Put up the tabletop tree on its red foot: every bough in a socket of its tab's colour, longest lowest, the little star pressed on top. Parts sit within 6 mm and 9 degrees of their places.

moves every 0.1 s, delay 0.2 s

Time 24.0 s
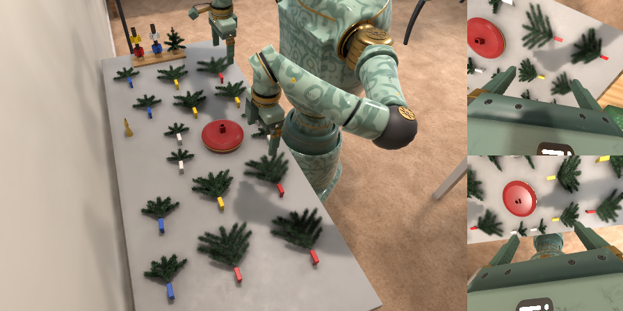C551 R490642481500600500460500592110e471587551 L516649392501600500541500409110e581614366

hold
B501496494
B504485480
R499500502 L499499502 B507471462
B508460448
B509455441
B509456442
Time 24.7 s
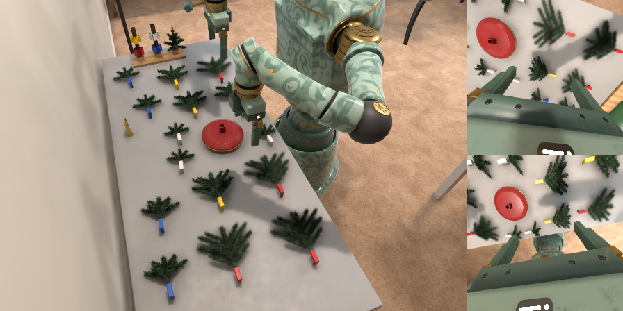C551 R481642499500600500469500595110e469587571 L498650408501600501532500405110e561614377

B508462450
B506474465
B503487483
hold
hold
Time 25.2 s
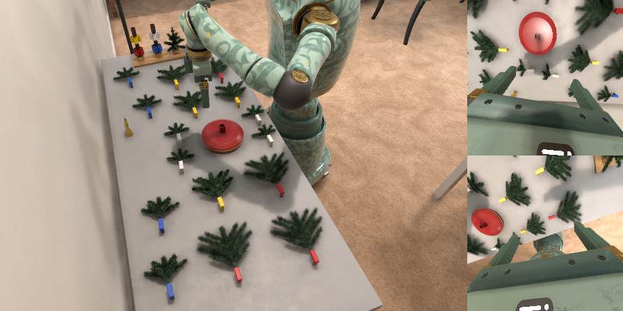C551 R471642531500600499484501599110e470587602 L474649438501600500517500401110e532614396

hold
hold
hold
hold
hold
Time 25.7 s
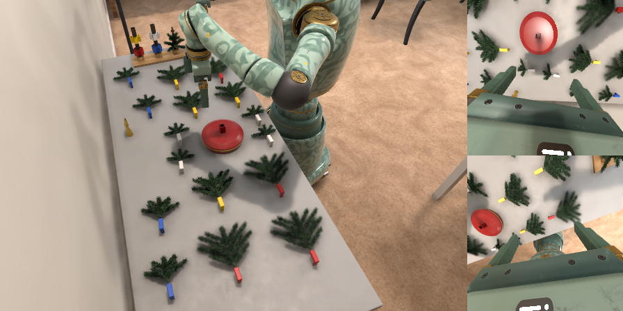C551 R471642530500600500484500599110e470587603 L475649438501600500517500401110e531614397

hold
hold
R500502500 L500502500
R500509500e497507500 L500509500e500500499
R499517500e495514500 L500518500500500499500e500504497
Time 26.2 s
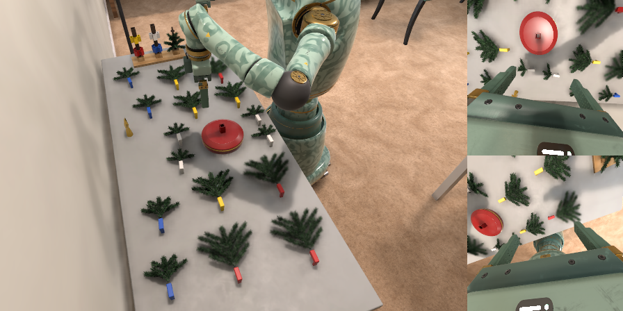C551 R472642530500600500484500599110e470587603 L475650437501600500517500401110e531614397

R499522500500500499500e493520500 L499523500e499511496
R500521500e492521500 L499521500e499516496
R501515500e494517500 L501515500e499514497
R503507500500500501500 L503506501500500501500e501505498
hold
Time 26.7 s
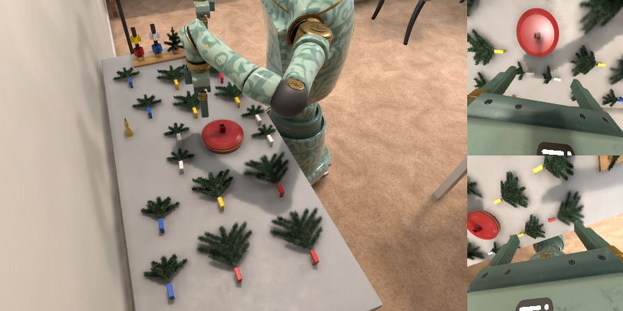C551 R471652530501600500484500599110e468595603 L474660437502600500517500401110e531618396

hold
R501500501
hold
L500500500500500500460
L500499499500504500460
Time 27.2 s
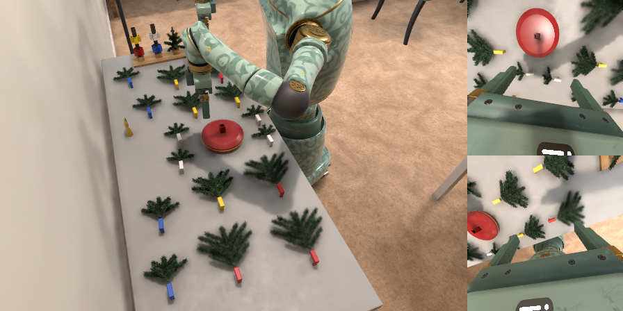C551 R472652530500600500484500599110e467597602 L475660438501600500517500401110e531619395

L499499498500510499460
L494505492500521498463
L487514485500532496500
L479525477499543495500
L473535471497551496500
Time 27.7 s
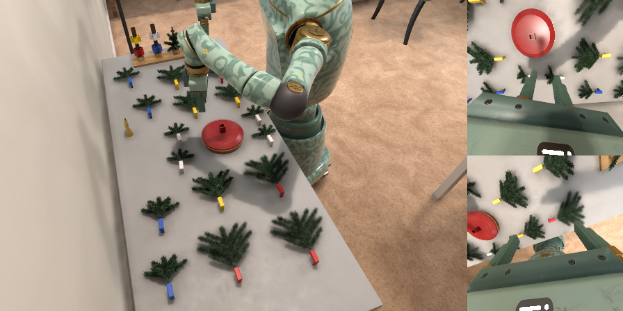C551 R472653530500600500484500599110e467597603 L472663434504600500488500401033e529621395

L470543468496554496500
L469547467495555496500
L473547472495550498500
L478547477495543499500
L486538485496531500500
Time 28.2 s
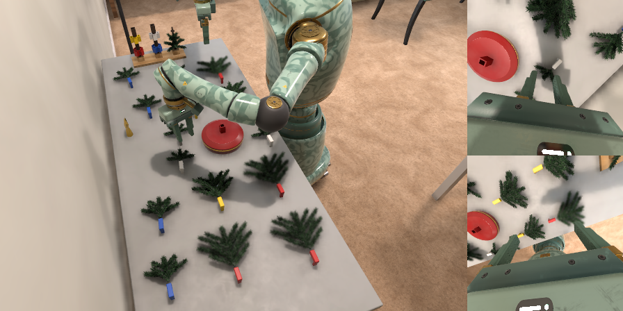C551 R471653530500600500484500599110e467597603 L457685418507599489412501452033e521637400

L493525493497519501500
L498512498499509501500
hold
L500500500
hold
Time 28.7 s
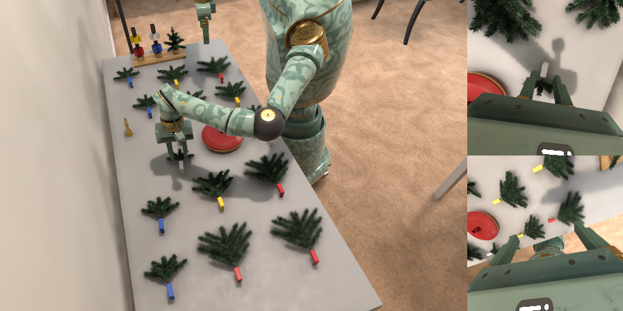C551 R472653530500600500484500599110e467597603 L453698414504599484402501483033e521645401

hold
L501503500
L501508501499499501500
L501513501499498501500
L501516501
L501517500
L500515500
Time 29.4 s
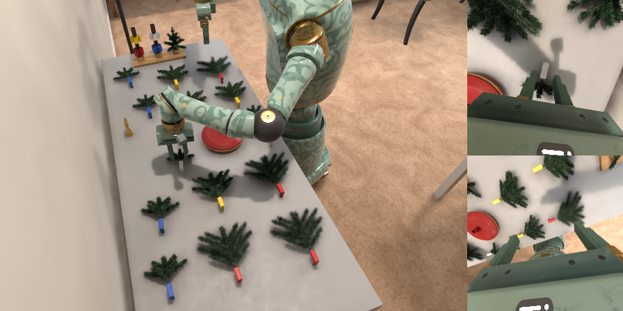C551 R472653530500600500484500599110e467597603 L454702414503598483402500481033e521648402

L500511500
L501508500
L501504500
hold
hold
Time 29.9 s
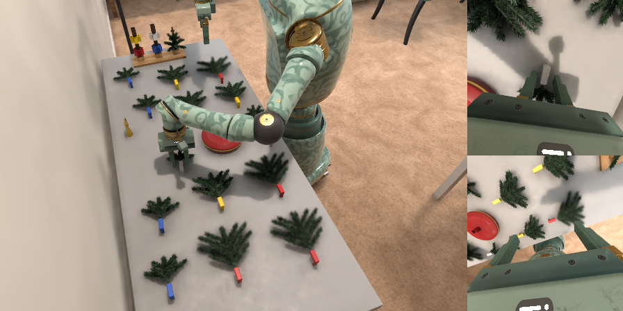C551 R472653530500600500484500599110e467597603 L454709414503598482402500481033e521650402

L500499501500500500467
hold
hold
hold
hold
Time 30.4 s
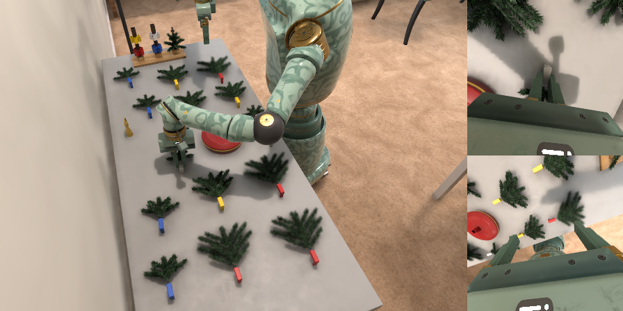C551 R472653530500600500484500599110e467597603 L454709414503598482402500481012e521650402

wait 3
L501499500
hold
hold
R496501503500500500460 L501493500
R488502507500500500460 L500485500
R477505514500500500460 L496476502500499500500
R466508521500502501477 L491471503500498500500
R455510527500509503500 L478475507500497499500
R446510530500518505500 L464481512500495499500
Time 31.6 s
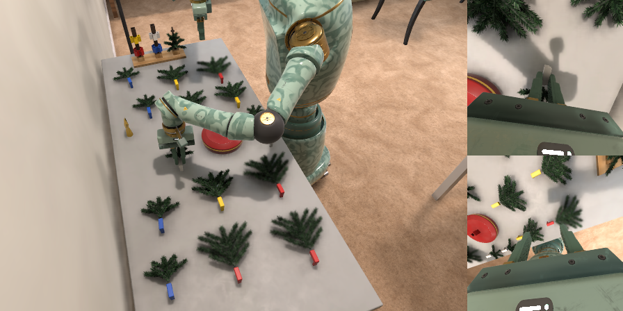C551 R466654533500600500484500599057e467598606 L453703414503598483402499480012e520648402

R441508532501528508500 L451490516500494500500
R439505533502535511500 L445498517500494501500
R438501533504540512500 L450507516499495501500
R439498534505544512500 L461515513499496501500
R439497534508546512500 L476524507499497502500
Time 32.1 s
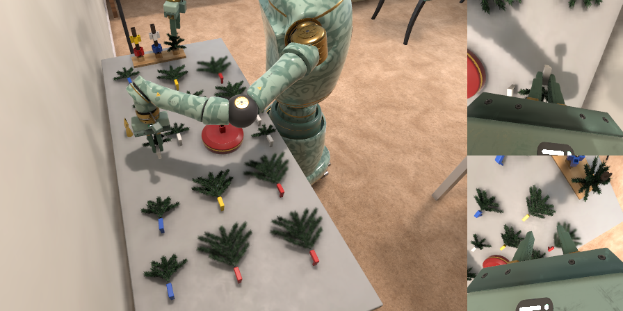C551 R438658548490600503522500598047e469602615 L433695421506599484404501472012e501644416

R440498534510545511500 L489528503
R443502534510541509500 L497525500500499501500
R445506533509535507500 L499518500
R453510529506522505500 L500509500
R462511523503510503500
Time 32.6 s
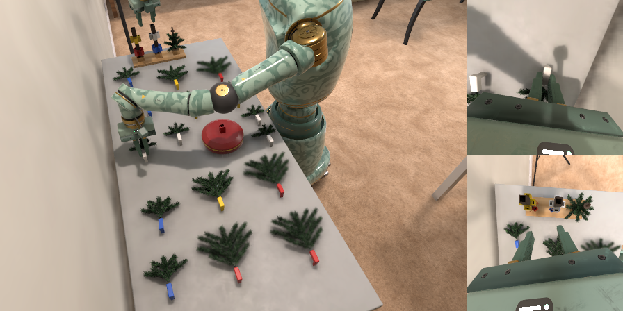C551 R406659566485595527585498553047e465602603 L421706424506598483406500467012e491647431

R474510515
R484508508
R493504502
hold
hold
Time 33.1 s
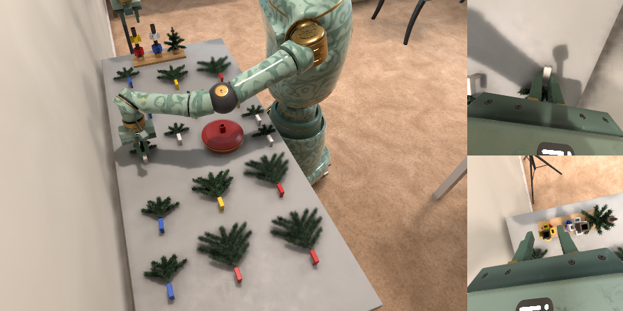C551 R387665577488593535594499534047e460613587 L421709424506598483406500467012e490648432

hold
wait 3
R501498500
hold
hold
hold
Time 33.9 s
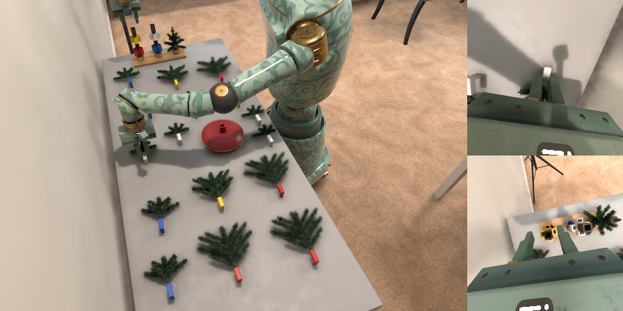C551 R387665577488593535594500534047e460613587 L421709424506598483406500467012e490648432

R502505499
R504512498
R504518498501500500500
R503519498
R502519499
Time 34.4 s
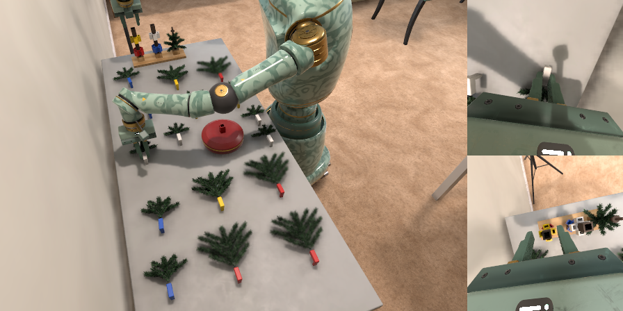C551 R388669576488593535594500534047e460615589 L421709424506598483406500467012e490648432

R501516500
R501512500
R500508500
R500503500
hold
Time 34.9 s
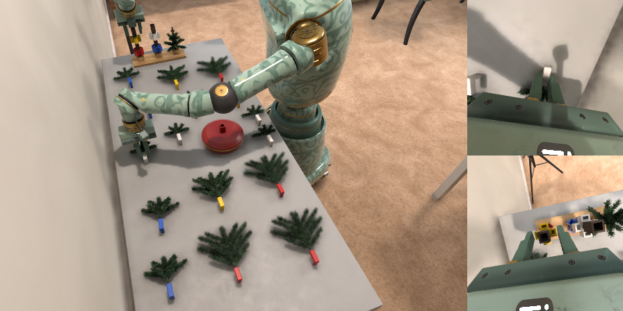C551 R388677576488593536594499534047e459619589 L421709424506598483406500467012e490648432

R501499500500500500460
R501499500500500500460
R501500500500500500473
hold
hold
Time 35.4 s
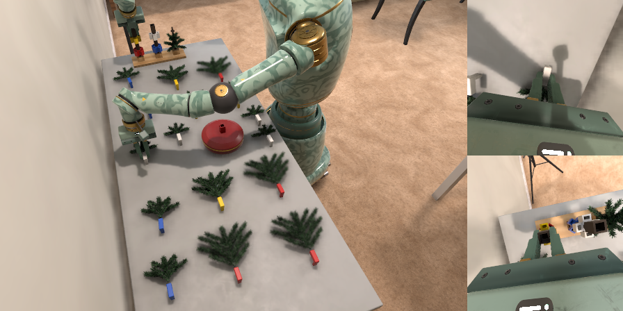C551 R388677576488593536594500534018e459619589 L421709424506598483406500467012e490648432

hold
R500494501 L500500500500500500521
R500487500 L500498500
R501477500 L501492500
R503470498499500500500 L502483500
R509471491495503499500 L504473498500502500500
R518478482490505497500 L507467494500503500500
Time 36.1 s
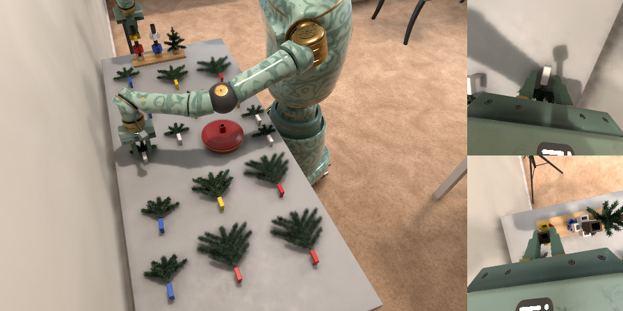C551 R388671576488593536594499534018e460614589 L421707424506598483406500467033e491647431

R529483473484508496500 L518470485500506500500
R538487469479511495500 L530479476500508500500
R539490469479511495500 L539488468500510500500
R533493473483508496500 L540494467500510499500
R522497480491505497500 L530498475500509499500
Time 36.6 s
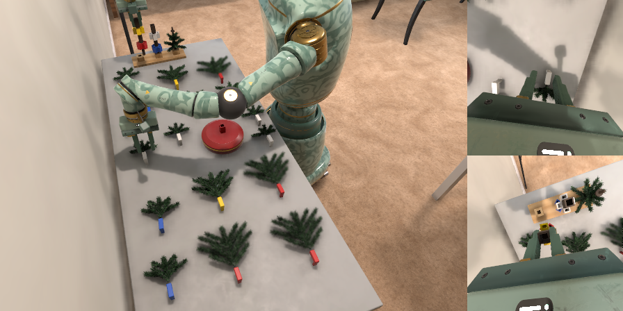C551 R402661564497599512598501521018e463608602 L430693417503598483403499476033e502645415

R512499487 L519499485500506499500
R505500493 L509500493500503499500
L504499497500501500500
R501499500 L501499500
hold
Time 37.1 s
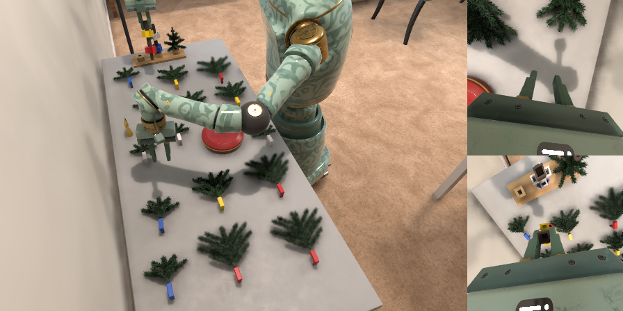C551 R410660556500600501599500516018e463608605 L441692407502598482401500488033e512645407

hold
B498504502
B495512505
B491521509
B488529512
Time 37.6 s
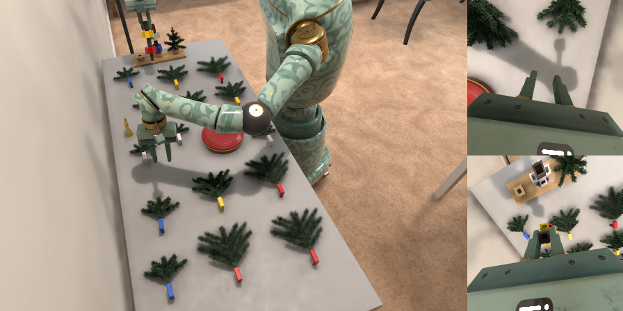C551 R410660555500600501599499516018e464608604 L442692406502598482401500487033e512645406

B485536515
B482542517
B480547519
B479549521
B478550522
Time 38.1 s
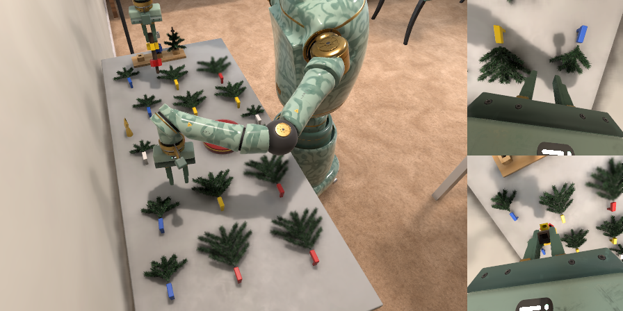C551 R420660530500600501598499521018e470608584 L460692383503598482402500482033e528645388

B478549521
B479548520
R501499501499500500500 B481544518
B483539516
B486533514
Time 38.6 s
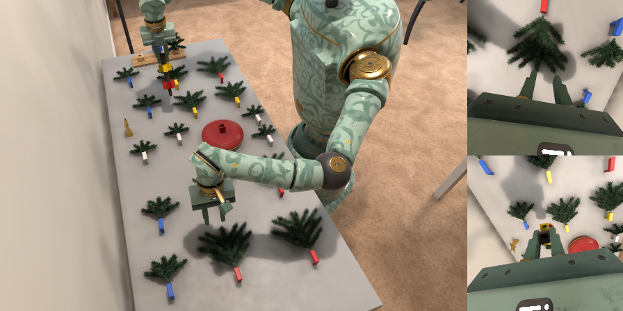C551 R437660494500600501596500529018e482608552 L488692351504598483403500475033e555645362

B489526511
B493517507
B497508504
R499500502
hold
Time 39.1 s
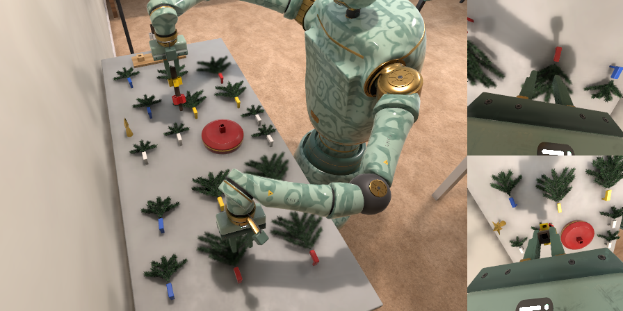C551 R447660475500600501595500533018e491608534 L504693334505598483404500471033e573645346

hold
hold
hold
hold
R503496499501494500500 L499499495
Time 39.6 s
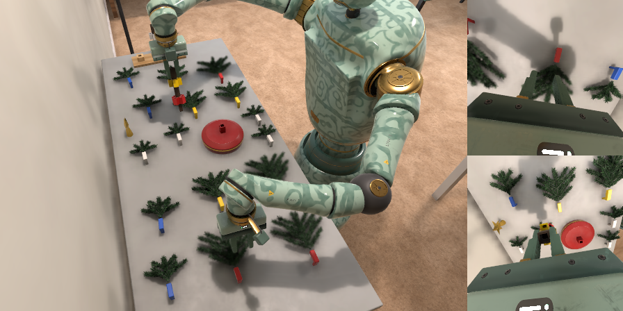C551 R447660476500600500595500533018e491608533 L504692334505598483404500471033e573645346

R507493496503487501500 L498499487
R517489489505476503500 L496503478
R528487482507465505500 L494508472500500500500
R540485473508455507500 L495512478
R547486466508448509500 L498511488
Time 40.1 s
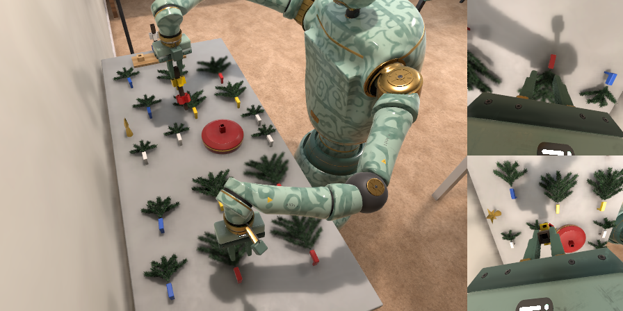C551 R453656471494600506578500562018e493603531 L502694326505598484404500471033e570645347

R550489463506446511500 L500506496
R549493462503447511500 L500502499
R542500467501452510500 L500500500
R532506474499461508500
R520511484498473506500
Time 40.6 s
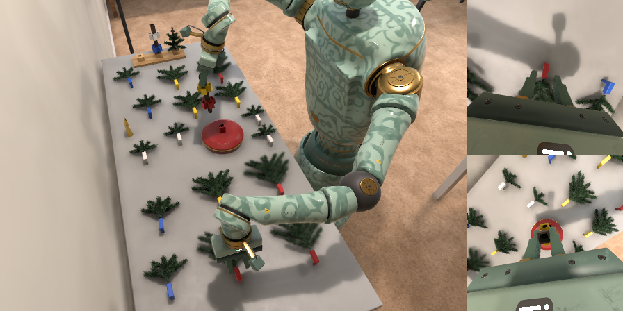C551 R476652455471596501504500600018e496595527 L501697323505598483404500471033e569646349

R510512492498483503500
R504508497499492501500
hold
hold
hold
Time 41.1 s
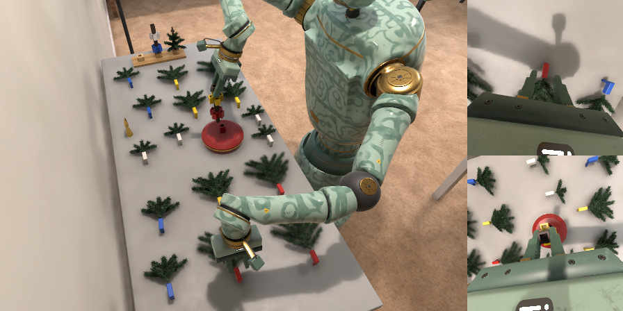C551 R483657448465593488467500594018e495597527 L501697323505598483404500471033e569647349

R507507503500500501500 L499504501500499500500
R513514504499500503500 L498510502501497500500
R511512504 L499515502501497500500
R507505502 L499516501500498500500
R503504502 L500516501
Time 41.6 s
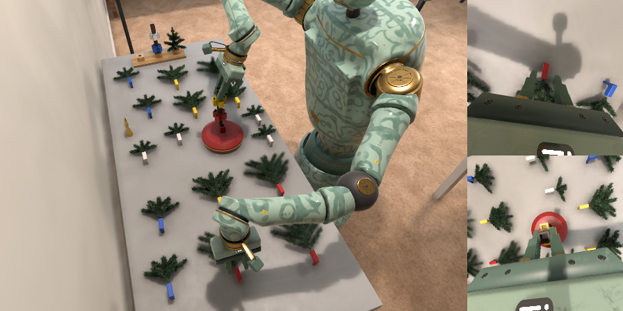C551 R486661449463592487467500594018e495597527 L501700323506599484405500468033e568647349

R502506501 L500515501
R501508500 L501511500
R501509500 L500506500500500500467
R500511500 L500503500
R500513500
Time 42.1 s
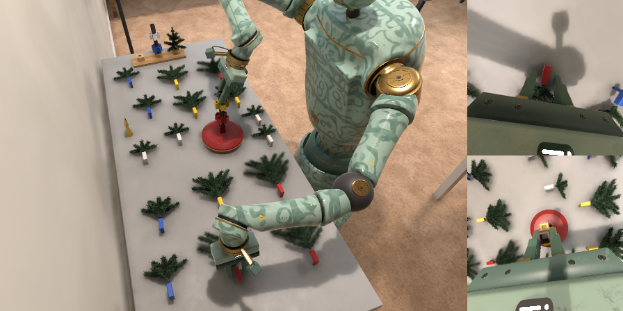C551 R488664450463592487467500595018e494599527 L501708323506599484406501467033e567651351

R500512500
R501508500
R501504501
hold
R500501500
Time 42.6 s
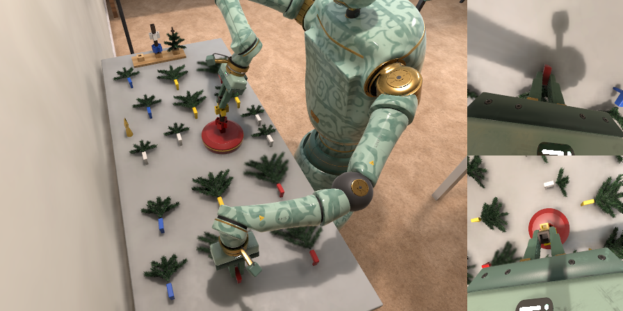C551 R488670450463592487467500595018e493602526 L501708323506599484406501467012e567651351

R500501500
R500501500501500500520 L501499500
L501493500
R500499501 L500486502
R501491501e500499503 L499477509
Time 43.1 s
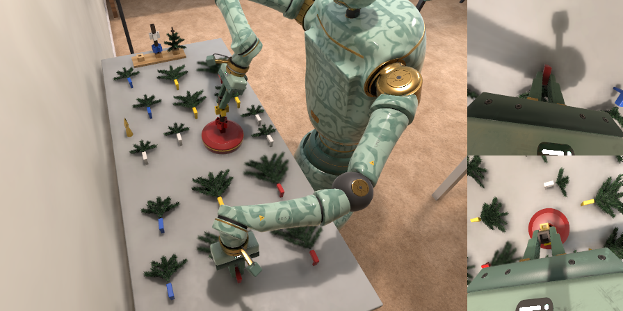C551 R488670450463592488467499595035e493602525 L501708323506598484406501467012e567651351

R501483501499501500500 L498471518500497500500
R500475502500503499500 L497469533500484500500
R500469506501506498495 L495471547501471500500
R500475518501513496500 L493472558501462499500
R500487533501520493500 L493472564501457499500
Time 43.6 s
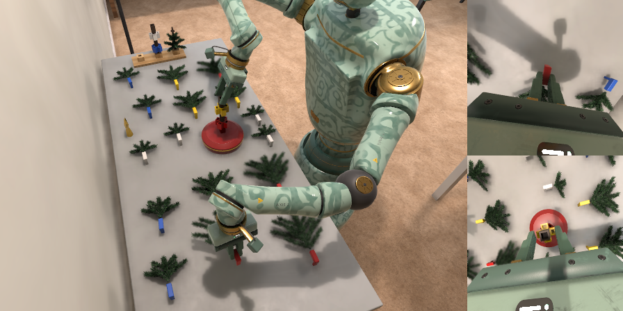C551 R487662450463592489470500595038e494600527 L499695334508598484412500453012e567647350

R499500551501526490500 L492474568501454499500
R499510563500530489500 L492476569502452500500
R500518569499531489500 L492479570502452500500
R500523569499530489500 L491482570501452499500
R500526569498529489500 L490484571501451499500
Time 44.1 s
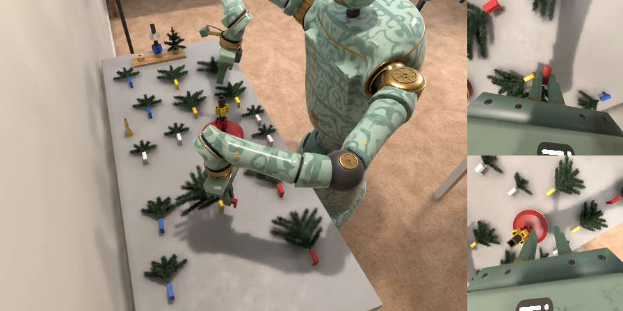C551 R487662478479598503518501598033e496600548 L494681371516599497482500402012e555632356

R500527568496529490500 L489487571501451500500
R500528566495529491500 L489490571501451500500
R500530565494530491500 L488494571501451500500
R499533564493530492500 L487499570501453500500
R499534562493529493500 L488503566501459501500
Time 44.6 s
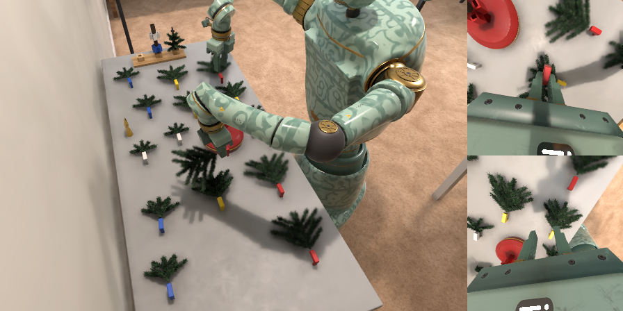C551 R486676513499600500566501575033e510616582 L488675408514599510565499424012e544621368

R499534553493527494500 L489507556501473501500
R499532540493524496500 L491511545501488501500
R499526524495518497500 L494513531
R500518512497511499500 L498510519
R500509503499506500500 L500505508
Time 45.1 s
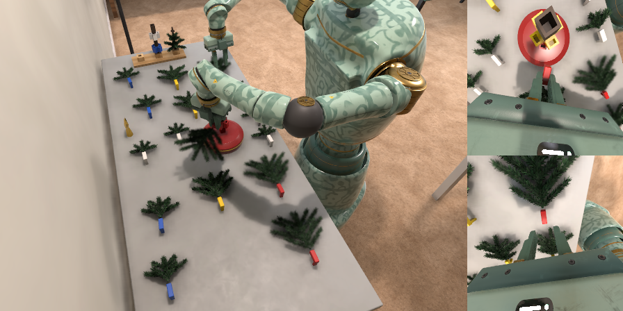C551 R485693537506599485593500537033e530628598 L482680435508599515590500456012e536620382

hold
hold
hold
hold
L501502506500499499500
L503504511
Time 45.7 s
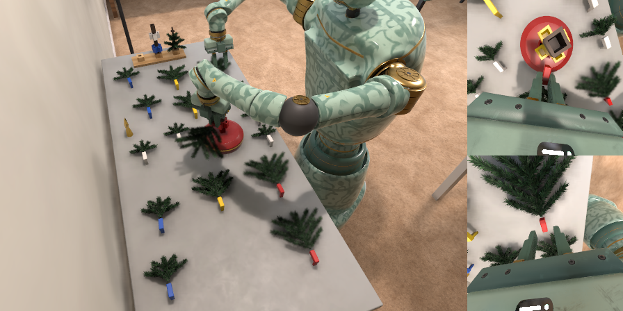C551 R484696538506598484595500532033e531629599 L482681437507599515590500456012e535621384

L504503512
L504501510
L503500506500499500500
L502501503
L501502501
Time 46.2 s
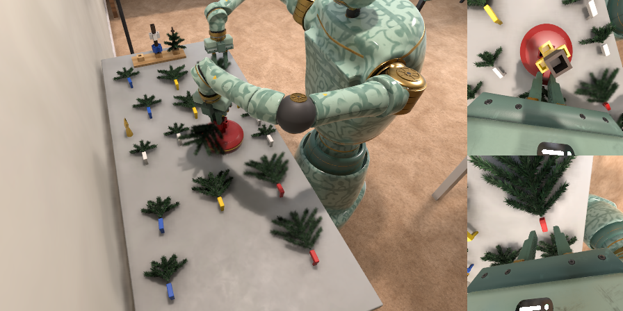C551 R484696538506599484595500532033e531629599 L484683441508598516590500457012e534622386

L501504501
L500506500
L500508500
L501509500
L501508500
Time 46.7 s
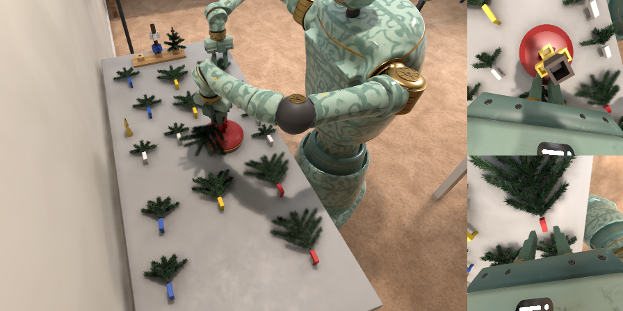C551 R484696538506599484595500532033e531629599 L484686442508598516591499458012e534623386

L500507500
L500505500
hold
hold
L501500500500500500521
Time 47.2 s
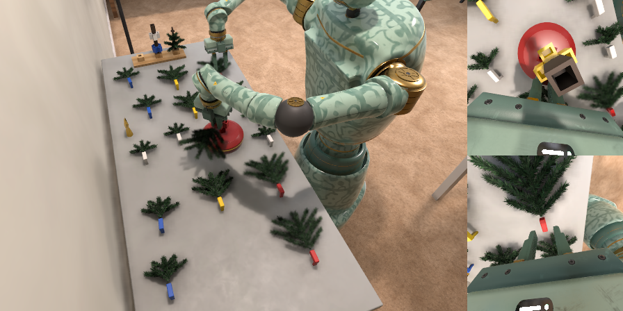C551 R484696538506599484595500532033e531629599 L484689442508598516591499458012e534625387

hold
hold
hold
L500496500
L500490499
L500481497
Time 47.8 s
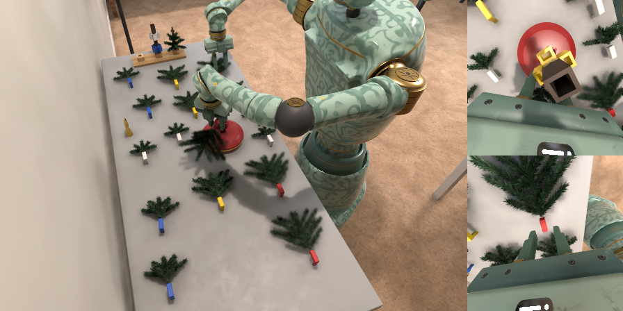C551 R484696538506599484595500532033e531629599 L484689442508598516591499458033e534625386

L499472494
L502470491499506500500
L509473486499515500500
L518479484500527500500
L526483484500539500500
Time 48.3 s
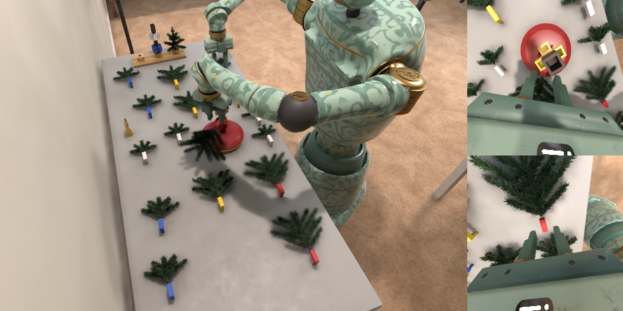C551 R484696538506599484595500532033e531629599 L484677439509599514588499452033e535618384

L531489488500546500500
L535494493500550499500e505507488
L538502499500551499500
L540509505500551499500
L541516509500552500500
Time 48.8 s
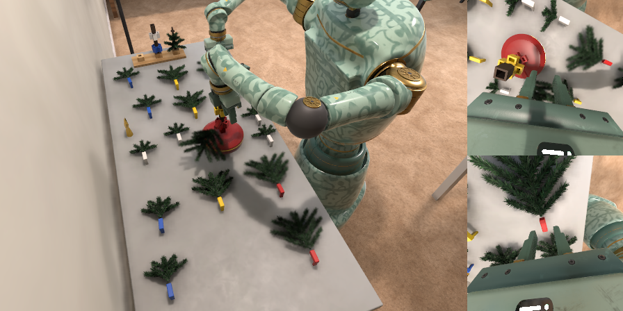C551 R485696538506598484595500532033e531629599 L499671433516599505531500405033e539619376

L541523513500551499500e497526502
L541530516500550499500e495534508
L541536519500551500500e495540512
L536537519500547500500e497541514
L528535516500540500500e499539515
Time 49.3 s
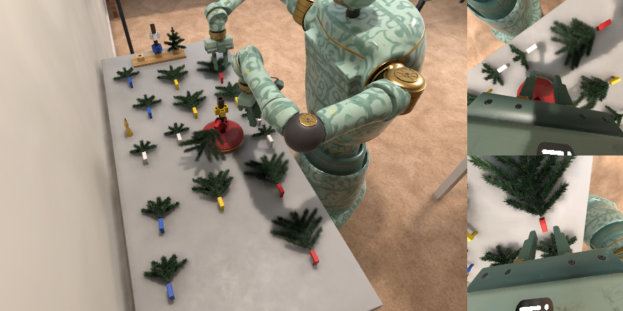C551 R484696538506599484595500532033e531629599 L520683439514598490441500419033e538634378

L518526510500529500500e501531511
L510517505500520499500
L504507502500510499500
L502503501500504500500
hold
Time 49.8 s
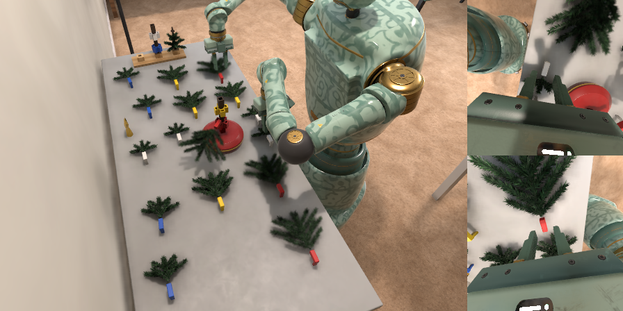C551 R484696538506599484595500532033e531629599 L531696445507598484407500463033e538647383

hold
hold
L499504499
L498510498
L499515498501500500500
L499517499
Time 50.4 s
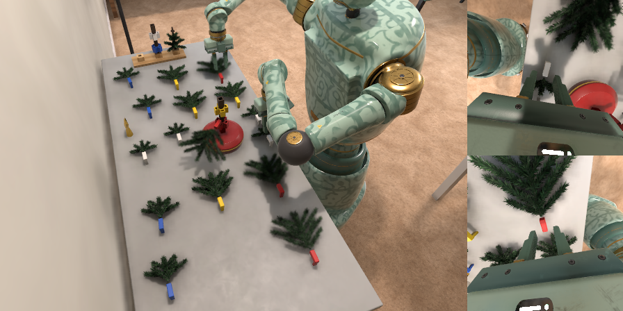C551 R484696538506599484595500532033e531629599 L531698445506598483406500467033e538649383

L500516499
L500514500
L500510500
L501507500e504510501
L501504500
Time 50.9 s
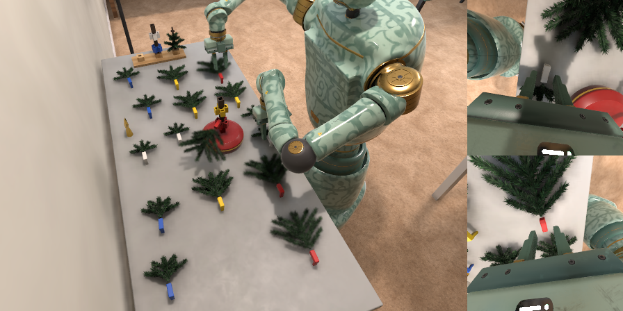C551 R484696538506599484595500532033e531629599 L530706445506599484406501467033e541656382

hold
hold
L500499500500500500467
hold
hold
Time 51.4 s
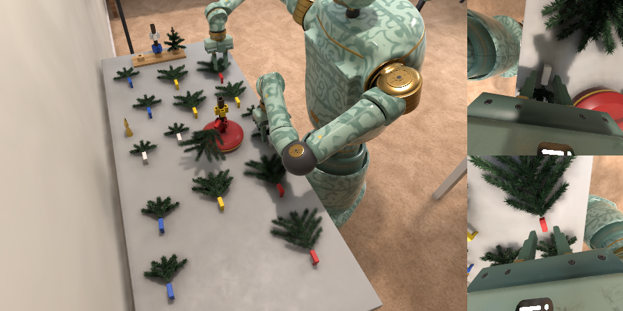C551 R484696538506599484595500532033e531629599 L531708445506599484406501467033e542659383

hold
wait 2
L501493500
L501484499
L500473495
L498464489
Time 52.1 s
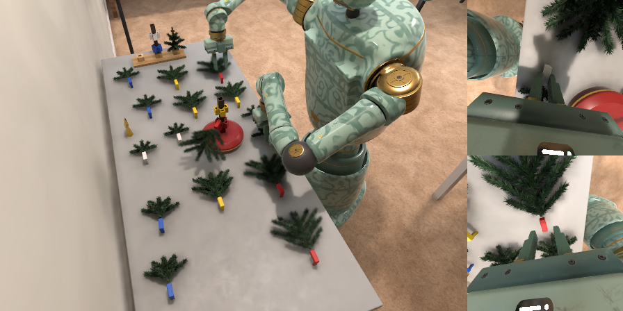C551 R484696538506599484595500532033e531629599 L530707445506599484406501467012e542658383

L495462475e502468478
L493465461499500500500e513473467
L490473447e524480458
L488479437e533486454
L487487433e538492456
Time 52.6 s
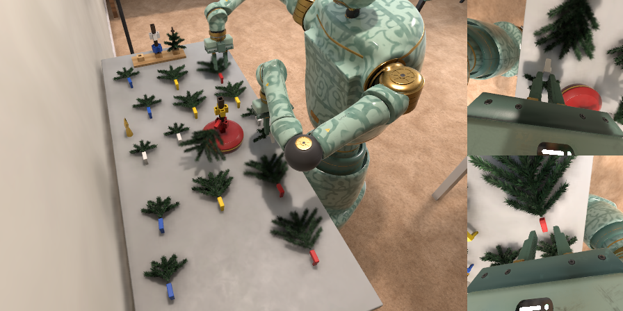C551 R484696538506598484595500532033e531629599 L528689432506599484406500467012e545641368

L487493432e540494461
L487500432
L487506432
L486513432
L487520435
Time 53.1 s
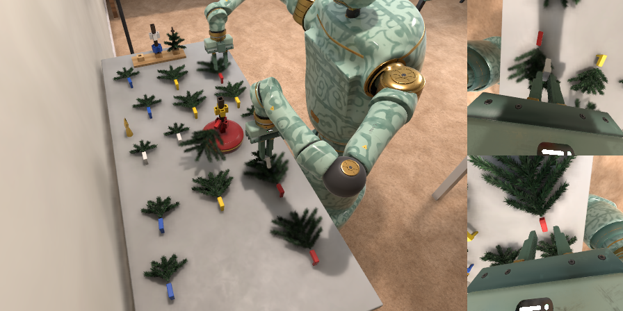C551 R485696538506598484595500532033e531629599 L522684400506599485406501467012e562639352

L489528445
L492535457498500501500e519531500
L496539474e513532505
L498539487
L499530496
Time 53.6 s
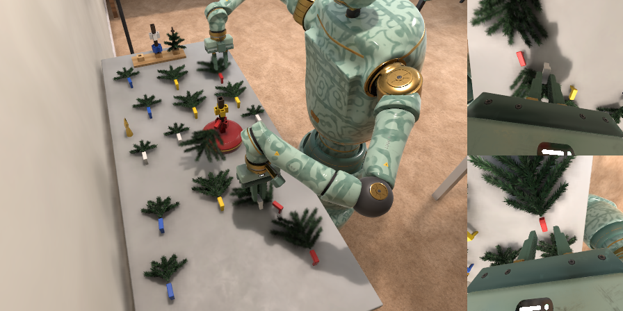C551 R485696538506599484595500532033e531629599 L516697369506599485406501467013e578653347

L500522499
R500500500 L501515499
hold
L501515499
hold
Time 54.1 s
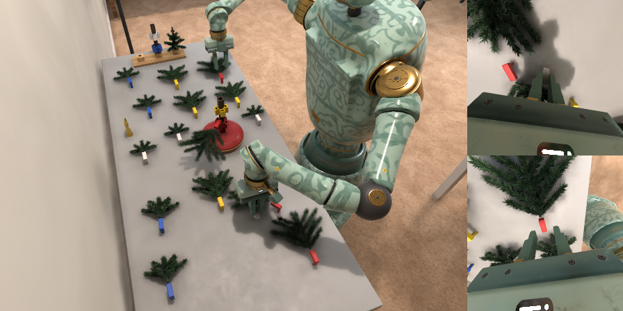C551 R485696539505598483595500532033e531629599 L515705367505599484406500467013e579658348

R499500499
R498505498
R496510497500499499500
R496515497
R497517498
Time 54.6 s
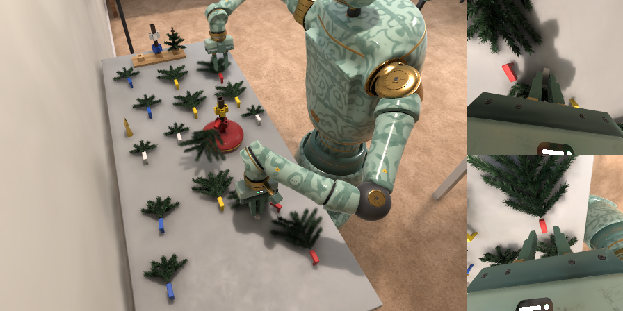C551 R485697538505598483595500532033e531629598 L515705367506599484406500467012e579658348

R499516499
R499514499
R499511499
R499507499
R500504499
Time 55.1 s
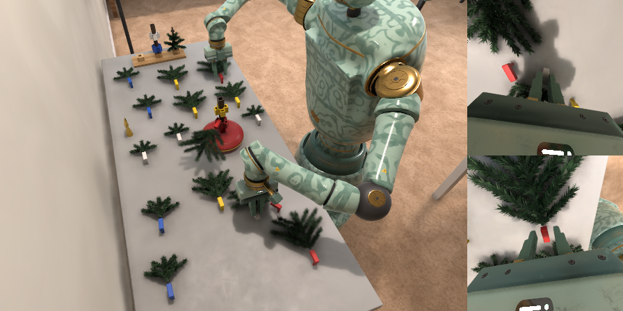C551 R484706538506598483594499533033e528630597 L515705367506599484406500467012e579658348

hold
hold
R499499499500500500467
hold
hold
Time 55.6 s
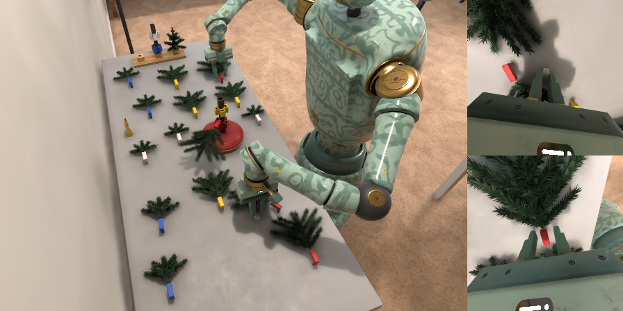C551 R484707538506598483594500533033e528630597 L515705367506599484406500467012e579658348

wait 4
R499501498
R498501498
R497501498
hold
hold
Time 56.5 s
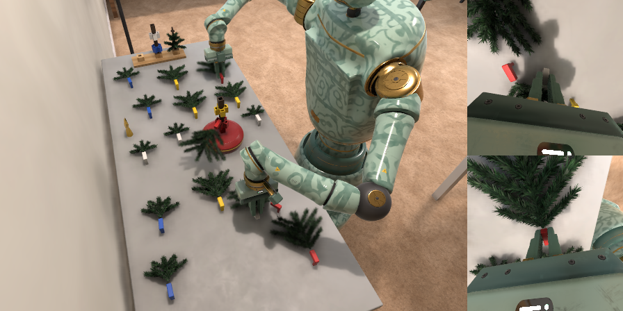C551 R484707538506598483594500533012e527630596 L515705367505599484406500467012e579658348

hold
R499494499 L501513500500500499521
R499486498 L501512500
R497473497501501500500 L500502499
R496462496500504500500 L501484500
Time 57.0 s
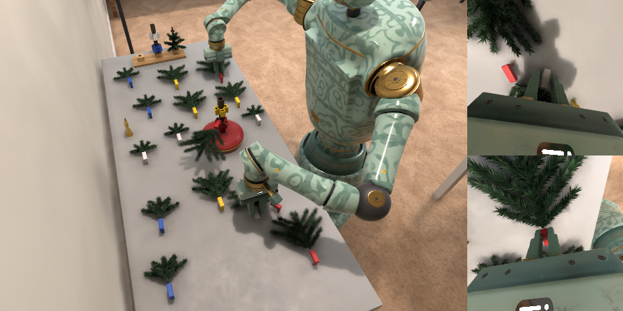C551 R483705538506598483594500533012e527630597 L515708367507599485406501467033e579658348

R495460490500515500500 L501472501
R495465481501527500500 L500466500
R500472469501536500500 L500469500
R508479458500542500500e481489489 L501479500500499500500
R517487448500546500500 L501490500
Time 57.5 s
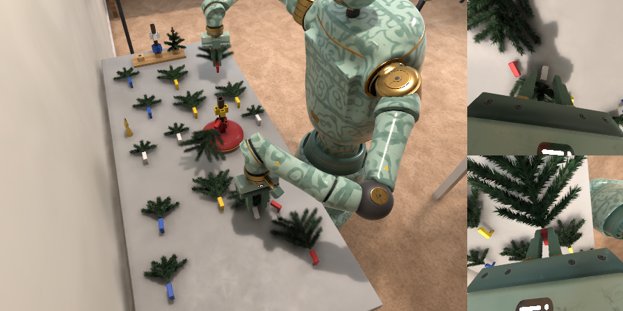C551 R481687531501599483600500505012e527627597 L515696367506599484406500467033e578653346

R522494443500547501500
R526500440500545500500 L500500500
R527502437499544500500
R527503436499543500500
R525504436500541500500
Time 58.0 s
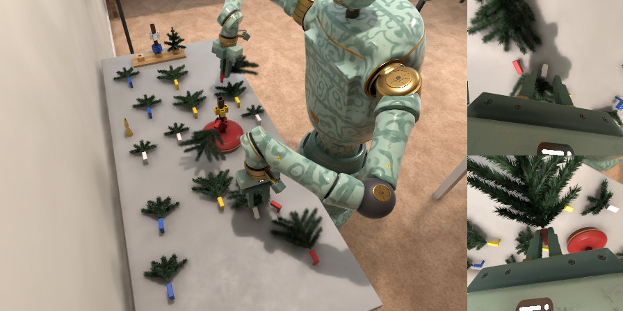C551 R491682503488599488572500431012e511621584 L515692367506599484406500466033e577649345

R522503435500540500500
R519502434499539501500
R513499434499540501500
R507496434500540500500
R499493441500536500500
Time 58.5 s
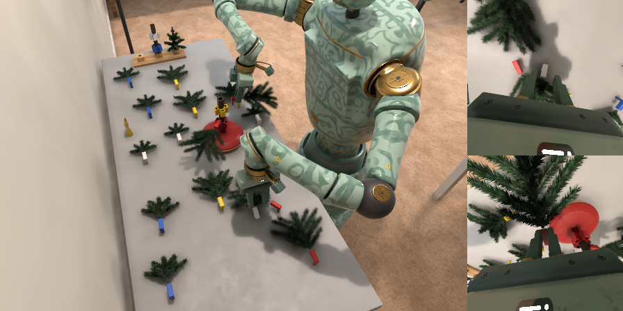C551 R503683465483598501498500400012e489623533 L515692367506599484406500466033e577649345

R492492452499529501500
R489494469499517501500
R489497482499507500500
R492499493
hold
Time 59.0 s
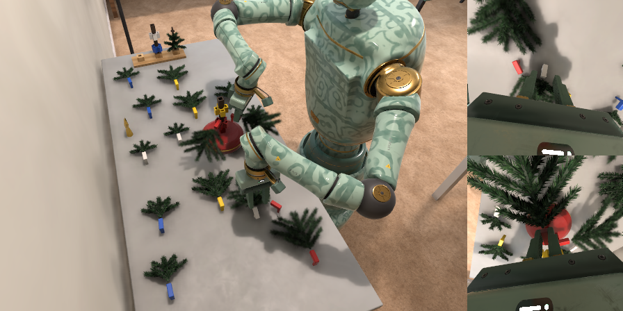C551 R501680443485599508457500410012e491623509 L515693367506599484406500466033e577649345

hold
hold
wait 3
R501499502
hold
hold
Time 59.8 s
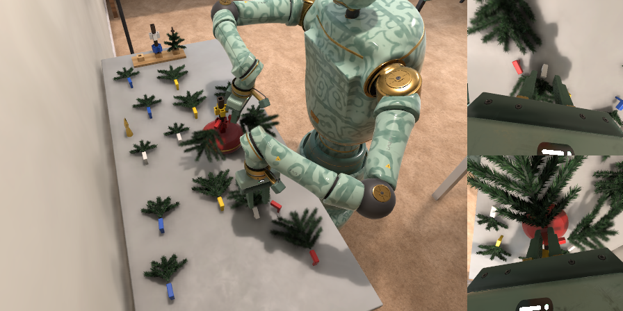C551 R500680443485599507457500410012e491623509 L515693367506599484406500466033e577649345

hold
R495501504502500499500
R491503507503501499500
R491502507503501499500
R494501504
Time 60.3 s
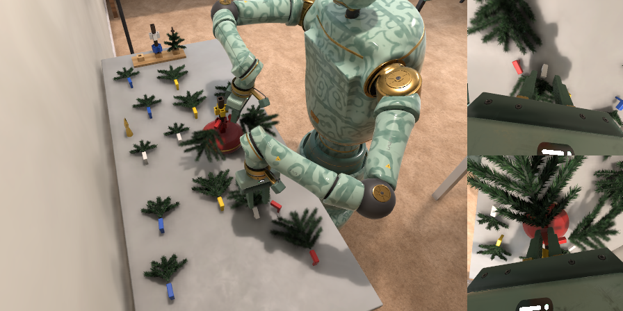C551 R499681444485599508457501410012e491623510 L515693367506599484406500466033e577649345

R497502502
R500505501
R501507501
R501508500
R501509500
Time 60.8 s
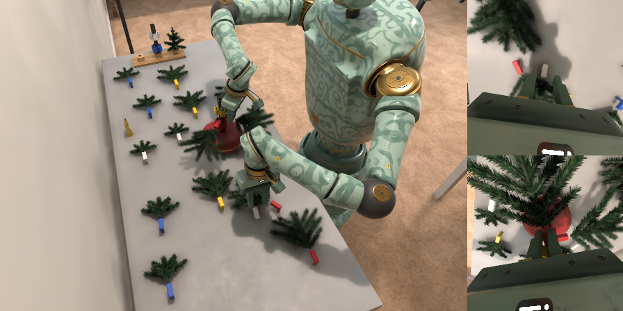C551 R496683446486598511456504410012e490624511 L515693367506599484406500466033e577649345

R501508501
R501507501
R501505500
hold
hold
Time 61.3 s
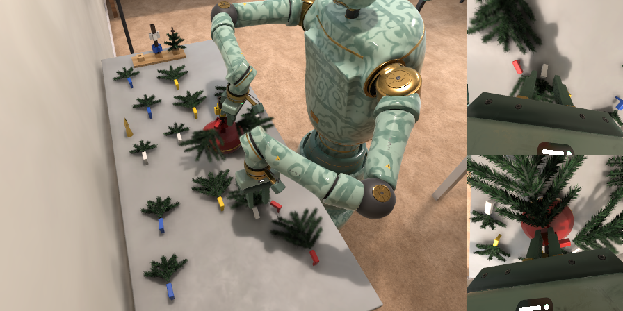C551 R496687446486598511456504410012e490626511 L515693367506599484406500466033e577649345

R500500500499500500521
hold
hold
hold
R501496500
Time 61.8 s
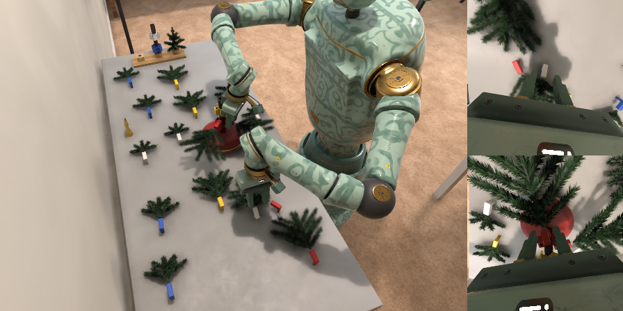C551 R496687446486598511456503410033e490626511 L515693367506599484406500466033e577649345

R501490500
R503479498500499500500
R505466496500497500500
R505457493500491500500
R502452491500481500500
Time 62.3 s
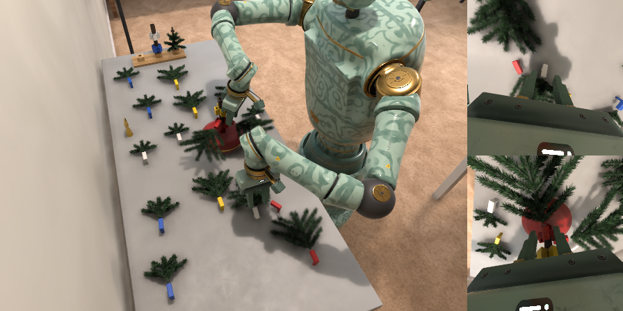C551 R497681445486598510457503410033e490624511 L515693367506599484406500466033e577649345

R495456492500473500500
R485467493500467500500
R472480496499461499500
R459491499499454499500
R449501503499449500500
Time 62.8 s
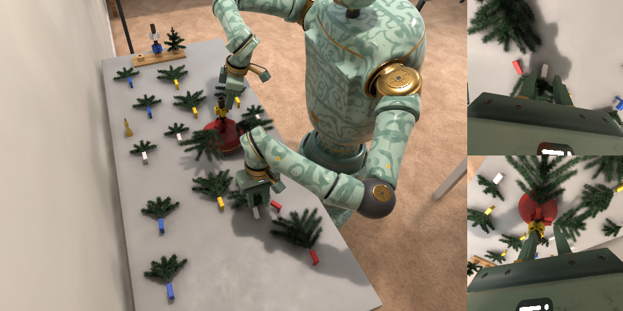C551 R492660441483599501509503400033e493607513 L515693367506599484406500466033e577649345

R444511506499447500500
R444521508499447499500
R444530510499445499500
R450539510499447500500
R458549509499449500500
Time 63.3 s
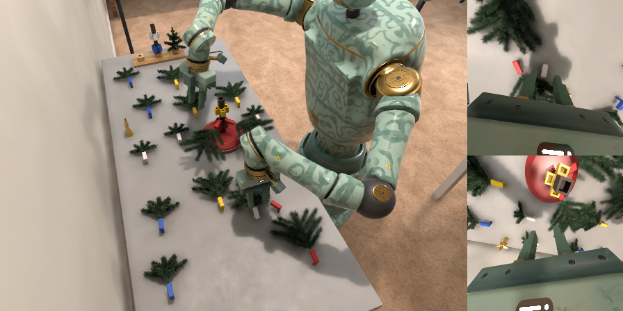C551 R463667443492599486587500451033e490614520 L515693367506599484406500466033e577649345

R469554507499453500500
R482552505500463500500
R493542503500473500500
R499529501500484500500
R500517501500492500500
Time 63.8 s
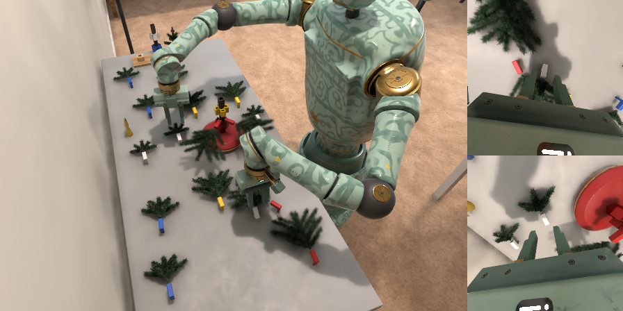C551 R448692446505598483597499523033e490629513 L515693367506599484406500466033e577649345

R501506501500497501500
hold
hold
hold
hold
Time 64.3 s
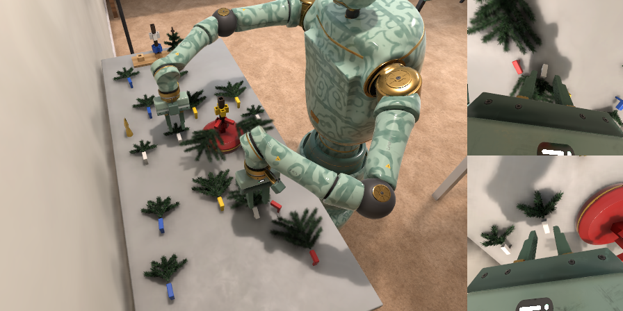C551 R448696447505598483595500530033e490632512 L515693367506599484406500466033e577649345

R501505499500499500500
R502510498500498499500
R502515498
R502516499500499500500
R502516500
R501514500
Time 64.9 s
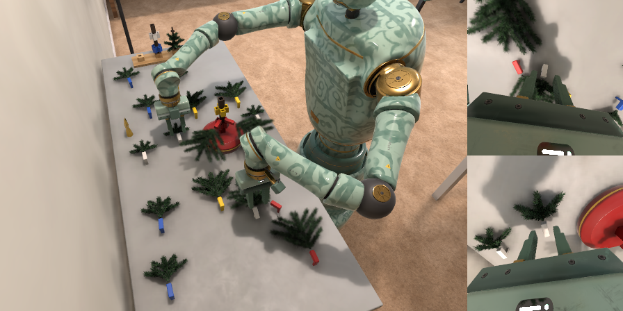C551 R449702446506598484595499532033e491635510 L515693367506599484406500466033e577649345

R500510500
R501507500
hold
hold
hold
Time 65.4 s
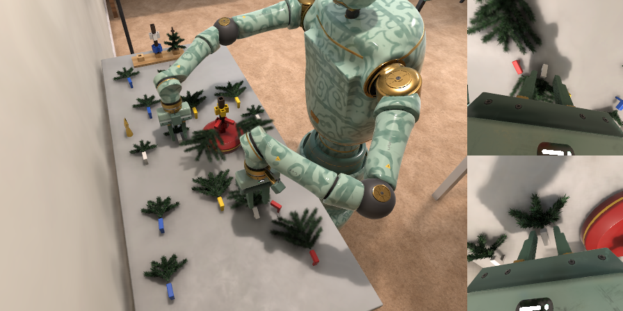C551 R449707446506598483595499532033e491638509 L515693367506599484406500466033e577649345

R500499500500500500467
hold
hold
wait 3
R500493500 L501494503
R500486501 L503488509
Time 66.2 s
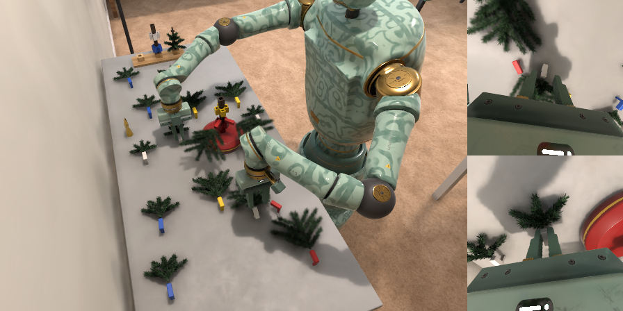C551 R449707446506598484595499532012e491638509 L515693367506599484406500466033e577649345

R502475505 L506481520
R504468510 L508476533
R508467523 L508472546
R513472536 L507471556
R518477550 L505473562
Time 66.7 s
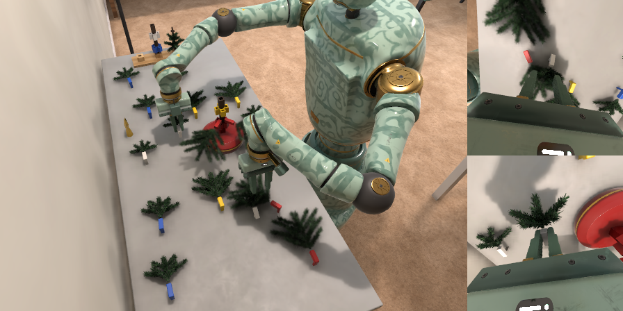C551 R450696449506598483595500532012e490632514 L517684377506599484406500466033e574643345

R520483558 L504477563
R521488563 L502480565
R521491564 L500484566501501499500
R520494566 L498488568
R519496566 L497493568e461485551
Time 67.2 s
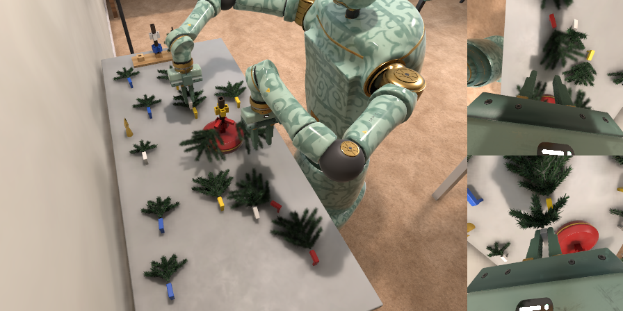C551 R459686477505598483595501532012e490624545 L519672409506598483406500466033e556627355

R517499565 L497499567e465495553
R516501565 L498505568e469500556
R512506558 L501514567e474508556
R509512549 L504521565e479516556
R507524537 L508532558e485526551
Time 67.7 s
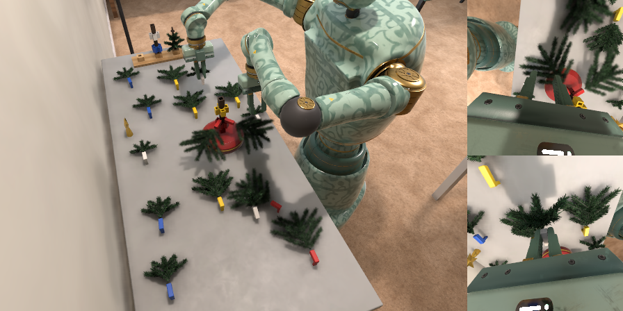C551 R467686511505598483595500532012e505623576 L517671445506598483406500466033e536620382

R506532525501499499500 L510539549e491532543
R505535514 L510542535e496535531
R504533508 L508540523e500534519
R503525503 L505530512
R502517501 L503520505
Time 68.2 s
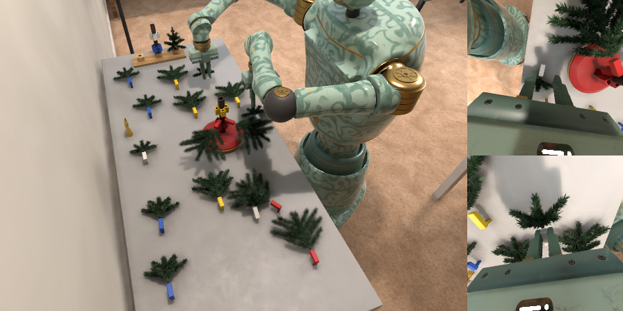C551 R470700525507598484594499533012e514628586 L521690470506598483406500467033e529633407

R501508500 L501509501
L500503500
R500500500
hold
L500500500
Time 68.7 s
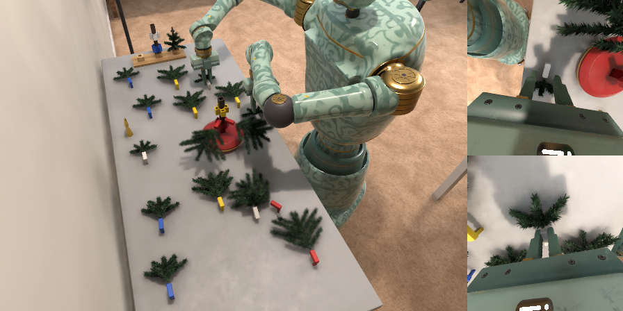C551 R470707526506599484594499533012e513630586 L522697472506598484406500467033e530641409

L499505500
L498510500
L498514500
L499517500
R501499500 L500517500
L500514500501500500500
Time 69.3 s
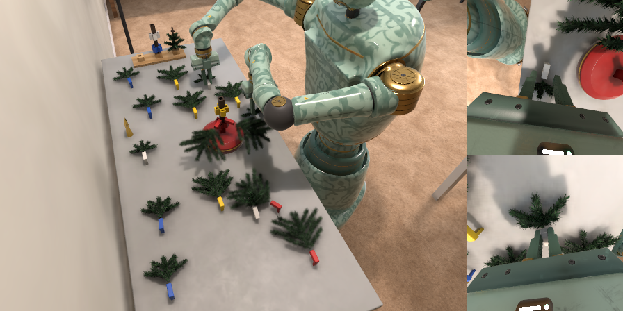C551 R470707526506599484594499533012e513630586 L521701472506598484406500467033e530644409

L500510500
L500507500e503510500
L501504500
L501501500
hold
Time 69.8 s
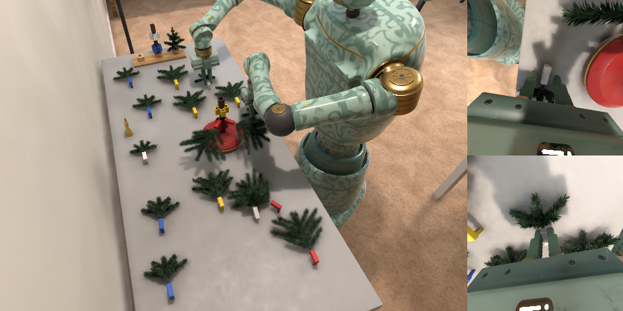C551 R470707526506599484594499533012e513630586 L521708472506599484406501467033e532650409

L500499500500500500467
hold
hold
hold
hold
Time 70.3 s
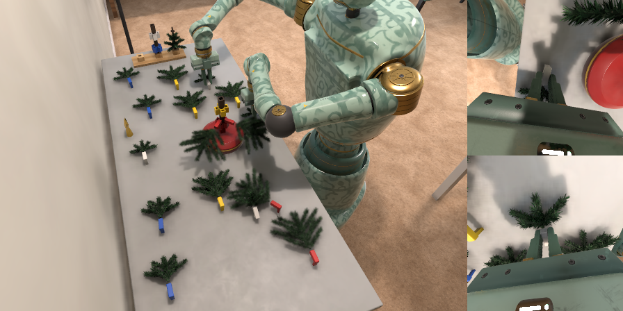C551 R470707526507599484594499533012e513630586 L521709472506599484406501467012e532650409

hold
R500499500500500500521 L501492500
R500498500 L501483500
R500493500 L500469499
R501486500 L500456497
R502474498 L499443491499500500500e494455492
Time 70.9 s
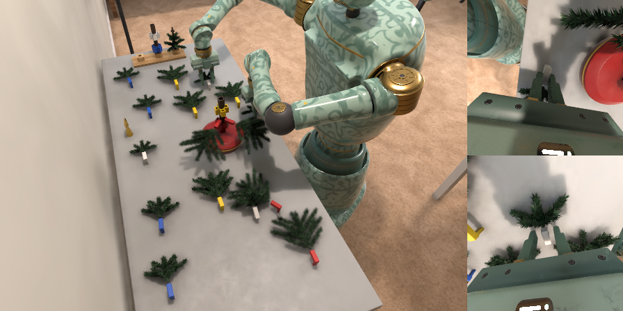C551 R470706526507599484594499533033e513630586 L521704472506599484406501467012e531648409

R504466496 L498436484e498450486
R511466489 L497438473e503450476
R521472480 L496445463e508455467
R534480469 L495455451e513466457
R542487461 L494467442e518478451
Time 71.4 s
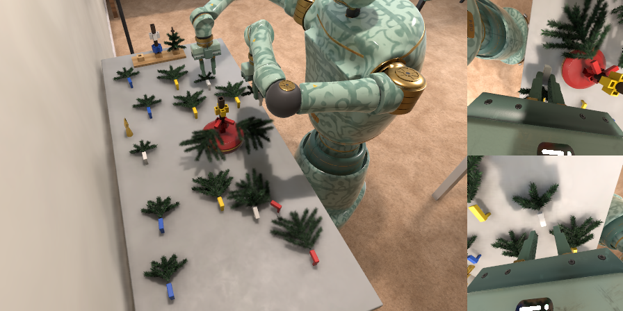C551 R474692523506599484594499533033e515626587 L520674463505599484406500467012e529625402

R547494457499500500500 L494481435e523489446
R547501458 L493492430e527501444
R539509466 L493502429e529510448
R529515474 L492508429e532511452
R517517484 L491513430e534511457
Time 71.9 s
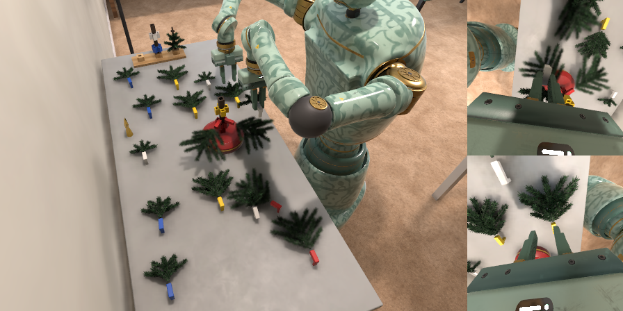C551 R496689503506599484594500533033e510625583 L516661431506599485406501467012e540615376

R508514493 L491516432e534518462
R503508499 L490518431e533525467
R501503500 L489519432e530527474
L488521432e528528479
L488522433e525528485
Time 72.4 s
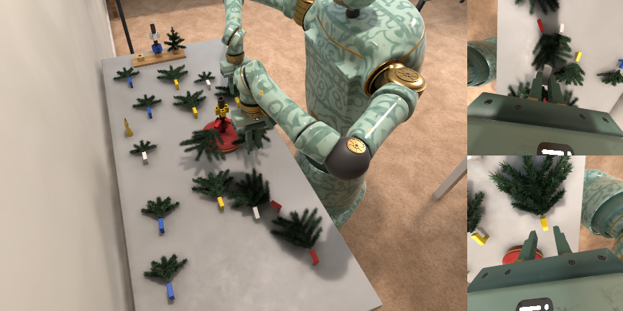C551 R502695498506598484594500533033e505628578 L511670392507599485406501467012e560627352

L486524433498500501500
L485526433
L484529436
L484533439
L487539449
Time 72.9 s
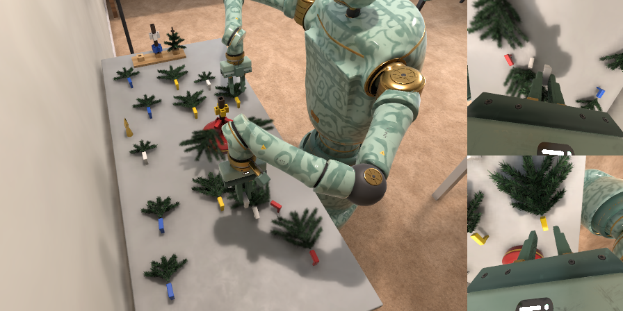C551 R502695497506598484594500533033e505628577 L503683357506599485406501467012e569641347

R501499500 L489543461
L493543477e497527510
L497540490e499526510
L500531497
L501521499
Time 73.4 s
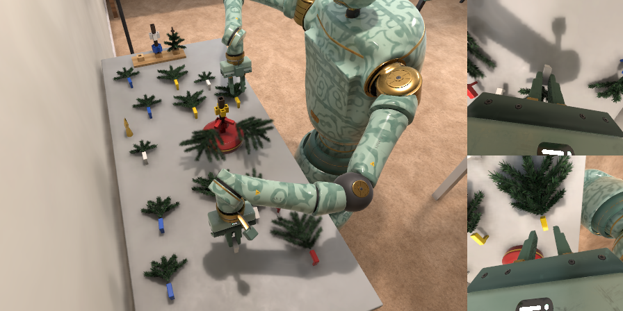C551 R502695497506598484594499533033e505628577 L498702340506599485406501467012e567652351

L501511500
hold
hold
R500496500 L501502500500500500521
R500490500 L501501500
R500483500 L501495500
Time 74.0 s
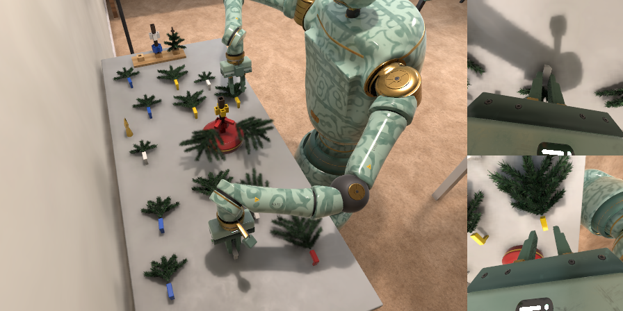C551 R502695497506598484594500533033e505628577 L498709340506599484406500467012e567657353

R500479501 L501486500
R500483501 L503475500
R500492501 L506468500
R500497500 L515467499
L528472497500501500500
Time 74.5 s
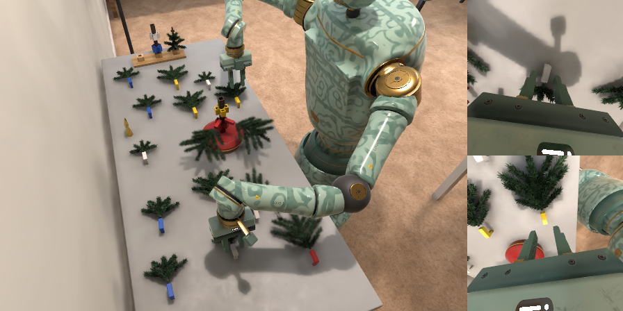C551 R502688498506598484594500533033e506625578 L499704340506599484406500467033e568655352

L544478495
L556485494500502499500
L564491494
L566496494501501499500
L566502494501501499500
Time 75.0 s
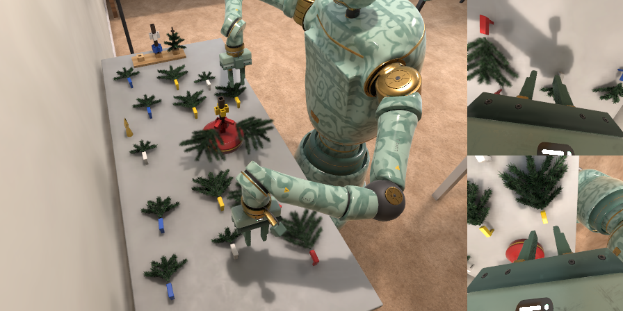C551 R502687498506598484594499533033e506624578 L519690337505598483405500469033e591646340

L563506495501502499500
L552512496
L538516497501501499500
L522517498
L510514499500501500500
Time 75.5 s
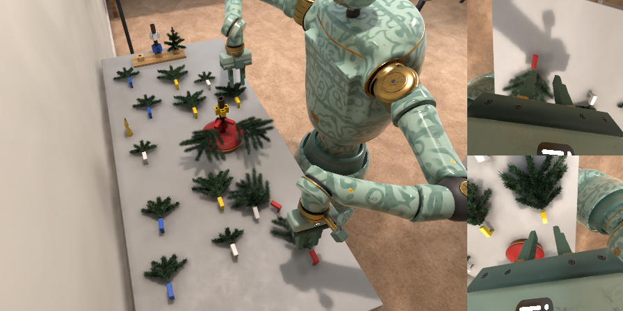C551 R502687498506598484594499533033e506624578 L550693335505599484404500471033e620634338

L504508499
L501502500
hold
hold
R500495500
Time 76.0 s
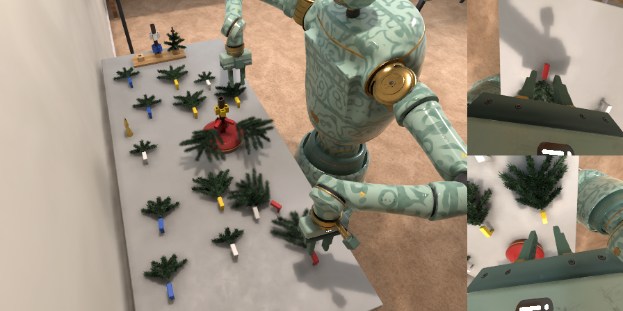C551 R502687498506598484594499533033e506624578 L554698334505599484404500472033e623633338

R500490500
R500482501
R501478501
R501483500
R500492500
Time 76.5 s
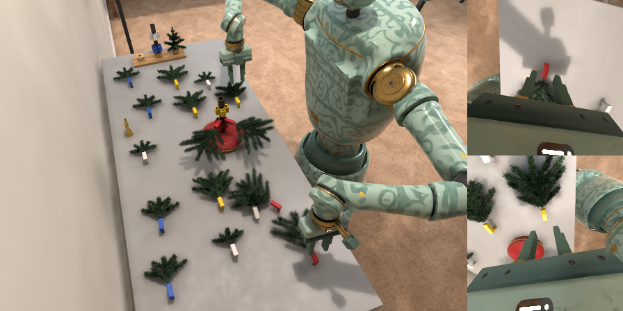C551 R502682498506598484594500533033e507623579 L554698334505599484404500472033e622633338

R500497500
hold
hold
hold
R500508500
R500518500500501501500
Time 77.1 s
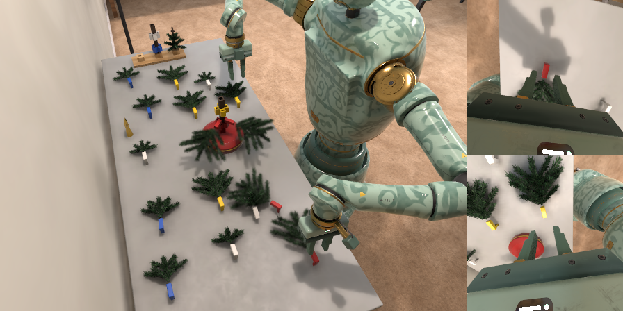C551 R502678498506598484594499533033e507621579 L554698334505599484404500472033e622633338

R500526500
R501531500
R501534501
R501534501
R501533501500500500500
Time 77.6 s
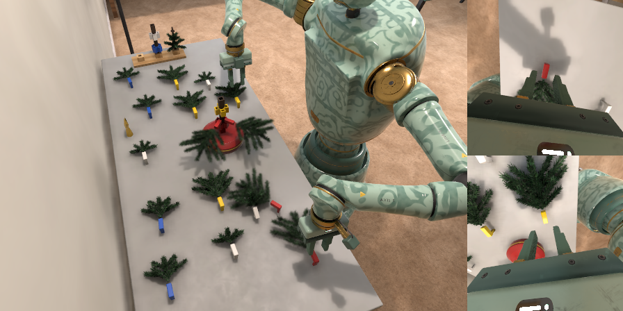C551 R502689498505599484595500532033e506626578 L554698334505599484404500472033e622633338

R501530501
R500523501
R501515501
R501507500
R500502500
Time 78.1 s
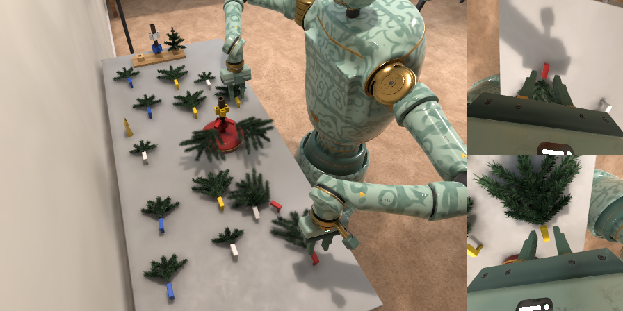C551 R502705498506599484595500532033e505633577 L554698334505599484404500472033e622633338

hold
R500500500500500500467
hold
R501499500
hold
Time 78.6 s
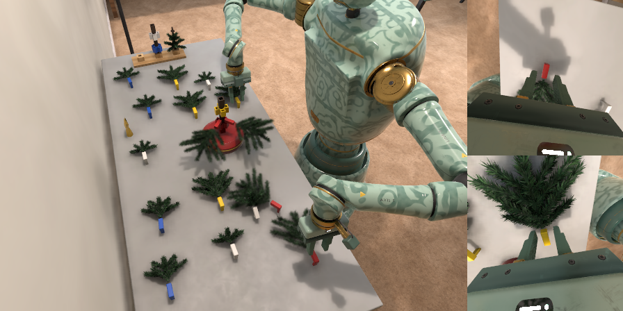C551 R502707498506599484595500532013e505634576 L554698334505599484404500472033e622633338

hold
hold
R500493500
R499485500500501500500
R497476500500509500500
R495467498500520500500
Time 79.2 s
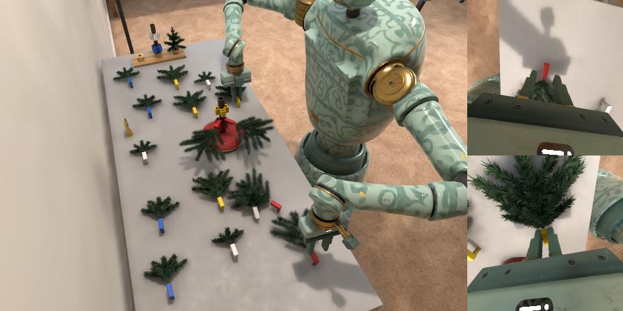C551 R502705498506599484595500532012e505633577 L554698334505599484404500472033e622633338

R493458493500534501500
R494452487500544501500e494482493
R497452481500550501500e487480482
R502454475500552500500
R505459469500552500500
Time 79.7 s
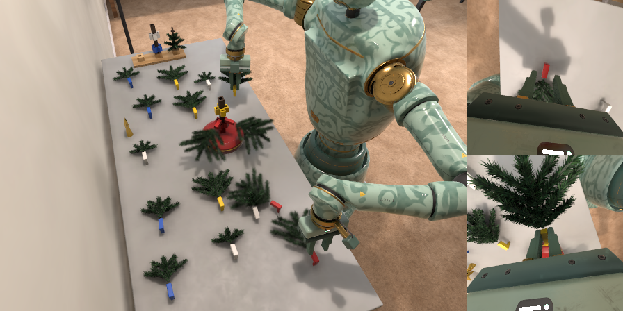C551 R499685494495598483597501478012e503625575 L554698334505599484404500472033e622633338

R508463465500552501500
R509468461501552501500
R509473458501552501500
R508478455500552501500
R506483453500552502500
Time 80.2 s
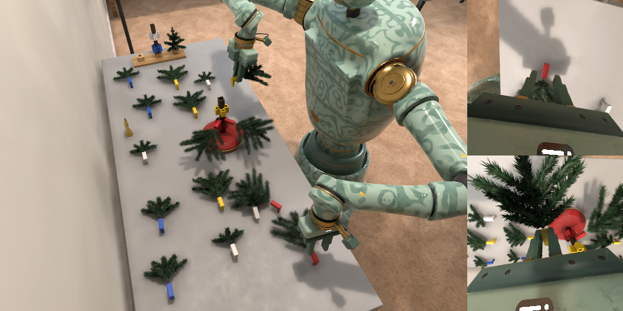C551 R502666479483598493547502411012e493617553 L554698334505599484404500472033e622633338

R502490452500551501500
R497495451500552501500
R490501452500551501500
R483506454500550502500
R478511461500545502500
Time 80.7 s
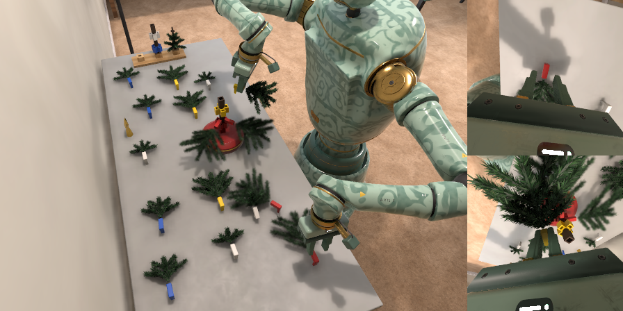C551 R504659451485598513446503416012e492612511 L554698334505599484404500472033e622633338

R476514472500536501500
R480512485499523501500
R486510494499512501500
R492506499
hold
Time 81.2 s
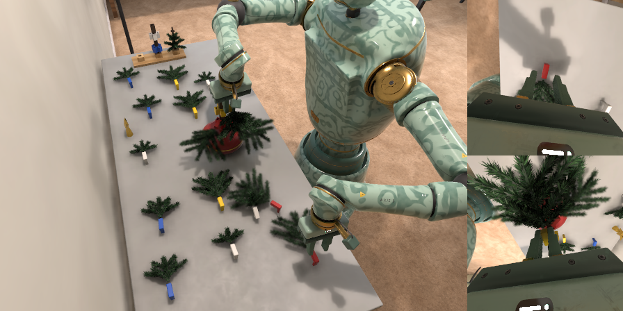C551 R494664435496598520406503466012e496617496 L554698334505599484404500472033e622633338

hold
hold
R500500506
R499501512499500500500 L500500501
R498501515 L500504502500499500500
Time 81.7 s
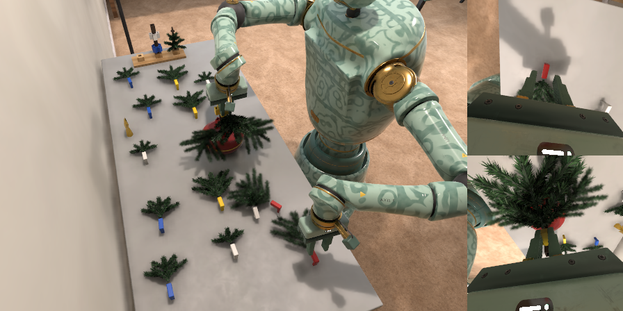C551 R492665436495598520405502468012e496617497 L554698334505599484404500472033e622633338

R498500513 L499510502
R499499508 L499515501500499500500
R499500504 L500516501
R500503502 L500515501
R501505501 L500514501
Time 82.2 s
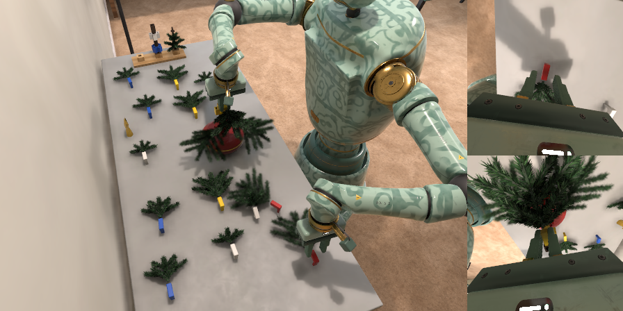C551 R491665441495598519405502468012e494618503 L553703335506599484404501471033e621634338

R501507500 L500511501
R501508500 L500506500500500500467
R501509501 L500503500
R500509501
R500507500
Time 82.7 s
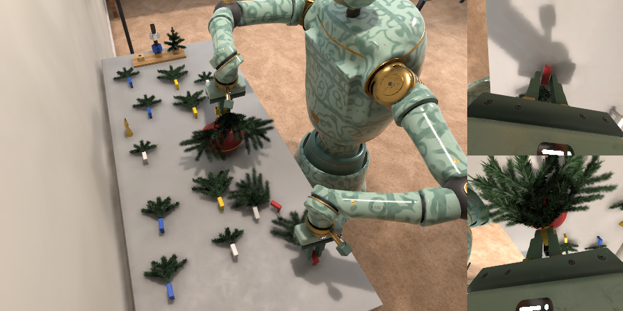C551 R491669441495598519405502468012e493620503 L553708335506599484404501471013e620637338

R500504500
R501502500
hold
hold
hold
R500500500499499500521 L501493501
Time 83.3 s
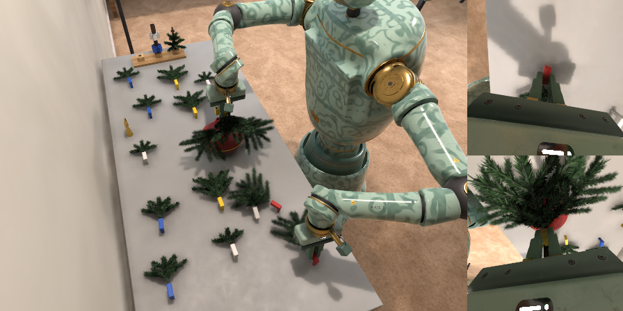C551 R491672441495598519405502468012e493622503 L553708335506598484404501471012e620637338

R500499500 L501484501
R500492500500500500500 L499468504
R501484499500500500500 L498455509
R501477497500497500500 L495445521500503500500
R499473498499492500500 L492442533500506500500
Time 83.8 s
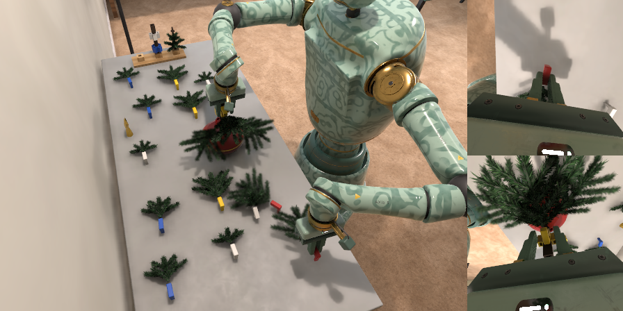C551 R491670441495598519406502467033e493622503 L553699336505599484404500471012e621635338

R490476508499481499500 L491444542500508499500
R479483521498470499500 L490450548501509499500
R467489533497458498500 L488455555501511500500
R461495540497451497500 L488461559500512500500
R460502541498447497500 L489467563500513500500e448475502
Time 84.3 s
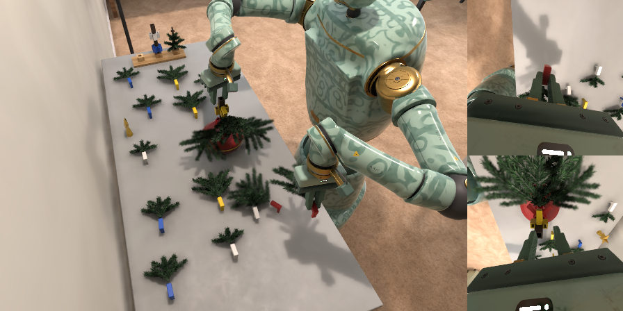C551 R485659446490599514423501437033e493613508 L548671356503599484401500483012e613634337

R462509538499445497500 L488474565501513499500e444465508
R466516535499445497500 L487482568502514499500e442462515
R469521533500444496500 L485488570502514500500e440460524
R474526533500444496500 L483495571501514500500e437466532
R478528533501444497500 L480501570501514500500e435480539
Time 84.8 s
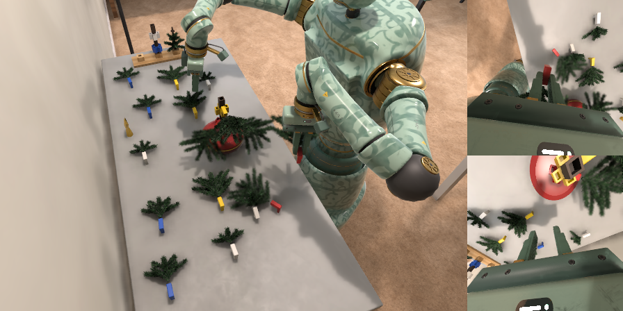C551 R463664467490600499520501402033e490614537 L540656393498599484400500510012e579617342

R481530535501444497500 L476507569502514500500e436495545
R485530538502445497500 L473510567502512500500
R489529542502445498500 L470513565502511500500
R492526545502446499500 L467514564502510501500
R495520543503451500500 L464517561502509501500e461523555
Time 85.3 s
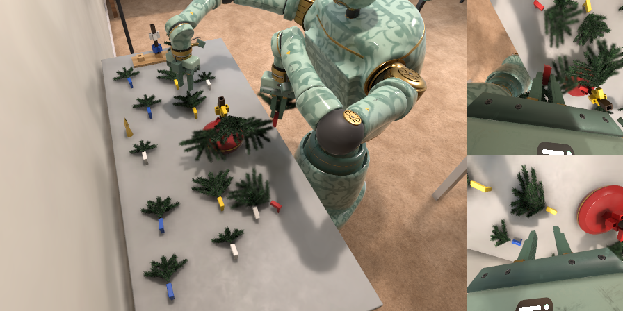C551 R454679484499600496590499457033e491619548 L528659425496599485405501530012e552611361

R497514538503457500500 L460519559502508501500e467529557
R499507524502470500500 L458522554501505501500e475530555
R500503512501482500500 L458524549501503501500e481530554
R501501504501491500500 L461527537
L467527523
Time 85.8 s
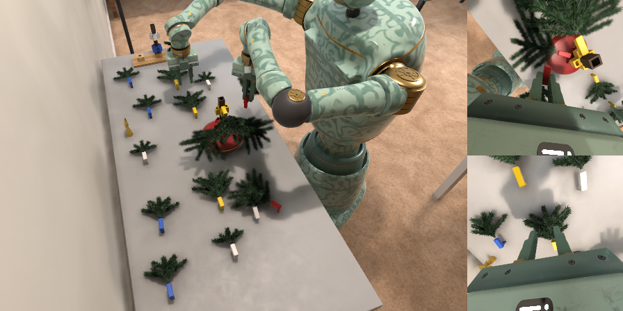C551 R452687503500600499595500531033e495621560 L505671458495599486410501543012e531625397

R501498499500500500500 L478523509
L489517500
L496509498
hold
hold
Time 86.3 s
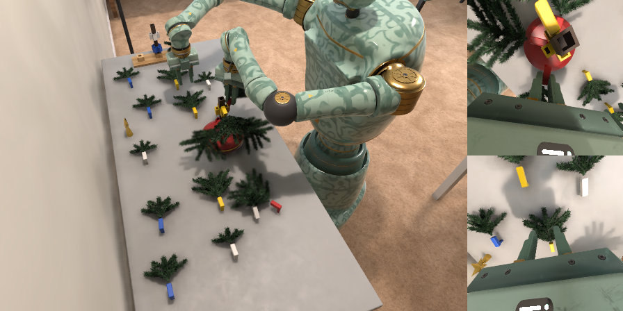C551 R452687503500600500594500534033e495621560 L495681462494599487410500543012e529635405

L497502496500500501500
L493504491
L492504489500501501500
L494502490
L497501494
L499500497
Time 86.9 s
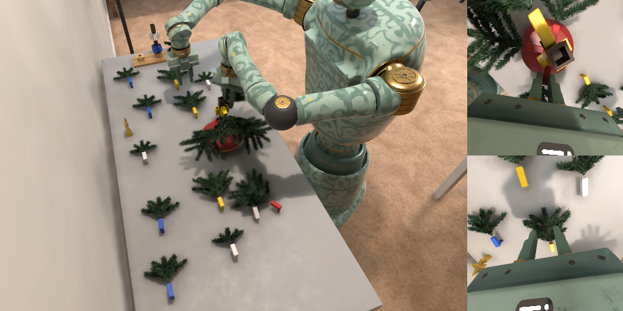C551 R452688503501600500594500534033e495621560 L492683459492599487410499544012e530637402

L500502499
L500504499
L501506500
L501508500
L501509501
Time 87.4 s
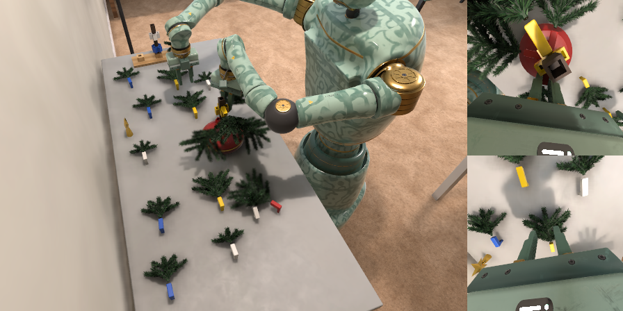C551 R452687503500600500594500534033e495621560 L491684458492599487410499544012e530639402

L500508501
L500506501e501509502
L501505500
hold
L500500500
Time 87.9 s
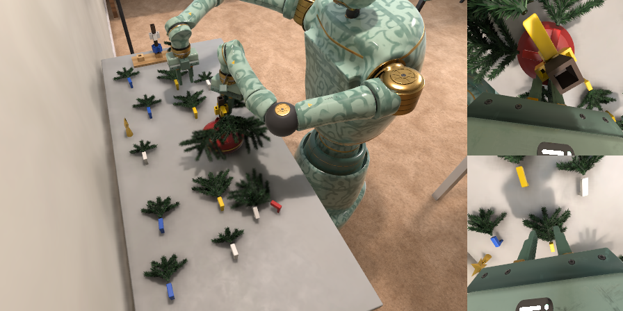C551 R452687503500600500594500534033e495621560 L491688458492599487410499544012e531642402

hold
hold
hold
R502498495498500499500 L500500500500500500521
R505498487496500499500 L500499500
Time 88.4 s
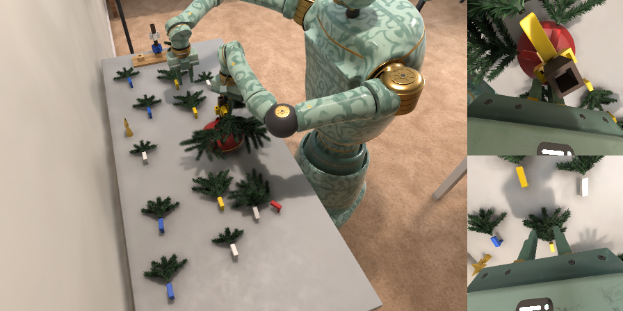C551 R452687503500600500594500534033e495621560 L492689458492599487410499544012e531643402

R510502475494500498500 L501493501
R515508465493500497500 L502485501
R516513462492499497500 L504474503500499500500
R514516466492499498500 L506464503501498500500
R510516477494500499500 L514455498502496500500
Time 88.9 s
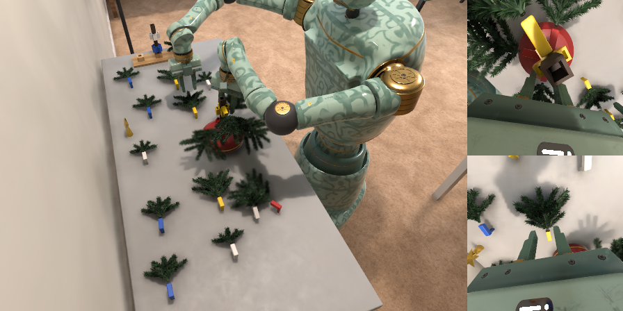C551 R456689491504599491594499534033e494623557 L492685458492599487410499544033e530640402

R505513490497500499500 L522453489503493500500
R502507496 L529454476505490500500e511463464
R501502499499500500500 L532458465506489500500e518469453
L530468455507487500500e524479446
L525479448507486500500
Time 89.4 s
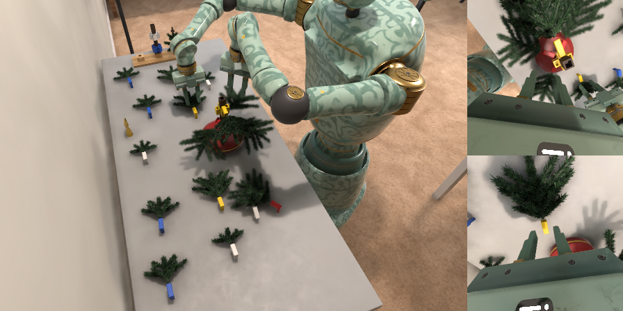C551 R459696483507598484594499534033e492629553 L503659450492599493405495530033e534618388

L518493443507485501500
L512504438507484501500
L506515438507485502500e543529448
L501523437507486502500
L499530440506487502500
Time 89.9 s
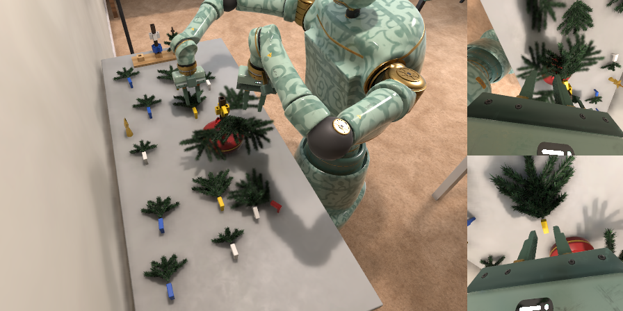C551 R460696483506598483594500534033e492629554 L512657420489599505401489503033e553622358

L499533442505488503500
L500536443504488503500
L501537445504489503500
L502540448504489503500
L504541451503490504500
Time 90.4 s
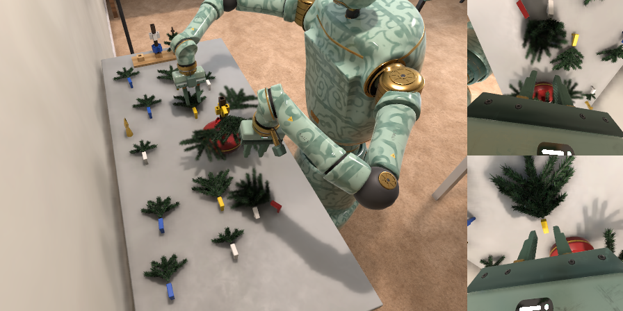C551 R460696483506598483594500534033e492629554 L511673392483598511403486481033e574637344

L506538459502492504500
L507534468502494503500
L505526482501496501500
L502518492
L501509497
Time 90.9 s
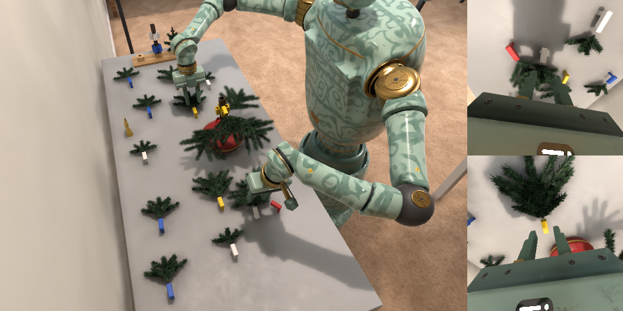C551 R460696483507598483594500534033e492629554 L514693370476596514408482466033e595647339

L501502500500500501500
L501499501
hold
R500501500
R501505499500501500500
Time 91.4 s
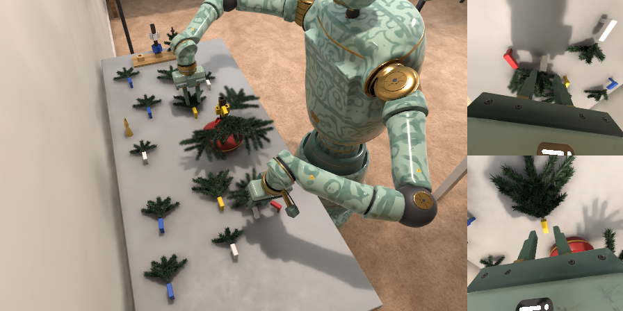C551 R460696483507598483594500534033e492629554 L515696369476596514408482466033e597648339

R502510498501502500500
R501514498501502500500
R501517499
R501516500500501501500
R501514500
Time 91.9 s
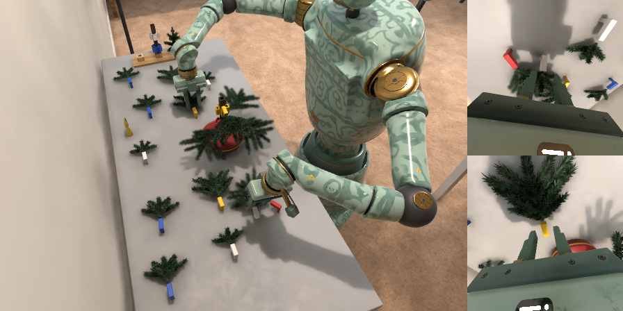C551 R460702482506599484595499532033e492632552 L515696369476596514408482466033e597648339

R501510500
R500507500
hold
hold
R501499500500500500467
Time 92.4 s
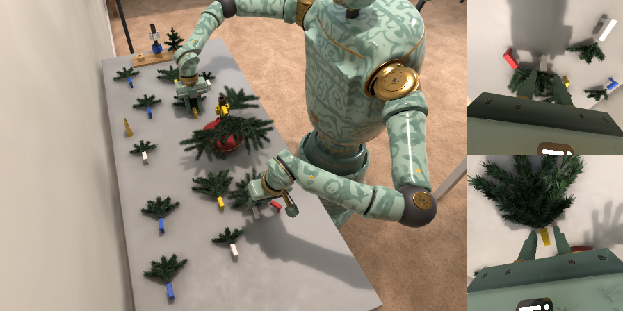C551 R460707482506599484595500531033e492635551 L515696369476596514408482466033e597648339

hold
hold
hold
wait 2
R500494501
R500486501
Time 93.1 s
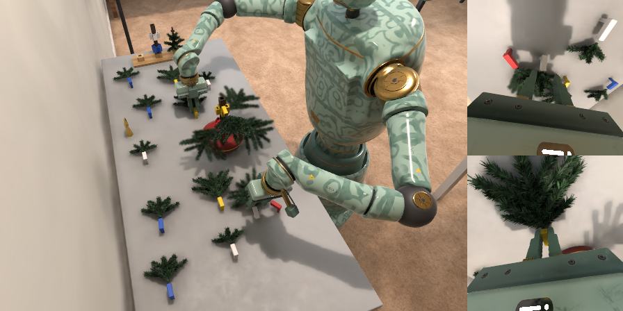C551 R460707482506599484595500531012e492635551 L515696369476596514408482466033e597648339

R501472501
R502460503500502500500
R505449506500510500500
R509442507500519500500
R516442504500527500500
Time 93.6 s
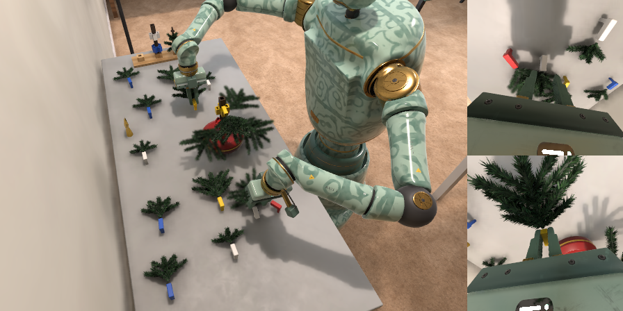C551 R460694483505599484596500529012e492629554 L515696369476596514408482466033e597648339

R524445499500532500500
R531456492500535500500
R537464484501538500500
R543475473501540500500
R548484464501541500500
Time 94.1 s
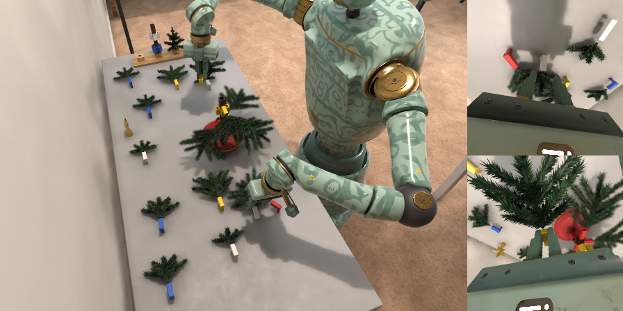C551 R474665481494599484595501468012e496616560 L515696369476596514408482466033e597648339

R547493459500539500500
R544499457500537500500
R536504460500532500500
R527506466500527500500
R516506477500521500500
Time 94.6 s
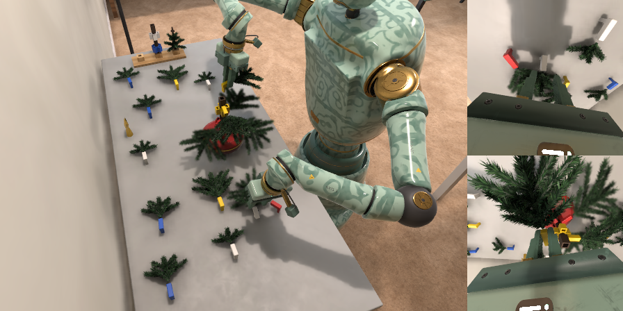C551 R496662463485599492558502418012e491612542 L515696369476596514408482466033e597648339

R507505487500514500500
R502503495500507500500
hold
hold
hold
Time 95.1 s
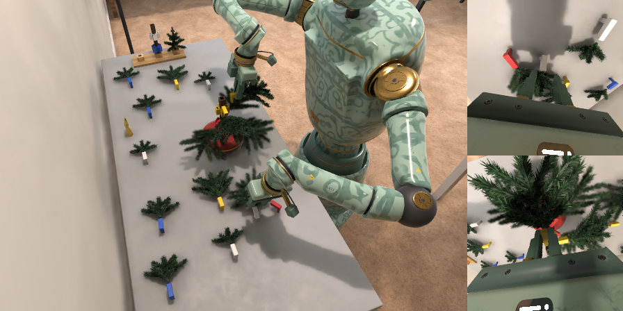C551 R501664454484599497533502406012e490613525 L515696369476596514408482466033e597648339

R495501498499500502500 L501502498506501497500
R490503496499500503500 L501506495511501494500
R490503496 L501509494514502492500
R494502498 L501509495514502492500
R497503500 L501509498512502494500
R499505500 L501509500509501496500
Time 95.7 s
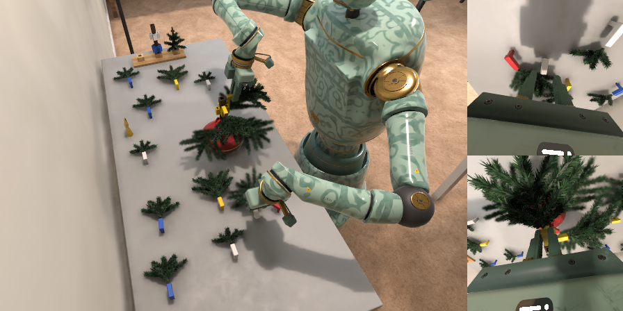C551 R498665452481598496533502406012e490613525 L515699367485594530406496466033e594650340

R500507500 L500509503506500497500
R501508500 L499509505
R501509501 L499508505
R501508501 L499506505
R501506501 L499505504
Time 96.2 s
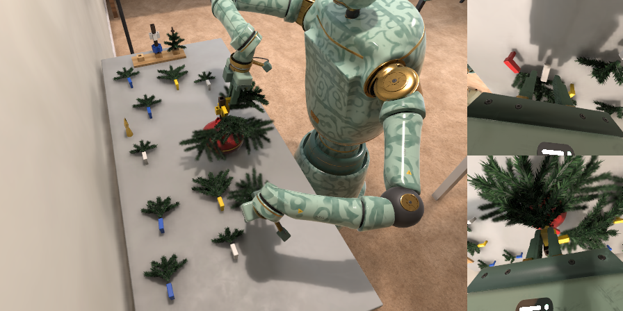C551 R497668452481598496533502406012e490615525 L515704367491591541406505467033e592652341

R500505501 L500503503
hold
hold
R501499500 L500500500500500500467
hold
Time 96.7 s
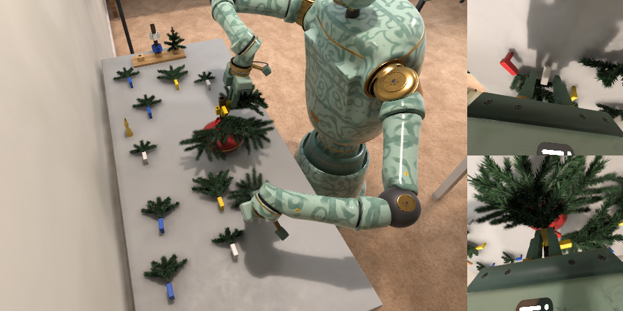C551 R497672453481598496533502406012e489617525 L514706369491591541406505467033e592653342

hold
hold
hold
hold
R500500500500500500521 L501493500
R501498500 L501484500
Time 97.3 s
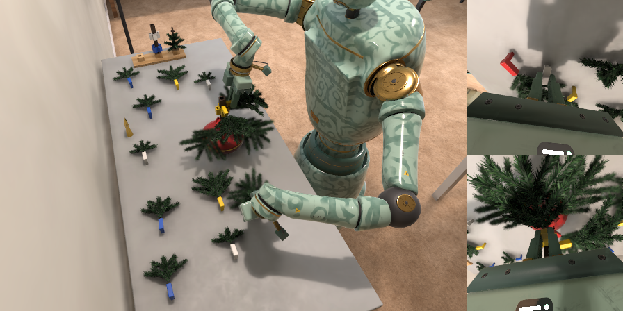C551 R497672453481598496533502406012e489617525 L514707369491591541406505467012e592653342

R501493500 L502474499499500500500
R502486501 L505470496498501499500
R504476502500499500500 L514474486493501498500
R505470503500496500500 L524482475488500497500
R501474507500489499500 L531490465483500495500
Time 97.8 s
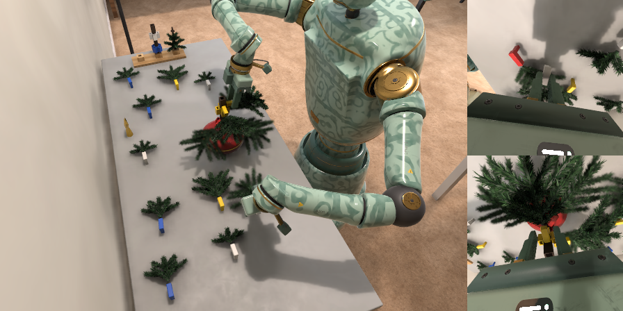C551 R497669453481598496533502406033e489615525 L515697368491592539406505467012e592649341

R493484514501481498500 L532498460478500494500
R480498523501474497500 L524511458474501493500
R470510531502469496500 L516523460473501493500
R462521536503465496500 L508530469479501494500
R458527539503463497500 L505531479485500496500
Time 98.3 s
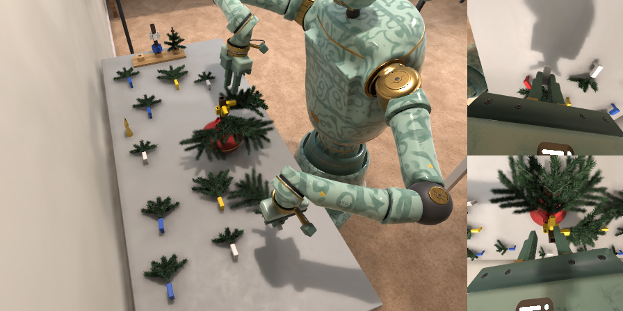C551 R495659458485599492557502418033e491610534 L529694350500600507406502467012e601642338

R457530541503462497500 L503526489
R457531541504463498500 L501518497
R456532541505463499500 L500510500
R457531539505463499500 L500503500
R462528534504465500500
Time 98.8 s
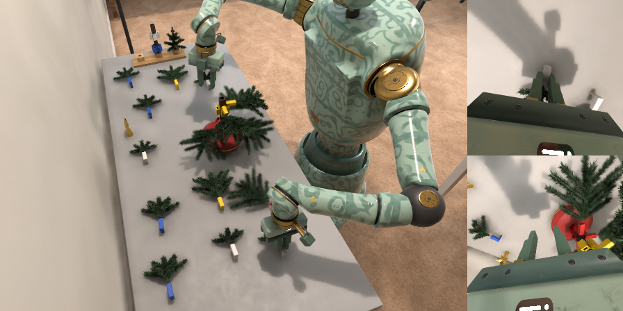C551 R470675481498600493597501476033e493618554 L532708340506599484406501467012e600647339

R469523528504469500500
R480515518503477501500
R490507508502485501500 L500502500500500500500
R497502502501492501500
R499500500
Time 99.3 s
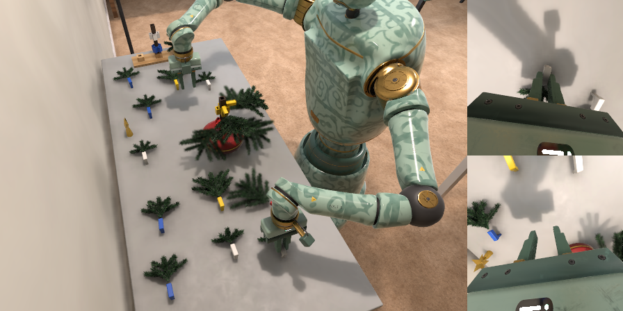C551 R454687495501600498596500526033e493620555 L532708340506599484406500467012e600646339

R500499500
hold
hold
hold
R500499499
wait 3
L501502500500500500521
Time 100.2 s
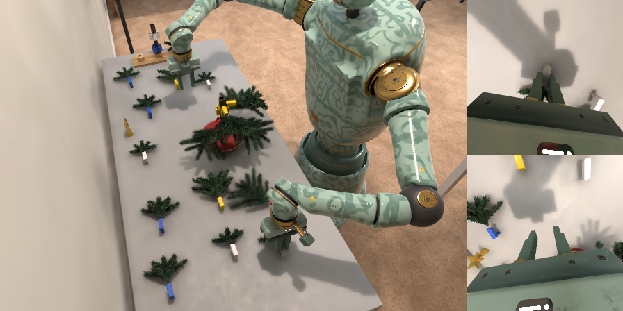C551 R453687495500600499594500533033e493620555 L532708340506598484406500467012e600647339

hold
L500501501
R501499500 L500499501
L500495501
L500489500
L500479501500499500500
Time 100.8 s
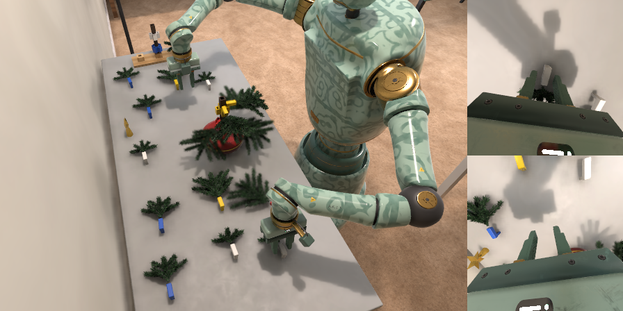C551 R453687495500600499594500533033e493620555 L532709340506598483406501467033e600647339

L501468504500497500500
L500465514500492500500
L499472529501485500500
L498481546501479500500
L497489560500475499500
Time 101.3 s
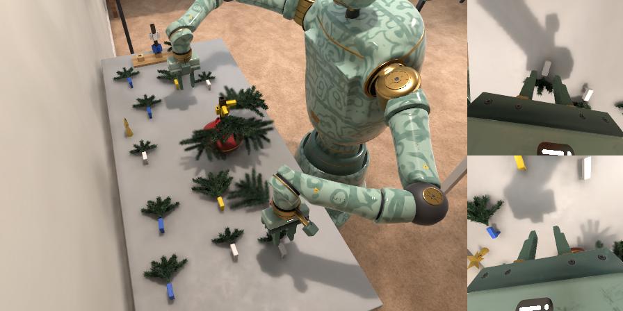C551 R453687495500600499594500533033e493620555 L532695344507598484409500459033e598641338

L497498562500475499500
L497507553501477499500
L498513536501482500500
L500515521501489500500
L501512509501494500500
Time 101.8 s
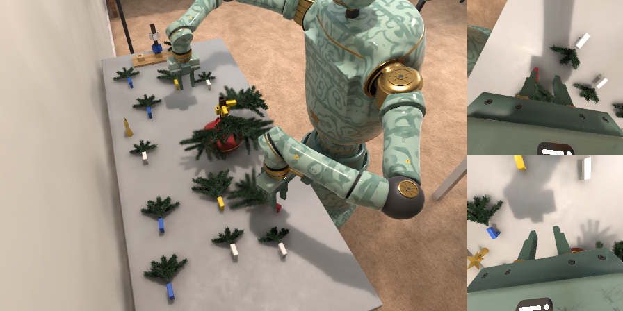C551 R453687495500600499594500533033e493620555 L530692370513598488431500427033e585640340

L500506503
hold
hold
hold
L500505499
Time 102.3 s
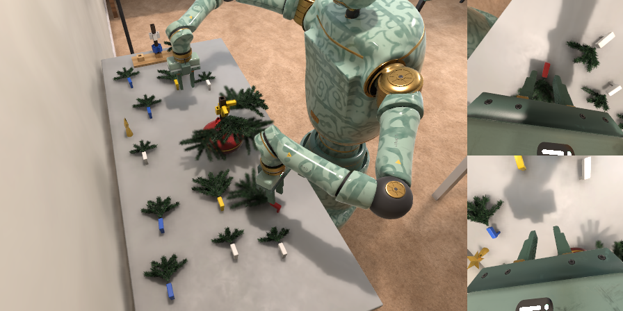C551 R453687495500600499594500533033e493620555 L529697375514598490440501420033e582642342

L499510499
L499515499
L499517500500499500500
L500516500
L500514500
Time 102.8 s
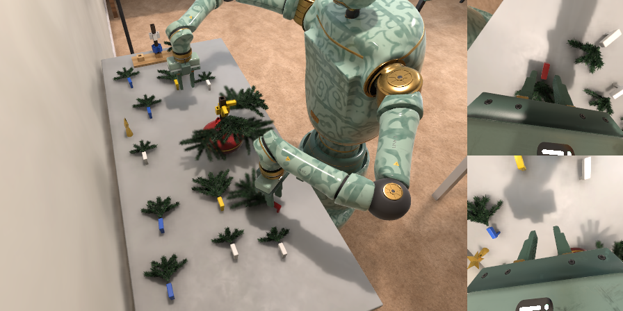C551 R453687495500600499594500533033e493620555 L529703375515598490440501420033e582646342

L501511500
L501507500
hold
hold
hold
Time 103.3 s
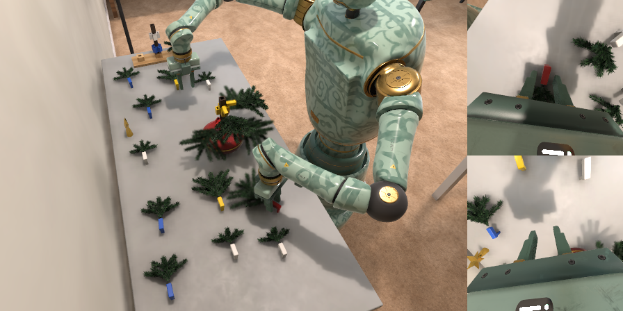C551 R453687495500600499594500533033e493620555 L529708375515598490441501420033e583648343

L500500500499500501467
hold
L501499500500500500500
hold
hold
hold
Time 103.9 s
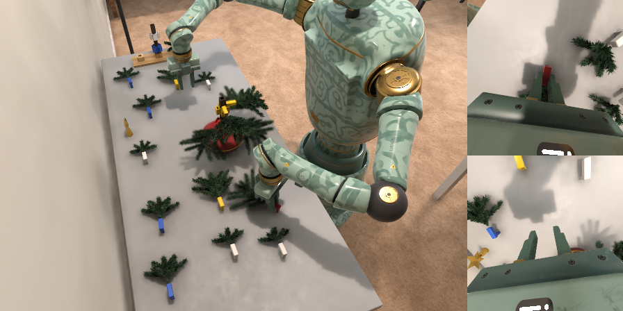C551 R453687495500600499594500533033e493620555 L529708375514598490441500420012e583648343

L500493501
L501486499
L505482493
L509480486
L516480487
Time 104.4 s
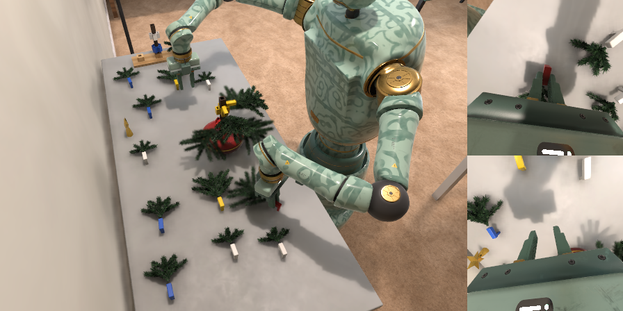C551 R453687495500600499594500533033e493620555 L529705374514598490441500420012e583647342

L521479492500497500500
L519477499501484502500
L514474502503470504500
L506475495503462506500
L498477485502458507500
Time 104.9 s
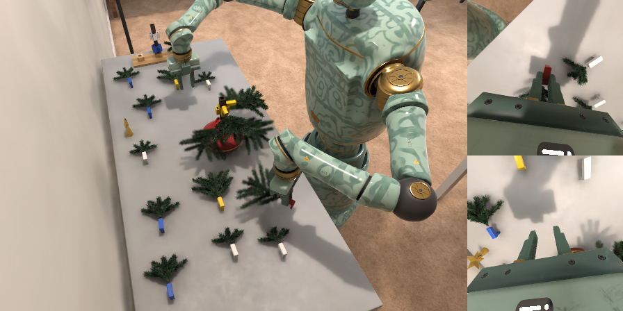C551 R453687495500600499594500533033e493620555 L537693370513599493454499411012e592639338

L493483475501459507500
L491488469500463507500
L492493474499473505500
L495497484499483503500
L498499494499492502500
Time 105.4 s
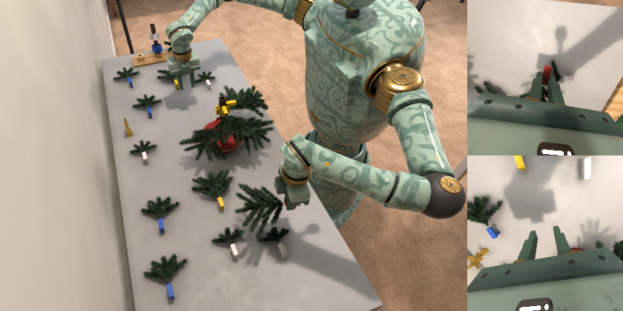C551 R453687495500600499594500533033e493620555 L535684358502600501527500404012e603633336

hold
hold
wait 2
B502499497
B506497492
B511495487
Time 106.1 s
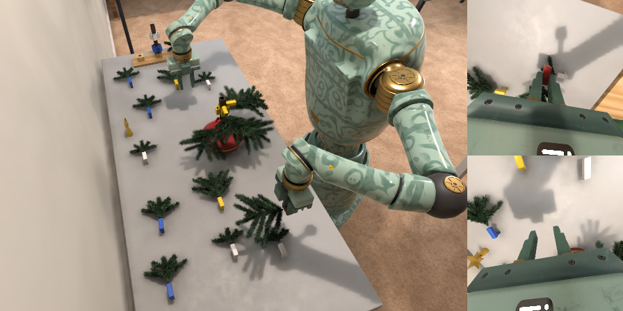C551 R453687495500600499594500533033e493620555 L534684357500600500534500406012e604632336

B515493482
B518491477
B519490474
B520489474
B521489474
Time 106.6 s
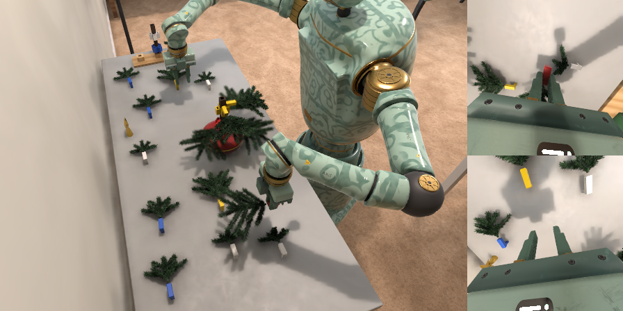C551 R448687504500600499596500528033e491620562 L521684362500600500528500404012e589632338

B520490475
B518491477
B515492480
B511494485
B507497491
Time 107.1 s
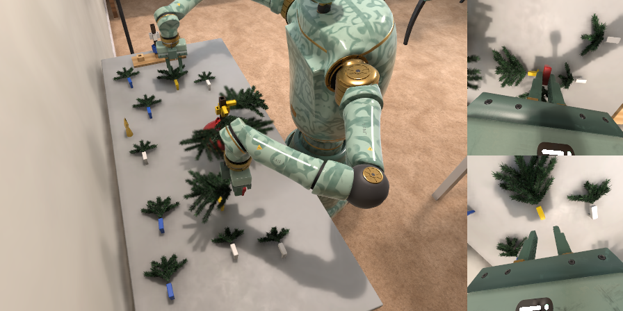C551 R438687523500600499598500518033e487620577 L497684374500600500518500402012e561632344

hold
hold
hold
hold
hold
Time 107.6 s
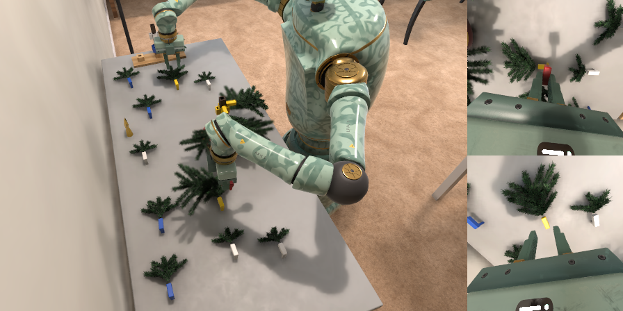C551 R437687527500600499599500516033e486620579 L492684377500600500516500401012e557632345

hold
R501500500 L500498500
R500503503498498500500 L498494502
R500508504495494499500 L495488505500501500500
R501513500491490497500 L487481514500507498500
R502515495488487496500 L478476525500514497500
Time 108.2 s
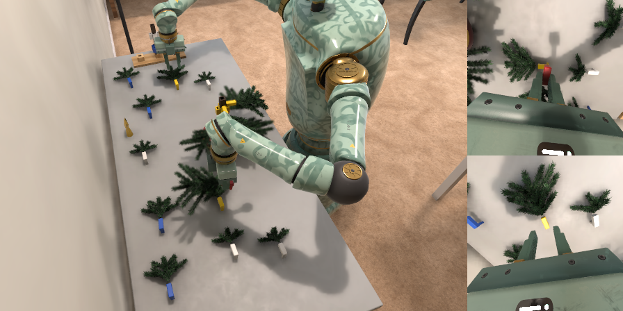C551 R437688528500600498599500517033e487621580 L492683377500600500516500401012e556632345

R500515495491490497500 L471473537500521495500
R499513498495495499500 L468473546500525494500
R499507499 L470476553500524495500
L473480558499522496500
R501499500 L479486562499519496500
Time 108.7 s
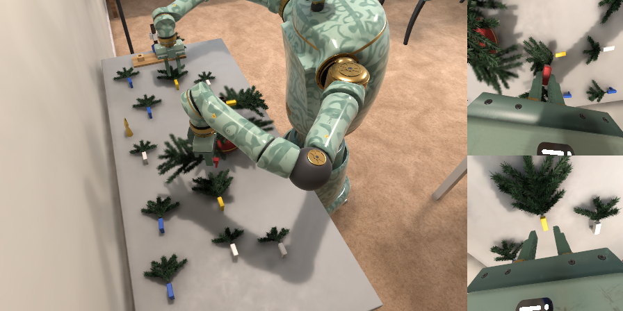C551 R436695526506599484594499533033e487627581 L479671392507600499488500401012e535628353

L484492565499516497500
L490500566500510499500e463499545
L496508567500504500500e469506544
L503517565501501500500e475511540
L509524560e480515536
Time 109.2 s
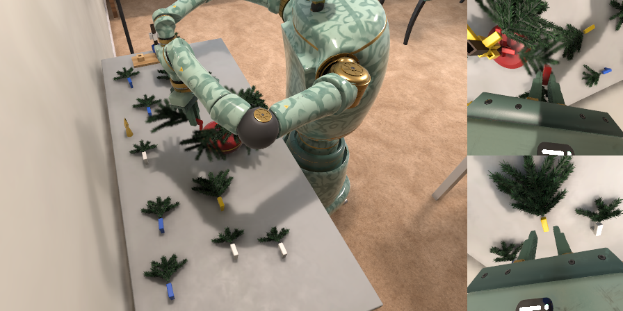C551 R436696526506599484594500533033e487627581 L468664425513599494457500410012e510621376

L514528549e486520528
L517529537
L515523520
L511516508
L506508502
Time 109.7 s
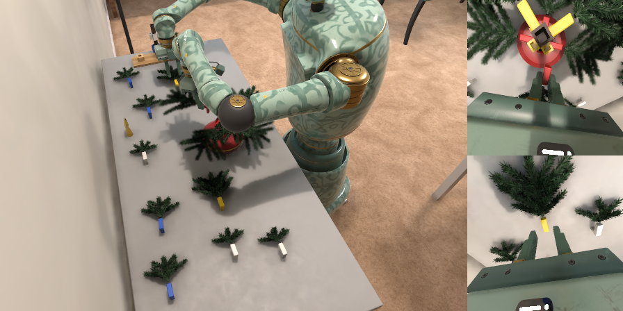C551 R436696526506599484594500533033e487627581 L474678455513599494456500410012e500630394

hold
hold
hold
hold
L505501497
R501500500 L509503495
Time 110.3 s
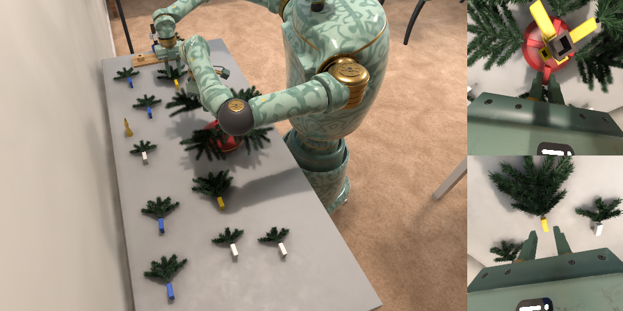C551 R436696526506599484594500533033e487627581 L476681456513599494456501410012e500632394

R501504500 L510503495
R500509501500501500500 L509502495500499499500
R500515501 L507501497
R501517500500501500500
R502516499 L504503498
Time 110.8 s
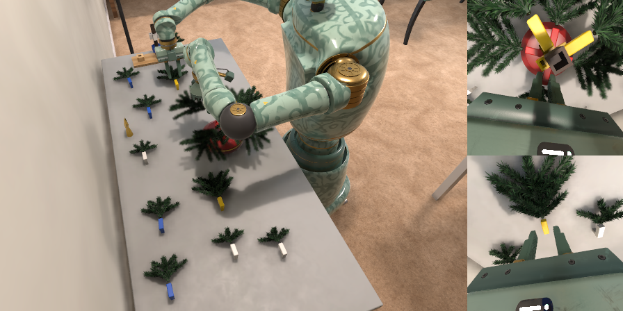C551 R436700527506598484595500532033e487629581 L479682454513599495457501410012e501633391

R502513499 L504506498
R501510500 L504509498
R500507500500500500467 L501508499
L500509500
L500509500
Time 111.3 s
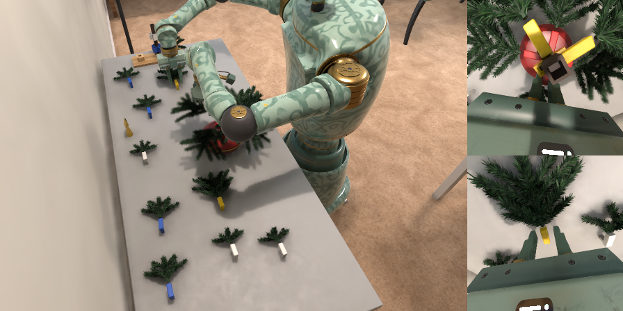C551 R436706526506598484595499532033e487633580 L480685454514599495457501410012e501634390

L500507500
R501499500 L500504500
hold
hold
hold
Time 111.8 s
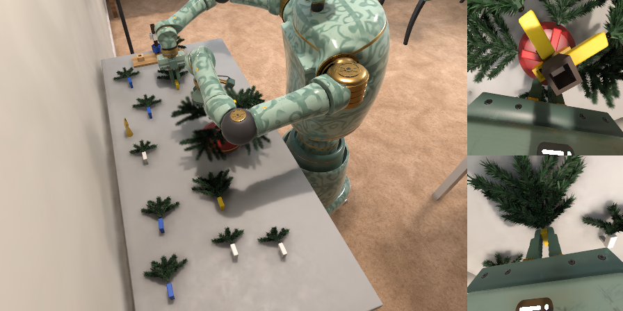C551 R436707527506598484595499532012e487633580 L480689454514599494457501410012e502637391

hold
hold
hold
R501499501
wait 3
R500493500 L500500500500500501521
R501485499500499500500 L500499500
R505473496500493500500 L501493500500500500500
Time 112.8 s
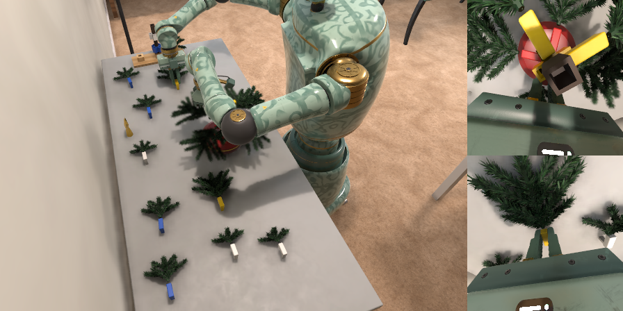C551 R436707527506598484595499532012e487633581 L480689454514599494457501410012e502637391

R510463491500485500500 L500485500e499491502
R516454481500476500500 L496476500e498485503
R521449471500468499500 L491470498500501500500e498480502
R521452460500464499500 L483473487499506500500
R519457452500463499500 L474479474499513500500
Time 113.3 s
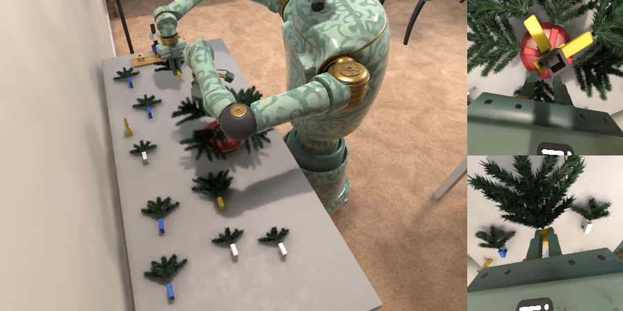C551 R442689521509599486583500556012e487625581 L478681454514599494457501410033e501633391

R519464445501464500500 L470483458499520500500
R519471442501467500500 L471485445499525500500
R519478439500470500500 L480489436499527500500
R520483439499473500500 L492495432499527500500e522498463
R522486439500475500500 L505503432499526500500
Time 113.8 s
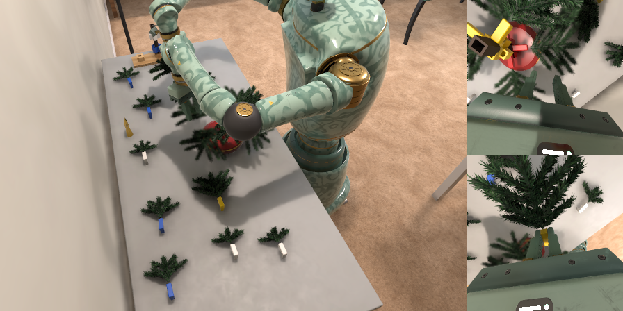C551 R453669491516599497528498596012e480610556 L464671430511599489427501432033e505628382

R524488439500477500500 L515509433498523500500e536509455
R526491438500479500500 L524518437498519500500e541514456
R527494441499480500500 L529524443499515500500
R526496449499482501500 L533531449
R523498458499485501500 L534535455499503500500
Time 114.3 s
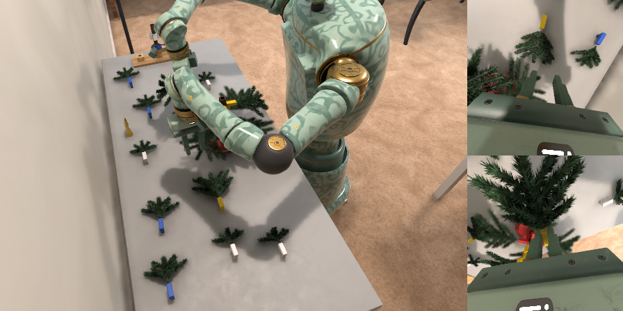C551 R465664462517599504490498599012e479606531 L471676399506599484407500462033e520631364

R517500472499489500500 L531536464
R512501484500492500500 L526533474
R506501494 L517526484
L509517492
R500500501499500500500 L504508497
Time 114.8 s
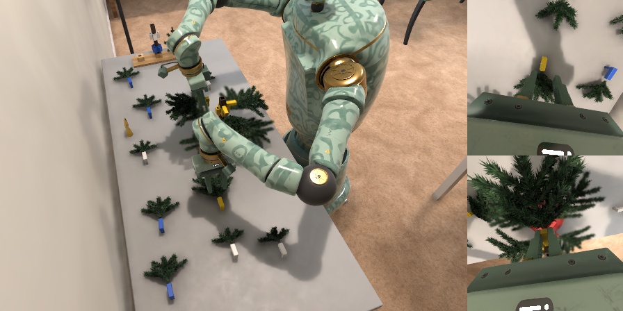C551 R474664445515599507467498594012e485606512 L487694379506598484405500467033e543642350

L501502500
hold
hold
R508501501
R515502503500500501500 L500500500
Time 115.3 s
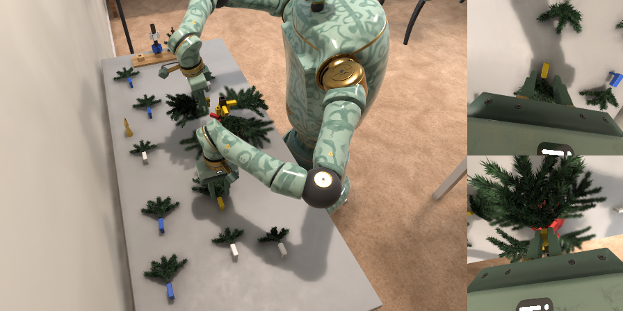C551 R474664445515599507467498594012e485606512 L488697378506598483406500467033e547644349

R518502504 L500504501
R515501504 L500510502501499500500
R510501503 L500514501
R506501501 L500517501
R502502501 L500516501
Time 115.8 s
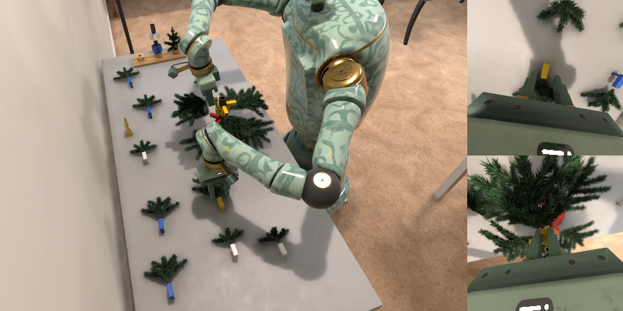C551 R481665447514599507467498594012e484606514 L488700378506599484406500466033e546645349

R501505501 L501514501
R500507501 L501510500
R500508500 L501507500500500500467
R500508500
R500509500
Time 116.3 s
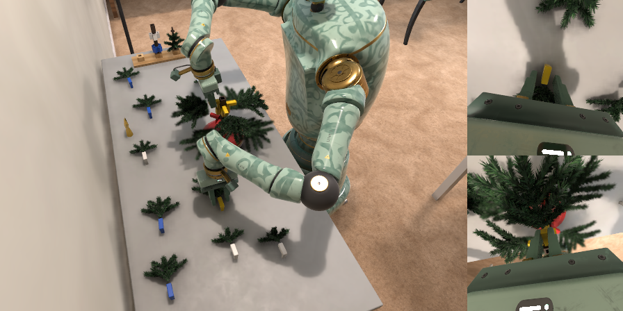C551 R482668447514599507467498594012e483608515 L488708378506599484406501466029e547649350

R500507500
R501505501
hold
hold
hold
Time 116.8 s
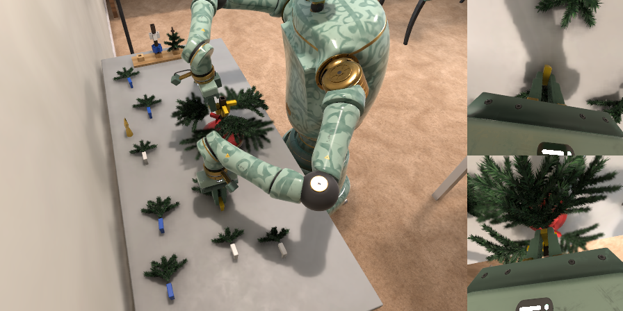C551 R481671447514599507467498594012e482609515 L488708378506599484406501466012e547649350

R501499500500500500521 L504497497
R500498500 L509496493
R500492500 L517496486
R500486499 L524496480
R498478499500503501500 L522489482
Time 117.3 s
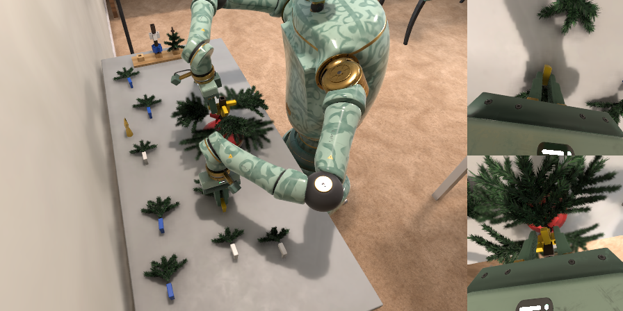C551 R481670447514599507467498594033e483609515 L491707375506599484406500466012e551647348

R496474500500509501513 L516478487
R494474506500522502500 L514462493
R492478513500535503500 L515449497
R490479523500546504500 L516439501
R487479531501551505500 L514435506499500499500
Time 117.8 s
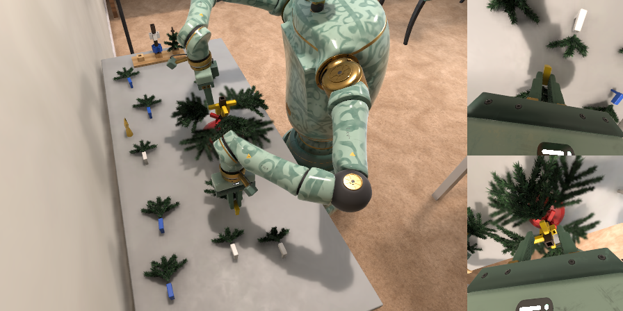C551 R479659448513599504489498599046e484603517 L500695369506599485406500466012e561640345

R484480537502553505500 L509433512
R483482539502553504500 L503436517
R484485538503548503500 L496447521
R486488535503543502500 L490457525e472469507
R485489535504542502500 L484464529e470460511
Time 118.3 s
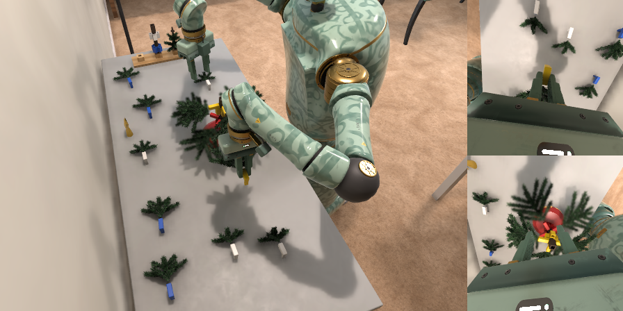C551 R470648468504600498579498561046e482597540 L504660376506599484406500467012e558626344

R482489540504547502500 L476468539
R480490545505551501500 L470475549501500501500
R480492547505552500500 L467485556501501502500e458463530
R479493548505554499500 L468494560501501503500e459465535
R479494548505554499500 L471500562501500503500
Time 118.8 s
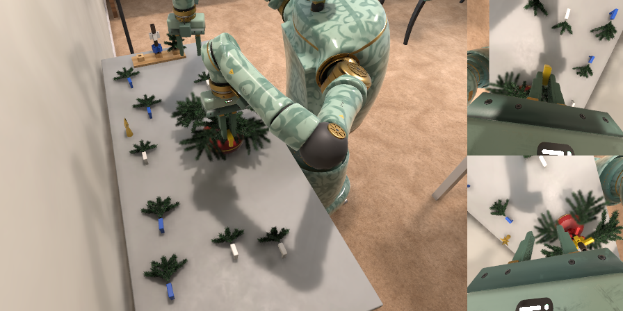C551 R462644487502600502599498488046e484595552 L493646394506599484406500466012e541611352

R479497548505554498500 L475507564
R478499546504553497500 L480511566
R479500546503553496500 L487514567
R478502547503553496500 L494516568
R478504545502552496500 L500517566
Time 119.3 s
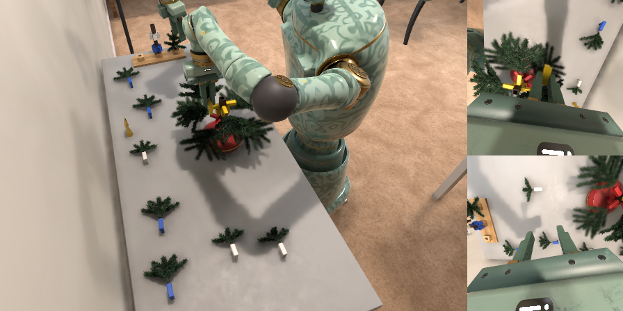C551 R449642514512599503535499406046e488597568 L478649431504599484406498466012e514599378

R477506544501553496500 L507519564502501501500
R477507544500553497500 L512521556e479514538
R476508544499553497500 L515522542
R475510543498552497500 L515520526
R474512542498553498500 L511517511
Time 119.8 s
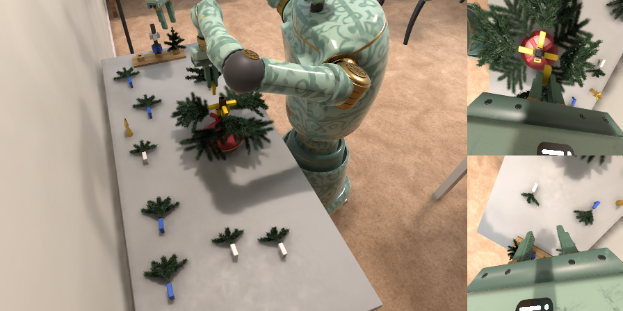C551 R436645538516598488442499419046e490604578 L482659461503599484406497467012e502602400

R474513542498553498500 L507513502
R474514542497554499500
R474516542496553501500
R474517542496553502500
R474518541497554502500
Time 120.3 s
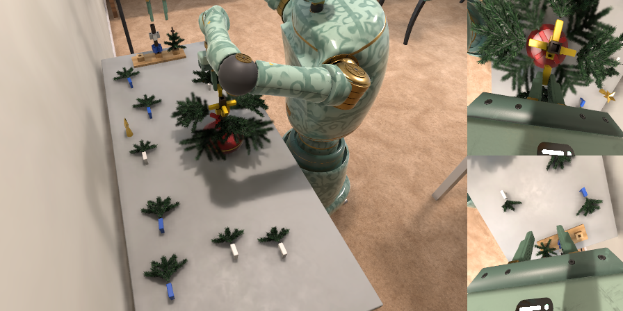C551 R423652558502596473400500494046e492612585 L485665463503599485406498467012e501606402

R475518538497553503500
R479517533498550504500
R484514526498545505500
R489510518499536504500
R494506509499524503500
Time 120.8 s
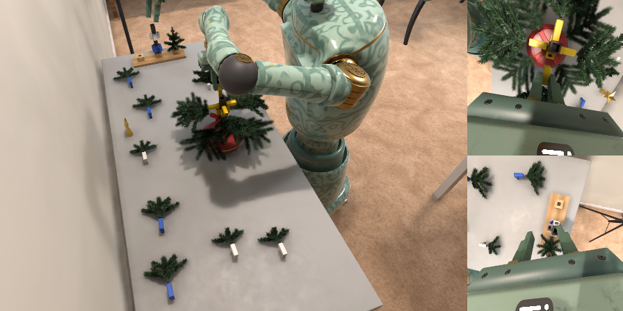C551 R410662578474594479438500578046e496621592 L485665463503599485406498467012e501606402

R497502503500514502500
R500500501500506501500
hold
hold
hold
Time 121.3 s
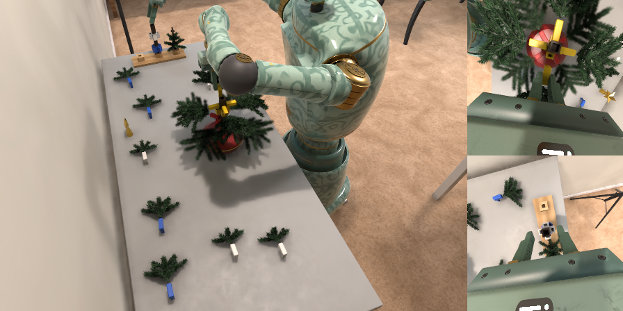C551 R408664582465593487466500594046e499624596 L485665463503599485406498467012e501606402

L501502494
R500500499 L501503489
R499505499 L502502488
R499511498 L503501490
R500517499 L502501493
R500520500 L501501496
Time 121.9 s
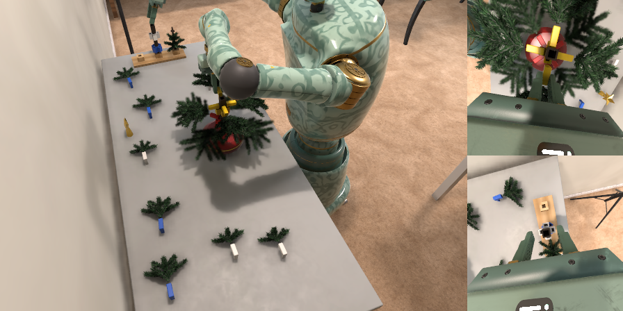C551 R407665582465593487465500594046e498624595 L485666460503599485406498467012e502606398

R500519500 L501503499
R501516500 L501505500
R501512500 L500507500
R501507500500500500460 L500508500
R501503499500500500460 L500509500
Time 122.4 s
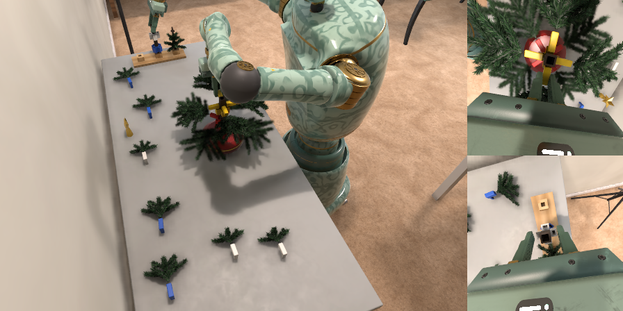C551 R407675582465593487466500594046e498628596 L485668458503599485406498467012e502607396

R501501499500500500471 L501508500
L501506500
R500500500 L500504500
L500503500
hold
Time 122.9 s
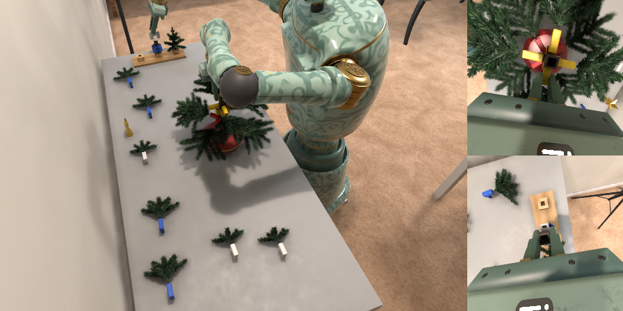C551 R407677582465593487466500594019e499629596 L485672458503599485406498467012e501611396

hold
hold
R500493500 L501500500500500500521
R500485500 L501499500
R501475498500499500500 L501493501
R502469494500497500500 L501486501
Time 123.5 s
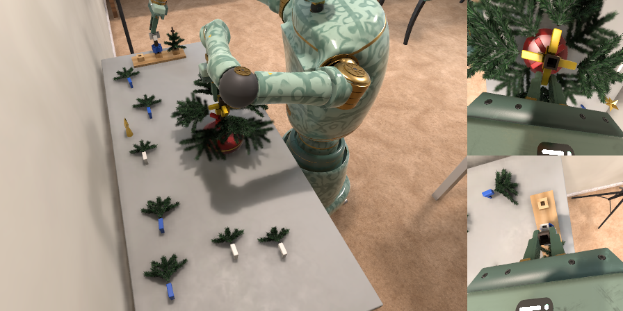C551 R407676582465593487466500594019e498629596 L485673458503599485406498467032e501611396

R504470480500493500500 L500477502
R506473465500489500500 L498471500
R510474451500487500500 L496473487
R514473442500487500500 L493478472500501499500e511493478
R517473437500486500500 L488483456500502499500e515501465
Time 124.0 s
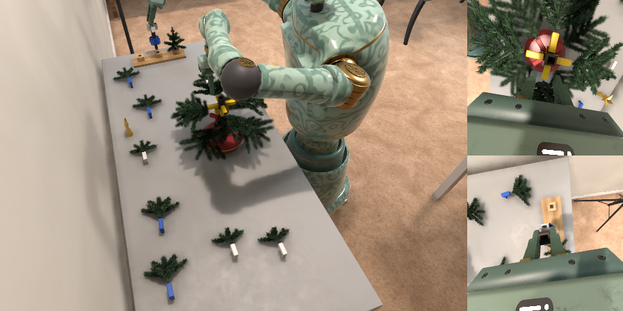C551 R408662574467593484457500590019e497623595 L485664459503599485406498467033e503605397

R519473437500486500500 L484489445
R522475438499486499500 L481498439499502500500
R523476438499486499500 L479506437499502500500
R525476438499486500500 L477513439499502500500
R527476438500486500500 L476519440499502500500
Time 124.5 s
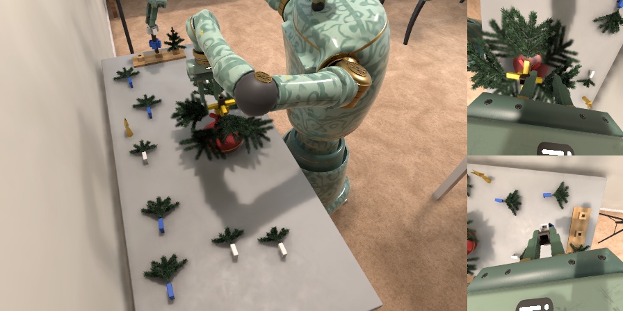C551 R419648539472593476434499575019e493616588 L477657432503599485405499470033e513607376

R529477441500486500500 L476524443499502500500
R531477441500485500500 L475528444499502500500e510533482
R533479443500484500500 L475530447499502500500e506533488
R535479444499484499500 L475532447
R537480445499484499500 L475533448499502500500
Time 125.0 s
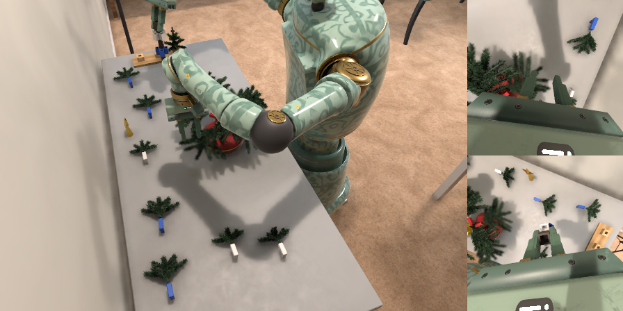C551 R434636507479593471416498555019e487609576 L464669401504599485404500473033e519622365

R539481445500483500500 L474533448
R541483447500482500500 L475534449499502501500
R544484448499481500500 L476534449
R546486450499481500500 L479530455499502501500
R548489450500480500500 L482526464
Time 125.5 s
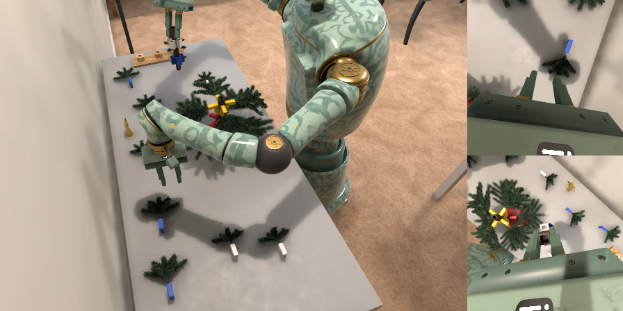C551 R455626478489594466404499526019e482602559 L451686373505599484403501476033e519636365

R550492451500478500500 L488520476
R550495453499477500500 L493514486499501501500
R545499460499478500500 L497506495
R538503467499479500500
R526505478499484500500
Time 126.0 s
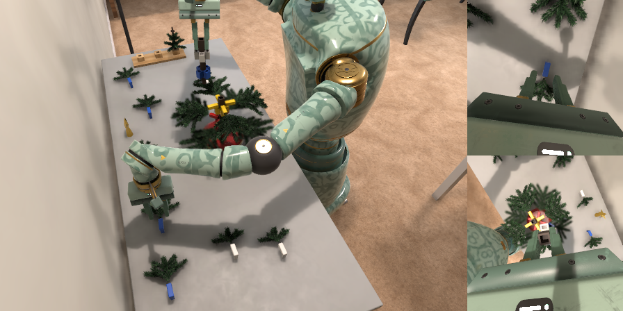C551 R481622453503594465401498487019e482598538 L445697359505599484402501478033e515640370

R515506488500490500500 L500500500
R507504495500495500500
hold
hold
hold
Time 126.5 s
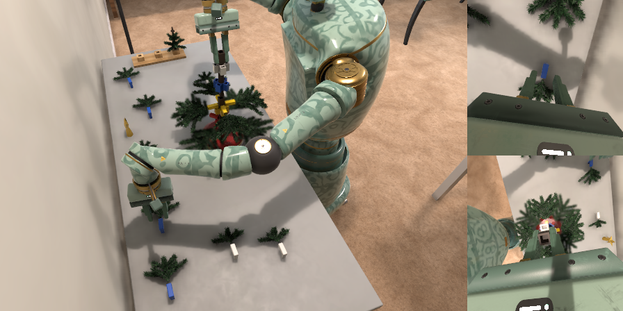C551 R491625444510594466406498467019e482599531 L445698359504599483402501478033e515640370

hold
R498506507500500499500 L500504501
R497513513500501498500 L500509502
R497511513 L500514503500499500500
R499505509 L500516502
R501504504500500500500 L501516500
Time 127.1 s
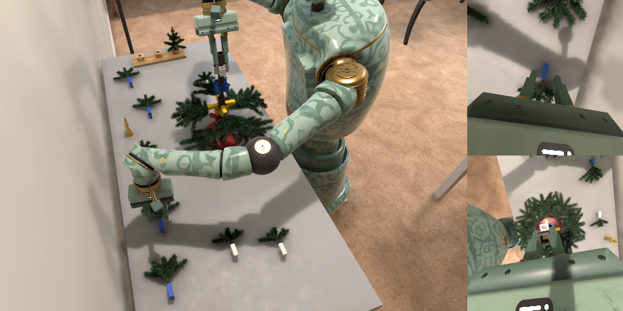C551 R490628447511593466405499467019e481602534 L445700359504599483402501478033e515641371

R501506501 L501514500
R500508500 L500510501
R500509500 L500506500500500501467
R501509501
R501509501
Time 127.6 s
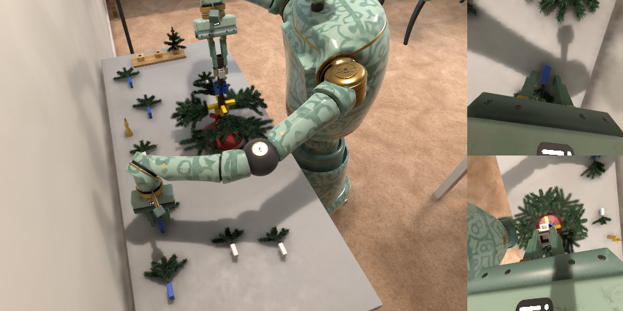C551 R489632449511593466405500468019e479605536 L445708360504599483403501478029e514645372

R501509500
R500508500
R501504500
hold
R501500500
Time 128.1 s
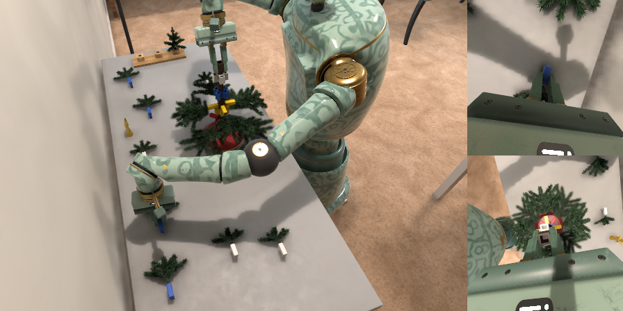C551 R489637449511593466405500468019e478608537 L445708359504599483403500477012e514645372

hold
R500500500500500500520
L501495500
R501498500 L501487501
R501492500 L500475504501501500500
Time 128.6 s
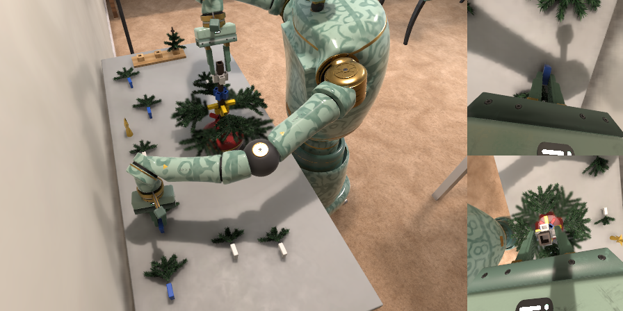C551 R489637449511593466405500468039e478608537 L445708359504599483403500477012e515645372

R501485501 L499466509502501500500
R500477503 L497462522505502501500
R497474507500500500494 L495464533507503501500
R492483518 L495469538508503501500
R485496532500498500500 L495474537508503501500
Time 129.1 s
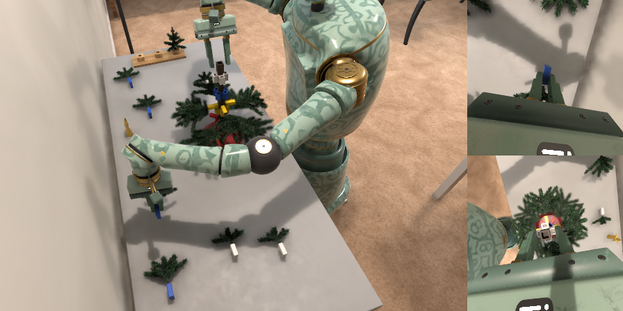C551 R489630450511593466405500468039e480604537 L444693366502599488402500480012e515640370

R481508546502487501500 L496483528507503501500
R478515555505475502500 L498490518505502501500e498493501
R476521559507466504500 L500495508
R475526562507460505500 L500497502501500500500
R475529563506456507500
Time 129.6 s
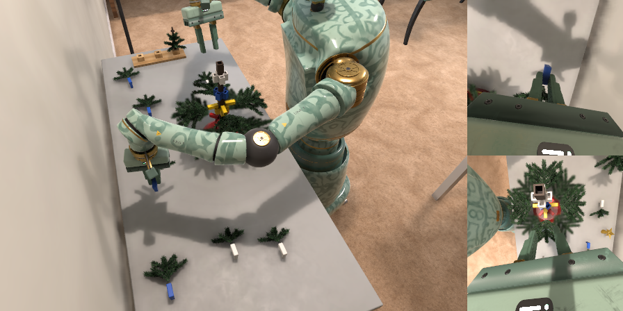C551 R478633474517595475420499440033e481604555 L441683380500600499401500484012e513635372

R474532563506453508500 L500500500
R474534563505452510500
R474536561503451510500
R473538559501451511500
R474539556500451511500
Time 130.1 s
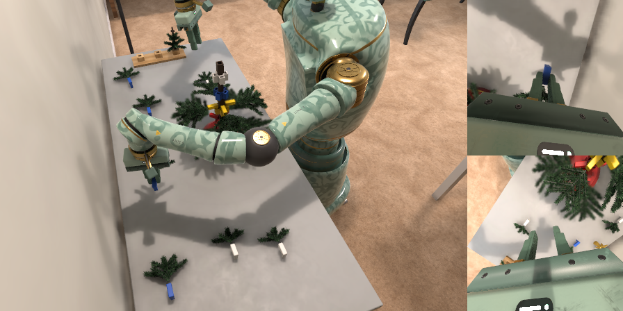C551 R464650506513599497492498400033e487605573 L441683381500600500401500484012e513635372

R474540555498450510500
R475541553496450509500
R475542551494451508500
R477542549492452508500
R480538543492457506500
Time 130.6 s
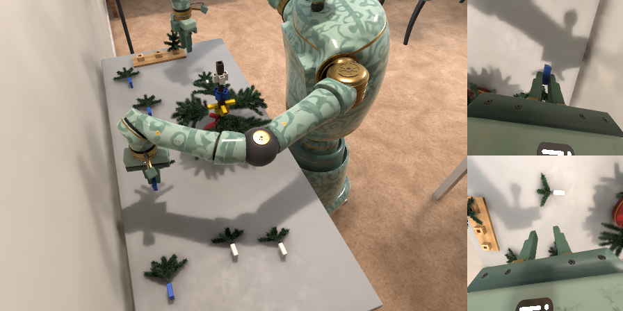C551 R449672535498600495573499432033e497615593 L441683381500600500401500484012e513635372

R483532537493463504500
R487522526496476503500
R492514516498488502500
R497506507
R500501502500499500500
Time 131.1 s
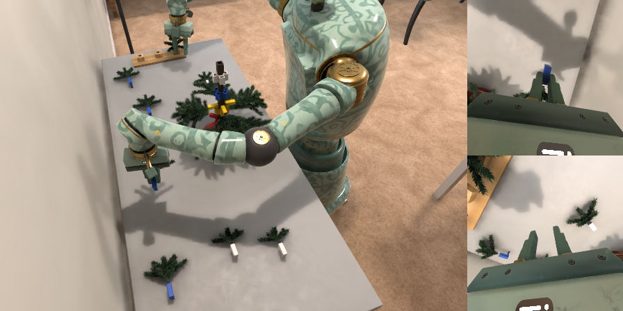C551 R441686551497599483598500479033e503623600 L441683381500600500401500484012e513635372

hold
hold
B500500501
B500500508
B500500520
B500500535
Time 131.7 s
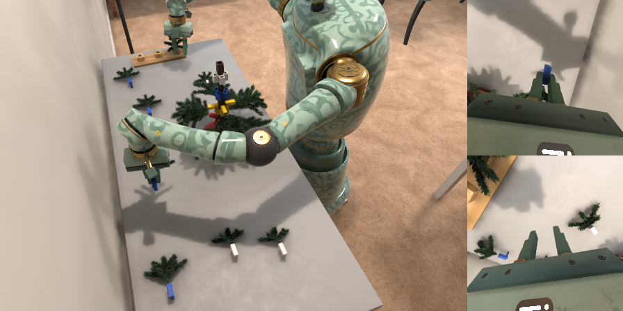C551 R441687552497598483598500481033e503623600 L441683380500600500401500484012e513635372

B501500549
B501499560
B501499568
B500499572
B500500574
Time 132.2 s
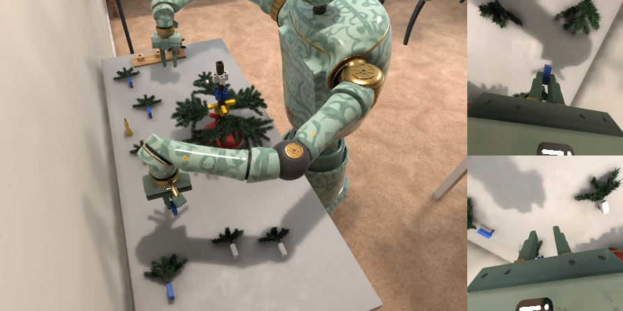C551 R430687522500598482600500501033e482623581 L464683354500600500406500465012e536635359

B501500572
B501500567
B501499561
B500499548
B500500535
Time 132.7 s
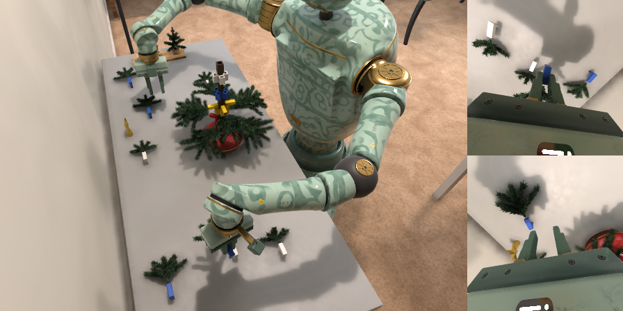C551 R426687483505598483597500524033e464623556 L498684327500600500417500444012e564635350

B500500521
hold
hold
hold
hold
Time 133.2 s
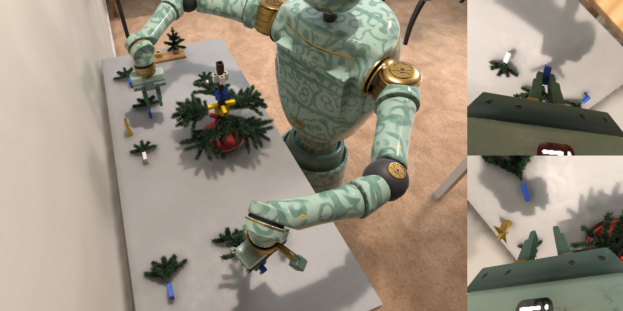C551 R427687468506598484594500533033e457623541 L513683320500600500422500437012e579635348

hold
R497499505 L499497506
R493499510 L496493514
R485502520 L492488526
R479507527 L489484538500499500500
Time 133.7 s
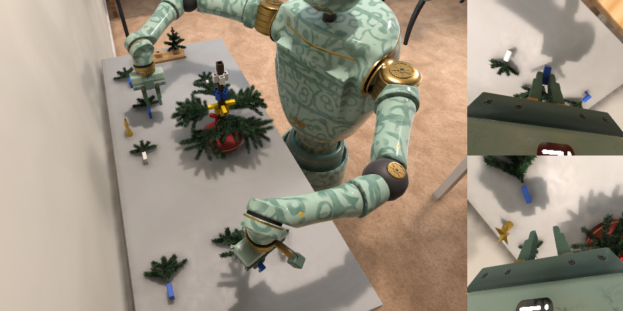C551 R425687470506598484595500533033e457623542 L512682323500600500422500437012e579634348

R477513529 L487480548500492499500
R480516527 L486476554500483499500
R487516519 L486472558499474498500
R494513509 L486471561499468497500
R498507503 L487471561500463497500
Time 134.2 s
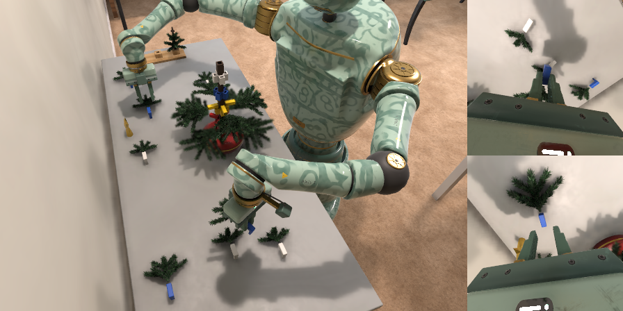C551 R415693482506598483595500533033e458626546 L505673344501600499434500425012e577629349

L487471560500461497500
L488471562500459496500
L488472563501459496500
L487474564501458496500
L486477564501458496500
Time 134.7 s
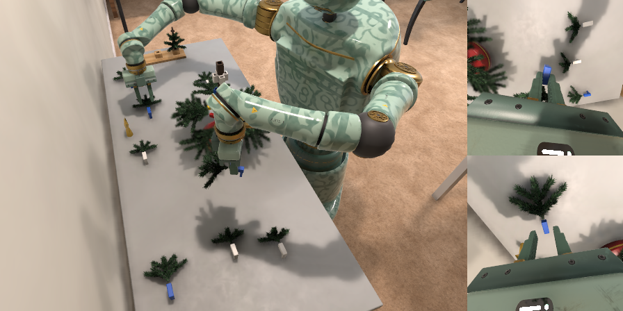C551 R414696483506598483595500533033e458627546 L498658376508600500498500400012e565609358

L485481566502458497500
L484484566502459498500e479485534
L483488566502460498500e475500531
L483493566503463498500e475509528
L484498559503471499500e477515524
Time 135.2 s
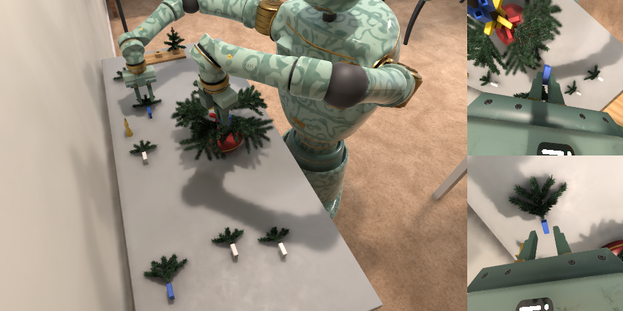C551 R414696483506598483595500533033e458627546 L490648410511599509567500426012e552594377

L487501550502480500500e480515522
L492504534501490500500
L496504520
L498502509
hold
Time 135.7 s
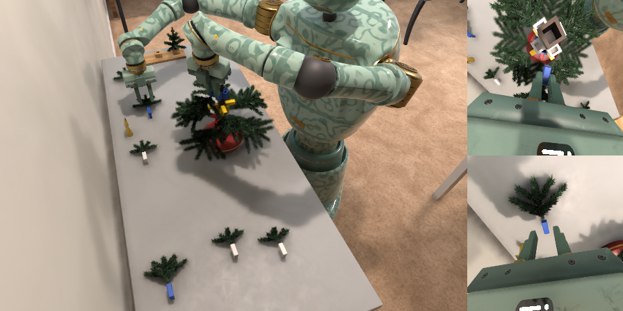C551 R414696483506598483595500533033e458627546 L483648435508598515590499456012e541599390

hold
hold
L502501506500500501500
R501500500 L502502511
R502505498 L503502512
R502510496501500500500 L503501510
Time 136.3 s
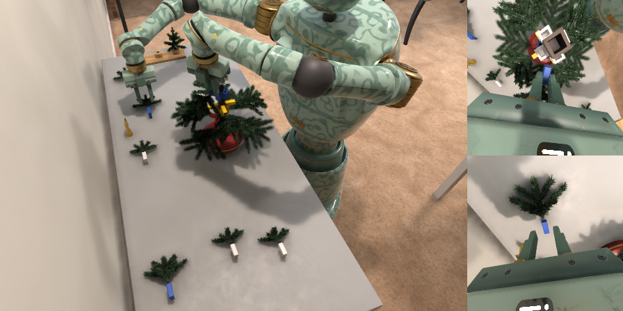C551 R414696483506598483595500533033e458627546 L482649438508598516590500456012e540600392

R502515497 L503500506
R501517498 L502500503
R501516500 L501502501
R500514500 L501504501
R501511500 L501506500
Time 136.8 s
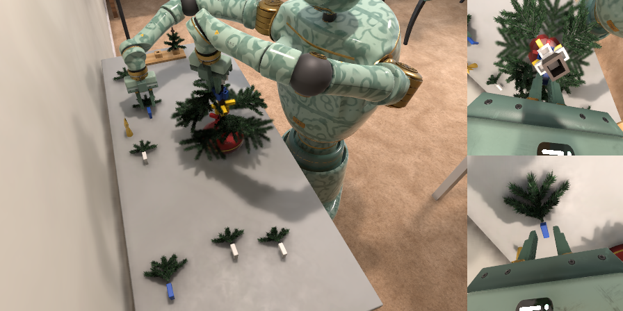C551 R415703482506599484595499533033e458630543 L484650442507599516590500456012e540600393

R501507500500500500467 L501508500
L501509500
L500509500
L500506500
L501504500
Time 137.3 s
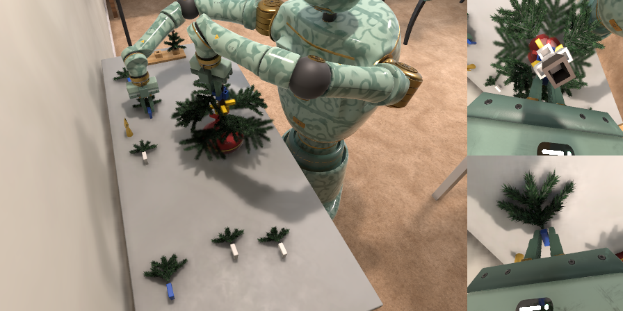C551 R415707482506599484595499533012e457631543 L484653442507599516590500456012e539601392

L501502500
hold
hold
R500493500 L500500501500500500521
R501485500 L500499501
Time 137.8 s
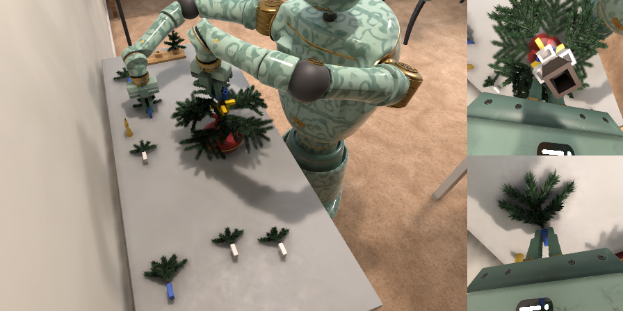C551 R415707482506599484595499532012e457631543 L484655442507598516590500456012e539602392

R504472498500497500500 L501493500
R510460496500493500500 L501485498
R521450490500489500500 L501475494
R531447485500486500500 L504471490
R538447482500484499500e503478503 L515476480
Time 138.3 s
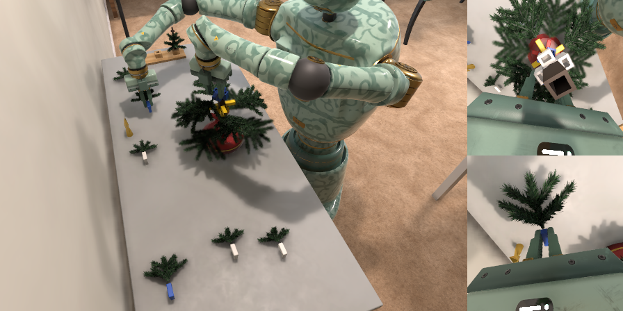C551 R417696481507599484593500537012e458627545 L483653442507598516590500456033e539601392

R542448481500483499500 L527485469
R544450479500484499500 L537496457500502500500
R546452478500484499500 L542505449500505500500
R547454478500483499500 L542514445500512499500
R548456478500482499500 L538521443500519499500e535525454
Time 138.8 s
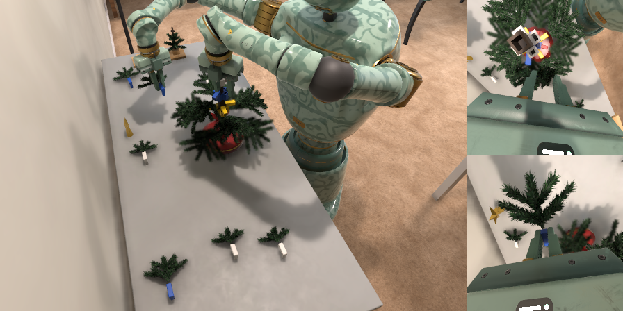C551 R436669473510599487579500561012e460617547 L493643429507599516590501455033e549595380

R549460478500482499500 L533529442499524499500e531533460
R550466477500483499500 L527534441499528499500
R545478479500485499500 L520538441499530499500
R538490483500487499500 L515539440499531500500
R527500489500491498500 L509540440499532500500
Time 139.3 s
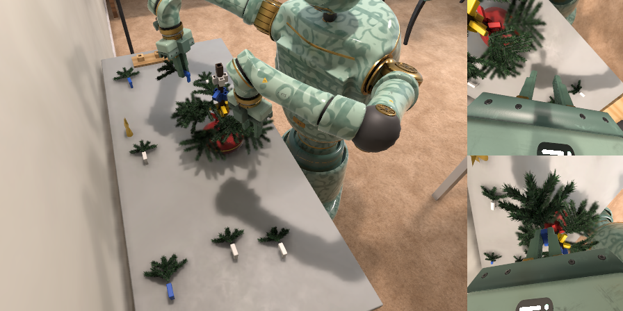C551 R464646460514599491554500584012e459605536 L513657396513598512565501424033e570612354

R516506493500495499500 L505539439499533500500e514542489
R507505497 L500537437499534500500e510542494
R502502499 L497534436499534500500e505539498
Re501497501 L494530434498534500500e500537503
L493527433498534500500
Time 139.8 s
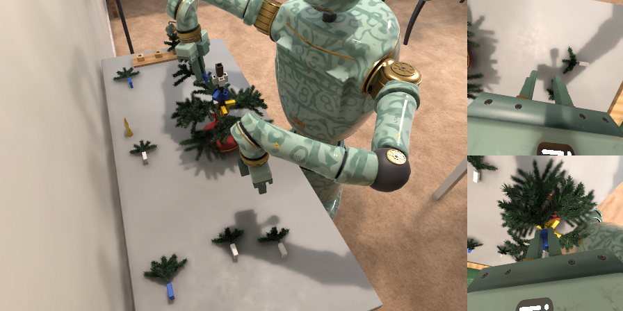C551 R473647456515599493545499590012e458605531 L516675366517599504517501401033e577629349

L492520438498531501500
L494514446498529501500
L496508463498523500500
L498504480498516500500
L499501492499509500500
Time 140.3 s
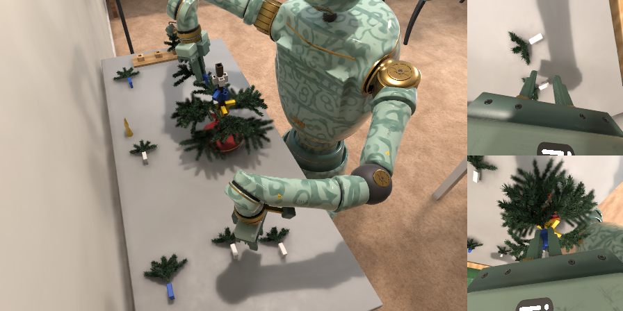C551 R473647456515599493545499590012e458604531 L513687334515599494460501408033e574644352

hold
L500500500
hold
R502500500500499500500
R508501497502499499500
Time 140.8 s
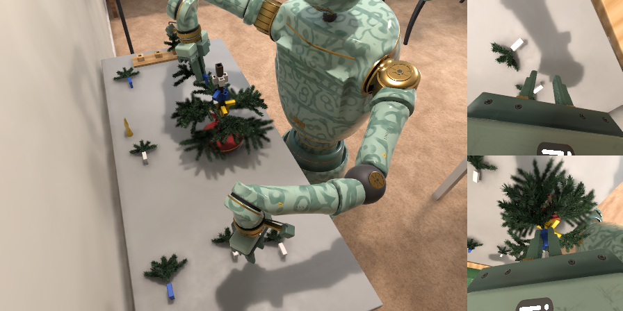C551 R473647456516599493545499590012e458604531 L512689328515599491446500416033e573646353

R514502494503499499500
R516502493503499499500
R515502493
R510501496
R506500498
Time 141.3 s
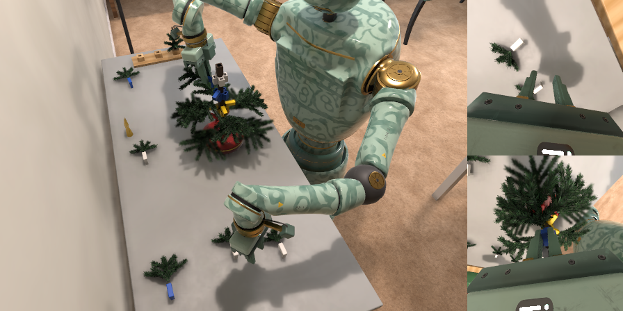C551 R479648453517599497543495590012e457603527 L512689328515599491446500416033e573646353

R503502500
R501504500
R500507501
R501508501
R501509501
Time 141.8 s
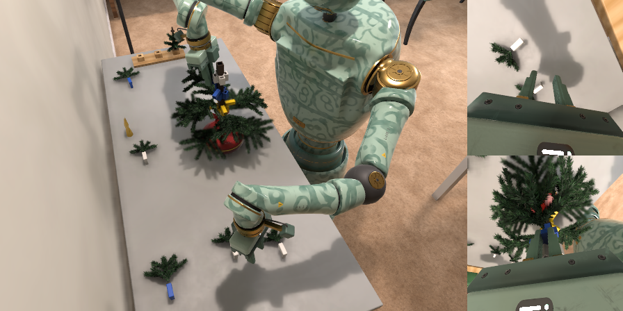C551 R481650453517598497543495590012e457604525 L512689328515599491446500416033e573646353

R500513501
R500514502
R501513502
R501508501
hold
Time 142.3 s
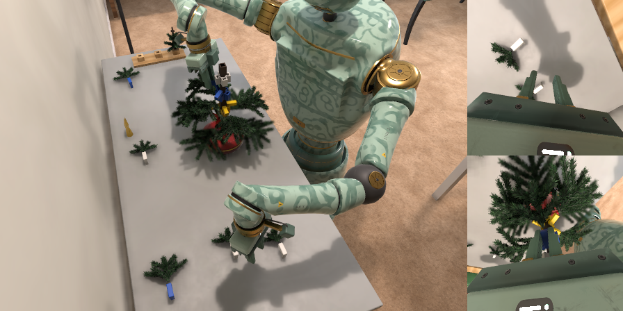C551 R481653453518598496543496590013e456605526 L512689329515599491446500416033e573646353

hold
hold
hold
R502502500
R501500500
R498497502
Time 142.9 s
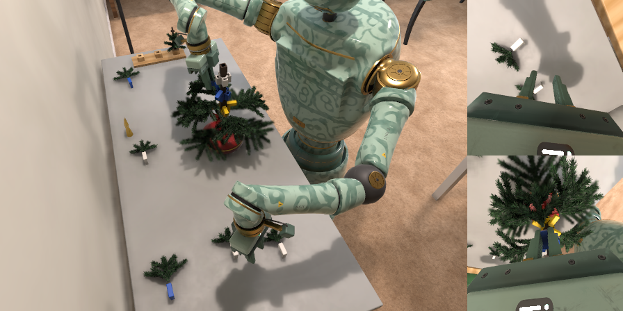C551 R481653453517598496543496590012e456606526 L512689329515599491446500416033e573646353

R494493504
R489487505
R486483506
R485478506
R484473506
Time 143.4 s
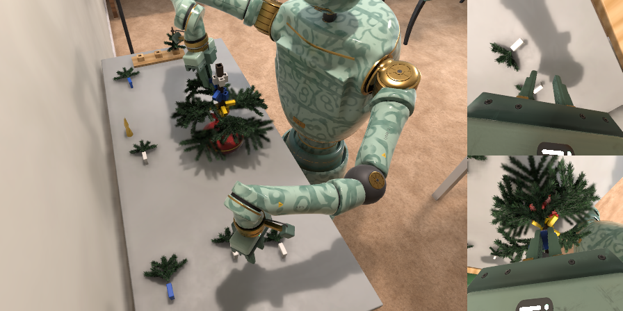C551 R477650454517598497543495590012e457604528 L512689328515599491446500416033e573646353

R485469506
R488470505
R493480503
hold
hold
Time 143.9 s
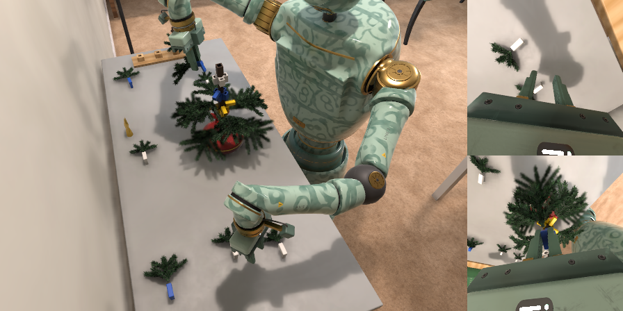C551 R470635457517598497543496590012e460598530 L512689328515599491446500416033e573646353

hold
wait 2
R495502502
R488506504501501500500
R476514508501503502500
R467524511502505505500
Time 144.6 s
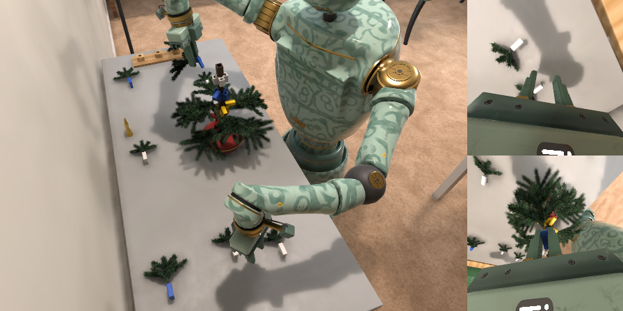C551 R468636458517598497543495590012e460599530 L512689328515599491446500416033e573646353

R459536514504510509500
R455544516507516514500
R457551518509519516500
R461554520511519516500
R465554521511518515500
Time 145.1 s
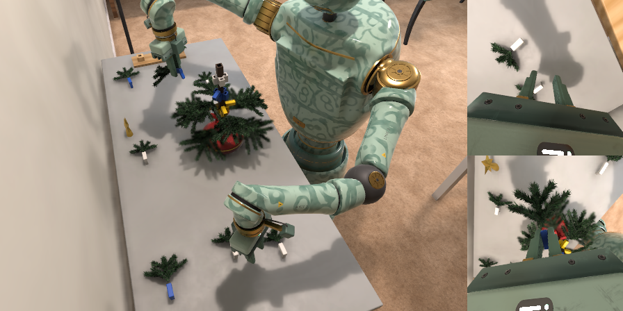C551 R448653464503600503560496580012e458606534 L512689328515599491446500416033e573646353

R466555522510516513500
R467556524509513510500e495518496
R467555525507510508500
R469552524504506505500
R471549523
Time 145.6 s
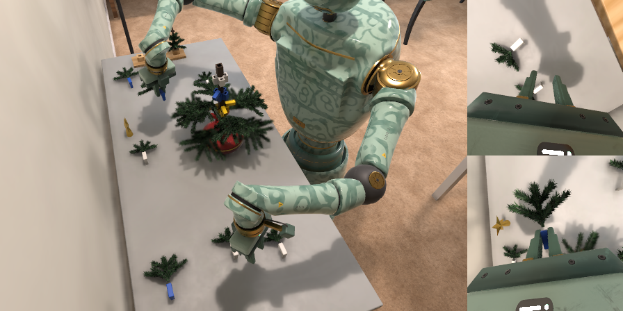C551 R429683475485596523581498559012e455616531 L512689328515599491446500416033e573646353

R478542518
R486533511
R493525505
R498517501
R501508500
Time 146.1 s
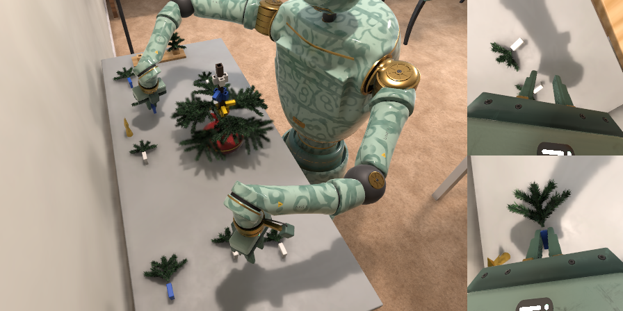C551 R417704484484595526583499556012e454625531 L512689328515599491446500416033e573646353

R501502500
hold
hold
R501501500500500500521
hold
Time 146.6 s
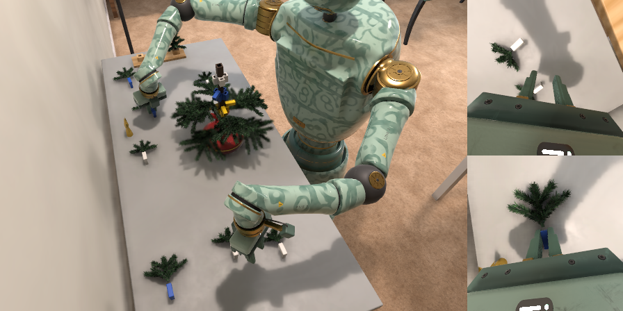C551 R417708484483595525583500556012e454627531 L512689328515599491446500416033e573646353

hold
hold
R500495500
R500489500
R501481500497500498500
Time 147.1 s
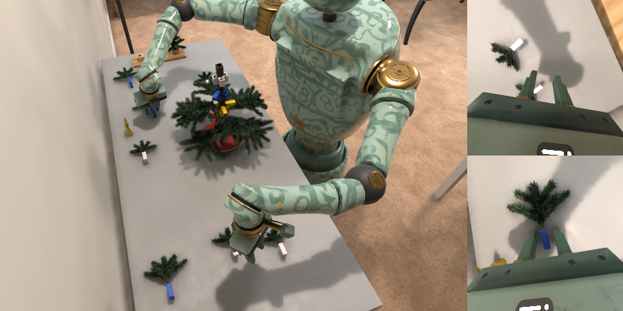C551 R417708484483595525583500556033e454627531 L512689328515599491446500416033e573646353

R501473499492500495500
R501474500485501489500
R502480500477501484500
R501488499476500484500
R500496499482500488500
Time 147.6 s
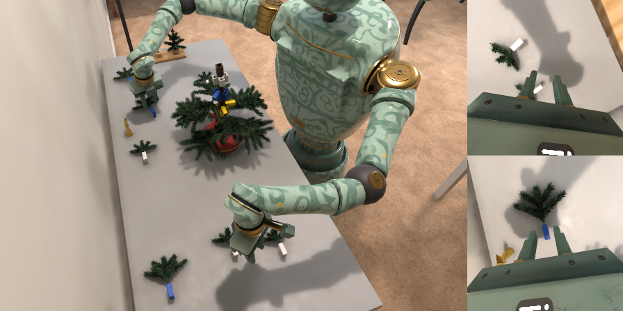C551 R417696483498600504583499556033e457624541 L512689328515599491446500416033e573646353

R500500499489500493500
hold
hold
hold
R501500500
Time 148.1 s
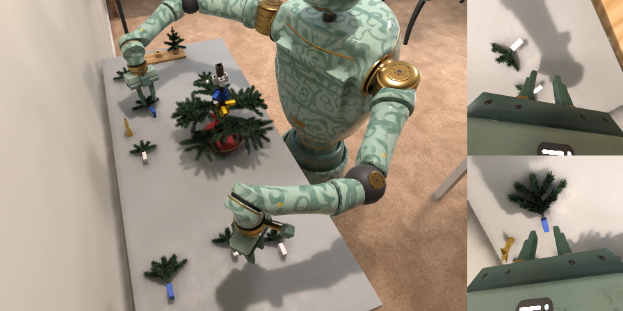C551 R417695483510599486583500556033e458627545 L512689328515599491446500416033e573646353

R501503500
R502508500
R502513500500500499500
R502516501
R501517501
R501516501
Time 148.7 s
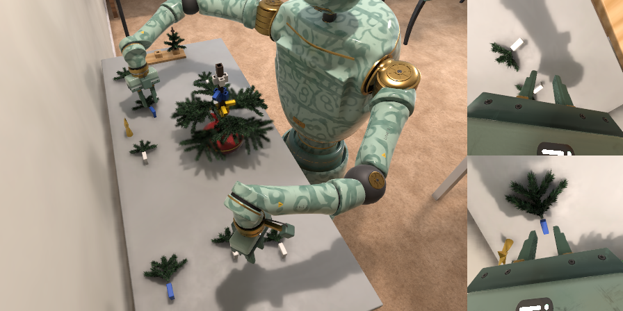C551 R418699483510599486583499556033e458628544 L512689328515599491446500416033e573646353

R500513500
R500509500
R501505500
hold
hold
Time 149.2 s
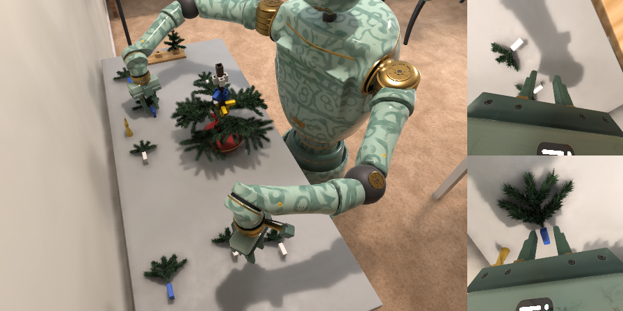C551 R418707483511598486583499556033e457631543 L512689328515599491446500416033e573646353

R500499501499500500467
hold
hold
hold
hold
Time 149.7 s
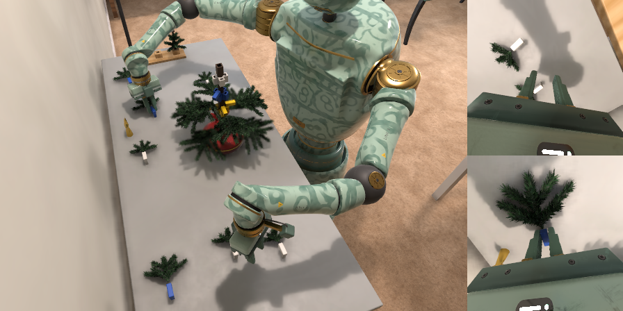C551 R418707483511598485583499556012e458631543 L512689328515599491446500416033e573646353

hold
R500493500
R501485499
R502472496
R504460492
R510449486501496500500
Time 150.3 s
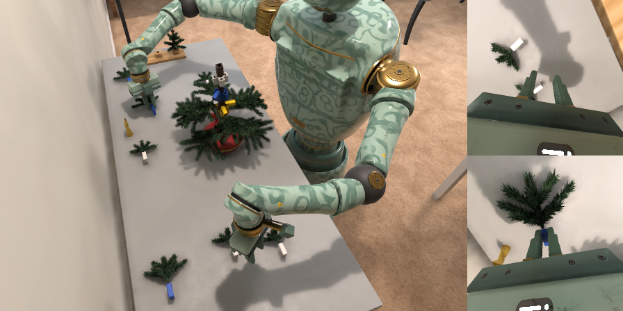C551 R418703483511598485583499556012e458630544 L512689328515599491446500416033e573646353

R518444483501490499500e500475496
R526442482501485499500
R533443482502481498500
R539448483502479498500
R543452481502480498500
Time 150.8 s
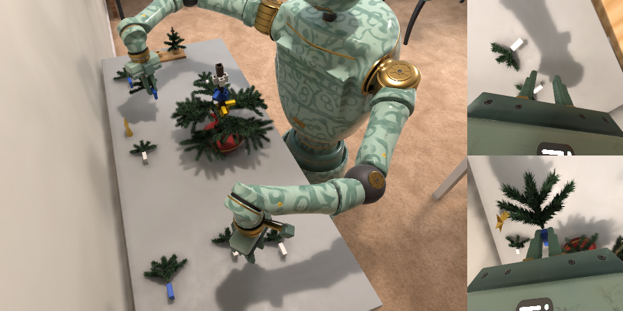C551 R427675475512599488573499569012e458620544 L512689328515599491446500416033e573646353

R548457480502482498500
R552462479501485499500
R556468477501489499500
R556475476501494499500
R553483477500497499500
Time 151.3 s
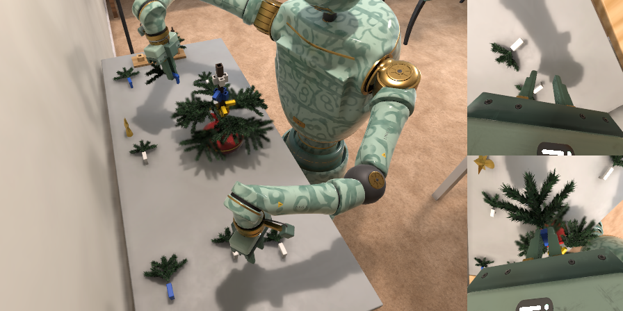C551 R451652465516599496548496588012e458609538 L512689328515599491446500416033e573646353

R545491480
R532497486
R520501491
R510502496
Re501497499
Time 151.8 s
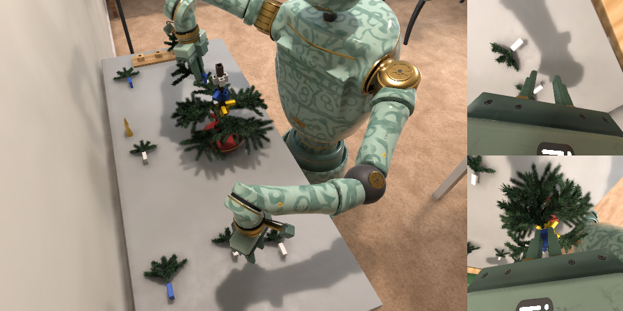C551 R473646456516599498544495590012e457604529 L512689328515599491446500416033e573646353

hold
R500499500
R501499499
R506501497
R512504496
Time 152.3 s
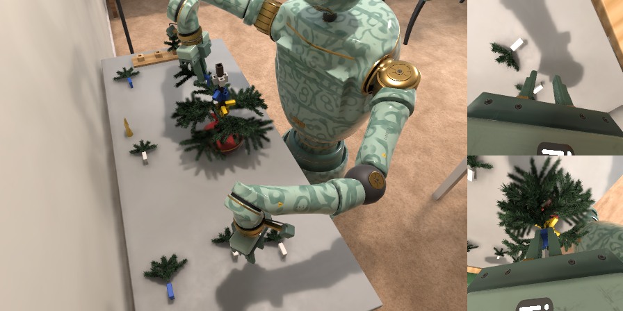C551 R475647455517599498544495590012e457603528 L512689328515599491446500416033e573646353

R514503495
R512502495
R508501497
R505500498
hold
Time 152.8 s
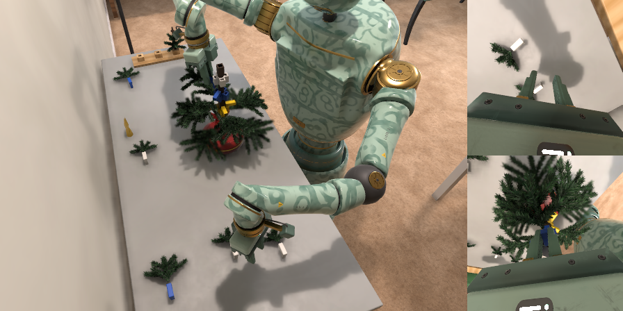C551 R480648453517599498544495590012e457603524 L512689328515599491446500416033e573646353

hold
hold
R500500500
R500501500
R501503500
R501503500
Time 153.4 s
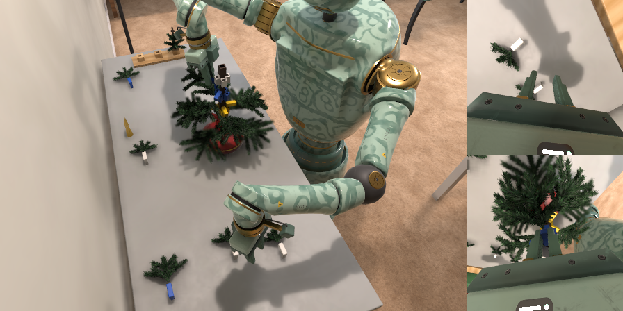C551 R481648452517599498544495590012e457603524 L512689328515599491446500416033e573646353

hold
hold
hold
hold
R501499502
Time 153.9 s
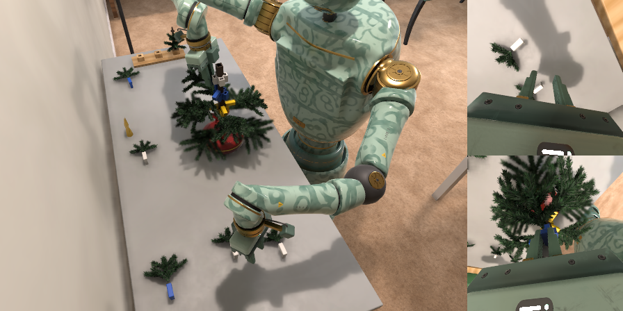C551 R481650452517599498544495590012e457604524 L512689328515599491446500416033e573646353

R501499503501499501500
R501500502
R501502501
R500503500
R500504501
R501506501
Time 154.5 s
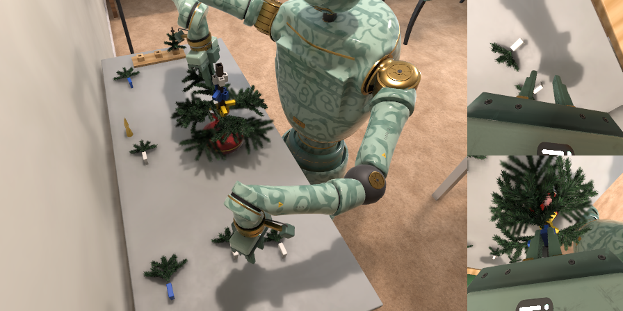C551 R481650453516599499543494590012e457604524 L512689328515599491446500416033e573646353

R501507501
R500507501
R500507500
R500506500
R501503501
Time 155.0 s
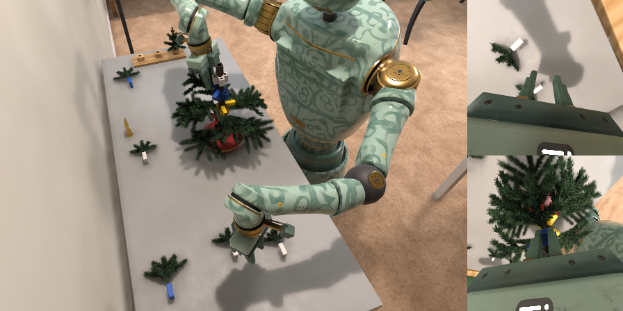C551 R481654453516599499543494590012e456606524 L512689328515599491446500416033e573646353

R501501501
hold
hold
hold
R500500500500500500521
hold
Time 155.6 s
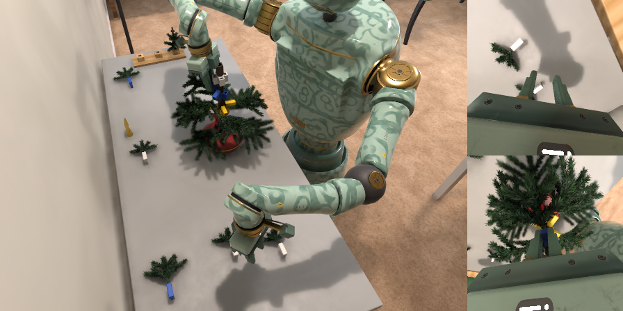C551 R481655453516599499543494590012e456606524 L512689328515599491446500416033e573646353

hold
hold
R501496501
R500490501
R497480500
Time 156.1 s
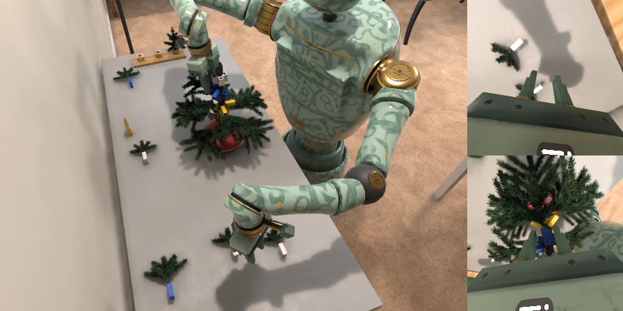C551 R481655453516599499543494590033e456606524 L512689328515599491446500416033e573646353

R493471499
R486471494500502500500
R477477486499504500500
R465488477499509500500
R454498468500514501500
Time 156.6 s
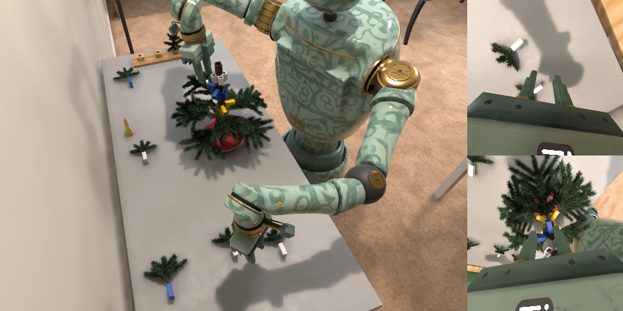C551 R475642450516599497546495589033e458600523 L512688328515599491446500416033e573646353

R448508464499518501500
R446519463499521502500
R448530467498523502500
R451540471498524502500
R455548478498524503500
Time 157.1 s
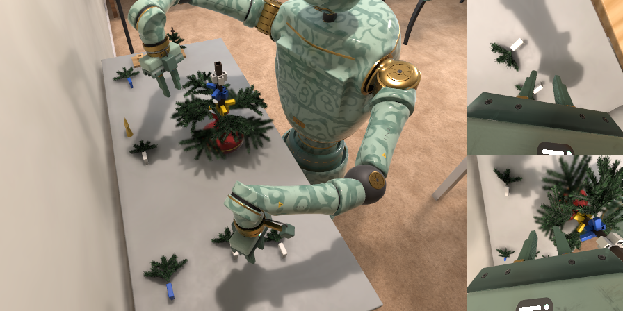C551 R451646434515599492569495572033e457602510 L512689328515599491446500416033e573646353

R460554485499522503500
R464559491499520503500
R468563496499517502500
R474559500499511502500
R481553502
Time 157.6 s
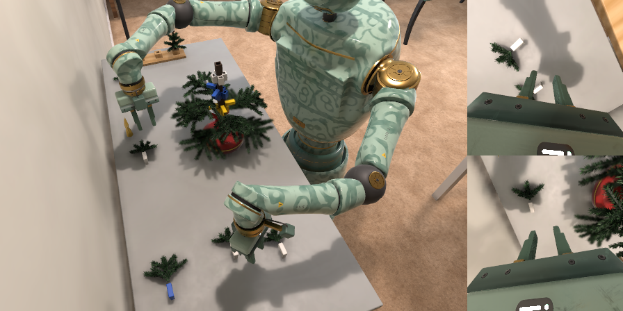C551 R428676424508599486593498538033e455620498 L512689328515599491446500416033e573646353

R488542502499502501500
R494529501
R498515501
R500505501
hold
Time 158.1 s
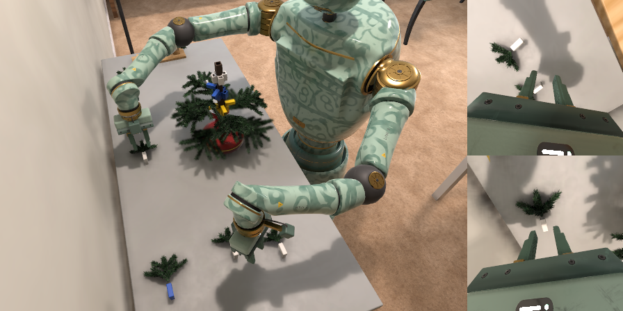C551 R422695424506599484594499533033e455631495 L512689328515599491446500416033e573646353

hold
hold
R500505500
R500510499
R501515499
R501516499
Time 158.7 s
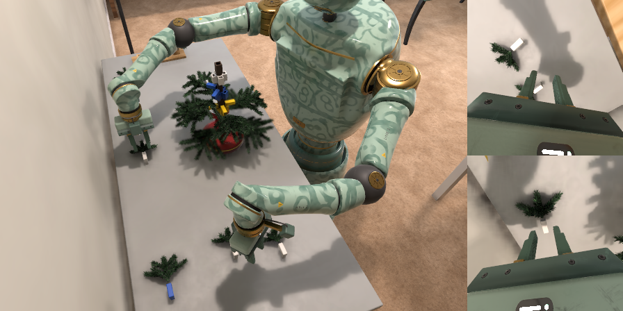C551 R421697424506599484594500533033e455633494 L512689328515599491446500416033e573646353

R501516500
R500514501
R500511501
R501507500
R500503500
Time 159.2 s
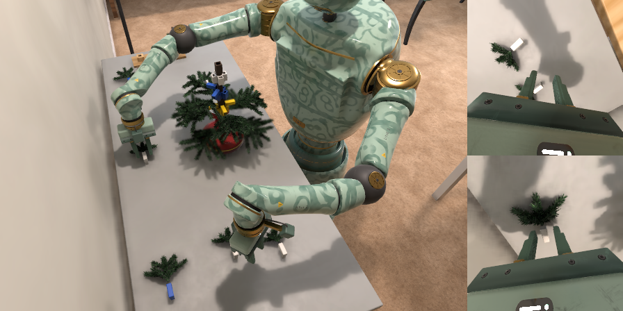C551 R421706424506599484595500533033e456637493 L512689328515599491446500416033e573646353

hold
hold
R501499501500500500467
hold
R500499500
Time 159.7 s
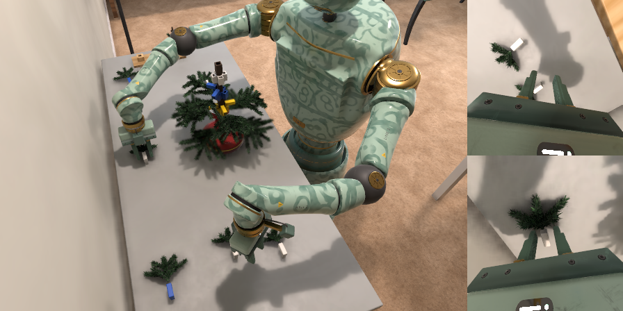C551 R421707424506599484595500533033e456638493 L512689328515599491446500416033e573646353

R500499500
hold
hold
hold
R500493500
R500486500500501500500
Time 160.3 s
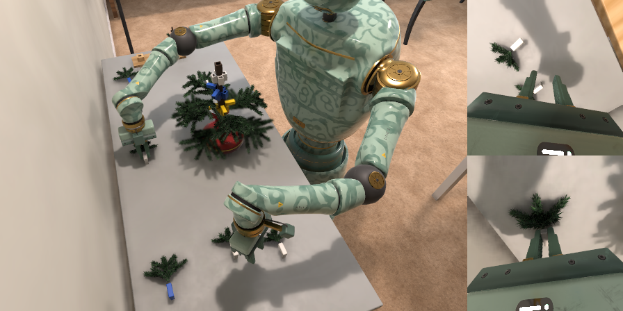C551 R421707424506599484595499533012e456638493 L512689328515599491446500416033e573646353

R499480498500509501500
R498476496501520501500
R497470491502534500500
R497463487503544500500
R499456486503549500500
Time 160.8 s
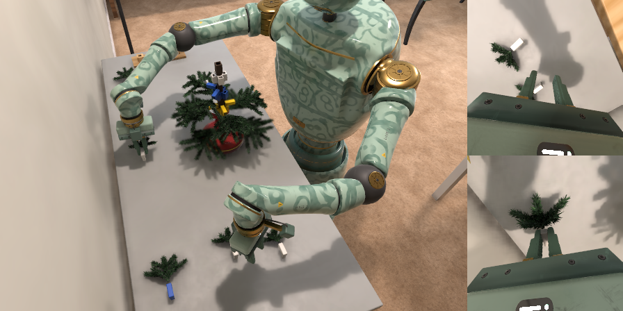C551 R420698423502599484599500513012e455632493 L512689328515599491446500416033e573646353

R502450487503552500500
R507446491503553500500
R512444494503552499500
R518442496502552498500
R523443499501552497500
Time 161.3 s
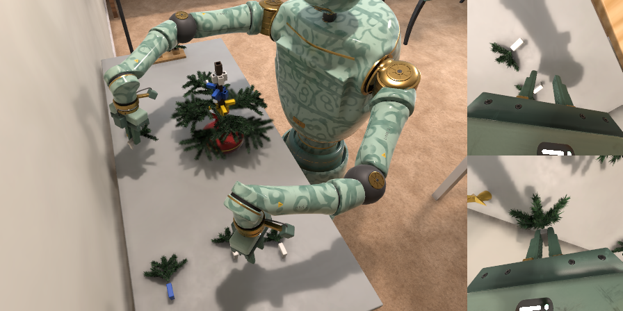C551 R421676417493599492577500436012e458621486 L512689328515599491446500416033e573646353

R529445503501552497500
R534446506501552497500
R539452509500551497500
R541458511499550497500
R538469512499545497500
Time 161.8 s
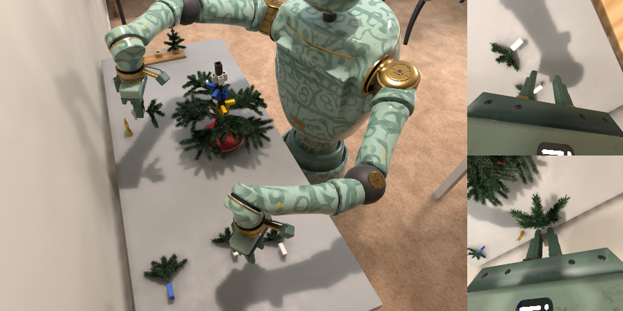C551 R434647417494600500492500400012e463604484 L512689328515599491446500416033e573646353

R532479510499538497500
R522489507499527498500
R512495505499516498500
R506499503499507499500
R502500501
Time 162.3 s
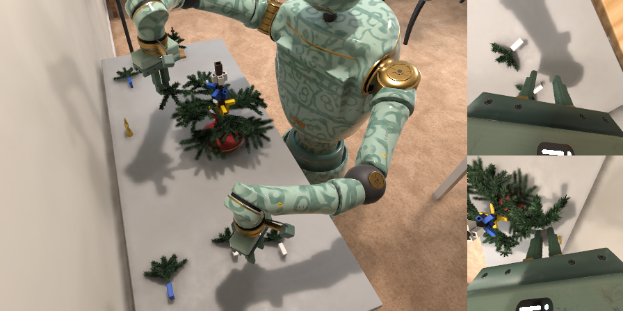C551 R452632422499600501425500434012e463596491 L512689328515599491446500416033e573646353

hold
hold
hold
B500505495
B500514485
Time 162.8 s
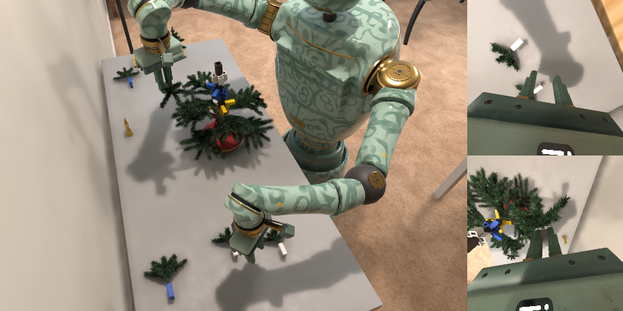C551 R453632423500600500422500437012e463597492 L512689328515599491446500416033e573646353

B501524473
R502499499 B501533463
B501542455
B502550446
B503555439
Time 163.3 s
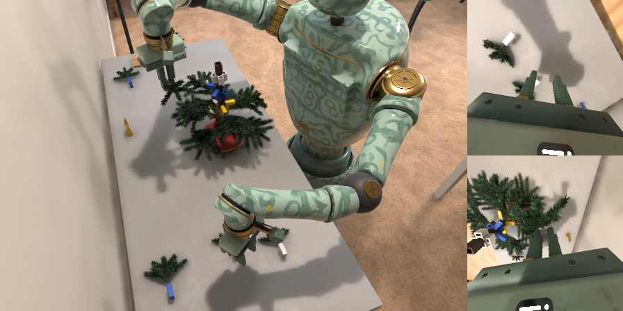C551 R454632426500600500417500444012e469597494 L505689327514598490439500421033e569646347

B504561433
B504564430
B504566428
B504565428
B504564429
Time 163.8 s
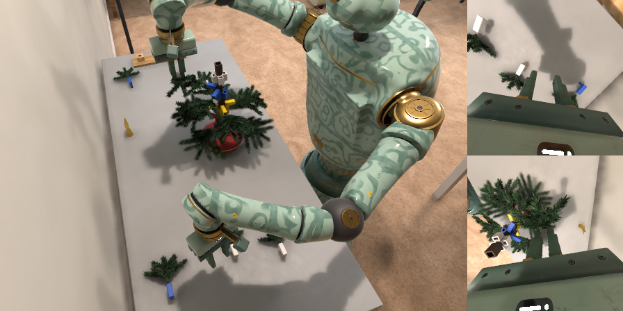C551 R462632434500600500405500467012e495597495 L485689325511599487421500439033e551646327

B504561434
B504557439
B503551444
B502544451
B501536460
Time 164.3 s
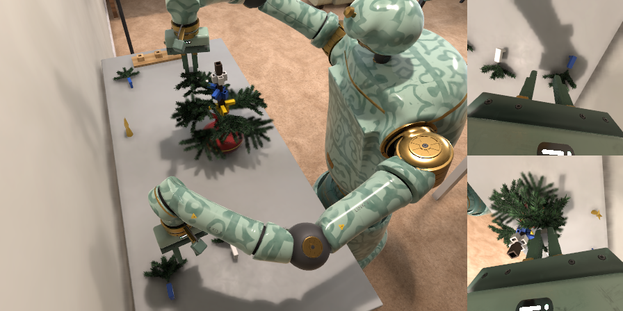C551 R469632438500600500401500489012e513597492 L468689327508599485409500458033e534646316

B500526471
B500517482
hold
hold
hold
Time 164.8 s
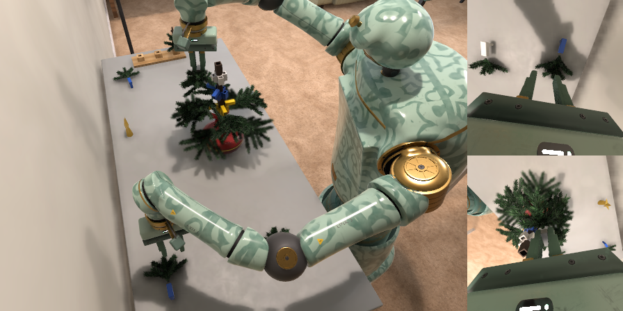C551 R474632441500600500400500501012e525597488 L460689330506599484405500469033e522646311

hold
hold
hold
hold
R500499500501506500500 L500498495
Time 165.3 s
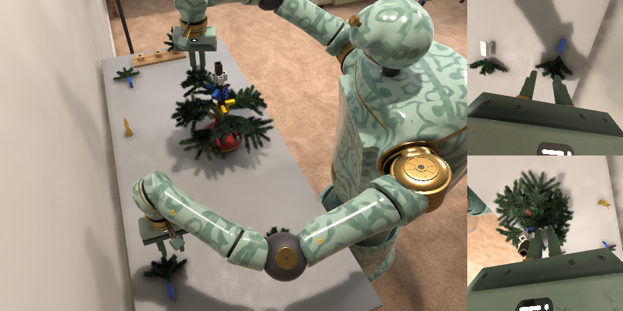C551 R474632441500600500400500500012e525597488 L460689330506599484405500469033e522646310

R500498501502513500500 L499499488
R499497501504525501500 L497503477
R498497502507537500500 L496508469
R497497503508546498500 L496512466
R497496503509551497500 L496516469
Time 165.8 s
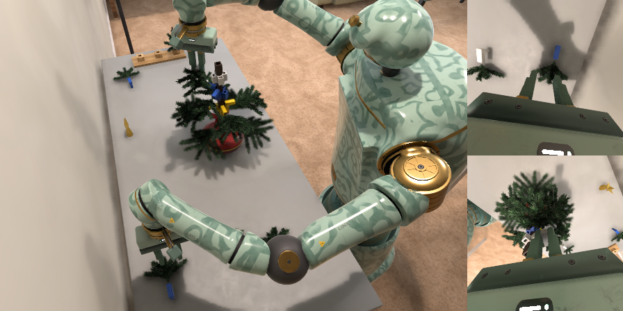C551 R473631441501600506406499535012e525596485 L458690322506599484405501469033e523647308

R498498503508550497500 L497515480499501501500
R500499502507543497500 L499512491
R502501502504530497500 L500506497
R503501501502518498500 L501502500500500500500
R502501501501509499500 L501499500
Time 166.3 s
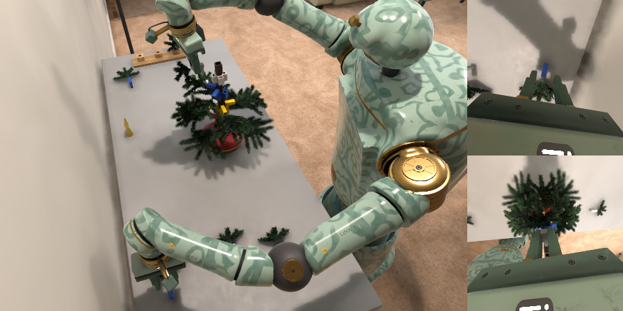C551 R472631442515598512457495590012e523594475 L457697312505598483405500470033e525649307

R501500501
hold
hold
R508502504498499499500
R515504507496499499500 L501500501
R517503509496500499500 L500504502
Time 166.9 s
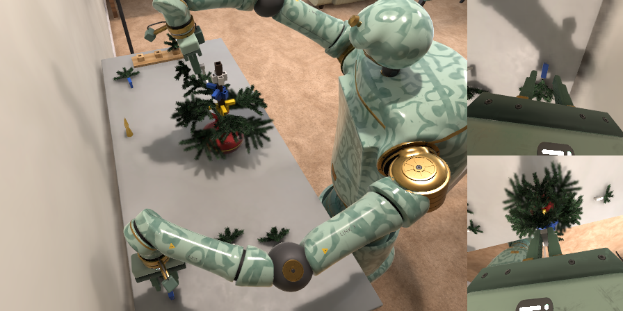C551 R472631443517598511467495594012e522595476 L457697312506598483405500470033e525649307

R515501507498500499500 L500510502500499500500
R511500503 L500515501
R506501501 L500517501
R502502501 L499516501
R501505501 L500514500
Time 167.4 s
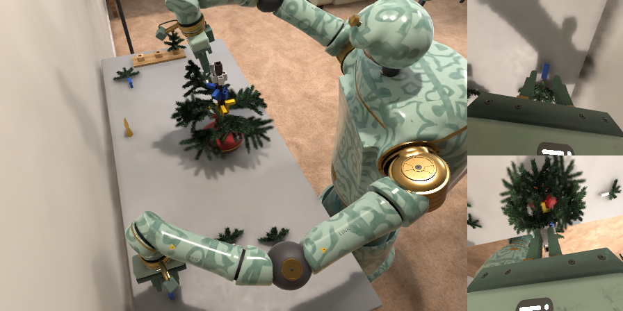C551 R479633446519598507467499594012e524597486 L457702313506598484405500469033e525652308

R501507500 L501510500
R501508500 L501507501500500501467
R501508500
R501508500 L500500500500500500500
R501507500
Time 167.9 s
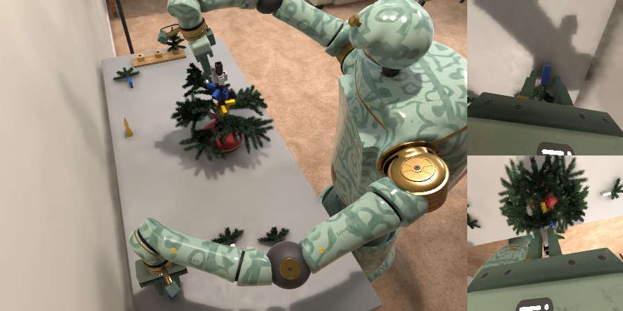C551 R479636446519598507467499594012e524599487 L457708313506598484405500469032e525654309

R501505500
hold
hold
hold
R501500500500500500521 L501492500
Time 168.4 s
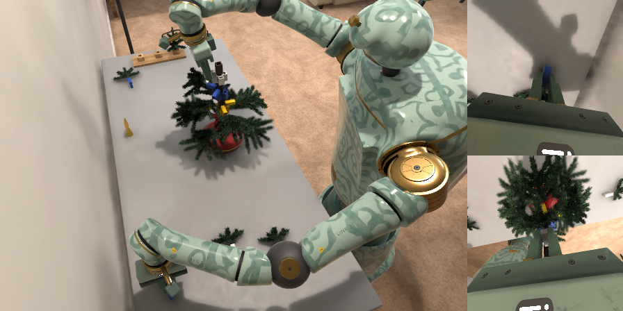C551 R480639446519598507467499594012e523601488 L457708313506598484405500469012e525654309

R501498500 L501484501
R500493500 L504474507501502500500
R499487500 L507467516503505501500
R497478499500499500500 L515465528506511501500
R495472499499495501500 L523468537509517501500
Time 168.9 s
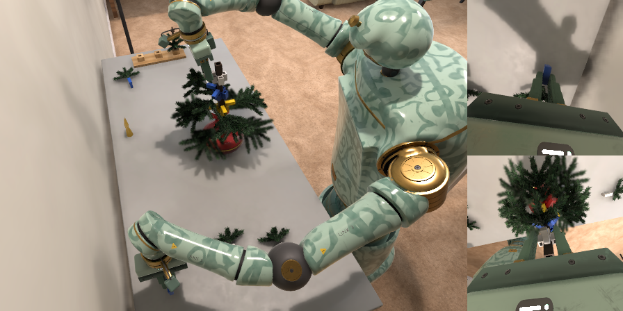C551 R479637446519598507467499594033e523601488 L458700315505599484404500471012e525652308

R495476504499487502500 L531472536510518501500
R496485511498477503500 L535475530509515500500
R497493520496466505500 L530482521506510499500
R499499526495459505500 L519489513503506499500
R500504530494454505500 L509494508502503499500
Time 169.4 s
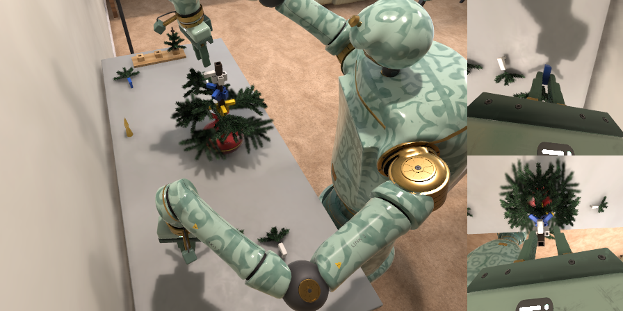C551 R477627449514599509444500583033e526592484 L471685331499600498400499497012e531650298

R501507529493454504500
R501506524493459502500
R501505518495466501500 L501500500
R501503511496477500500
R501501505498486500500
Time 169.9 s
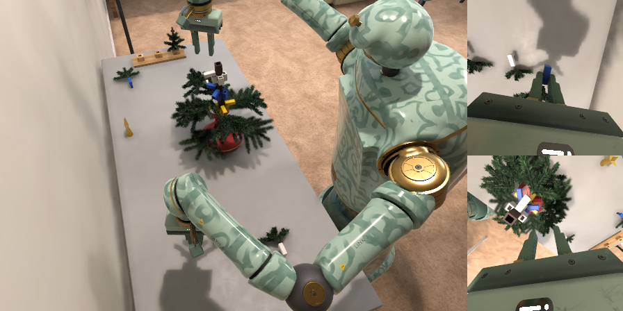C551 R476630464500600502401500513033e534595502 L474683334500600500400500501012e532648295

hold
R501499500500498500500
hold
hold
hold
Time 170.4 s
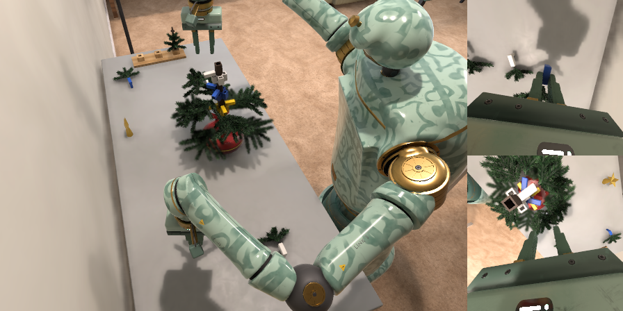C551 R477630465501600500400501500033e534595504 L474683334500600500400500500012e532648295

B500496504
B500488510
R501500501 B500479517
B501471524
B501463532
B501457537
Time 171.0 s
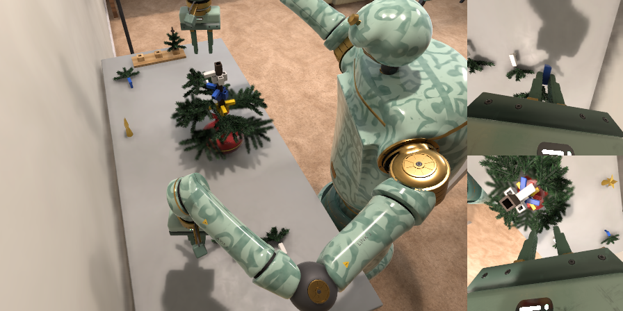C551 R475630465501600500400501497033e532595506 L476684335500600500400500498012e535648297

B502450542
B503444548
B503440551
B503436555
B503433557
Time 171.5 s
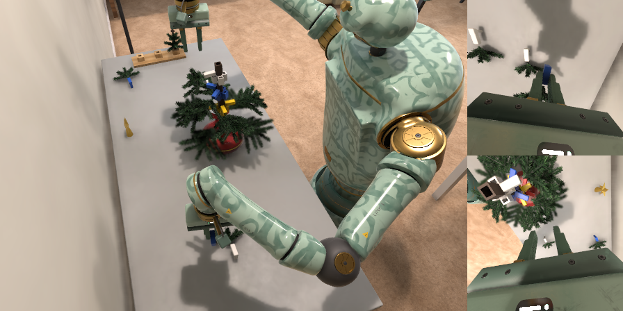C551 R466630469500600500401500483033e516595517 L485683339500600500401500484012e549648310

B503432558
B504432558
B504431559
B503433557
B503437554
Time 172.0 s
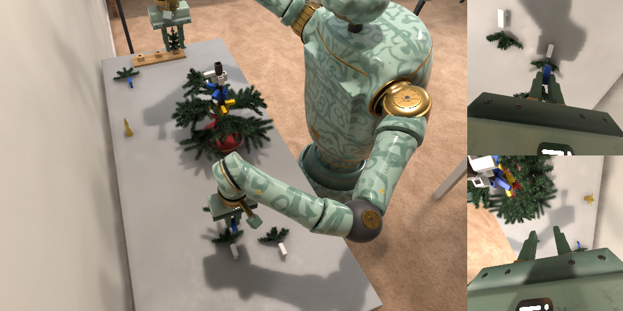C551 R452630470500600500407501463033e491595528 L498683348500600500407500463012e566648333

B503441550
B502445546
B502451541
B502457537
B501464531
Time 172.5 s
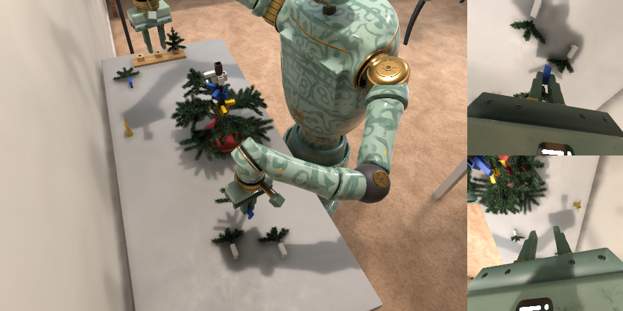C551 R437630469501600500417501444033e462595534 L509684359500600500417500445012e579648361

B500472524
B500481517
B500490509
hold
hold
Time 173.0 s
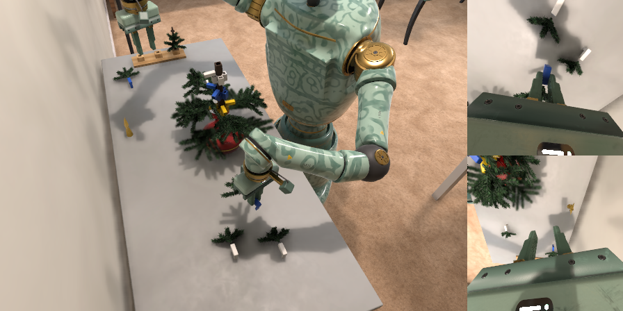C551 R432630467501600500423501437033e452595534 L513683364500600500422500437012e582648371

hold
hold
hold
R500499502500495500500 L501493501500503500500
R498499504500488500500 L503484503499508500500
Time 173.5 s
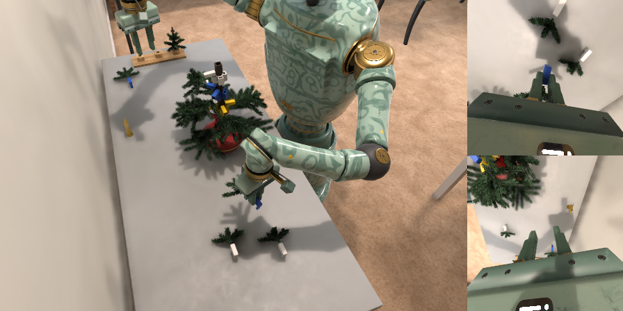C551 R432630467500600500423501437033e452595534 L513683364500600500422500437012e582648371

R492504512501478501500 L506470508498520500500
R486512521501468502500 L508461516498533499500e505467493
R478522532501457502500 L508457527498544499500e506459493
R472530540501451502500 L506460538497550499500e503460496
R469536544500449503500 L502467548497553500500e497468499
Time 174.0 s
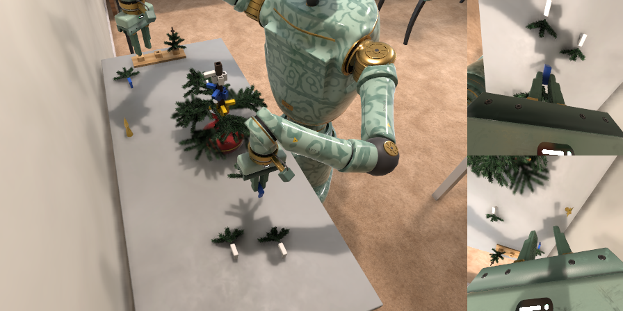C551 R425635475498600501461500408033e451597541 L515668371499600497402499478012e584636368

R468538545499448503500 L498474555497554500500e488477502
R469538545499450502500 L494482560498554501500e481485504
R469539544499451502500 L491486564498554502500e474489507
R469540543498451503500 L488489568499554502500e466494511
R469540544498450503500 L485489570499554503500
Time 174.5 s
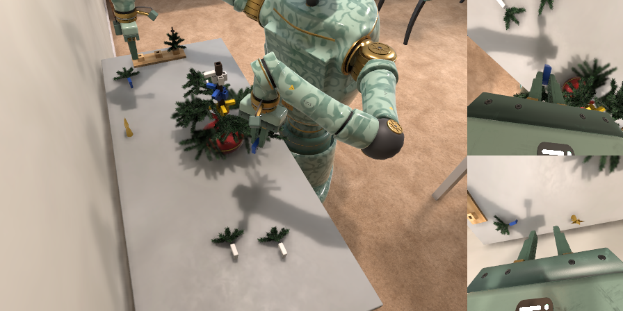C551 R408656498494600496550499413033e450609562 L513655399493600495427499568012e577624370

R471541544498451502500 L484489570500553503500e455500520
R471543543497450501500 L484488568501553503500e453501524
R473543541497451500500 L486487558501547503500e461499523
R474543540497451500500 L488489546501541503500e469501521
R479539533497455501500 L492493528502529502500
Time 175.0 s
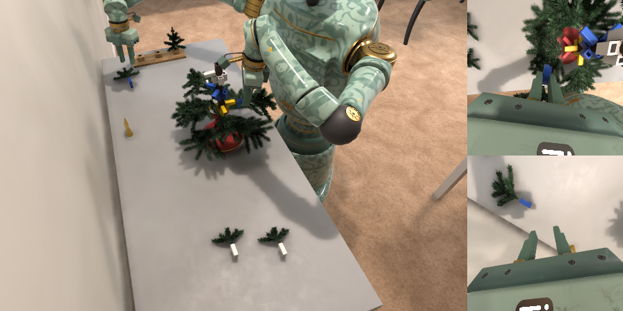C551 R393676519498599487597499477033e452617571 L506650431487599503506498600012e559623378

R485536525497461501500 L496498514502518501500
R492526514499473500500 L498500504501508501500
R497516506500483500500
R499507502500491500500
hold
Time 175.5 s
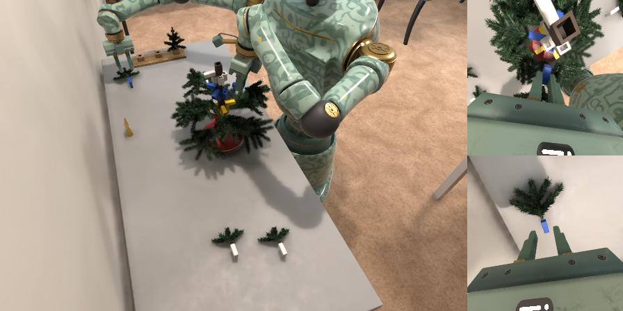C551 R385695532508598485590499543033e448626564 L502648442487599509543497590012e549625385

hold
R501499499
L500500501
L494503504
R501500500 L487506508501500499500
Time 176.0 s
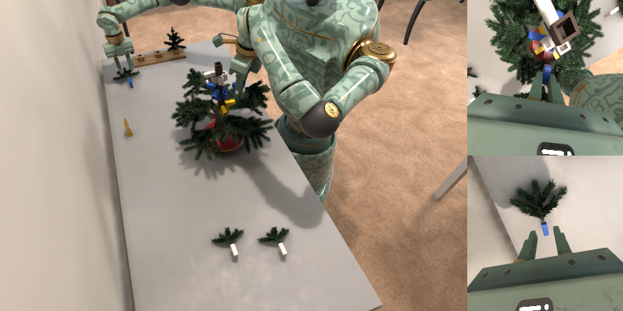C551 R384696532509598485588500547033e448627562 L502648442487599509543497590012e549625385

R502504496500501500500 L484505509
R503509493500503500500 L486503508
R503514493 L491502505
R502516495 L496501502
R502516498 L499501501
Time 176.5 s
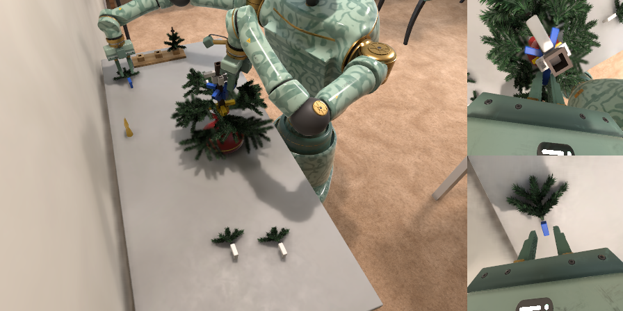C551 R385699530508599485589499545033e448628562 L496650445488599510543496590012e544627389

R501513500500501501500 L501503501
R500509501 L501506501
R500506501499500500467 L501507500
R501503500 L501508500
R501501500500500500500 L501508500
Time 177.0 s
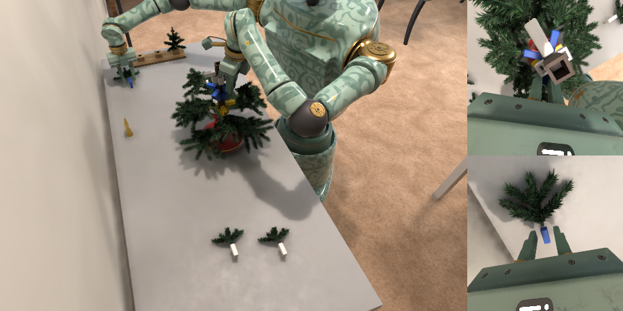C551 R385706529508599485590500544029e447632560 L495652446488599510543496590012e543629390

L501507500
L501505500
hold
hold
R500495500 L500500501500501500521
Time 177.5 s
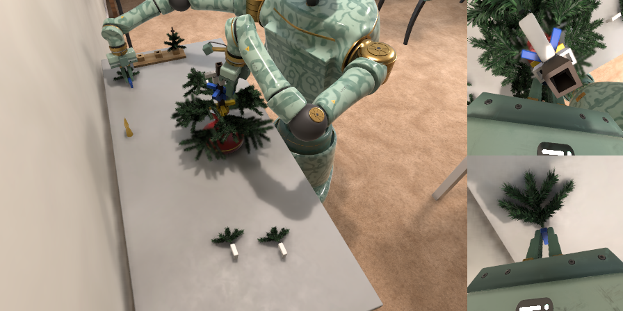C551 R385706529508598484590500544012e447632560 L495656446488599510543496590012e544632389

R501489500 L500499501
R502479497 L501493500
R505474494 L502484498
R512476485 L503475495
R519482477 L503470489
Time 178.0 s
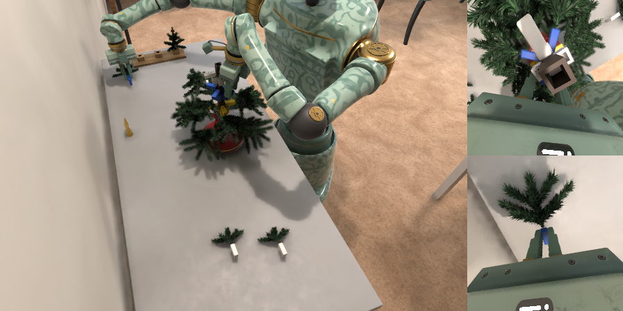C551 R386699528508598484590500544012e448628563 L496653446488599510544496590033e544629389

R523488472 L501473474500499499500e514474489
R523492471 L497479459500496499500e520480485
R518495478 L494487446500484500500e524489482
R512497486 L492494437499470501500
R506499494 L493505432499458501500
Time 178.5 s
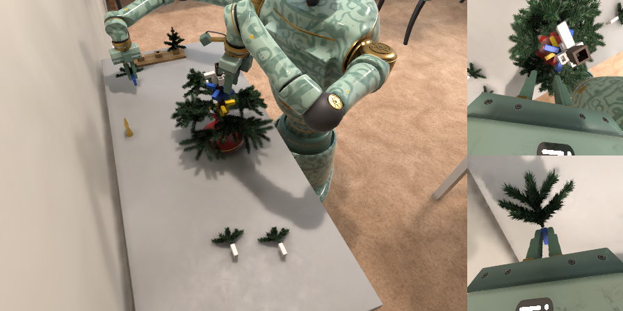C551 R396693516508599485590500544012e449625566 L495641432488599510539495592033e549619385

L495514430499450501500
L498523431498446500500
L499530432498444500500
L502536436498445500500
L504540439498446500500e510517494
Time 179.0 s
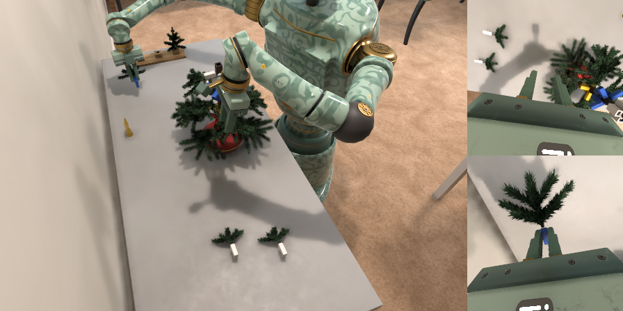C551 R398693514508598485590500544012e449624567 L492649393485599494448497586033e565619375

L506544440499447500500e506522496
L507545442499449500500
L508545444498451500500
L509546445498453499500
L508541450499458499500
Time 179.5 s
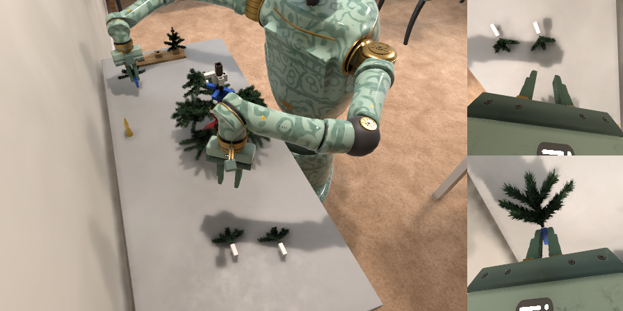C551 R398693514508599485590500544012e449624567 L496672361498599484400499508033e569628373

L507534458499464500500
L505524470499474500500
L502514483499485500500
L501507493499493500500
hold
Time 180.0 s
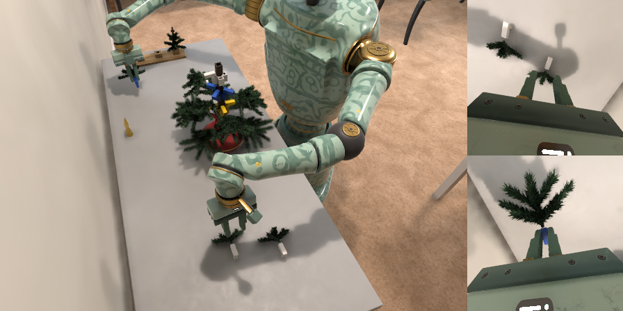C551 R398693514508599485590500544012e449624567 L499687342509599485411501455033e563633375

hold
hold
B499503497
B495513490
B490526480
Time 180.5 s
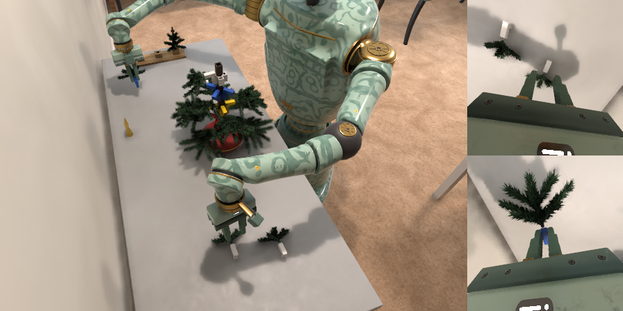C551 R398693514508598485590500544012e450624567 L499688341509598485413501451033e562634376

B486537470
B484544464
B484547462
B485544464
B486537470
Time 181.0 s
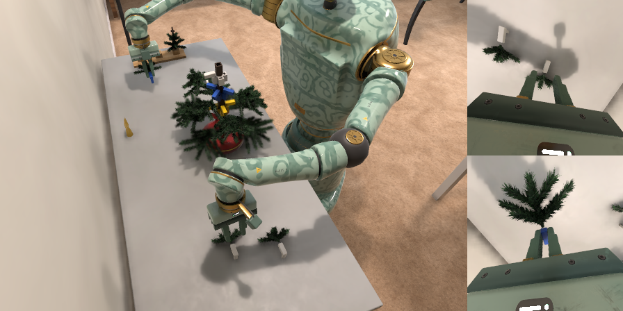C551 R415693522506599484594500535012e468624569 L499688340508598484408500460033e564634370

B490526479
B495513489
hold
hold
hold
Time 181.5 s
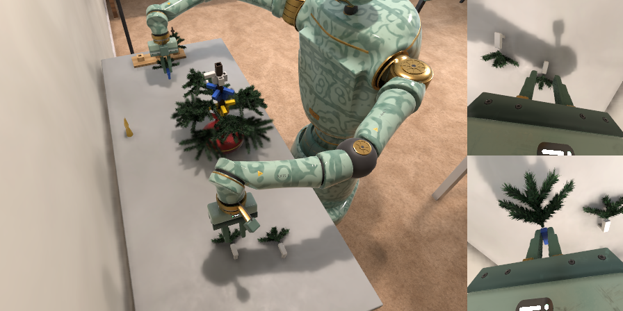C551 R429693527505599484596500528012e489624570 L499688339506598483405500468033e566634363

hold
hold
hold
R503495496 L501503500
R508488489500501500500 L501507500
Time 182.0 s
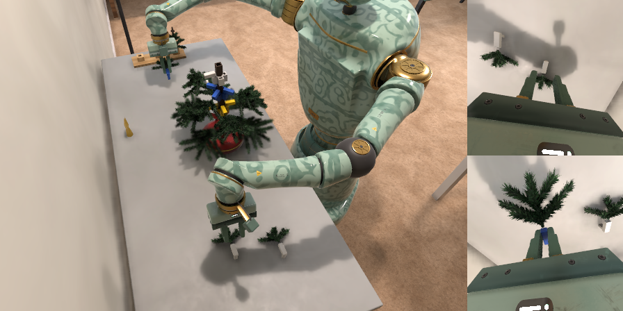C551 R429693527505599484596500528012e489624570 L499688339506598483405501467033e566634363

R515477480500506500500 L501514501
R522467473501512500500 L500519501
R530456469501517500500 L501517500500499501500
R535449469501521499500 L501511500
R540448470501522499500 L501505501500500500500
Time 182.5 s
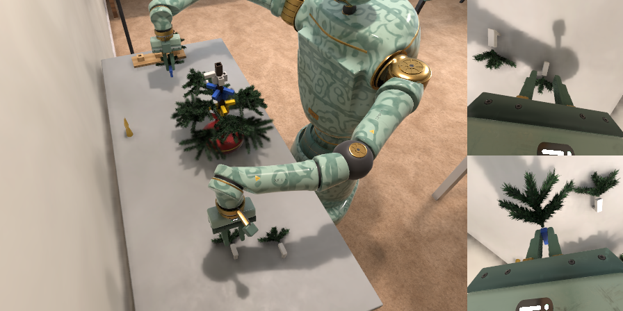C551 R436682518503599484599500516012e490621572 L499695340506598483406501467033e566637364

R543451469501522499500
R546456465501521499500
R549462461501519498500e496479486
R550469456501516498500
R550475452500514499500
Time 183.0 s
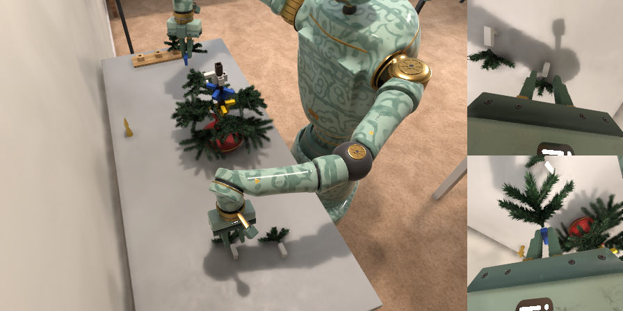C551 R458657501497599486597500477012e493613574 L499697340506598484406500467033e566639364

R548482449500511499500
R548486447500509499500
R543491449
R536495455499502499500
R524499468e495493468
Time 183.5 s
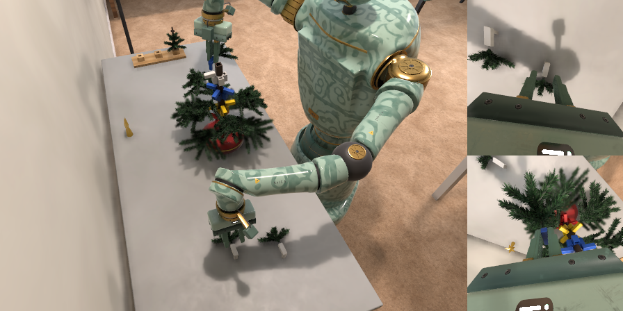C551 R486646473495599488590500456012e486601552 L499697340506598484406500467033e566639364

R514502479e498494479
R506502490e499498490
hold
hold
hold
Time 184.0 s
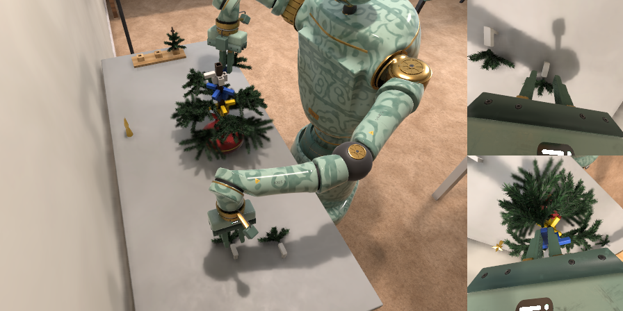C551 R493646463496599488590498456012e484598542 L499697340506598484406500467033e566639364

R501501493501499501500
R500504487 L500500500
R499504485501500501500 L500505499
R498502488500500501500 L500510499
R498501493 L500514500
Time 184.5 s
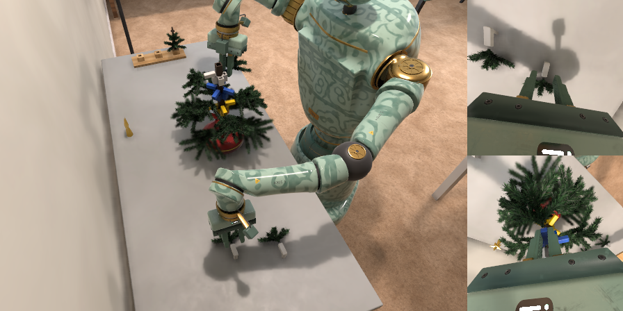C551 R493648459495599489590500456012e484598537 L499698339506598484406500467033e566639364

R499501497 L500517500
R500501499 L500517500
R500502500 L500514500
R501504501 L500510501
R501507501 L500507501500500501467
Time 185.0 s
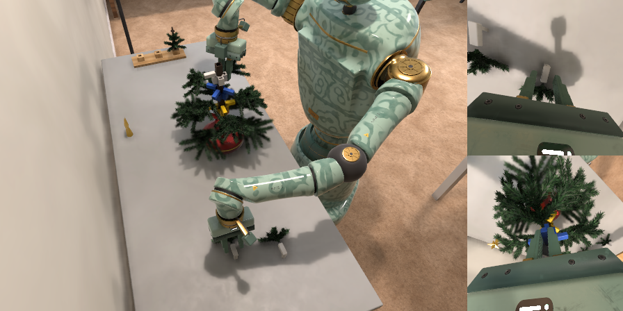C551 R492649457494599488590500457012e483599535 L498706339506598484406501467033e565643366

R501509501
R501509501
R501507501
R501504501
hold
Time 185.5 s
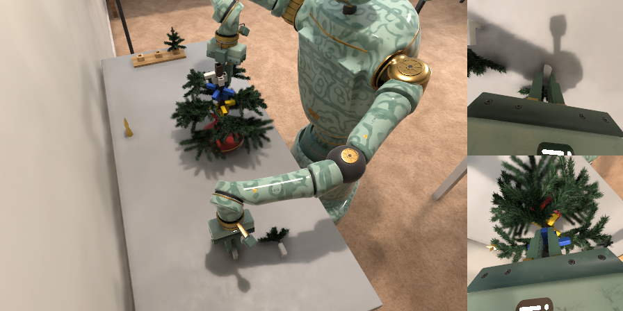C551 R492653457494599488590500457012e483601535 L498708339506598484406500467012e565644366

R500500500 L501500500
hold
hold
R501500501500500500521 L500492500
R501498501 L500484501
R501492501 L501472507
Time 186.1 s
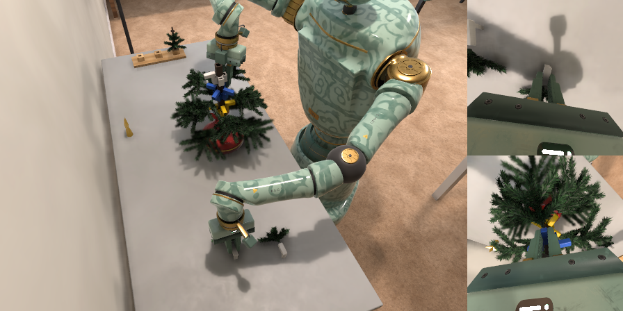C551 R492654457494599488590500457023e482601535 L498707339506598484406500467012e565644366

R501484501 L502464515500501500500
R501474504500498500500 L505460527500510500500
R500466510500496500500 L507459538501521500500e516480485
R495468521499491501500 L510455546501533500500
R489477534499485501500 L512451550501541500500
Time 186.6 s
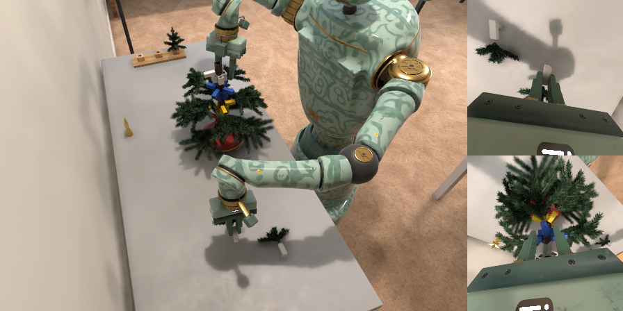C551 R492644459495599488591500459033e485596537 L499690350502598483402499481012e571636360

R486492548499480500500 L511449551501544500500
R486505558499477499500 L511450551501543500500
R488520562499477499500 L511449553501542500500
R489531562499478500500 L511449554501540499500
R489540557500481500500 L509452556501537499500
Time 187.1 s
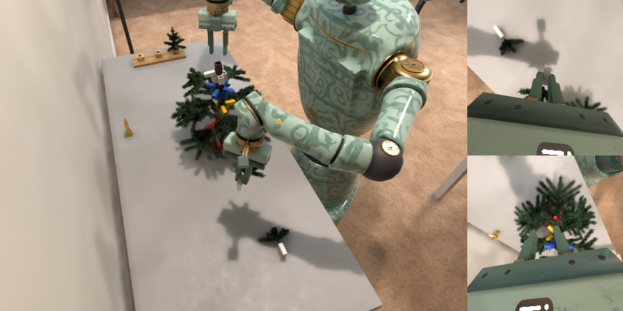C551 R486640481499599485599500490033e488599557 L504666374490599487412498548012e576628356

R489547553500483500500 L507455558501534499500
R487553550500486500500 L505458561501530499500
R486554546500488500500 L504462563501525500500
R485556541500489500500 L502466565501517500500
R485557537500491500500 L499471566501509500500
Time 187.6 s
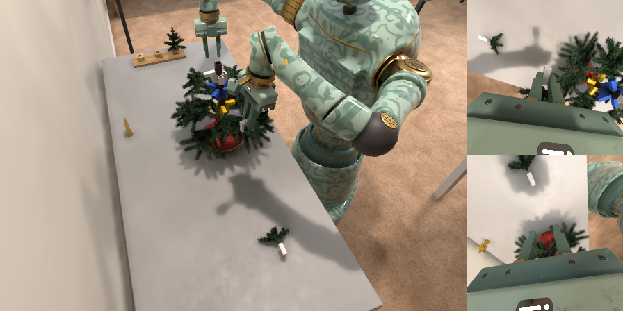C551 R478667512504598483597500523033e503621587 L508640407485599496460497591012e567611364

R486554531501494500500 L496478569
R489548524501496500500 L494485570501501500500
R493534513 L492493562e473489545
R497521506500500501500 L491499553501500500500
R499510502 L492503537
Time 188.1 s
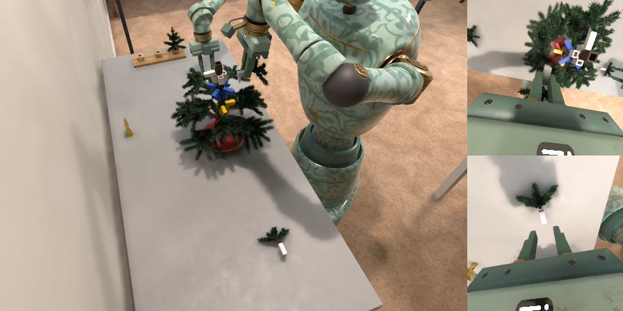C551 R471692525507598484594499533033e509628593 L505630439485599498467497594012e556598382

L494505522
L496504509
hold
hold
L501499500
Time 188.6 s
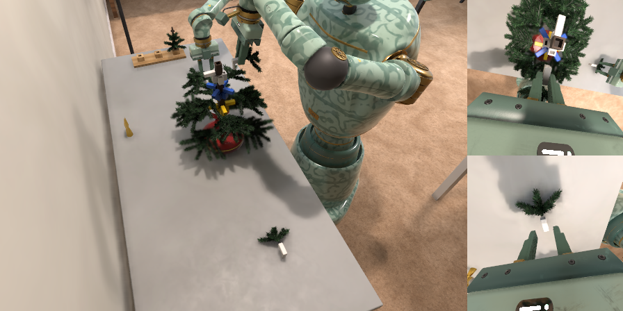C551 R471696526506598484594499533033e509629593 L502632453485599498467496594012e548598396

L500499500
L493501500499500499500
R501500500 L486502501498500498500
R500505500500499500500 L484502500498500499500
R500510500500498500500 L487501498498500500500
R501514500500498500500 L492501498
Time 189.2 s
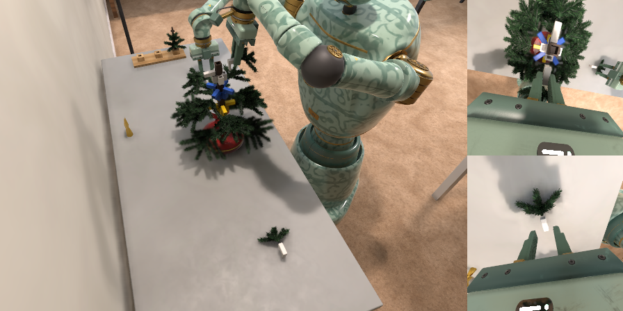C551 R471696526506598484594499533033e509629593 L497633453487599496467499594012e546598400

R501517501 L496501499
R501517501 L499503500
R501514500 L500505500
R501510500 L501507500
R500507500500500501467 L501508500
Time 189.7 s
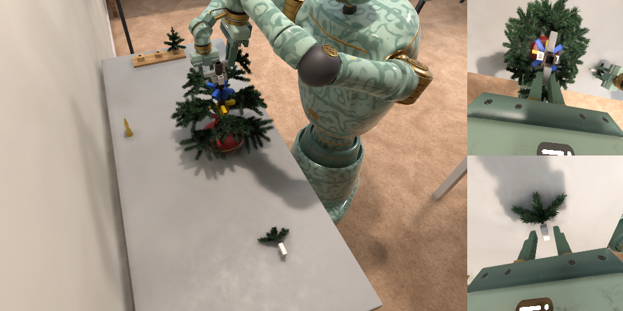C551 R471704526507598484594499535033e508629592 L495634453487599495467500594012e545599401

L501508500
L501508500
L501507500
L501505500
L501502500
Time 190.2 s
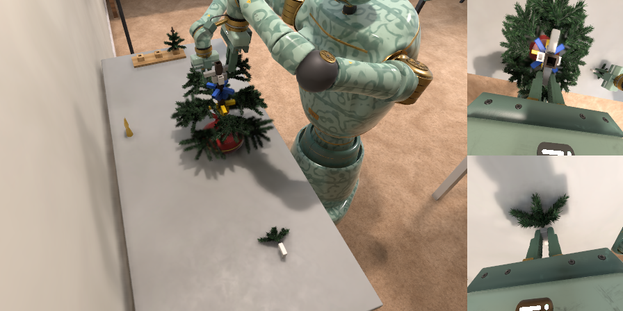C551 R471707526506599484594500535012e507630591 L495639453487599495467500594012e545603400

hold
hold
R501493500 L500500500500500500521
R501484499 L500498500
R501471492 L501492500
R502459484 L503485500
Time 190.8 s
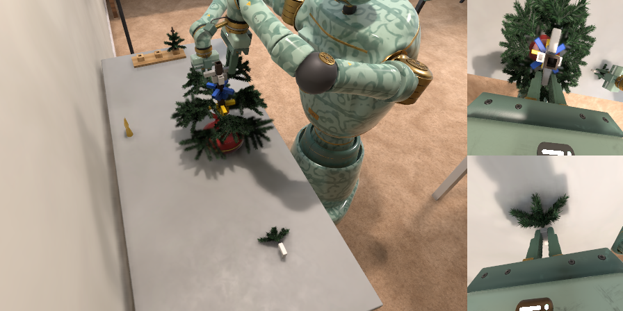C551 R471705526506599484594500535012e508629592 L495640453487599495467500594033e545603400

R504448475500500499500e489487492 L504477499
R505442468e482481485 L506472496500499500500
R505439464e478475479 L509478485500493500500
R505440462500501499500 L512489470500486500500
R505440460 L517501455500476500500
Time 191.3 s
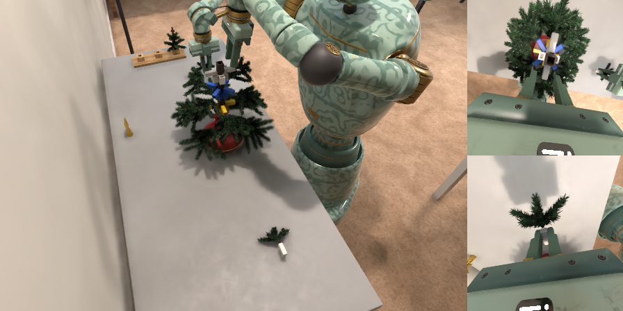C551 R472683517506599484594500535012e504624589 L496630452487599495466500594033e547597400

R506443459 L523510446500468500500
R507445456500500499500 L526519441499465500500
R507448453 L527524440499466500500
R507453449500501499500 L527529442499467500500
R508458446e489466448 L526533443499468500500
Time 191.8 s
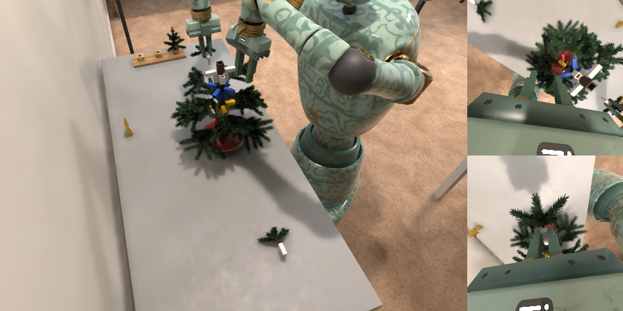C551 R475652496507599485594498534012e493609573 L506632429489599489428500570033e560592382

R509467447e493471450 L525535443499470500500
R509476454e495481456 L524537444500473500500
R507487467 L522538446500475499500
R504495480500501499500 L519538448499476499500
R502499491 L517539448499478500500
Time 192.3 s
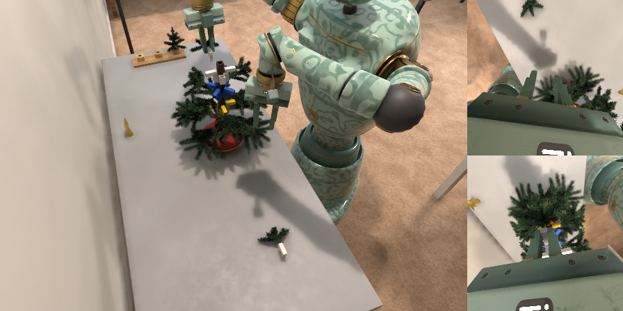C551 R480632469508599485594497534012e488594547 L519650398496599485402499520033e578599362

L516540448499480500500
L515541447499481500500
L512541448499483500500
L510541448499487500500
L507541448499492500500
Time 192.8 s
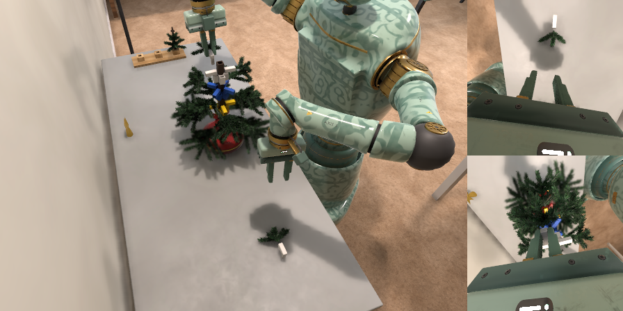C551 R481631463509598485594496533012e487593542 L529674367504599484403500477033e596616349

L505538453
L502532461
L500523474
L499514485
L499506494
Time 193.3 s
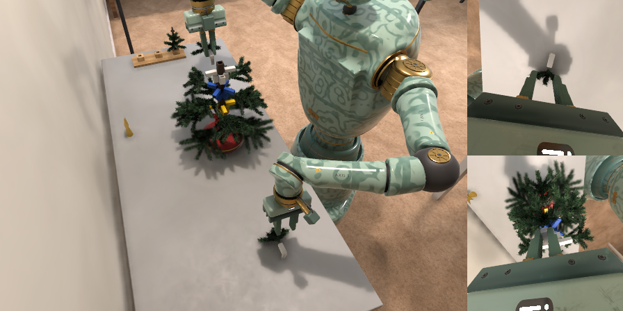C551 R481631463509598485594496533012e487593542 L533693344507598484406501467033e600626347

hold
hold
hold
hold
R507500496499500502500
R513500492498500504500
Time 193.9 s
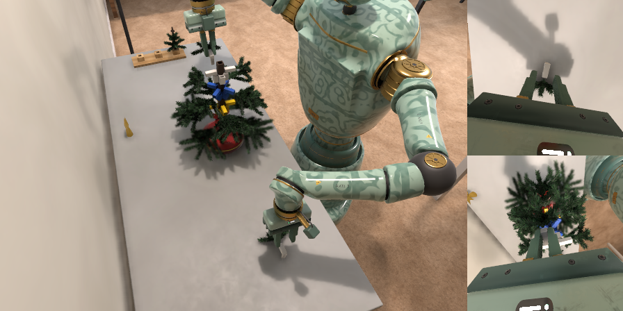C551 R481631464509598485594496533012e487593542 L533697340506598483405500467033e600628347

R513500490498500503500 L499504500
R509500491498500501500 L498510500
R505501493 L498515501501499500500
R502501497 L499517501
R501502499 L500516500
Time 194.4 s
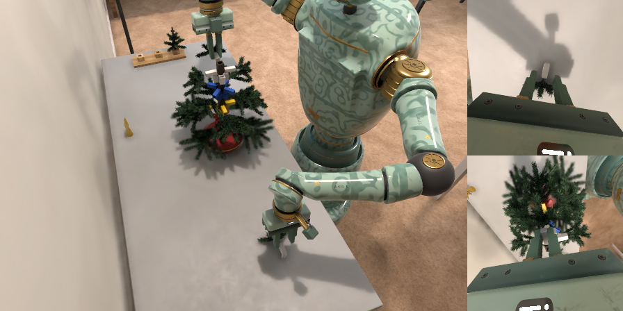C551 R486632459505598482594501533012e487593540 L532700340506598484405500467033e599630348

R501505500500500501500 L500514500
R501507500 L500510500
R501508501 L500507501500500500467
R500509501
R500509501
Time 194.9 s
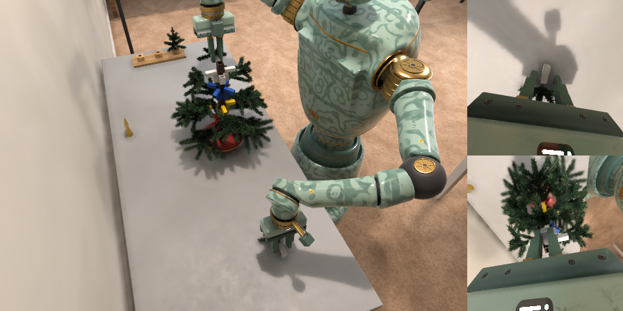C551 R486634459505598482594501533012e486594540 L532708340506599484406501467033e598633348

R500507500
R501504500 L501500500
R501502501
hold
hold
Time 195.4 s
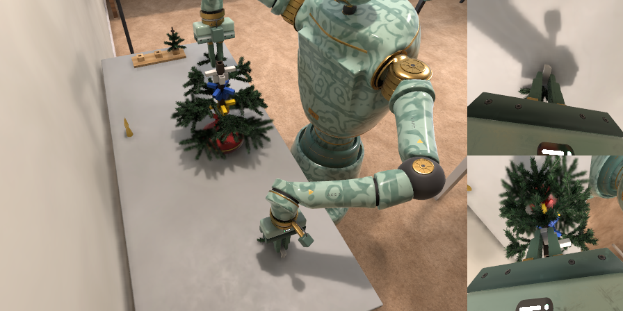C551 R486638459505598482594501533012e485596540 L532708340506599484406501467012e598633348

hold
R500499500500500500521 L500492500
R500498500 L500483501499502500500
R501492501 L498471506499513501500
R501485502 L494461514500525500500
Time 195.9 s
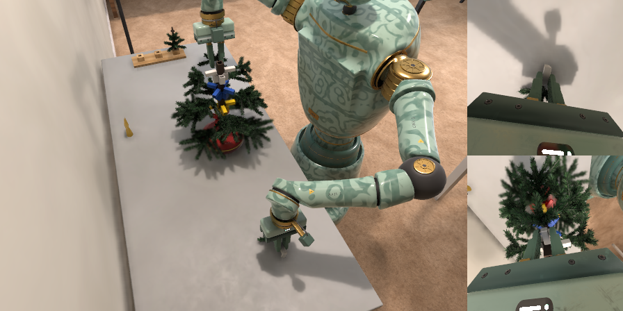C551 R486638459505598482594501533033e485596540 L531706340506599484406501467012e598633348

R499476506500501500500 L489452526500536500500
R496471510501505500507 L484450538500544500500
R494475517502518500500 L481450547500547500500
R491483523503533500500 L479451551500548499500
R486491533504544500500 L479454553500547499500e478481507
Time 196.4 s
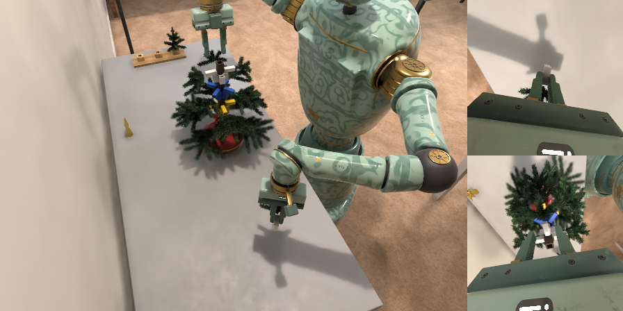C551 R485628462504598483596501527040e487592541 L526684353495598483403500526012e600626348

R482495542505551500500 L478455554500547500500e475480509
R480499548506553499500 L479456554500546500500
R479503551505554497500 L479457555500547500500
R477507553504554496500e509506530 L478458556500547500500
R476510555504554496500 L478459558500548500500
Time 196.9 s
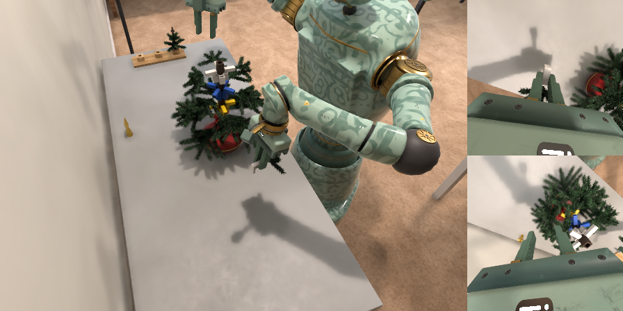C551 R476624482494600492583501444040e492590553 L514659381485599492457501590012e588616352

R477513556503554496500 L479461558500548500500
R477516556502554495500 L479462558500548500500
R475518557502553495500 L479464559500549500500
R475520558501553495500 L479468559500550501500
R475522559499555495500 L481478555500548501500
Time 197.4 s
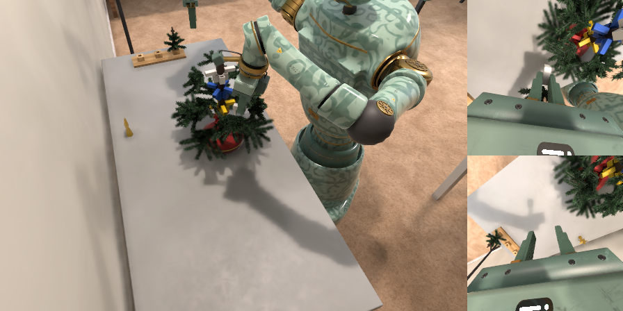C551 R463631511500600499498499400040e496597570 L502638412485599507544501590012e567609365

R474524559498555496500 L484489546500542501500
R474526558498554497500 L490500531500530501500
R475527558498553498500 L495505516500518501500
R475528559497553499500 L498505506500508500500
R474529559496554499500 L500502502
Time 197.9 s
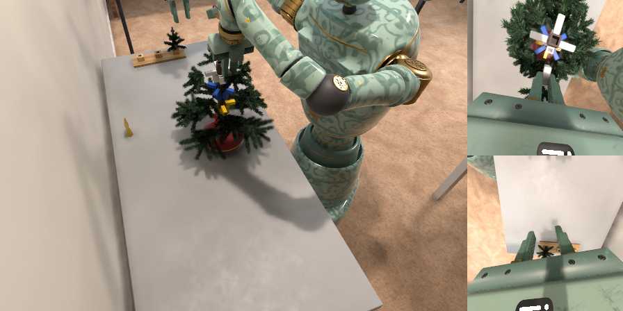C551 R449643541506599491415500448040e502611584 L494631435493599515593501537012e549608386

R474530559496554501500 L501500501500500500500
R475530558497554502500
R476530556497555503500
R478528552497553504500
R483524544498548505500
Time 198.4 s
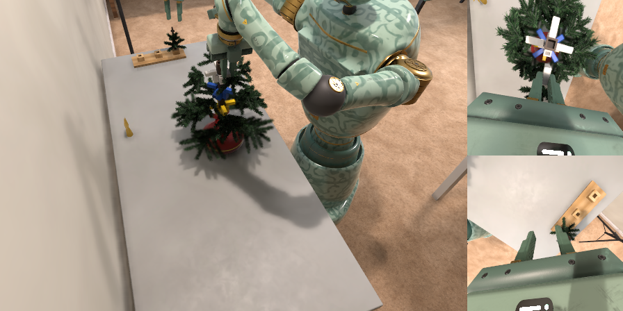C551 R434660574491598483414501552040e509624593 L493632437493599516594501533012e548609387

R488518532499540504500
R493511519500529504500
R496506509500519503500
hold
R500500500500502500500
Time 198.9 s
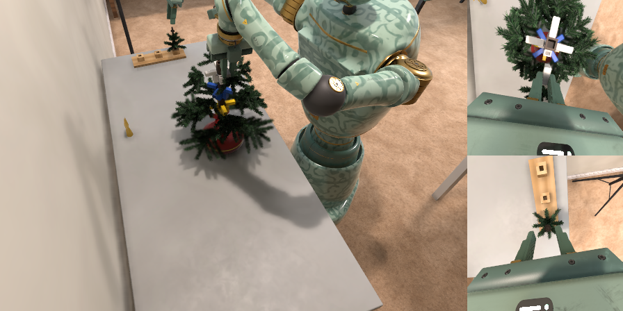C551 R428669589476597490464500593040e513627596 L493632436493599516594501533012e548609387

hold
hold
L498503504500500499500
R501500500 L495505509
R500504501 L494505511499500499500
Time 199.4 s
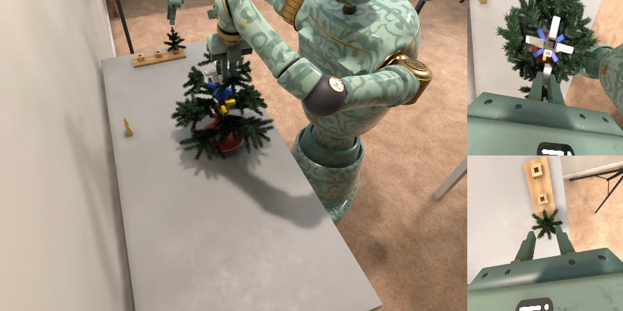C551 R428669589476597491465500594040e513627595 L493632437494599516594500533012e548610388

R500509501500501501500 L496503511
R500512500 L498501507
R501514500 L499501504
R500514500 L500502501
R500513500 L500505500
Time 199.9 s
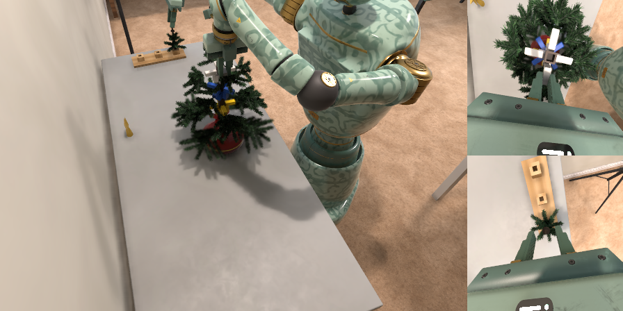C551 R427675589475596491466500594040e513628596 L491634441495599515594500533012e545610392

R501509500 L501507500
R501506500500500500460 L501508500
L501508500
L501508499
L501507500
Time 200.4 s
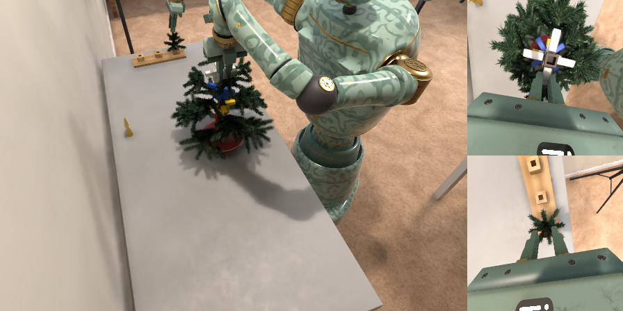C551 R427679589475597491466500594006e514629596 L491638441495599515594500533012e545613392

L500508500
hold
hold
hold
hold
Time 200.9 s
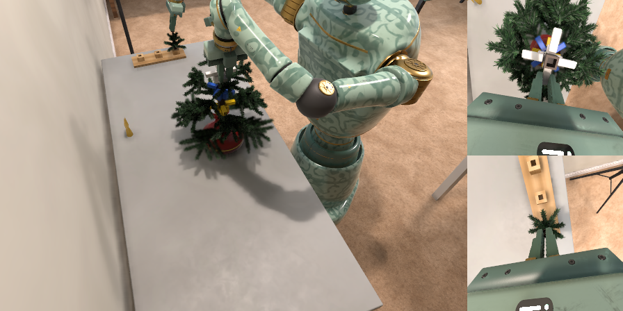C551 R427679589475597491466500594006e514629596 L491639441495599515594500533012e545614391

R500493500
R500485500 L500503502500500499521
R500475498
R501468493 L500501501
R506466479500499500500 L501493499
R510467465500498500500 L502485498
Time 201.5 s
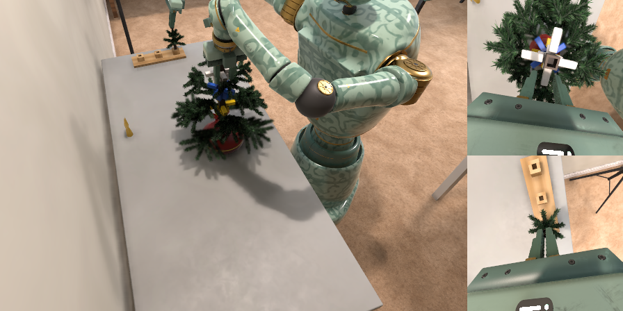C551 R427672589475596491466500594006e513628596 L491641442496599514594499533033e545615391

R513466453500495500500 L503475496
R515464445500491500500 L506469494
R516463441500489499500 L515472491
R517462441499488499500 L527480487
R517463441499487500500 L541493483
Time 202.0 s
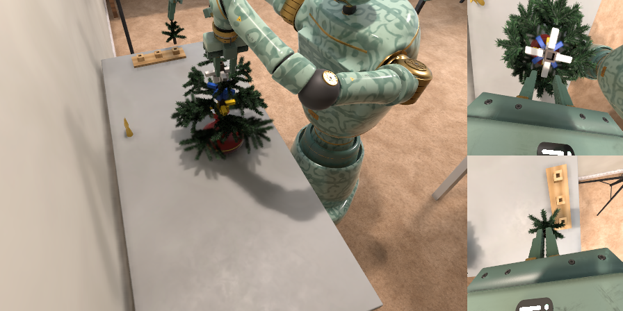C551 R434654567476596490458499591006e511625594 L492630440495599515594499533033e548606391

R517462441499487500500 L553503479
R518462441500486499500 L558513475
R518463441500486499500e483472478 L559520472
R518463442499485500500e485467476 L556525470499499499500
R518462444499485500500e485470473 L554528467498498499500
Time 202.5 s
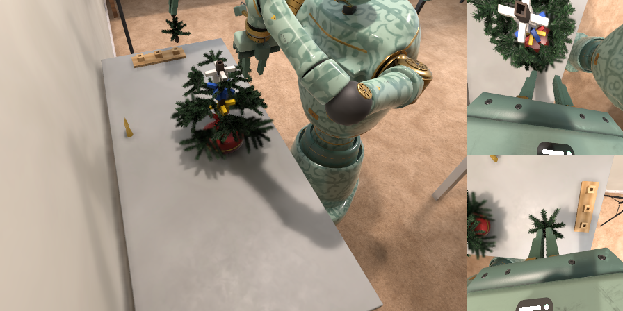C551 R443634536480597484437499578006e501614585 L517630429494599515594500534033e564607368

R518464444499484500500e484473469 L551531464498498498500
R518464441499483500500 L549531461497497497500
R519464442499483500500 L545532457497496497500
R519464442500481500500 L540532453496496497500
R519466441500480500500 L532531448496496497500
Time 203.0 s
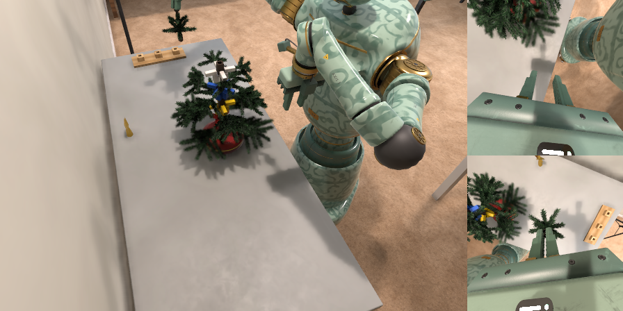C551 R452617509484597479420500559006e495601572 L541643413495599512593500537033e584616353

R519469440499479500500 L524527444495495497500
R519472440499478500500 L513520447495495497500
R519475439499477501500 L503513453495495497500
R519480437499475501500 L498507465496496498500
R519486438499474500500 L497503478497497499500
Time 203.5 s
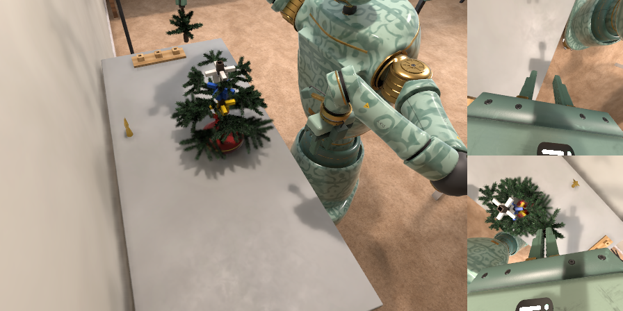C551 R462599477494597476403500525006e491586545 L556658386498600505590499545033e614627346

R517494444499475500500 L497501490498498499500
R514500452499476500500
R509505469499481500500
R504506484499487500500
R502503494499493500500
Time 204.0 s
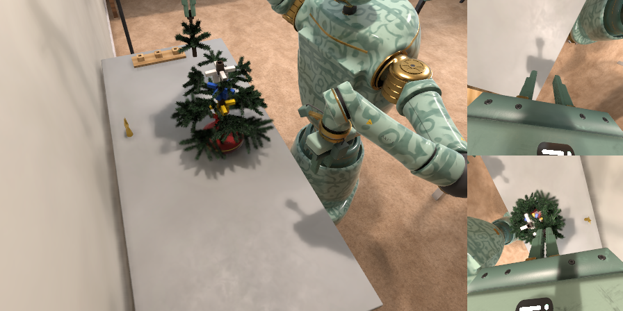C551 R473594444507597475403501475006e497580512 L555660375501600501587499549033e616628346

hold
hold
hold
R508503506
R517505510
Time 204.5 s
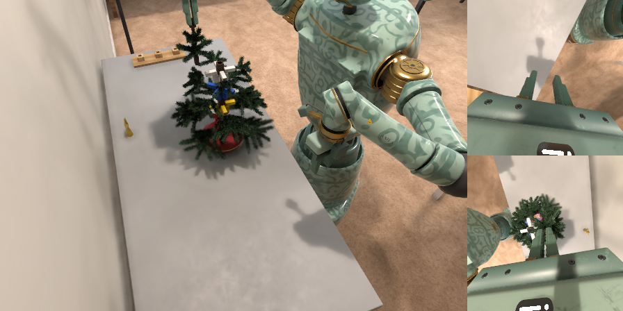C551 R473595441509596475406500467006e497580510 L555660375501600501587499549033e616628346

R520504512499500500500 L501499501
R519503511
R517502509
R516501508
R516501509
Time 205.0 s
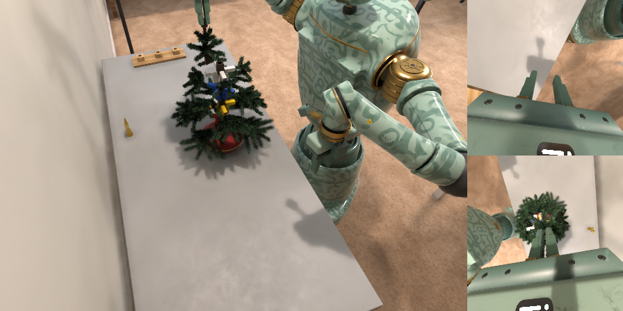C551 R481598446509596474405500467006e493582519 L555660375501600501587499549033e616628346

R516501509
R512500506
R508501504
R504503502
R502506501
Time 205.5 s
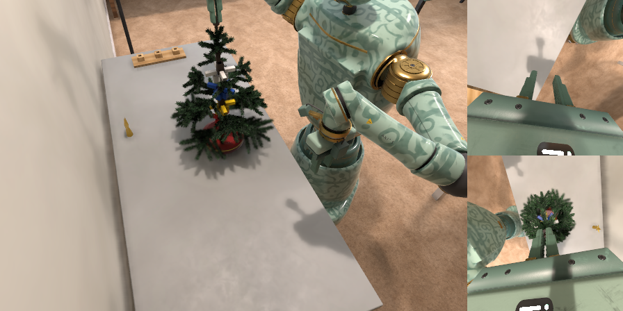C551 R488598450509596474406500467006e492583525 L555660375501600501587499549033e616628346

R500508500
R500509500
R501510500
R501510500
R501509501
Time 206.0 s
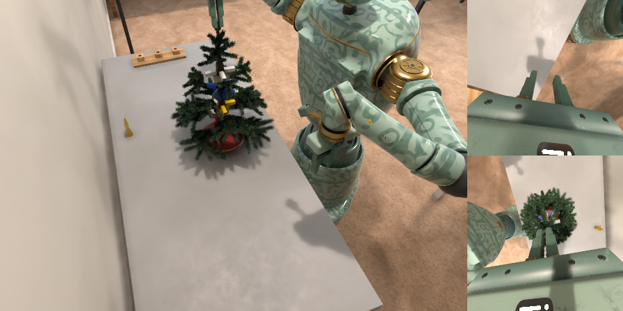C551 R489603450509596474406500467006e490586527 L555660375501600501587499549033e616628346

R501507501
R500504501
R500501500
hold
hold
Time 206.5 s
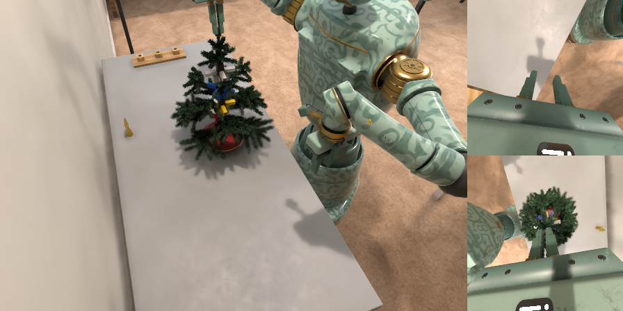C551 R489606450509596474406500467006e488589528 L555660375501600501587499549033e616628346

R501500501500500500522
hold
R500499500
hold
R501498500
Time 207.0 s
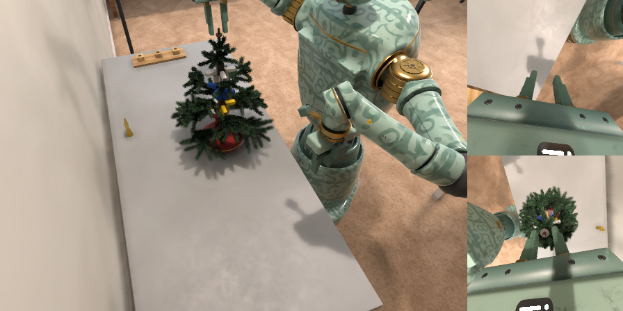C551 R489606450509596474406500467028e488589528 L555660375501600501587499549033e616628346

R501494501
R500488501
R499483504
R496480509501499500527
R491487519506496502500
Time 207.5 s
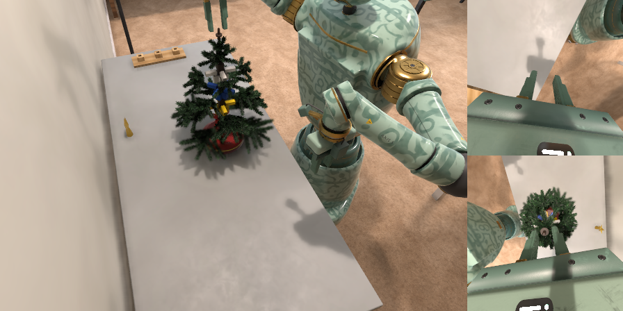C551 R489602451509596475406500467028e490586527 L555660375501600501587499549033e616628346

R486497529512492505500
R483504536516489507500
R482507537517489508500
R486507528512492506500
R491505518
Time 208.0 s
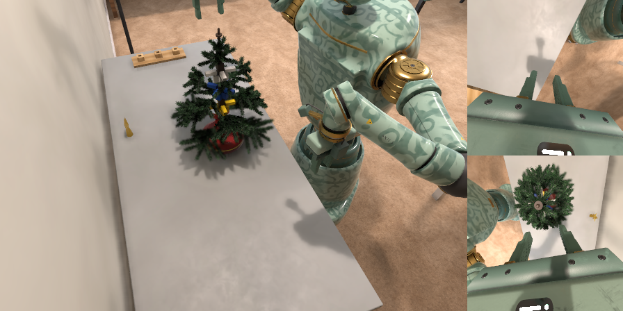C551 R481600465503600496411500454055e496577531 L555660375501600501587499549033e616628346

R496503508
R499501503
hold
hold
B501498504
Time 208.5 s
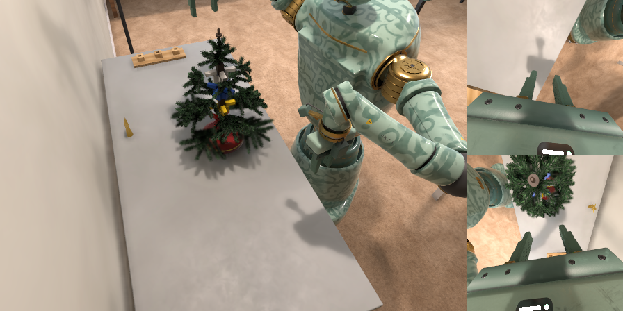C551 R479602470500600500413500451055e497577533 L555660375501600501587499549033e616628346

B505494517
B510488534
B515482549
B519477561
B520475566
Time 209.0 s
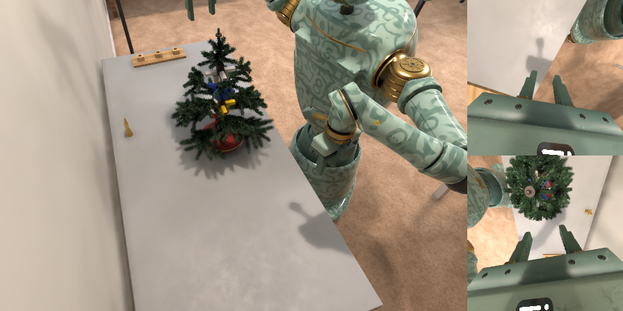C551 R476602463500600500416500446055e492577529 L559660373501600501584499555033e620628348

B521475568
B519478562
B515482551
B510487536
B505493518
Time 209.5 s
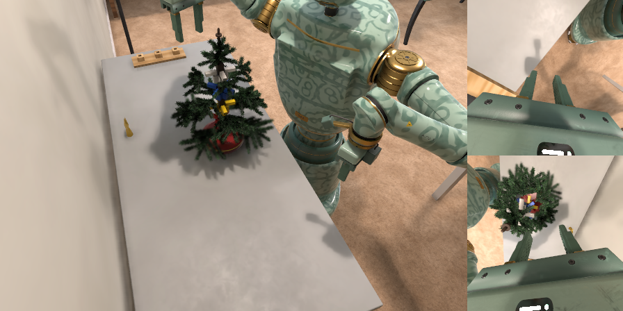C551 R470602435500600501432501427055e468577502 L572660369501600501568499574033e640628361

hold
hold
hold
hold
R495503500500496500500
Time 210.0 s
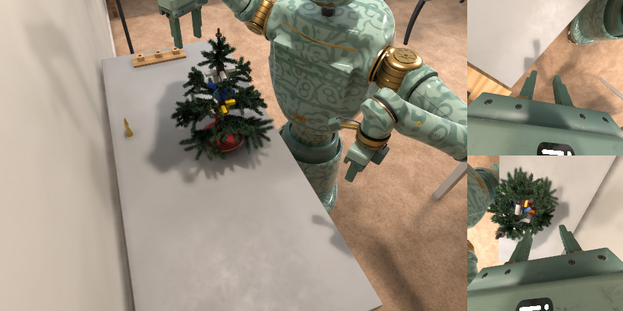C551 R471602432500600500434500424055e466577498 L575660369501600501565499576033e643628363

R488508501500492500500
R478518501499484499500
R469528501499476498500
R460538503499469498500
R455544504499465498500
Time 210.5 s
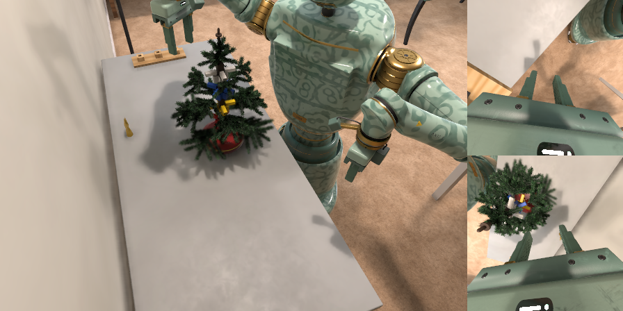C551 R464607432501600500449500414055e464579499 L575660369501600501565499576033e643628363

R453547506499462498500
R453548509500460498500
R455548511500458498500
R456550513500454498500
R458551516500452498500
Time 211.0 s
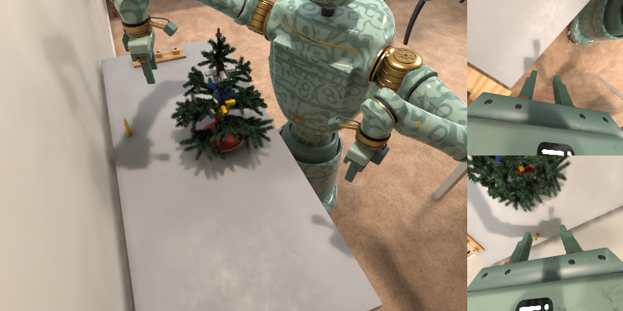C551 R440631435505600501514500401055e454592503 L575660369501600501565499576033e643628363

R459551519501451498500
R461551522501450498500
R462552524502448499500
R463551525502448499500
R464550525502449499500
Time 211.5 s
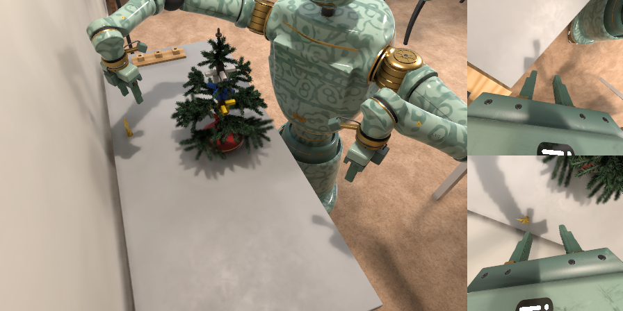C551 R418659444506600508586499449055e449604503 L575660369501600501565499576033e643628363

R468546523502455500500
R474539520502463501500
R483527513501476501500
R491516507500487501500
R497507502
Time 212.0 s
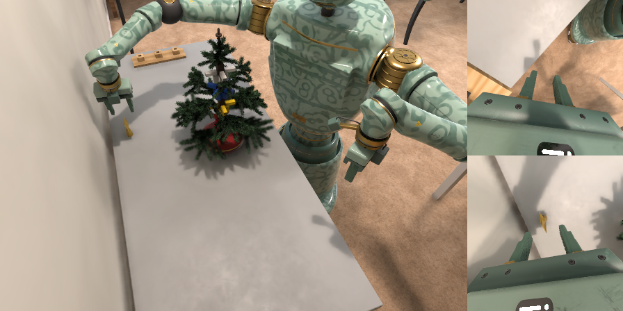C551 R401683455497599513597499526055e446616504 L574660369501600501565499576033e643628363

R499502500500499500500
R500499500
hold
hold
hold
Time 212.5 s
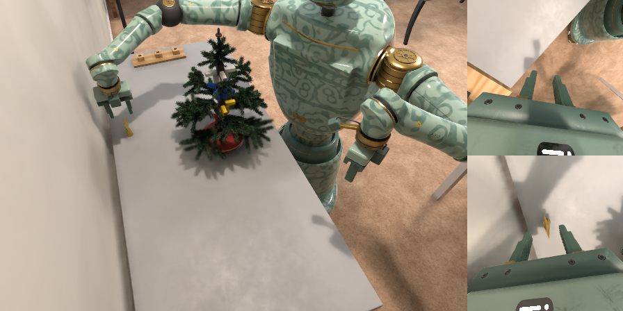C551 R399686456496599513595499532055e446618505 L574660369501600501565499576033e643628363

R502505500
R502512499500501500500
R502517499
R501520499500501501500
R501523500
R501523501
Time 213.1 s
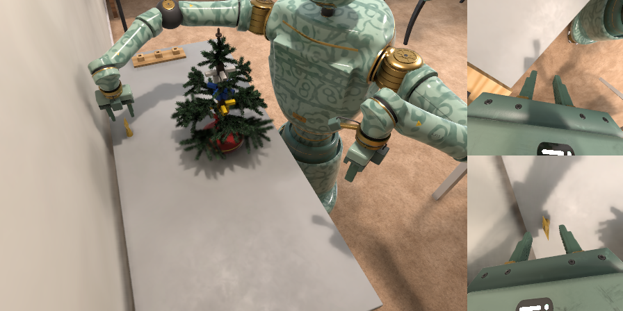C551 R400691456496599513595499531055e446621504 L574660369501600501565499576033e643628363

R501522501
R500520500
R500515500
R500510501
R500505501
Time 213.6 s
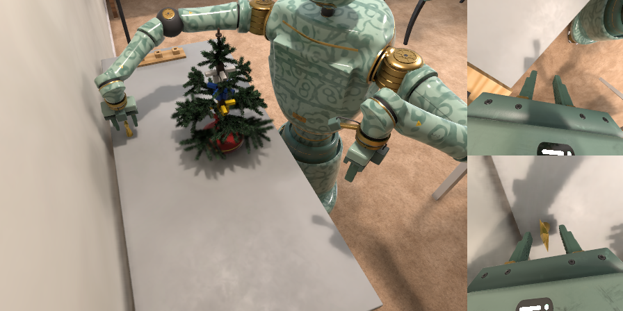C551 R400704455496599514595500531055e445628502 L574660369501600501565499576033e643628363

hold
hold
R501499501500500500460
R501499501500500500460
R500499500500500500460
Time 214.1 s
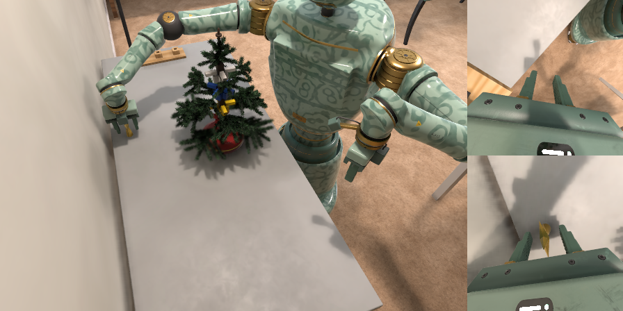C551 R400706455496599513595500531055e446629502 L575660369501600501565499576033e643628363

R500499500500500500480
hold
hold
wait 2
R500494500
R500486500
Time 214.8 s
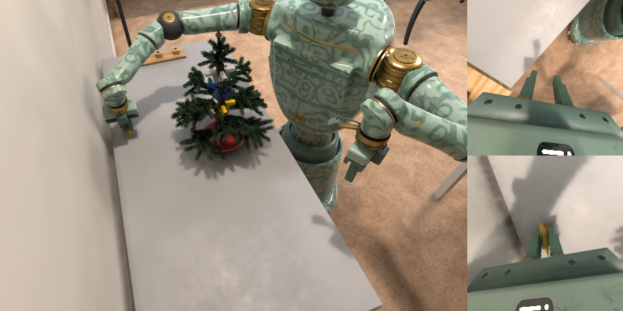C551 R400706455496599513595500531015e446629502 L575660369501600501565499576033e643628363

R502473500
R507463501
R517454500
R528450500
R537451499500500499500
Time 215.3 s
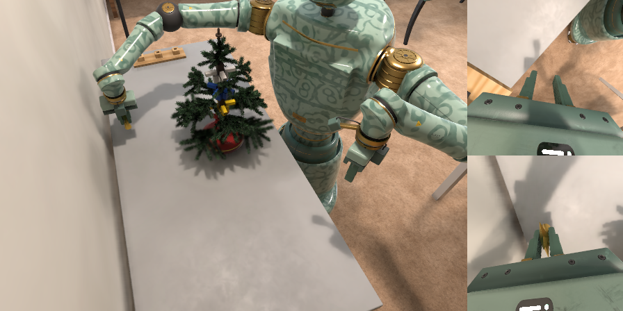C551 R402693455495599513595500531015e445623505 L574660369501600501565499576033e642628363

R542455499
R540461500
R534469500
R524480500
R516487500
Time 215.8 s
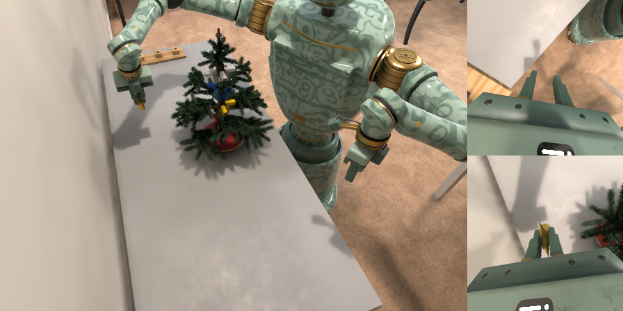C551 R422669455495599513595501531015e447607517 L575660369501600501565499576033e642628363

R508494500
hold
hold
hold
R501497501 L501497501
R501491501e502492501 L501491501e501493502
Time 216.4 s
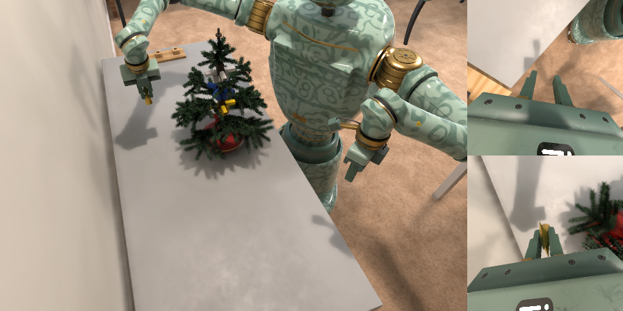C551 R427665455496599513595500531015e448605518 L574660369501600501565499576033e642628363

R501483501e504485501 L501484501e501486503
R501475501499500501500e505481501 L501477502499500501500e501480504
R501475501e505481501 L501475501e500479504
R500475500e505479499 L500474500e500477504
R500479501e505481499 L500479501e500479504
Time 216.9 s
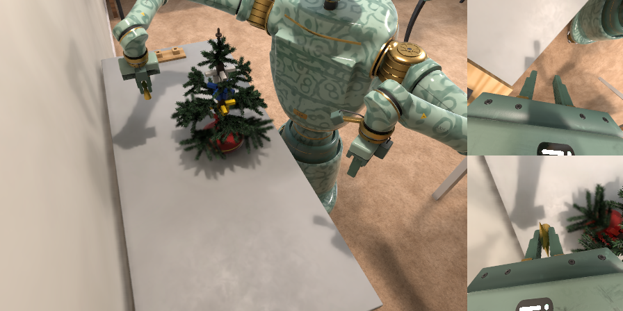C551 R427659456495599513595500531015e449600518 L575654370500600500565500576033e643623364

R500481501e504482499 L501481501e500481504
R500480500e505481498 L500481500e500481504
R500480500e505481498 L500480500e500481504
R500480501e504481498 L500480500e500480504
R500479500e505479498 L500478500500500500500e500478504
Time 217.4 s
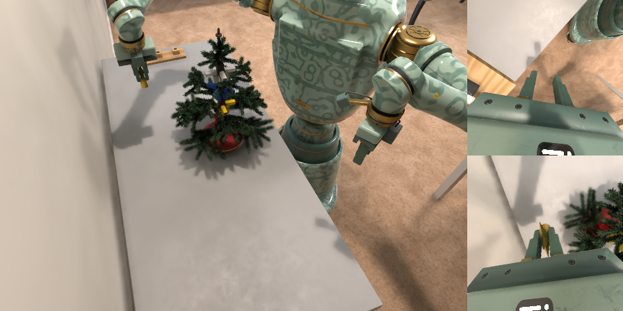C551 R427646456495599513595501531015e452588518 L575641370500600500565500576033e643610367

R501481500e505481497 L500481500e500480504
R500483500e504482497 L500483500e499481504
R499486500e504483497 L500486500e500483504
R500493500500500500500e502490497 L500492500500500500500e500489503
hold
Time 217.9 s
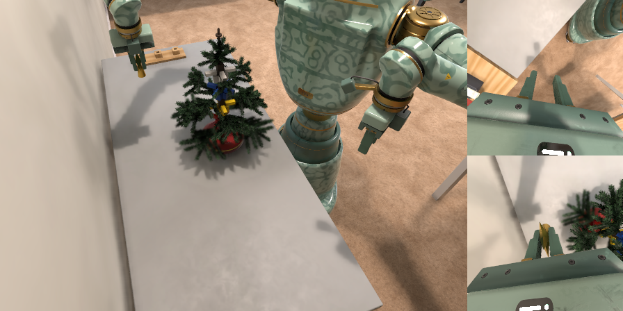C551 R427637456495599513595500531015e454579517 L575632369500600501565499576033e643601368

hold
hold
L500498501500500500500
R500498501 L501498501
R502496501
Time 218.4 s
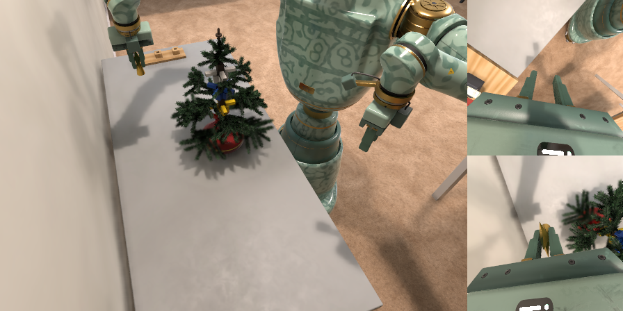C551 R427636455495599513595500531015e454577516 L574630369501600501565499576033e643598369

R505491500
R514483501
R524474502500500499500
R534466503
R543460502
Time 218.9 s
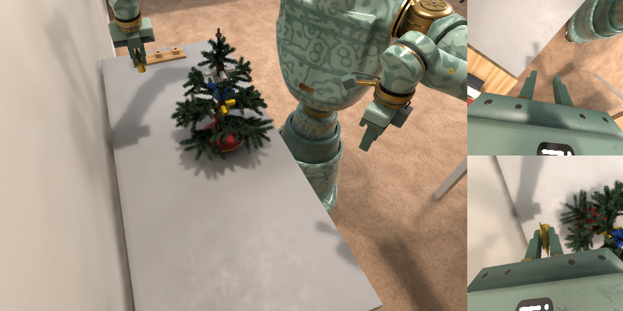C551 R429632456495599513595501531015e455575517 L574630369501600501565499576033e643598369

R549457503
R550457503
R552457503500499499500
R553458504
R552460504
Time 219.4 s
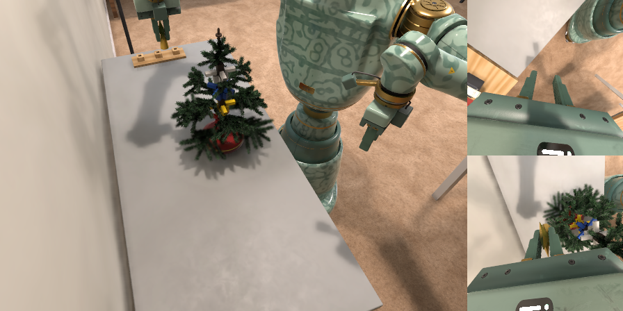C551 R454610457495599513595500531015e460562523 L575630369501600501565499576033e643598369

R550463503500500499500
R545471503
R538480503
R527492502
R515502501500500499500
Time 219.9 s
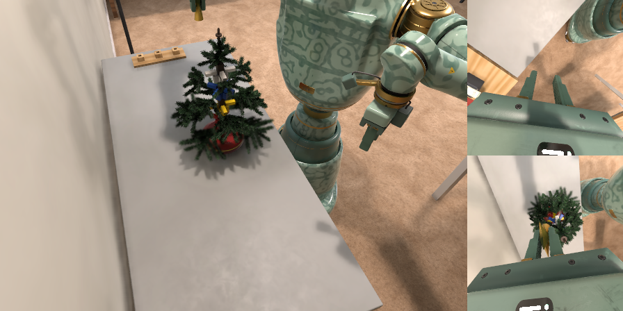C551 R479592459495599512595500532015e466552521 L575630369501600501565499576033e643598369

R507505500
R503503500
hold
hold
R500500499
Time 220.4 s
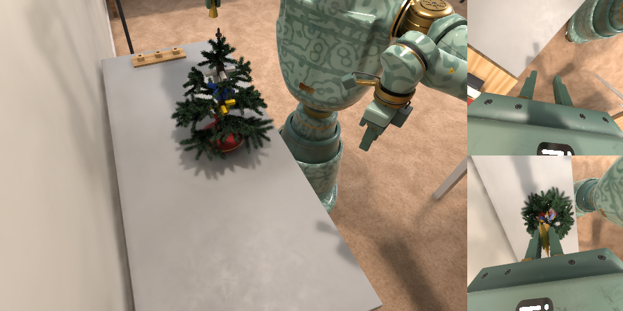C551 R485592460496599513595500532015e465553520 L574630369501600501565499576033e643598369

R503503492
R506506484501499500500 L500500500
R507506481
R507504483
R505501489
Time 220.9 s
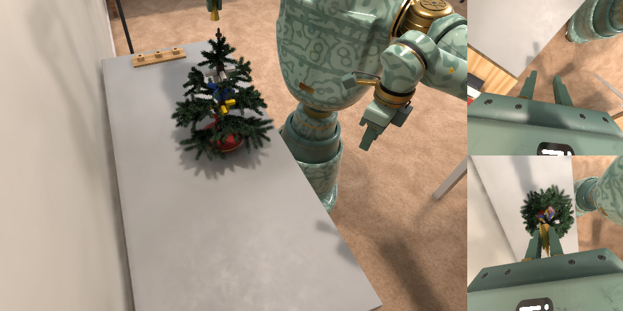C551 R486594456496599513594499533015e466553516 L575630369501600501565499576033e643598369

R502501495
R501504499
R500507500
R500508501
R501508501
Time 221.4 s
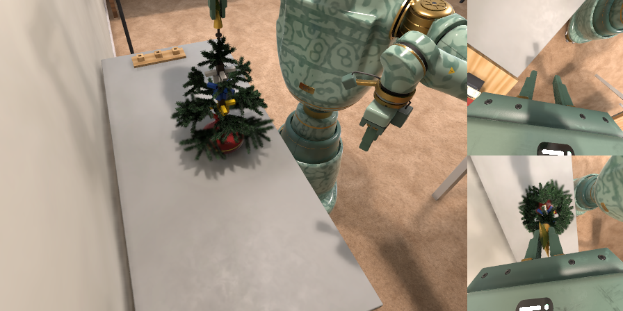C551 R488596451496599514594499533015e466554511 L575630369501600501565499576033e643598369

R501508501
R501508500
R500508500
R500508500
R500511501
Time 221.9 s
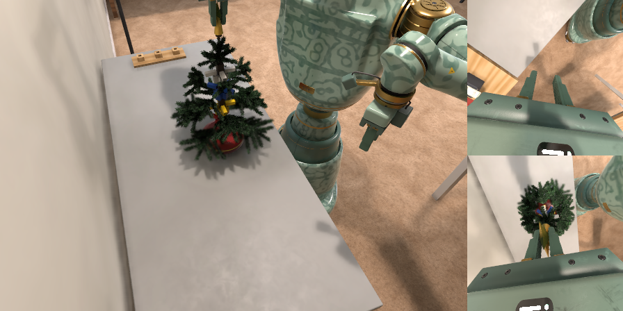C551 R489600451496599514594499533015e465556510 L575630369501600501565499576033e643598369

R499514501
hold
hold
R497514501
hold
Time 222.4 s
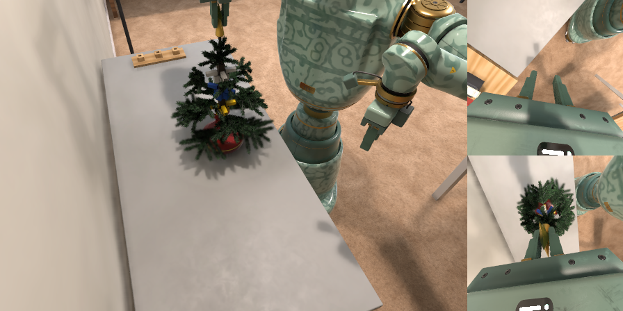C551 R489601451496599513594500533016e464556510 L575630369500600501565499576033e643598369

hold
hold
R497506500
R497500500501500499524
R498499501
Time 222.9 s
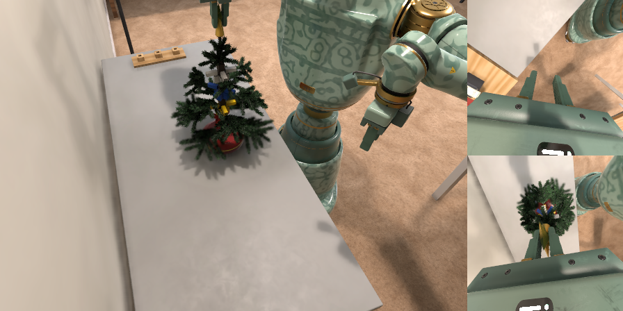C551 R489601451496599513594500533015e464556510 L575630369500600501565499576033e643598369

R500499501
hold
R501498500
R500494500
R500487500
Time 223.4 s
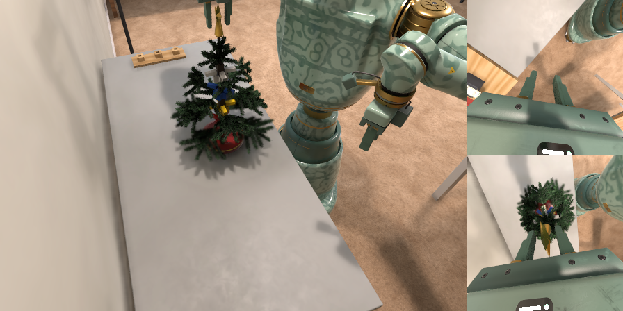C551 R489600451496599514594499533039e464556510 L575630369501600501565499576033e643598369

R500476501
R500467501
R500463502
R499464505
R499472515
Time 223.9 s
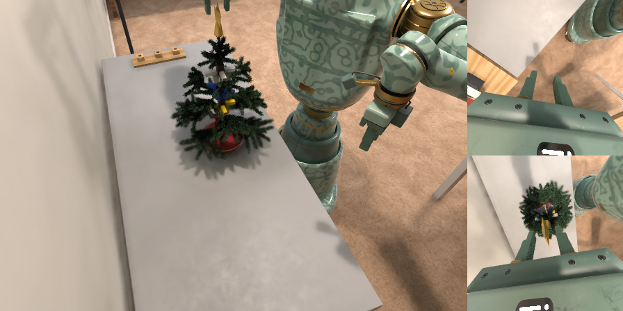C551 R488589451496599514594499533039e468551511 L575630369501600501565499576033e643598369

R498481528
R497490543
R497498552
R497503552
R498504545
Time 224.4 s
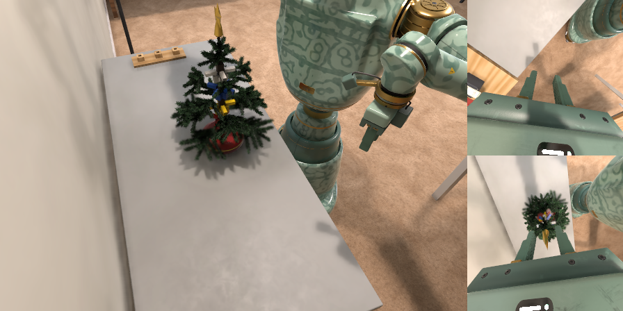C551 R487578465496599513594499533039e472545522 L575630369501600501565499576033e643598369

R498503531
R499502519
R500501509
hold
hold
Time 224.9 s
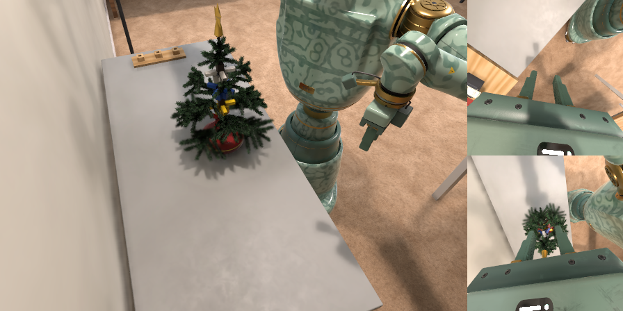C551 R486580483496599513594499533039e470550541 L575630369501600501565499576033e643598369

hold
R500500501
hold
hold
hold
hold
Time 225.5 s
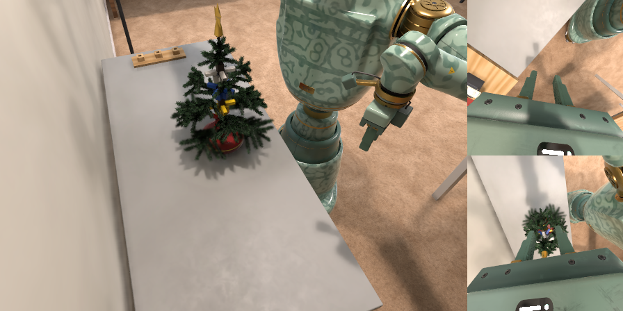C551 R486580483496599514594499533039e470550541 L575630369501600501565499576033e643598369

hold
hold
hold
hold
hold
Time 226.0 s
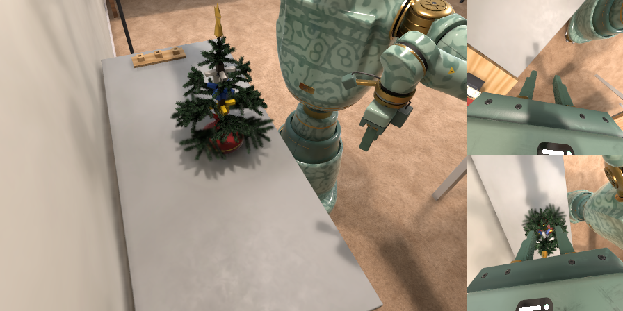C551 R486580483496599514594499533039e470550541 L575630369501600501565499576033e643598369

hold
hold
hold
hold
hold
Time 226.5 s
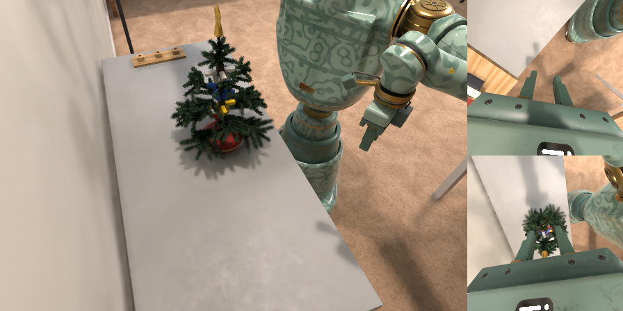C551 R486580483496599514594499533039e470550541 L575630369501600501565499576033e643598369

done
